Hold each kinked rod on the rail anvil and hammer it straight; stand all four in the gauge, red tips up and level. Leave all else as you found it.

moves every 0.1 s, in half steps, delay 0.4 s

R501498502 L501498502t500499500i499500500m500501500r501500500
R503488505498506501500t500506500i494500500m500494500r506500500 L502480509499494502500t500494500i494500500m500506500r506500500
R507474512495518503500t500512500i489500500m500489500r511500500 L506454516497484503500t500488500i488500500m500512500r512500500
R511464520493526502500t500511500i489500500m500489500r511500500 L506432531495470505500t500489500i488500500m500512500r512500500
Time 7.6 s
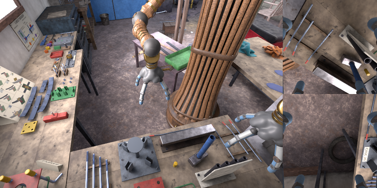C548 R506654391500600500442500418195t500390679i609500679m500609679r391500679e492590495 L611654309500600500511500401195t500610679i610500679m500390679r390500679e701577363

R513458520493528502500t500509500i489500500m500489500r511500500 L505424545494456507500t500491500i489500500m500511500r511500500
R511458520493528502500t500506500i489500500m500489500r511500500 L495436557494450509500t500494500i489500500m500511500r511500500
R511460520493528502500t500505500i489500500m500489500r511500500 L487456565493446511500t500495500i489500500m500511500r511500500
R510462517493528502500t500505500i489500500m500489500r511500500e499500512 L481472572495446511500t500495500i489500500m500511500r511500500
R510460517493528502500t500507500i489500500m500489500r511500500e482484512 L481478572496446514500t500493500i489500500m500511500r511500500
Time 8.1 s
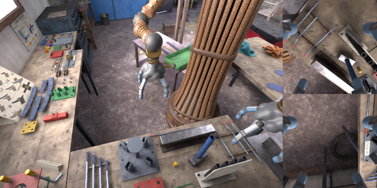C548 R507647394498600495429495429174t500403679i596500679m500596679r404500679e494593500 L612641315496600496533497405172t500596679i596500679m500404679r404500679e707578367

R510460517491528502500t500508500i489500500m500489500r511500500e477478510 L481478572498446516500t500492500i489500500m500511500r511500500
R511460520492528500500t500508500i489500500m500489500r511500500e476478512 L481478572498446516500t500491500i488500500m500512500r512500500
R511460520492526500500t500508500i489500500m500489500r511500500e475474510 L481476572498446516500t500491500i488500500m500512500r512500500e493534533
R510466515494524500500t500509500i489500500m500489500r511500500e474470506 L481476572500448516500t500491500i488500500m500512500r512500500e501516519
R508478510496516499500t500509500i488500500m500488500r512500500e481478501 L484476570502448517500t500491500i488500500m500512500r512500500e505510514
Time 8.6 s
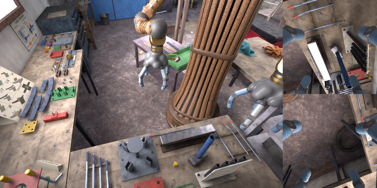C548 R510636398493599489413489452146t500414679i579500679m500579679r421500679e493592505 L607632332488598487575500434145t500586679i579500679m500421679r421500679e709593380

Rt500509500i488500500m500488500r512500500e490490497 L484478570501448519500t500491500i488500500m500512500r512500500e496518522
Rt500510500i488500500m500488500r512500500 L482478570503448519500t500490500i488500500m500512500r512500500e494520521
Rt500511500i487500500m500487500r513500500 L482478568503450521500t500488500i488500500m500512500r512500500e486528531
Rt500512500i487500500m500487500r513500500 L487482559503458519500t500488500i487500500m500513500r513500500e479534542
R501498502t500512500i487500500m500487500r513500500 L490486545503470513500t500488500i487500500m500513500r513500500e477532540
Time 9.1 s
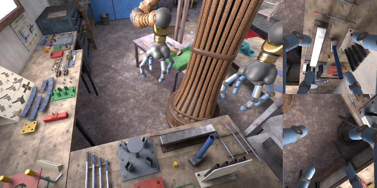C548 R512629401491598485406487469116t500427679i562500679m500562679r438500679e488587508 L602626351481595477597515480113t500572679i561500679m500439679r439500679e709600389

Rt500513500i487500500m500487500r513500500 L495490528502482509500t500487500i487500500m500513500r513500500e481520524
R502498501t500513499i487500499m500487499r513500499 L499496512t500487500i487500500m500513500r513500500e492508508
Rt500513499i487500499m500487499r513500499 Lt500487500i487500500m500513500r513500500
Rt500513500i487500500m500487500r513500500 Lt500487500i487500500m500513500r513500500
Rt500512500i488500500m500488500r512500500 L502500501500500500500t500487499i487500499m500513499r513500499
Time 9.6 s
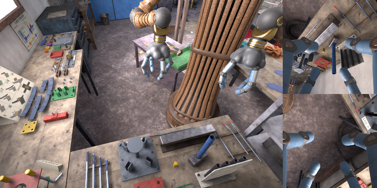C548 R512629401491599485406487468078t500446679i544500679m500544679r456500679e487587507 L598621364475593471595529514076t500553679i542500679m500458679r458500679e705608398

Rt500512500i489500500m500489500r511500500 Lt500487499i493500499m500507499r507500499
Rt500512500i494500500m500494500r506500500 Lt500487499i494500499m500506499r506500499
R503496505t500512500i495500500m500495500r505500500 Lt500494500i499500499m500501499r501500499
Rt500503498i493500497m500493497r507500497 Lt500494497i485500494m500515494r515500494
Rt500511494i479500489m500479489r521500489 Lt500499500i499500500m500501500r501500500
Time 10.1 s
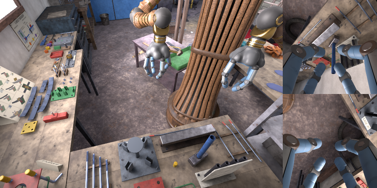C548 R512629401491599485406487468040t500466679i525500679m500525679r475500679e487587507 L598621364475593472594530514037t500532679i524500679m500476679r476500679e705608398

Rt500504500i501500500m500501500r499500500 Lt500497499i497500499m500503499r503500499
Rt500507498i493500496m500493496r507500496 Lt500488495i487500492m500513492r513500492
Rt500512494i484501490m500484490r516501490 Lt500500501i504500502m500496502r496500502
R501500502t500498502i506500503m500506503r494500503 L501500502t500501500i499500500m500501500r501500500
R501510502t500499502i501501501m500500501r499501501e501512498 L501510502t500505504i510499505m500490505r490499505e497510497
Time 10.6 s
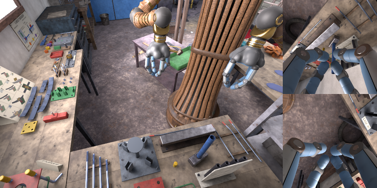C548 R512629401491599485406487468012t500481675i512499674m500512674r488499674e487587508 L598621364475593472594530514022t500524678i518500677m500482677r482500677e705608398

R501528502t500496503i506501503m500505503r494501503e499528496 L503528503t500498500i497500499m500503499r502500499e497528497
R504542501t500497502i507500503m500507503r493500503e499540496 L504540501t500491496i489500494m500512494r511500494e497542497
R502544501i507500503m500507503r493500503e501544496 L502544501t500501501i504500502m500496502r496500502e497544497
R502538501e499542496 L501540502e497542497
R501526502e499530496 L501528502e495532497
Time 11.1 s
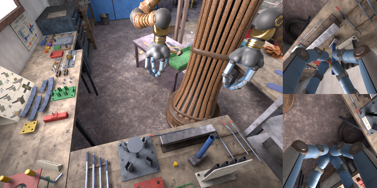C548 R512632402491599485406487468012t500482677i514500676m500514676r486500676e488590508 L598625365475593472594530514020t500521678i518500677m500482677r482500677e705611399

R501510502
R501500502
hold
hold
hold
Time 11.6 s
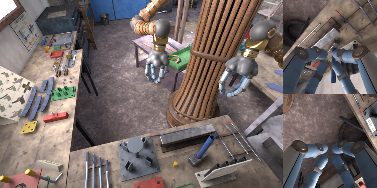C548 R512641401491599485406487468021t500479679i520500678m500520679r480500678e487599507 L598633364475593472594530514024t500522679i521500679m500479679r479500679e705620398

B500499501
B502495506
B505487516
L499500502 B509477527
B513468536
B517461545
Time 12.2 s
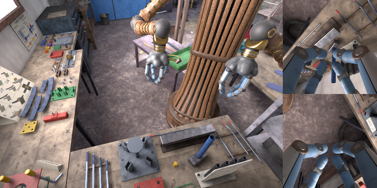C548 R512641401491599485406487468022t500479679i520500678m500520679r480500678e487599507 L598633364475593472594530515024t500522679i522500679m500478679r478500679e705620399

B520455553
B523449561
B525445566
B527442570
B528440573
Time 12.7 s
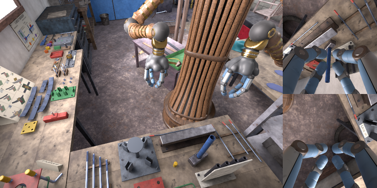C548 R510641390493599484410487458022t500479679i520500678m500520679r480500678e473599493 L599633363478593469592530525024t500522679i522500679m500478679r478500679e701620409

B529439574
B528440573
B527441571
B526444568
B524448563
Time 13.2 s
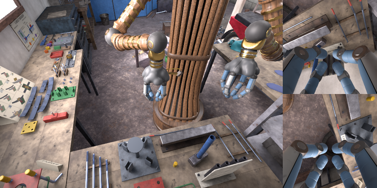C548 R509641361498599483426487434022t500479679i520500678m500520679r480500678e443599444 L602633360488593464581530550024t500522679i522500679m500478679r478500679e686620435

B521454556
B517460548
B514468539
B510476530
B506484519
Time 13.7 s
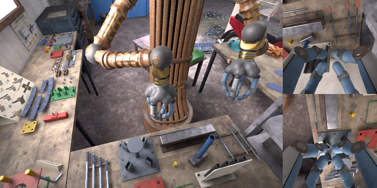C548 R515641335502599483445487418022t500479679i520500678m500520679r480500678e430599400 L605633357498593462566530569024t500522679i522500679m500478679r478500679e668620451

B503492509
hold
hold
hold
hold
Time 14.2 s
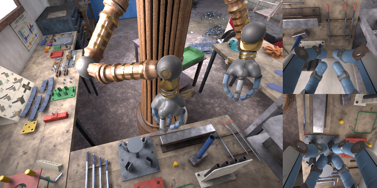C548 R520641324504599484455487412022t500479679i520500678m500520679r480500678e429599382 L607633357502593462558530576024t500522679i522500679m500478679r478500679e660620456

hold
hold
hold
hold
hold
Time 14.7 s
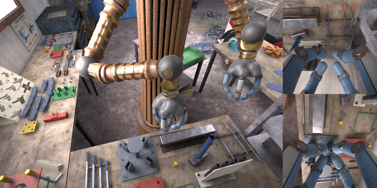C548 R521641324504599483455487412022t500479679i520500678m500520679r480500678e429599382 L608633357502593462557530576024t500522679i522500679m500478679r478500679e660620456

hold
L498498499499500502500
L493494496497498503500
L487488493496494507500
L483482487496492509500
L478480482493492513500
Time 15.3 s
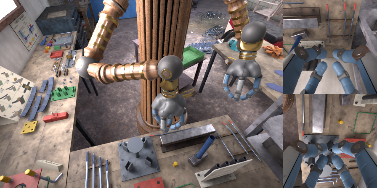C548 R520641324504599483455487412022t500479679i520500678m500520679r480500678e429599382 L607633357502593462557530576024t500522679i522500679m500478679r478500679e660620456

L473476478492490516500
L469472477491486520500
L463468474490484522500
L464464472490484524500
L462462473489482528500
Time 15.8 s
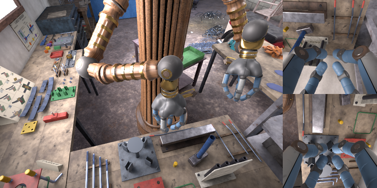C548 R520641324504599483455487412022t500479679i520500678m500520679r480500678e429599382 L603629353496591458550538578024t500522679i522500679m500478679r478500679e654623453

L462460473489478532500
L462458473491478535500e448520495
L463460476490476537500e440522501
L464462478494474540500e436524506
L468464481495474542500e434524507
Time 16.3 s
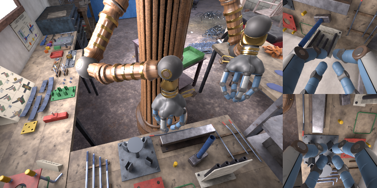C548 R520641324504599483455487412022t500479679i520500678m500520679r480500678e429599382 L592620344483584449526554581024t500522679i522500679m500478679r478500679e643627449

L473470485497472545500e430524515
L478476488498470545500e430522521
L484480492502470546500e429518525
L488488497504470547500e430516529
L493498502507470545500e433516536
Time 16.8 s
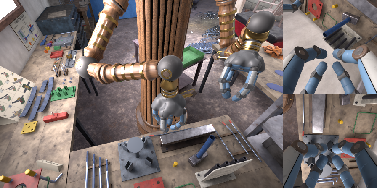C548 R520641324504599483455487412022t500479679i520500678m500520679r480500678e429599382 L582609337467573440484559579024t500522679i522500679m500478679r478500679e627633450

L498506506509470546500
L504514509511468544500
L510522515515468543500
L513530520516468541500e448504555
L519538524517470539500e457502561
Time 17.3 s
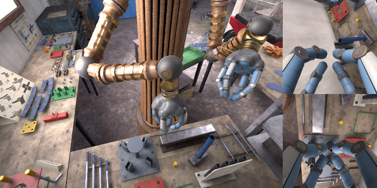C548 R520641324504599483455487412022t500479679i520500678m500520679r480500678e429599382 L578606335457559432440538571024t500522679i522500679m500478679r478500679e608637459

L523552531520466541500e460500572
L529558539521466539500e466498576
L531554541520468532500e474496568
L532554542520470528500e481494563
L536556545520472526500e488492563
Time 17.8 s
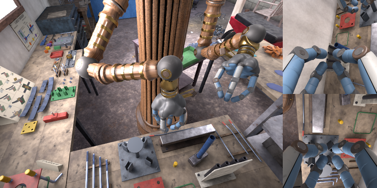C548 R520641324504599483455487412022t500479679i520500678m500520679r480500678e429599382 L580614339455553428415500552024t500522679i522500679m500478679r478500679e595638475

L537556547519474524500e494490563
L539554548517474521500e499488560
L539550548516476517500e502488556
L539546548515478514500e505488553
L540542546513480514500e508488548
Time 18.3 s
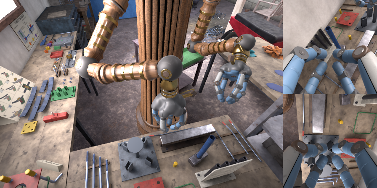C548 R520641324504599483455487412022t500479679i520500678m500520679r480500678e429599382 L589629350461554426409466523024t500522679i522500679m500478679r478500679e590636494

L538536543513480512500e509488544
L537532541513482507500e509488537
L534526536509486506500e510488534
L529522532507488506500e511490530
L524518527507490504500e508492523
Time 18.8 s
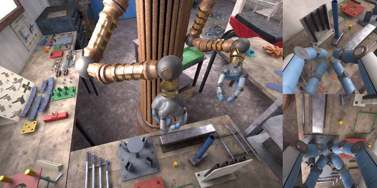C548 R520641324504599483455487412022t500479679i520500678m500520679r480500678e429599382 L600643362468559426413450498024t500522679i522500679m500478679r478500679e591633510

L519514522505492503500e508494517
L514508516504494501500e505496512
L510504511502496501500e503500505
L505502505e502500501
hold
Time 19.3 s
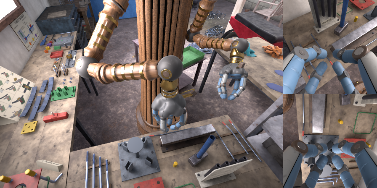C548 R520641324504599483455487412022t500479679i520500678m500520679r480500678e429599382 L608649371473564427417446483024t500522679i522500679m500478679r478500679e593630518

hold
hold
hold
hold
L501498504
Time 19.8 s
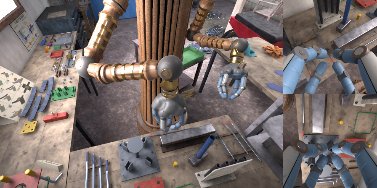C548 R520641324504599483455487412022t500479679i520500678m500520679r480500678e429599382 L610650372475564428418446480024t500522679i522500679m500478679r478500679e594629519

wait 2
R511514520498502499500
R521532539496506499500
R531546556492508498500
R537554565490510497500e511542544
R536560567492510498500e511540544
R535564565493508496500e511536544 L501498502
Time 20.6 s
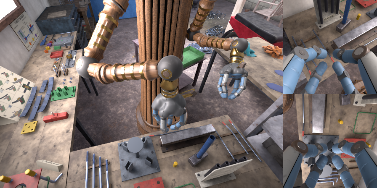C548 R522643326504598483454487412022t500479679i520500678m500520679r480500678e430602385 L610650372475564428418446480024t500522679i522500679m500478679r478500679e593629519

R530572558495508497500e509532544
R524578550496506499500e508528541
R518584540496504499500e503520534
R512588532
R508588525
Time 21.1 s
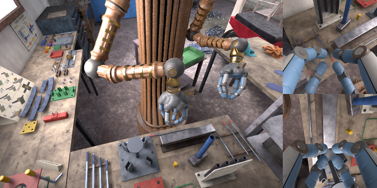C548 R531660342505597475446482418022t500479679i520500678m500520679r480500678e432613397 L610650373475564428418446480024t500522679i522500679m500478679r478500679e594629519

R506582518
R503566513
R501546511
R500522506
hold
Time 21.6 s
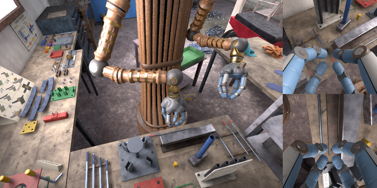C548 R535683351505596473444480420022t500479679i520500678m500520679r480500678e434617405 L610650373475564428418446480024t500522679i522500679m500478679r478500679e594629519

hold
R501498502
hold
hold
R502500501
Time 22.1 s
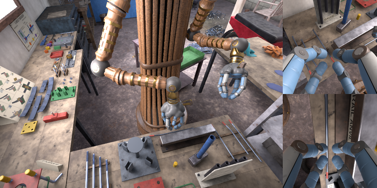C548 R535692352505596473444480420022t500479679i520500678m500520679r480500678e434618407 L610650373475564428418446480024t500522679i522500679m500478679r478500679e594629519

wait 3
R498516499
R499534498502500501500
R499542498
R497540495502500499500
R497534497504500499500e505500495
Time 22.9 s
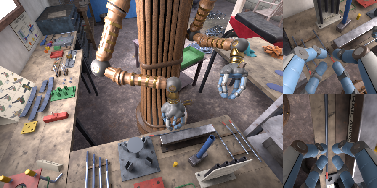C548 R535694352505596473444480420022t500479679i520500678m500520679r480500678e434618407 L610650373475564428418446480024t500522679i522500679m500478679r478500679e594629519

R498526499506502502500
R500520500506500502500
R500514500508500500500
R499508502508500500500
R499506504510500503500
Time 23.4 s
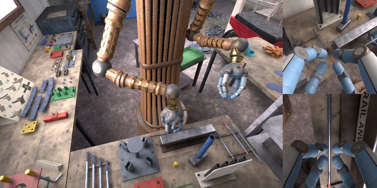C548 R535704351504597477443483419022t500479679i520500678m500520679r480500678e437620406 L610650373475564428418446480024t500522679i522500679m500478679r478500679e594629519

R497504510510500503500r499500501
R496504515508500502500t500497502
R495502517506500502500t500496502
R495502517506500502500r497499502
R497504512508500502500t500495502r496499502
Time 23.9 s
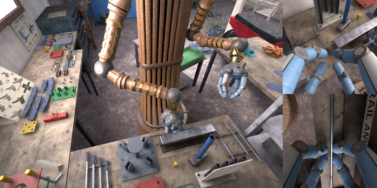C548 R535706352504599485444490418019t500482677i521500678m500520679r481501678e439620405 L610650373475564428418446480024t500522679i522500679m500478679r478500679e594629519

R499504502510500503500t500495502
R501506496514500504500r496499502
R502506494517500505500t500496502r496499502
R501506496512500503500m499501500r496499502
Rt500496502r495499502
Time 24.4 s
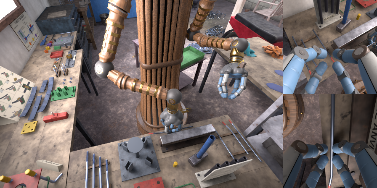C548 R534706354502600492444495418021t500480678i521500679m500520679r481500678e440620405 L610650373475564428418446480024t500522679i522500679m500478679r478500679e593629519

Rt500497502r496500502
Rm500501501
Rt500501501i498500500m500499500r500501501
R502502501t500504500i496500500m500496500r504501500
R504500501t500505500m500495500r505501500
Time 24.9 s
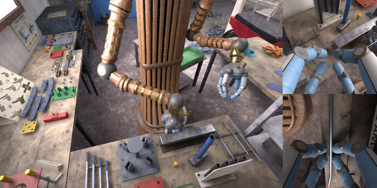C548 R534706353500600501444501417022t500479679i520500678m500520678r480499679e443621402 L610650373475564428418446480024t500522679i522500679m500478679r478500679e594629519

Rt500505500i495500500r505500500
Rt500505497i493500496m500493496r507500496
hold
Rt500505498i493500497m500493497r507500497
R499498502500498500500
Rt500504499i494500498m500494498r506501498
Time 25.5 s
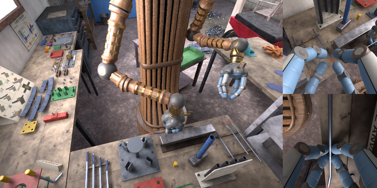C548 R535706353500600500444500417013t500484679i517500679m500517679r484500679e444621402 L610650373475564428418446480024t500522679i522500679m500478679r478500679e594629519

R499490502t500504497i493499496m500493496r507501496
R499482502t500505497i492499495m499492495r508501495
R499472502t500506497i491500495m500490495r509500495
R499466502t500506497i490500494m499490494r510500494
R499460502t500507496i489500493m499489493r511500493e492492490
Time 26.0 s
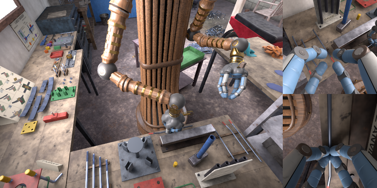C548 R534706353500600500445500417006t500488678i512500677m500513677r488500678e444621402 L610650373475564428418446480024t500522679i522500679m500478679r478500679e594629519

R499462502i489500494m499489494e493492488
R501476502t500506497i491499495m499491495r509501495
R501490502t500505497i492499495m499492495
Ri492499496m499492496r508501496
Rt500504497i493499496m499493496r507501496
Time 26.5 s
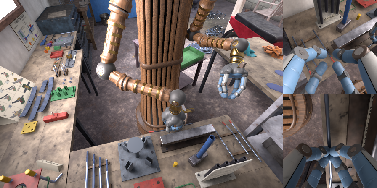C548 R534698354500600500444500417004t500488677i512501677m501512677r489499677e442619401 L610650373475564428418446480024t500522679i522500679m500478679r478500679e594629519

Ri494499496m499494496
Rt500504498i494499497m499494497r506501497
R500484500501498498500i493500496m499493496r507501496
R499456496501496496500t500506497i491500495m499491495r509501495
R496434484502488494500t500499500i500499500m499500500r501501500
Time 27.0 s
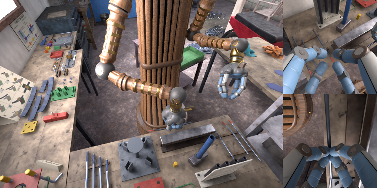C548 R534696354500600500444500417005t500488677i512500677m501512677r489499677e442619400 L610650373475564428418446480024t500522679i522500679m500478679r478500679e594629519

R496424474502478492500t500502499i496500498m499495498r505501498
R497440464504466493500t500504498i493500496m499492496r508501496e484462450
R499472458503454497500t500499501i502500502m499501501r498501501e492456438
R499494456500446500500m499502502r497501501e498454435
R500502459500446500500m499502502e499456440
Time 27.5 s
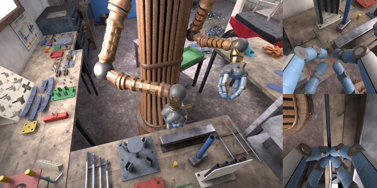C548 R534686351504600501450503413006t500487678i512500677m501513677r488500678e439616397 L610650373475564428418446480024t500522679i522500679m500478679r478500679e594629519

R498502467500446500500
R494500476498446499500m500500499
R491498485499446498500m500499499
R489498493500446500500
R490500497500446500500e494462467
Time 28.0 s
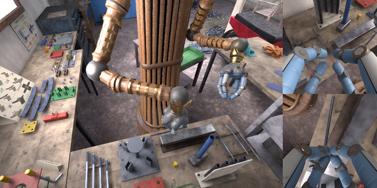C548 R534681340504600505494505400009t500486678i514500679m500515680r486500679e438604381 L610650372475564428418446480024t500522679i522500679m500478679r478500679e593629519

R490500499500446500500e492462469
R488498499500446500500e493464471
R490498499500446500500e496466474
R492498500500446500500e498466475
R492500500500446500500e500468475
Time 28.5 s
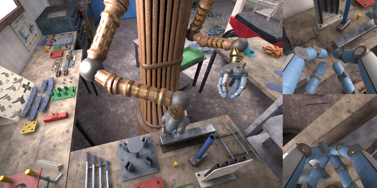C548 R531681336502600506545504411008t500486679i514500679m500514679r485500679e435594372 L610650373475564428418446480024t500522679i522500679m500478679r478500679e593629519

R494500500500446500500e500470475
R495498503500446500500
R497496503500446500500
R495498503500448500500
R498498501500448500500
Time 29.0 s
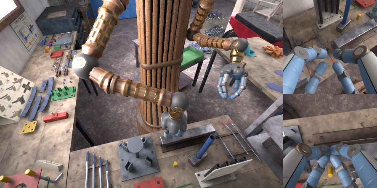C548 R528681336498600505583504445008t500486679i514500679m500514679r485500679e434585365 L610650373475564428418446480024t500522679i522500679m500478679r478500679e593629519

R497498503500446500500e509466475
R499498504500446500500
R501498502500446500500
R513498505500446500500
R527498507500446500500
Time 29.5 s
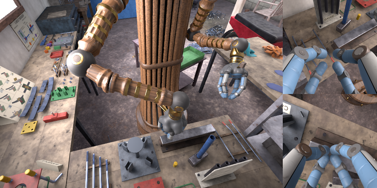C548 R527681336496600504600504493008t500486679i514500679m500514679r485500679e435577359 L610650373475564428418446480024t500522679i522500679m500478679r478500679e593629519

R543498509500446500500
R558496509500448500500e561480464
R565496511499452502500
R571498512499456502500
R569500514500464500500
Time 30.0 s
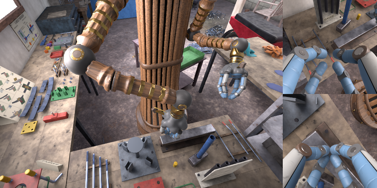C548 R531681337495600502590504544008t500486679i514500679m500514679r485500679e442570353 L610650373475564428418446480024t500522679i522500679m500478679r478500679e593629519

R562498514501472498500
R555498512499480498500
R553500512498482499500e553498489
R548502513500484500500e552498491
R543506511500488500500
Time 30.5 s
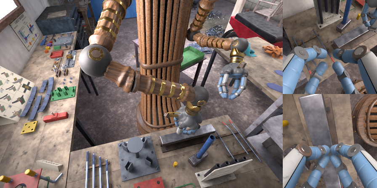C548 R549681339493600499565505576008t500486679i514500679m500514679r485500679e460568346 L610650373475564428418446480024t500522679i522500679m500478679r478500679e593629519

R533510509500492500500
R521512506
R511508505499500498500
hold
hold
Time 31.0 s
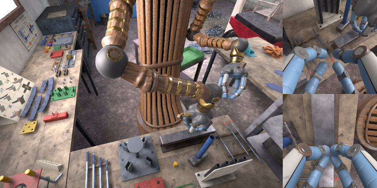C548 R562682342493600498553505585008t500486679i514500679m500514679r485500679e473569344 L610650373475564428418446480024t500522679i522500679m500478679r478500679e593629519

hold
hold
hold
hold
R498500501
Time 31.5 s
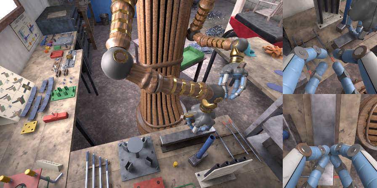C548 R564684342494600498552505585008t500486679i514500679m500514679r486500679e474570344 L610650373475564428418446480024t500522679i522500679m500478679r478500679e593629519

hold
R498498501
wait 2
R497474505t500497500i503500500m500503500r497500500
R491448510t500491500i509500500m500509500r492500500
R475432516t500486500i514500500m500514500r487500500e466462489
R454434525t500483500i517500500m500518500r483500500e448460493
R432454530502502499500t500483500i519500500m500519500r481500500e427470503
R414478535t500488500e413484514
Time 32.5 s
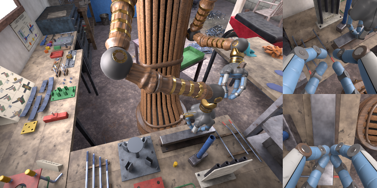C548 R564682343494600498552505585009t500486679i515500679m500514679r485500679e473569344 L610650373475564428418446480024t500522679i522500679m500478679r478500679e593629519

R407492538502502499500m500508501r492500501e408488521
R408496536501502498500e408486526
R408496534501502498500e409484530
R408498536502502499500e410484534
R409498538502502499500e411480539
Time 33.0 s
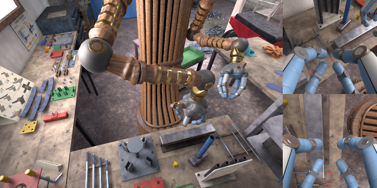C548 R547668350496600498553504585057t500462679i538500679m500538678r462500678e451560345 L610650373475564428418446480024t500522679i522500679m500478679r478500679e593629519

R410496536502502499500
R412496535502502499500
R419496533
R435496526
R456498519502502501500
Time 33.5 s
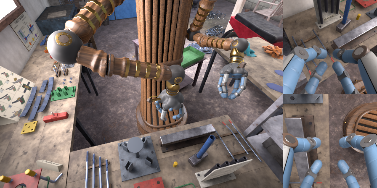C548 R522667359499600499555502584060t500460679i540500679m500540679r460500679e425555356 L610650373475564428418446480024t500522679i522500679m500478679r478500679e593629519

R477498510
R495498503500500500500
hold
hold
hold
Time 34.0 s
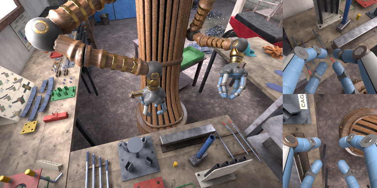C548 R505667366500600500556500583060t500460679i540500679m500540679r460500679e412551365 L610650373475564428418446480024t500522679i522500679m500478679r478500679e593629519

hold
hold
hold
R503498503
hold
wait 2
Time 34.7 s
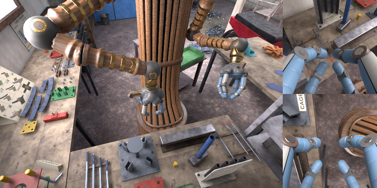C548 R504667366500600500556500583060t500460679i540500679m500540679r460500679e411550365 L610650373475564428418446480024t500522679i522500679m500478679r478500679e593629519

R477510502497508510500t500494500i506500500m500506500r494500500
R452520500494516521500t500489500i511500500m500511500r488500500
R436528500490520530500t500486500i514500500m500514500r486500500
R425534501486524536500
R419536500486526536500
R424534499485524535500
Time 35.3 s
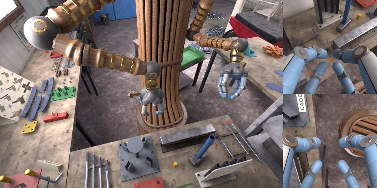C548 R500668366495600499559504581066t500457679i543500679m500542679r458500679e412551365 L610650373475564428418446480024t500522679i522500679m500478679r478500679e593629519

R438528500486518529500
R454520500488514522500
R477510500
hold
R501498502499500502500
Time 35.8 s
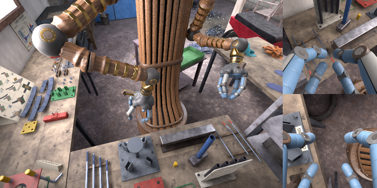C548 R479677365464593492570532564090t500445679i555500679m500554679r446500679e416559364 L610650373475564428418446480024t500522679i522500679m500478679r478500679e593629519

hold
R499500504t500497500i503500500m500503499r497500499 L502504507t500502500i503500500m500497500r497500500
R481514518508492500500t500492500i508500500m500509499r491500499 L500522523500502500500t500508500i509500500m500492500r492500500
R462532535515484500500t500487500i514500500m500514500r486500500 L498546541500506500500t500513500i514500500m500486500r486500500
R444546549521476499500t500484500i517500500m500517500r483500500e454518548 L495564559500508500500t500517500i517500500m500483500r483500500
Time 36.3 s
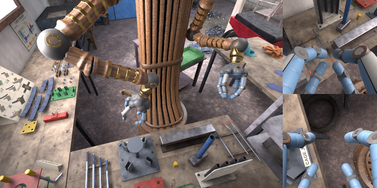C548 R474679365458590490570539560090t500445679i555500679m500555679r446500679e417560364 L610650373475564428418446480024t500522679i522500679m500478679r478500679e593629519

R436552556523472498500t500488500i513500500r487500500e433540582 L495576567500510500500t500515500i516500500m500484500r484500500
R438548554521474497500t500493500e432542592 L495574559500510500500m500489500
R449542546519478497500e437552607 L497570545500508500500
R454540542517480498500e439564629 L499568537499506502500
R454538540515482498500e448566642 L498568531499504502500r499500500
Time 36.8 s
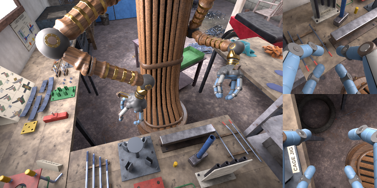C548 R465688372458591496561531573121t500430679i570500679m500570679r430500679e408564374 L609662382472565429417446484055t500538679i537500679m500464679r464500679e592623531

R456536540515482498500e461562647 L498568524500504500500
R457536538515480498500e476560645 L494572521500506500500
R462534535513482497500e488552633 L494584523500506500500
R468526529511486499500e496542609 L494592523501506498500
R483512516504492499500e501522560 L495578517
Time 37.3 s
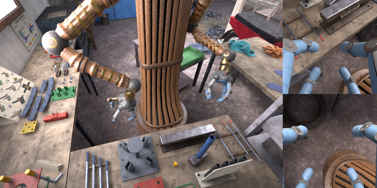C548 R451699385461592504545515588129t500426679i574500679m500574678r426500679e393580408 L607681393467564431417445490069t500544679i545500679m500455679r456500679e593619537

Re501506521 L497556512502502501500
R502500501 L500528506502502501500
L501508502
hold
hold
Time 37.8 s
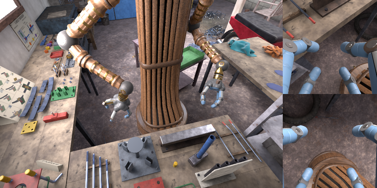C548 R442706392463592508533505594129t500426679i574500679m500574678r426500679e392588431 L606702398464564432416446494069t500544679i545500679m500455679r455500679e596621536

B499500500
B494499500
B485499500
B475498499
B465497499
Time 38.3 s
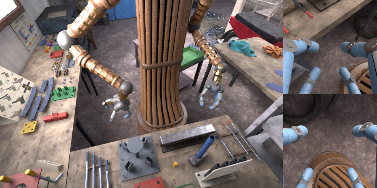C548 R442707392462592508533506594129t500426679i574500679m500574678r426500679e392588431 L605705398463565433416446494069t500544679i545500679m500455679r455500679e596621535

B456496499
B448495499
B442495499
B438494499
B435494498
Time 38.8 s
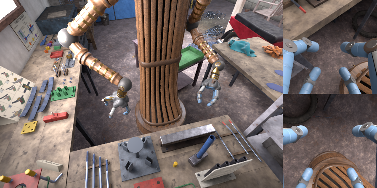C548 R438707403462592508534505594129t500426679i574500679m500574678r426500679e387588446 L601705410463565433416446494069t500544679i545500679m500455679r455500679e592620550

B433494498
B433494498
B435494498
B438495498
L502500501 B442495499
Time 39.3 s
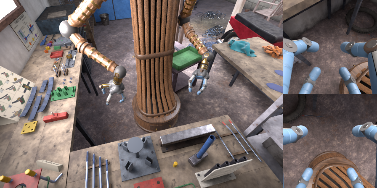C548 R427707436462592508534506594129t500426679i574500679m500574678r426500679e376588479 L590705442463565433416446495069t500544679i545500679m500455679r455500679e581621582

B448495499
B455496499
B464497499
B473498499
B483498500
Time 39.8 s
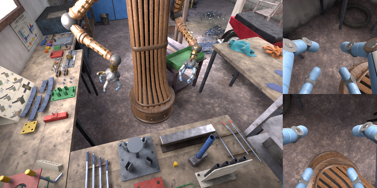C548 R416706470463592508535506594129t500426679i574500679m500574678r426500679e365588512 L579705474462564434416446495069t500544679i545500679m500455679r455500679e571621613

B493499500
hold
hold
hold
hold
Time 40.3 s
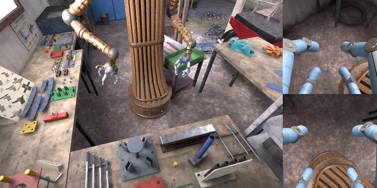C548 R411706485463592508535506594129t500426679i574500679m500574678r426500679e361588524 L574704489462564433416446496069t500544679i545500679m500455679r455500679e567621626

hold
hold
hold
hold
R530494497499500496500e501500490 L501514496505506489500t500498500i498500500m500502500r502500500
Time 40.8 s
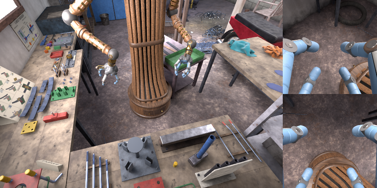C548 R411707484462592509535506594129t500426679i574500679m500574678r426500679e361588524 L574705488462565434416446495069t500544679i545500679m500455679r455500679e568621625

R559488497497502489500e503498472 L501530490508512477500t500492500i492500500m500508500r507500500
R582482495496502484500e509506475 L500544484513518468500t500488500i488500500m500512500r512500500
R595480492494502482500e514516485 L501550482516522463500t500488500i488500500m500512500r512500500
R601480493495502480500e514508464 L501552482518524461500t500488500i488500500m500512500r512500500
R601482493495502480500e515508460 L500554484520526462500t500489500i488500500m500512500r512500500
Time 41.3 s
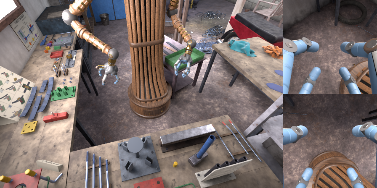C548 R415706484465593508535505593129t500426679i574500679m500574678r426500679e362588522 L574707488464568436413451497067t500543679i544500679m500456679r456500679e568622624

R599482493495502480500e521522483 L499554481522528464500t500496499i494500498m500506498r506500498
R599480493495502478500e525532498 L501552482523528467500t500486493i479500490m500521490r521500490
R599480493495502478500e527532501 L501552482523528469500t500498500i496500500m500504500r504500500
R592482495495502480500e527532499 L499554481525530469500t500493497i490500496m500510496r510500496
R575486497496502484500e523526500 L499552481526530472500t500487492i482500488m500519488r518500488
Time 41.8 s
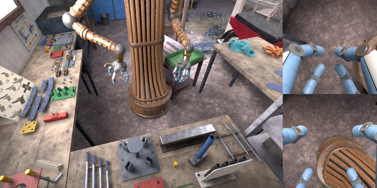C548 R442701481482598504538503592129t500426679i574500679m500574678r426500679e367593514 L574722483478587455403482513031t500525679i526500679m500474679r473500679e571629610

R552490497497500489500e518520501 L499548481525528476500t500501500i500500501m500500501r500500501
R529494499 L498540485520524480500t500498499i495500498m500505498r505500498
L498530491516518486500t500503502i502499502m500498501r498499502
L501514498t500505503i506499503m500494503r494499503
L500502500502502499500t500507504i510499505m500490505r490499505
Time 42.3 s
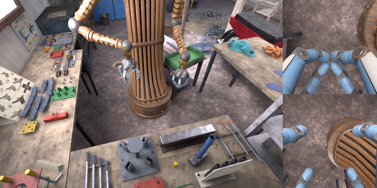C548 R466697479498600501540500592129t500426679i574500679m500574678r426500679e373600514 L575737479495598480408504539003t500513673i510501671m500490672r490501671e574636589

hold
Lt500502502i505500503r495500503
hold
R502504501 L501504502
R502512501e500512500 L501512502e500512500
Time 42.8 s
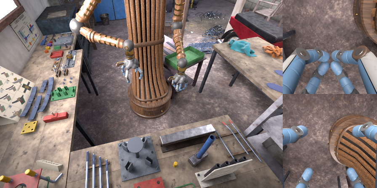C548 R468697479500600500540500592129t500426679i574500679m500574678r426500679e374601514 L575743477502599490413507549020t500521678i519500677m500481677r481500677e574637582

R501520502e499524502 L501522502e500524500
R501528502e498532501 L500530500e500534500
R501536502e500538500 L500536500e501538498
R499546502e501540498 L501544502e499542498
R501550502e501542498 L501548502e499542498
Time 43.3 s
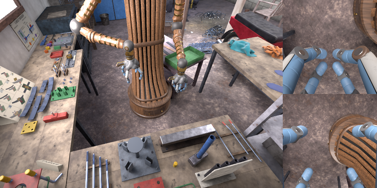C548 R468699479500600500540500592129t500426679i574500679m500574678r426500679e374604514 L575745477502599490413507549024t500522679i522500679m500479678r478500679e574640582

R501546502e500542500 L502546501e501542498
R501538502e500542500 L500540500e501542498
R501540502e500542500 L500542500e501542498
R501542502e500542500 L501542502e501542498
R501538502e500540500 L501538502e500542500
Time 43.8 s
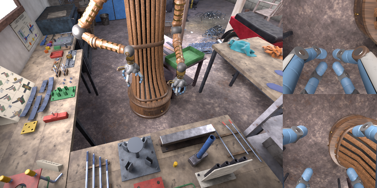C548 R468711479500600500540500592129t500426679i574500679m500574678r426500679e374615514 L575757477502599490413507549024t500522679i522500679m500479678r478500679e574651581

R502538501e500540500 L502538501e500540500
R502538501e500540500 L500538500e498540499
R501536502e500540500 L499538502e500540500
R499538502e498540499 L501540502e500540500
R499538502e498540499 L502540501e500542500
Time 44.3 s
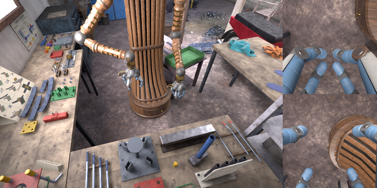C548 R468722479500600500540500592129t500426679i574500679m500574678r426500679e374626514 L575768477502599490413507549024t500522679i522500679m500478678r478500679e574662581

R501540502e500542500 L500540500e501542498
R501542502e500542500 L500542500e501542498
R501540502e500542500 L501540502e500542500
R502538501e500542500 L501538502e499542502
R502540501e500542500 L499542502e500542500
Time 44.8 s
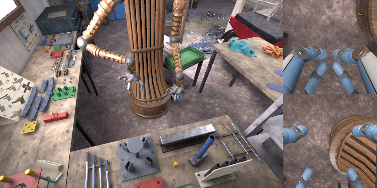C548 R468733479500600500540500592129t500426679i574500679m500574678r426500679e374637514 L575780477502599490413507549024t500522679i522500679m500478678r478500679e574673581

R501542502e500542500 L500542500e501542498
R501540502e500540500 L502540501e501542498
R499536502e498540499 L502538501e500540500
R500538500e500540500 L499538502e500542500
R502540501e500542500 L499540502e498542499
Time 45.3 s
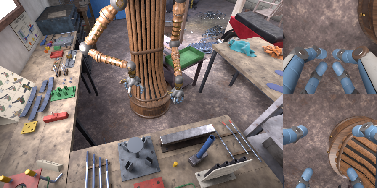C548 R468745479500600500540500592129t500426679i574500679m500574678r426500679e374649514 L575791477502599490413507549024t500522679i522500679m500478678r478500679e574685581

R501540502e500542500 L502542501e498542499
R501536502e498540499 L502536501e500542500
R501528502e498538499 L500528500e501540504
R499518502e498528499 L499518502e501530502
R500510500 L501510502e500514500
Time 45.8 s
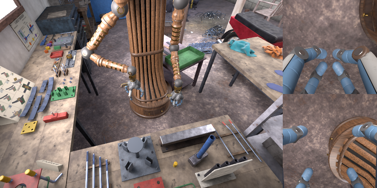C548 R468756479500600500540500592129t500426679i574500679m500574678r426500679e374660514 L575802477502599490413507549024t500522679i522500679m500478678r478500679e574696581

hold
hold
hold
hold
R501502502 L499502502
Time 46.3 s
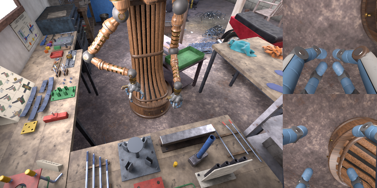C548 R468762479500600500540500592129t500426679i574500679m500574678r426500679e374666514 L575808477502599490413507549024t500522679i522500679m500478678r478500679e574702582

R501508502e499508502 L499508502e500508500
R499516502e499518502 L500518500e500518500
R499524502e500528500 L502526501e500528500
R502532501e501536498 L502534501e500536500
R502542501e501540498 L499542502e501540498
R501550502e502542499 L499550502e501542496
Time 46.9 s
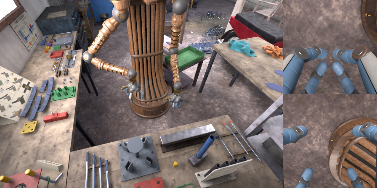C548 R468763479500600500540500592129t500426679i574500679m500574678r426500679e374668514 L575809477502599490413507549024t500522679i522500679m500478678r478500679e574704582

R499550502e502542501 L502550501e499542496
R499542502e500542500 L502542501e499542498
R502536501e500540500 L500538500e500542500
R502538501e500540500 L500538500e500540500
R501540502e500540500 L500540500e501540498
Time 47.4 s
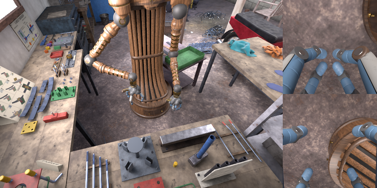C548 R468775479500600500540500592129t500426679i574500679m500574678r426500679e374679514 L575821477502599490413507549024t500522679i522500679m500478678r478500679e574715581

R501538502e500540500 L500538500e500540500
R500540500e500540500 L500540500e500540500
R500538500e500540500 L500540500e500540500
R501540502e500540500 L500540500e500540500
R501538502e500540500 L501538502e500540500
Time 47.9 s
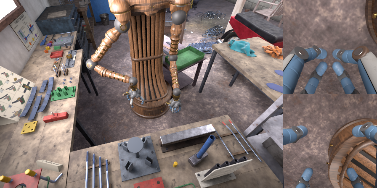C548 R468786479500600500540500592129t500426679i574500679m500574678r426500679e374690514 L575832477502599490413507549024t500522679i522500679m500478678r478500679e574726581

R500536500e500540500 L501538502e500540500
R500538500e500540500 L500540500e500540500
R501538502e500540500 L500540500e500540500
R501540502e500540500 L500540500e500540500
R500538500e500540500 L500536500e500540500
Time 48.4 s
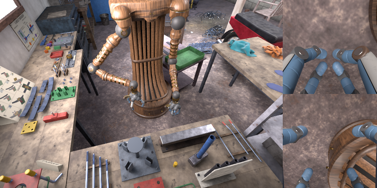C548 R468797479500600500540500592129t500426679i574500679m500574678r426500679e374701514 L575843477502599490413507549024t500522679i522500679m500478678r478500679e574737581

R500538500e500540500 L500536500e500540500
R502536501e500540500 L502538501e500540500
R501540502e500540500 L501542502e500540500
R499540502e500540500 L500540500e500540500
R500538500e498540499 L500538500e500540500
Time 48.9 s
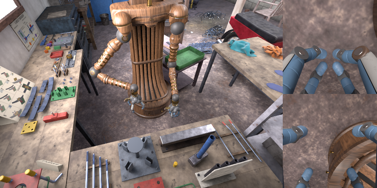C548 R468808479500600500540500592129t500426679i574500679m500574678r426500679e374712514 L575854477502599490413507549024t500522679i522500679m500478678r478500679e574748581

R500538500e500540500 L500540500e500540500
R502538501e500540500 L499540502e500540500
R501534502e498538499 L500534500e499540502
R501498502 L500500500
hold
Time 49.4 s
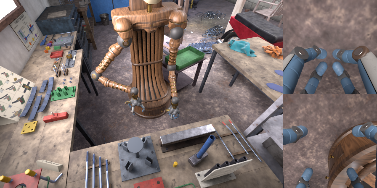C548 R468819479500600500540500592129t500426679i574500679m500574678r426500679e374723514 L575865477502599490413507549024t500522679i522500679m500478678r478500679e574759581

hold
hold
hold
L500500500
B502500496
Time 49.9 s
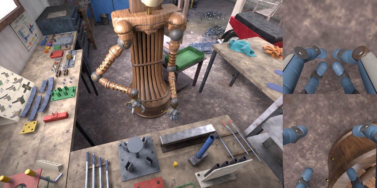C548 R468821479500600500540500592129t500426679i574500679m500574678r426500679e374724514 L575868477502599490413507549024t500522679i522500679m500478678r478500679e574760581

B505500490
B508500483
B512501476
B516501469
B519500463
B521500457
B523500450
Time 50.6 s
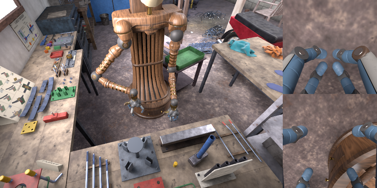C548 R464821478500600500544500590129t500426679i574500679m500574678r426500679e372724517 L571868471502599489416507553024t500522679i522500679m500478678r478500679e575760575

B526500445
B529500440
R500500500 B531500435
B533499431
B535499428
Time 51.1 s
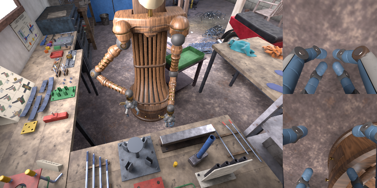C548 R451821475500600500559500581129t500426679i574500679m500574678r426500679e367724530 L555868450500599489426507567024t500522679i522500679m500478678r478500679e577760551

B536499424
B538499421
B539499419
B539499418
B540499417
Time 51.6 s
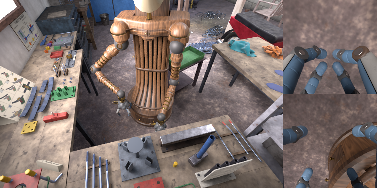C548 R430821476500600500578500562129t500426679i574500679m500574678r426500679e363724551 L523868424497599490447507584024t500522679i522500679m500478678r478500679e571760516

B540499417
B540499417
B539499418
B539499419
B538499421
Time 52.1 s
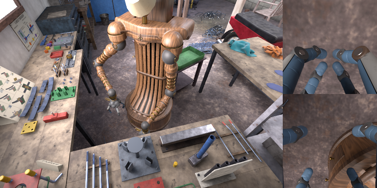C548 R406821483500600500594500535129t500426679i574500679m500574678r426500679e366724575 L479868405494599491475507597024t500522679i522500679m500478678r478500679e553760477

B536500424
B534500427
B533500431
B531500435
B529500440
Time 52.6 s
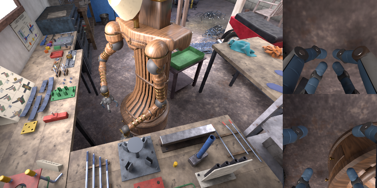C548 R387821497500600500600500505129t500426679i574500679m500574678r426500679e377724597 L432868400492599494506507600024t500522679i522500679m500478678r478500679e525760447

B527500445
B524500451
B521500457
B517500463
B514500469
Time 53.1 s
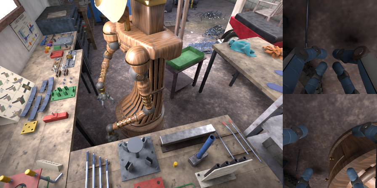C548 R375821512500600500598500481129t500426679i574500679m500574678r426500679e389724611 L396868407491599496529507595024t500522679i522500679m500478678r478500679e497760430

B511500476
B508500483
B505501490
hold
hold
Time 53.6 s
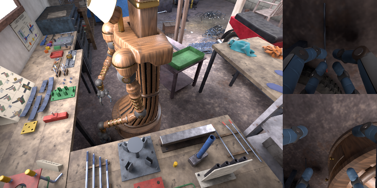C548 R370821521500600500595500468129t500426679i574500679m500574678r426500679e397724618 L377868415490599497542507591024t500522679i522500679m500478678r478500679e480760424

hold
hold
L497526489501500496500
L493556478502498492500
L491572471504498491500
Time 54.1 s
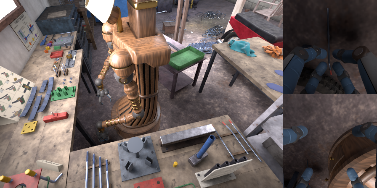C548 R370821522500600500594500466129t500426679i574500679m500574678r426500679e398724618 L375868416490599497543507590024t500522679i522500679m500478678r478500679e478760423

L494574467504498491500
L495564472502498492500
L495548480502498494500
L497524487
L499506496
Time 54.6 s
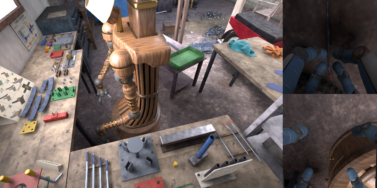C548 R370821522500600500594500466129t500426679i574500679m500574678r426500679e398724618 L373883410497600500543502590024t500522679i522500679m500478678r478500679e465761423

L500500500498500499500
hold
hold
hold
hold
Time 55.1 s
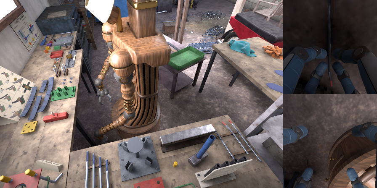C548 R370821522500600500594500466129t500426679i574500679m500574678r426500679e398724618 L373889407500600500542500591024t500522679i522500679m500478678r478500679e458761423

hold
L498498499
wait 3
L501522498
L502544494502500501500
L502548494
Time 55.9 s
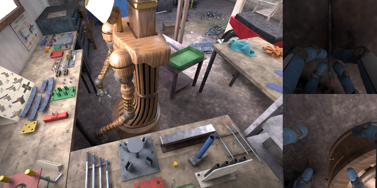C548 R370821522500600500594500466129t500426679i574500679m500574678r426500679e398724618 L372889407500600500542500591024t500522679i522500679m500478678r478500679e457761423

L501542496
L501530498500502500500
L501520498
hold
L500504500
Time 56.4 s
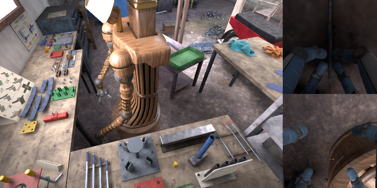C548 R370821522500600500594500466129t500426679i574500679m500574678r426500679e398724618 L373899406500600501542499591024t500522679i522500679m500478678r478500679e449760422

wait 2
Lt500497500i497500500m500502500r503500500
L500502500t500495500i495500500m500504500r505500500
Lt500494500
Lt500495499i494500499m500505500r506500499
Lt500495500i494500500m500505500r507500499
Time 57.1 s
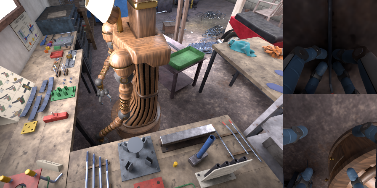C548 R370821522500600500594500466129t500426679i574500679m500574678r426500679e398724618 L372901406500600501543499590023t500522679i522500679m500478678r478500679e446760422

Lt500495500i495500500m500505500
Lt500495500i500500499m500505500r507500499
Lt500500499i501500499m500505500r508500499
Lt500501499m500500499r509500498
L498506501r510500498
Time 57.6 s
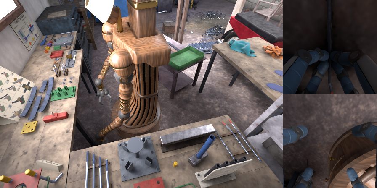C548 R370821522500600500594500466129t500426679i574500679m500574678r426500679e398724618 L373901406501600500542499591008t500513679i515500680m500485679r481500680e446760422

Lt500503500m500497499r503500497
L495506503t500508500i505500500m499491500r496500496
L495504503m500493500r495500496
Lm500495501
Li503500501r497500501
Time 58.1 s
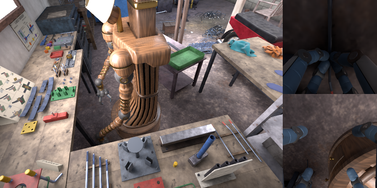C548 R370821522500600500594500466129t500426679i574500679m500574678r426500679e398724618 L373901405502600500542499591008t500513678i515500679m500486678r483500681e447760422

hold
Lr500500501
hold
hold
Lt500496500i496500500m500504500r504500500
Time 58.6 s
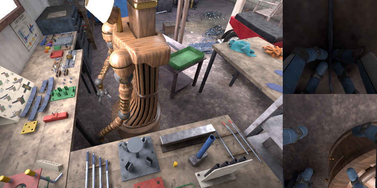C548 R370821522500600500594500466129t500426679i574500679m500574678r426500679e398724618 L373901406500600500543499590021t500521678i520500679m500480679r478500678e446760422

L499498502
Lt500496500r505500500
Lt500498499i495500498m500505498r504500498
Lt500495498i491500496m500509496r508500496
Lt500499500i498500499m500502499r501500499
Lt500498499i496500498m500504498r504500499
Lt500502502i503500502m500497502r498499503
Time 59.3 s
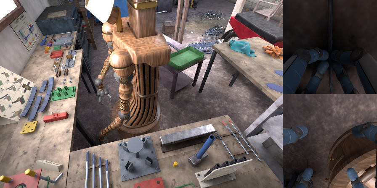C548 R370821522500600500594500466129t500426679i574500679m500574678r426500679e398724618 L373901406500600500542499591013t500516678i516500679m500484679r484500678e447760422

Lr498499502
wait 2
L500496500i501500500m500499500
L500490500
L502486501
L502484501
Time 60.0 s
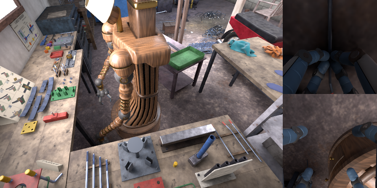C548 R370821522500600500594500466129t500426679i574500679m500574678r426500679e398724618 L372901406500600500542499591011t500516679i515500679m500485679r484500679e447760422

L502482501
L504482501
L504484501
L504488501
L500492500
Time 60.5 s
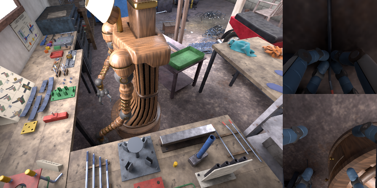C548 R370821522500600500594500466129t500426679i574500679m500574678r426500679e398724618 L373898406500600500542500591012t500516679i516500679m500484679r484500679e450760422

hold
hold
hold
R498498499500512500500 L497494510500514500500
R494498498500524500500e501504496 L492486521499532502500
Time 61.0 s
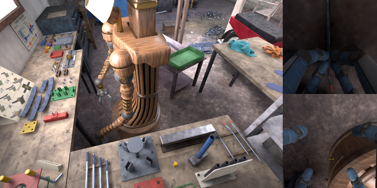C548 R370821522500600500594500466129t500426679i574500679m500574678r426500679e398724618 L373895406500600500542500591012t500516679i516500679m500484679r484500679e454761423

R490498497500530500500e491500496 L491482527499542502500
R488500497500532500500e502508494 L490482529500544500500
R490500497500528500500e512514493 L488480530500546500500
R494498498500522500500e501504496 L488480530500548500500
L488480530500546500500
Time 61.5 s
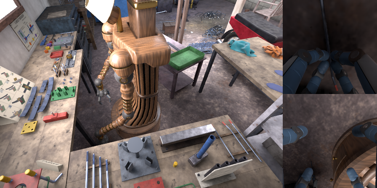C548 R368821522500600500588500453129t500426679i574500679m500574678r426500679e398724618 L372892410500600500560500580012t500516679i516500679m500484679r484500679e455761423

L488480530500544500500
R501500498501500502500 L490484524500538500500
L493488519500530500500
R500498500500500500500 L496492509502516501500
hold
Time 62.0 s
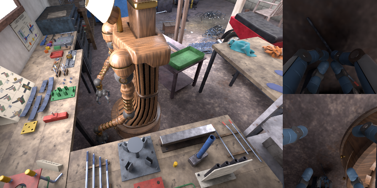C548 R367821522501600500579499439129t500426679i574500679m500574678r426500679e399725617 L369887418500600500588500547012t500516679i516500679m500484679r484500679e457761424

L500500500
hold
Lt500501500i501500500r499500500
Lt500513505i516500506m500486505r484500506
Lt500536509i563500510m500457509r437500510
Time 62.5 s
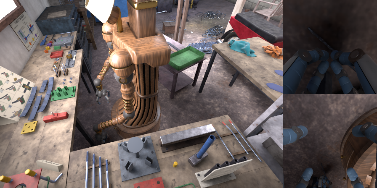C548 R367821522500600500579500439129t500426679i574500679m500574678r426500679e399726617 L368886421500600500594500534012t500516679i516500679m500484679r484500679e457761424

Lt500564506i601500496m500426505r399500496
Lt500572497i605500476m500426497r395500476
Li566500474r434500474
Lt500526494i532500481m500474493r468500481
Lt500514495i516500488m500486495r485500489
Lm500492497r489500492
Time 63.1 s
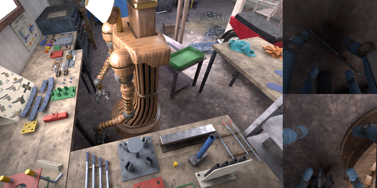C548 R367821522500600500579500439129t500426679i574500679m500574678r426500679e399726617 L368886421500600500594500535140t500579687i608500682m500419687r392500682e457761424

Lt500507497i507500495
Lt500503499
Lt500493500m500502500
Lt500485500m500508500
Lt500487500m500512500
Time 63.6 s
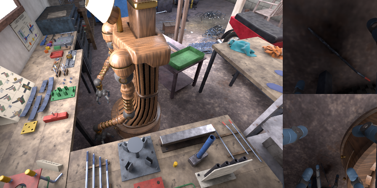C548 R367821522500600500579500439129t500426679i574500679m500574678r426500679e399726617 L368886421500600500594500535195t500610679i645500659m500391679r355500659e457761424

Lt500491500m500511500
Lt500495500m500511500
Lt500496500m500511500
Lt500495500m500511500
Lt500494500m500511500
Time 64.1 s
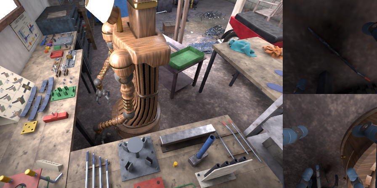C548 R367821522500600500579500439129t500426679i574500679m500574678r426500679e399726617 L368886421500600500594500535174t500596679i645500659m500402679r356500659e457761424

Lt500493500m500511500
Lt500492500m500511500
Lt500492500m500511500
Lt500492500m500511500
Lt500492500m500512500
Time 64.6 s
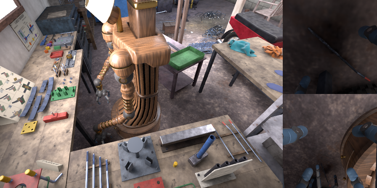C548 R367821522500600500579500439129t500426679i574500679m500574678r426500679e399726617 L368886421500600500594500535149t500587679i645500659m500419679r356500659e457761424

Lt500492500m500512500
Lt500492500m500512500
Lt500491500m500512500
Lt500489500m500513500
Lt500488500m500513498
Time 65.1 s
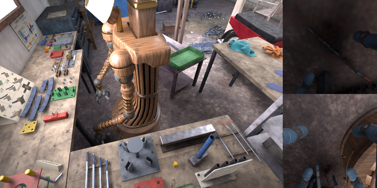C548 R367821522500600500579500439129t500426679i574500679m500574678r426500679e399726617 L368886421500600500594500535119t500574679i645500659m500436679r356500659e457761424

Lt500488500m500513493
Lt500488500m500512489
Lt500487499m500512486
Lt500487494m500511490
Lt500488489m500511495
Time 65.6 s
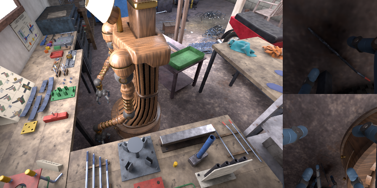C548 R367821522500600500579500439129t500426679i574500679m500574678r426500679e399726617 L368886421500600500594500535083t500558679i645500659m500455677r356500659e457761424

Lt500490487m500510498
Lt500489490m500512500
Lt500490495m500505500
Lt500492498m500505500
Lt500495499
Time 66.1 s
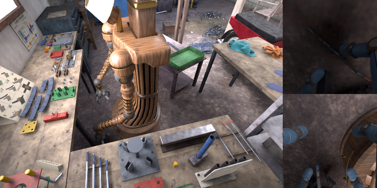C548 R367821522500600500579500439129t500426679i574500679m500574678r426500679e399726617 L368886421500600500594500535045t500538668i645500659m500473663r356500659e457761424

Lt500496499
Lt500496500
Lt500494500
Lt500495500
Lt500499499m500502499
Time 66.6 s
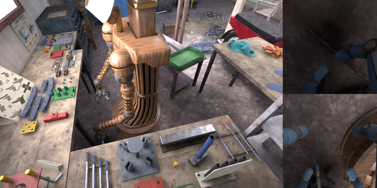C548 R367821522500600500579500439129t500426679i574500679m500574678r426500679e399726617 L368886421500600500594500535026t500526663i645500659m500480663r356500659e457761424

Lt500497497i499500501m500507496r500501500
Lt500498500i501500499m500501500r498500498
Lm500498501
hold
Li502500498m500498501r497500497
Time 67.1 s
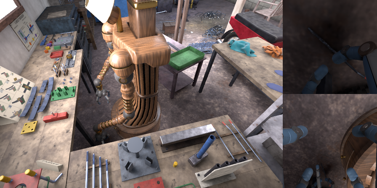C548 R367821522500600500579500439129t500426679i574500679m500574678r426500679e399726617 L368886421500600500594500535020t500521662i645500659m500482663r356500659e457761424

hold
L501502496
L507520481498504499500r496500496
L512542464498506499500i503500497
L516554455498506499500
L516558455498506499500
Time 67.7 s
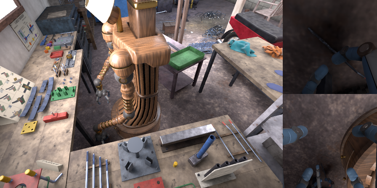C548 R367821522500600500579500439129t500426679i574500679m500574678r426500679e399726617 L368886421500600500594500535018t500519663i644500659m500481663r357500660e457761424

L511554468
L507546483498502499500
L502532492
L501520498
hold
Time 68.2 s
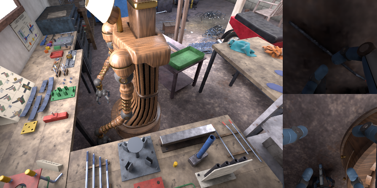C548 R367821522500600500579500439129t500426679i574500679m500574678r426500679e399726617 L371899411501600499595500530018t500519663i644500660m500481663r357500660e447760423

L500502500
hold
hold
L500500500t500497500i502500498m500503500r497500497
L500502500t500495500m500505500
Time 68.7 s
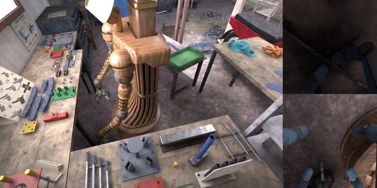C548 R367821522500600500579500439129t500426679i574500679m500574678r426500679e399726617 L372905409501600498596500529018t500519663i644500660m500481663r357500660e441759422

Lt500495500m500505500
Lt500495500m500505500r497500497
Lt500495500m500505500
Lt500495500m500505500
Lt500501500m500505500
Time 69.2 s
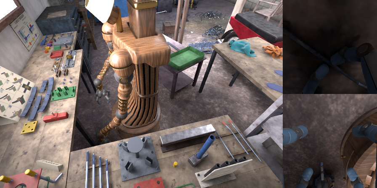C548 R367821522500600500579500439129t500426679i574500679m500574678r426500679e399726617 L371906409501600498596500529009t500514663i643500660m500485663r357500661e440759422

Lt500499499m500503498
Lt500497497i499500500m500505495r499500499
Li496500503r504500503
Lt500496497i494500505r506500505
Li494500505m500504497r505500504
Li494500505r503500502
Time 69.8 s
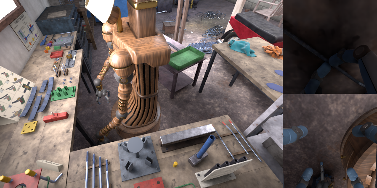C548 R367821522500600500579500439129t500426679i574500679m500574678r426500679e399726617 L371906409501600498596500529002t500511663i643500661m500490664r358500661e441759422

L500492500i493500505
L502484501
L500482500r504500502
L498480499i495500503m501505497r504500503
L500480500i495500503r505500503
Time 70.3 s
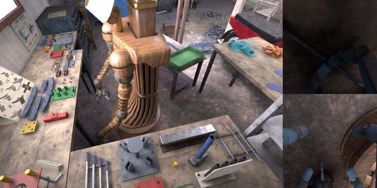C548 R367821522500600500579500439129t500426679i574500679m500574678r426500679e399726617 L371905409501600499596500529001t500510663i639500664m500490662r365500667e442759422

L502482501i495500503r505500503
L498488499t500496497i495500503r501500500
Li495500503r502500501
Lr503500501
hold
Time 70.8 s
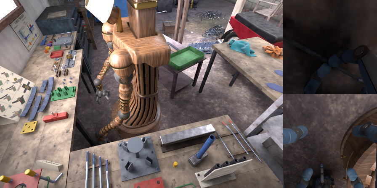C548 R367821522500600500579500439129t500426679i574500679m500574678r426500679e399726617 L372901409501600498596500529001t500510663i629500670m500489663r372500671e447760423

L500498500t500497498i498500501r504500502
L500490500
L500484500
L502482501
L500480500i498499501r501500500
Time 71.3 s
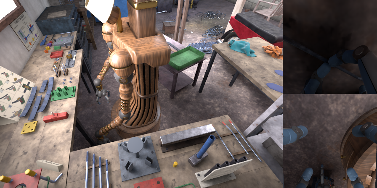C548 R367821522500600500579500439129t500426679i574500679m500574678r426500679e399726617 L371900409501600498596500529001t500510663i625500673m500489664r376500673e448760423

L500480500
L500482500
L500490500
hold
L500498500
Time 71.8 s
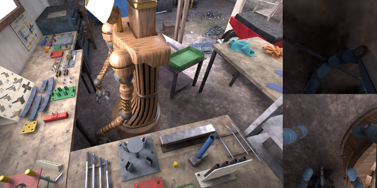C548 R367821522500600500579500439129t500426679i574500679m500574678r426500679e399726617 L371896409501600498596500529001t500510663i623501674m500489664r378500674e451761423

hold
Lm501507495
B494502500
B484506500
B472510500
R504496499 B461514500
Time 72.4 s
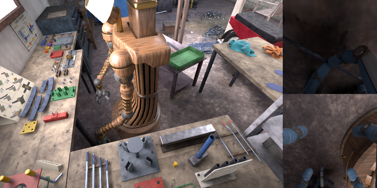C548 R367821522500600500579500439129t500426679i574500679m500574678r426500679e399726617 L372894409501600498596500529001t500510663i622500674m500489664r379500674e453761423

B453517500
B447520499
B442521499
B440522500
B440522500
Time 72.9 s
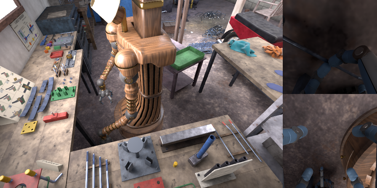C548 R381821521500600500579500439129t500426679i574500679m500574678r426500679e417726616 L386894408501600498596500529001t500510663i622500674m500489664r379500674e471761422

B443521500
B447519500
B453517500
B462514499
B472510499
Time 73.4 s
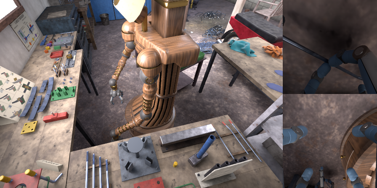C548 R415821518500600500579500439129t500426679i574500679m500574678r426500679e451726614 L420894406501600498596500529001t500510663i622500674m500489664r379500674e505761420

B483506500
hold
hold
B500500500
R502496501 L500496500
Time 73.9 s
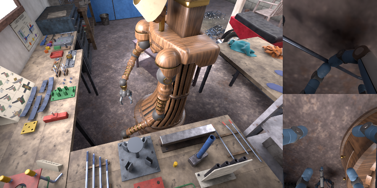C548 R438821517500600500579500439129t500426679i574500679m500574678r426500679e471726612 L442894405500600498596500529001t500510663i622500674m500489664r379500674e525761418

R502486499e500490500 L502488501e502490501
R502478499e501480498 L500478500e500478500
R500472500e501470498 L500470500e498468499
R500464500e500462500 L500462500e498462499
R500454500e498458499 L500454500e502458501
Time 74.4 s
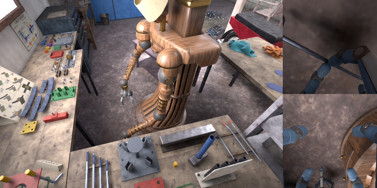C548 R439821517500600500579500439129t500426679i574500679m500574678r426500679e471726612 L443894404501600498596500529001t500510663i622500674m500489664r379500674e525761418

R502446499e498456501 L500446500t500498499m501507494e508460500
R502448499e498458501 L500448500e508460500
R500454500e498458499 L502456501e502460501
R500458500e498460499 L502460499e498458501
R502458501e500460500 L501460498e498458499
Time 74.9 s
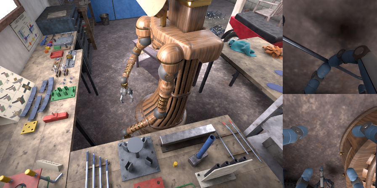C548 R439811517500600500579500439129t500426679i574500679m500574678r426500679e471715613 L443883405501600498596500529001t500510663i622500674m500489664r379500674e526750418

R502460501e500460500 L500460500e498460499
R500462500e501462498 L499462502e498460501
R501460498e499462498 L501460498e500460500
R502460499e498460499 L500458500e500460500
R502462501e500460500 L501460502e498460499
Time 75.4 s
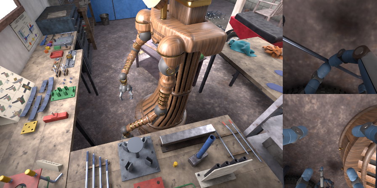C548 R439798517500600500579500439129t500426679i574500679m500574678r426500679e471703613 L443871404501600498596500529002t500511664i622500674m500489663r379500674e527739418

R502460501e500460500 L501460498e498460499
R501458498e500462500 L500460500e498460499
R501460498e501462498 L501460498e498460499
R502460501e501460498 L500460500t500496497i499500500e498460499
R502458501e500460500 L500458500e499460502
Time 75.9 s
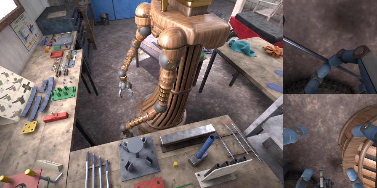C548 R439788517500600500579500439129t500426679i574500679m500574678r426500679e471692613 L443860405501600498596500529002t500511664i622500674m500489663r379500674e526728418

R501458498e498460499 L500458500e499460502
R501460498e499460498 L501460498e498460499
R502460499e501460498 L502460501e498460499
R502458501e500460500 L502458501e500460500
R502458501e500460500 L501458498e500460500
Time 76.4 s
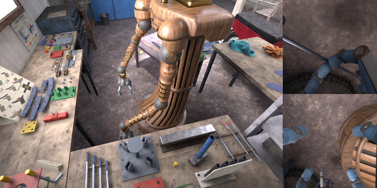C548 R439777517500600500579500439129t500426679i574500679m500574678r426500679e471681613 L443849405501600498596500529002t500511664i621500674m500489663r379500674e526717418

R500460500e498460499 L500460500e498460499
R501464498e499462498 L500464500e496460501
R502470499e501464496 L500470500e492460500
R502478499e503472497 L501478498e490468499
Re501486498 L499488502e494482500
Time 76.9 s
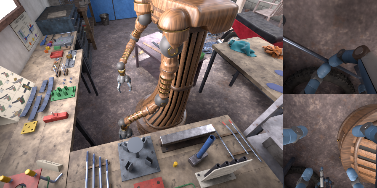C548 R439766517500600500579500439129t500426679i574500679m500574678r426500679e471670613 L443838404501600498596500529002t500511664i621500674m500489663r379500674e526706418

L500494500
hold
hold
hold
hold
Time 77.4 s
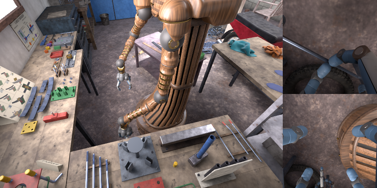C548 R439761517500600500579500439129t500426679i574500679m500574678r426500679e471665612 L443833405501600498596500529002t500511664i621500674m500489663r379500674e525700418

R502494501 L501496498
R502488501e500490500 L501488498e500490500
R501478498e501480498 L500478500e498478499
R501470498e501470498 L500470500e498468499
R502462499e500464500 L500462500e500462500
R502454501e498458501 L500452500e504460501
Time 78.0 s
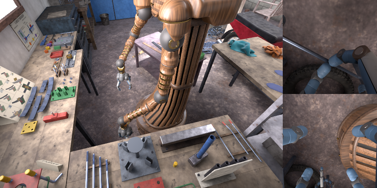C548 R439760517500600500579500439129t500426679i574500679m500574678r426500679e472664612 L443832404501600498596500529002t500511664i621500674m500489663r379500674e525699418

R502446501e497456503 L502446501e508460500
R502450499e498458501 L502452499e504460501
R502458499e498460499 L502458501m502506495e498460499
R501460498e499462498 L501460498e498460499
R501460498e501462498 L502462501e498460501
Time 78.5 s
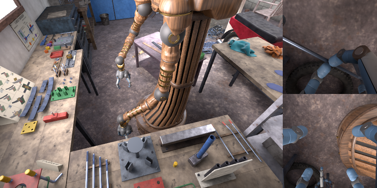C548 R439750517500600500579500439129t500426679i574500679m500574678r426500679e471654613 L443822405501600498596500529002t500511664i621500674m500489663r379500674e526689418

R502458499e500460500 L502460499e498460499
R502456501e500458500 L501456498e500460500
R502458501e500460500 L500458500e498460499
R502462499e501462498 L502462499e498460499
R502460499e498460499 L501458502e500460500
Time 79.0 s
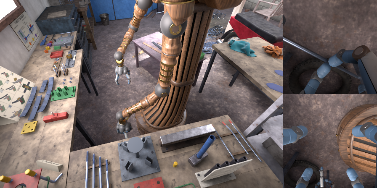C548 R439739517500600500579500439129t500426679i574500679m500574678r426500679e471645613 L443812405501600498596500529002t500510663i621500674m500489664r379500674e526681418

R502458499e498460499 L501458498e498460501
R502460501e501460498 L501460498e496460501
R502460499e501460498 L501460498e498460499
R501458498e498460499 L500456500e500460500
R501460498e499460498 L502460501e498460499
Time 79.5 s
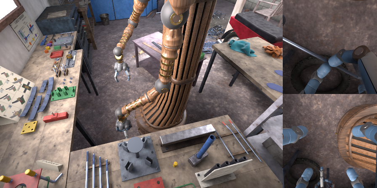C548 R439728517500600500579500439129t500426679i574500679m500574678r426500679e471634613 L443801405501600498596500529002t500510663i621500674m500489664r379500674e527670418

R502458501e500460500 L502458501e498460499
R502458499e500460500 L502458501e498460499
R502458499e498460499 L501458498e498460499
R502460499e498460499 L502460499e498460501
R502460499e500460500 L500460500e498460501
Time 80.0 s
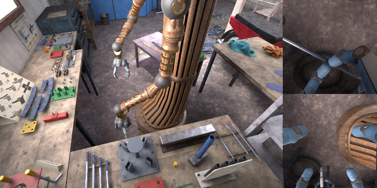C548 R439716517500600500579500439129t500426679i574500679m500574678r426500679e471621613 L443789405501600498596500529002t500510663i621500674m500489664r379500674e527657418

R502460499e501462498 L501460498e496460499
R502462499e501462498 L500462500e496460499
R502468501e501464496 L502468501e492460500
R502478501e501472496 L502478499e490466499
R501488498e501484498 L502488499e494482500
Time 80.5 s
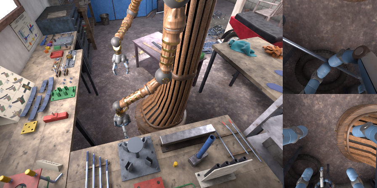C548 R439705517500600500579500439129t500426679i574500679m500574678r426500679e471610613 L443778405501600498596500529002t500510663i621500674m500489664r379500674e526646418

L500494500
hold
hold
hold
R492478508500512500500t500506500i494500500m500494500r506500500 L499476502499500502500
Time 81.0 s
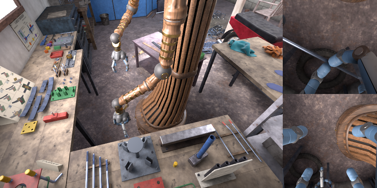C548 R439700517500600500579500439129t500426679i574500679m500574678r426500679e472604612 L443772405501600498596500529002t500510663i621500674m500489664r379500674e525639418

R479460517500526500500t500512500i489500500m500489500r512500500e498484514 L498452506
R472450521500534500500t500512500i488500500m500488500r512500500e487476517 L499434510499500504500
R468446520500536500500t500512500i488500500m500488500r512500500 L497426512
R466442520500538500500t500512500i488500500m500488500r512500500 L497420512499500502500
R465442522502538501500t500512500i488500500m500488500r512500500e501488511 L495416511499500504500
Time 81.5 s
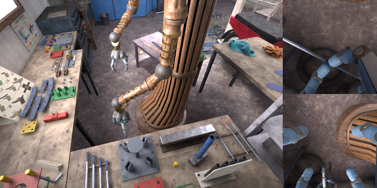C548 R436695519500600500573500431119t500431679i570500679m500569679r430500679e472602614 L443767405500600498596501529002t500510663i621500674m500489664r379500674e529639418

R465444524502536501500t500512500i488500500m500488500r512500500e484476514 L495414511499500504500
R465444522500536500500t500512500i488500500m500489500r512500500e493486511 L495414513499500504500
R465444522500538500500t500512500i488500500m500489500r512500500e498492508 L496416515
R465442522499538502500t500512500i488500500m500488500r512500500e484476514 L496416515499500502500
R465442522501538502500t500510500i488500500m500488500r512500500e482476512 L493416517499500504500
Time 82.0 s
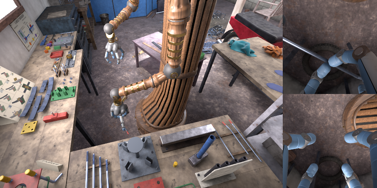C548 R426680525500600500544500410081t500450679i552500679m500551679r449500679e472598618 L441745409496600497596505529002t500510663i621500674m500489664r379500674e541639418

R465444522502536501500t500505500i495500500m500494500r505500500e480476511 L489418520499500504500
R466446520500536500500t500503500i494500500m500495500r505500500e476470514 L488420524499500504500
R465444522500538500500t500502499i496500499m500497499r503500499e480474511 L487420527
R467444522500538500500t500507497i489500496m500490496r511500496e478466515 L484422531499500502500
R467444522500536500500t500501499i497500499m500498499r502500499e475464516 L481426534499500504500
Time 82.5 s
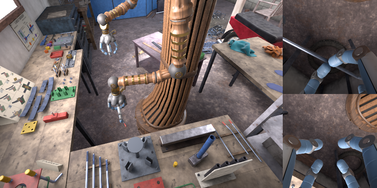C548 R416665532500600500510500400049t500467679i535500679m500535679r465500679e469592621 L439722414492600496595508529002t500510663i621500674m500489664r379500674e547638418

R465444522500536500500t500504498i493500497m500493497r507500497e483480508 L477430540499500504500
R465442522500538500500t500496502i504500502m500503502r496500502e481472509 L474432543499500504500
R467444522500538500500t500497502e473456516 L471436548499500504500
R467446522500536500500e476462512 L470442552499500504500
R473452518500530500500e479464511 L467444555498500506500
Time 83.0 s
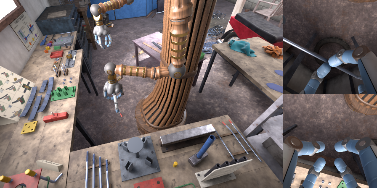C548 R407652537500600500478500403038t500471677i528500677m500529677r471500677e464585624 L434703422489599495595512529002t500510663i621500674m500489664r379500674e546639418

R480462513502524501500e476456512 L467448555
R490480506e483470508 L466450557499500504500
R498492501499504502500e495488503 L467450555498500506500
R502498499 L470456552
L474462545501500504500
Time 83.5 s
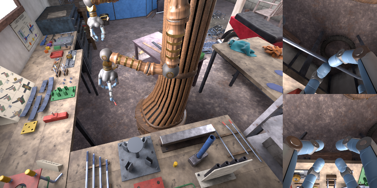C548 R398637544500600500446500416043t500468679i531500679m500531678r468500678e457573628 L424686437485599493594517529002t500510663i621500674m500489664r379500674e534639420

L481468534
L487476526499502502500
L495488513
hold
L502498499
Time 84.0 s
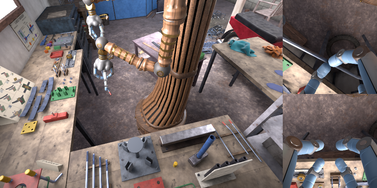C548 R397636544499600500444500417043t500468679i531500679m500531678r468500678e457572629 L416675451481598492594520529002t500510663i621500674m500489664r379500674e523639423

hold
hold
hold
L503498497
L505498497
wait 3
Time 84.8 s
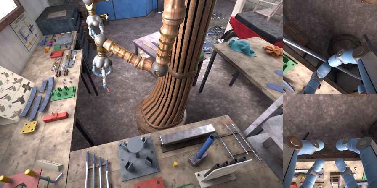C548 R397636544499600500444500417043t500468679i531500679m500531678r468500678e457572629 L415673453481598492594521528002t500510663i621500674m500489664r379500674e521639424

B500500502
B500500506
B500500513
B500500520
B500500527
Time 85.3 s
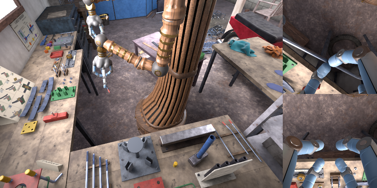C548 R397636544499600500444500417043t500468679i531500679m500531678r468500678e457572629 L415673452481598492594521528002t500510663i621500674m500489664r379500674e521639424

B500500534
B500500540
B500500546
B500500552
B500500557
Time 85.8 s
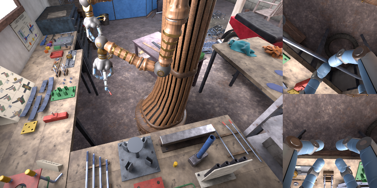C548 R392636532499600500451499413043t500468679i531500679m500531678r468500678e445572621 L418673442482598491591521536002t500510663i621500674m500489664r379500674e526639423

B500500562
B500500566
R504498499 B499500570
B499500574
B500500578
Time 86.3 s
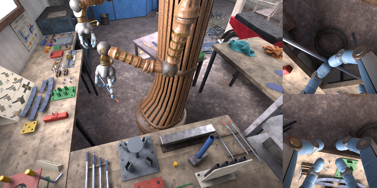C548 R385636501499600500470500405043t500468679i531500679m500531678r468500678e419572600 L429673419484598487582521554002t500510663i621500674m500489664r379500674e539639422

B500500580
B500501581
B500501583
B500500584
B499500584
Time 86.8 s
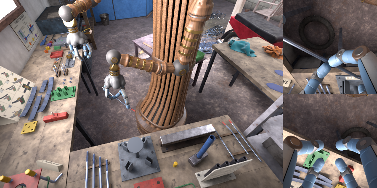C548 R387636458500600500499500400043t500468679i531500679m500531678r468500678e391572562 L452673391488598483563521575002t500510663i621500674m500489664r379500674e556639425

R503498503500500500500 B500500583
B500500582
R502498501 B500500580
B499500578
B500500576
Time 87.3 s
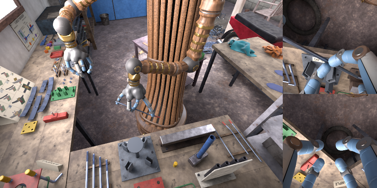C548 R403636412500600500530500405043t500468679i531500679m500531678r468500678e373572512 L485673369494598480536520591002t500510663i621500674m500489664r379500674e574639435

B500500573
B500500569
B500500564
B500500559
B500500554
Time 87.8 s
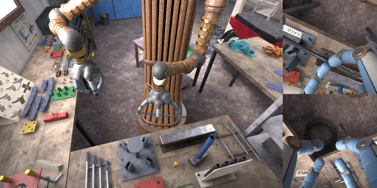C548 R429636376500600500557500418044t500468679i531500679m500531678r468500678e372572463 L521673359500598479508521598002t500510663i621500674m500489664r379500674e586639448

B500500549
B500500543
B499500537
B499500531
B500500524
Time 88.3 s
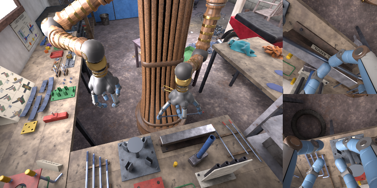C548 R455636355500600500573500432044t500468679i531500679m500531678r468500678e381572427 L549673359505598480487521597002t500510663i621500674m500489664r379500674e593639459

B501500516
B500500509
hold
hold
L501500480506504502500
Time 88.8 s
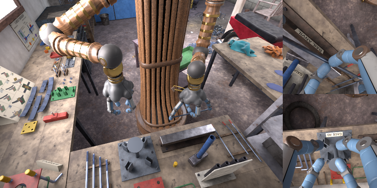C548 R470636347500600500580500440044t500468679i531500679m500531678r468500678e388572411 L562673361507598480476521595002t500510663i621500674m500489664r379500674e595639466

L502504455512508503500
L503506443515510504500
L503506441517510505500
L503506441515510504500
L502506447513510505500
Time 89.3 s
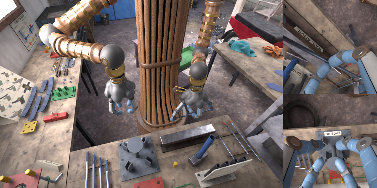C548 R470636347500600499581500441044t500468679i531500679m500531678r468500678e388572410 L562674356505599484479516596002t500510663i621500674m500489664r379500674e594638459

L502514461511508505500
L503522474506504502500
L503524488502502501500
L503522497
L502520501
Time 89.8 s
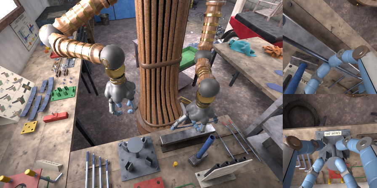C548 R470636347500600500581500441044t500468679i531500679m500531678r468500678e388572410 L562677341501600499487501599002t500510663i621500674m500489664r379500674e591632440

L501516502
L501514502
L501512502
L501508502
hold
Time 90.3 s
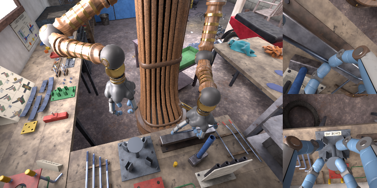C548 R470636347500600500581500441044t500468679i531500679m500531678r468500678e388572410 L563684339501600500488500599001t500510663i621500674m500489664r379500674e591632438

hold
Lt499498498m501505496
Lt500499500m501502499
Lt500501500m500499500
Lt500502500m500498500
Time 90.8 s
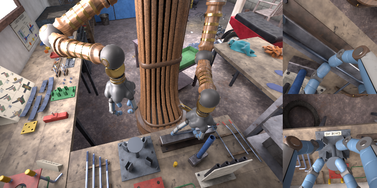C548 R470636347500600500581500441044t500468679i531500679m500531678r468500678e388572410 L563686339500600500488500599001t500510663i621500674m500489664r379500674e591632439

Lt500503500m500497500
Lt500503500m500497500
Lt500506500i505500498m500494500r495500498
Lt500508500i512500493m500493500r489500493
Li512500493m500494500r479500487
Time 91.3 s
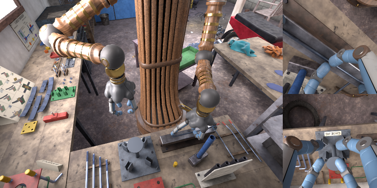C548 R470636347500600500581500441044t500468679i531500679m500531678r468500678e388572410 L563686339500600500488500599005t500512663i621500674m501487664r379500674e591632439

Li517500488r482500488
Li514500489r488500491
Lm499500499r496500496
Li505500496r497500497
hold
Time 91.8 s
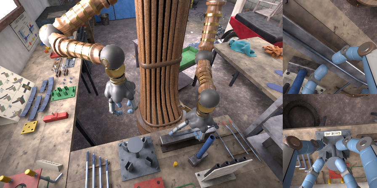C548 R470636347500600500581500441044t500468679i531500679m500531678r468500678e388572410 L563686339500600500488500599021t500520663i635500666m501480664r359500662e591632439

hold
hold
L501496502
L501488502
L501468502
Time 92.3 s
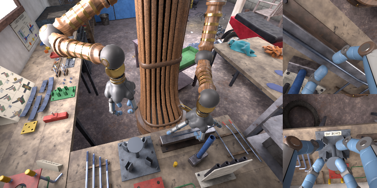C548 R470636347500600500581500441044t500468679i531500679m500531678r468500678e388572410 L563686339501600500488500599021t500521663i646500658m500480663r355500658e591632439

L503450503499498502500
L512444509496490507500
L520450520493480513500
L526466526489472518500
L532480529489468520500
L534488530490464524500
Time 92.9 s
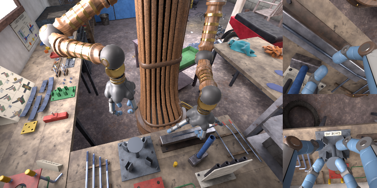C548 R470636347500600500581500441044t500468679i531500679m500531678r468500678e388572410 L563678339499600499486501599021t500521663i646500658m500480663r355500658e592632439

L534490528489464526500
L534490530491466527500
L533488531493466527500
L534490530495466528500
L534490530497468528500
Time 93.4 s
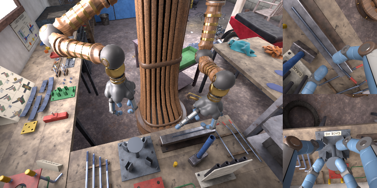C548 R470636347500600500581500441044t500468679i531500679m500531678r468500678e388572410 L570671346483598486458505590021t500521663i646500658m500480663r355500658e597637455

L534490530496468530500
L534490528498468531500
L532490529500470531500
L534490530500472533500
L534492530500472533500
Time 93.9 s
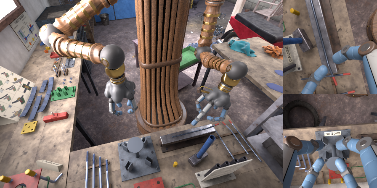C548 R470636347500600500581500441044t500468679i531500679m500531678r468500678e388572410 L578668353465590473431495572021t500521663i646500658m500480663r355500658e601639472

L534492530501472535500
L532490529503474536500
L532490527503474536500
L532492527505476536500
L534492528507478537500
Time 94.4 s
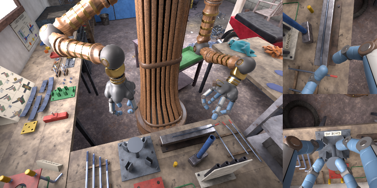C548 R470636347500600500581500441044t500468679i531500679m500531678r468500678e388572410 L586665360449576460418472550021t500521663i646500658m500480663r355500658e602639488

L532492529507480537500
L528494526507482537500
L523494523504486530500
L519494515503490521500
L510498509503496511500
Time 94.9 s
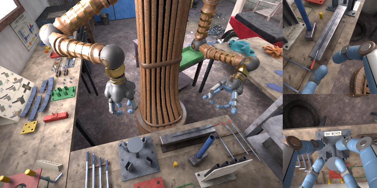C548 R470636347500600500581500441044t500468679i531500679m500531678r468500678e388572410 L594661366436559450424442529021t500521663i646500658m500480663r355500658e600638497

L503500505
L501500502500500500500
hold
Lm500499501
Lt500511508i495500504m500489508r504500504
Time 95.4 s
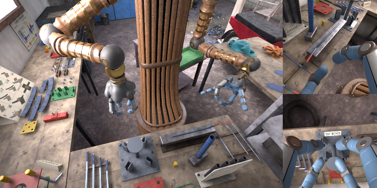C548 R470636347500600500581500441044t500468679i531500679m500531678r468500678e388572410 L599660370430547446435426519021t500521663i646500658m500480663r355500658e599637500

Lt500538519i484500512m500465518r516500512
Lt500563518i473500517m500431518r528500518
Lt500566508i471500516m500427508r531500517
Lt500552497i479500510m500448499
Lm500472495
hold
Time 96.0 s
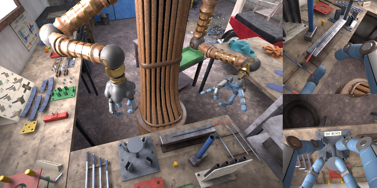C548 R470636347500600500581500441044t500468679i531500679m500531678r468500678e388572410 L599660370431547446435426519067t500545678i636500666m500459676r364500665e599637500

Lt500504499
hold
Lt500496500i498500499m500501499r501500499
Lt500482506i484500505m500518505r516500505
Lt500469508i480500506m500520506r520500506
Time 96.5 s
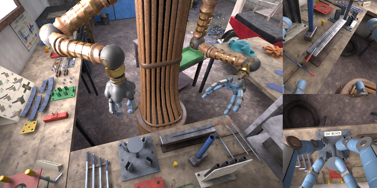C548 R470636347500600500581500441044t500468679i531500679m500531678r468500678e388572410 L599660370431547446435426519195t500609679i611500679m500392679r389500679e599637500

Lt500469507i480500505m500520505r520500505
Lt500469503i480500503m500520503r520500503
Lt500469500i480500502m500520502r520500502
Lt500469498i480500501m500520501r520500501
Lt500470495i480500500m500520500r520500500
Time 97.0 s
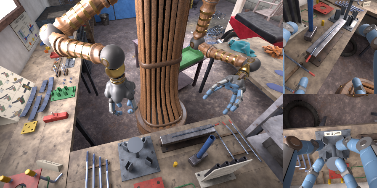C548 R470636347500600500581500441044t500468679i531500679m500531678r468500678e388572410 L599660370431547446435426519152t500581686i592500684m500409684r408500684e599637500

Lt500477494i480500499m500520499r520500499
Lt500485494i480500498m500520498r520500498
Lt500493496i481500497m500519497r519500497
Li482500497m500519496r518500497
Li484500497m500518496r516500497
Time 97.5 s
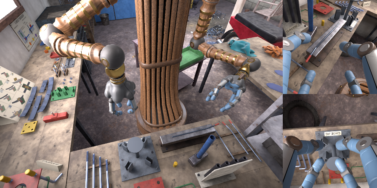C548 R470636347500600500581500441044t500468679i531500679m500531678r468500678e388572410 L599660370431547446435426519075t500534683i562500685m500439686r438500685e599637500

R501494502 Lt500497500i487500496m500514496r513500496
R506470500500504500500 Lt500495500i487500497m500512497r513500497
R519448497500506500500 Li490500498m500509498r510500498
R556454482500506500500e523474428 Lm500507499
R594474465500506500500e542458387 Li494500500m500505500r506500500
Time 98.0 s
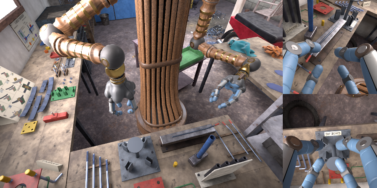C548 R470636347500600500581500441044t500468679i531500679m500531678r468500678e388572410 L599660370431547446435426519042t500527679i538500681m500465681r462500682e599637500

R615490456e566474375 Lt500499499i498500499m500501499r502500499
R619498455500504500500e581500387 Lt500495498i494500497m500506497r507500497
R618500459500504500500 Lt500501500i497500500m500501500r503500500
R616500460 L501498502499502502500t500501501
R618500459498502499500 L505510495497504510500
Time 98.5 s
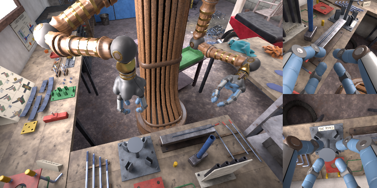C548 R488627340500600500577500437044t500468679i531500679m500531678r468500678e397565388 L599660370431547446435426519025t500522679i525500679m500477679r475500679e599637500

R619502457498504499500e603504422 L512524485497508518500
R619502457499504498500e603498430 L516530479496510522500
R617502454499504498500e605496439 L516530477496510522500
R617502454496504499500e610496444 L516530477496512522500
R615502458496504499500e612492451 L514528479497512520500
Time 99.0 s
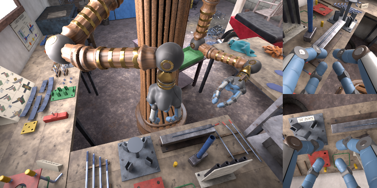C548 R520628327499600501575501434044t500468679i531500679m500531678r468500678e424567363 L600663368426542447441422521024t500522679i522500679m500478679r478500679e600638495

R610500459e608492460 L514528479497510520500
R601500462499502498500e601490469 L514528479497510520500
R580500471 L511528480497512518500
R553500479496502499500 L509522482498510516500
R524500488 L504512491499506510500
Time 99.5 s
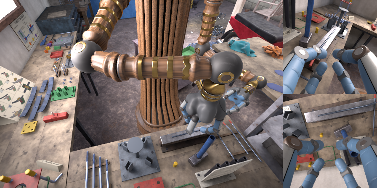C548 R552629315499600501573501432044t500468679i531500679m500531678r468500678e455565348 L604670362414523455461413529024t500522679i522500679m500478679r478500679e604639478

R505498497
R497496503499500498500 L497498503
hold
hold
hold
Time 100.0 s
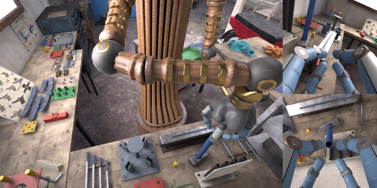C548 R566629309499600500572501431044t500468679i531500679m500531678r468500678e468563345 L606675358409510461475409533024t500522679i522500679m500478679r478500679e608638465

R498500499
R498500499
R498500501
hold
hold
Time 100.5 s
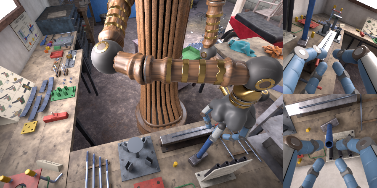C548 R566629310500600500572500431044t500468679i531500679m500531678r468500678e467563345 L606675358409511461475409533024t500522679i522500679m500478679r478500679e608638465

hold
R497524503t500505500i495500500m500496500r504500500 L503520490499502502500
R497552503 L506542479498504506500
R498572501t500505500i495500500r504500500e508532510 L503550474498504508500
R498578499t500501500i499500500m501500500r501500500e508530510 L494548474498504506500
R499580504t500506498i492500497m500492497r508500497e509534513 L484532481
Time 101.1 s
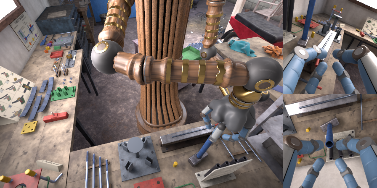C548 R565631310500600500572500431042t500469679i531500679m500531678r469500679e467565345 L606677357409511461475409533024t500522679i522500679m500478679r478500679e609638463

R499578504t500501500i499500500m500499500r502500500e510536515 L476514490
R498576506t500503499i496500499m500497499r504500499e512536516 L474504495501500498500
R497574503t500507497i490500495m500491496r509500496e515534514 L478500496
R499564502t500499500i502500501m500500501r499500501e513528512 L481500495
R500548500r497500502e512520509 L483500493
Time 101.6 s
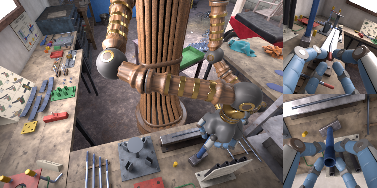C548 R565653309500600501572501431028t500477678i523500677m500524677r476500677e469574349 L604687351407505464481408535024t500522679i522500679m500478679r478500679e613635451

R499526502t500494502i507500503m500505503r495500503
Rt500498501i503500501r498500501 L498498501
Rm500501501
hold
R498498501
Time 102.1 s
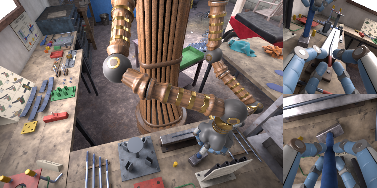C548 R565668310500600500572501431030t500475678i525500679m500524678r475500679e471580352 L599688349407506464481408535024t500522679i522500679m500478679r478500679e611635451

hold
hold
hold
R499496504
hold
hold
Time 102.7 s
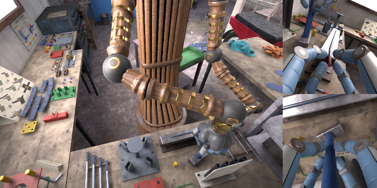C548 R565668309500600500572500431031t500475679i526500679m500526679r475500679e471580352 L599688350407506464481408535024t500522679i522500679m500478679r478500679e611636452

hold
Rt500505500i495500500m500494500r505500500 Lt500495500i495500500m500505500r505500500
hold
Rt500505500i495500500m500494499r505500500 Lt500495500i494500500m500505500r506500500
Rt500505500i495500500m500498499r505500500 Lt500495500i494500500m500505500r506500500
Rt500505500i495500500r501500500 Lt500495500i494500500m500505500r506500500
Rt500499500i494500500 Lt500495500i494500500m500506500r506500500
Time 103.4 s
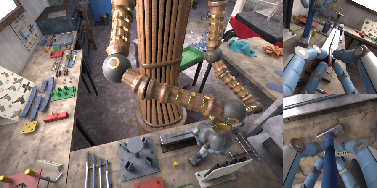C548 R565668310500600500572500431026t500477679i524500679m500523680r476500679e471580352 L599688350407506464481408535020t500519679i520500679m500480679r480500679e611636452

Rt500511493i483500490m500481490r518500490 Lt500494499i494500499m500506499r507500499
Rt500520487i471500480m500468480r532500480 Lt500500499i499500499m500506499r507500499
Rt500522486i469500476m500466477r535500476 Lm500507499r503500498
R498498501i470500478m500467478r534500477 L498498501t500486492i480500488m500518489r519500488
Rt500522486i468500477m500466477r535500476 Lt500476486i466500477m500529478r531500477
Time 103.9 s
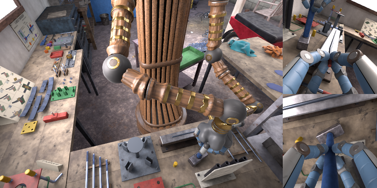C548 R565668310500600500572500431021t500481679i519500680m500522680r479500680e471580352 L599688350407506464481408535007t500513680i513500680m500487680r487500680e611636452

Rt500525484i464500473m500462473r538500472 Lt500475484i463500474m500531475r533500475
R498492501t500528481i461500469m500459469r542501468 L499486502501500496500
R498484501t500529479i459500466m500457466r544501465 L498466501503500488500t500477485m502532476
R498472501 L496450501501500480500
R499456502 L493442502498502477500
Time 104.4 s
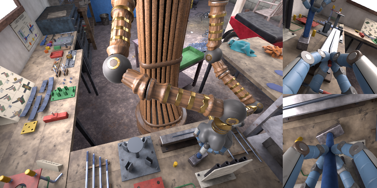C548 R565668310500600500572500431017t500483678i517500678m500519678r481500679e471580352 L599687350407506464481408535001t500511679i512500679m499490679r491500679e611636452

R501454502 L495450505487506480500t500475482i461501470m502536471r536501471
R501458502 L495470503471508484500t500472480i458501466m502539467r540501467
L496488501464510486500t500469477i455501461m502543462r543501462
L496492501462512486500
Rr543499466 L496490501460512485500
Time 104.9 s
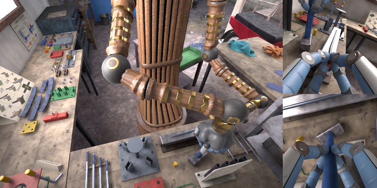C548 R565664309500600500572500431016t500483677i517500678m501519678r481501678e470579351 L598677349409520465467413536001t500510678i511500679m499490679r491499679e608638460

L495488503460512487500m503543462
L495488503462512488500
L495490503462512486500
L495490503462512486500
L497490503462512486500
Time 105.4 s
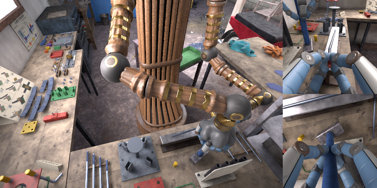C548 R565661309500600500572500431017t500483677i517499678m501519678r481501678e470578351 L597674349408521466461436566000t500510678i511500679m499490679r491499679e608638460

L497490503462512486500
L495490503462512488500
L495490503462512488500
L495490503462512488500
L496488501462512488500i455502461m504543461r542502463
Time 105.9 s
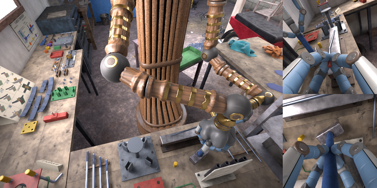C548 R565661309500600500572500431017t500483677i517499678m501519678r481501678e470578351 L596671349407521469464469588000t500510678i511500679m499490679r491499679e608637459

L496488501462512488500
L495490503462512488500
L497490503462512488500
L497490503468510489500
L498492501475506491500
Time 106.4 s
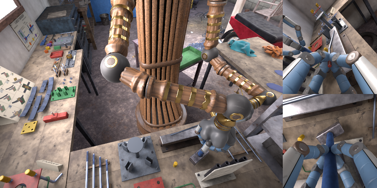C548 R565661309500600500572500431017t500483677i517499678m501519678r481501678e470578351 L595669349406520472473507596000t500510678i511500679m499490679r491499679e608637458

L498494501485504496500
hold
L499498502498500499500
L499498504
hold
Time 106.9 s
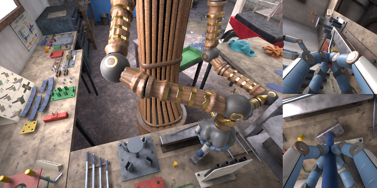C548 R565661309500600500572500431017t500483677i517499678m501519678r481501678e470578351 L595667349406521474483537591000t500510678i511500679m499490679r491500679e608637457

hold
hold
R499488504 L497496503
hold
R499486504 Lm505543461r542502464
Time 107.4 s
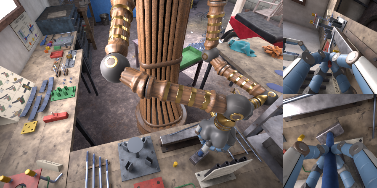C548 R565661309500600500572500431016t500483677i517499678m501519678r481501678e470578351 L594667349406521474483539591000t500510678i511500679m499490679r491499679e608637457

R499486504
hold
R499484504 L499502502
R499460504 L505522503497496503500
R498432501e497472487 L510544503493492511500
R496402501e493456480 L511556505494494515500
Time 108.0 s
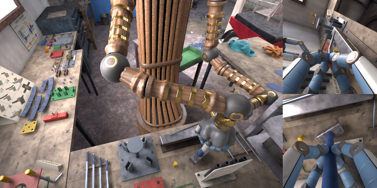C548 R565661310500600500572500431016t500483677i517499678m501519678r481501678e469578351 L594667349406521474483539591000t500510678i511500679m500490679r491500679e608637457

R496382501e492448477 L509556504495498517500
R496372501e493444478 L507554504496500515500
R497368503502498501500e497440479 L505548503497500512500
R503368513502490501500e504438478 L503540505
R508370525500482500500e506438479 L500530506
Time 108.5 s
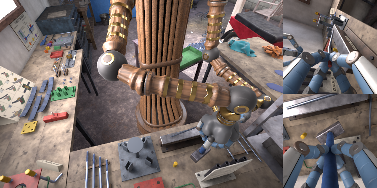C548 R564647310500600500572500431017t500483677i517499678m501519678r481501678e467571348 L596677349405511470477540589000t500510678i511500679m500490679r491500679e610636454

R516380541500470500500e511440480 L499514504
R523390554502460501500e517438482
R528402559502456501500e520420480
R527412561502456501500e521420483
R527418561502454501500e524438488
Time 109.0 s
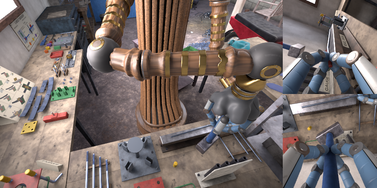C548 R565615313500600499579499438016t500483677i517499678m501519678r481501678e466555343 L597688350405502470473540588000t500510679i511500679m500490678r491500679e614634446

R528418559500454500500e523432490 L499498502r541502465
R528416559500454500500e527420491
R528416559502454501500e529428493
R526422557502456501500e528438497
R524428552500462500500e523430500
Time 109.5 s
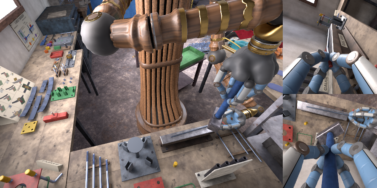C548 R573593329500600500597500476016t500483677i517499678m501519678r481501678e471537339 L597688350405502470474540588000t500510679i511500679m500490678r491500679e614634446

R517442539500470500500e520444501
R509456527502480499500e514468502
R504474516502490499500e510488501
Re506498500
hold
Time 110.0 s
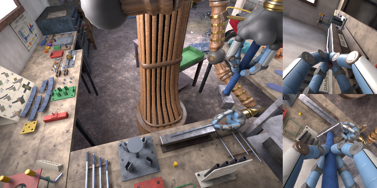C548 R579576342500600500599500513016t500483677i517499678m501519678r481501678e476521338 L597688350405502470474540588000t500510679i511500679m500490678r491500679e614634446

hold
hold
hold
hold
R495488503
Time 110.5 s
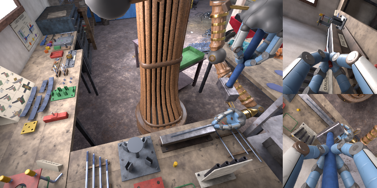C548 R581572345500600501597499522016t500483677i517499678m501519678r481501678e478518338 L598688350405502470474540588000t500510679i511500679m500490678r491500679e614633446

hold
Lt501469477i455503461m505542462
hold
hold
R501628504498500501500t500515491i477501486m499476486r524499486e501568496
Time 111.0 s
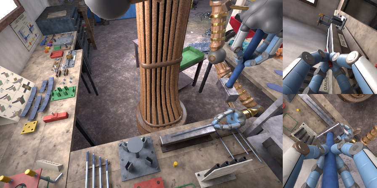C548 R581572345500600501598499522016t500483677i517499678m501519678r481501678e478518338 L598688350405502470474540588000t500510679i511500679m500490678r491500679e614633446

R501760504t500501500i499500500m500499500r501500500e498636499
R500816506t500499500i501500500m500501500r499500500e504670509
R501788502t500499499i501500499m500501499r499500499e509658521
R497696510t500498499i501500499m500501499r499500499e507608520 L497498503501500498500
R495580511 L499498504t500468475i455499461m499541463r544500461
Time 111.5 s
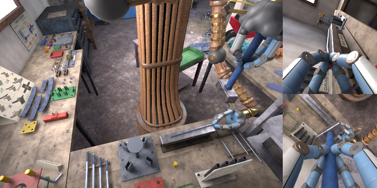C548 R581591346499600500598501522018t500483678i518499679m501520679r481501679e478532338 L597688350405502470474540588000t500511679i511500679m500491678r491500679e614634446

R496514507
hold
hold
Rt500502499
Rt500501501i499500500m499497500r502499500
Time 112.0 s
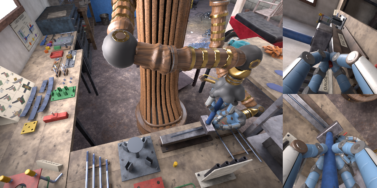C548 R582642346499600500598501522024t500479678i520499679m501522679r478501679e479554341 L597688350405503470474540588000t500511679i511501679m501491678r491500679e614634446

Rt500503502
Rt500504502
Rt500505501i499501500r503499499
Rt500505499r504499499
Rt500504497i498501501m499498500r505498499
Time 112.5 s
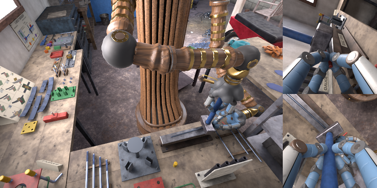C548 R581642346500600500598500522023t500479679i520499679m501522679r478501679e479555341 L597688350405503470474540588000t500510678i511500679m500490678r491500679e614634446

Rt500503494i497500500m499497499r506498498
Rt500498496m499496498
Rt500498496i496499498m499495498r505498497
hold
Rt500503502i499500498m501501500r499503499 Lt500469477
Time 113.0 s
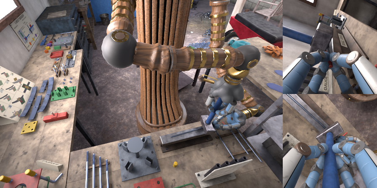C548 R581642346500600500598500522021t500481680i520501680m500521680r480500680e479555341 L597688350405503470474540588000t500510678i511500679m500490678r491500679e614634446

Rt500510501i499501497r499506499
Rt500510501i500502497m502503500r499508499
Rt500510500i498502498m501502500r500507500
Rt500506499i497501499m500499499r500501500
Rt500501499i502499501m499497499r503495501
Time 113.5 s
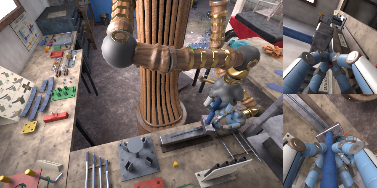C548 R581642346500600500598500522021t500479679i521499679m500519679r480499679e479555341 L597688350405503470474540588000t500510679i511500679m500490678r491500679e614634446

R499500502r505494500
hold
Rt500513494i488499494m500486493r512500493
Rt500524486i472499484m500472483r526501483
Rt500529481i466499477m499464475r533500475
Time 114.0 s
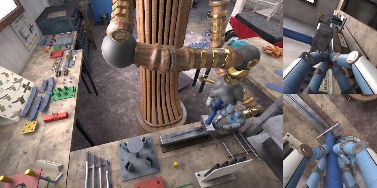C548 R581642346500600500598500522020t500484680i522501678m500524680r480502679e479555341 L597688350405503470474540588000t500510679i511500679m500490678r491500679e614634446

R499494502t500526483i471499481m499466478r529499479
R499486502i471499480m499466477r530499478
R499474502t500528481i467499477m499462473r533499475
R499460502t500531478i463499473m499458469r537499471
R499454502t500533476i460500469m499455466r540498467
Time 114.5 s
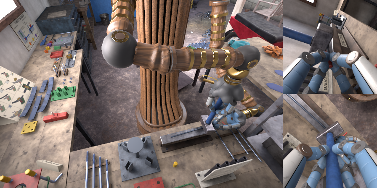C548 R581642346500600500598500522017t500486679i520500677m501522679r483502678e479555341 L597688350405503470474540588000t500510679i511500679m500490678r491500679e614634446

R499458502
hold
hold
Lm500542463r544502460
hold
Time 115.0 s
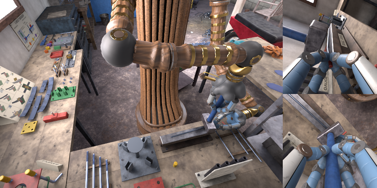C548 R581637346500600500598500522016t500486679i519500677m501522679r483502678e478552341 L597688350405503470474540588000t500510679i511500679m500490678r491500679e614634446

hold
hold
hold
R499454502
R499416502e500460492
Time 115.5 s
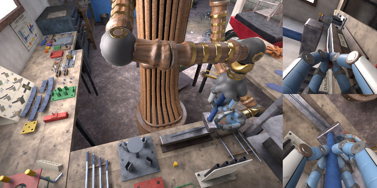C548 R582636346500600500598500522016t500486679i519500677m501522679r483502678e478552341 L598688350405503470474540588000t500510679i511500679m500491678r491500679e614634446

R499376502e503436488
R501352502e503424488
R501334502e503416490
R501330502e506414493
R499338502e507414498
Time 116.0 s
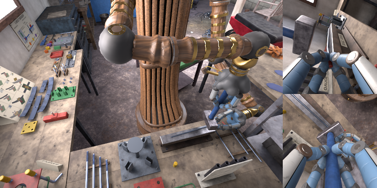C548 R582625346500600500598500522016t500486679i519500677m501522679r483502678e478545339 L598688350405503470474540588000t500510679i511500679m500491678r491500679e614634447

R499352502502500501500e508422500
R499382502e508438502
R499416502e510456503
R499456502e506478502
R499480502e502492501
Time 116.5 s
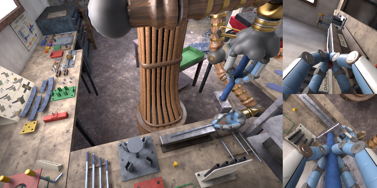C548 R582585346500600499598500522016t500486679i519500677m501522679r483502678e479523338 L598688350405503470474540588000t500510679i511500679m500490678r491500679e614634447

Re502498501
Le501496488
hold
hold
R497630503t500526483i468500478m499465476r532498477e495578495
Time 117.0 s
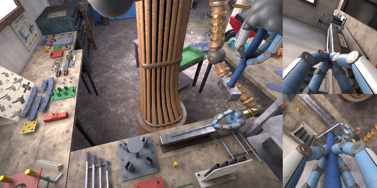C548 R583571346500600500598500522016t500486679i519500677m501522679r483502678e480517338 L598688350405503470474540588000t500511679i511500679m500491678r491500679e614634447

R497760503t500509495i488500494m500487494r512499494e490646499 Le504498491
R495818503t500499500i501500500m501500500r499500500e496674509
R495794503t500499500m500501500e503660521
R496696509t500498500i501501499m500501499r499500499e503610521
R496578509t500498499i501501499m500501499r498500499
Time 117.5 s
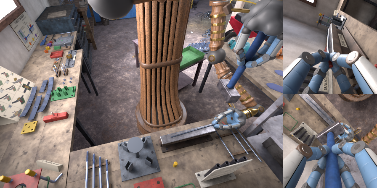C548 R583591346499600500598501522017t500486679i519500677m501522679r483502678e479532338 L597688350405503470474540588000t500511679i511500679m500491678r490500679e614633446

R497514505t500497499i503501499m500503499r496500499
Rt500497500i503501500
Rt500498500m500501500r498500500
Ri501500500m500499500r501500501
Rm500497500
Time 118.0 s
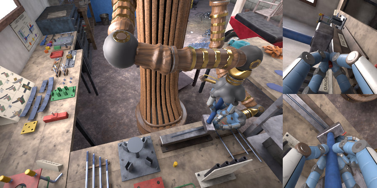C548 R582642346500600500598500522023t500482679i522500677m501525679r480502678e480555341 L598688350405503470474540588000t500510679i511500679m501490678r491500679e613634446

Ri494500501m499496500
Ri492499500
Ri492499500
Ri492499500
Ri496500501m500499500
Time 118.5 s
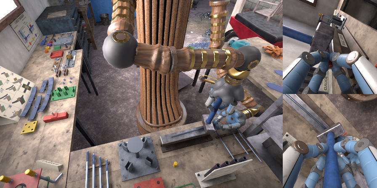C548 R582643346500600500598500522027t500480679i525500677m501526679r478502678e479555341 L598688350405503470474540588000t500510679i511500679m501491678r491500679e613634446

Ri499500500
Ri504500499 Lt499469477i456501462r545502460
Ri508501500
Ri503500499
hold
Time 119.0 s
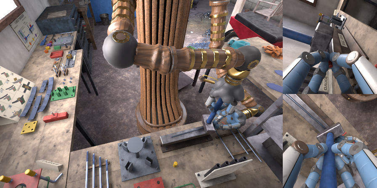C548 R582643346500600500598500522024t500479679i519500680m500523679r478502679e479555341 L598688350405503470474540588000t500510679i511500679m501491678r491500679e613634446

hold
Ri498500500
Rt500501499i493501499m500498500r501498500
Rt500502499i492501500
Rt500503499i492501500m500498500
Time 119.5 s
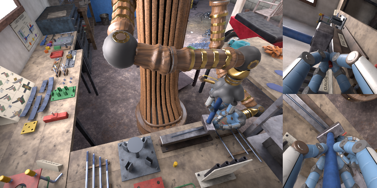C548 R582643346500600500598500522023t500479679i524500679m500522679r479502678e479555341 L598688350405503470474540588000t500511679i511500679m501491678r491500679e613634446

Ri492500498r502499500
Rt500503498i493499496m500498499r503499500
Rt500503498i497498497m500496499r505499500
Ri503498499m501495498r507499499
Ri506497500m501495498r509500497
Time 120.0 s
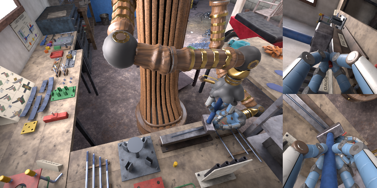C548 R582643346500600500598500522022t500480679i519501681m500521679r479500679e479555341 L598688350405503470474540588000t500511679i511500679m501491678r491500679e613634446

Rt500500501i500500499m500500499r501501498
Rm498500499r498501498
Rt500501500i496502498m497500499r494501499
Rt500502499i494503498m496498499r496501499
Rt500503498i494503498r499500500
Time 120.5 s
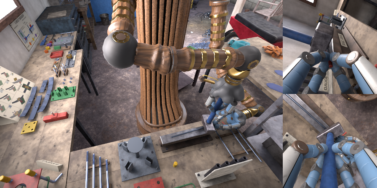C548 R582643346500600500598500522020t500480679i522499680m501520679r481500680e479555341 L598688350405503470474540588000t500511679i511500679m501491678r491500679e613634446

Rt500502499i501500500m502500500r504499500
hold
Rt500503498i497498498m503496498r503500498
Rt500515491i477499487m500479488r518500489
Rt500523486i465500478m498468479r528500481
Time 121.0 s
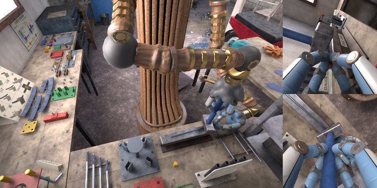C548 R582643346500600500598500522021t500480679i518502678m497521679r477501678e479555341 L598688350405503470474540588000t500511679i511500679m501491678r491500679e613634446

Ri467501478m498469479r528500482
R499492502i469501479
R499484502
R499474502t500524485i466499476m501465476r532501478
R499458502t500527482i462499472m501462472r536501474
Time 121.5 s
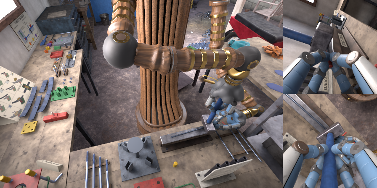C548 R582643346500600500598500522017t500482678i517501678m498519678r480500677e479555341 L598688350405503470474540588000t500511679i511500679m501491678r491500679e613634446

R499454502t500529479i459499467m501458467r539501469
R499458502
hold
Rr539502470
R497490503
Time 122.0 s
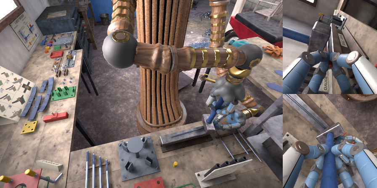C548 R582639346500600500598500522017t500483678i516502678m497519678r480500677e479553341 L598688350405503470474540588000t500511679i511500679m501491678r491500679e613634446

R497476503
R499446504e502472494 Lt499469476m498542463
R499408502t500529479i460498467m503459467r540500469e503452490
R499368502e501432488
R497344503e497420489
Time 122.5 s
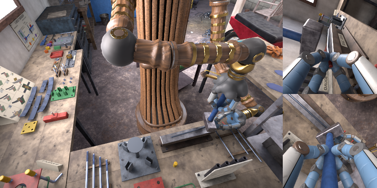C548 R582636346500600500598500522016t500483678i516502678m497519678r480500677e479552341 L598688350405503470474540588000t500511679i511500679m501491678r491500679e613634446

R498332501500498500500e500416492
R499332502e510412494
R499340504e509412498
R499360504e510428501
R499392502e508446502
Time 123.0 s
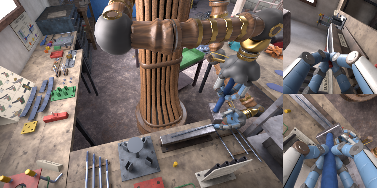C548 R582607346500600500597500522016t500483678i516502678m498519678r480499677e478535338 L598688350405503470474540588000t500511679i511500679m501491678r491500679e613634446

R499428502e508464502
R498464501e504484501
R498484501e502494501
Re500498500
R497488503
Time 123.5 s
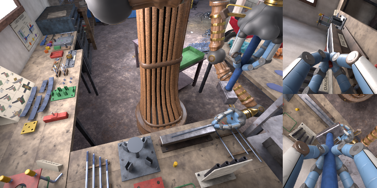C548 R582575346500600500597500523016t500483678i516502678m498519678r480499677e479519338 L598688350405503470474540588000t500511679i511500679m501491678r491500679e613634446

hold
R497508503498500499500t500525483i464499473m502464473r535501475
R498606499t500511494i484499491m501483491r516500491e497556497
R499724498t500499500i501500500m500500501r500500501e494620498
R498790499t500499500m500501500r499500500e496662507 Le504496491
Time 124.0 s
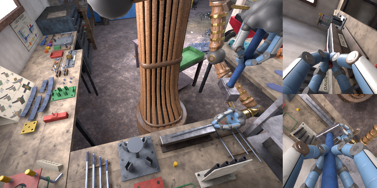C548 R582572346500600500597500523016t500483678i516502678m498519678r480499677e480517338 L598688350405503470474540588000t500511679i511500679m501491678r491500679e613634446

R498800499t500499499i501500499m500501499r499500499e505664520
R497724505t500499499i501500499m500501499r499500499e505622522
R496604509m500501499e501560513
R497522505
Rr500500499
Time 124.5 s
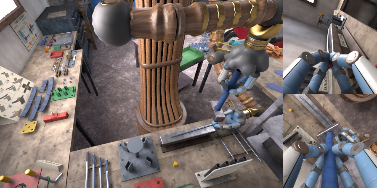C548 R582621345499600500597500523022t500480679i519502678m498521679r478499679e479548340 L598688350405503470474540588000t500511679i511501679m501491678r490500679e613634446

Lt499469477r545502459
hold
Rt500502501i500498501m502498501r508501500
Rt500503502r508502500
Rt500504502m502498501r508502499
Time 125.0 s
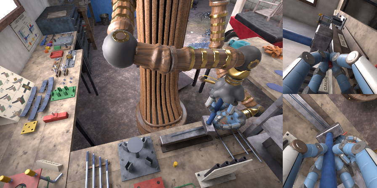C548 R582642346500600499597500523023t500479678i520502678m498522678r477499677e479555341 L597688350405503470474540588000t500511679i511501679m501491678r490500679e613634446

Rt500504501r508502499
Ri497499500m501498500r506501500
Rt500503497i495499499m501496499r505499500
Rt500500496i493499499m500495499r503497499
Rt500495497i492500497m499494498r500496498
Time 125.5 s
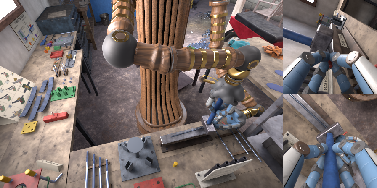C548 R582642346500600499597500523021t500481681i521500679m500521679r482501679e479555341 L597688350405503470474540588000t500511679i511501679m501491678r490500679e613634446

Lt499469477m497542464
hold
Rt500504501i501503498m501503499r500502498
Ri504504499m502504499r502504497
Ri505505499m502506499r503505496
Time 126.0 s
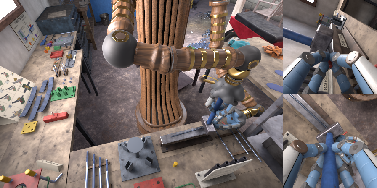C548 R582642346500600500597500523022t500477679i520499680m500519679r480499680e479555341 L597688350405503470474540588000t500511679i511501679m501491678r490500679e613634446

Rt500505497i491499496m500491496r508499496
Rt500512492i479498490m499479490r518497491
R499496502t500514491i476498488m499477489r520496490
R499488502t500518489i474500485m500477487r524498487
R499478502t500521487i471501482m500474484r528499483
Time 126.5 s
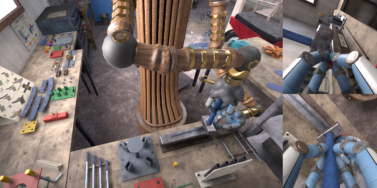C548 R582643346500600500597500523022t500480679i521502678m501521678r481502677e479555341 L597688350405503470474540588000t500511679i511501679m501491678r490500679e613634446

R499464502t500524484i467500477m501470479r532499478
R499454502t500526482i463500473m501466475r536499474
R499464504t500528480i459499468m500461469r540500469 Lt499469477i456500463m496541464r546502458
R499468504t500529479i458499466m500459467r541500467
Rt500529480
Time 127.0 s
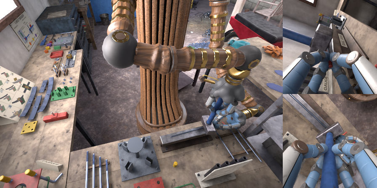C548 R582641346500600500597500523017t500480678i519501678m500517678r482500678e479555341 L598688350405503470474540588000t500511679i511501679m501491678r491500679e613634446

hold
R498484501
R499454502
R499416502e500458492
R499376502e503432488
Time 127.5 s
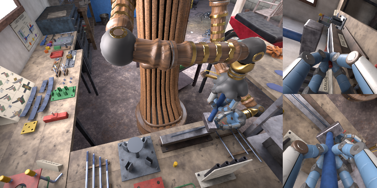C548 R582636346500600500597500523017t500481678i518501678m499517678r482500678e479552341 L598688350405503470474540588000t500511679i510500679m501491678r490500679e613634446

R499350504e503420488
R501334504e504418491
R500332506e508414494
R501338504e513416497
R501354504e512424501 Le504496491
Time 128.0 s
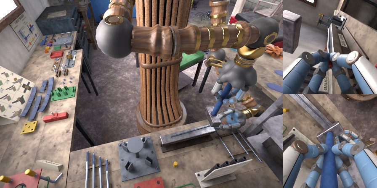C548 R582613346500600499597500523017t500481678i518501678m499517678r482500678e478540338 L598688350405503470474540588000t500511679i510500679m501491678r490500679e613634446

R499388502501502502500e514440502
R499424502e510458503
R499458502e506480502
Re502496501
hold
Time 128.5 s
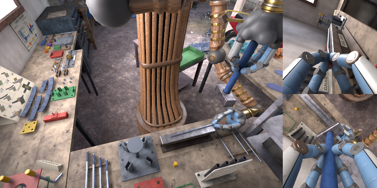C548 R583576346500600500597500522017t500481678i518501678m499517678r482500678e480520338 L598688350405503470474540588000t500511679i510500679m501491678r490500679e614633446

hold
R498630501t500521487i469499479m501470479r531500479e493568496
R496762499t500506497i490500495m500490495r510500495e488640499
R494816500501500498500t500499500i501500500m500501500r499500500e491676510 Lt499469477i457500464
R494792498t500499500e500662523
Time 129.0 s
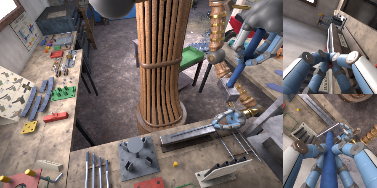C548 R583572346500600500598500522017t500481678i518501678m499517678r482500678e480517338 L598688350405503470474540588000t500511679i510500679m501491678r490500679e613634446

R494696507t500499499i501500499m500501499r499500499e501608521
R494580509t500499499i501500499m500501499r499500499 Lt499469477i456499462m496541464r546501458
R497514505
hold
hold
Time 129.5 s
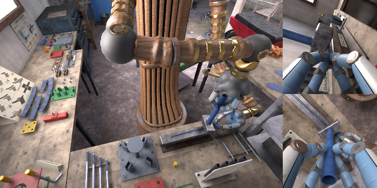C548 R582641345500600501598500522022t500478679i520501679m499519678r480500678e480554341 L598688350405503470474540588000t500510679i511501679m501491678r490500679e613634446

hold
Rt500505501i498499501m501500501r501500501
Rt500507502
Rt500510501m501500501
Rt500508500i498499500m501499501
Rt500505498i498498499m501497500r502501500
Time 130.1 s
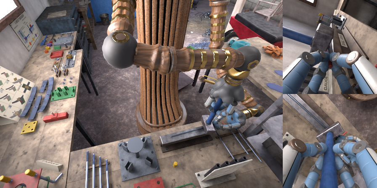C548 R582643346500600500598500522023t500477678i521501678m499520677r479500678e479555341 L598688350405503470474540588000t500510679i510500679m501490678r490500679e613634446

Rt500501496i497497498m500494499r503501500
Rt500491499i496497498m500490497
Rt500490499i496498498m500488496
Rt500490498i496501498m499489495r503500499
hold
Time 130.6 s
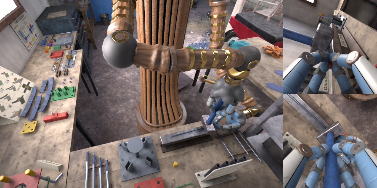C548 R582643346500600500598500522020t500484681i521500679m500523681r479500679e479555341 L598688350405503470474540588000t500510679i510500679m501490678r490500679e613634446

Lt499469477
Lt499469477
Rt500501501i501503500m501500500r502501499 Lt499470477
Rt500503501 Lt499470477
Ri500502500 Lt499470477
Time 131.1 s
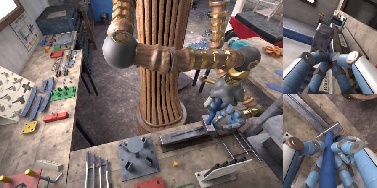C548 R582643346500600500598500522026t500471678i520497679m500516679r480499680e479556341 L598688350405503470474540588000t500510679i510500679m501490678r490500679e613634446

Rt500504500m500499499r502500499 Lt499470477
Rt500505500i499500500 Lt499470477
Lt499470477
Rt500504500 Lt499470477r546502457
Rt500505500 Lt499470477
Rt500505498i491500496m499491496r509500496 Lt499470478
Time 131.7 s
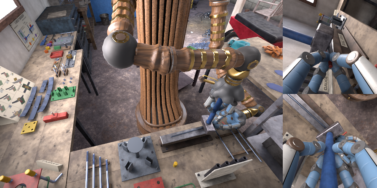C548 R582643346500600500598500522024t500474679i521500679m501518679r480500680e479556341 L598688350405503470474540588000t500510678i510500679m501490678r490500679e613634446

Rt500516491i474500485m499474484r527500484 Lt499470478
Rt500526482i460500471m500460469r540500470 Lt499470477
Rt500529479i457500466m500456464r544500465 Lt499470477
Rr543500465 Lt499470478
R499488502 Lt499470478
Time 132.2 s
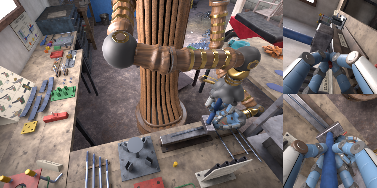C548 R582643346500600500598500522018t500479679i519500679m500517679r482500679e479556341 L598688350405503470474540588000t500510679i510500679m501490678r490500679e613634446

R499478502 Lt499470478r546501457
R499464502 Lt499470478
R499452502 Lt499470477
R499452502 Lt499470478
Lt499470478
Lt499470478
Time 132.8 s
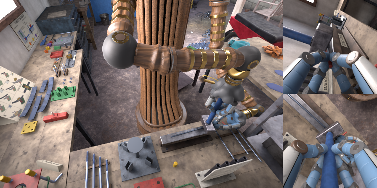C548 R582641346500600500598500522016t500480678i519500678m501516678r483500678e479555341 L598688350405503470474540588000t500510679i511500679m501490678r490500679e613634446

Lt499470478
Lt499470478
Lt499470478
R499470504 Lt499470478
R499438504e502470494 Lt499470478
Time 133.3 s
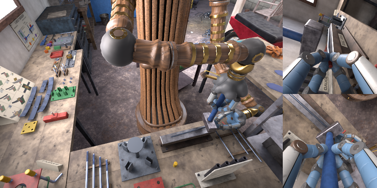C548 R582636346500600500598500522016t500480678i519500678m501516678r483500678e479553341 L598688350405503470474540588000t500510679i510500679m501490678r490500679e613634446

R499398502e501448490 Lt499470478
R499362502500498500500e501428488 Lt499470478
R499340502e505418489 Lt499470478
R501330502e506412491 Lt499470478
R501332504e510414494 Lt499470478
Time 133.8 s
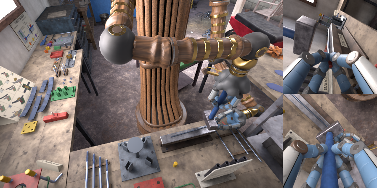C548 R582626346501600500598500522016t500480678i519500678m501516678r483500678e478547340 L598688350405503470474540588000t500510679i510500679m501490678r490500679e613634446

R501340504e511412499 Lt499470478
R499366502e512428501 Lt499470478
R499400502e510448503 Lt499470478
R499438502e508468502 Lt499470478
R499468502499500502500e510488501 Lt499470478
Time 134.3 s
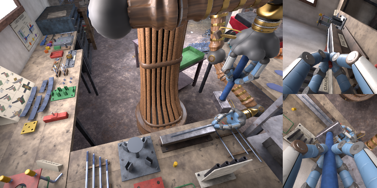C548 R583585346501600500597499523016t500480678i519500678m501516678r483500678e479525338 L598688350405503470474540588000t500510679i510500679m501490678r490500679e613634446

R498484501e508496500 Lt499470478
Re502496501 Lt499470478
Lt499470478
Lt499470478
R497570503t500515491i476500485m500476485r524500485e497538497 Lt499470478
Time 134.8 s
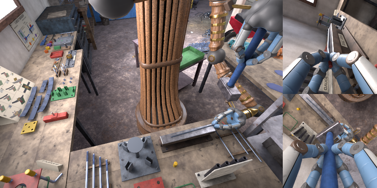C548 R583572346500600500597500523016t500480678i519500678m501516678r483500678e480517338 L598688350405503470474540588000t500510679i510500679m501490678r490500679e613634446

R498696501t500501500i499500500m500499500r501500500e490606497 Lt499470478
R498784501t500499500i501500500m500501500r499500500e491658504 Lt499470478
R498804501t500499499i501500499m500501499r499500499e500668516 Lt499470478
R494760507t500499499i501500499m500501499r499500499e502642523 Lt499470478
R494644509t500499499e502578517 Lt499470478
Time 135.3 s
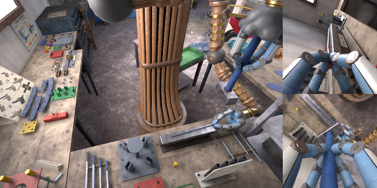C548 R583592346500600500597501523018t500479678i520500679m501517679r482500679e480528338 L598688350405503470474540588000t500510679i510500679m500490678r490500679e613633446

R496544507 Lt499470478
Lt499470478
Lt499470478i455500461
Rt500501500 Lt499470478
Rt500502502 Lt499470478
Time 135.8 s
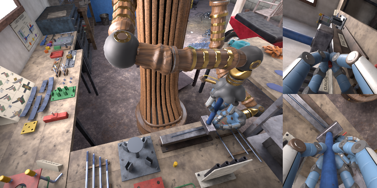C548 R583643346499600500597501523024t500476678i522500679m501519679r479500679e480555341 L598688350405503470474540588000t500510678i511500679m501490678r491500679e614633446

Rt500503502 Lt499470478
Rt500505502 Lt499470478
Rt500506500 Lt499470478
Rt500505499 Lt499470478
Rt500502497 Lt499470478
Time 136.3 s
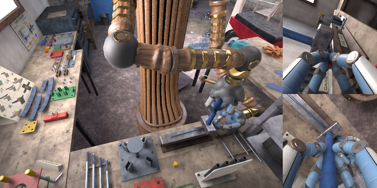C548 R582643346500600500597500523023t500477680i522500679m501519679r479500679e480555341 L598688350405503470474540588000t500510679i511500679m501490678r491500679e614634446

Rt500498496 Lt499470478
Rt500492498 Lt499470478
R499498502t500492497 Lt499470478
Rt500495499 Lt499470478
Rt500501501 Lt499470479r546500457
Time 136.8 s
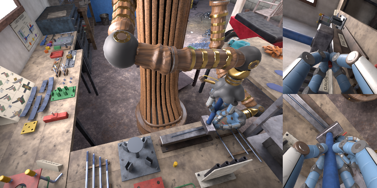C548 R582643346500600500597500523022t500479679i522500679m501521679r479500679e480555341 L598688350405503470474540588000t500510679i511500679m501490678r491500679e614634446

Rt500505502 Lt499470479
Lt499470478
Rt500506501i498500500m499500500r501500500 Lt499470478
Rt500508500 Lt499471478
Rt500511499 Lt499471478
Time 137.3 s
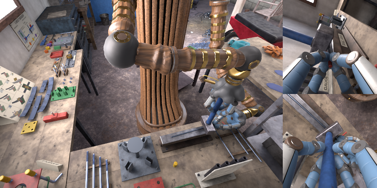C548 R583643346500600500597500523026t500474678i522500679m501520679r479500679e480555341 L598688350405503470474540588000t500510679i511500679m501490678r491500679e614634446

Rt500511498i498501500r502499500 Lt499471478
Ri497501500m500498499 Lt499471478
Rt500505497i496501500m501495498r503498499 Lt499471478
Rt500500496i496500499m501491497r504499498 Lt499471478
Rt500493497i496499498m501488495 Lt499471478
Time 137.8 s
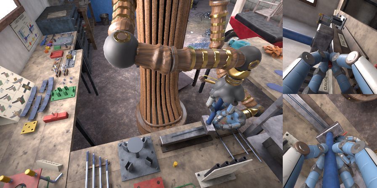C548 R582643346500600500597500523020t500483680i521500679m500522680r479500679e480555341 L598688350405503470474540588000t500510679i511500679m501490678r491500679e614634446

Rt500491498i496498497m502486494r505500497 Lt499471478
Lt499471478
Rt500504502i500502500m500503501r500502500 Lt499471478
Rt500508502i499505499m499508502r499504500 Lt499471478
Ri498507498m498511503r499506500 Lt499471478
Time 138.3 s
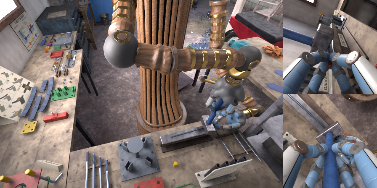C548 R582643346500600500597500523021t500477678i520498680m500517678r480498679e480555341 L598688350405503470474540588000t500510679i511500679m501490678r491500679e614634446

Rt500504498i494500497m500495498r505500498 Lt499471478
Rt500513491i477496487m500475486r524497486 Lt499471478
Rt500523483i463495474m500459472r539496472 Lt499471478i455500460
Rt500530478i457498466m500458467r545499464 Lt499471478
Ri458499467m500460469r543500465 Lt499471478
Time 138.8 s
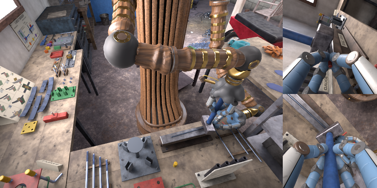C548 R582643346500600500597500523022t500482679i520503678m500523680r479502679e480555341 L598688350405503470474540588000t500510679i511500679m501490678r491500679e614634446

R499488502 Lt499471478
R499480502 Lt499471478
R499466502m499460469r543499465 Lt499471478
R498452501 Lt499471478
R498460501i458500467m500458467r542500467 Lt499471478
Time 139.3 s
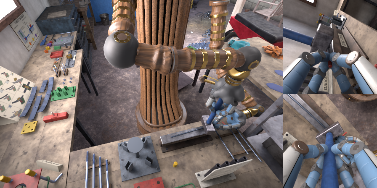C548 R582643346500600500597500523017t500481678i518500678m500517678r482500678e480555341 L598688350405503470474540588000t500510679i511500679m501490678r491500679e613634446

R499466502 Lt499471478
Lt499471478
Lt499471478
R497488503 Lt499471478
R498464501 Lt499471478
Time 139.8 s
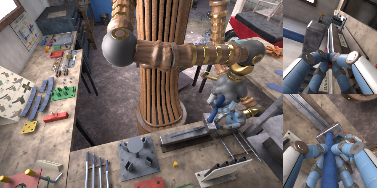C548 R582637346500600500597500523017t500481678i518500678m500517678r482500678e479553341 L598688350405503470474540588000t500510679i511500679m501490678r491500679e613634446

R498430501e502464492 Lt499471479
R499386502e497444489 Lt499471479
R499354502e501426488 Lt499471479
R499336502502500501500e501416490 Lt499471479r546500457
R499330502e504412493 Lt499471479e505494489
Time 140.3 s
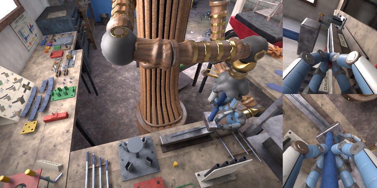C548 R582630346500600500597500523017t500481678i518500678m500517678r482500678e479549340 L598688350405503470474540588000t500510679i511500679m501490678r491500679e613634446

R500336500e508416494 Lt499471479m497542463
R499348502e513422499 Lt499471479
R499376502e506432502 Lt499471479
R499410502e508452502 Lt499471479
R499448502e504476501 Lt499471479
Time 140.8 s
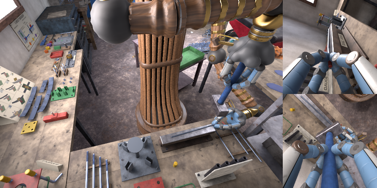C548 R583591346500600500597500523016t500481678i518500678m500517678r482500678e479528338 L598688350405503470474540588000t500510679i511500679m501490678r491500679e614633446

R498474501e502490501 Lt499471479
Re502496501 Lt499471479
Lt499471479
R499508504t500526483i463500473m500463473r537500473 Lt499471479
R497606503t500511494i483500491m500483491r517500491e495558497 Lt499471479
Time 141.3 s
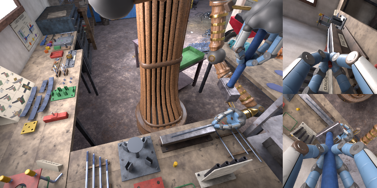C548 R583572346500600501597500523016t500481678i518500678m500517678r482500678e480518338 L598688350405503470474540588000t500510679i511500679m501490678r491500679e613634446

R498724501498500499500t500499500i500500501m501500500r500500501e488622499 Lt499471479
R496792501t500499500i501500500m500501500r499500500e492660508 Lt499471479
R493802504t500499499i501500499m500501499r499500499e501664521 Lt499471479
R492726508t500499499i501500498m500501499r499500498e502624523 Lt499471479
R494604509i501500499e501556513 Lt499471479
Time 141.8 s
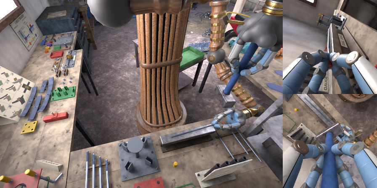C548 R583597346499600500597500523019t500480679i519500679m500519679r480500679e479531338 L598688350405503470474540588000t500510679i511500679m501490678r491500679e613634446

Rm500500499e497512503 Lt499471478r546500457
Lt499471479
Lt499471479
Lt499471479i454499459
R498500501
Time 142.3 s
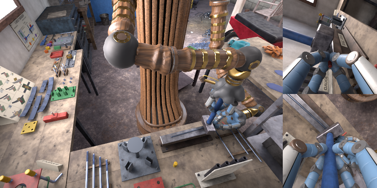C548 R582643346500600500597500523023t500478678i521500678m500521678r479500678e480555341 L598688350405503470474540588000t500510679i511500679m501490678r491500679e613634446

R498500499m499498499
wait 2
Rt500500501i499500501m500501501r502500501
Rt500502501m500497501
Rm501493500
Rm501492499
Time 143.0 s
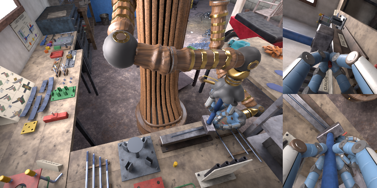C548 R582643346500600500597500523024t500478678i521500678m500521678r478500678e479555341 L598688350405503470474540588000t500510679i511500679m501490678r491500679e614634446

Ri498500500m501491498r502500500
Rt500501500i497500500r503500499
Rt500502500i495500499m500492496r504500499
Rt500503499i495500498m499496496
Rt500504498i494500497m499501498r504501498
Rt500505498m499503499
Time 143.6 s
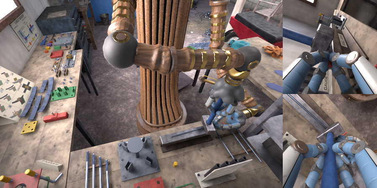C548 R582643346500600500597500523020t500479679i521500679m501519680r480500679e479555341 L598688350405503470474540588000t500510679i511500679m501490678r491500679e614634446

hold
Rt500499500i500499499m500498499r500499499
Rt500497500i501498499m501495499r500497499
Rt500496500i501496499m501492499r501496499
Rt500498500i499496499m501491498
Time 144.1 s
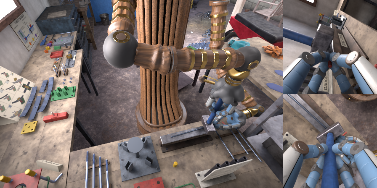C548 R582643346500600500597500523021t500482679i519501679m500522679r480501679e479555341 L598688350405503470474540588000t500510679i511500679m501490678r491500679e614634446

Rt500505500i500501500m500500499r500501500
Rt500505500i500502500
Rt500511494i484502491m499482490r516502491
Rt500519486i467500478m499462475r532500478
Rt500527478i457500466m499451461r542500466
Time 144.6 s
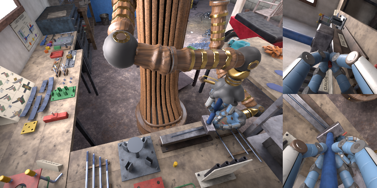C548 R582643346500600500597500523021t500478679i521498679m501519680r480498679e479555341 L598688350405503470474540588000t500510679i511500679m501490678r491500679e614634446

Rt500527480i459501468m500454463r541501468
R498492501i460501469m500455464
R496484501m500456465r540502469
R498470501m500455464
R499456502
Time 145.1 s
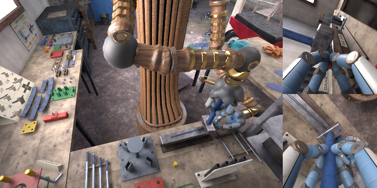C548 R582643346500600500597500523016t500482677i518499677m500518678r482498677e479556341 L598688350405503470474540588000t500510679i511500679m501490678r491500679e613634446

R499456504
R499462504
hold
hold
hold
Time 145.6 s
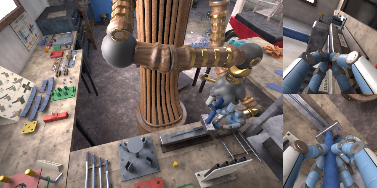C548 R582638346500600500597500523016t500482677i518499677m500518679r482499677e479553341 L598688350405503470474540588000t500510679i511500679m501490678r491500679e613634446

R499456502
R499416502e500462492
R499376502e501436488
R499352504e501424488 Lt499472479i454498458m495542463r545500458
R499334502e507410489
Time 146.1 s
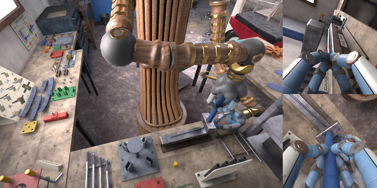C548 R582634346500600500597500523016t500482677i518499677m500518679r482499677e478552341 L598688350405503470474540588000t500510679i511500679m501490678r491500679e613634446

R499330502e510406492
R501336502e511414497
R501352502e508422500
R499384502e508438502
R498418501e508460502
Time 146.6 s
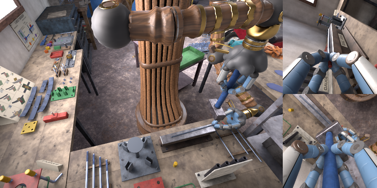C548 R582597346500600500597500523016t500482677i518499677m500518679r482499677e478531338 L598688350405503470474540588000t500510679i511500679m501490678r491500679e613634446

R498454501e504478501
Re502490501
hold
R499488502
R499518504t500521486i468501478m500465475r532501478
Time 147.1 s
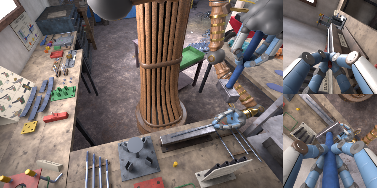C548 R582572346500600500597500523016t500482677i518499677m500518679r482499677e479517338 L598688350405503470474540588000t500510679i511500679m501490678r491500679e613634446

R498630501t500508496i488500494m500487493r512500494e497572495
R498744501t500499500i501500500m500501500r499500500e494636500
R497798503t500499500e499662510
R497792505t500499499i501500499m500501499r499500499e505658522
R494700507e507606520
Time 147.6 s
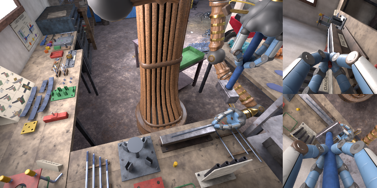C548 R582584346500600500597500523017t500481677i519499678m500518679r482498678e479524338 L598688350405503470474540588000t500510679i510500679m500490678r491500679e613634446

R496582509e501546511 Lt500469477i455501462m501543463r543500462
hold
hold
hold
Rt500502502i498502502r501502502
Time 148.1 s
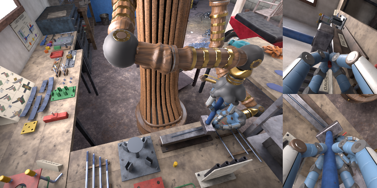C548 R582643346499600500597501523022t500478678i521498678m500520678r479498677e480555341 L598688350405503470474540588000t500510678i511499679m500490678r491500679e613634446

Rt500504502i494503500r504504501
Rt500507502i492504499
Rt500508500i492504499r503501500
Ri493502498m499499500
Rt500505496i493499497m499497500r503497498
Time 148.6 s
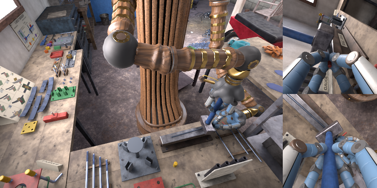C548 R582643346500600500597500523022t500478679i521499679m500520678r479499679e480555341 L598688350405503470474540588000t500510678i511500679m501490679r491500679e613634446

R499502502t500500496i496496496m500495500r504496496
Rt500492498i501492498m502493499r503495497
Rt500491498i504491499m503493498r505496496
hold
Rt500510499i499506500m499504500r501506501 Li455500461m499543463
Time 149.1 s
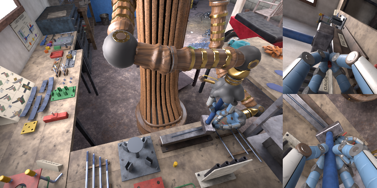C548 R582643346500600500597500523021t500481680i518502679m499521680r479500680e480555341 L598688350405503470474540588000t500510678i511500679m501490679r491500679e613634446

Rt500511500i496512500r500510502
Rt500510500i493513499r501512502
Rt500509498i492511498m499503500r500508501
Rt500500499i499495499m501498499r506494499
Rt500506497i491491496m501490496r511491495
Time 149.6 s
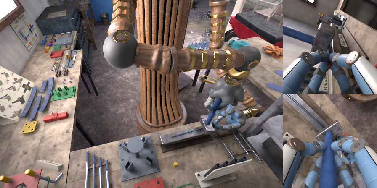C548 R582643346500600500597500523021t500479680i522501680m500519679r480502679e480555341 L598688350405503470474540588000t500510678i511500679m500490679r491500679e613634446

Rt500518489i474491484m501472484r528492483
Rt500532479i459497470m500462472r539498470
R499494502t500531481i463498474m500469478r535498475
R499484502t500529481i465497475m500471479r533498476
R499472502t500532479i462497471m500467475r536497472
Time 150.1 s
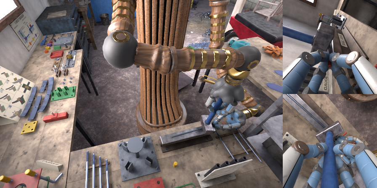C548 R582643346500600500597500523018t500479680i519503679m500517678r483504679e480555341 L598688350405503470474540588000t500510678i511500679m500490679r491500679e613634446

R501456502t500534476i458496467m500463471r540497468
R499456502t500535476i456496464m500460467r543495464
R498462501
hold
R499484502
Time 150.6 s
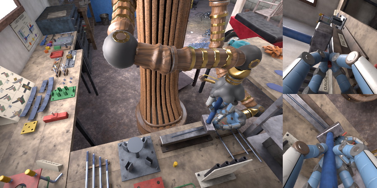C548 R582640346500600500597500523016t500480680i518504679m500516677r484505679e479554341 L598688350405503470474540588000t500510678i511500679m500490679r491500679e613634446

hold
Lm498543463
hold
hold
R499488504
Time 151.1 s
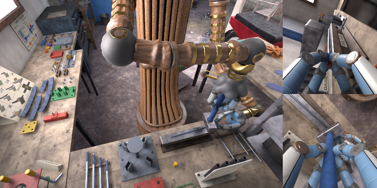C548 R582636346500600500597500523016t500480680i518504679m500516677r484505679e479552341 L598688350405503470474540588000t500510678i511500679m500490679r491500679e613634446

hold
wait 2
R498456501
R498418501e500460492
R498376501e503434488
R499352504e503422488
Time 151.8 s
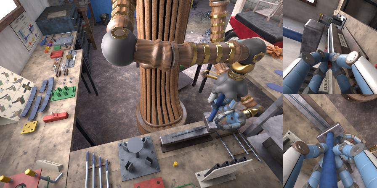C548 R582636346500600500597500523016t500480680i518504679m500516677r484505679e479552341 L598688350405503470474540588000t500510678i511500679m500490679r491500679e613634446

R499336502e503416490
R499332502e508416494
R499336502e509416498
R498352501e508420500
R498384501e506440502
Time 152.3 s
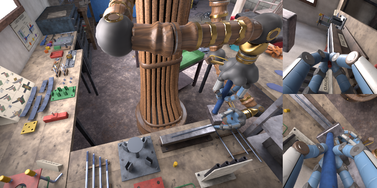C548 R582610346500600500597500523016t500480680i518505679m500516677r484505679e478536338 L598688350405503470474540588000t500510678i511500679m500490679r491500679e613634446

R499418502e508460502
R499456502e504482501
R498478501e502492501
Re500498500
hold
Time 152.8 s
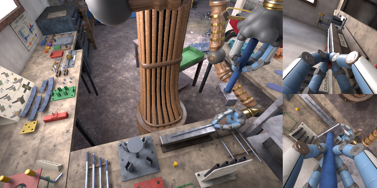C548 R582575346500600500597500523016t500480680i518505679m500516677r484505678e480519338 L598688350405503470474540588000t500510678i511500679m500490679r491500679e613634446

R499520502t500527483i465496475m500469477r534496475e502512499
R498630501500502500500t500510495i487499493m500488493r513499493e495570497 Le505496489
R496744501t500499500i501500500m500501500r499500500e494632500
R494800500t500499500i501500500m500501500r499500500e495666511
R495794503t500499499i502499500m500502500r498499500e500660523
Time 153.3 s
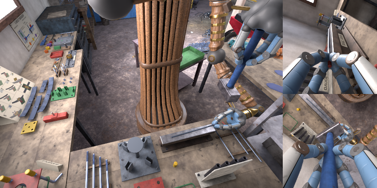C548 R582573346500600500597500523016t500480680i518505679m500516677r484505678e480519338 L598688350405503470474540588000t500510678i511500679m500490679r491500679e613633446

R494702507t500499499m500502500r498499500
R492582506i502499499m500501499r498499499 Lt500470477i454500460m502543462
R495512503
Rt500499500m500499498r499500499 Lm504543462
Rt500504499i498495500m500501500r501495500
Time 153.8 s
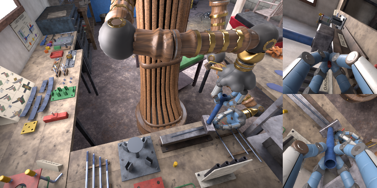C548 R582639346499600501598501522023t500477680i521505680m500520678r481505679e480555341 L598688350405503470474540588000t500509678i511499679m497490678r491500678e613634446

Rt500507499i495496500r504495501
Rt500507499m500502501
Rt500506500i500499500r500499500 Lm505543462
Rt500505500i500499499
Rt500509495i484499492m500487494r517500491
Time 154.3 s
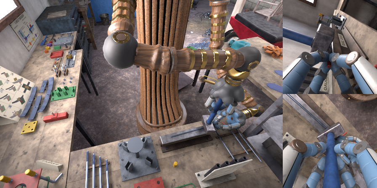C548 R582643346500600500598500522026t500478679i522502679m500523678r480502679e479556342 L597688350405503470474540588000t500509678i511499679m497490678r491500678e613634446

Rt500519487i467500479m500470482r534500479 Lm506543463
Rt500528478i455500466m500456468r545500465
Ri456501465m500457467r544501464
R498490501r543501465 Lm507543462
R498480501i457502466r543503466
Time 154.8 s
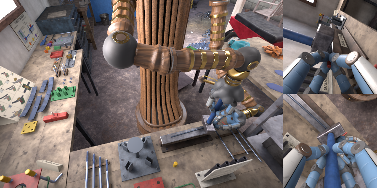C548 R582643346500600500598500522020t500485679i520500679m500524679r481500679e479556342 L597688350405503470474540588000t500509678i511499679m497490678r491500678e613634446

R499466502
R499454502m500457467r542504466
R499450504 Lm508543462r543499462
hold
R499482502
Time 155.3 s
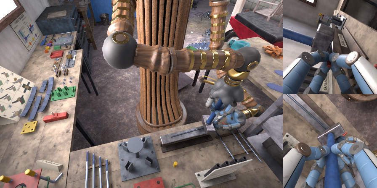C548 R582643346500600500598500522017t500487677i518499678m500523678r484498678e479555341 L598688350405503470474540588000t500509678i512499679m497490678r491500678e613634446

Ri457503466m500456466r542505466
Lt499471478m509543462
R495470497
R490448485e493472494
R476452457i457500466m500458468r543502465e479468494
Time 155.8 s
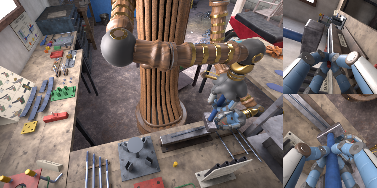C548 R582637346500600500598500522017t500487677i518500678m500523678r484498678e479553341 L598688350405503470474540588000t500509678i512499679m497490678r491500678e613634446

R462472426e469480498
R454486409e465490501
R453488405e467490502 Lt499471478i453501459m510543462r542500463
R454492409e475492502
R458498415e483496502
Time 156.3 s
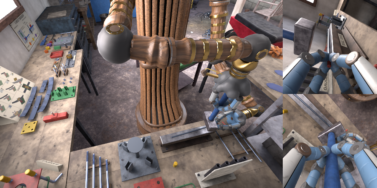C548 R579631339500600500598500522017t500487677i518499678m500523678r484497678e474549340 L598688350405503470474540588000t500509678i512499679m498490678r491500678e613634446

R466520433e493508502
R476546457e501524504
R487566480e511534505 Lt499471478m511543462
R497574497e517540507 Lt499471478
R503574505e518544509 Lt499471478r542500464
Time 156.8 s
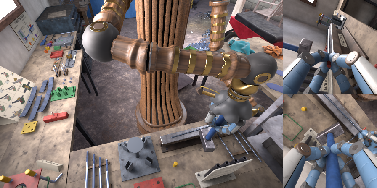C548 R568632315500600501598500522017t500487677i517498678m500523678r485497678e467548341 L598688350405503470474540588000t500509678i512500679m498490678r491500678e613634446

R502574507e520544509 Lt499471478m512543462
R501564504e518538509 Lt498471478i453500458r541500464
R499554502e519532507 Lt498471478
R499536504e515524506 Lt498471478
R498520506e512514503 Lt498471478
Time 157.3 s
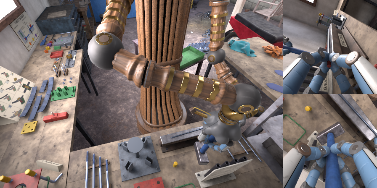C548 R564654309500600501598500522017t500487677i517498678m500523678r485497678e469560343 L597688350405503470474540588000t500509678i512500679m498490678r492499678e613634446

R499504504e510506501 Lt498471478
Re506502500 Lt498471478
Lt498471478m513543461r541500465
Lt498471478
R501504504t500523484i463502473m500463474r537503472 Lt498471478
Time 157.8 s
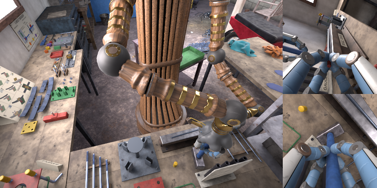C548 R564668309500600500598500522017t500487677i517498678m500523678r485496678e471566345 L597688350405503470474540588000t500509678i512500679m498490678r492499678e613634446

Rt500510494i483501490m500483491r517502490 Lt498471478
Rt500499500i500500501m500500501r500500501 Lt498471478
Rt500499500i501500500m500501500r499500500 Lt498471478
Rt500499500i501500500m500502500r499501500 Lt498471478r540501465
Rt500499499i501501499m500502499r499501499 Lt498471478m514543461
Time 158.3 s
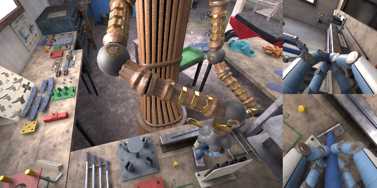C548 R564668309500600500598500522017t500487677i517498678m500523678r485496678e472566345 L597688350405503470474540588000t500509678i512500679m498490678r492499678e613634446

Rt500496499i504501499m500504499r496502499 Lt498471478
Rt500492500i505502500m500505500r493503500 Lt498471479r540501466
Rt500491501i506503500m500503501r492505500 Lt498471478
Rt500494501i503502501m500499501r495504501 Lt498471478i452499457
Rt500498501i501501501m500497501r498502501 Lt498471478
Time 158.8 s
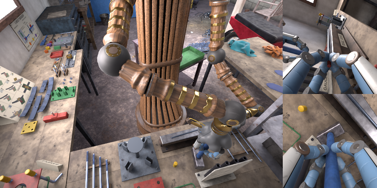C548 R564668309500600500598500522024t500482677i521497678m500526678r481495678e472566345 L597688350405503470474540588000t500509678i512500680m498490678r492499678e613634446

R498498501t500501500m500496500r501500500 Lt498471478
Rt500502500i499500500 Lt498471478m515542461
Lt498471478
Lt498471478
Rt500505500i494500500m500494500r505500500 Lt498471479r539501467
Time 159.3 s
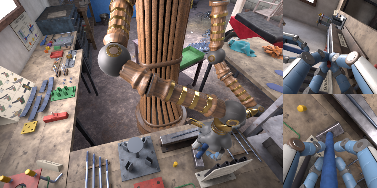C548 R565669309500600500598500522033t500474679i526500679m500527679r474500679e472566345 L597688350405503470474540588000t500509678i512500679m498490678r492499678e613634446

Lt498471479
Lt498471478
Rt500503500 Lt498471478
Rt500504500i497500499 Lt498471478m516542462
Rt500505499i496500498 Lt498471478
Ri495500497 Lt498471478
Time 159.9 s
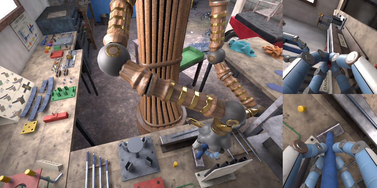C548 R564669309500600500598500522022t500479679i521500680m500520679r479500679e472566345 L597688350405503470474540588000t500509678i512500679m498490678r492499678e613634446

Rt500505497m501498499 Lt497471478
Ri494499496m501497498r501500500 Lt497471478
Rt500504496i494498496r502500500 Lt497471478i452499456
Lt497471478
Lt497471478m517542461r538502468
Lt497471478
Rt500501500i498500499m500497499r505500498 Lt497471478
Rt500513493i480500489m500479488r523500487 Lt497471478
Rt500524484i465500475m500465475r537500473 Lt497471478
Rt500525484i464500475m500465475 Lt497471478
Rt500521487i470500480m500471481r531501479 Lt497471478
R499488502m500471481 Lt497471479r538502469
R499478502e503486495 Lt497471479m517542462
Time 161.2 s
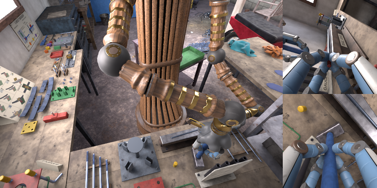C548 R564669309500600500598500522018t500480678i519500678m500518678r482500679e472566345 L597688350405503470474540588000t500509678i512500680m499490678r492500678e613634446

R501466502t500524485i466500476m500467476r534500475e502478492 Lt497471478
R501452502t500526482i462500472m500463471r539500470 Lt497471478
R499448502t500529480i459500468m500459467r542500466 Lt497471478
Lt497471478i451498455
Lt497471478
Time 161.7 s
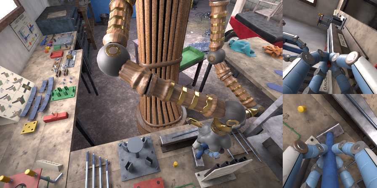C548 R565667309500600500598500522017t500481678i519500678m500518678r482500678e471565345 L598688350405503470474540588000t500509678i512500680m499490678r492500678e613634446

Lt497471478
Lt497471478
Lt497471478
R499474504 Lt497471478
R499442504 Lt497471478
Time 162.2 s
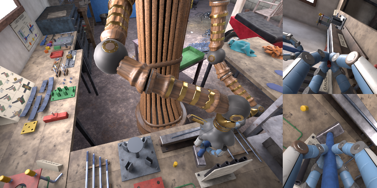C548 R565662309500600500598500522017t500482678i519500678m500518678r483500678e470562344 L597688350405503470474540588000t500509678i512500680m499490678r492500678e613634446

R499404504 Lt497471478r537502469
R500368506e492438483 Lt497471478
R506344518e492422481 Lt497471479
R518336540e500420484 Lt497471479
R527340561e510424486 Lt497471479
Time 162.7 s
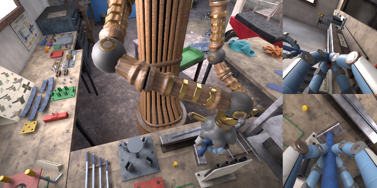C548 R564653309500600500598500522017t500482678i519500678m500518678r483500678e468558343 L597688350405503470474540588000t500509678i512500680m499490678r492500678e613634446

R535346578502498501500e522424487 Lt497471479
R541352587e530426489 Lt497471479
R543354590e537428491 Lt497471479r537502470
R539356587e541434494 Lt497471479
R536362582e544432497 Lt497471479
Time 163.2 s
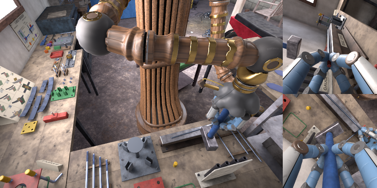C548 R570613320500600499597500522017t500482678i519500678m500518678r483500678e467537339 L597688350405503470474540588000t500509678i512500680m499490678r492500678e613634446

R533380573e544440499 Lt497471478
R525408556e535454501 Lt497471478i451498454
R514438535e522468502 Lt497471478
R504468516e512484501 Lt497471478
R499484504e506500500 Lt497471478
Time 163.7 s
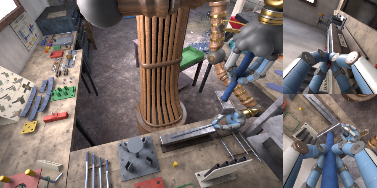C548 R580579342500600499597500523017t500482678i519500678m500518678r483500678e476519338 L598688350405503470474540588000t500509678i512500680m499490678r492500678e613634446

Re506502500 Lt497471478
Lt497471478
R489490501 Lt497471478
R467498493e467504502 Lt497471478
R439508480e441512503 L497492503502498499500t497471478
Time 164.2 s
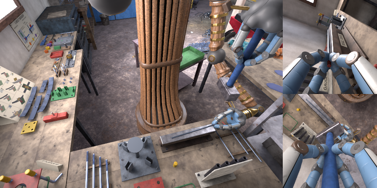C548 R582572346500600500597500523017t500482677i519500678m500518678r483500678e479516338 L598688350405503470474540588000t500509678i512500680m499490678r492500678e613634446

R411518468e417522507 L493476502510498494500t497471479
R394522462e401522513 L491460504515498490500t497471478
R386526462e397520521 L491454504518498488500t497471478i450498454
R388526462e396522526 L490452506518496488500t497471478
R390524461e401520532 L492452506518496488500t497471478
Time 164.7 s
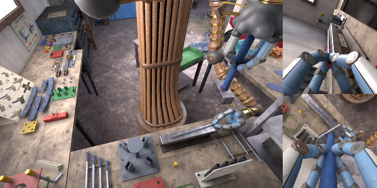C548 R571576342500600500597500523017t500481678i519500678m500517677r483500678e467519339 L598686350405506470474537589000t500509678i512500679m499490678r492500678e612635449

R393524459499500502500e408524536 L492452506519496491500t497471478e496502509
R393526459e411526539 L493450504519494491500t497471478e492504521
R393526459e417522542 L489446503520492487500t497471478
R392524461e420516545 L482442504522492485500t498471478i450498453r537503470
R392524461e423516548 L478436505524492486500t498471478
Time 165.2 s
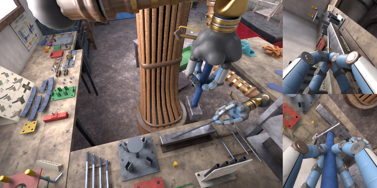C548 R540586330501600500597499523017t500481678i519500678m500518677r483500678e438526347 L595674351407522470475523594000t500509678i512500680m499490678r492500678e607638460

R392526461e432518548 L474434504527490484500t498471478
R395522460e440512546 L471430499527488484500t498471478
R402522464e450514543 L472432497527486484500t498471478
R417516470e462508534 L473428491525486482500t498471478
R440508478e475502523 L473424485525484482500t498471479
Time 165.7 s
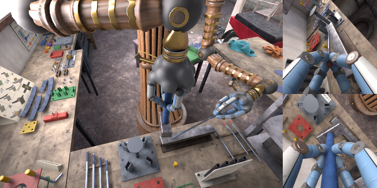C548 R510597318501600500597499523017t500481678i519500678m500518677r483500678e415533361 L590659351415543469469506595000t500509678i512500680m499490678r492500678e605639466

R464500488e489500512 L474422483525484484500t498471479r536502471
R486492496e497500503 L474422481525484484500t498471479
Re503496497 L476430481521484485500t498471479
L481444485516486488500t498471478
L488462491510492492500t498471478
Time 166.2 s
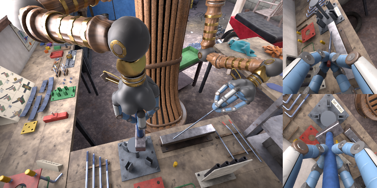C548 R489604309500600500597500523017t500482677i519500678m500518678r483500678e404536370 L582640347429564471454489588000t500509678i512500680m499490678r492500678e604638459

L496480499t498471479i449497452m516541463
L499494504499500502500t498471479
Lt498471479
Lt498471478r535503472
Lt499473480i449495451m501539466r536504471
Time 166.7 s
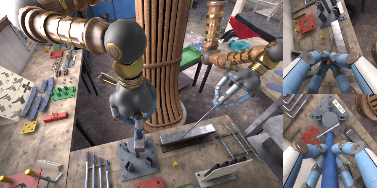C548 R489605309500600500597500523017t500482678i519500678m500518677r483500678e404536371 L578628343439575474444483581000t500510678i513500680m501490678r492500678e603634446

L503498503t500476480i457497462m476537469r537507466
R505486503 L505498503m473541466r536508467
L505498503500500500500t500477481r519510481
R505486505 Lr517509484
Lt500477481i456497462
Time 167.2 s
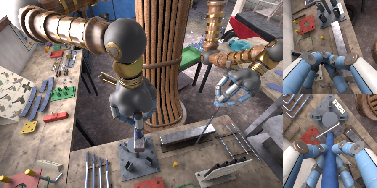C548 R489604309500600500597500523017t500482678i519500678m500518677r483500678e404536371 L578628343438574473444483581000t500503675i509503678m527492675r511490666e603635446

Lt500475481i454497461m473543466r519509484
L501498504t500478484i458497466m473539470r515510487
Lt500483488i464497474m473532478r509510493
Lt500488492i472496482m474525486r502510499
Lt500494495i480496488m474517492r494510504
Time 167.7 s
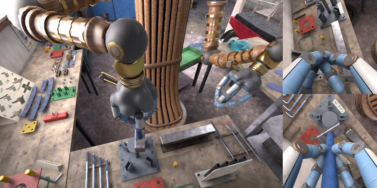C548 R489604309500600500597500523017t500481678i519500678m500518677r483500678e404536370 L578628343438574474444483581000t500503675i510503679m527492675r513490664e603635446

Lt500500499i489495494m475508498r487510509
Lt500501499i493494496m479506499r486509508
Lt500500499i492493496m484506498r489509506
L504502507500496500500t500499499i493494496m494506498r491505505
L508510519502488499500t500503499i499493497m497501498r486505505
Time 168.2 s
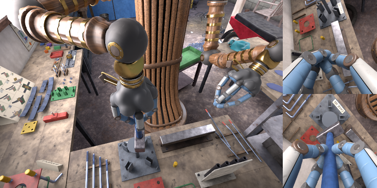C548 R489604309500600500597500523017t500481678i519500678m500518677r483500678e404536370 L578628343438574474444483581000t500506677i513505681m518489678r506493669e603635446

L513520530506478500500t500510500i507493498m497493499r479506506
L517528538508470500500t500512499i511494498m498489499r477506505
L520532542508466502500t500509500i511496500m499491500
L520534542506464502500i506499500m493495500
L520534542506464502500i501501500r498500501
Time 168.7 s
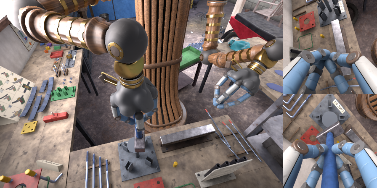C548 R489604309500600500597500523017t500481678i519500678m500518677r483500678e404536370 L580631346441575470437481575009t500514678i515501680m510486680r492498674e603636452

L520534542506464502500t500499500i499501500m494500500
L520534542505464503500i498501500m497501500r501499501
L520534542505464505500t500499500i498501500
L520534542503464505500
L520534542501464504500r501500500
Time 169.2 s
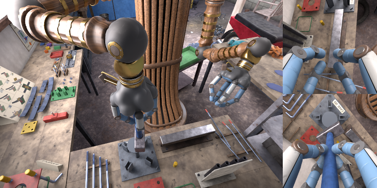C548 R489604309500600500597500523017t500481678i519500678m500518677r483500678e404536370 L585640356453577457416476549026t500523678i524498679m503478679r477501678e602639475

L518534542500464506500t500499500i499501500
L518534542500466508500m499501500
L520534542500466508500
L520534542500464508500i499500500r501499501
L520534542498464508500
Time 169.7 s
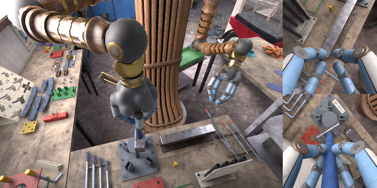C548 R489604309500600500597500523017t500481678i519500678m500518677r483500678e405536370 L590650366466577446406470517024t500522678i522499679m501478679r478501678e601637500

L518534542496464509500
L518536542496466509500
L520536541495466511500
L520538542493466511500e465464563
L517544544491466510500e459460562
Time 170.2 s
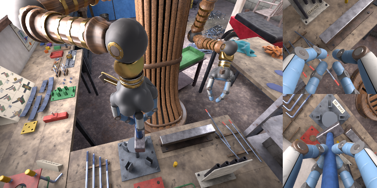C548 R489604309500600500597500523017t500481678i519500678m500518677r483500678e405536370 L596660376480574436409462485022t500521678i521500679m500479679r479500679e595630523

L515556545489468512500e452456558
L514572547485468510500e451454553
L510586548483472508500
L506594547481480503500
L503598542481486501500
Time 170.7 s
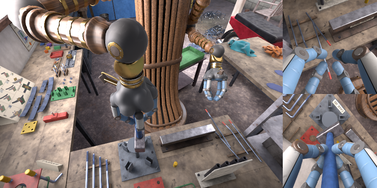C548 R489604309500600500597500523017t500481678i519500678m500518677r483500678e405536370 L601671387494568427422451461022t500521678i521500679m500479679r479500679e585619541

L502600540481488501500
L503590534482490499500
L503570528486494498500
L501546519492496500500
L499520510
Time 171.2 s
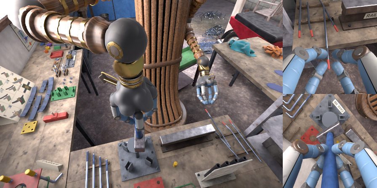C548 R489604309500600500597500523017t500481678i519500678m500518677r483500678e405536370 L603697398506555416432441457022t500521678i521500679m500479679r479500679e583613549

hold
L501498502
hold
hold
hold
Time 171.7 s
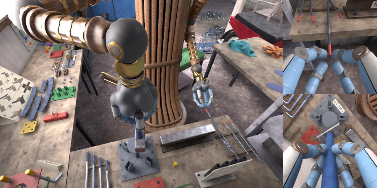C548 R489604309500600500597500523017t500481678i519500678m500518677r483500678e405536370 L603707401509548413433438459022t500521678i521500679m500479679r479500679e589614548

L500500500
hold
hold
hold
L503510490498498499500
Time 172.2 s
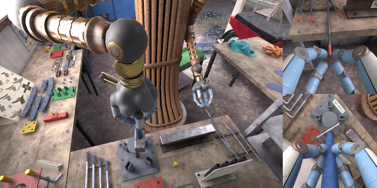C548 R489604309500600500597500523017t500481678i519500678m500518677r483500678e405536370 L603707401509549413433438458022t500521678i521500679m500479679r479500679e588614548

L504518478496496499500
L505514472
L504506476498498499500
L504502476
L505500481
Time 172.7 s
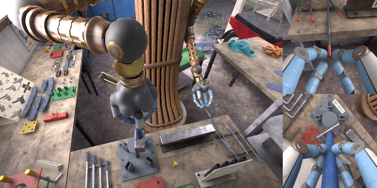C548 R489604309500600500597500523017t500481678i519500678m500518677r483500678e405536370 L603709398511547413434438458022t500521678i521500679m500479679r479500679e587616545

L505498489
hold
hold
hold
hold
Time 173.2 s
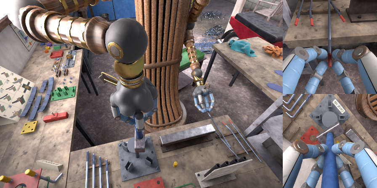C548 R489604309500600500597500523017t500481678i519500678m500518677r483500678e405536370 L604710392511547412434438458022t500521678i521500679m500479679r479500679e586620540

Lt500496501i494500500m500505500r506500500
hold
Lt500495500i494500499m500506499r506500499
Lt500498499i497500499m500503499
Lt500493497i490500495m500510495r510500495
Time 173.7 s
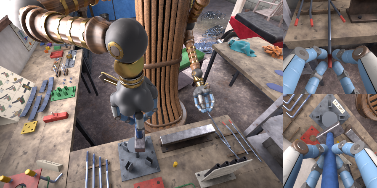C548 R489604309500600500597500523017t500481678i519500678m500518677r483500678e405536370 L604711392511547412434438458021t500520679i520500679m500480679r480500679e586620540

Lt500488493i482500489m500518489r519500489
Lt500483489i475500483m500525483r526500482
Lt500490494i484500490m500516490r518500489
Lt500493496i486500492m500514492r516499491
Lt500492496i485500491m500516491r517499490
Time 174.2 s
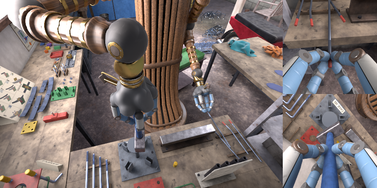C548 R489604309500600500597500523017t500481678i519500678m500518677r483500678e405536370 L604711392511547412434438458005t500513677i512500677m500488677r487500678e586620540

Lt500492495
L501496502
L502478501t500492496i486499492m499514491r516499490
L503456497
L503444495e482488512
L503440495t500493496i487499493m500513493r514499492
L504436493502500501500t500493495i486500492m499513492r515498491
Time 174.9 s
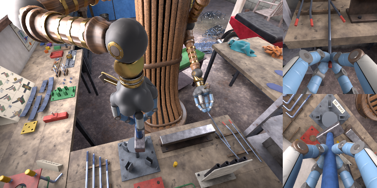C548 R489604309500600500597500523017t500481678i519500678m500518677r483500678e405536370 L604710392511547412434438458004t500512677i511500677m500488677r488500678e585619541

L503432488502500501500t500492495i485500491m499514492r516498490
L505426483506500502500t500491494i485500490m499515491r517498489
L505420474512502501500e462502486
L507414465518502503500i484500490e480516472
L509410459522500504500t500491494r517498489e505532456
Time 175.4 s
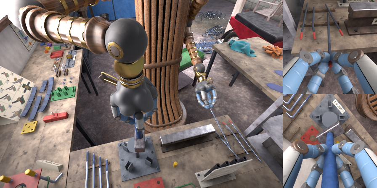C548 R489604309500600500597500523017t500481678i519500678m500518677r483500678e405536370 L604694390511548413434438457003t500512677i511500677m501489677r488501677e579615544

L511412451526498505500t500490494i483501489m498515490r518498489e522548433
L510416445528500505500e525562403
L511424443526500503500m498516490e527566383
L511434443524500502500i482501488r518497488e536562371
L509444451522500504500t500489493m497515490
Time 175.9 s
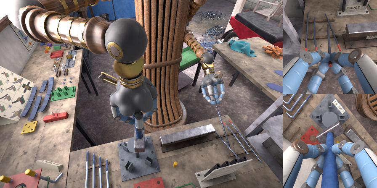C548 R489604309500600500597500523017t500481678i519500678m500518677r483500678e405536370 L606672381510561422435444448002t500511677i511500677m501489676r489501677e576621535

L506456460517502505500
L504472476510500503500
L502486492
L501496502
Li481501487m497516490r519497488
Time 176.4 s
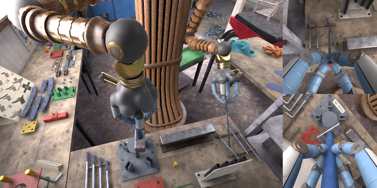C548 R489604309500600500597500523017t500481678i519500678m500518677r483500678e405536370 L608656368509577437437455437002t500512677i511500677m501490676r489501677e583633510

hold
Lt500480486i469501476m497528480r530497478
Lt500474480i462501467m497535472r537497469
L508492492504504499500i462501467m497535471r538498468
L517480475513510499500
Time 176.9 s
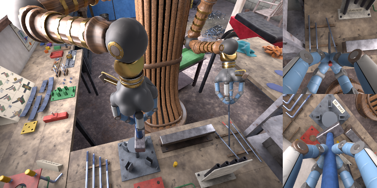C548 R489604309500600500597500523017t500482678i519500678m500518677r483500678e405536370 L608653364508580440437457435002t500512677i511500677m501490676r489501677e586636502

L524472463520514501500
L528468456524514502500m496534472
L526470455524514502500
L522474464520512501500
L514480479512508501500
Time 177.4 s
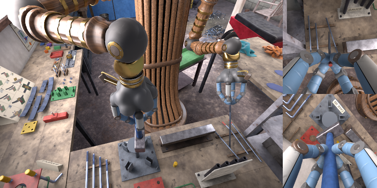C548 R489604309500600500597500523017t500481678i519500678m500518677r483500678e405536370 L610650361505584445434462435001t500511676i510500676m501491675r489501676e592639488

L506488493504504501500
hold
hold
hold
hold
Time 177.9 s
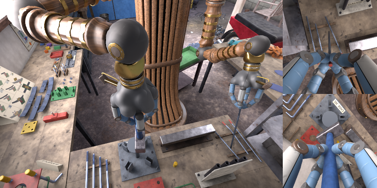C548 R489604309500600500597500523017t500481678i519500678m500518677r483500678e404536370 L615645351500592460428472436001t500511676i510500676m501491675r489501676e603638465

L503498503
R503482505 L503492505i462502467m495534472r538497468
R503472505e503484497 L501484504e504486493
R501462504e503472497 L501476504e503474495
R501454504e503464495 L503468505e503464495
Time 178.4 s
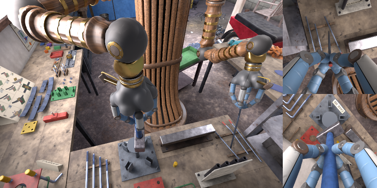C548 R489604309500600500597500523017t500481678i519500678m500518677r483500678e404536370 L615645351500592460428472437001t500511676i510500676m501491675r489501676e603638465

R501448504e505460495 L503460505e504460493
R503440505e505454495 L501450504e505458489
R503440505e503452495 L503450503e505458487
R503442505e505454495 L503452503e505458489
R501446504e505456495 L501456504e502458492
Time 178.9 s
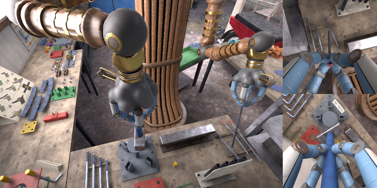C548 R489598309500600500597500523017t500481678i519500678m500518677r483500678e404529370 L615639351500592461428472437001t500511676i509500676m501491675r489501676e604632465

R501448504e505458495 L501458504e502458492
R501450504e505458495 L501462504e502460494
R503452505e505460495 L503462503i462503467m494534473e503460495
R503448505e505458495 L503458505e504460493
R503448505e505458495 L503458505e502460492
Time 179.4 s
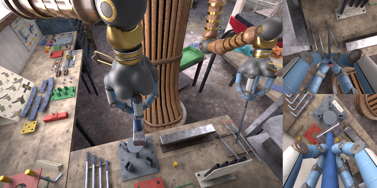C548 R489586309500600500597500523017t500481678i519500678m500518677r483500678e404517370 L615626351499592461428472437001t500511676i509500676m501491675r489501676e604621464

R503448505e505458495 L501460504e502460492
R503450505e505460495 L501462504e504460493
R501450504e505460495 L501462502e504460493
R501450504e505460495 L503462503e502460494
R503450505e505458495 L503460505e502460494
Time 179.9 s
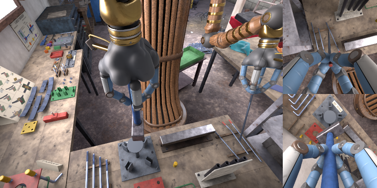C548 R489575309500600500597500523017t500481678i519500678m500518677r483500678e404507370 L615616351499592460428472437001t500511676i509500676m501491675r489501676e604610464

R503448505e505456495 L501458504e502460492
R503448505e505458495 L503458505e504460493
R503448505e505458495 L503458505e504460493
R503450505e505460495 L503462505e502460494
R501450504e505458495 L501462504e502460494
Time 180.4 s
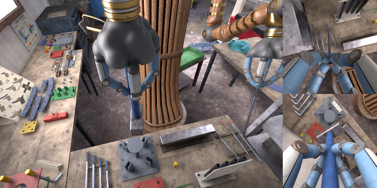C548 R489565309500600500597500523017t500482678i519500678m500518677r483500678e404496370 L615605351499592460428472437001t500511676i509500676m501491675r489501676e604600464

R501448504e505458495 L501460504e504460493
R503450505e505458495 L501460504e504460493
R503448505e505458495 L503458505t500474480i462503466m494533474e502460492
R503448505e505458495 L503460505e502460492
R503450505e505460495 L503462505e504460493
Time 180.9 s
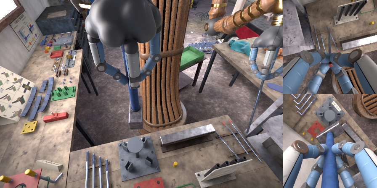C548 R489554309500600500597500523017t500481678i519500678m500518677r483500678e404486370 L615595351499592460428472437001t500511676i509500676m501491675r489501676e604589464

R503454505e505462495 L503464505e503460495
R503460505e505464495 L503470505e500460500
R503468505e505472495 L501480504e498470499
R501478504e505490497 L501490504e501486496
R501484504e503498497
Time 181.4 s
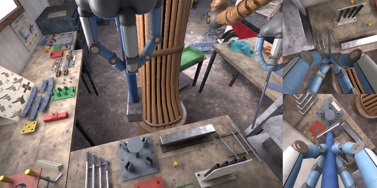C548 R489544309500600500597500523017t500481678i519500678m500518677r483500678e404476370 L615585351500592461428472437001t500511676i509500676m501491675r489501676e604579464

Re503500497
Re503496497 L503496505
hold
hold
L497496497501506498500
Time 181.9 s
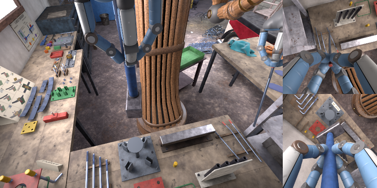C548 R489541309500600500597500523017t500481678i519500678m500518677r483500678e404473370 L615581351500592460428472437001t500511676i509500676m501491675r489501676e603575465

L490494483503514495500
L485494471505522489500
L481492462505528487500
L480492459507532487500
L478492459507532487500m493533474r539497467
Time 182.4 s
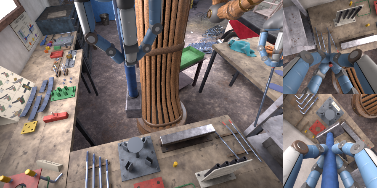C548 R489541309500600500597500523017t500481678i519500678m500518677r483500678e404473370 L614581350499592461425474439001t500511676i509500676m501491675r489501676e604574463

L480492459505532487500
L479492461507532487500
L479492463507532489500
L479492461507532489500
L480492459507532489500
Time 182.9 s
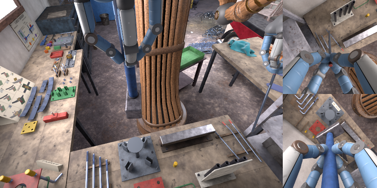C548 R489541309500600500597500523017t500481678i519500678m500518677r483500678e404473370 L608580338501595468409488460001t500511676i509500676m500490676r489501676e610571447

L478492459506532491500
L480492459506534491500
L480492459506534491500
L482492460508530494500
L485496461508528494500
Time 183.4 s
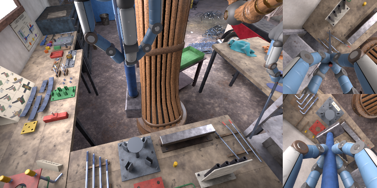C548 R489541309500600500597500523017t500481678i519500678m500518677r483500678e404473371 L602579326503597475401501490001t500511676i509500676m500490676r489501676e614564432

L489498462507526496500
L495500464507522498500
L499502465506520500500
L500504467506518500500
L502504469506516502500
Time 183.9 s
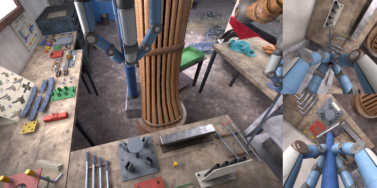C548 R489541309500600500597500523017t500481678i519500678m500518677r483500678e404473371 L597579314504598483402508520001t500511676i509500676m500490676r489501676e617555417

L502502469506516502500
L502502469506516502500
L501502473506514502500
L502500484502508501500
hold
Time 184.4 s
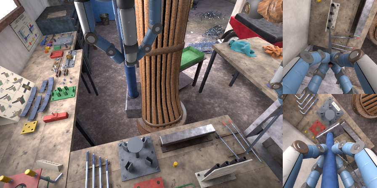C548 R489541309500600500597500523017t500481678i519500678m500518677r483500678e404473371 L596581304502599490407506537001t500511676i509500676m500490676r489501676e618547406

hold
hold
hold
hold
hold
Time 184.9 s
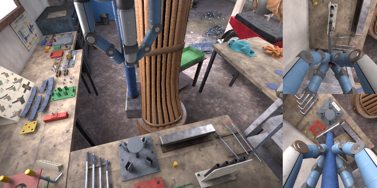C548 R489541309500600500597500523017t500481678i519500678m500518677r483500678e404473371 L596582298501600493411504545001t500511676i509500676m500490676r489501676e618543401

L500496506
hold
hold
L510506509
L518516511
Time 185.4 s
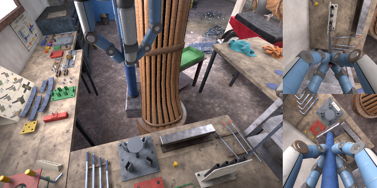C548 R489541309500600500597500523017t500481678i519500678m500518677r483500678e404473371 L596582298501600493411504545001t500511676i509500676m500490676r489501676e618543401

L518520511
L513518507500500500500
L505520503m492532474r539496467
L501522498502500499500
L495528486507500498500
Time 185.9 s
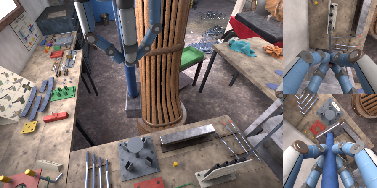C548 R489541309500600500597500523017t500481678i519500678m500518677r483500678e404473371 L597584299501600493411504545001t500511676i509500676m500490676r489501676e618545403

L494534476509500498500
L494548476507500498500
L496562482504502499500
L500574494e490486483
R504486507e506498493 L501582502
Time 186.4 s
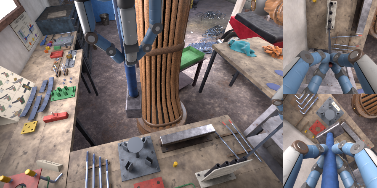C548 R489541309500600500597500523017t500481678i519500678m500518677r483500678e404473371 L598592297502600497411503545001t500511676i509500676m500490676r489500676e616541399

Re506496493 L504586507
L502586507
L501584504
L499580504
L501562504
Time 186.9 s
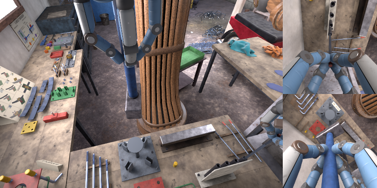C548 R489541309500600500597500523017t500481678i519500678m500518677r483500678e404473371 L596612292503600501411502546001t500511676i509500676m500490676r489500676e613539396

L503542505
L503518505
hold
hold
hold
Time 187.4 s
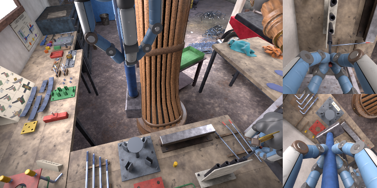C548 R489541309500600500597500523017t500481678i519500678m500518677r483500678e404473371 L596634292503600501411502546001t500511676i509500676m500490676r489500676e608536393

Lt500480486i470502476m497525482r531498477
Lt500493496i489501493m498509495r512499494
Lt500501500i501500500m499500500r499500500
Lt500501500m499499500
Lt500501499i501500499m499499499r499500499
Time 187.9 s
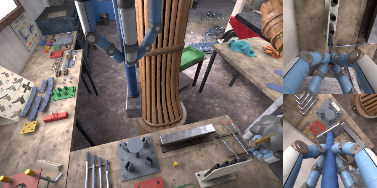C548 R489541309500600500597500523017t500481678i519500678m500518677r483500678e404473371 L597635292503600500411503546001t500511676i509500676m500490676r489500676e608537393

Lt500502499i501500499m499498499r499500499
Lt500504500i504500500m500496500r497500500
Lt500504500m500496500r497499500
L502496507t500502500i504500500r497500500
Lt500502502i505500502m500496502r496500501
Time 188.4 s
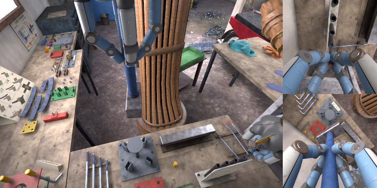C548 R489541309500600500597500523017t500481678i519500678m500518677r483500678e404473371 L596635292503600500411503546006t500513676i512500676m500488676r486500677e608537394

Lt500503502i505500502m500496502r496500501
Lt500503502i505500502m500496502r496500501
Lt500503501m500497501r498500501
Li502500501r499500501
Lm500498501r499500501
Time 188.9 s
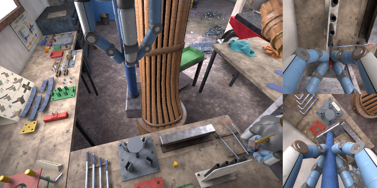C548 R489541309500600500597500523017t500481678i519500678m500518677r483500678e404473371 L596635292503600500411503546016t500518677i517500677m500483677r482500677e608537394

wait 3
L502494509
hold
L502496507
hold
hold
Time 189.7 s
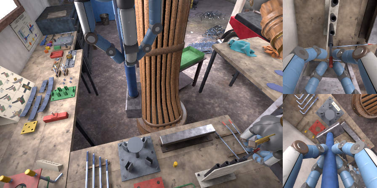C548 R489541309500600500597500523017t500481678i519500678m500518677r483500678e404473371 L596635292503600500411503546023t500521679i522500679m500479679r478500679e608537394

L502486507
L502474507
L503454511500498500500
L504440518498496501500
L506452531491486504500
L513474545486476507500
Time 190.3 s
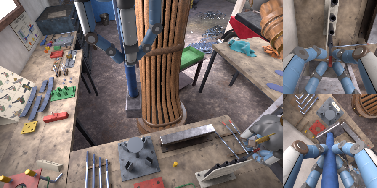C548 R489541309500600500597500523017t500481678i519500678m500518677r483500678e404473371 L596633292503600500411503546023t500521679i522500679m500479679r478500679e609538395

L515490554483472508500
L515498554483470510500
L515502554482468512500e506550578
L517502552482468512500
L518502550482468512500
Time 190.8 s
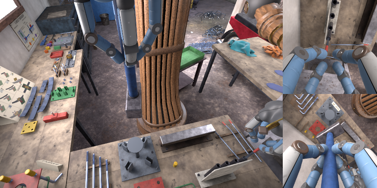C548 R489541309500600500597500523017t500481678i519500678m500518677r483500678e404473371 L598623299500600492406503534023t500521679i522500679m500479679r478500679e615553412

L515502552482470514500
L515502552483470516500
L515502552483470516500
L517502552483470518500
L517502554483470518500
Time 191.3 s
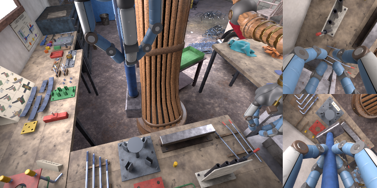C548 R489541309500600500597500523017t500481678i519500678m500518677r483500678e404473371 L602623311494596474400495505023t500521679i522500679m500479679r478500679e613567437

L517502554485470517500
L518504556485470517500
L517504560484470514500
L520506565484468512500
L520508567485468510500
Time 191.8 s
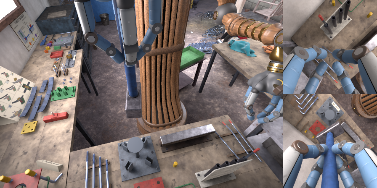C548 R489541309500600500597500523017t500481678i519500678m500518677r483500678e404473370 L605623324488589457405477479023t500521679i521500679m500479679r478500679e605574461

L519510569486466507500
L520510572484466504500
L518510573485466502500
L519512575484464500500e461480587
L522512574484464500500e477478589
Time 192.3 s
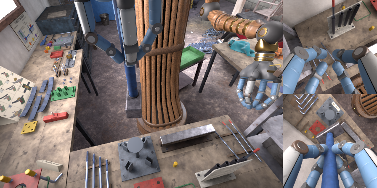C548 R489541309500600500597500523017t500481678i519500678m500518677r483500678e404473370 L611625340493581442419462456023t500521679i521500679m500479679r478500679e592575486

L520512573484466500500e484476583
L520514572484468500500e485474575
L515512560484474498500e489478559
L513506545488480499500e491484541
L507504527492488500500e493490519
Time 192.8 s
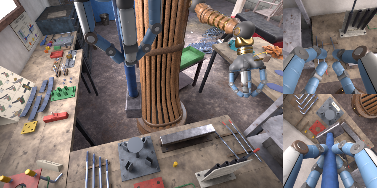C548 R489541309500600500597500523017t500481678i519500678m500518677r483500678e405473370 L616627359513572432437452438023t500521679i521500679m500478679r478500679e582569511

hold
hold
hold
hold
hold
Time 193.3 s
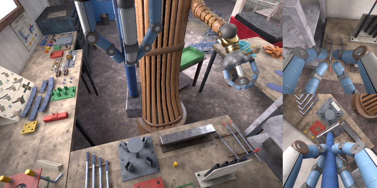C548 R489541309500600500597500523017t500481678i519500678m500518677r483500678e405473370 L620629370526564428449445433023t500521679i521500679m500478679r478500679e580565522

hold
L501500504
hold
L501500502
hold
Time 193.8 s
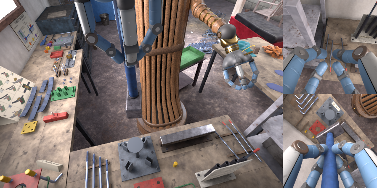C548 R489541309500600500597500523017t500481678i519500678m500518677r483500678e405473370 L620629370526564428449446433023t500521679i521500679m500478679r478500679e580565522

hold
R503488505
R503492505e503500497 L501506504e502510494
R503502505e503508497 L501514504e502520494
R503512505e503520497 L503524503e502530494
R503520505e503530497 L503532503e502538494
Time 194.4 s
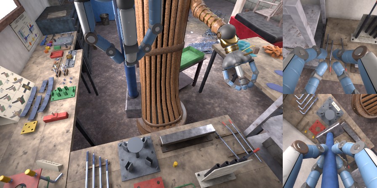C548 R489541309500600500597500523017t500481678i519500678m500518677r483500678e405473370 L620630370526564428449446433023t500521679i521500679m500478679r478500679e580565522

R503528505e502538499 L501540502e500544494
R503536505e502542499 L501546504e500546494
R501544504e502544499 L501554504e500546492
R501538504e502542499 L503548505e500544492
R503528505e503538497 L503540503e502542494
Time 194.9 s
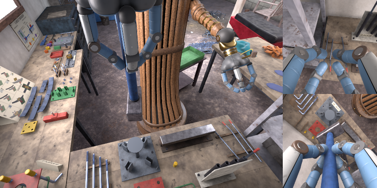C548 R489547309500600500597500523017t500481678i519500678m500518677r483500678e405480370 L620636370526564428449446433023t500521679i521500679m500478679r478500679e580573522

R502522507e503534497 L501534502e502542494
R502524507e503534497 L501536502e502544494
R503528505e503538497 L503540505e502544494
R503530505e503540497 L501542504e500544494
R503528503e503536497 L501538502e500544494
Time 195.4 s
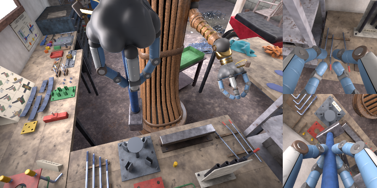C548 R489561309500600500597500523017t500482678i519500678m500518677r483500678e405493370 L620650370526564428449446433023t500521679i521500679m500478679r478500679e580584521

R503528503e503536497 L501540502e502544494
R503526505e503536497 L503538503e502544494
R502528507e502538499 L503540505e501544496
R501530504e502538499 L501540504e501544496
R501530504e503540497 L501542504e500544494
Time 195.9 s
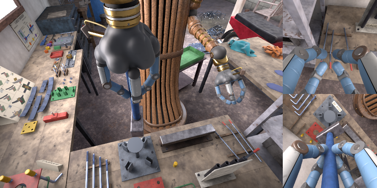C548 R489572309500600500597500523017t500481678i519500678m500518677r483500678e405504370 L620661370526564428449446433023t500521679i521500679m500478679r478500679e580596521

R501526504e503536497 L501538502e500544494
R503528505e503538497 L501540502e502544494
R503528505e503538497 L501540502e502544494
R503528505e503538497 L501540502e502544494
R503526503e503536497 L501538502e501544496
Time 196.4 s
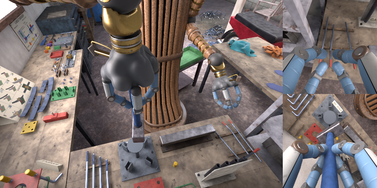C548 R489584309500600500597500523017t500481678i519500678m500518677r483500678e405516370 L620673370526564428449446433023t500521679i521500679m500478679r478500679e579607521

R503528503e503536497 L501540504e501544496
R501528504e502538499 L501540504e501544496
R501528504e502538499 L501538502e501544496
R501522504e503534497 L501534502e501544496
R503514505e503528497 L501526502e501540496
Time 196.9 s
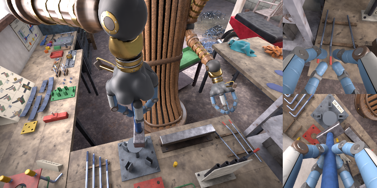C548 R489595309500600500597500523017t500481678i519500678m500518677r483500678e405527370 L620684370526564428449446433023t500521679i521500679m500478679r478500679e580619521

R503504505 L503516505e501526496
L503508505
hold
hold
hold
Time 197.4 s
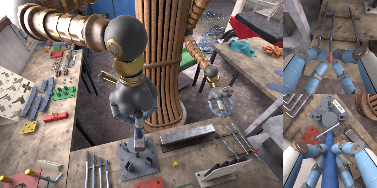C548 R489604309500600500597500523017t500481678i519500678m500518677r483500678e405535370 L620692370526564428449446433023t500521679i521500679m500478679r478500679e580628521

L504516485508500502500
L509532465514498504500
L513536458515498506500
L513536466515498506500
L508530479509500504500
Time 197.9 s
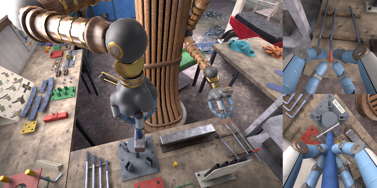C548 R489604309500600500597500523017t500481678i519500678m500518677r483500678e405536370 L620693370526564428449446433023t500521679i521500679m500478679r478500679e580629522

L504524491
L502512499
hold
hold
Lr498499501
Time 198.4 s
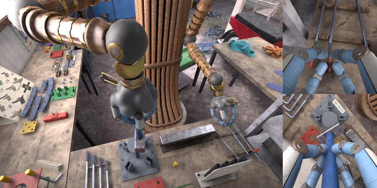C548 R489605309500600500597500523017t500481678i519500678m500518677r483500678e405536370 L622704361524573436452452427023t500521679i521500679m500478679r478500679e585635507

L501502502t500498500i497500500m499501501r501499501
L501504502t500496500i495500500m499504501r503499501
L501506502t500496500i495500500r504499501
L501508502t500496501i495500500m499504501r504499501
L501508502t500496500i495500499m499499500r499499500
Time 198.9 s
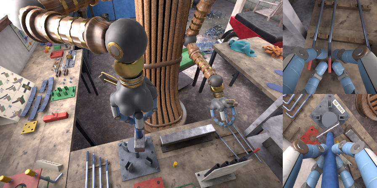C548 R489605309500600500597500523017t500481678i519500678m500518677r483500678e405536370 L622705361524573436452452427022t500521679i521500679m501479678r480501678e585635506

Lt500495500i494500500m498498500
Lt500494500i495500500
Lt500495500i495500500
Lt500498499i498500499
L501504504t500489492i482500488m498515491r515498491
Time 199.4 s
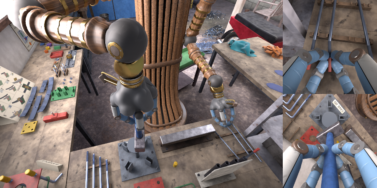C548 R489605310500600500597500523017t500481678i519500678m500518677r483500678e405536370 L622706361524573436452452427010t500515679i514500679m503485678r486502678e585635506

L500506508t500477484i467500475m498531479r530498479
L495504526t500471477i457500462m498541466r541498466
L491500543t500474480i460500465m499536470r538498470
R501486504 L490500553t500478484i464499471m499531476r532498475e490488539
L491498551t500506503i500500501m499493504r496499503e492486539
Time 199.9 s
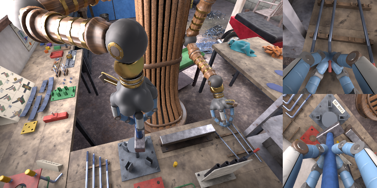C548 R489605309500600500597500523017t500481678i519500678m500518677r483500678e405536370 L622706361524573436452452427003t500509677i511500679m502486677r485502677e585635507

L491498549i497500501r499499503e488486536
L492500546e487486532
L492502539i494500499r503498501e489486528
L493504533r505498500e492488523
L498504522r505498500
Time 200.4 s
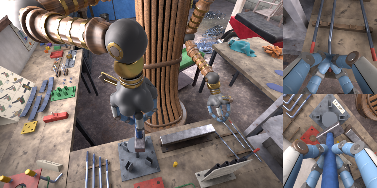C548 R489604309500600500597500523017t500481678i519500678m500518677r483500678e405536370 L620706371524573436452452427003t500509677i511500679m501487677r486502677e581631517

L501502513r506498500
Lt500498499i493500496m499502499r506497498
Lt500496498i491500495m499505498r506498496
hold
Lr506498496
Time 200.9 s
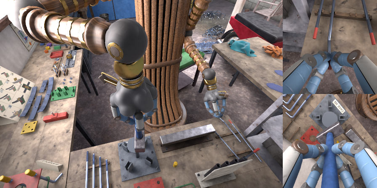C548 R489605309500600500597500523017t500481678i519500678m500518677r483500678e405536370 L618706379524573436452452427010t500513679i510500681m501483679r488502680e579628523

Li493501496r505498497
L501500502t500502499i500500498m499500499r499497498
L501502502t500507500i509500499m499497500r493497499
Lt500508500i512500499m499495500r491498500
L501504504498502499500m499495501r491498501
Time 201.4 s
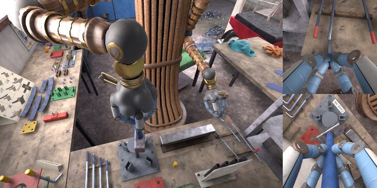C548 R489605309500600500597500523017t500481678i519500678m500518677r483500678e405536370 L618706379524573436452452427009t500513679i509499680m501484678r488502679e579628523

L500504506492504498500m499496501r493499501
L500504506488504497500r497500500
L500502506488504499500m500500501
L500502508488506499500m500501500r501500500
L500504508488506497500m500501500
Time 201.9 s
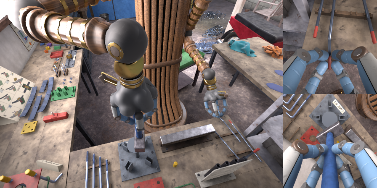C548 R489605309500600500597500523017t500481678i519500678m500518677r483500678e405536370 L618707379524572435451451428021t500520678i519499679m500480679r480500679e580628524

L500504506488504497500
L500504506488504497500r501500500
L500504506488506497500
L500504506488506497500
L500504506488504497500
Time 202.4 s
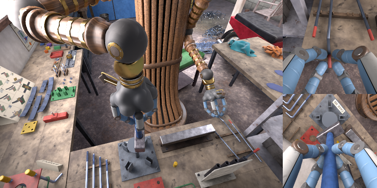C548 R489605309500600500597500523017t500481678i519500678m500518677r483500678e405536370 L617708380522564427446445436022t500521679i521499679m500479679r479500679e581626528

L500504508488504497500
L502504509488506497500
L502502507488506497500
L500504506488504497500
L500504506488504497500
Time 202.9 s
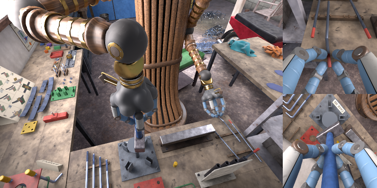C548 R489605309500600500597500523017t500481678i519500678m500518677r483500678e405536370 L617709381520556420442441444022t500521679i521499679m500479679r479500679e584625531

L500502506490504497500
hold
hold
hold
hold
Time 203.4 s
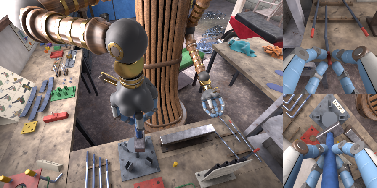C548 R489605309500600500597500523017t500481678i519500678m500518677r483500678e405536370 L617710382518546413438437453022t500521679i521499679m500479679r479500679e587625532

hold
L501500498
hold
hold
hold
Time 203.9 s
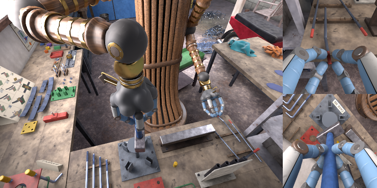C548 R489605309500600500597500523017t500481678i519500678m500518677r483500678e405536370 L617710382518545413437437454022t500521679i521499679m500479679r479500679e587625532

L504498499
L507496498
hold
hold
L501500502
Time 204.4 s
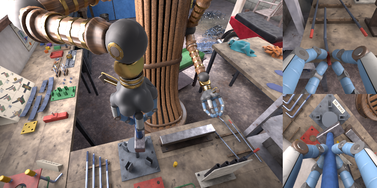C548 R489605309500600500597500523017t500481678i519500678m500518677r483500678e405536370 L617710381518545413437437454022t500521679i521499679m500479679r479500679e587625532

hold
Lt500498500i497501500m500504500r503500500
Lt500496500i495501500m500506500r505500500
Lt500496500i495500500
Lt500496500i494500500m500505499r505500500
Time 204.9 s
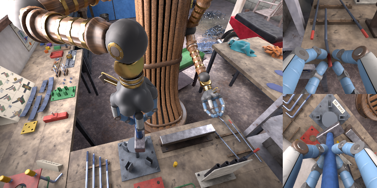C548 R489605309500600500597500523017t500481678i519500678m500518677r483500678e405536370 L617710381518545413437437454022t500521679i521499679m500479679r479500679e588626531

Li498500499m500502499r502500499
Lt500496498i492500496m500508496r507500496
Lt500496497i492500494m500508495r507500495
Lt500495497i490500495m500510495r509500495
L501494502t500495498i490500495m500509495r510499495
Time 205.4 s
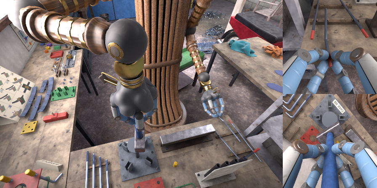C548 R489605309500600500597500523017t500481678i519500678m500518677r483500678e405536370 L617710381518545413437437454011t500516679i516500680m500485679r485500679e588626531

L508474500t500495498i489500495m500510496r511499495
L513450499t500494497i488500493m500511494r512499494
L518434496502500501500t500494496i487500492m500512493r512499493
L521426491506500502500t500493496m500512493r513499493
L524416479512500503500t500492495i487500492m501513492r513499492e540502504
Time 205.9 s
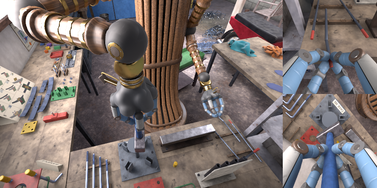C548 R489605309500600500597500523017t500481678i519500678m500518677r483500678e405536370 L618709381518545413437437454005t500513677i513500678m500489677r486501677e588625532

L531408469520500503500t500491495i486500492m501513492r514499492e549512486
L534408457526500505500t500490494i485500491m500514491e547526456
L533414453528500505500i484501491m500515491r515498492e537536429
L526430457524500504500t500489494i483501490m500516490r515498491e523536421
L519450468517500505500t500488493i482501489m499517489r516498490e511530428
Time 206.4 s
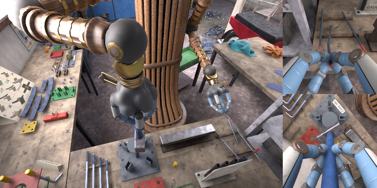C548 R489605309500600500597500523017t500481678i519500678m500518677r483500678e405536370 L623689377517552416438439450003t500513677i512500677m500490677r489501677e597625535

L510472484510498503500i481501488e504518453
L505490497i482501489m499516490r515498491
Lt500489493i483501489r514498491
Li484501490m499515491r513498492
L503498503m499514491
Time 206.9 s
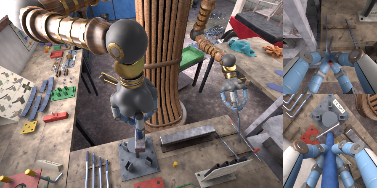C548 R489605309500600500597500523017t500481678i519500678m500518677r483500678e404536370 L629672366514569429440449438002t500513677i512500677m501491676r490501676e603632519

Lt500490494m499514492r512498493
Li485502491
hold
hold
L503498505t500487492i481502487m499518488r516499490
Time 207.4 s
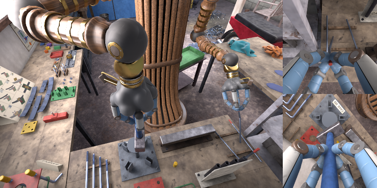C548 R489605309500600500597500523017t500481678i519500678m500518677r483500678e404536370 L630671366515570430441449437002t500513677i512500677m501491677r490501676e603632519

Lt500480486i470501478m499528479r526499481
L501492502498502499500t500479485i469501477m499529478r527499480
L499470502498506499500i469502476r528498479
L497442503498510499500t500478484i468502475m499530477
L495416503498516501500t500477484m499531476r529498478
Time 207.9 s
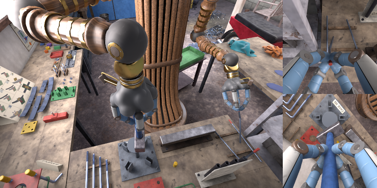C548 R489605309500600500597500523017t500481678i519500678m500518677r483500678e404536370 L630671366515570430441449437002t500513677i511500677m501491677r490501676e603632519

L496402501498520501500t500477483i467502473m499532475r530499477
L490398499496524499500t500476482i466502472m499533474r531499476e520512464
L485404496499528496500e519516451
L479424492502532494500t501475481i464502471m499534472r533498474e514518440
L476448490502534492500t501474481i464502470m499535471
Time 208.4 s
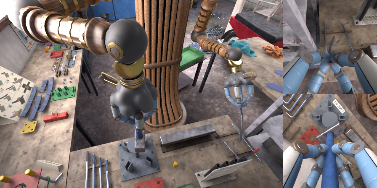C548 R489605309500600500597500523017t500481678i519500678m500518677r483500678e404536370 L629657366508569428435449444001t500512677i511500677m500491676r490501676e605633517

L474470489503536490500t501474480i463502468m499536470r534499472
L472480489504536491500t501473480i462502468m499537469r535499472
L472486489504536491500
L472486489502536492500
L472486489500536492500
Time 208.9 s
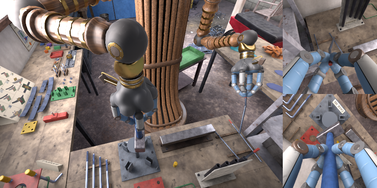C548 R489605309500600500597500523017t500481678i519500678m500518677r483500678e404536370 L622638364491569428419453464001t500512676i511500677m500491676r490501676e608636504

L472488489500534492500
L472488489500534494500t501473479i462503467
L473488487500536494500
L473486487497536495500
L472486489497536495500
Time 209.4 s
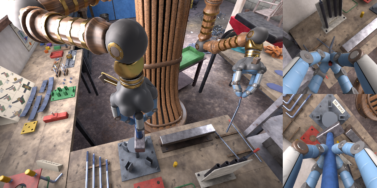C548 R489605309500600500597500523017t500481678i519500678m500518677r483500678e404536370 L614634360475573436408462493001t500512676i511500677m501492676r490501676e607639489

L472488489495536495500
L472488489495536497500
L472488489495536497500
L472488489492536498500
L470486488492536498500
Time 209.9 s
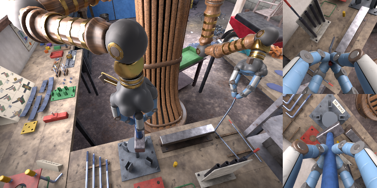C548 R489605309500600500597500523017t500481678i519500678m500518677r483500678e404536370 L605631356459574446409468525001t500512676i511501677m501492676r490501676e605640473

L470486488492534500500
L473488487490534499500
L474488489490534499500
L476490490491530502500
L480490491491526502500e505490464
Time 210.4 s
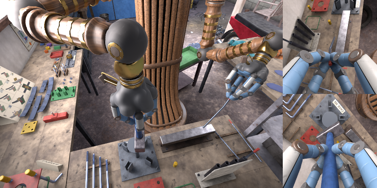C548 R489605309500600500597500523017t500481678i519500678m500518677r483500678e404536370 L596628352445572458422473557001t500512676i511501677m501492676r490501676e602638459

L481490493491524502500e516492471
L485492496493520502500e518494478
L488494497495514503500t501472479r534499473e513496483
hold
L501498504498502501500
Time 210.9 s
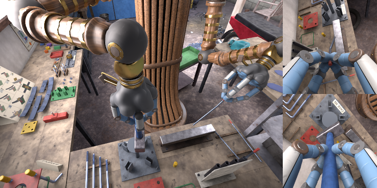C548 R489605309500600500597500523017t500481678i519500678m500518677r483500678e404536370 L588626348434569470442479579001t500512676i511501677m501492676r490501676e603636450

L503498505t501472479
Lt501472479i461503467
Lt501472479
Lt501472479
L501498504t501472479
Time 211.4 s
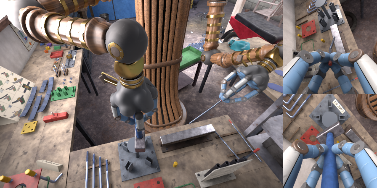C548 R489605309500600500597500523017t500481678i519500678m500518677r483500678e404536370 L586625348431567474450481584001t500512676i511501677m500492676r490501676e604636448

Lt501472479
Lt501472479
Lt501472478
Lt501472478
R505486505 L503498505t501472478
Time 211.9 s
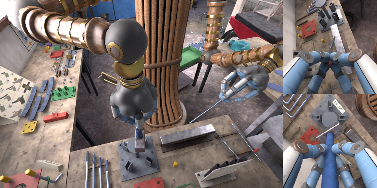C548 R489605309500600500597500523017t500481678i519500678m500518677r483500678e404536370 L586625348431567473449481584001t500512676i511501677m500492676r490501676e604636448

R524480512 L505508505494506500500t501472478i461504466
R548470523 L505520503487512501500t501472478
R572462531 L507530504481518501500t501472478
R589456538e549488457 L509536504475522502500t502472478
R597456542e553482454 L509540504473524501500t502472478
R595456541e555478455 L507540504473524501500t502472478
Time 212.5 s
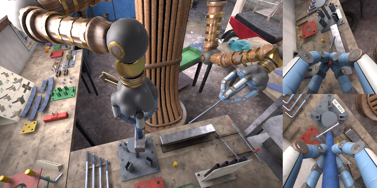C548 R492604310500600500597500523017t500482677i519500678m500518678r483500678e407536368 L586627348430566474452484586001t500512676i511501677m500492676r490501676e604636450

R591456540e562480454 L507540504473524501500t502472478e504504509
R591454540e570480454 L505540503473522501500t502472478
R593454541e571478457 L505540503471522501500t502472478e501498504
R595458541e575480458 L507542506471522501500t502472478e500498506
R595454539e579476461 L507540504471520501500t502472478e502494501
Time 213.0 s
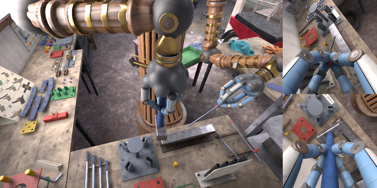C548 R516595320500600500597501523017t500481678i519500678m500518677r483500678e421532357 L587638348424559475472505596001t500512676i511501677m500492676r490501676e605638455

R593456539e582476464 L507542504470518503500t502472478e503498503
R593456541e585478467 L509548504471518507500t502472478r533499474
R593456541e586474471 L517556505472514511500t502472478m498537468
R593456541e587472475 L521564508478508519500t502472478
R593456541e592478479 L526572511486502529500t502472478
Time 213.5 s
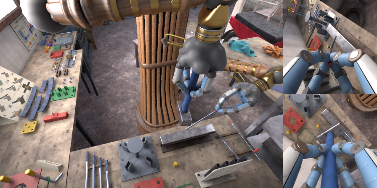C548 R541586330500600500597500523017t500482678i519500678m500518677r483500678e442526346 L588649348418552476492531595001t500512676i511501677m500492676r490501676e605638458

R591454538e593478483 L527572509489500532500t502472478
R587458537e590476488 L525570509492500531500t502472478
R572464533e576480493 L519562505495500528500t502472478
R551468526e552484497 L513556505496500524500t502472478
R525476515e529490499 L507550504495498517500t502472478
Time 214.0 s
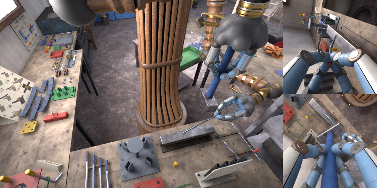C548 R567577340499600500597501523017t500482678i519500678m500518677r483500678e466519339 L593666349408530475492548587001t500512676i511501677m500492676r490501676e607637457

R504484507e506498500 L503546505496500514500t502472478m499537469
L499538504498500508500t502472478
L497530503499500502500t502472478
L499518504t502472478
Lt502472478i462503467
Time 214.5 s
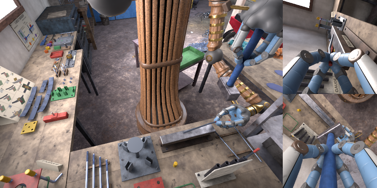C548 R582572346499600500597500523017t500481678i519500678m500517677r483500678e479516338 L598682350404505474480550584001t500512676i510501677m500492676r490501676e613634446

Lt502472478
L498498501t502472478
Lt502472478
R498488501 Lt502472478
L498498501501500498500t502472478
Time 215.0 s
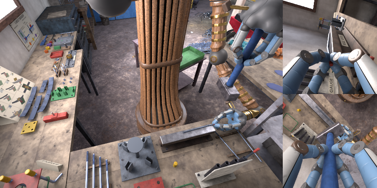C548 R582572346500600500597500523017t500481678i519500678m500518677r483500678e479516338 L598688350403502474478550584001t500512676i510501676m500492676r490501676e614633443

R497488503 Lt502472478
R493488502 L494498500t502471478
Lt502471478
Lt502472477
R497488503 Lt502472477
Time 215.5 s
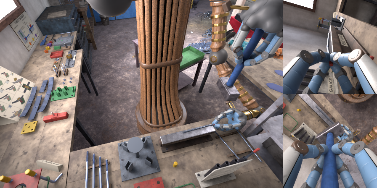C548 R582572346500600500597500523017t500481678i519500678m500518677r483500678e479516338 L598688350403502474478550584001t500512676i510501676m500492676r490501676e614633443

R497488503 Lt502471478
R497512503t500523485i466500476m500466476r535500474 Lt502472478
R498616501t500509495i486500492m500486492r515500492e493562496 L497498503t502472478
R499734502t500499500i501500500m500501500r499500500e492626498 Lt502471478
R499794504501502498500t500499500e496664507 Lt502471478
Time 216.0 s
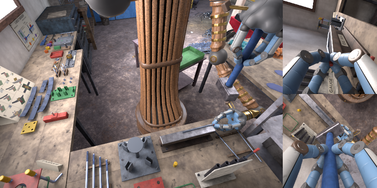C548 R581572346500600500597500523017t500481678i519500678m500518677r483500678e478516338 L598688350403502474478550584001t500512676i510501676m500492676r490501676e614633442

R499792504t500499499i501500499m500501499r499500499e508660519 Lt502471478i462504468
R496708509t500499499i501500499m500501499r499500499 Lt502471477
R497590512496498499500 Lt500474481i462499468m500538467r538499468
R498518506m500501500
hold
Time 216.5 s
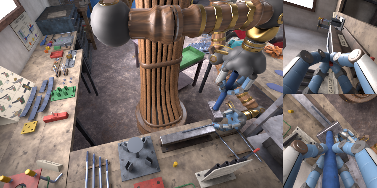C548 R581623345500600501598500522022t500478679i521500678m500520678r480500679e478548340 L597688350404502474478550584001t500511676i510501676m500491676r490501676e614633442

Ri499500500
Rt500501500
hold
R501500504t500502500
Rt500502499
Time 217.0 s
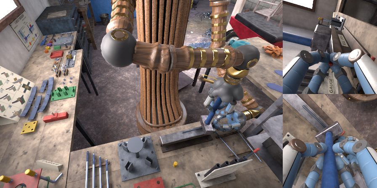C548 R581642346500600499597500522024t500478678i522500677m500521677r479500678e478554341 L597688350403502474479550584001t500511676i510501676m500491676r490501676e614633442

Rr501500500
hold
R499498502
Rt500503502i498500502m500499502r502500501
Rt500505503
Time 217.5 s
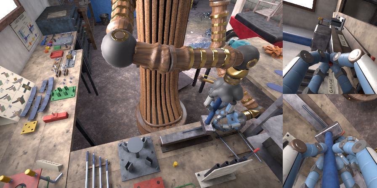C548 R581642346500600499597500522023t500478678i521500678m500521677r479500678e479554341 L597688350403502474479550584001t500511676i510501676m500491676r490501676e614633442

Rt500508502i498500501r503500501
Ri497500499
Rt500505497i496500498m499498498r504499498
Rt500502495i495500497m499496497r503499497
Rt500492498i495500496m499494496r500498498
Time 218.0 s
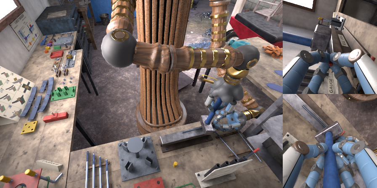C548 R581642346500600499597500522021t500481681i521500680m500521680r480500680e479554341 L597688350403502474479550584001t500511676i510501676m500491676r490501676e614633442

Rt500490498i495499496m499492496r498498498
Rt500493497r499500498
Rt500505500i502501502m501502502r503503499
Rt500512501r506505500
Rt500510502r508505500
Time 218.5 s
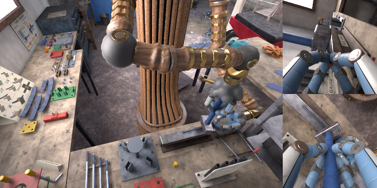C548 R581643346500600499597500522023t500476679i519500677m499518677r478498679e479554341 L597688349403502474479550584001t500511676i510501676m500491676r490501676e614633442

Rt500511500i501500501r508502499
Rt500502498i495499500m500499500r500496499
Rt500512492i485499492m500485492r513495492
Rt500524484i468500479m499468479r530494480
Rt500531480i462500471m500462472r540497471 Li462501468
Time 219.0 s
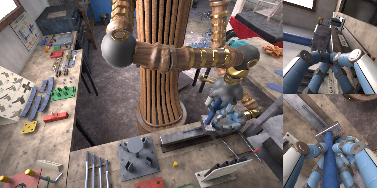C548 R581642346500600499597500522021t500480682i521501680m500521680r482505680e479554341 L597688350403502474479550584001t500511676i510501676m500491676r490501676e614633442

R499496502t500527484i468500478m501469479r534497477
R499486502t500526484i469500478
R499476502t500527483i468500477m501468478r534496477
R499462502t500530480i463500472m501464473r538496472
R499454502t500533477i460500468m501460469r542496467
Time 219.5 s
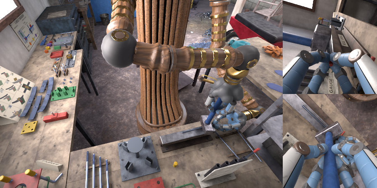C548 R581643346500600499597500522017t500481680i518500679m500518678r482504679e479554341 L597688349403502474479550584001t500511676i510501676m500491676r490501676e614633442

R499456502t500534476i458500466m501458467r544496465
Re505486497
hold
Ri458500465
R497478503
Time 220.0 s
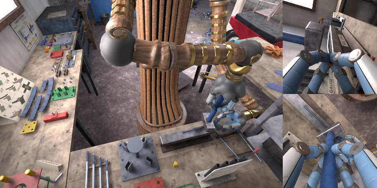C548 R581636346500600499597500522017t500481680i518500679m500518678r482504679e478552340 L597688350403502474479550584001t500512676i510501676m500491676r490501676e614633443

R497448503
R498410501e500456492
R499374502e499436489
R498348501502500501500e501420490
R497332503e502412492
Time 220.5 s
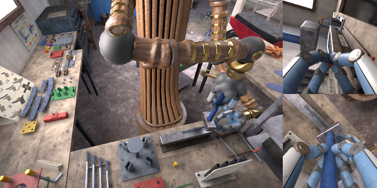C548 R581632346500600499597500522016t500481680i518500679m500517678r483504679e478549340 L597688350403502474479550584001t500512676i510501676m500491676r490501676e614633443

R499330504e503414495
R499338504e504416499
R499358504e508426502 Le504498491
R499390502e510444503
R500424500e508464502
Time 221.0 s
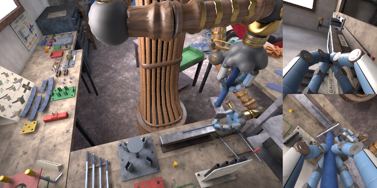C548 R581595346500600500597500522016t500481680i518500679m500517678r483504679e477529338 L597688350403502474479550584001t500512676i510501676m500491676r490501676e614633443

R498462501e504486501
Re500494500
R497490503e500498500
Re500496500
hold
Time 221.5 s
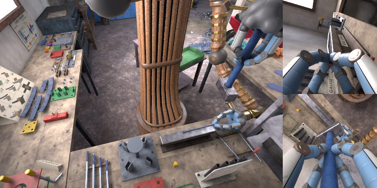C548 R581571346500600500597500522016t500481680i518500679m500517678r483504678e478516338 L597688350403502474479550584001t500512676i510501676m500491676r490501676e614633443

hold
R498620499t500532479i461500470m500462471r540496470e493568496
R498762499t500515492i481500489m500481489r520498489e490640497
R498822501t500499500i500500501m501500500r501500500e496676507
R498796501i501500500m500501500r499500500e505662520
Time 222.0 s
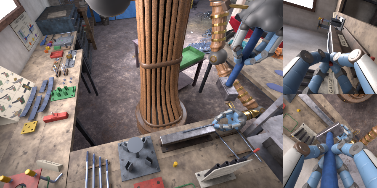C548 R581571347500600500597500522016t500481680i518500679m500517678r483504679e478516338 L597688350403502474479550584001t500512676i510501676m500491676r490501676e614633443

R496694509t500499499i501500499m500501499r499500499e505608520
R495578511t500500499i501500499m500502500r498499499e499544510
Rt500498499i502500499m500504500r497499499
Ri503500499m500503500r497499500
Rm500501500r498500500
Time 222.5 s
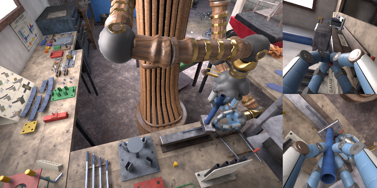C548 R581641346499600501597500522021t500478681i521500680m500519678r481505679e479553341 L597688349403503474479550584001t500512676i510501676m500491676r490501676e614633443

Rt500500499i501500500m500499500
Rt500501499i499500501
hold
Rt500502499i499500500
hold
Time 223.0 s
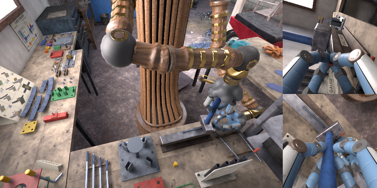C548 R581643346500600500597500522027t500475680i523500678m500522678r478504679e478554341 L597688349404502474478550584001t500511676i510501676m500491676r490500676e614632442

Rt500503499
hold
hold
hold
Ri495500500m500496501r504496500
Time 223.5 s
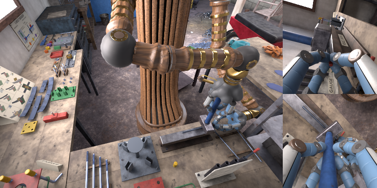C548 R581643346500600500597500522026t500475680i522500679m500521678r478504679e478554341 L597688349404502474478550584001t500511676i510501676m500491676r490500676e614633442

hold
Ri499500500m500496500r505497500
Ri501500499m500494499r502499500 Lt500474480i462502468r538500468
Rm500494500r500499500
Ri498500499m500499499r502500499
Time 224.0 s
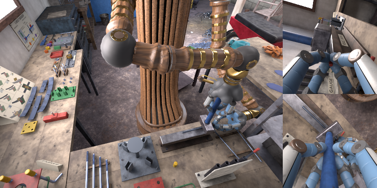C548 R581643346500600500597500522023t500476679i521500679m500519679r480501679e478554341 L597688349404502474478550584001t500511676i510501676m500491676r490500676e614633442

Rt500514493i481500491m499484490r519500490
Rt500526484i466500478m499469476r534500477
Rt500529481i462499473m500464472r538500472
Rt500524486i470498480m500471479r531499479
R499492502r530498479
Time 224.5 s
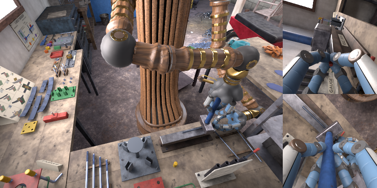C548 R581643346500600500597500522019t500476680i520501678m500515679r482500679e478554341 L597688349404502474478550584001t500511676i510501676m500491676r490500676e614633442

R499484502i470497480
R499472502t500525485i468497478m500469477r532498477
R499456502t500528482i464497474m500465473r536498473
R499456504t500531480i460498469m500461468r540499468
R499462504t500532478i459498467m500460466r542499466
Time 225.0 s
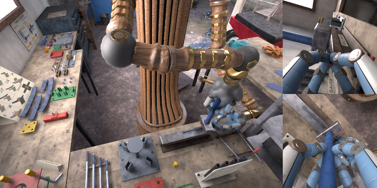C548 R581643346500600500597500522017t500477679i518502678m500514678r483501678e478554341 L597688349403502474478550584001t500511676i510501676m500491676r490500676e614633442

hold
hold
R498490501
Rr540497467
hold
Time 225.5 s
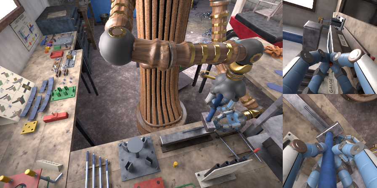C548 R581636346500600500597500522017t500477679i518502678m500514678r484502678e478551340 L597688350403502474479550584001t500512676i510501676m500491676r490501676e614633443

R498488501
hold
hold
R492466492
R486450476r540495467e489474495
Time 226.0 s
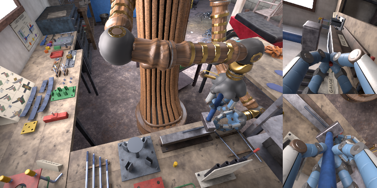C548 R581636346500600500597500522017t500477679i518502678m500514678r484503678e478551340 L597688350403502474479550584001t500512676i510501676m500491676r490501676e614633443

R475458446r541497466e478474496
R465478422e473484499
R458486406e471488501
R456490406e473490501
R457494410e479490501
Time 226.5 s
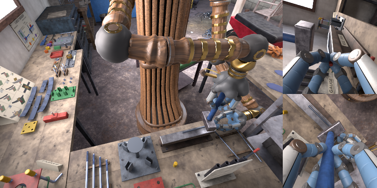C548 R578631340500600500597500523017t500477679i518502677m500513677r484503678e474548340 L597688350403502474479550584001t500512676i510501676m500491676r490501676e614633443

R462504418e489500501
R473528439e497516503
R483554462e509532504
R491570485e513538505
R500572500e517540507
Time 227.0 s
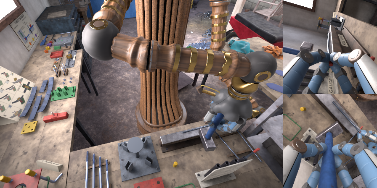C548 R567632315500600501597500523016t500477679i518502677m500513677r484503677e467547340 L597688350403502474479550584001t500512676i510501676m500491676r490501676e614633443

R502574507e521542508
R502572507e520542509
R499562504e518536509
R499548502e517528507
R499530504e515520504
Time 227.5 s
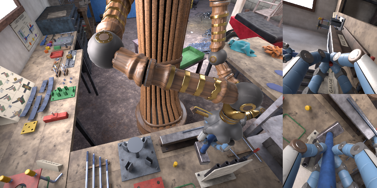C548 R565653309500600501597500522016t500477679i518502677m500513677r484503677e469557343 L597688350403502474479550584001t500512676i510501676m500491676r490501676e614633443

R498516506e512514503
R499500504e508504500
Re506502500
Re507500498 Lm498538468r537501468
R499490502
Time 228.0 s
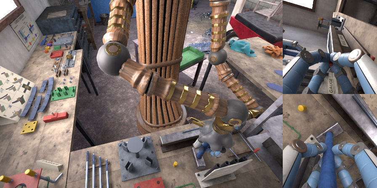C548 R565668309500600501597500522016t500477679i518502677m500513677r484503677e472565345 L597688350403502474479550584001t500512676i510501676m500491676r490501676e614633443

R499500502t500525485i468498477m500468476r532497477
Rt500509496i488499494m500488494r512499494
Rt500499500i501500500m500501500r499500500
Rt500499500r499500500
Rt500498499i501500499m500501499r499500499
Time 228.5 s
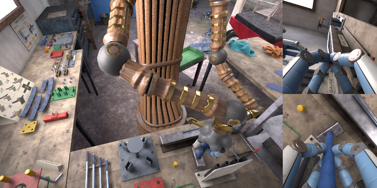C548 R565668309500600500597500522017t500478679i518502677m500514678r485503677e472565345 L597688350403502474479550584001t500512676i510501676m500491676r490501676e614633443

Rt500498499i501499499m500501499r499499499
Rt500498500i501499500m500501499r498499500
Rt500499500i501499500r498499500
Rt500501500
Rt500502500
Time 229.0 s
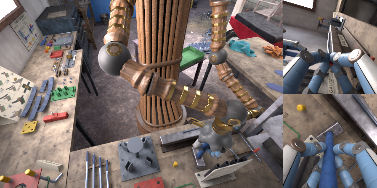C548 R565668309500600500597500522023t500475678i521503678m500517678r482504678e472565345 L597688350403502474479550584001t500512676i510501676m500491676r490501676e614633442

Rm500497498
Rr501500500
hold
Rt500502501
hold
Rt500502500
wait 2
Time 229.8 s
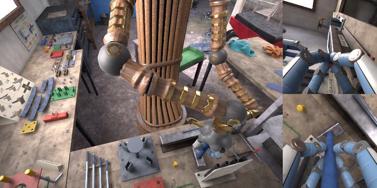C548 R565668309500600500597500522024t500476679i522502678m500520678r480503678e472565345 L597688350403502474479550584001t500512676i510501676m500491676r490501676e614633442

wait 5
Rt500502500i498498501r501494502
Rr502491502
Rr503489501
Rt500502499i498499500
Rt500503500i496498500r503500498
Rt500504499i495498499r499508498
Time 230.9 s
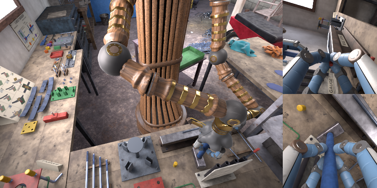C548 R565668309500600500597500522021t500479679i522501679m500520678r480500679e472565345 L597688350403502474479550584001t500512676i510501676m500491676r490501676e614633442

Rm500496498r495513499
Ri495498497r493513500
Rt500501499i495499496r496513499
hold
hold
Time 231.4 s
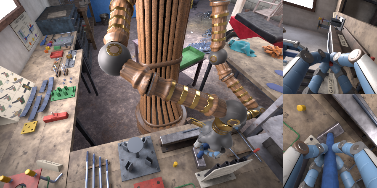C548 R565668309500600500597500522020t500481679i520500680m500521678r480496679e472565345 L597688350403502474479550584001t500512676i510501676m500491676r490501676e614633442

hold
Rt500499500i501501501m501501501r503488501
Rt500499500r505488501
Rt500501500
Rt500501500r506497499
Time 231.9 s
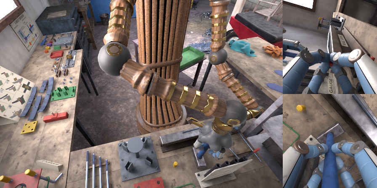C548 R565668309500600500597500522020t500481679i519499678m499521678r475512678e472566345 L597688350403502474479550584001t500512676i510501676m500491676r490501676e614633442

Rt500501500i499500499r506500499
Rt500505497i490500495m500490495r509500495
Rt500517490i473500484m500472484r525500484
Rt500526482i460500470m500459470r539500470
Rt500528480i457500465m500456465r543501465
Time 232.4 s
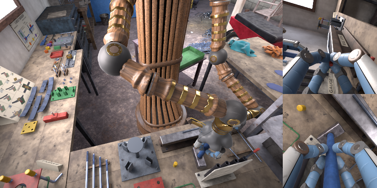C548 R565668309500600500597500522023t500481679i521500680m500524680r480500680e472565345 L597688350403502474479550584001t500512676i510501676m500491676r490501676e614633442

R498488501i457501466m500456466r542501466e505490495
R498478501i458501467
R499464502t500526481r541502467
R501452502 Lt500473479i462503468m499537468r537500468
R501460502
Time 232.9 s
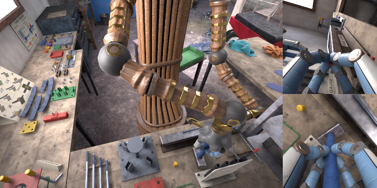C548 R565668309500600500597500522017t500485677i518499678m500521678r483499678e472565345 L597688350403502474479550584001t500512676i510501676m500491676r490501676e614633443

R501466502
hold
R499484502
R499486504
R499456504
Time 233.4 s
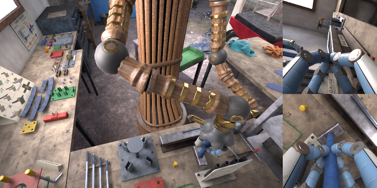C548 R565662309500600500597500522017t500485677i518499678m501521678r483499678e471562344 L597688350403502474479550584001t500512676i510501676m500491676r490501676e614633443

R499418502e492462490
R501376504e490440485
R503348511e488426484
R510336532e496422484
R521338555e504422486
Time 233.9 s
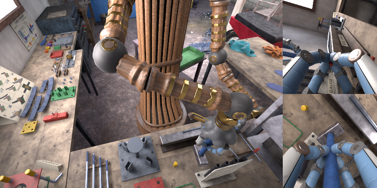C548 R565654309500600500597500523017t500485676i518499678m501521678r483499678e469558343 L597688350403502474479550584001t500512676i510501676m500491676r490501676e614633443

R530346574e511424488
R535350586e519424491
R537352588e527430493
R537354588e536428495
R534362583e536428497
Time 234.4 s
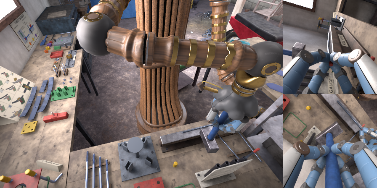C548 R569615319500600499597500522016t500485676i518499678m501521679r483499678e467538339 L597688350403502474479550584001t500512676i510501676m500491676r490501676e614633443

R530372576e539432500
R524398560e535450501
R516428541e522466502
R507458520e512482501
Re508496500
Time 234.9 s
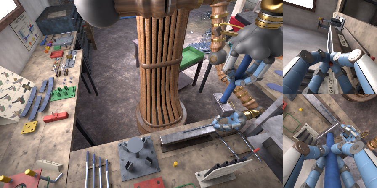C548 R578580341500600499597500522017t500485676i518499678m501521678r483499678e474518338 L597688350403502474479550584001t500512676i510501676m500491676r490501676e614633443

hold
hold
hold
hold
R498488506
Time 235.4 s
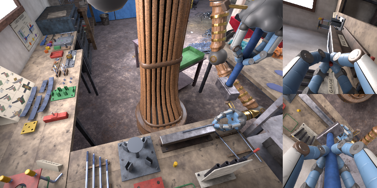C548 R581572346500600500597500522016t500485676i518499678m501521679r483499678e478514339 L597688350403502474479550584001t500512676i510501676m500491676r490501676e614633443

R498488506
hold
hold
R500630500498500499500t500514492i476501486m499476486r523500486e495566495
R498760499t500501500i499500500m500499500r501500500e495640495
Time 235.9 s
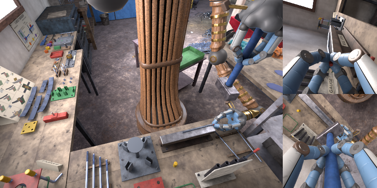C548 R581572347500600500597500522016t500485676i518499678m501521679r483499678e478514339 L597688350403502474479550584001t500512676i510501676m500491676r490501676e614633443

R496816499t500499500i501500500m500501500r499500500e499676504 Le504496491
R499790498t500499499i501500499m500501499r499501499e506660516
R496700507t500498499i502500499m500500498r498501499e504610518
R493584511e497550510
Rt500499500e493510502
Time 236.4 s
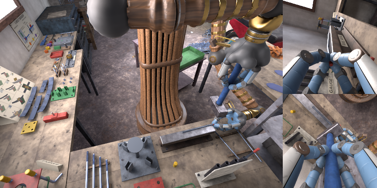C548 R581617346499600500597501522021t500484677i520499679m501524680r481498679e478538338 L597688350403503474479550584001t500512676i510501676m500491676r490501676e614634443

Rt500499500
Rm500499500
hold
R500502500
hold
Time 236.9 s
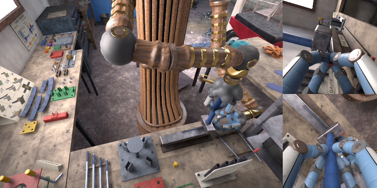C548 R581642346500600500597500522023t500481677i522499678m501524678r479499678e479552340 L597687350403502474479550584001t500512676i510502676m500491676r490501676e614633442

R500500500t500501500
hold
hold
Rt500503498i498501501m499497501r501501501
hold
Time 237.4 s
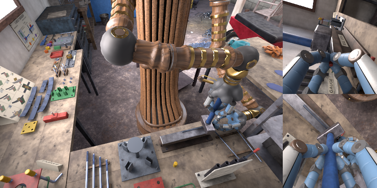C548 R581643346500600500597500522023t500481677i522499678m501523678r479499678e479552341 L597687350403502474479550584001t500512676i510502676m500491676r490501676e614633442

Li463501468m497537469r538501468
Rm500495499
Ri498501499m500492498r502501500
Ri497501498m500491497r503502499
Ri496501498m500490496r504502499
Ri496501498m501490495r504502498
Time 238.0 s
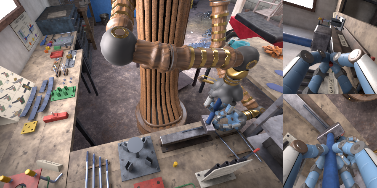C548 R581643346500600500597500522021t500482676i521500679m500522680r479499679e479552341 L597687350403502474479550584001t500512676i510502676m500491676r490501676e614633442

Ri495501498m501492495r505502497
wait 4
R499496504
hold
hold
R498496501
hold
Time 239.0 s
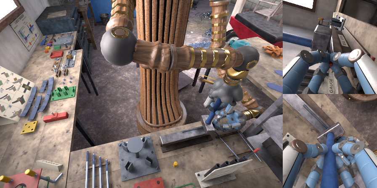C548 R581643346500600500597500522020t500481676i520500679m500520679r480501679e479552341 L597687350403502474479550584001t500512676i510501676m500491676r490501676e614633442

Rt500501500i492500496m500492496r507499496
Rt500512493i475500484m500475484r524499485
Rt500523485i461500471m500460471r539499472
Rt500527481i457500466m500457465r543500466
R499494502t500526482m500458467r542500467
R498486501i458501467
R498476501
R499462502
R499454502
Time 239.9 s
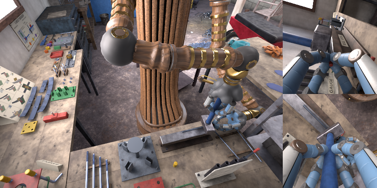C548 R581643346500600500597500522017t500482676i518499678m500518678r482500678e479552341 L597687350403502474479550584001t500512676i510501676m500491676r490501676e614633442

R499454502
Re501490498
R499484504e502494499
Re504496499
R499488502
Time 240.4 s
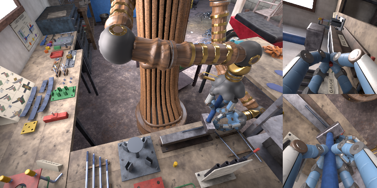C548 R581637346500600500597500522017t500482676i518500678m500518678r482500678e478549340 L597687350403502474479550584001t500512676i510501676m500491676r490501676e614633443

Li464501469r538501467
R499482502
R498456501e501478496
R498420501e498460493
R499378502e498438491
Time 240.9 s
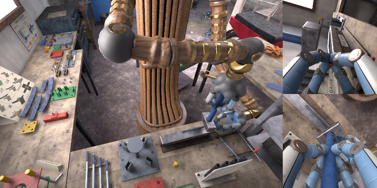C548 R581636346500600500597500522017t500482676i518500678m500518678r482500678e478549340 L597687350403502474479550584001t500512676i510501676m500491676r490501676e614633443

R501352504e498424491
R501334504e498416493
R501332502e501412498
R499338502e508412500
R499352504e510426503
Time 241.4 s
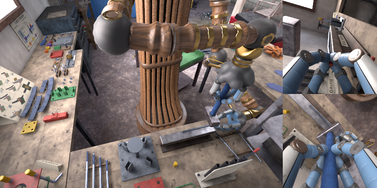C548 R581618346500600499597500522017t500482676i518500678m500518678r482500678e477541339 L597687350403502474479550584001t500512676i510501676m500491676r490501676e614633443

R501382502e505442503
R501418502e505458503
R499454502e506480502
Re502494501
Re500498500
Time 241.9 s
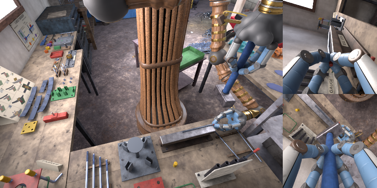C548 R581576346500600499597500522017t500482676i518500678m500518678r482500678e478516338 L597687350403502474479550584001t500512676i510501676m500491676r490501676e614633442

hold
hold
R499630504t500519488i467500477m500466477r533500477e493572494
R499762504t500507496i488500493m500488493r512500493e495642495
R497818505502500501500t500499500i501500500m500501500r499500500e501678504
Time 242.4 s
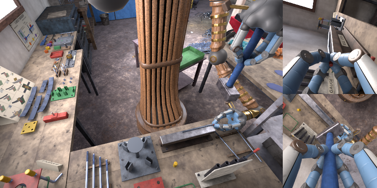C548 R581572346500600500597500522017t500482676i518500678m500518678r482500678e478514339 L597687350403502474479550584001t500512676i510501676m500491676r490501676e614633442

R497792505t500499500e510662517
R495696511i500500499m500500499e504608518
R495580511e502544509
Rt500501499
Lt500472479i464501471m497537469
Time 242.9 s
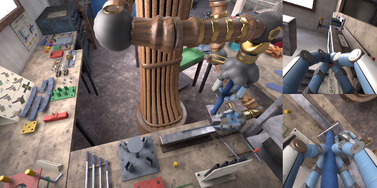C548 R582633346499600501598501522021t500479677i521500679m500520679r480500679e479547339 L597687350403503474479550584001t500511676i510501676m500491676r490501676e614633443

Rt500501502i499501501m500500501r500499501
R499502502t500503503i498501501r501499501
Rt500509502i496501501m500499502
Rt500509501i495501500m500499500
Ri495500499m500498499r503500500
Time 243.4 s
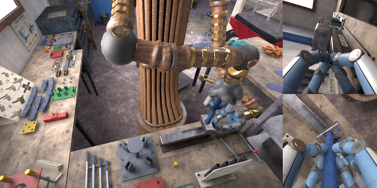C548 R581642347500600500598500522022t500479677i521500679m500520678r480500679e479552340 L597687350403502474479550584001t500511676i510501676m500491676r490501676e614633442

Rt500503498i495499497m500495497r503500499
Rt500496498i497497497m500493496r504500498
hold
Rt500498498i500499499m500498499r500501499
Rt500500497i499501498m500498499r500502498
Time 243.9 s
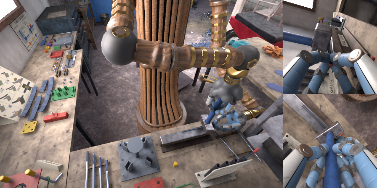C548 R581643347500600500598500522020t500484681i520502681m500523681r480500680e479552340 L597687350403502474479550584001t500511676i510501676m500491676r490501676e614633442

Rt500502497i499502498r500503498
Rt500503496i498503497r501503497
Rt500504498i497503498r502502498
Rt500499500i498499499m500497498r501498499
Rt500508496i485498492m500483490r514497493
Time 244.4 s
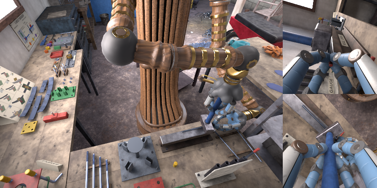C548 R581643347500600500598500522022t500479678i521500679m500520679r480501678e479552340 L597687350403502474479550584001t500511676i510501676m500491676r490501676e614633442

Rt500516491i474498484m500472482r525498485
Rt500521487i470500480m500470480r529500481
Ri471501481m500472482r528501482
R499490502t500520488 Lr539501466
R499480502
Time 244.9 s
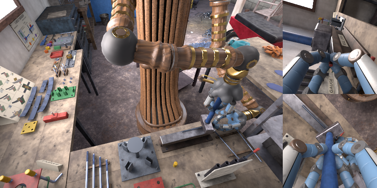C548 R581643347500600500598500522018t500479677i519499677m500517677r481500677e479552340 L597687350403502474479550584001t500511676i510501676m500491676r490501676e614633442

R499466502t500523486i468500477m500468477r531500478
R498454501t500525483i464500473m500464472r535500474
R497450503t500527481i460500468m500459467r539499469
hold
R499482502i460500469m500460468
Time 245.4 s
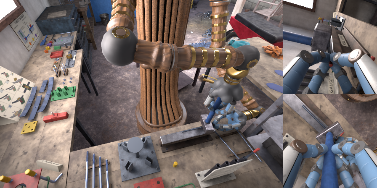C548 R581641347500600500597500522017t500480677i519500677m500517678r482501677e479551340 L597687350403502474479550584001t500511676i510501676m500491676r490501676e614633443

hold
hold
R496472493
R489454480
R477456453e474476497
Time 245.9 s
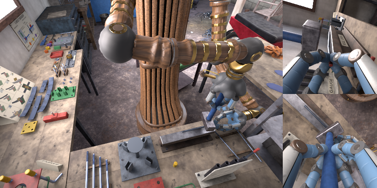C548 R581636347500600500598500522017t500481677i518500677m500517677r482500677e479549340 L597687350403502474479550584001t500511676i510501676m500491676r490501676e614633443

R466474425e471480499
R458488408500500500500e471490501
R456490406e473492501
R458492408e479490501
R463498414e487496501
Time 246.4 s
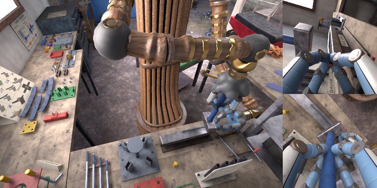C548 R577631337500600500597500522017t500481677i518500677m500517677r482500677e474545340 L597687350403502474479550584001t500511676i510501676m500491676r490501676e614633442

R470522432e495512503
R479548455e505526503
R489568480e515538504
R497574497e517544507
R501574504e519544507
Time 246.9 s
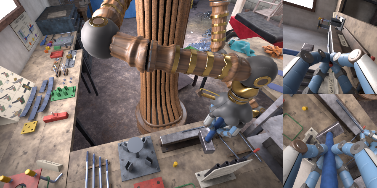C548 R567634313500600501597500522017t500481677i518500677m500517677r482500677e467546340 L597687350403502474479550584001t500511676i510501676m500491676r490501676e614633443

R502572507e518544509
R500564506e518540509
R499552504e519532507
R499534504e517522505
R501520504e514516504
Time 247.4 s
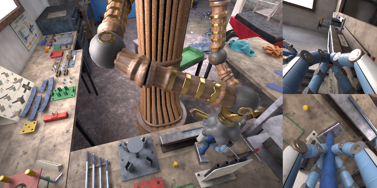C548 R565657309500600501597500522017t500481677i518500677m500517677r482500677e470558343 L597687350403502474479550584001t500511676i510501676m500491676r490501676e614633443

R499504504e508506500
Re504502499
Re508500500
Re509500498
Re509498498
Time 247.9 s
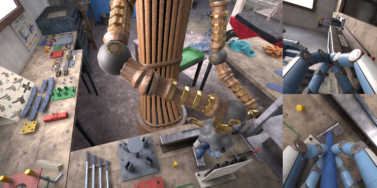C548 R566668310500600500597500522017t500481677i518500677m500517677r482500677e473564344 L597687350403502474479550584001t500511676i510501676m500491676r490501676e614633443

Re509498498
R499504502t500524484i465500474m500465473r534500475e509498498
Rt500510494i484500491m500484491r515500491
Rt500499500i500500501m500500501r500500501
Rt500499500i501500500m500501500r499500500
Rt500499500i501500500m500501500r499500500
hold
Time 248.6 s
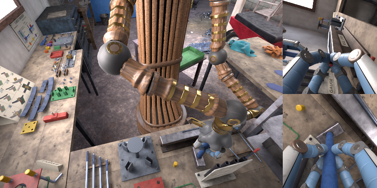C548 R566668310500600500598500522017t500481677i518500677m500517677r482501677e473563344 L597687350403502474479550584001t500511676i510501676m500491676r489501676e614633443

Rm500500499r500500499 Lt499473479i465501472m498537468r539500466
Ri499500499
Rm500499499
hold
Rt500500499
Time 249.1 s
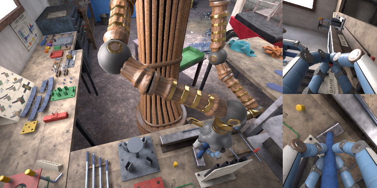C548 R566669310500600500597500522022t500478677i521500678m500520678r480501677e473563344 L597687350403502474479550584001t500511676i510501676m500491676r490501676e614633443

Rt500502502i499500502m500500502r502499502
Ri495500501m500499502r508498500
Ri492500500m500498502
Rt500503500i493500499r508498499
Rm499497499r507498499
Rt500504499i494500496m499497497r506499498
Rt500505498i498500497m499500498r506499496
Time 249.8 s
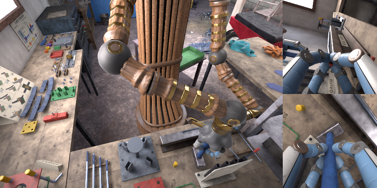C548 R566669310500600500597500522022t500479680i520500680m500520680r481500679e473563344 L597687350403502474479550584001t500511676i510501676m500491676r490501676e614633443

hold
hold
Rt500499499i499499499m500498499r499500499
Rt500498498m501497499r498500498
Ri498498498m501496498r497500498
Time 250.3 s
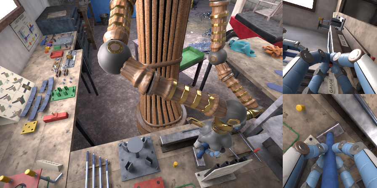C548 R565669310500600500597500522021t500481680i520500679m500521679r481500680e473563344 L597687350403502474479550584001t500511676i510501676m500491676r490501676e614633443

Rt500500498i497499498m501495498r499500498
Rt500499501i500501500m500499500r501500501
Rt500498501r502500501
Ri501501500r503500501
Rr505500500
R498498501t500504498i494500497m500493496r505500497
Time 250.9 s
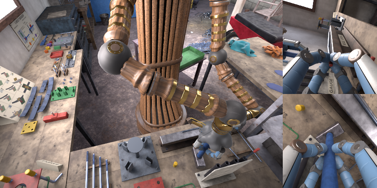C548 R566669310500600500597500522021t500479678i520499678m500519679r478500677e473563344 L597687350403502474479550584001t500511676i510501676m500491676r490501676e614633443

Rt500516492i477500487m500476486r522500486
Rt500526484i462500474m500461472r536500473
Rt500527482i459500469m500458467r541500468
Rt500521486i467500476m500465475r533500476
R498488501t500518489i470500480m501469479r530500480
R498480501
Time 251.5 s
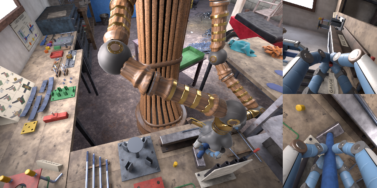C548 R566669310500600500597500522018t500481677i519500678m500518678r481500678e473563344 L597687350403502474479550584001t500511676i510501676m500491676r490501676e614633443

R499466502t500522486i466500476m501465474r534501475
R502452501t500525484i462500472m500461471r538501472
R501448502t500527481i459500467m500458466r541500467
R501466504
hold
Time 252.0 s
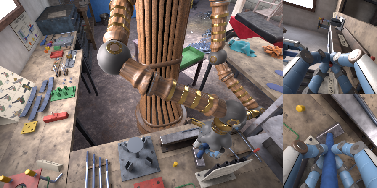C548 R565667310500600500597500522017t500481677i518500678m500518678r481500678e472563344 L597688350403502474479550584001t500511676i510501676m500491676r490501676e614633443

R499490502
hold
hold
R499454502
R499414504e492460490
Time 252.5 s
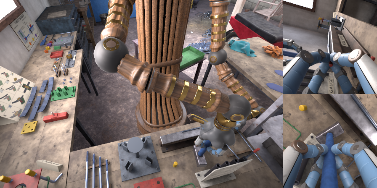C548 R565662310500600500597500522017t500481677i518500677m499517678r482499678e471560343 L597687350403502474479550584001t500511676i510501676m500491676r490501676e614633443

R500372506e490436485
R503350511e490424485
R513338530e493418486
R523338554e501418488
R530344574e515424490
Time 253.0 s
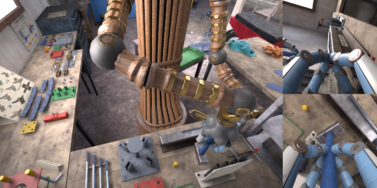C548 R565648310500600500597500522017t500481677i518500677m499517678r482499678e468553342 L597688350403502474479550584001t500511676i510501676m500491676r490501676e614633443

R536348584e523426492
R539350589e533430494
R537352586e534426497
R534360581e535426499
R532372577e537432501
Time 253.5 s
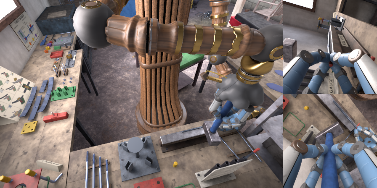C548 R572608324500600499598500522017t500481677i518500677m499517678r482499678e468532339 L597688350403502474479550584001t500511676i510501676m500491676r490501676e614633443

R524398560e534448503
R516428541e526466503
R507460520e512484501
R500480506e508494500
Re506500500 Lt499473479r540500465
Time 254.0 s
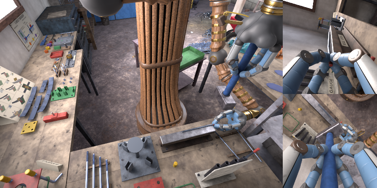C548 R580575344500600499597500522017t500481677i518500677m499517678r482499678e476513339 L597687350403502474479550584001t500511676i510501676m500491676r490501676e614633443

hold
hold
hold
R499488504
R499488504
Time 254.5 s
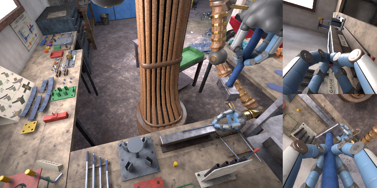C548 R581572346500600500597500522016t500481677i518500677m499517678r482499678e478512339 L597688350403502474479550584001t500511676i510501676m500491676r490501676e614633442

hold
hold
R496630501t500514492i477500486m501477486r523500486e498570493
R494762500498500499500t500501500i499500500m500499500r501500500e496640493 Lt499473479m498538467
R492818500t500499500i501500500m500501500r499500500e502674501 Lt499473479e504500493
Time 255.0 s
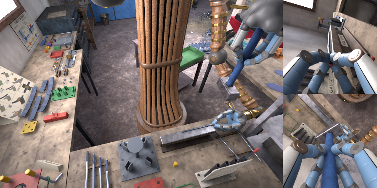C548 R582572347500600500597500522016t500481677i518500677m499517678r482499678e478512339 L597688350403502474479550584001t500511676i510501676m500491676r490501676e614633442

R494792498t500499499i501500499m500501499r499500499e511660513 Lt499473479
R492700506t500499499i501500499m500500499r499500499 Lt499473479
R493584511r500500499
hold
hold
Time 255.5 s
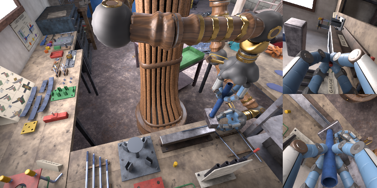C548 R581632345500600500598500522021t500479678i520500678m499519679r479499679e479544339 L597688350403503474479550584000t500511676i510501676m500491676r490501676e614633443

hold
Rt500501499
hold
R500502500
hold
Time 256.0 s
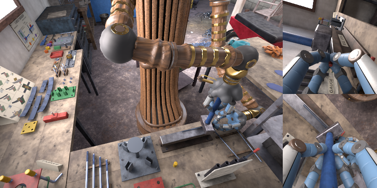C548 R581643346500600500597500522022t500478677i521500678m499520678r479499678e479550340 L597687350403502474479550584001t500511676i510501676m500491676r490500676e614633442

Rr501500500
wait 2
Rt500503503i499500501m501500501r503501502
Rt500509502r506502500
Rt500510501r508502500
Rt500511499i498500500
Rt500507497i496499499m499497498r505499497
Rt500503496i494499499m499494497r502496498
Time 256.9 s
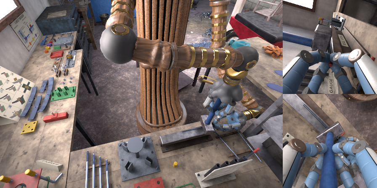C548 R581643346500600500597500522022t500479679i521500679m500520679r479500680e479550340 L597687350403502474479550584001t500511676i510501676m500491676r490500676e614633442

Rt500492499i493498498m498491495r496493500
Rt500489499i493498497m498489494r494491500
Rt500489498i493499496m499489494r492492500
R498498501t500504499i502502500m502503502r504505498
Ri506504500m505507504r507509497
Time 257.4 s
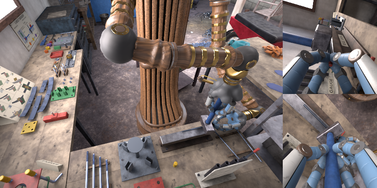C548 R581643346500600500597500522020t500483680i520500680m500522680r480501680e479550340 L597687350403502474479550584001t500511676i510501676m500491676r490500676e614633442

Ri510506501m507509505r507507498
Rt500504499i509504501m504506503r508505497
Rt500504499i503500501m499500500r507502498
Ri497497500m496496498r506499498
Rt500504499i494497500r502495500
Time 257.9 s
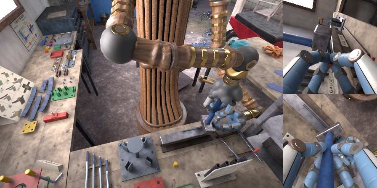C548 R581643346500600500597500522023t500478679i520501679m501521680r479501679e479550340 L597687350403502474479550584001t500511676i510501676m500491676r490500676e614633442

Ri493497499r498492501
R499498502t500502498i490496498r494491502
Rt500501498i489495497m500498499r492493502
Rt500500497i487495495m501497498r494499501
Rt500500501i500501499m500498499r507506499
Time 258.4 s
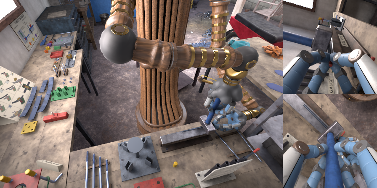C548 R581643346500600500597500522021t500481679i525502680m501521680r484502678e479550340 L597687350403502474479550584001t500511676i510501676m500491676r490500676e614633442

Rt500504498i494503497m500492496r512507495
Rt500515492i480504488m499476486r529505483
Rt500522486i467502477m498466477r535504475
R499492502t500519488i468501478r534504476
R499484502
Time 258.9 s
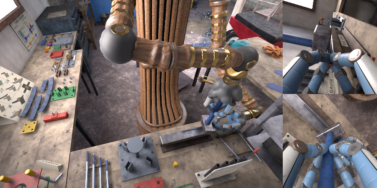C548 R581643346500600500597500522021t500480679i516498678m501521679r477495681e479550340 L597687350403502474479550584001t500511676i510501676m500491676r490500676e614633442

R499472502t500520486i466501474m498463473r537505473
R499456502t500523484i462502470m498459469r541505469
R499456502t500526481i459502466m498456465r544505464
R499462502 Lt499473480i465501472m496538467
Re505486497
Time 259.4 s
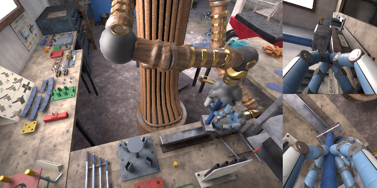C548 R581643346500600500597500522016t500484677i515498678m502520679r480495679e479550340 L597687350403502474479550584001t500511676i510501676m500491676r490500676e614633443

R499484502r544505465
hold
R499470502
R499438502
R499398502e500450494
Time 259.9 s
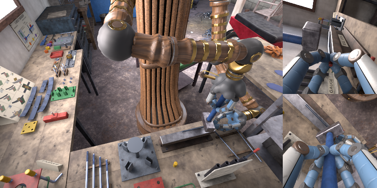C548 R581636346500600500597500522016t500485676i514499677m502520679r480495679e478547339 L597687350403502474479550584001t500511676i510501676m500491676r490501676e614633443

R499364502e502428492
R501342502e502416494 Le505494489
R501332504e502412499
R501334502e508416500
R501344504501500502500e512420503
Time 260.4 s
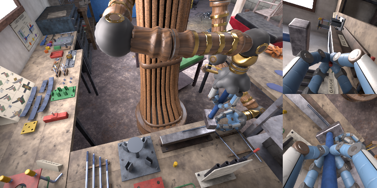C548 R581626346500600500598500522016t500485676i514499677m502520679r480494679e478541339 L597687350403502474479550584001t500511676i510501676m500491676r490501676e614633443

R501366502e511428505
R501400502e509452504
R499436502e503472503
Re506488502
R498486501e502496501
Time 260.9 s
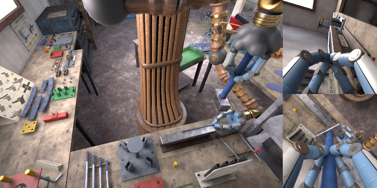C548 R581581346500600499598500522016t500485676i514499677m502520679r480494679e478515338 L597687350403502474479550584001t500511676i510501676m500491676r490501676e614633443

Re500498500
hold
R499570504t500513491i478500485m499475485r525503485e499536496
R499696502t500500501i499500500m500499500r501500500e498602491
R498784501t500499500i501500500m500501500r499500500e499660496
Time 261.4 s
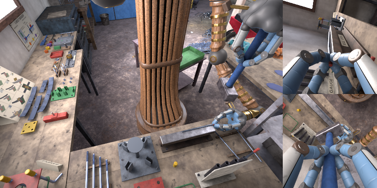C548 R582572346500600500597500522016t500485676i514499677m501520679r480494679e478512339 L597687350403502474479550584001t500511676i510501676m500491676r490501676e614633443

R498804501501500498500t500499499i501500499m500501499r499501499e506672508
R496760507t500498499i502501499m499500498r499501499e508646517
R495644511m500501499e507580512
R496542507t500499500i502500500
Ri501500500
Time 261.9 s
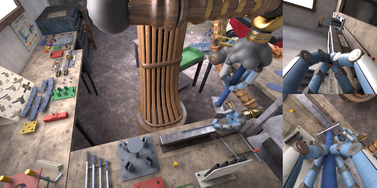C548 R582616346499600501598500522020t500483677i515498678m502523680r478493680e479540338 L597687350403502474479550584001t500511676i510501676m500491676r490501676e614632442

Rr500501499
hold
Rr500501500
hold
hold
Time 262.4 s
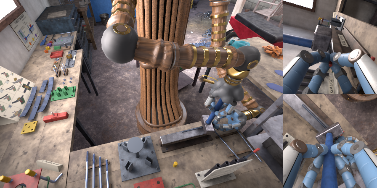C548 R582643347500600500598500522022t500481676i518499677m502523678r477494679e480550340 L597687350403502474479550584001t500511676i510501676m500491676r490501676e614633442

R498500501t500495503i499501502m498496501r504506500
Ri498501502r506506500
R499500502i497501501m499495500r501505500
Ri501501499m500493499
Rt500504498i493501496m500493496r508501496
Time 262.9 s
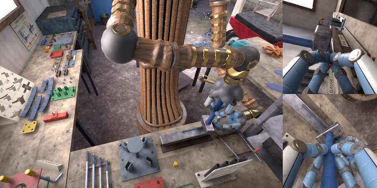C548 R582643346500600500598500522023t500481676i518499677m502523679r477494679e480550340 L597687350403502474479550584001t500511676i510501676m500491676r490501676e614633442

Rt500516491i475501485m500477485r527501485
Rt500527483i461500472m500464472r541500472
Rt500530480i456500465m500459466r545500465
R498494501
R498484501t500528481
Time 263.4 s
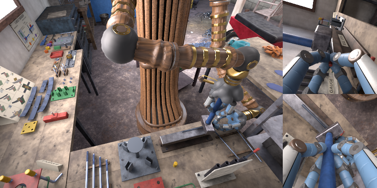C548 R582643346500600500598500522020t500478678i518500679m500517679r479500679e480550340 L597687350403502474479550584001t500511676i510501676m500491676r490501676e614633442

R499474502
R499458502
R499454502
R499458502
hold
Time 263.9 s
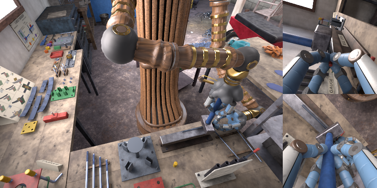C548 R581643346500600500598500522017t500480677i516500678m500516678r480500679e480550340 L597687350403502474479550584001t500511676i510501676m500491676r490501676e614633443

hold
hold
R499454502
R499416504e500458494
R498376501e498432491
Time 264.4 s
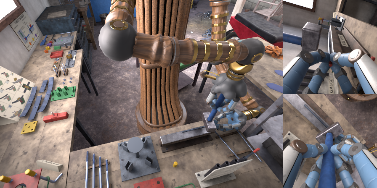C548 R582637346500600500598500522017t500480677i516500678m500516678r480500679e479547339 L597687350403502474479550584001t500511676i510501676m500491676r490501676e614633443

R497352503500498500500e496422493
R498334501e497414495
R498330501e504408499
R499336504e506418502
R499350504e509424504
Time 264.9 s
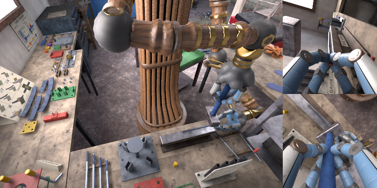C548 R581615346500600500597500522017t500480677i516500678m500516678r480500679e478535338 L597687350403502474479550584001t500511676i510501676m500491676r490501676e614633443

R499384502e505438505
R499418502e509458504
R498454501e508482502 Lt499474480i465501471m498538466r539501465
R498478501e504492501
Re502496501
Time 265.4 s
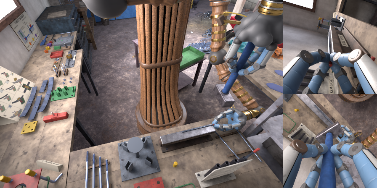C548 R581576347501600500597499523017t500480677i516500678m500516678r480500679e477514339 L597687350403502474479550584001t500511676i510501676m500491676r490501676e614633443

hold
hold
hold
R499488504
hold
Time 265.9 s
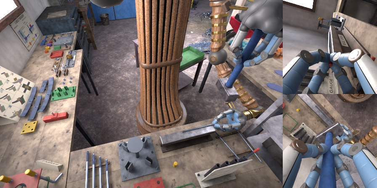C548 R581572346500600500597500523017t500480677i516500678m500516678r480500679e478512339 L597687350403502474479550584001t500511676i510501676m500491676r490501676e614633443

hold
R496630501498500501500t500522486i466500476m500468477r535500476e498568493
R496762501t500508496i487500493m500488493r513500493e500642492 Le502500494
R493818502t500499500i501500500m500501500r499500500e504674499
R494790500t500499500e507664514
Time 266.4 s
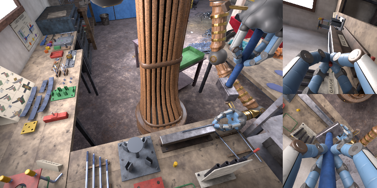C548 R581572347500600500597500523017t500480677i516500678m500516678r480500679e478512339 L597687350403502474479550584001t500511676i510501676m500491676r490501676e614633443

R492694508t500498499i501500499m500501499r499500499e504612516
R495580511i501500499m500501499r499500499e500546508
Rm500502500
Ri501500500
Rt500503501
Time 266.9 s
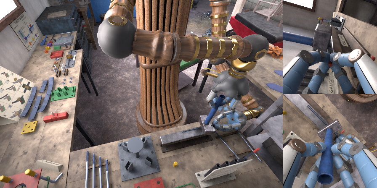C548 R580641346499600500597501523022t500476679i518500679m500517678r478500679e479549340 L597687349403503474479550584001t500511676i510501676m500491676r490501676e614633442

Rt500505502
Rt500508501
Rt500509500
Rt500507498
Rt500504497
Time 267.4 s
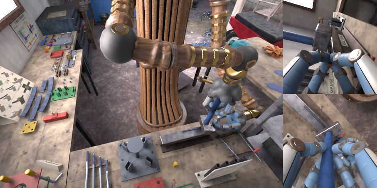C548 R580643346500600499597501523023t500476679i519500678m500519677r477500679e479550340 L597687350403502474479550584001t500511676i510501676m500491676r490501676e614633442

Rt500498496 Lt499474480i464501470r538500466
Rt500491498
Rt500489498
hold
Rt500500499
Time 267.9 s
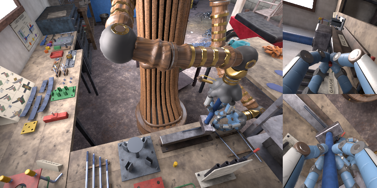C548 R580643347500600499597501523021t500480679i519500678m500521678r477500679e479550340 L597687350403502474479550584001t500511676i510501676m500491676r490501676e614633442

Rt500506501
Rt500507502
Rt500506501
Rt500509500
Rt500511499m500500501r503500500
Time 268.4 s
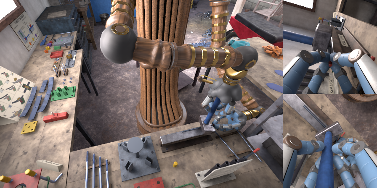C548 R580643347500600499597500523028t500472678i519500678m500520678r477500679e479550340 L597687350403502474479550584001t500511676i510501676m500491676r490501676e614633442

Rt500512498
Rt500511497m499499501
Rt500508496m499497500r504500500
Rt500504495m498494499r506500500
Rt500497496m498490496r508499499
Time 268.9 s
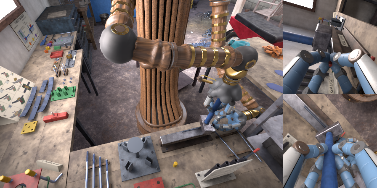C548 R580643347500600499597501523020t500482680i520500678m500522679r478500679e479550340 L597687350403502474479550584001t500511676i510501676m500491676r490501676e614633442

Rt500492498m498487494r508499498
Rt500493498m499487493r508501496
hold
hold
Lt499474481i463501470m497539466r538499467
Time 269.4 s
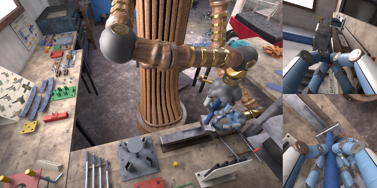C548 R580643347500600499597500523021t500479677i521500679m499519680r481498681e479550340 L597687350403502474479550584001t500511676i510501676m500491676r490501676e614633442

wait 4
R498496499
hold
hold
hold
Rt500505498i486500493m501493496r513500493
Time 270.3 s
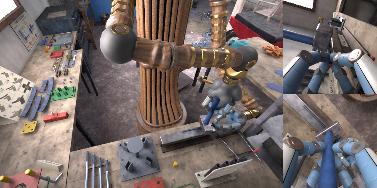C548 R580643346500600499597501523021t500473677i522500679m499513676r483500679e479550340 L597687350403502474479550584001t500511676i510501676m500491676r490501676e614633442

Rt500517491i470500481m501477484r529500481
Rt500524486i461500472m501467475r537499471
Ri462499472m500467475r537499471
R498492501t500523486i462499472m500468475
R498484501t500524485i462499471m500468474r537499471
R499472502t500525484i460498469m501466472r539499468
R499458502t500526483i459498468m501465471r540498467
R499456502i459498467m501465470r540499466
R499458502
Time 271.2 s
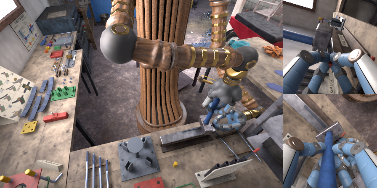C548 R580643346499600500597501523017t500475677i519501678m499511675r486501677e479550340 L597687350403502474479550584001t500511676i510501676m500491676r490501676e614633442

hold
hold
hold
hold
hold
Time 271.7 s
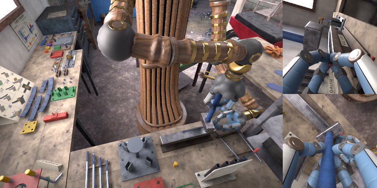C548 R580636346500600499597500523017t500475677i518502678m499511675r486501677e478547339 L597687350403502474479550584001t500511676i510501676m500491676r490501676e614633442

R499490504 Li463501469r537499468
hold
hold
hold
R494466492
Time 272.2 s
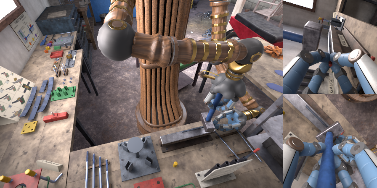C548 R580636346500600500597500523017t500475677i518502678m499511675r486501677e478547339 L597687350403502474479550584001t500511676i510501676m500491676r490501676e614633443

R489448479e491470496
R478456449e480472497
R465478422e475484500
R458488406e468494502
R459490404e475492502
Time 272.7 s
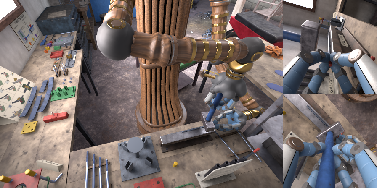C548 R580632344500600500597500523017t500475677i518502678m499511675r486501677e477544339 L597687350403502474479550584001t500511676i510501676m500491676r490501676e614633443

R462494409e481492501
R466502419i465493472m500467472r538499468e489500501
R475528440e499516502
R483554462e507532504
R491570485e513542505
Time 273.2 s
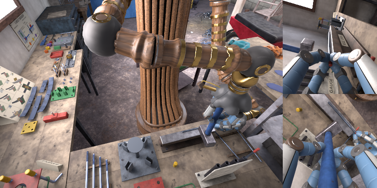C548 R570631320500600500597500523016t500473677i513507675m500509674r489501676e469542340 L597687350403502474479550584001t500511676i510501676m500491676r490501676e614633443

R498572499e517544507
R500574506e519544507
R500572506e521542508
R501562504e521538508
R501548504e521530506
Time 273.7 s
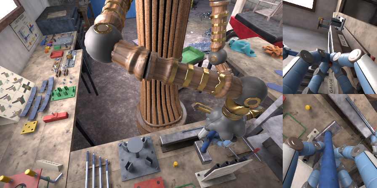C548 R566648309500600500597500523016t500473677i513507675m499509674r489501676e469551341 L597687350403502474479550584001t500511676i510501676m500491676r490501676e614633443

R499530504e515520504
R499514504e514512502
R499500504e508504500
Re508504500
R497498505
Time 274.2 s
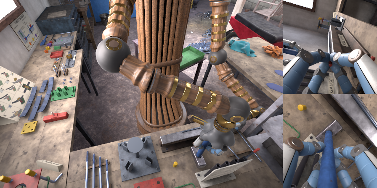C548 R566667310500600500597500523016t500473677i513507675m499508674r489501676e473561343 L597687350403502474479550584001t500511676i510501676m500491676r490501676e614633443

hold
R497508505t500522488i473496481m501475481r529500478
Rt500508496i490498494m500491494r511500493
Rt500499500i501500500m501500500r500499500
Ri500499500m500499500r501500500
Rr502500499
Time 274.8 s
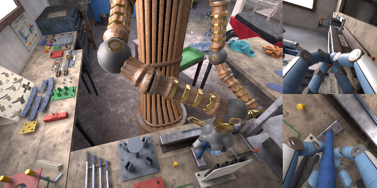C548 R566667309500600499597500523016t500473677i513507674m499509674r489501676e473562344 L597687350403502474479550584001t500511676i510501676m500491676r490501676e614633442

R496504509i498499499m501498499
Rt500502500
Rt500502499r505499497 Li462501468m497539465r537499469
R489504510t500503499r506499497e502498499
R483506510r507499497
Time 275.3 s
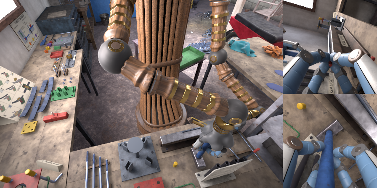C548 R566668309500600499597500523021t500471678i515507676m498511675r484501678e474562344 L597687350403502474479550584001t500511676i510501676m500491676r490501676e614633442

R481508509i498500499r508499496
R483508510t500503499r509499496
R487508511m502496498r510498495
Rr511498494
Rt500503498
Rm501497498r512498494
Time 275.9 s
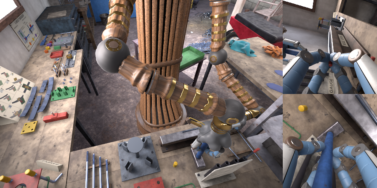C548 R564668309500600499597500523020t500472678i515507676m498511675r484502678e471561343 L597687350403502474479550584001t500511676i510501676m500491676r490501676e614633442

Rt500504498r513498493
Rr513497493
Rr514497493
Rt500502501
Rt500510502
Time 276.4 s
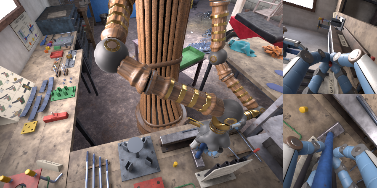C548 R563668309500600499597500523020t500472677i515507676m499511675r485501678e471561344 L597687350403502474479550584001t500511676i510501676m500491676r490501676e614633442

hold
hold
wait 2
Rt500508497m500496498r513495493
hold
hold
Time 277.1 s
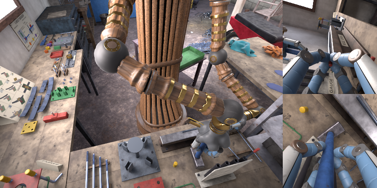C548 R563668309500600499597501523019t500474682i516509676m499513675r486502678e471561344 L597687350403502474479550584001t500511676i510501676m500491676r490501676e614633442

hold
Rt500515493i495491498m501496498r509498495
Rt500527485i479491487m501480487r526498483
Rt500538475i465492473m501466473r540497468
Rt500538474i463493470m501463470r542496465
R497502512i464493472m501464471
R497494512m501465471r540496466
R497484510i465491472r539496467
R498468506
R499458502
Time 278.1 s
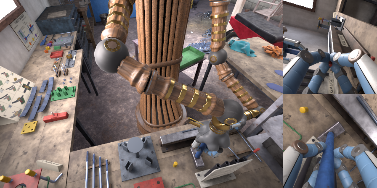C548 R563668309500600499597501523016t500476681i513508675m499511675r487503677e471561344 L597687350403502474479550584001t500511676i510501676m500491676r490501676e614633442

R499466502
R501470502
R499478502
hold
R499494504
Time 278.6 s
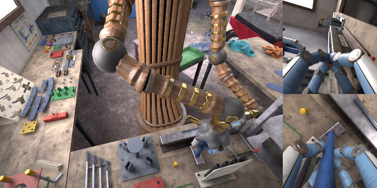C548 R563664310500600499597501523016t500476681i513509675m499511675r488503677e469559343 L597687350403502474479550584001t500511676i510501676m500491676r490501676e614633443

R501502502e515506500
R503510503e516510500
R501510502e515510500
R501504502e510508501
R499496502e508504500
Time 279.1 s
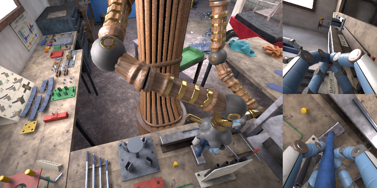C548 R563663310500600499597501523016t500476681i513509675m499511675r488503677e470559343 L597687350403502474479550584001t500511676i510501676m500491676r490501676e614633443

R499490504e504500499
Re507498498 Li462501467r536499470
hold
R499498502t500526485i476495483m500476483r528498480
Rt500507497i494499497m500494497r507499496
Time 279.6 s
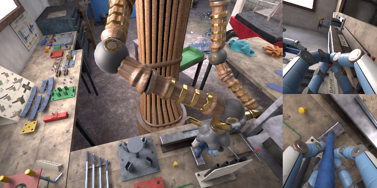C548 R563668310499600499597501523016t500476681i513509675m499511675r488503677e471561344 L597687350403502474479550584001t500511676i510501676m500491676r490501676e614633443

Rt500499500i501500500m500501500r499500500
Rt500499500i501500500r499500500
Rt500499499i501499499m500501499r499500499
Rt500498499i501499499m500501499r499500499
Rt500497498i504497500m501506500r493499499
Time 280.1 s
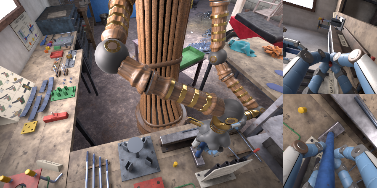C548 R564668310500600499597501523018t500475682i514509675m499512676r487503678e471562344 L597687350403502474479550584001t500511676i510501676m500491676r490501676e614633443

Rt500500498i507495502m501509502r491498500
Rt500502498i509491503m501511503r491497501
Rt500503499i508490503m501509503r495498502
Ri505493502m501506502
Ri500498501m500500501r500499501
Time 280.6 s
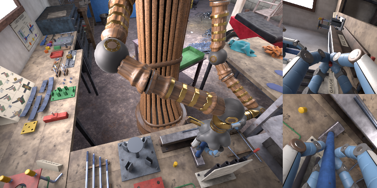C548 R564667310500600499597500523027t500472680i519509676m499518676r482503677e471561344 L597687350403502474479550584001t500511676i510501676m500491676r490501676e614633442

Rt500501500i497501500m500498500
Rm500497500
Rm500498500
R501500502
R505502503
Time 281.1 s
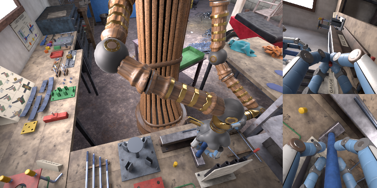C548 R563668310500600499597501523034t500474679i527499679m500528679r475500679e471561344 L597687350403502474479550584001t500511676i510501676m500491676r490501676e614633442

R507504504
hold
hold
hold
hold
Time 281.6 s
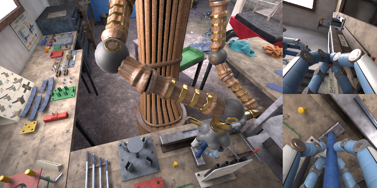C548 R564668310500600500597501523030t500475679i525500679m500525679r475500679e472562344 L597687350403502474479550584001t500511676i510501676m500491676r490501676e614633442

Rt500505500i495500500m500497500r505500500
Rm500495500
hold
R499498502t500502500i495500500
Rt500503500i493500499
Rt500504499i491500497
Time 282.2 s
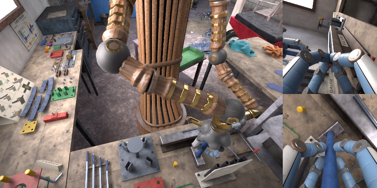C548 R565668310500600499597501523025t500479679i523500679m500523679r478500679e472562344 L597687350403502474479550584001t500511676i510501676m500491676r490501676e614633442

Rt500505498i490500495
Rt500505497
Rt500505496i493499495m500498499
Rt500504496i494498496m500497499
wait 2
Rt500498501i499500500m500499500r503500500
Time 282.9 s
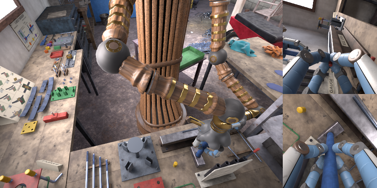C548 R564668311499600500597501523021t500481679i520501680m500521679r480500679e472562344 L597687350403502474479550584001t500511676i510501676m500491676r490501676e614633442

Rr506500500
hold
Rt500507497i488500494m500490495r509500495
Rt500518490i472500483m500474484r525500483
Rt500523486i464501476m500467478r532500476
R499496502t500521487m501469479
R501488502r530500478
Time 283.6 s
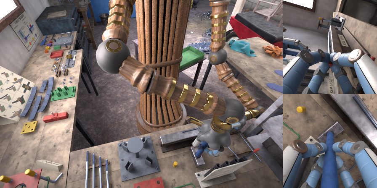C548 R565668310500600499597501523022t500478679i522500680m500520679r482500680e472562344 L597687350403502474479550584001t500511676i510501676m500491676r490501676e614633442

R501478502e503484495
R499464502t500523485i462500473m501467476r534500475
R499452502t500526482i458500469m501462471r538500470
R499460502t500529479i455500464m501459466r541500465
R499468502
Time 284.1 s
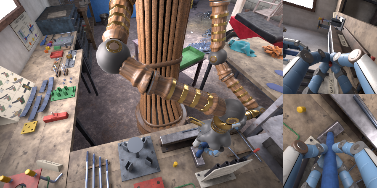C548 R565668311499600500597501523017t500480678i521500679m499517678r484500678e472561343 L597687350403502474479550584001t500511676i510501676m500491676r490501676e614633443

Rt500528480
hold
R499484504
R499454502
R499418502e496464491
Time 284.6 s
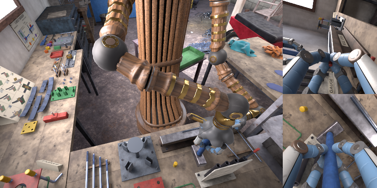C548 R565662310500600499597500523016t500481677i521500679m499517678r484500678e471558343 L597687350403502474479550584001t500511676i510501676m500491676r490501676e614633443

R501378504e491440487
R503350511e491424485
R513336530e495416486 Li462502467m498539465r536498471
R523338554e505420489
R533346571e515426491
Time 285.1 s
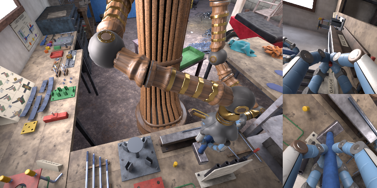C548 R565648311500600499597500523016t500481677i521500679m499517678r484500678e468551341 L597687350403502474479550584001t500511676i510501676m500491676r490501676e614633443

R538350582e525424492
R539352587e528426495
R537354586e538426498
R535362579504500501500e539428500
R532374575e541436502
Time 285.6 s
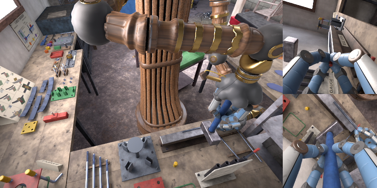C548 R571608325500600499597500523016t500481677i521500679m499517678r484500678e468529339 L597687350403502474479550584001t500511676i510501676m500491676r490501676e614633443

R526398559e530446504
R518428540e522464504
R508460519e514484502
R500480506e508496500
Re502498501
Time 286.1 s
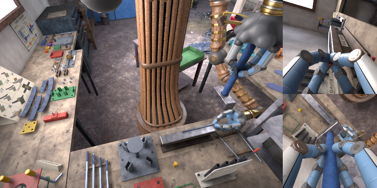C548 R580576345500600500597500523016t500481677i521500679m499517678r484500678e476511339 L597687350403502474479550584001t500511676i510501676m500491676r490501676e614633442

hold
hold
hold
hold
R500630500498500499500t500515491i475500485m501477485r523500485e503572490
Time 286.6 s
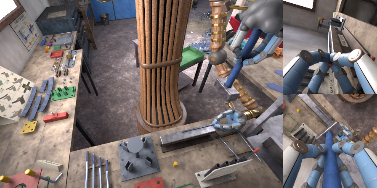C548 R581572347500600500597500523016t500481677i521500679m499517678r485500678e478509339 L597687350403502474479550584001t500511676i510501676m500491676r490501676e614633443

R501762498t500499500i499500500m500499500r501500500e502644486
R498814499i501500500m500501500r499500500e509672496
R498786499t500499499i501500499m500501499r499500499e514660510
R496702507499500498500t500499499i500500498m501502499r498500499e511614513
R496588509i501500499
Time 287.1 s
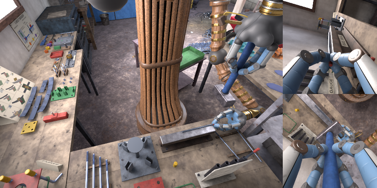C548 R582601346499600500597501523018t500480678i522499680m499517678r484500679e479525338 L597687350403502474478550584001t500511676i510501676m500491676r490501676e614633442

R497516505
hold
hold
Rt500501500 Lt501474481i461500467
hold
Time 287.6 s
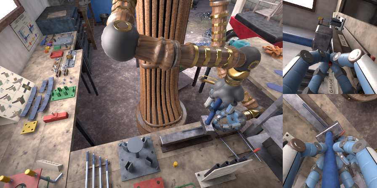C548 R582643346500600500597500523023t500477677i524500679m499520678r481500678e481548340 L597687350403502474479550584001t500511676i510502676m500491676r490500676e614633442

Rt500502499i498500500
hold
Rt500502499
hold
hold
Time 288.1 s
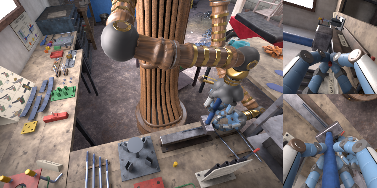C548 R582643346500600500597500523023t500477678i524500679m499520678r481500678e480548340 L597687350403502474479550584001t500511676i510501676m500491676r490500676e614633442

Ri499501499
hold
hold
hold
hold
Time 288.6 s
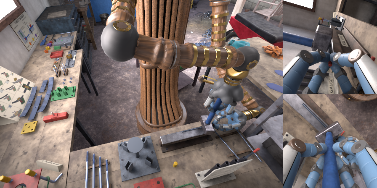C548 R582643346500600500597500523022t500478677i522500679m499520678r481500678e480548340 L597687350403502474479550584001t500511676i510501676m500491676r490500676e614633442

Rt500503502i495500500m501500501r500499501
Rt500507502i492499500r499499502
Rt500510501r499499502
Rt500510500i492499499
Rt500508498i494498497m501498500r503499499
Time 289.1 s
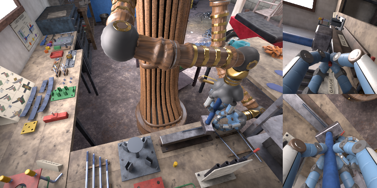C548 R582643346500600500597500523022t500478678i522500679m499520678r480500678e480548340 L597687350403502474479550584001t500511676i510501676m500491676r490500676e614633442

Rt500505495i496497496m501495499r506499497
R499502502
hold
Rt500497499i502500500m500498499r502501499
Rt500496498i503501500m500497497r502502497
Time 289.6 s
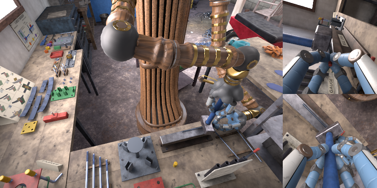C548 R581643346500600500597500523020t500483681i518501680m500522680r478500681e480548340 L597687350403502474479550584001t500511676i510501676m500491676r490500676e614633442

Rt500496498i503502500m500496497r503503497
Rt500498498m499496496r504504496
Rt500499501i497500500m500502501r499500501
Rt500498501i495499500
Ri494499500m500504502r497498502
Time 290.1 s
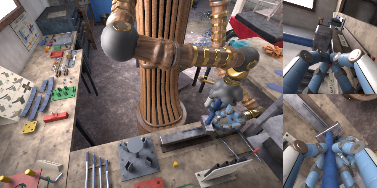C548 R582643346500600500597500523022t500477678i522500679m500519678r480500678e480548340 L597687350403502474479550584001t500511676i510501676m500491676r490500676e614633442

Ri497500500
Rt500513494i483500490m500484491r517499491
Rt500522488i471500480m500471482r531499481
R499498502t500520489i473499481r529499482
R499488502t500521488i470498479m500475484r532498479
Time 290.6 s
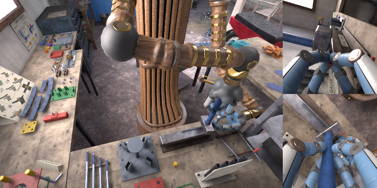C548 R582643346500600500597500523027t500474679i518500680m500521679r478501679e480548340 L597687350403502474479550584001t500511676i510501676m500491676r490500676e614633442

R499478502t500522487i470498478m500475483r532498478
R499464502t500525485i466498474m500471479r536498474
R499454502t500528482i463498470m500468475r539498470 Lt501475481i461500466r535499471
R497452503t500530480i460499467m500464471r542498467 Lt501475481
R498468501 Lt501475481
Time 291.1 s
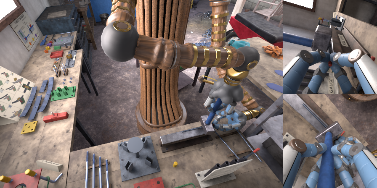C548 R582643346500600500597500523017t500477678i516501678m500514676r481502678e480548340 L597687350403502474479550584001t500511676i510501676m500491676r490500676e614633442

Lt501474481
Lt501474481
Lt501475481
Lt501475481
R499470504 Lt501475481
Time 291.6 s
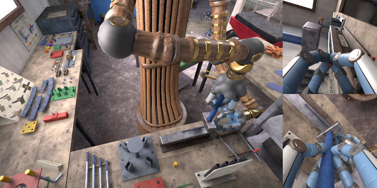C548 R582637346500600500597500523017t500478678i515502678m500514675r481502678e479545339 L597687350403502474479550584001t500511676i510501676m500491676r490501676e614633443

R499438504e501470496 Lt501474481
R499398502e500446494 Lt501474481
R497364503e500428494 Lt501475481
R497342503e497418495 Lt501475481
R499332504e496412499 Lt501475481
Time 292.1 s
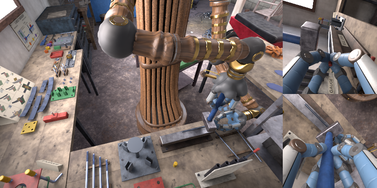C548 R582632346500600500597500523017t500478678i515502677m500514675r482503678e479542339 L597687350403502474479550584001t500511676i510501676m500491676r490501676e614633443

R499332504e503412503 Lt501475481i461499466e506494491
R499340504e505416505 Lt501475481
R499366502e507434506 Lt501475481
R499402502501500502500e507450506 Lt501475481
R499436502e507468504 Lt501475481
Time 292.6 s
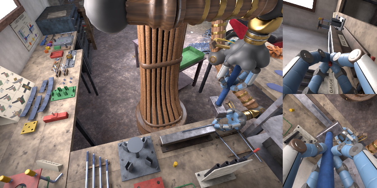C548 R581593346501600499597499523017t500478678i515502677m500514675r482503678e477521338 L597687350403502474479550584001t500511676i510501676m500491676r490501676e614633443

R499468504e506488502 Lt501475481
Re502496501 Lt501475481
Lt501475481
Lt501475481
R498570501t500516491i478499486m500481487r523498486e502540494 Lt502475481
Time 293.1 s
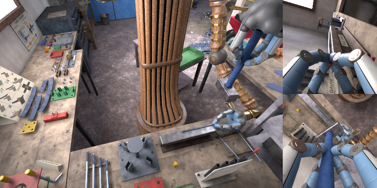C548 R582572347500600500597500523017t500478678i515502677m500514675r482503678e478509339 L597687350403502474479550584001t500511676i510501676m500491676r490501676e614633443

R498694499t500499500i499500500m500499500r501500500e497604489 Lt502475481
R496780499i501500500m500501500r499500500e502654492 Lt502475481
R494796500t500499499e505668503 Lt502475481
R493760504t500501499i500499499e511646513 Lt502475481
R492650508t500501499r501499499 Lt502475481m499540464r535499471
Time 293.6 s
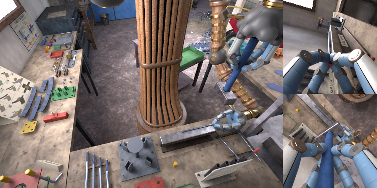C548 R582592346499600500597500523018t500476678i516502678m501514676r481503678e478520338 L597687350404502474479550584001t500511676i510501676m500491676r490501676e614633443

R494548507t500501500 Lt502475481
R495506505m500498499r502499499 Lt502475481
Lt502475481
Rt500501500 Lt502475481
Rm499498498r503499499 Lt502475482
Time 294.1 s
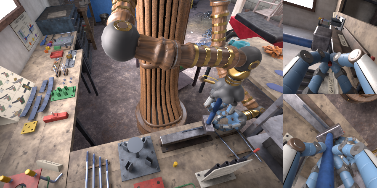C548 R581643346500600500597500523021t500476678i517503678m501516676r479503679e481548340 L597687350403502474479550584001t500511676i511501676m500491676r490501676e614633443

Rt500506501r503495500 Lt502475482i460500465
Rt500510501r504492501 Lt502475482
Rt500510501r506489500 Lt502475482
Rt500512498r508490498 Lt502475481
Ri500499500m501494498r510495496 Lt502475481
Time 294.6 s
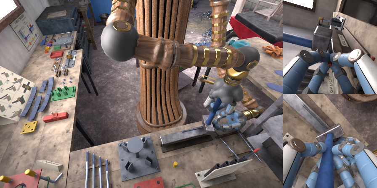C548 R581643346500600500597500523020t500477679i517502678m501517676r479503679e480548340 L597687350403502474479550584001t500511676i511501676m500491676r490501676e614633442

Rt500506494r510504494 Lt502475482
Lt502475482
Lt502475482
Rt500492500r496513500 Lt502475482m500540464
Rt500488501r493513500 Lt502475482
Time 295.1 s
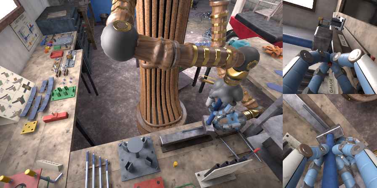C548 R581643346500600500597500523019t500485680i518502678m501523678r482492680e480548340 L597687350403502474479550584001t500511676i511501676m500491676r490501676e614633442

Rt500485502r493513500 Lt502475482
Rt500497501i498501499m498493497r497511498 Lt502475482
Rt500505501i499500500m500495498r502502500 Lt502475482
R498498501t500508500m500496498r504495501 Lt502475482
Rt500506500r504491501 Lt502475482r534498472
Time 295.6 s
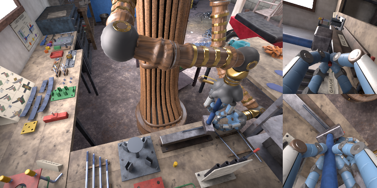C548 R581643346500600500597500523025t500473679i518501678m502518677r476505679e480548340 L597687350403502474479550584001t500511676i511501676m500491676r490501676e614633442

Rt500504500i498498501m498505503r499492500 Lt502475482
Rt500501499i496498501r499495499 Lt502475482
Rm499504502 Lt502475482
Ri494500499 Lt502475482
Rt500503499i496500498m500495498r504499498 Lt502475482
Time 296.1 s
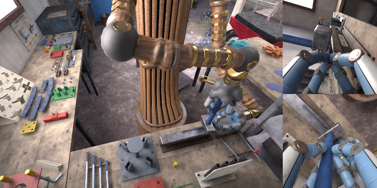C548 R581643346500600500597500523019t500478680i517501679m501517677r476504680e480548340 L597687350403502474479550584001t500511676i511501676m500491676r490501676e614633442

Rt500515492i479500486m500477487r523499488 Lt502475482
Rt500526484i465500472m500462474r538499475 Lt502475482
Rt500528480i458501463m500456465r545500466 Lt502475482
R498494501i459502465m500457467 Lt502475482i460499465
R498486501t500525482m499457467 Lt502475482
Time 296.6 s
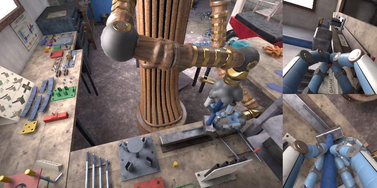C548 R581644346500600500597500523018t500484677i513499679m500521679r475500679e480548340 L597687350403502474479550584001t500511676i511501676m500491676r490501676e614633442

R498474501 Lt502475482
R499460502m498458467 Lt502475482
R499454502 Lt502475482
R499456504 Lt502475482
Re501488498 Lt502475482
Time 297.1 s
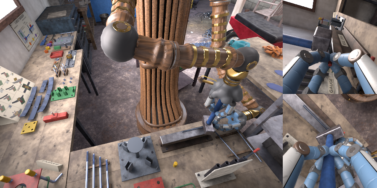C548 R581643346500600500597500523015t500486676i511498677m501520678r476500679e480548340 L597688350403502474479550584001t500511676i511501676m500491676r490501676e614633443

Lt502475482
Lt502475482
Lt502475482
Lt502475481m500540463
R495472495 Lt502475481i460499464
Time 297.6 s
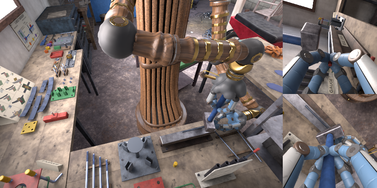C548 R581637346500600500597500523015t500486676i511498677m501520678r476500679e479545339 L597687350403502474479550584001t500511676i511501676m500491676r490501676e614633443

R491450487e486474496 Lt502475482
R477450461e474472497 Lt502475482
R464470431e467480500 Lt502475482
R455486412e460488502 Lt502475482
R452490409498500499500e464494503 Lt502476482
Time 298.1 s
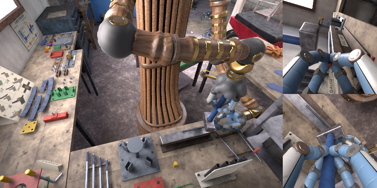C548 R580633345500600500597500523015t500486676i511498677m501520678r476500679e478543339 L597687350403502474479550584001t500511676i511501676m500491676r490501676e614633443

R453492411e470494503 Lt502476482
R456496416e479500503 Lt502475482i460499465
R466518433e489512503 Lt502475482r534498473
R477546455e499528504 Lt502476482i460499464
R488566476e509540504 Lt502476482
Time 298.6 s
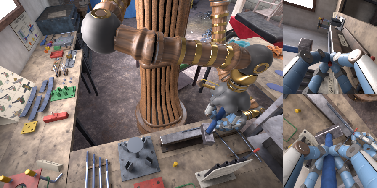C548 R569631322500600500597500523015t500486676i511498677m501520678r476500679e468540339 L597687350403503474479550584001t500511676i511501676m500491676r490501676e614633443

R497570495e517546505 Lt502476482
R501572504e519544505 Lt502476482
R502572507e519546507 Lt502476482
R501564504e519540507 Lt502476482
R501552502e519530505 Lt502476482
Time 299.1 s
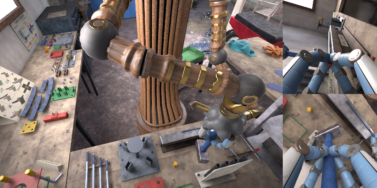C548 R563646310499600500597500523015t500486676i511498677m501520678r476500679e467548341 L597687350403503474479550584001t500511676i511501676m500491676r490501676e614633443

R499536504e515524504 Lt502476482
R501520504e512518503 Lt502476482
R499506504e510510501 Lt502476482
Re504500499 Lt502476482
R499488502 Lt503476482
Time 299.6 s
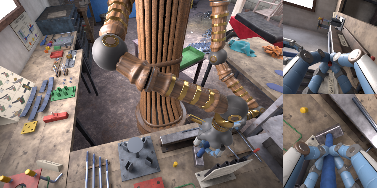C548 R563666310499600500597500523015t500486676i511498677m501520678r476500679e471559343 L597687350403502474479550584001t500511676i511501676m500491676r490501676e614633443

Lt503476482r533497473
R499498502t500523484i463502470m499461471r541500472 Lt503476482
Rt500511493i482501488m499481489r520500489 Lt503476482
Rt500499500i499500500m499500500r500500501 Lt503476482i459500463
Rt500499500i501500500m500501500r499500500 Lt503476482
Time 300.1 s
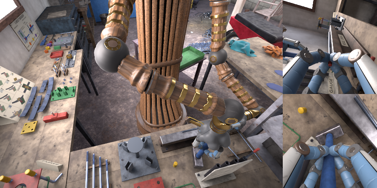C548 R564668310500600500597500523015t500486676i511498677m501520678r476500679e471560343 L597687350403502474479550584001t500511676i511501676m500491676r490501676e614633443

Rt500499500i501500500m499501500r498500500 Lt503476482
Rt500499499i500500498m499501499r498500499 Lt503476482i460499464
Rt500498499i500500498m499502499r497500500 Lt503476482
Rt500498499i500501498m499502499r498500500 Lt503476482
Ri499501498r501500500 Lt503476482
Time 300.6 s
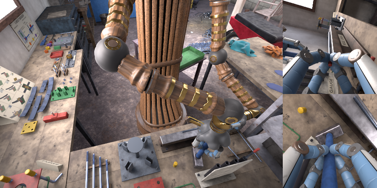C548 R564668310500600500597500523020t500483677i516498679m502522679r475500679e472560343 L597687350404502474479550584001t500511676i511501676m500491676r490500676e614633442

Ri498502498m500499500r503500500 Lt503476482
Ri497502498m500499500 Lt503476482m501541463
Lt503476483
Ri496502498 Lt503476483
Rt500502499r502500500 Lt503476482
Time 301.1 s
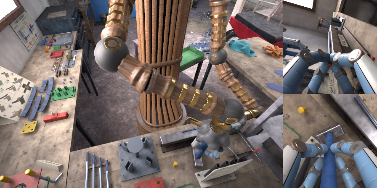C548 R563668310500600500597500523025t500480676i518497678m501524678r474500679e471560343 L597687350403502474479550584001t500511676i511501676m500491676r490500676e614633442

Lt503476482r533498474
Lt503476482
Lt503476483
Lt503476483
Rr502499499 Lt503476483
Rr503499499 Lt503476482
Lt503476483
Lt503476483
Lt503476483
Lt503476483
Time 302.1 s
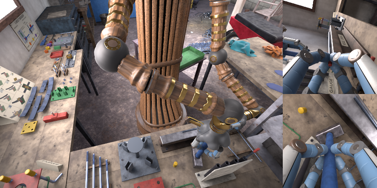C548 R563668310500600500597500523023t500481676i518498678m501523678r478500679e471560343 L597687350403502474479550584001t500511676i511501676m500491676r490501676e614633443

Lt503476483
Lt503476482
Rm499496501r503500500 Lt503476482
Rr505501500 Lt503476482
Rr507501499 Lt503476482
Rr509501498 Lt503476483
Rm499496499r510501497 Lt503476483
Rm499495498r511501496 Lt503476483
Rm499494497r510501494 Lt503476483
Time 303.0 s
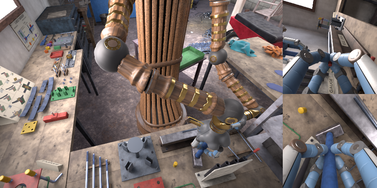C548 R563668310500600500597500523021t500481676i518498678m500521680r479500680e471560343 L597687350404502474479550584001t500511676i511501676m500491676r490501676e614633443

Lt503476483
Lt503476482r532497474
Lt503476482m501541462
Rm499500500r500501499 Lt503476482
Rm499499499r500502498 Lt503476483m501541463
Rm498499499 Lt503476483
Rt500496502i500502500m500497498r504500498 Lt503476483r532497475
Rt500507496i483502490m501479488r522500488 Lt503476483
Rt500519488i468502478m501464476r537500476 Lt503476483
Rt500528481i459502467m500459468r543501466 Lt503476483
Rt500527482m499461470r542501468 Lt503476483
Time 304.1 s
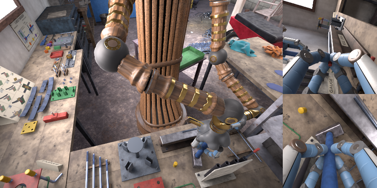C548 R563668310500600500597500523022t500480676i518498678m499521679r478500679e471560343 L597687350403502474479550584001t500511676i511501676m500491676r490500676e614633443

R501490502i460503468 Lt503476482i459499463
R499482502 Lt503476482m501541462
R499468502e502482494 Lt503476483i459499464
R500454500i460502468e498472493 Lt503476483
R499446502t500525483m499459467r543501466 Lt503476483
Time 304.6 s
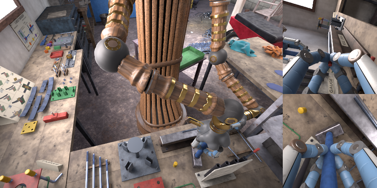C548 R564668310500600500597500523017t500481676i517497677m501517677r481499678e471560343 L597687350403502474479550584001t500511676i511501676m500491676r490500676e614633443

Lt503476483
Lt503476483
Lt503476482i459499463
Lt503476482
Lt503476483i459499464
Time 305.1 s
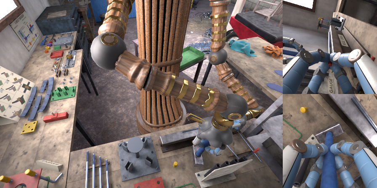C548 R564661310500600499597500523017t500481676i517497677m501517677r481499678e470556342 L597687350403502474479550584001t500511676i511501676m500491676r490500676e614633443

R499486502 Lt503476483
R500486500 Lt503476482
Lt503476482
Lt503476482
Lt503476483
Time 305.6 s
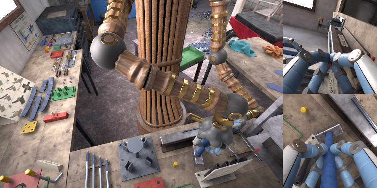C548 R564661310500600500597500523017t500481676i517497677m501517677r481499678e470556342 L597687350403502474479550584001t500511676i511501676m500491676r490500676e614633443

Lt503476483
R501478504 Lt503476483
R499448504 Lt503476483
R499410502e490458491 Lt503476482
R501372504e491438487 Lt503476483
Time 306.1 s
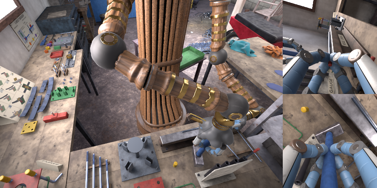C548 R564661310500600500597500523017t500481676i517497677m501517677r481499678e470556342 L597687350403502474479550584001t500511676i511501676m500491676r490500676e614633443

R505346514e491422487 Lt503476483
R515338537e497416489 Lt503476482
R528340559e506420491 Lt503476482
R536348576e519422492 Lt503476483r531497476e504498491
R540352585e526424494 Lt503476483
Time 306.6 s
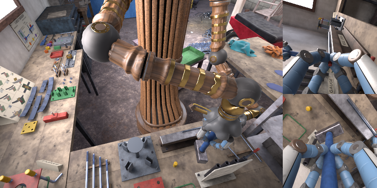C548 R564637311500600499597500523017t500481676i517497677m501517677r481499678e466543340 L597687350403502474479550584001t500511676i511501676m500491676r490500676e614633443

R541356589e534428497 Lt503476483
R541356587e537424499 Lt503476483i459499463
R538366582e539430502 Lt503476483
R535378573e538438504 Lt503476483
R525406556e532452504 Lt503476483
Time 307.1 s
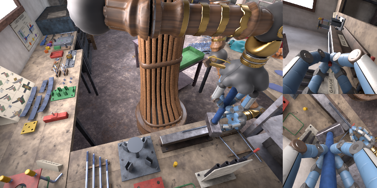C548 R573599330500600499597500523017t500481676i517497677m501517677r481499678e469522339 L597687350403502474479550584001t500511676i511501676m500491676r490500676e615632442

R515436537e522468504 Lt503476483
R506466518e512488501 Lt503476483
Re506498500 Lt504476483
Re502498501 Lt504476483
Lt504476483
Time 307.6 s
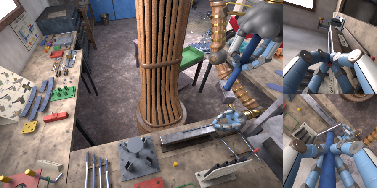C548 R581573347500600499597500523017t500481676i517497677m501517677r481499678e477507340 L597687350403502474479550584001t500511676i511501676m500491676r490500676e614633443

Lt504476483
R499486504 Lt504476483
Lt504476483
R481494495 Lt504476483
R457504484e456510501 Lt504476483
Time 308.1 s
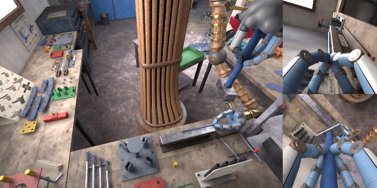C548 R581572347500600500597500523017t500481676i517497677m501517677r481499678e478507340 L597687350403502474479550584001t500511676i511501676m500491676r490500676e614633443

R426514474e429516504 L497490503505500495500t504476483
R403520466e409520509 L495476505513498489500t504476483
R390524461e401522515 L492464506518496486500t504476483i457499460
R388524460e399522521 L490458506518496486500t504476483
R390526461e404520527 L492458506518496488500t504476483i458499461
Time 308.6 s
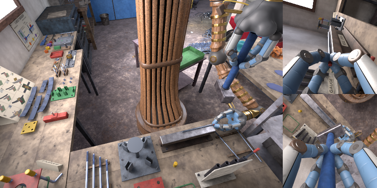C548 R573575343500600500597500523017t500481676i517497677m501517677r481499678e469509340 L598687350403504474479549585001t500511676i510501676m500491676r490501676e614634444

R392526461e407520531 L495460505520496489500t504476483i459499462
R393526459e408524536 L493458504522494487500t504476483
R393526459e413522539 L488454505522494485500t504476483i458499461
R392526461e421522541 L484450504523492483500t504476483
R393524459499500502500e427518543 L482446504525490482500t504476483
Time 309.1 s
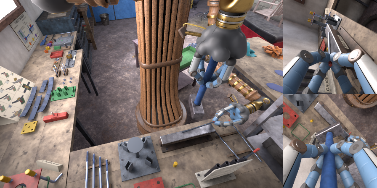C548 R543585332501600500597499523017t500481676i517497677m501517677r481500678e440516347 L596678350406522473482535592001t500511676i510501676m500491676r490501676e608637456

R392526461e433516544 L478444505527488482500t504476483
R393526459e438516546 L474446506528488480500t504476483e497502503
R400522463e446514542 L473448501528486480500t504476483e494500498
R408520465e455512538 L473450501526484480500t504476483e492500492
R427512472e468508529 L467450502525484482500t504476483e494500492
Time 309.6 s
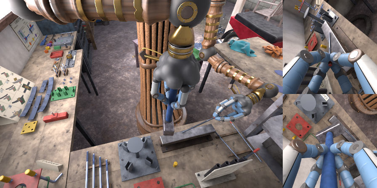C548 R513596319501600500597499523017t500481676i517497677m501517677r481500678e417523359 L591665351414544473477515596001t500511676i510501676m500491676r490501676e605639464

R449506482e481506518 L465452499525482482500t504476483e493498478
R473496493e492498506 L465454499524482481500t504476483
Re500498500 L459456500522482481500t504476482e494494482
R503486503e505498495 L459458498522480479500t504476483e488496460
Re505498495 L459462498522480479500t504476483e488502466
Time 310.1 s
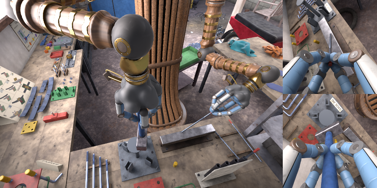C548 R490604310500600500597499523017t500481676i517497677m502517677r481500678e404527370 L583653350430567475463496593001t500511676i510501676m500491676r490501676e604639463

L457462497519482482500t504476482e480492449
Re505496495 L471472499514486487500t504476483e486496467
L481484501508492494500t504476483e489496472
Re503496497 Lt504476482
Lt504476483
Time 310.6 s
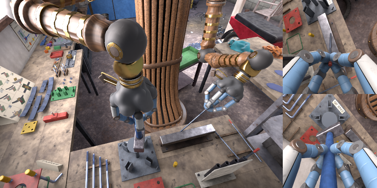C548 R489605309500600500597500523017t500481676i517497677m502517677r481500678e404528370 L573643349449583479445488583001t500511676i510501676m500491676r490501676e601637454

R505486505 Lt504476482
Lt504476482
Lt504476482
L501498504t504476482
R503488505 L503498505500500500500t504476482
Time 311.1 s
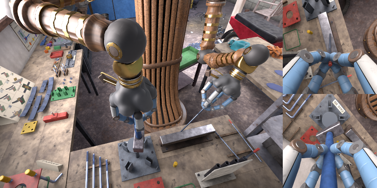C548 R489605310500600500597500523017t500481676i517497677m502517677r481500678e404527370 L570641349452585480442486580001t500511676i510501676m500491676r490501676e599636452

L505498505t504476482
Lt504476482
Lt504476482
Lt504476482
R501484504 L501496504t504476482
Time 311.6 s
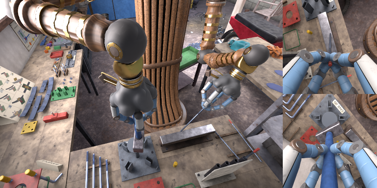C548 R489605310500600500597500523017t500481676i517497677m502517677r481500678e404527370 L570641349452586480442486580001t500511676i510501676m500491676r490501676e599636452

R501478504e503484497 L501490504t504476482e500490494
R503470505e503474497 L501480502t504476482e500480494
R503458503e505466495 L503468503t504476482m501541461e500468494
R503448505e505460495 L503458505t504476482e500460494
R503438505e503452497 L501450504t504476482e499456489
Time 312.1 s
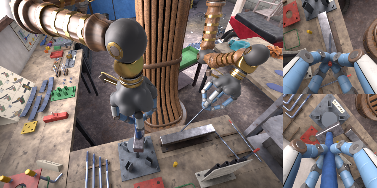C548 R489604310500600500597500523017t500481676i517497677m502517677r481500678e404526370 L570641349452586480442486580001t500511676i510501676m500491676r490501676e599636452

R501434504e503452497 L501446504t504476483m501541462e499456487
R501440504e503454497 L503452505t504476483e499456489
R501446502e505456495 L503458505t504476483e500456494
R503448503e505458495 L501458504t504476482e500456494
R503446505e503456497 L501456502t504476482e500456492
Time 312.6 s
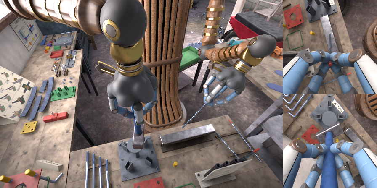C548 R489592310500600500597500523017t500481676i517497677m502517677r481500678e404516370 L570629349452586480442486580000t500511676i510501676m500491676r490501676e599626451

R503446505e503456497 L503456503t504476482e500456492
R503444505e503456497 L503456505t504476482e500456494
R503444505e503454497 L503454505t504476482e500456494
R501444504e503454497 L501456504t504476482e500456494
R501446504e503456497 L501456504t504476482e500456494
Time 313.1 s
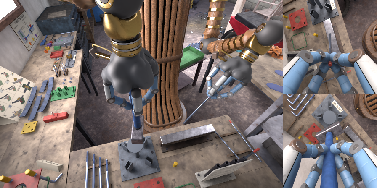C548 R489581309500600500597500523017t500481676i517497677m502517677r481500678e404504370 L571618349452586480442486580001t500511676i510501676m500491676r490501676e599614451

R503448505e503456495 L503458505t504476482e500456494
R503448505e505456495 L503458505t504476482e500456494
R503446505e505456495 L503458505t504476482e500456494
R503444505e503456497 L501456504t504476482e500456494
R503444505e503456497 L501456504t504476482r531498476e498456491
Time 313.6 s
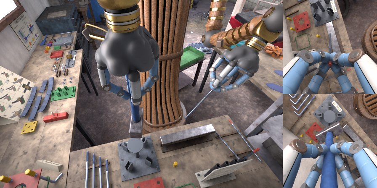C548 R489569310500600500597500523017t500481676i517497677m502517677r481500678e404493370 L571606349452586480442486580001t500511676i510501676m500491676r490501676e599603451

R503448505e505458495 L503458505t504476482e500458494
R501458504e505462495 L503468505t504476482e501460498
R501470504e505472495 L503480503t504476482e501468498
R503480505e506494493 L501490502t504476482
Re505502495 Lt504476482
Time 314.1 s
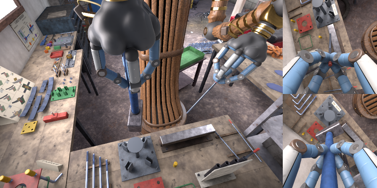C548 R489558310500600500597500523017t500481676i517497677m502517677r481500678e404481370 L570595349452586480442486580000t500511676i510501676m500491676r490501676e599591451

Re503498497 Lt504476482
Lt504476483m502541462
Lt504476482r531497476
L503496503501500498500t504476482
L506498485502494492500t504476483
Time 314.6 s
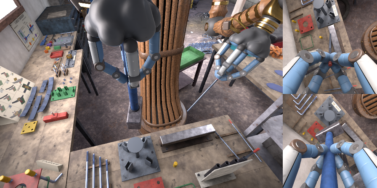C548 R489556310500600500597500523017t500481676i517497677m502517677r481500678e404479370 L570593349452586480442486580001t500511676i510501676m500491676r490501676e599588452

L510500463504486486500t504476483
L512500445507480481500t504476483
L513500435508476477500t504476482
L512502431507476475500t504476482
L512502431505476474500t504476483
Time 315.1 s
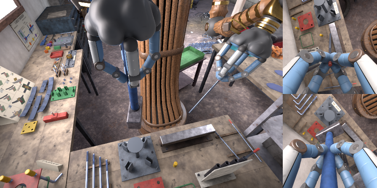C548 R489556310500600500597500523017t500481676i517497677m502517677r481500678e404479370 L572593345458588480437488577001t500511676i510501676m500491676r490501676e598587448

L516500432503474474500t504476483
L516500432503474474500t504476483
L516502430502474476500t504476483
L517504428504476478500t504476483
L522506433506484485500t504476483
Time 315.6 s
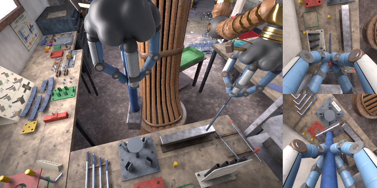C548 R489556309500600500597500523017t500481676i517497677m502517677r481500678e404479370 L576595324484597480420499560001t500511676i510501676m500491676r490501676e594580430

L525508438506490491500t504476483
L526508447507496498500t504476483i458498462
L526506455510498503500t504476483
L525506461510500503500t504476483
L521504468508500502500t504476483
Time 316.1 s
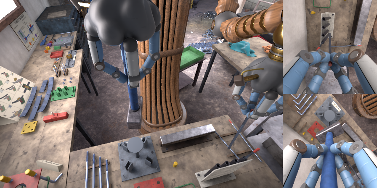C548 R489556309500600500597500523017t500481676i517497677m502517677r481500678e404479370 L581597305504599485411510545001t500511676i510501676m500491676r490501676e591568412

L512500485t504476483
R501486504 Lt504476483
L503496505t504476483
Lt504476483
L503498505t504476483
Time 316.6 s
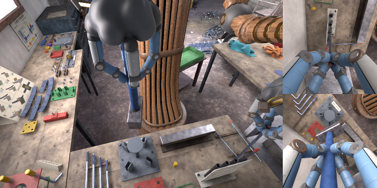C548 R489556309500600500597500523017t500481676i517497677m502517677r481500678e404478370 L586600294502600494411505545001t500511676i510501676m500491676r490501676e593559400

L505508505t504476483
L507520504t504476483
L507522504t504476483
L505520503t504476483
L503520503t504476483
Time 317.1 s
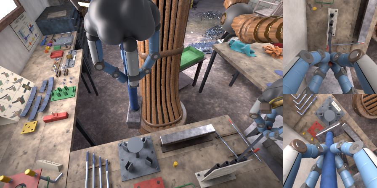C548 R489556310500600500597500523017t500481676i517497677m502517677r481500678e404478370 L587601294502600493411505545001t500511676i510501676m500491676r490501676e593559401

L502524501502500501500t504476483
L500532492504500499500t504476483
L498540483506500500500t504476482
L500556485506500500500t504476482i458499461
L500570494t504476482
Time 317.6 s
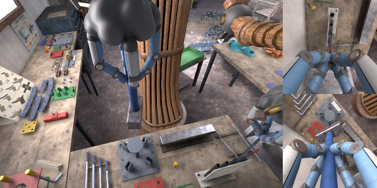C548 R489556310500600500597500523017t500481676i517497677m502517677r481500678e404478370 L587608294502600494411505545001t500511676i510501676m500491676r490501676e593560401

L502576501t504476483
L501572504t504476483
L502556507t504476483
L501538504t504476483
L501518502t504476483
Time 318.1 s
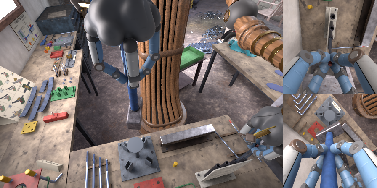C548 R489556309500600500597500523017t500481676i517497677m502517677r481500678e404478370 L587625290503600500411503545001t500511676i510501676m500491676r490501676e593555396

Lt504476482r530497477
Lt504476482
Lt504476482
Lt503481487i466499472m502533473r524498483
Lt501493496i487500492m501512492r509499495
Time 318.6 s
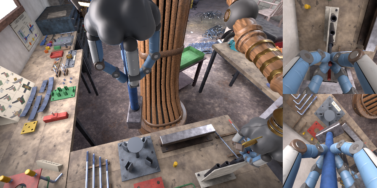C548 R489556310500600500597500523017t500481676i517497677m502517677r481500678e404478370 L587635290503600499411503545001t500511676i510501676m500491676r490501676e593554396

Lt500501500i501500500m500499500r499500500
Lt500501500i501500500m500499500r499500500
Lt500502500i501500500m500499500r499500500
Lt500502499i502500499m500499499r499500499
Lt500505500i506500500m500494500r494500500
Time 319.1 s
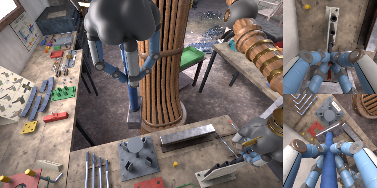C548 R489556310500600500597500523017t500481676i517497677m502517677r481500678e404479370 L587635290503600499411503545003t500512677i511501677m500490677r489501677e593554396

Lt500508501i508499501m500490501r492499501
L502496507t500506502i507499502r491499502
Lr495499502
Lt500500501m500498501
Li501500501
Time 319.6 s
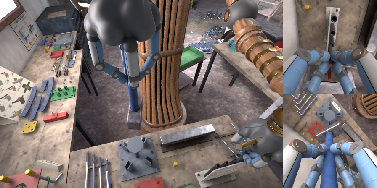C548 R489556309500600500597500523017t500481676i517497677m502517677r481500678e404479370 L587635290503600498411503545015t500519677i517501677m500484677r483501677e593555396

hold
hold
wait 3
L502494507
hold
hold
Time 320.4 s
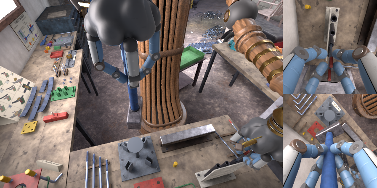C548 R489556309500600500597500523017t500481676i517497677m502517677r481500678e404478370 L587635290503600498411503545023t500521679i521500679m500479678r478500679e593555396

hold
L503488505
L502476507
L501456511
L500442515498498501500
L503450528493486504500
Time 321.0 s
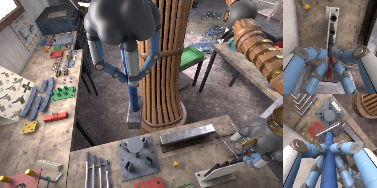C548 R489556309500600500597500523017t500481676i517497677m502517677r481500678e404478370 L587634290503600498411503545023t500521679i521500679m500479678r478500679e593555397

L507470543486476507500
L510488550483470508500
L510496550483470510500
L510500548482470512500
L510502548484470512500
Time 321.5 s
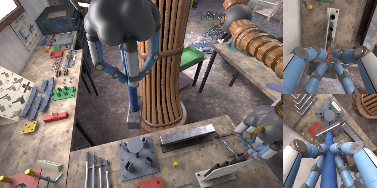C548 R489556309500600500597500523017t500481676i517497677m502517677r481500678e404478370 L587623295500600492407503537023t500521679i521500679m500479678r478500679e593564406

L508502548484470514500
L508502548484470514500
L510502548484470514500
L508500548485472517500
L510500548485472519500
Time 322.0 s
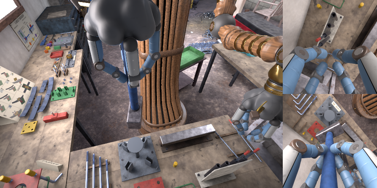C548 R489556310500600500597500523017t500481676i517497677m502517677r481500678e404479370 L589623307494597475400496509023t500521679i521500679m500479678r478500679e594578427

L510502548485472519500
L510510550485472519500
R507490504500502500500 L509516554485474519500
R530502506500508500500e520500478 L509526558485474519500
R558516507500516500500e538514465 L510538563483472516500e510506550
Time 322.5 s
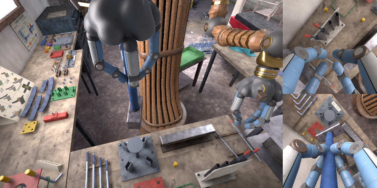C548 R489556310500600500597500523017t500481676i517497677m502517677r481500678e404479370 L591623318488591459403480483023t500521679i521500679m500479678r478500679e597587449

R583528505499524502500e556526451 L511556569482472514500e522506611
R598536505499528502500e566532447 L511578584479466515500t500501500
R603538508498530499500e571534448 L512590588480470511500
R601538510498530499500e572534453 L509584575482476506500
R597538507498530499500e578534454 L505584569485480502500
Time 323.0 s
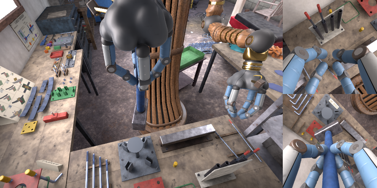C548 R499561310500600501599500511017t500481676i517497677m502517677r481500678e411482364 L592630331487582445414463465023t500521679i521500679m500479678r478500679e601591474

R595540506498530499500e582532457 L506588566485482500500
R594544506498528499500e584538462 L508590558487482501500
R592552505498526499500e580542469 L507592553487484501500
R583560505498526499500e579544475 L506594547489486501500
R573568505500524500500e575548482 L507596543491488502500
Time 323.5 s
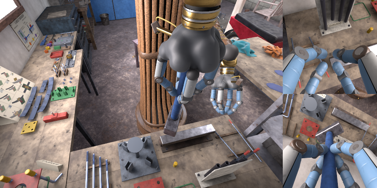C548 R527576311500600500598500483017t500481676i517497677m502517677r481500678e432492351 L595654351497572431426452452024t500522679i521500679m500479678r478500679e606588503

R561578504499520498500e567552491 L506594533494490500500
R551584503499516498500e559554497 L504592524496492499500
R537590501498514499500e553556502 L504574516496494499500e455508467
R530594497498512499500e550556507 L503554511498496499500e458506472
R527594499498512499500e549556509 L502526509
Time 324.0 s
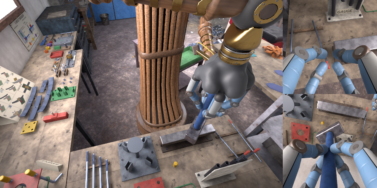C548 R548597311500600500592501460017t500481676i517497677m502517677r481500678e452506346 L597680362506566425433446448024t500522679i521500679m500479678r478500679e599587508

R527594501498510499500e553556512
R529592501498510499500e554554514 L501498504500500500500
R529594501498510499500e558552517
R527592499496510499500e561552518
R525586498496510499500e563546519
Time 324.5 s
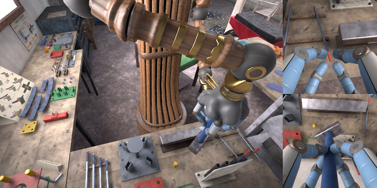C548 R557626310499600501586501449017t500481676i517497677m502517677r481500678e466522348 L597693364509564424435446447024t500522679i521500679m500479678r478500679e591588504

R519568499498508499500e555536519
R513544499498506499500e542526515
R504514499e521512506 L499498502
Re504502499
R498484501
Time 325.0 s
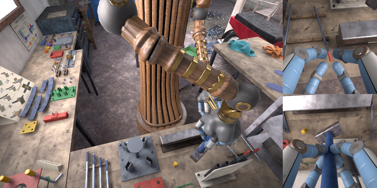C548 R565653310499600501581501441017t500481676i517497677m502517677r481500678e483536353 L598693364509564424435446447024t500522679i521500679m500479678r478500679e591587504

hold
hold
hold
L500500500
hold
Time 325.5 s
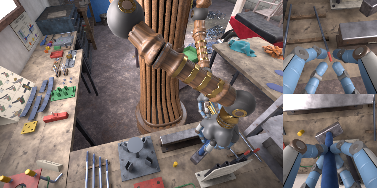C548 R565657309500600500580500440017t500481676i517497677m502517677r481500678e484538355 L597693364509564424435446447024t500522679i521500679m500479678r478500679e591588504

L500500500
hold
hold
L499498504
L500504500498500499500
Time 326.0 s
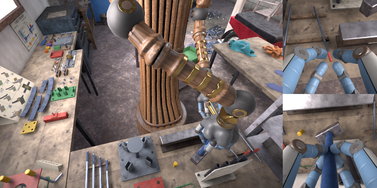C548 R566657309500600500580500440017t500481676i517497677m502517677r481500678e484538355 L598693363509564424435446447024t500522679i521500679m500479678r478500679e591588503

L499514496494500498500
L500520492492500500500
L500522492492500500500
L500522492492500500500
L500522492494502498500
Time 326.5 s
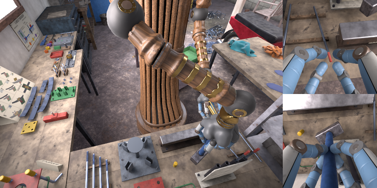C548 R566657309500600500580500440017t500481676i517497677m502517677r481500678e484538355 L598695363509563423435445448024t500522679i521500679m500479678r478500679e589588501

L503522490496502499500
L503520490496500499500
L502516492
L503510497
hold
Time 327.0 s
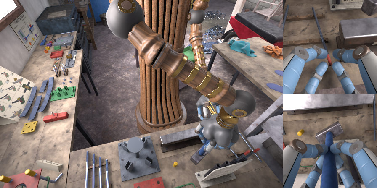C548 R565657309500600500580500440017t500481676i517497677m502517677r481500678e484538355 L598701359509558419434443452024t500522679i521500679m500479678r478500679e583589492

hold
Lm500499501
hold
Le516502496
L499498502m500498500
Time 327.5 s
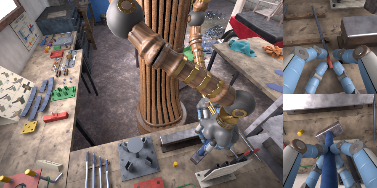C548 R565657309500600500580500440017t500481676i517497677m502517677r481500678e484538355 L598704358509557418434442452023t500522679i521500679m500479678r479501679e581589488

hold
hold
Lm499498501r498499500e517504498
hold
hold
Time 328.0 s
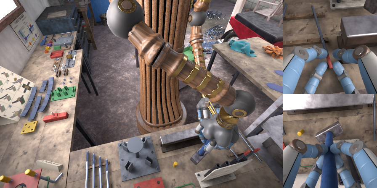C548 R565657309500600500580500440017t500481676i517497677m502517677r481500678e484538355 L598704358509557419434442452024t500522679i521500679m501479678r479500679e583589488

hold
Lr497499501e514502495
R501494504e511498499 Lt500497500i496500500m499503500r501499501
R501512504e522508504 L502500499t500496500i495500500m500504500r503500501
R501530504e530518510 L503502497t500496501i495500500m500505500r504500501
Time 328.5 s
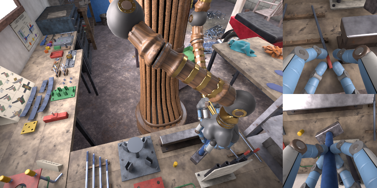C548 R565657309500600500580500440017t500481676i517497677m502517677r481500678e484538355 L598704357509557419434442452024t500522679i521500679m500478679r479500678e585589489

R501534504e532518511 Lt500496500i495500500m500505500r505500500
R501524502e527514509 L500500500t500495500i495500500m500505500r505500500
R501514504e521512508 Lt500494500i494500500m500501500r501499500
R499504502e515506504 Lt500495500i494500499r500499499
Re511500499 Lt500495500i494500499m499499499
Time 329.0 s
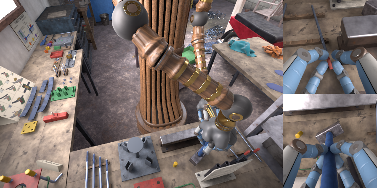C548 R566664309499600500580501440017t500481676i517497677m502517677r481500678e489541357 L598704357509557419434442452016t500518679i516500679m500482679r482501679e587590488

L499498504t500494499i494500499
L499498504t500494499i498500499
R499492502 L497498512t500497497i494501496m500506497r505499497
L489498528500502500500t500497497r506499497
L483498541500504500500
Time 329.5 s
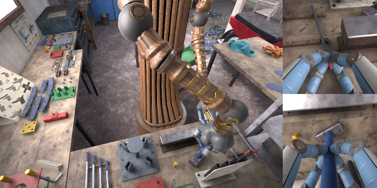C548 R566668309500600500580500440017t500481676i518497677m502517677r481500678e491543358 L598704357509557418434442452009t500511680i511499680m500482679r482501679e587590487

L480496546500504500500r505499498
L481498547500504500500
L491500543t500498498i494501497
L500502541500504500500
L510502534i495501497
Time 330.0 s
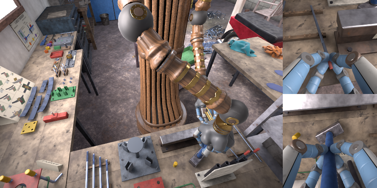C548 R566668309500600500580500440017t500481676i518497677m502517677r481500678e491543358 L595704364507558419433442453007t500510679i511498679m501484678r483501678e586589494

L516504527t500498499
L518504525m499505498
L515504522498502499500
hold
L503500505
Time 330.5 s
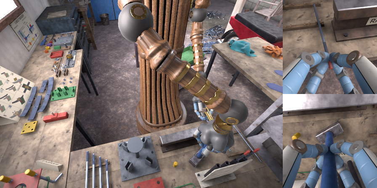C548 R566668309500600500580500440017t500481676i518497677m502517677r481500678e491543358 L595705374505558418432442455007t500510678i511499679m501484678r484501678e589588502

hold
hold
hold
hold
L496496501i495500498
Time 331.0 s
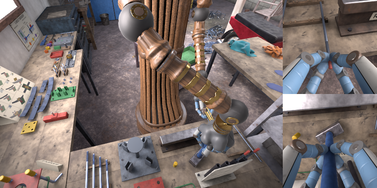C548 R566668309500600500580500440017t500481676i518497677m502517677r482500678e491543358 L598706377505557418431442456007t500511678i511499679m501484678r484501678e592588504

hold
hold
R498492501 Li496500497
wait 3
Lt500499499
hold
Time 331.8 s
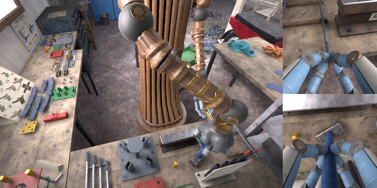C548 R566668309500600500580500440017t500481676i518496677m502517677r482500678e491543358 L597706377505557418431442456006t500510678i511498679m501484679r484501678e592588504

hold
Ri460504468m497459467r542499467
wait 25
Ri459505468m496459467r542498467
hold
hold
hold
hold
hold
hold
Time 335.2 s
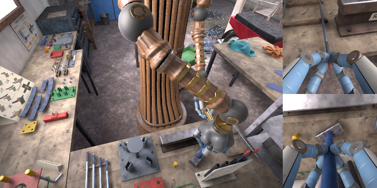C548 R566668309500600500580500440017t500481676i518497677m502517677r482500678e491543358 L597706377505557418431442456007t500511678i511498679m501484679r484501678e592588504

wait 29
R498500501t500513492i477502486m498477486r523500486 L499500502t500499499i497500498m499504498r503499498
R497500503t500501500i499500500m500499500r501500500 L499502502t500504500i503500499m499500499r500499499
R495500505t500499500i501500500m500501500r499500500 L499502502t500510500i509500500m499496500r496499500
Rt500499500i501500500m500501500r499500500 Lt500511501i511500501m499495501r495499501e508502494
R495502503t500499499i501501499m499502499r498500499 L498502501498496501500t500507501i508500501m499495501
R495496503t500498499i501501499m499502499r498500499 L497506503494492500500i504501501m500498501
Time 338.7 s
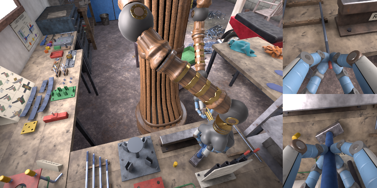C548 R566668309500600500580500440017t500480676i518497677m502517678r481500678e491543358 L597706377505557418431442456007t500511678i511498678m501484679r484501678e592588503

R497482503t500490500i510502499m499513500r489500500 L499508504494490498500m500499500
R497462503t500485502i516503500m499515501r486500501e481480485 L497506503494490498500i500501500
R497444503501500498500t500489502m499513501e473472478 L497504505492490498500t500499500i499501500
R499430504t500496502i507502501m499507501r493500501e469468477 L496504507492492498500
R499422504m499503501e471466478 L497506505492492500500
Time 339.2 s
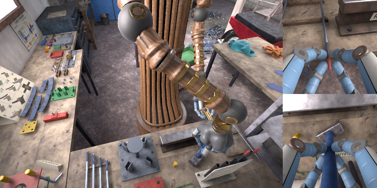C548 R565667310500600500580500440024t500477676i523497678m502520677r478500678e490543358 L597707377508555417433441455023t500522679i521499679m500479679r479500679e590588501

R499418504e475464479 L497506503492492500500
R499416502e474462481 L499506502494490500500
R499420502e480464482 L501504502494492498500
R501434502e487470486 L499502504496496499500
R499448502 L499500504
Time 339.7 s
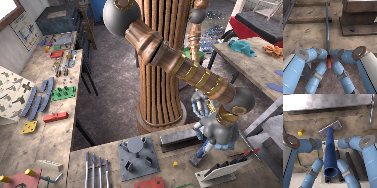C548 R565650310501600499580499440051t500465679i536500678m501535679r465500679e480533352 L596709378516549414437438454022t500521679i521500679m500479679r479500679e586588496

R501472504
hold
R501498502
hold
hold
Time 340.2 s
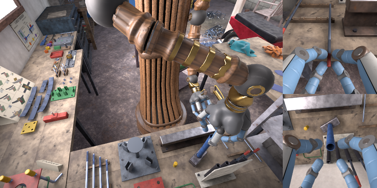C548 R565632310501600499580499440051t500465679i536500678m500536679r465500679e474526349 L597710378520546413438437453022t500521679i521500679m500479679r479500679e585589493

hold
Lt500495500i495500500m500505500r505500500
hold
Lt500495500i495500500m500506500r506500500
Lt500497499i495500498m500505498r505500498
Lt500489494i484500491m500516491r516500491
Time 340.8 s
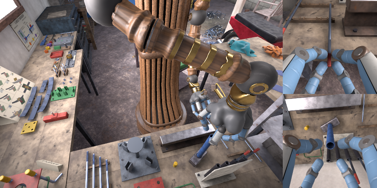C548 R565632310500600500580500440051t500465679i536500678m500536679r465500679e475526349 L597710378520546413438437453022t500521679i520500679m500479679r479500679e585589493

Lt500482489i474500483m500525483r525500483
Lt500489494i483500491m500516491r516500491
Li485500492m500514492r514500492
Li485501491m501515491r515500491
Le508502500
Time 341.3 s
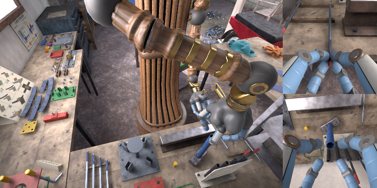C548 R565632310500600500580500440051t500465679i536500678m500536679r465500679e475526349 L597710378520546413438437453005t500513677i513500677m500488677r488500677e585589493

Lr515500491
Le515502500
hold
Le518502496
hold
Le515502498
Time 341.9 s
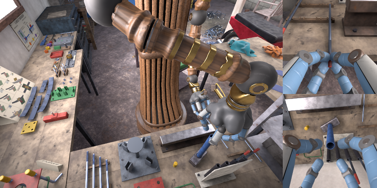C548 R565632310500600500580500440051t500465679i536500678m500536679r465500679e475526349 L597710378520545413438437453005t500512677i512500677m500488677r488500677e587589494

hold
Le516502496
hold
Lt500490494i484501490m501516490r516500490e516502496
hold
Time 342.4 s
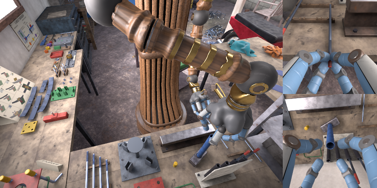C548 R565632310500600500580500440051t500465679i536500678m500536679r465500679e475526349 L597710378520545413438437453005t500512677i512500677m500488677r488500677e591589494

Lt500489494i483501490e514502495
Lm501517490r517500490
Li483501489e514502493
Lm501516490
Lt500490494i484501490r516500490e514502493
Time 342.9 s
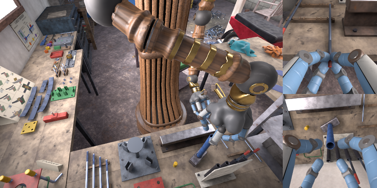C548 R565632310500600500580500440051t500465679i536500678m500536679r465500679e475526349 L597710378520545413438437453005t500512677i512500677m500488677r488500677e594590494

Lm501515491r515500491
Lt500491494i485502491m501514491r514500491e514500493
hold
Lt500491495i486501492m501514492e515502491
Lt500490494i484501490m501515491r515500490
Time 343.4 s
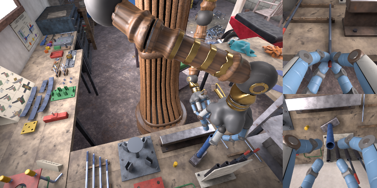C548 R565632310500600500580500440051t500465679i536500678m500536679r465500679e475526349 L597710378520545413438437453004t500512678i512500677m500488677r488500677e598590493

Lt500489493i483501489m501516490r517500489e512500493
hold
Le515500491
L499500502t500488493i482501489m501517489
Li481501488m501518488r518500488e513502491
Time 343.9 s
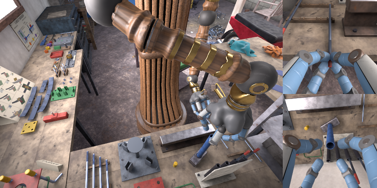C548 R565632310500600500580500440051t500465679i536500678m500536679r465500679e475526349 L597710378520545413438437453005t500513677i512500677m500488677r488500677e601590492

hold
Le512500493
hold
Le513500491
hold
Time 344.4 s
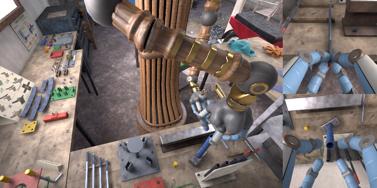C548 R565632310500600500580500440051t500465679i536500678m500536679r465500679e474526349 L597710378520545413438437453004t500512677i512500677m500489677r489500677e605590491

Le511500490
hold
Le511500488
hold
Le511500488
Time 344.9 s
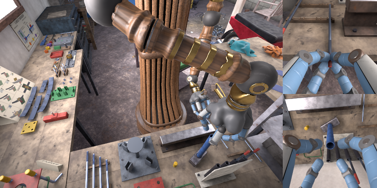C548 R565632310500600500580500440051t500465679i536500678m500536679r465500679e474526349 L597710378520545413438437453004t500512677i512500677m500489677r489500677e608590489

hold
L499496502e515500491
L500476500e526496511
L499454496
L502438492502498501500
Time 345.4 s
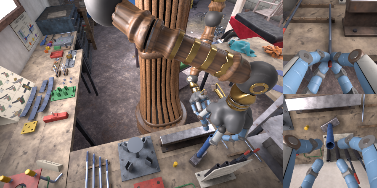C548 R565632310500600500580500440051t500465679i536500678m500536679r465500679e474526349 L597710378520545413438437453004t500512677i512500677m500489677r489500677e611590487

L503428490504500501500t500487492i480502487m500517489
L505422483508500502500e529486555
L507416475512500501500e523486547
L506418469516500502500e514488535
L507426467515500504500t500486492i479503486e512492518
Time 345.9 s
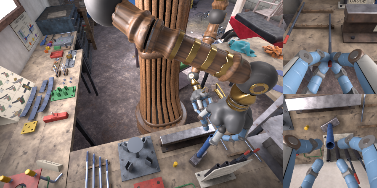C548 R565632310500600500580500440051t500465679i536500678m500536679r465500679e474526349 L597700376520547414439437451003t500512677i512500677m501490676r490501676e619587497

L505434466515502504500e514498502
L506444469514502504500t500486491e515500491
L505456474510500503500t500486491m499515491r516500490
L501476488r515500491
Lt500487492i480503487m499514492r514500492
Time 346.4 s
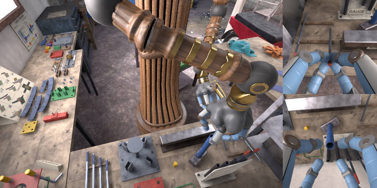C548 R565632310500600500580500440051t500465679i536500678m500536679r465500679e475526349 L599679369519559421441443443002t500512677i512500677m501490676r490501675e624585506

hold
L499498502m499513493
Lt500483489i475503483m499518489r519499488
Lt500474481i463503470m499531477r531499476
R493498502 L498492499501500498500t500472478i460503465m500534472r534499472
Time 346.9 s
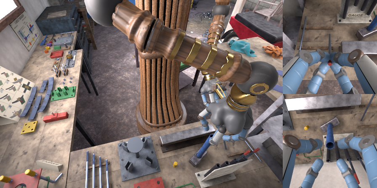C548 R565632310500600500580500440051t500465679i536500678m500536679r465500679e474526349 L599672364517564425442446440002t500512677i512500677m501491676r490501676e626585505

R469490508500498500500 L495468488505500497500t500471478
R443480512500494500500 L488440476509498496500i459503465
R417474516500490500500e422480504 L482416466512496495500m499533473r533500473
R402472518500488500500e411476508 L479402461512494493500i459503464
R398468517500490500500e408476513 L480396458515494491500
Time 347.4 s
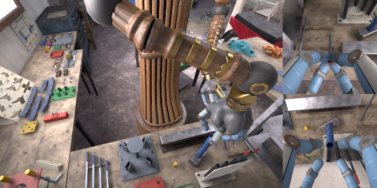C548 R564632310500600500580500440051t500465679i536500678m500536679r465500679e471526349 L600671364518565426441447439001t500512677i512500677m500492675r491501675e626585504

R402470520502490501500e411476518 L480398458515496491500
R402470520501488502500e416474521 L483398456514496493500
R402470518501488502500e417472526 L485398457514494493500
R402468518501488502500e416468530 L485398455517498492500t501471478m500532474r532500474
R402468520502490501500e419466533 L484402452520504489500
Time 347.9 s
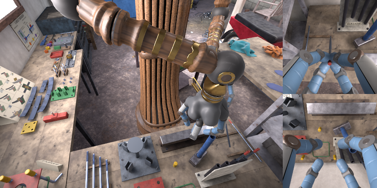C548 R540625314501600499585499448051t500465679i536500678m500536679r465500679e446520352 L595647354524572435441458431000t500512677i512500677m500492675r492501675e619588494

R404468520502490501500 L484414452522512487500
R404470518501488502500 L486428453524518488500
R406470519501488502500 L489446456524524488500
R414470519502490501500e438464540 L490458460523526490500
R432476515500494500500e452468533 L493464465521528491500t501471477i458504463r532500475
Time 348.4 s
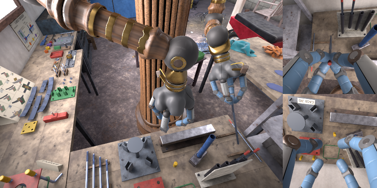C548 R513617318500600499590499457051t500465679i536500678m500536679r465500679e421511362 L590620341529580447437474427000t500512677i512500677m501492675r492501675e600591472

R454484511499496502500 L493464465521530491500
R479490509 L493466463521530491500
R495496503502498501500 L491466463520530493500
L491466463522530495500
L489464462522530495500
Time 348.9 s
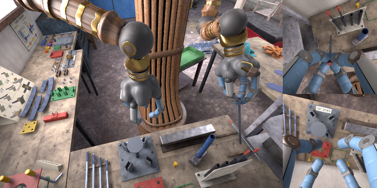C548 R490610322500600499594499465051t500465679i536500678m500536679r465500679e405502372 L587608330526587459419497441000t500512677i512500677m501492675r492501675e585587452

L489464464520530495500t501471477i458504462m500531475r531500476e453458428
L488468466518532496500t501470477e443454435
L480472468517534498500t501470477e442450439
L478478467517534498500t501470477e445448442
L476484467515534500500t501470476e448446445
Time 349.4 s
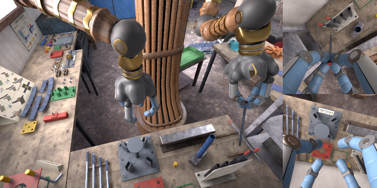C548 R489609322500600500594500467051t500465679i536500678m500536679r465500679e405502373 L584600319522593471406512468000t500512677i512500677m501491675r492501675e575578432

R503498503 L471490468515534500500t501470476i458504461e451446450
L469492467514534502500t501470476e453442452
L471492468512534501500t501470476e457440451
L476492467512534503500t502470476e468440450
L481496464512532503500t502470476e479442447
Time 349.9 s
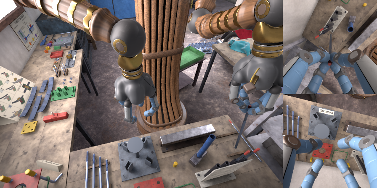C548 R488609322500600500594500467051t500465679i536500678m500536679r465500679e405502373 L577594309515597482401515502000t500511677i512500677m501491675r491501675e560564418

L494500459509526504500t502470477i457505461m500531476r531500477e489440446
L507502458507520504500t502470476e498440446
L510502461505516503500t502470476e503442449
L510502470503514503500t502470476e503450455
L506500485t502470476
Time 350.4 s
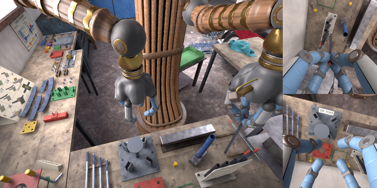C548 R489609323500600500594500467051t500465679i536500678m500536679r465500679e405502373 L570594299508599491407511534000t500511677i512500677m500491675r491501675e552549405

Lt502470475i457505460
L503496505t502470475
Lt502470476m500530476
L503496503500500500500t502471476
Lt502470477r530500477
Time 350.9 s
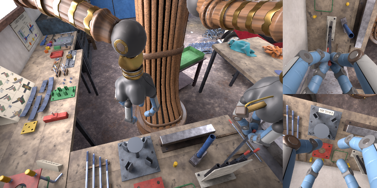C548 R489609322500600500594500467051t500465679i536500678m500536679r465500679e405502373 L571595290505600495411507545001t500511677i511500677m500491675r491501675e552540397

L501498502t502470477
R504498501 Lt502470476m500530477
Lt502470476
Lt502470476
Lt502470476i457505459
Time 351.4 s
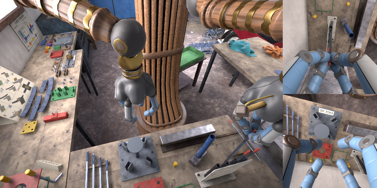C548 R489609323500600500594500467051t500465679i536500678m500536679r465500679e405502373 L571595290505600495411507545001t500511677i511500677m500491675r491501675e553540397

Lt502470476
L509502504t502470476
L519508505t502470476
R501498502 L521512506t502470476
L517514505t502470476
L511516505t502470476
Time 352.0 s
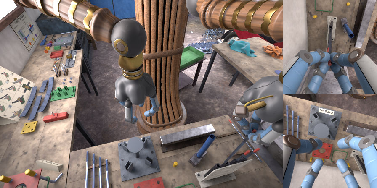C548 R489609322500600500594500467051t500465679i536500678m500536679r465500679e405502373 L571595290505600494411507545001t500511677i511500677m500491676r491501675e553540397

L507516504t502470476
L506524500501500502500t502470476i456505459m500529478r530500478
L508534494503500503500t502470476
L510548492503500503500t502470476
L510558494503500503500t502469476
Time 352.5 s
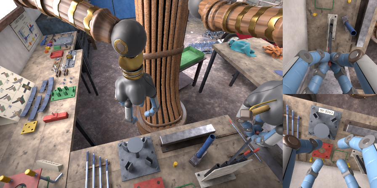C548 R489609322500600500594500467051t500465679i536500678m500536679r465500679e405502373 L575599291505600495411507545001t500511677i511500677m500491676r491501675e555542398

L507568498t502469475i456505458
L504576501499500502500t502470475
L503580505t502470476
L501576504t502469475r529500478
L501564504t502470475
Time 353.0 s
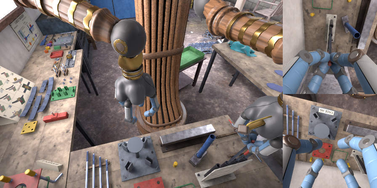C548 R489609322500600500594500467051t500465679i536500678m500536679r465500679e405502373 L577613288503600498411503545001t500511677i511500677m500491676r491501676e561541394

L503546505t502470476
L503526505t502470475
Lt502470475
L501500504t502470476i457505459
Lt502470476
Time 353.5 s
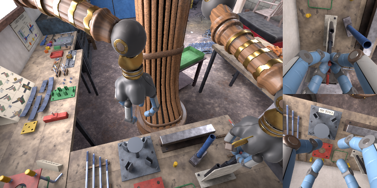C548 R489609322500600500594500467051t500465679i536500678m500536679r465500679e405502373 L577633288502600499411503545001t500511676i511500677m500491676r491501676e567543392

Lt502471478i458504461m500527480r528500480
Lt501485490i477503484m500514491r514500491
Lt500501500i499500500m500501500r501500500
Li501500500m500499500r499500500
Lt500501500i501500500m500499500r499500500
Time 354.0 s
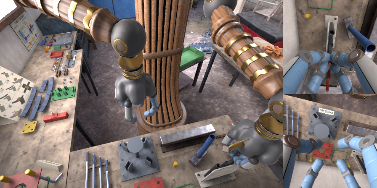C548 R489609322500600500594500467051t500465679i536500678m500536679r465500679e405502373 L577635288502600498411503545001t500511676i511500677m500491676r491501676e568543392

Lt500501499i501500499m500498499r498500499
Lt500503499i502500499m500497499r497500499
Lt500506500i506500500m500492501r492500501
Lt500507501i508500501m500491502r491500502
Lt500505502i506500502m500493503r493500503
hold
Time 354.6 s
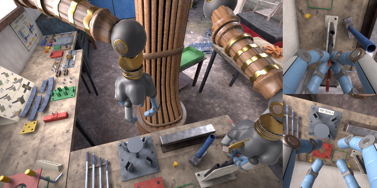C548 R489609322500600500594500467051t500465679i536500678m500536679r465500679e405502373 L577635288502600498411503545007t500515676i515500677m500488676r488501676e568543392

Lm500498501
Lr499499501
hold
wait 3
L502496507
L504496507
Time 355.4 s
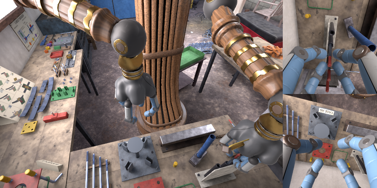C548 R489609322500600500594500467051t500465679i536500678m500536679r465500679e405502373 L577635288502600498411503545024t500522678i522500679m500478678r478500679e568543392

hold
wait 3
Le521500491
Le529504493
Le529504493
hold
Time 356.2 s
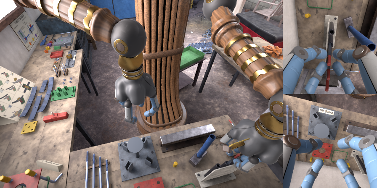C548 R489609322500600500594500467051t500465679i536500678m500536679r465500679e405502373 L578635288502600498411503545024t500522678i522500679m500478678r478500679e567544393

Le525498492
L501494504
L503488505
L501470504
L502448509
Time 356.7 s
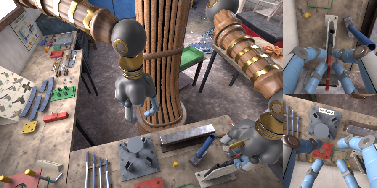C548 R489609322500600500594500467051t500465679i536500678m500536679r465500679e405502373 L577635288502600498411503545024t500522678i522500679m500478678r478500679e572547394

L504442518498492499500
L509458527492480498500
L518480536490470497500
L521492537488464497500
L522498535488464497500
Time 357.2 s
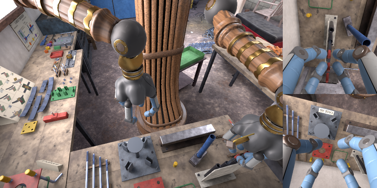C548 R489609322500600500594500467051t500465679i536500678m500536679r465500679e405502373 L578626290502600497410503544024t500522678i522500679m500478678r478500679e569549397

L520502534488464497500
L520502534488464499500
L518500534488466499500
L520500534487466501500
L520500534487466501500
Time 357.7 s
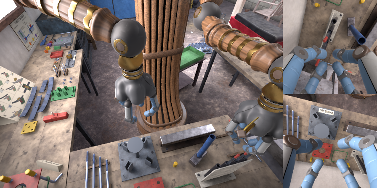C548 R489609322500600500594500467051t500465679i536500678m500536679r465500679e405502373 L583623298507599487401509513024t500522678i522500679m500478678r478500679e565561411

L520500534485466500500
L520500534485466502500
L520500534486466505500
L520500532486468505500
L519500532484468504500
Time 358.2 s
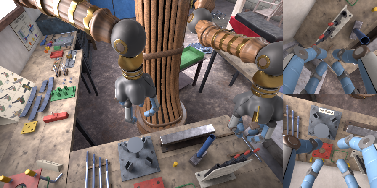C548 R489609322500600500594500467051t500465679i536500678m500536679r465500679e405502373 L588623306512597478403507479024t500522678i522500679m500478678r478500679e564570425

L518500534484468504500
L520500534484468504500
L520502534484468506500
L520502534483468508500
L520500534483468508500
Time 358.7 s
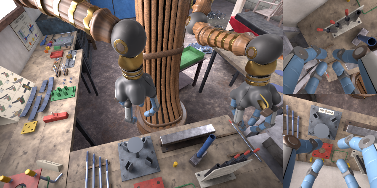C548 R489609322500600500594500467051t500465679i536500678m500536679r465500679e405502373 L593623314517593468414498449024t500522678i522500679m500478678r478500679e566578438

L520502534483468508500
L520504534483470508500
L521506537481470509500
L524512542481474509500
L526518542483476508500
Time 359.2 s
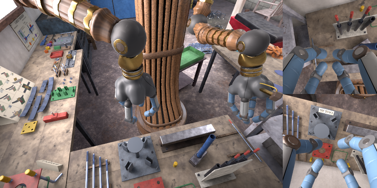C548 R489609322500600500594500467051t500465679i536500678m500536679r465500679e405502373 L598623322522589459434482427024t500522678i522500679m500478678r478500679e574585453

L529524541486480507500
L529528539486486505500
L527530538489490503500e597498540
L526534542489492503500e581494540
L532546550489492501500e590488544
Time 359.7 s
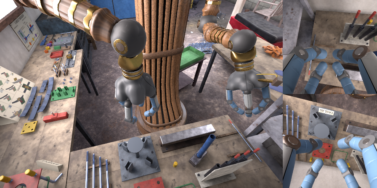C548 R489609322500600500594500467051t500465679i536500678m500536679r465500679e405502373 L604627332526583450455465418024t500522678i522500679m500478678r478500679e600590468

L537558557490494499500e597480548
L542566561490496499500e588474550
L545574564490498497500e576474551
L547576564491500496500
L543576563491502496500
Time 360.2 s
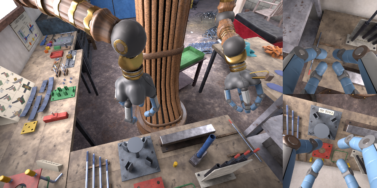C548 R489609322500600500594500467051t500465679i536500678m500536679r465500679e405502373 L613639344530577444462456419024t500522678i522500679m500478678r478500679e629587481

L542578561491504496500e539478541
L539582558493504496500e528482534
L534586552492508498500e506490533
L527592546492514498500e497496526
L521596539495518497500e497500510
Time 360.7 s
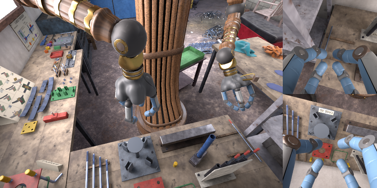C548 R489609322500600500594500467051t500465679i536500678m500536679r465500679e405502373 L625659360533570436460449424024t500522678i522500679m500478678r478500679e645580495

L515596529496520499500e491506496
L509580519498518499500e486508492
L507560514498514499500e486508490
L504534509500508500500e491504494
L500510506500504500500
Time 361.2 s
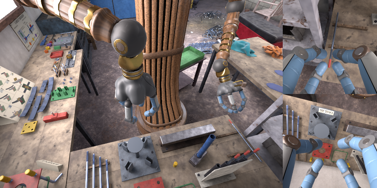C548 R489609322500600500594500467051t500465679i536500678m500536679r465500679e405502373 L631685371526565428449446433024t500522678i522500679m500478679r478500679e644579500

hold
hold
hold
hold
L500500500
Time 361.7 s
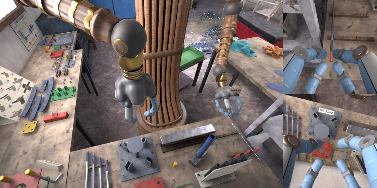C548 R489609322500600500594500467051t500465679i536500678m500536679r465500679e405502373 L632693372521564426444446437024t500522678i522500679m500478679r478500679e642581500

L501500498
hold
hold
L503516488500502500500
L505532474500506500500
L505538472
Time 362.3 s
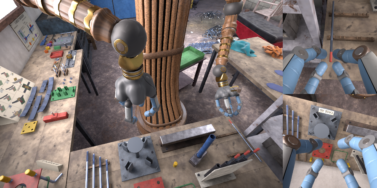C548 R489609322500600500594500467051t500465679i536500678m500536679r465500679e405502373 L631693372521564426444446437024t500522678i522500679m500478679r478500679e642581499

L504536476499504502500
L504530486
L503522495e483508477
L502512501e494504484
Le496502493
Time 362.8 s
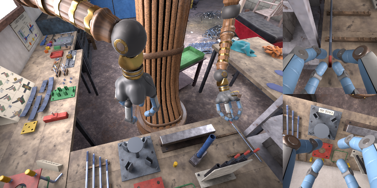C548 R489609322500600500594500467051t500465679i536500678m500536679r465500679e405502373 L632701366518564425442445439024t500522678i522500679m500478679r478500679e635584493

hold
Lm499499501r498500500
Lt500498500i498500500m499501501r502500500
L501500502502500499500t500496500i495500500m499504500r504500500
L499502502m499504500
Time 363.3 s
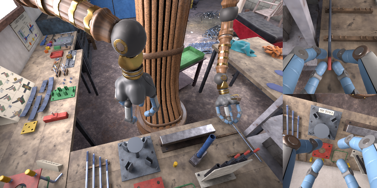C548 R489609322500600500594500467051t500465679i536500678m500536679r465500679e405502373 L632704365518564425442445439023t500522678i522500679m501479678r480500679e633585490

L500502500t500496500i495500500m499505500r505499500
L502502501t500496500i495500500m500504500r504499500
Lt500496500i495500500m500499500r500499500
L502500501t500496500i494500500
Lt500496500i494500500m499498500
L501500504t500496500i494500499
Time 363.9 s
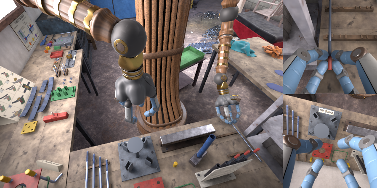C548 R489609322500600500594500467051t500465679i536500678m500536679r465500679e405502373 L632705365518565426442446439015t500518678i517500679m500483679r483501679e633585490

Lt500495500i500500499
L500500508t500497500
L496500524t500489493i480500488m499516491r517499490
L493500542t500479484i464501475m499532478r532499478
L491498549t500471476i456501463m499543465r542500465
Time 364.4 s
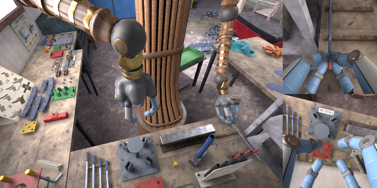C548 R489609322500600500594500467051t500465679i536500678m500536679r465500679e405502373 L632705365518565426442446439009t500512679i511500680m501483678r484501679e632586490

L489500549t500473478i458500464m499541466
L490502547500502500500i458501463m499539467r539498467e513492522
L491506543r539498468e512492518
L492508537e507496512
L492508529t500474480
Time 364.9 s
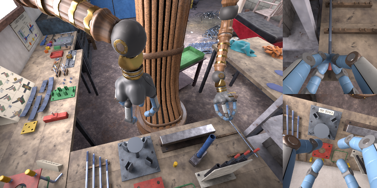C548 R489609322500600500594500467051t500465679i536500678m500536679r465500679e405502373 L631705373518565426442446439001t500507676i508499678m501486677r487502677e635584497

L499506518t500476481i460502466m498537470r536498471
L500502508t500481487i466502475m498531478r529497479
Lt500482488i468502477m498529480r527497481
Li468502476m498529479
Lt500482487
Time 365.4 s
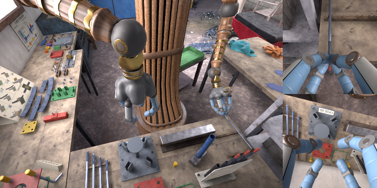C548 R489609322500600500594500467051t500465679i536500678m500536679r465500679e405502373 L628706383518564426441446439001t500507676i508498678m501486677r487502677e637582501

hold
Lt500490494i483501489m499516490r515498491
L501502502t500500501i499500500m500501500r501500500
Lt500501500i501500500m500499500r499500500
L502502501t500501499i501500499m500499499r499500499
L501504502498500499500t500508500i509501500m499494500r494499500
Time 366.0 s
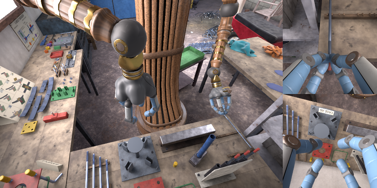C548 R489609322500600500594500467051t500465679i536500678m500536679r465500679e405502373 L628706383518565426441446439003t500508677i508498678m501485678r487502677e637582501

L501506504492500498500t500510501i510502500
L500506506488500497500m499497501
L498506506488500499500r499499501
L498506506488500499500t500502500m499501500
L498506506488500497500t500501500r500499500
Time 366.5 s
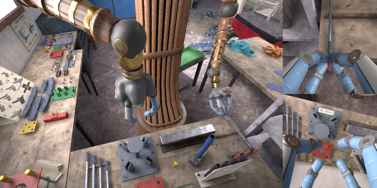C548 R489609322500600500594500467051t500465679i536500678m500536679r465500679e405502373 L628707383518564425441446440014t500514678i514498678m501481678r482501678e636583500

L500506506488498497500
L500506506488500497500
L500506506488500497500
L499506504488500499500
L499504504490500499500
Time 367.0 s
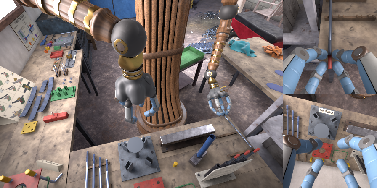C548 R489609322500600500594500467051t500465679i536500678m500536679r465500679e405502373 L628709384520553418440440447022t500521679i520500679m500479679r480500678e634584495

hold
hold
hold
Lt500496500i495500500m500505500r504500500
hold
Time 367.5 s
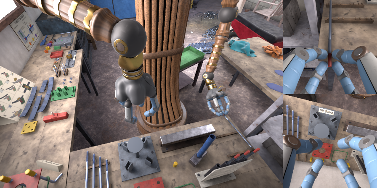C548 R489609322500600500594500467051t500465679i536500678m500536679r465500679e405502373 L628710385520545413439437453022t500521679i520500679m500479679r479500678e632586490

Lt500495500i495500500m500505500r504500500
Lt500496500i496500500m500505500r505500500
Lt500498499i495500498m500505498r504500499
Lt500490494i484500491m500515491r515500492
Lt500488493i481500489m500517489r516500490
Lt500492496i487501493m500511494r511500494
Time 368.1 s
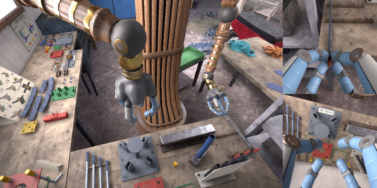C548 R489609322500600500594500467051t500465679i536500678m500536679r465500679e405502373 L628710385521546413439437452011t500515679i515500679m500484679r484500679e632586490

L500486500t500491495i485501491m501514492r513500492
L501462498500496500500
L501444496500494500500m501513492r512500492
L502436494500496500500m501513492
L500430492502496501500t500492495i486502492m501511493r510500494e515484552
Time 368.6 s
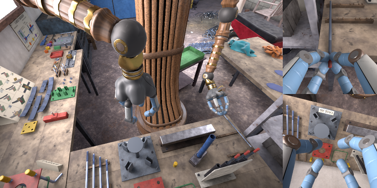C548 R489609322500600500594500467051t500465679i536500678m500536679r465500679e405502373 L628709384521545413439437452005t500513677i512499678m499488677r488500677e633585491

L500426485506494502500t500491495i485502491m501512493r511500494e509484552
L495426478510494503500t500489494i483502490m500514492r513500493e500488548
L494428474512496503500t500488493i480502488m500516490r515500491e497490534
L491430471514496504500t500487492i480503487m500516490e506492518
L494436467515496506500t500488492r514500491e517494498
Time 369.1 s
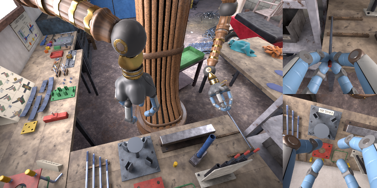C548 R489609322500600500594500467051t500465679i536500678m500536679r465500679e405502373 L628691382525548416442438447003t500513677i512499678m500490676r489500676e636581507

L495440464517496507500t500488493i482503488m500514492r513499492e525496482
L496440462519496507500m501512493e528498470
L500436452521494508500e524504457
L505428443525492509500i483504489r512499493e513510443
L502444455519494507500m500511493r511499493e501512451
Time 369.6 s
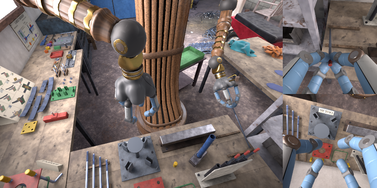C548 R489609322500600500594500467051t500465679i536500678m500536679r465500679e405502373 L626673373526561425447444436002t500513677i511499678m500491676r490501676e640578510

L497472479509496504500t500488493m500510494r510499494
L503488495504498501500i484505490
L503490497502498501500m500509495
L503492497
L499498502502498501500e475510502
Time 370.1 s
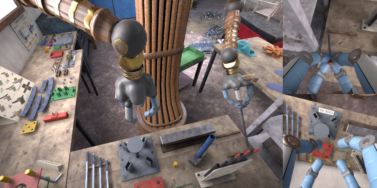C548 R489609322500600500594500467051t500465679i536500678m500536679r465500679e405502373 L626660362525575439454453424002t500513678i511499678m500491675r490501676e643580500

L498502508504498501500t500488493i485505490m500508496r509499495e445518514
L497498505e423522519
L497490495500498500500i485506490e417522509
L502484486501498498500m501508496e418522497
L507484483501498498500m501507496r508500496e437518490
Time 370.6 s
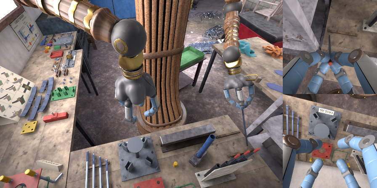C548 R489609322500600500594500467051t500465679i536500678m500536679r465500679e405502373 L626659362525577441456455422002t500513678i511499678m500491676r490501676e637582501

L506490491e470508490
hold
Lt500489493i485506491m500506497r507500496
hold
Li486506491m500505497
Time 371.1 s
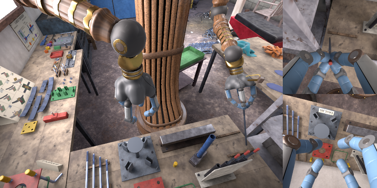C548 R489609322500600500594500467051t500465679i536500678m500536679r465500679e405502373 L626656359527577442457456421002t500513678i512500678m500491676r490501676e621586502

L499498502t500486491i482506488m500510494r511500493
Lt500476483i469506476m500523483r524500483
Lt500470476i460505465m500532474r533500473
Lt500470476i460505465
Li460505465
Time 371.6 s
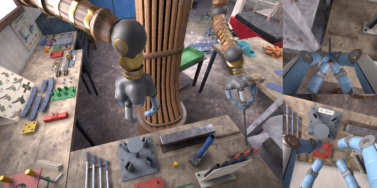C548 R489609322500600500594500467051t500465679i536500678m500536679r465500679e405502373 L626656359527577442457456421002t500513678i512500678m500491676r490501676e621586502

Lt501470476
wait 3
L498498506m500530476r531501475e477504500
L495496505502500501500e456508501
L494492500t501470476i459506464e449508497
L495488497e450508493
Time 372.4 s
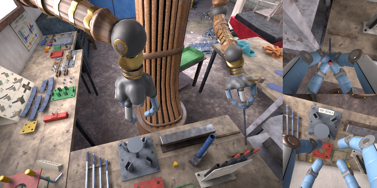C548 R489609322500600500594500467051t500465679i536500678m500536679r465500679e405502373 L626656359527577442457456421000t500512677i511500677m500492675r491500675e621586502

L499488498501502498500e450506493
L498492499e450506493
L496494501502500501500e453504492
L496490499502500501500t501470476i459507464m500529477e454504488
L499486496e458502487
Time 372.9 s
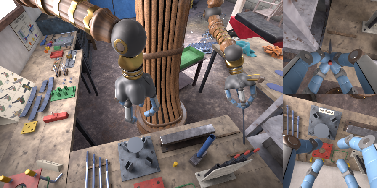C548 R489609322500600500594500467051t500465679i536500678m500536679r465500679e405502373 L625655358527578443456457421000t500512677i511500677m500492675r491500675e608588502

L499488496e476502488
L497490497
L496490499501502498500
L498490501
L484470492504502499500t501470476i459507463m500529478r530501476
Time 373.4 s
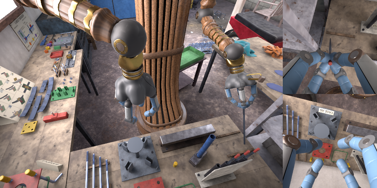C548 R489609322500600500594500467051t500465679i536500678m500536679r465500679e405502373 L624652357526579444456458421001t500512677i511500677m500492675r491500675e597589500

L463442476509504496500
L451422466511504490500t501469476m500528479
L447416465513504491500
L445414465513504491500
L448414463513504491500t501469475
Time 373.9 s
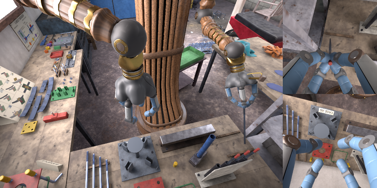C548 R489609322500600500594500467051t500465679i536500678m500536679r465500679e405502373 L620647355526580446454461420001t500512677i511500677m500492675r491500675e598589496

L448416463515506491500
L448416463515506491500
L448418462517510492500
L451422458521516491500
L459434458522522493500t501469475i458508462m500527480r530501477
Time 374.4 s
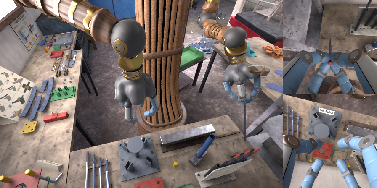C548 R489609322500600500594500467051t500465679i536500678m500536679r465500679e405502373 L606625345531583454447475419001t500512677i511500677m500492675r491500675e598591476

L469448461520528495500
L479462463520530495500
L482466466520530495500t501469475
L484468467519530497500t501469475e488474429
L484468467519530499500t501469475e480472433
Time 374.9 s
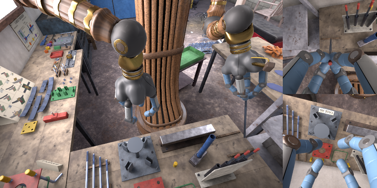C548 R489609322500600500594500467051t500465679i536500678m500536679r465500679e405502373 L593606334532588464434493425001t500512677i511500677m500492675r491500675e597587449

L482468466517530498500t501469474r529502477e478470434
L482468466517532498500t501469475m500527481e473468437
L482470466517532498500t501469475r529502478e466466439
L482470466516532500500t501469475i458508461e466464441
L480470468515532500500t501469475m501527480e467462444
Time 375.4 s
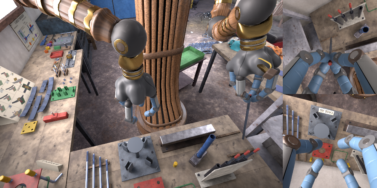C548 R489609322500600500594500467051t500465679i536500678m500536679r465500679e405502373 L587597324526593473415508447001t500512677i511500677m500492675r491500675e593580431

L477472469515532500500t501469474e459460450
L468478471514532502500t501469474e452460456
L459482475512532503500t501469475e457464460
L453486475510534503500t501469475m501526481e459466467
L448490476507536504500t501469475i457508461e454464471
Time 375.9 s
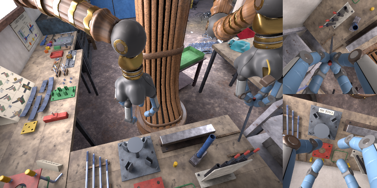C548 R489609322500600500594500467051t500465679i536500678m500536679r465500679e405502373 L581590314520596481404516477001t500512677i511500677m500492676r491500675e584571416

L444490477507534504500t501469475e449462474
L442492478507534504500t502469475e449460474
L451494473505532503500t502469475r528502479e456456472
L468496465505530505500t502469475e466452464
L488500458507524506500t502469474i457509460e476446457
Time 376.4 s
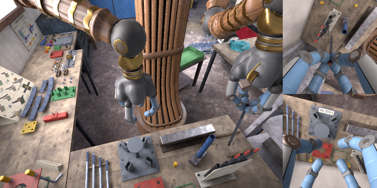C548 R489609322500600500594500467051t500465679i536500678m500536679r465500679e405502373 L568587306512598487402513511001t500512676i511500677m500492676r491500675e571562409

L506502452505520503500t502469474e486442451
L514502454505516503500t502469474i458509461e492442452
L515502458503512503500t502469474e495444455
L511498472501508502500t502469474r528503479e498458468
Lt502469474
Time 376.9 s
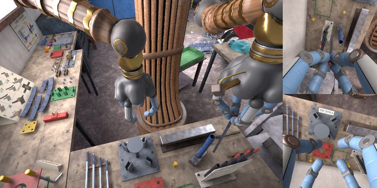C548 R489609322500600500594500467051t500465679i536500678m500536679r465500679e405502373 L558587296505600492408508538001t500512676i511500677m500492676r491500675e563549399

Lt502468474
L500496506498500499500t502468474i457509460
Lt502468474m502525482
Lt502468474i458509461
Lt502468474
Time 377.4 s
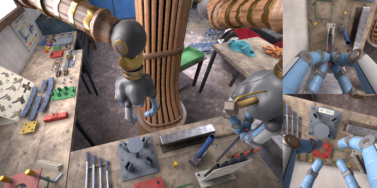C548 R489609322500600500594500467051t500465679i536500678m500536679r465500679e405502373 L561588288502600495411504546001t500512676i511500677m500492676r491500675e562542394

L505498503t502468474
Lt502468474r527503480
L503498505t502468474
Lt502468474i457509460
Lt502468474
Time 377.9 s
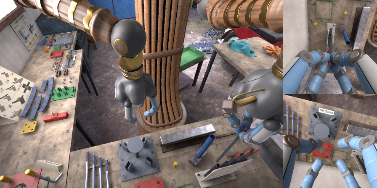C548 R489609322500600500594500467051t500465679i536500678m500536679r465500679e405502373 L560588288503600495411505546001t500512676i511500677m500492676r491500675e562542394

L503500503t502468474
L509506498t502468474i458510461
L514514495t502468474m502524483e501484488
L514518495t502468474e497482489
L509516496t502468474i457510460e496484491
L506516502t502468474e496488493
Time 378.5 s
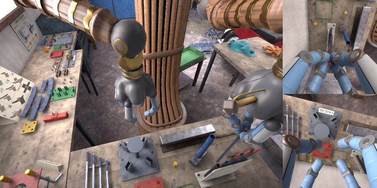C548 R489609322500600500594500467051t500465679i536500678m500536679r465500679e405502373 L561588288503600495411505546001t500512676i511500677m500492676r491500675e562542394

L505518503t502468474i458510461e495492495
L511526505499500504500t502468474r527503481e497494495
L519534505498500506500t502468474e499496496
L521544506498500506500t502468474i457510460e497494495
L519556505498500506500t502468474e493490494
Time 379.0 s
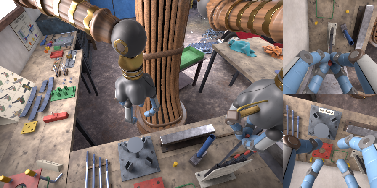C548 R489609322500600500594500467051t500465679i536500678m500536679r465500679e405502373 L563594286502600495411504546001t500512676i511500677m500492676r491500675e561541394

L514566504t502468474e494486492
L505574503t502468473e504492491
L499578504t502468473
L503578505t502468473
L505576505t502468473
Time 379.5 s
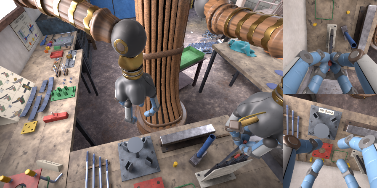C548 R489609322500600500594500467051t500465679i536500678m500536679r465500679e405502373 L568607286497600495411500546001t500512676i511500677m500492676r491500675e559540394

L505570505t502468473r526504480
L503554505t502468474m502523484
L503534505t502468474
L501514504t502468474r526504481
Lt502468474
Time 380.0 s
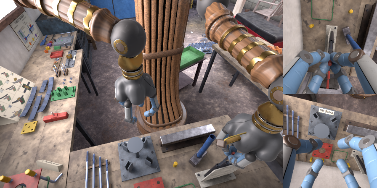C548 R489609322500600500594500467051t500465679i536500678m500536679r465500679e405502373 L568629286498600495411500546001t500512676i511500677m500492676r491500675e564542394

Lt502468473
Lt502468473
Lt501476482i467507473m501517489r519503487
Lt500493496i490503494m500505497r506501497
Lt500501500i501500500m500499500r499500500
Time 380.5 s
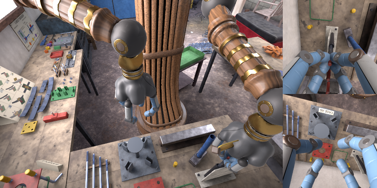C548 R489609322500600500594500467051t500465679i536500678m500536679r465500679e405502373 L568635286498600494411500546001t500512676i511500677m500492676r491500675e566543393

Lt500501500i501500500m500499500r499500500
Lt500501500i501500500m500498500r498500500
Lt500502499i501501499m500498499
Lt500504499i503501499m500496499r496500499
Li504501499m500496500
Lt500501500i503500500m500498501r497500500
Lt500501501i504500501m500495502r495500502
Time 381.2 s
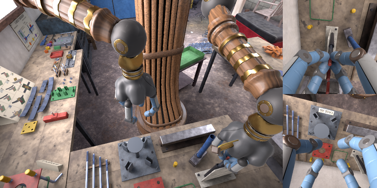C548 R489609322500600500594500467051t500465679i536500678m500536679r465500679e405502373 L568635286498600494411500546007t500515677i514499678m500489676r488500676e566543393

Lt500502502i504500502m500494502r495500503
Lt500503502i504500502m500494502r495500503
Lr496500502
Lt500502501m500498501
hold
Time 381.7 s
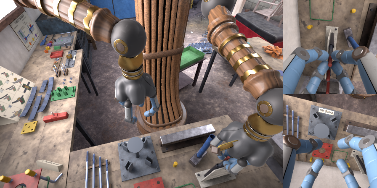C548 R489609322500600500594500467051t500465679i536500678m500536679r465500679e405502373 L568635286498600494411501546016t500519677i519500677m500483677r483500676e566543393

Li501500500
hold
L502496507
hold
L500496506
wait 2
L503496505t500501500i501500500m500498500r499500500
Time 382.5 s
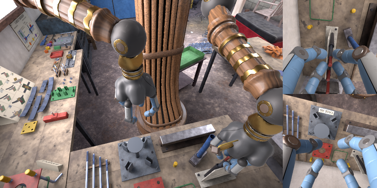C548 R489609322500600500594500467051t500465679i536500678m500536679r465500679e405502373 L568635286498600494411500546023t500522679i522500679m500479678r479500678e565543393

L503488505t500506500i506500500m500493500r494500500
L503476505
L502454507
L503438511
L510444525495492497500
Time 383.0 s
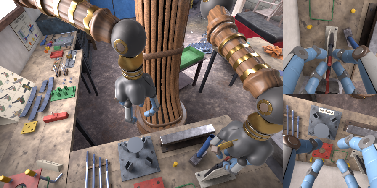C548 R489609322500600500594500467051t500465679i536500678m500536679r465500679e405502373 L568634286498600494411500546026t500523679i523500679m500477678r477500678e565543394

L520460542489486493500
L527470555486482490500
L533476562480478491500
L537484570478474490500
L540488575476474490500
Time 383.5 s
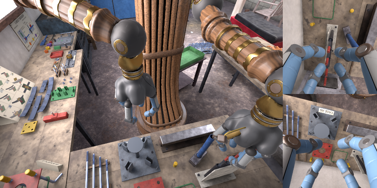C548 R489609322500600500594500467051t500465679i536500678m500536679r465500679e405502373 L570622291500599489409504541035t500527679i528500679m500472678r473500678e557549403

L541488573473474491500
L541488573473474491500
L541488573475474493500
L539488570474476495500
L537490564474478495500
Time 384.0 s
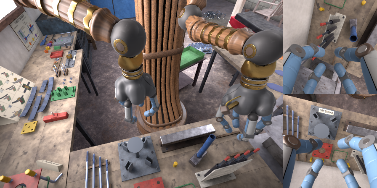C548 R489609322500600500594500467051t500465679i536500678m500536679r465500679e405502373 L579616308513594469403519517036t500527679i528500679m500472678r473500678e554569431

L530492551478482496500
L523494537486488498500
L513498520494494498500
hold
hold
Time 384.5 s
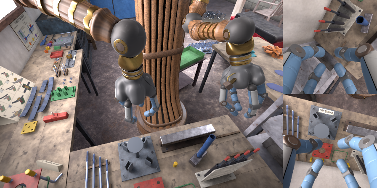C548 R489609322500600500594500467051t500465679i536500678m500536679r465500679e405502373 L589612324525583451403524491036t500527679i528500679m500472678r473500678e571585458

hold
hold
hold
hold
hold
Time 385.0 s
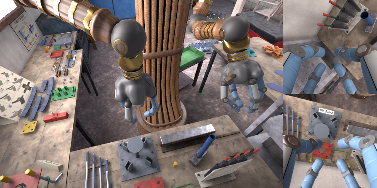C548 R489609322500600500594500467051t500465679i536500678m500536679r465500679e405502373 L590612326527582450404524488036t500527679i528500679m500472678r473500678e575586461

hold
hold
hold
hold
hold
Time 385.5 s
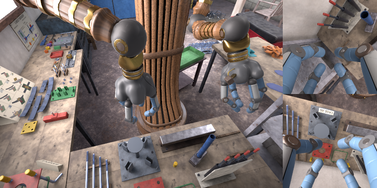C548 R489609322500600500594500467051t500465679i536500678m500536679r465500679e405502373 L591612326527582450404524488036t500527679i528500679m500472678r473500678e575586461

hold
hold
hold
hold
hold
hold
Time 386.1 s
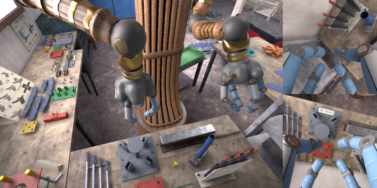C548 R489609322500600500594500467051t500465679i536500678m500536679r465500679e405502373 L591612326527582450404524488036t500527679i528500679m500472678r473500678e575586461

hold
hold
hold
hold
hold
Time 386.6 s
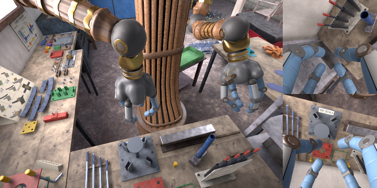C548 R489609322500600500594500467051t500465679i536500678m500536679r465500679e405502373 L591612326527582450404524488036t500527679i528500679m500472678r473500678e575586461

done
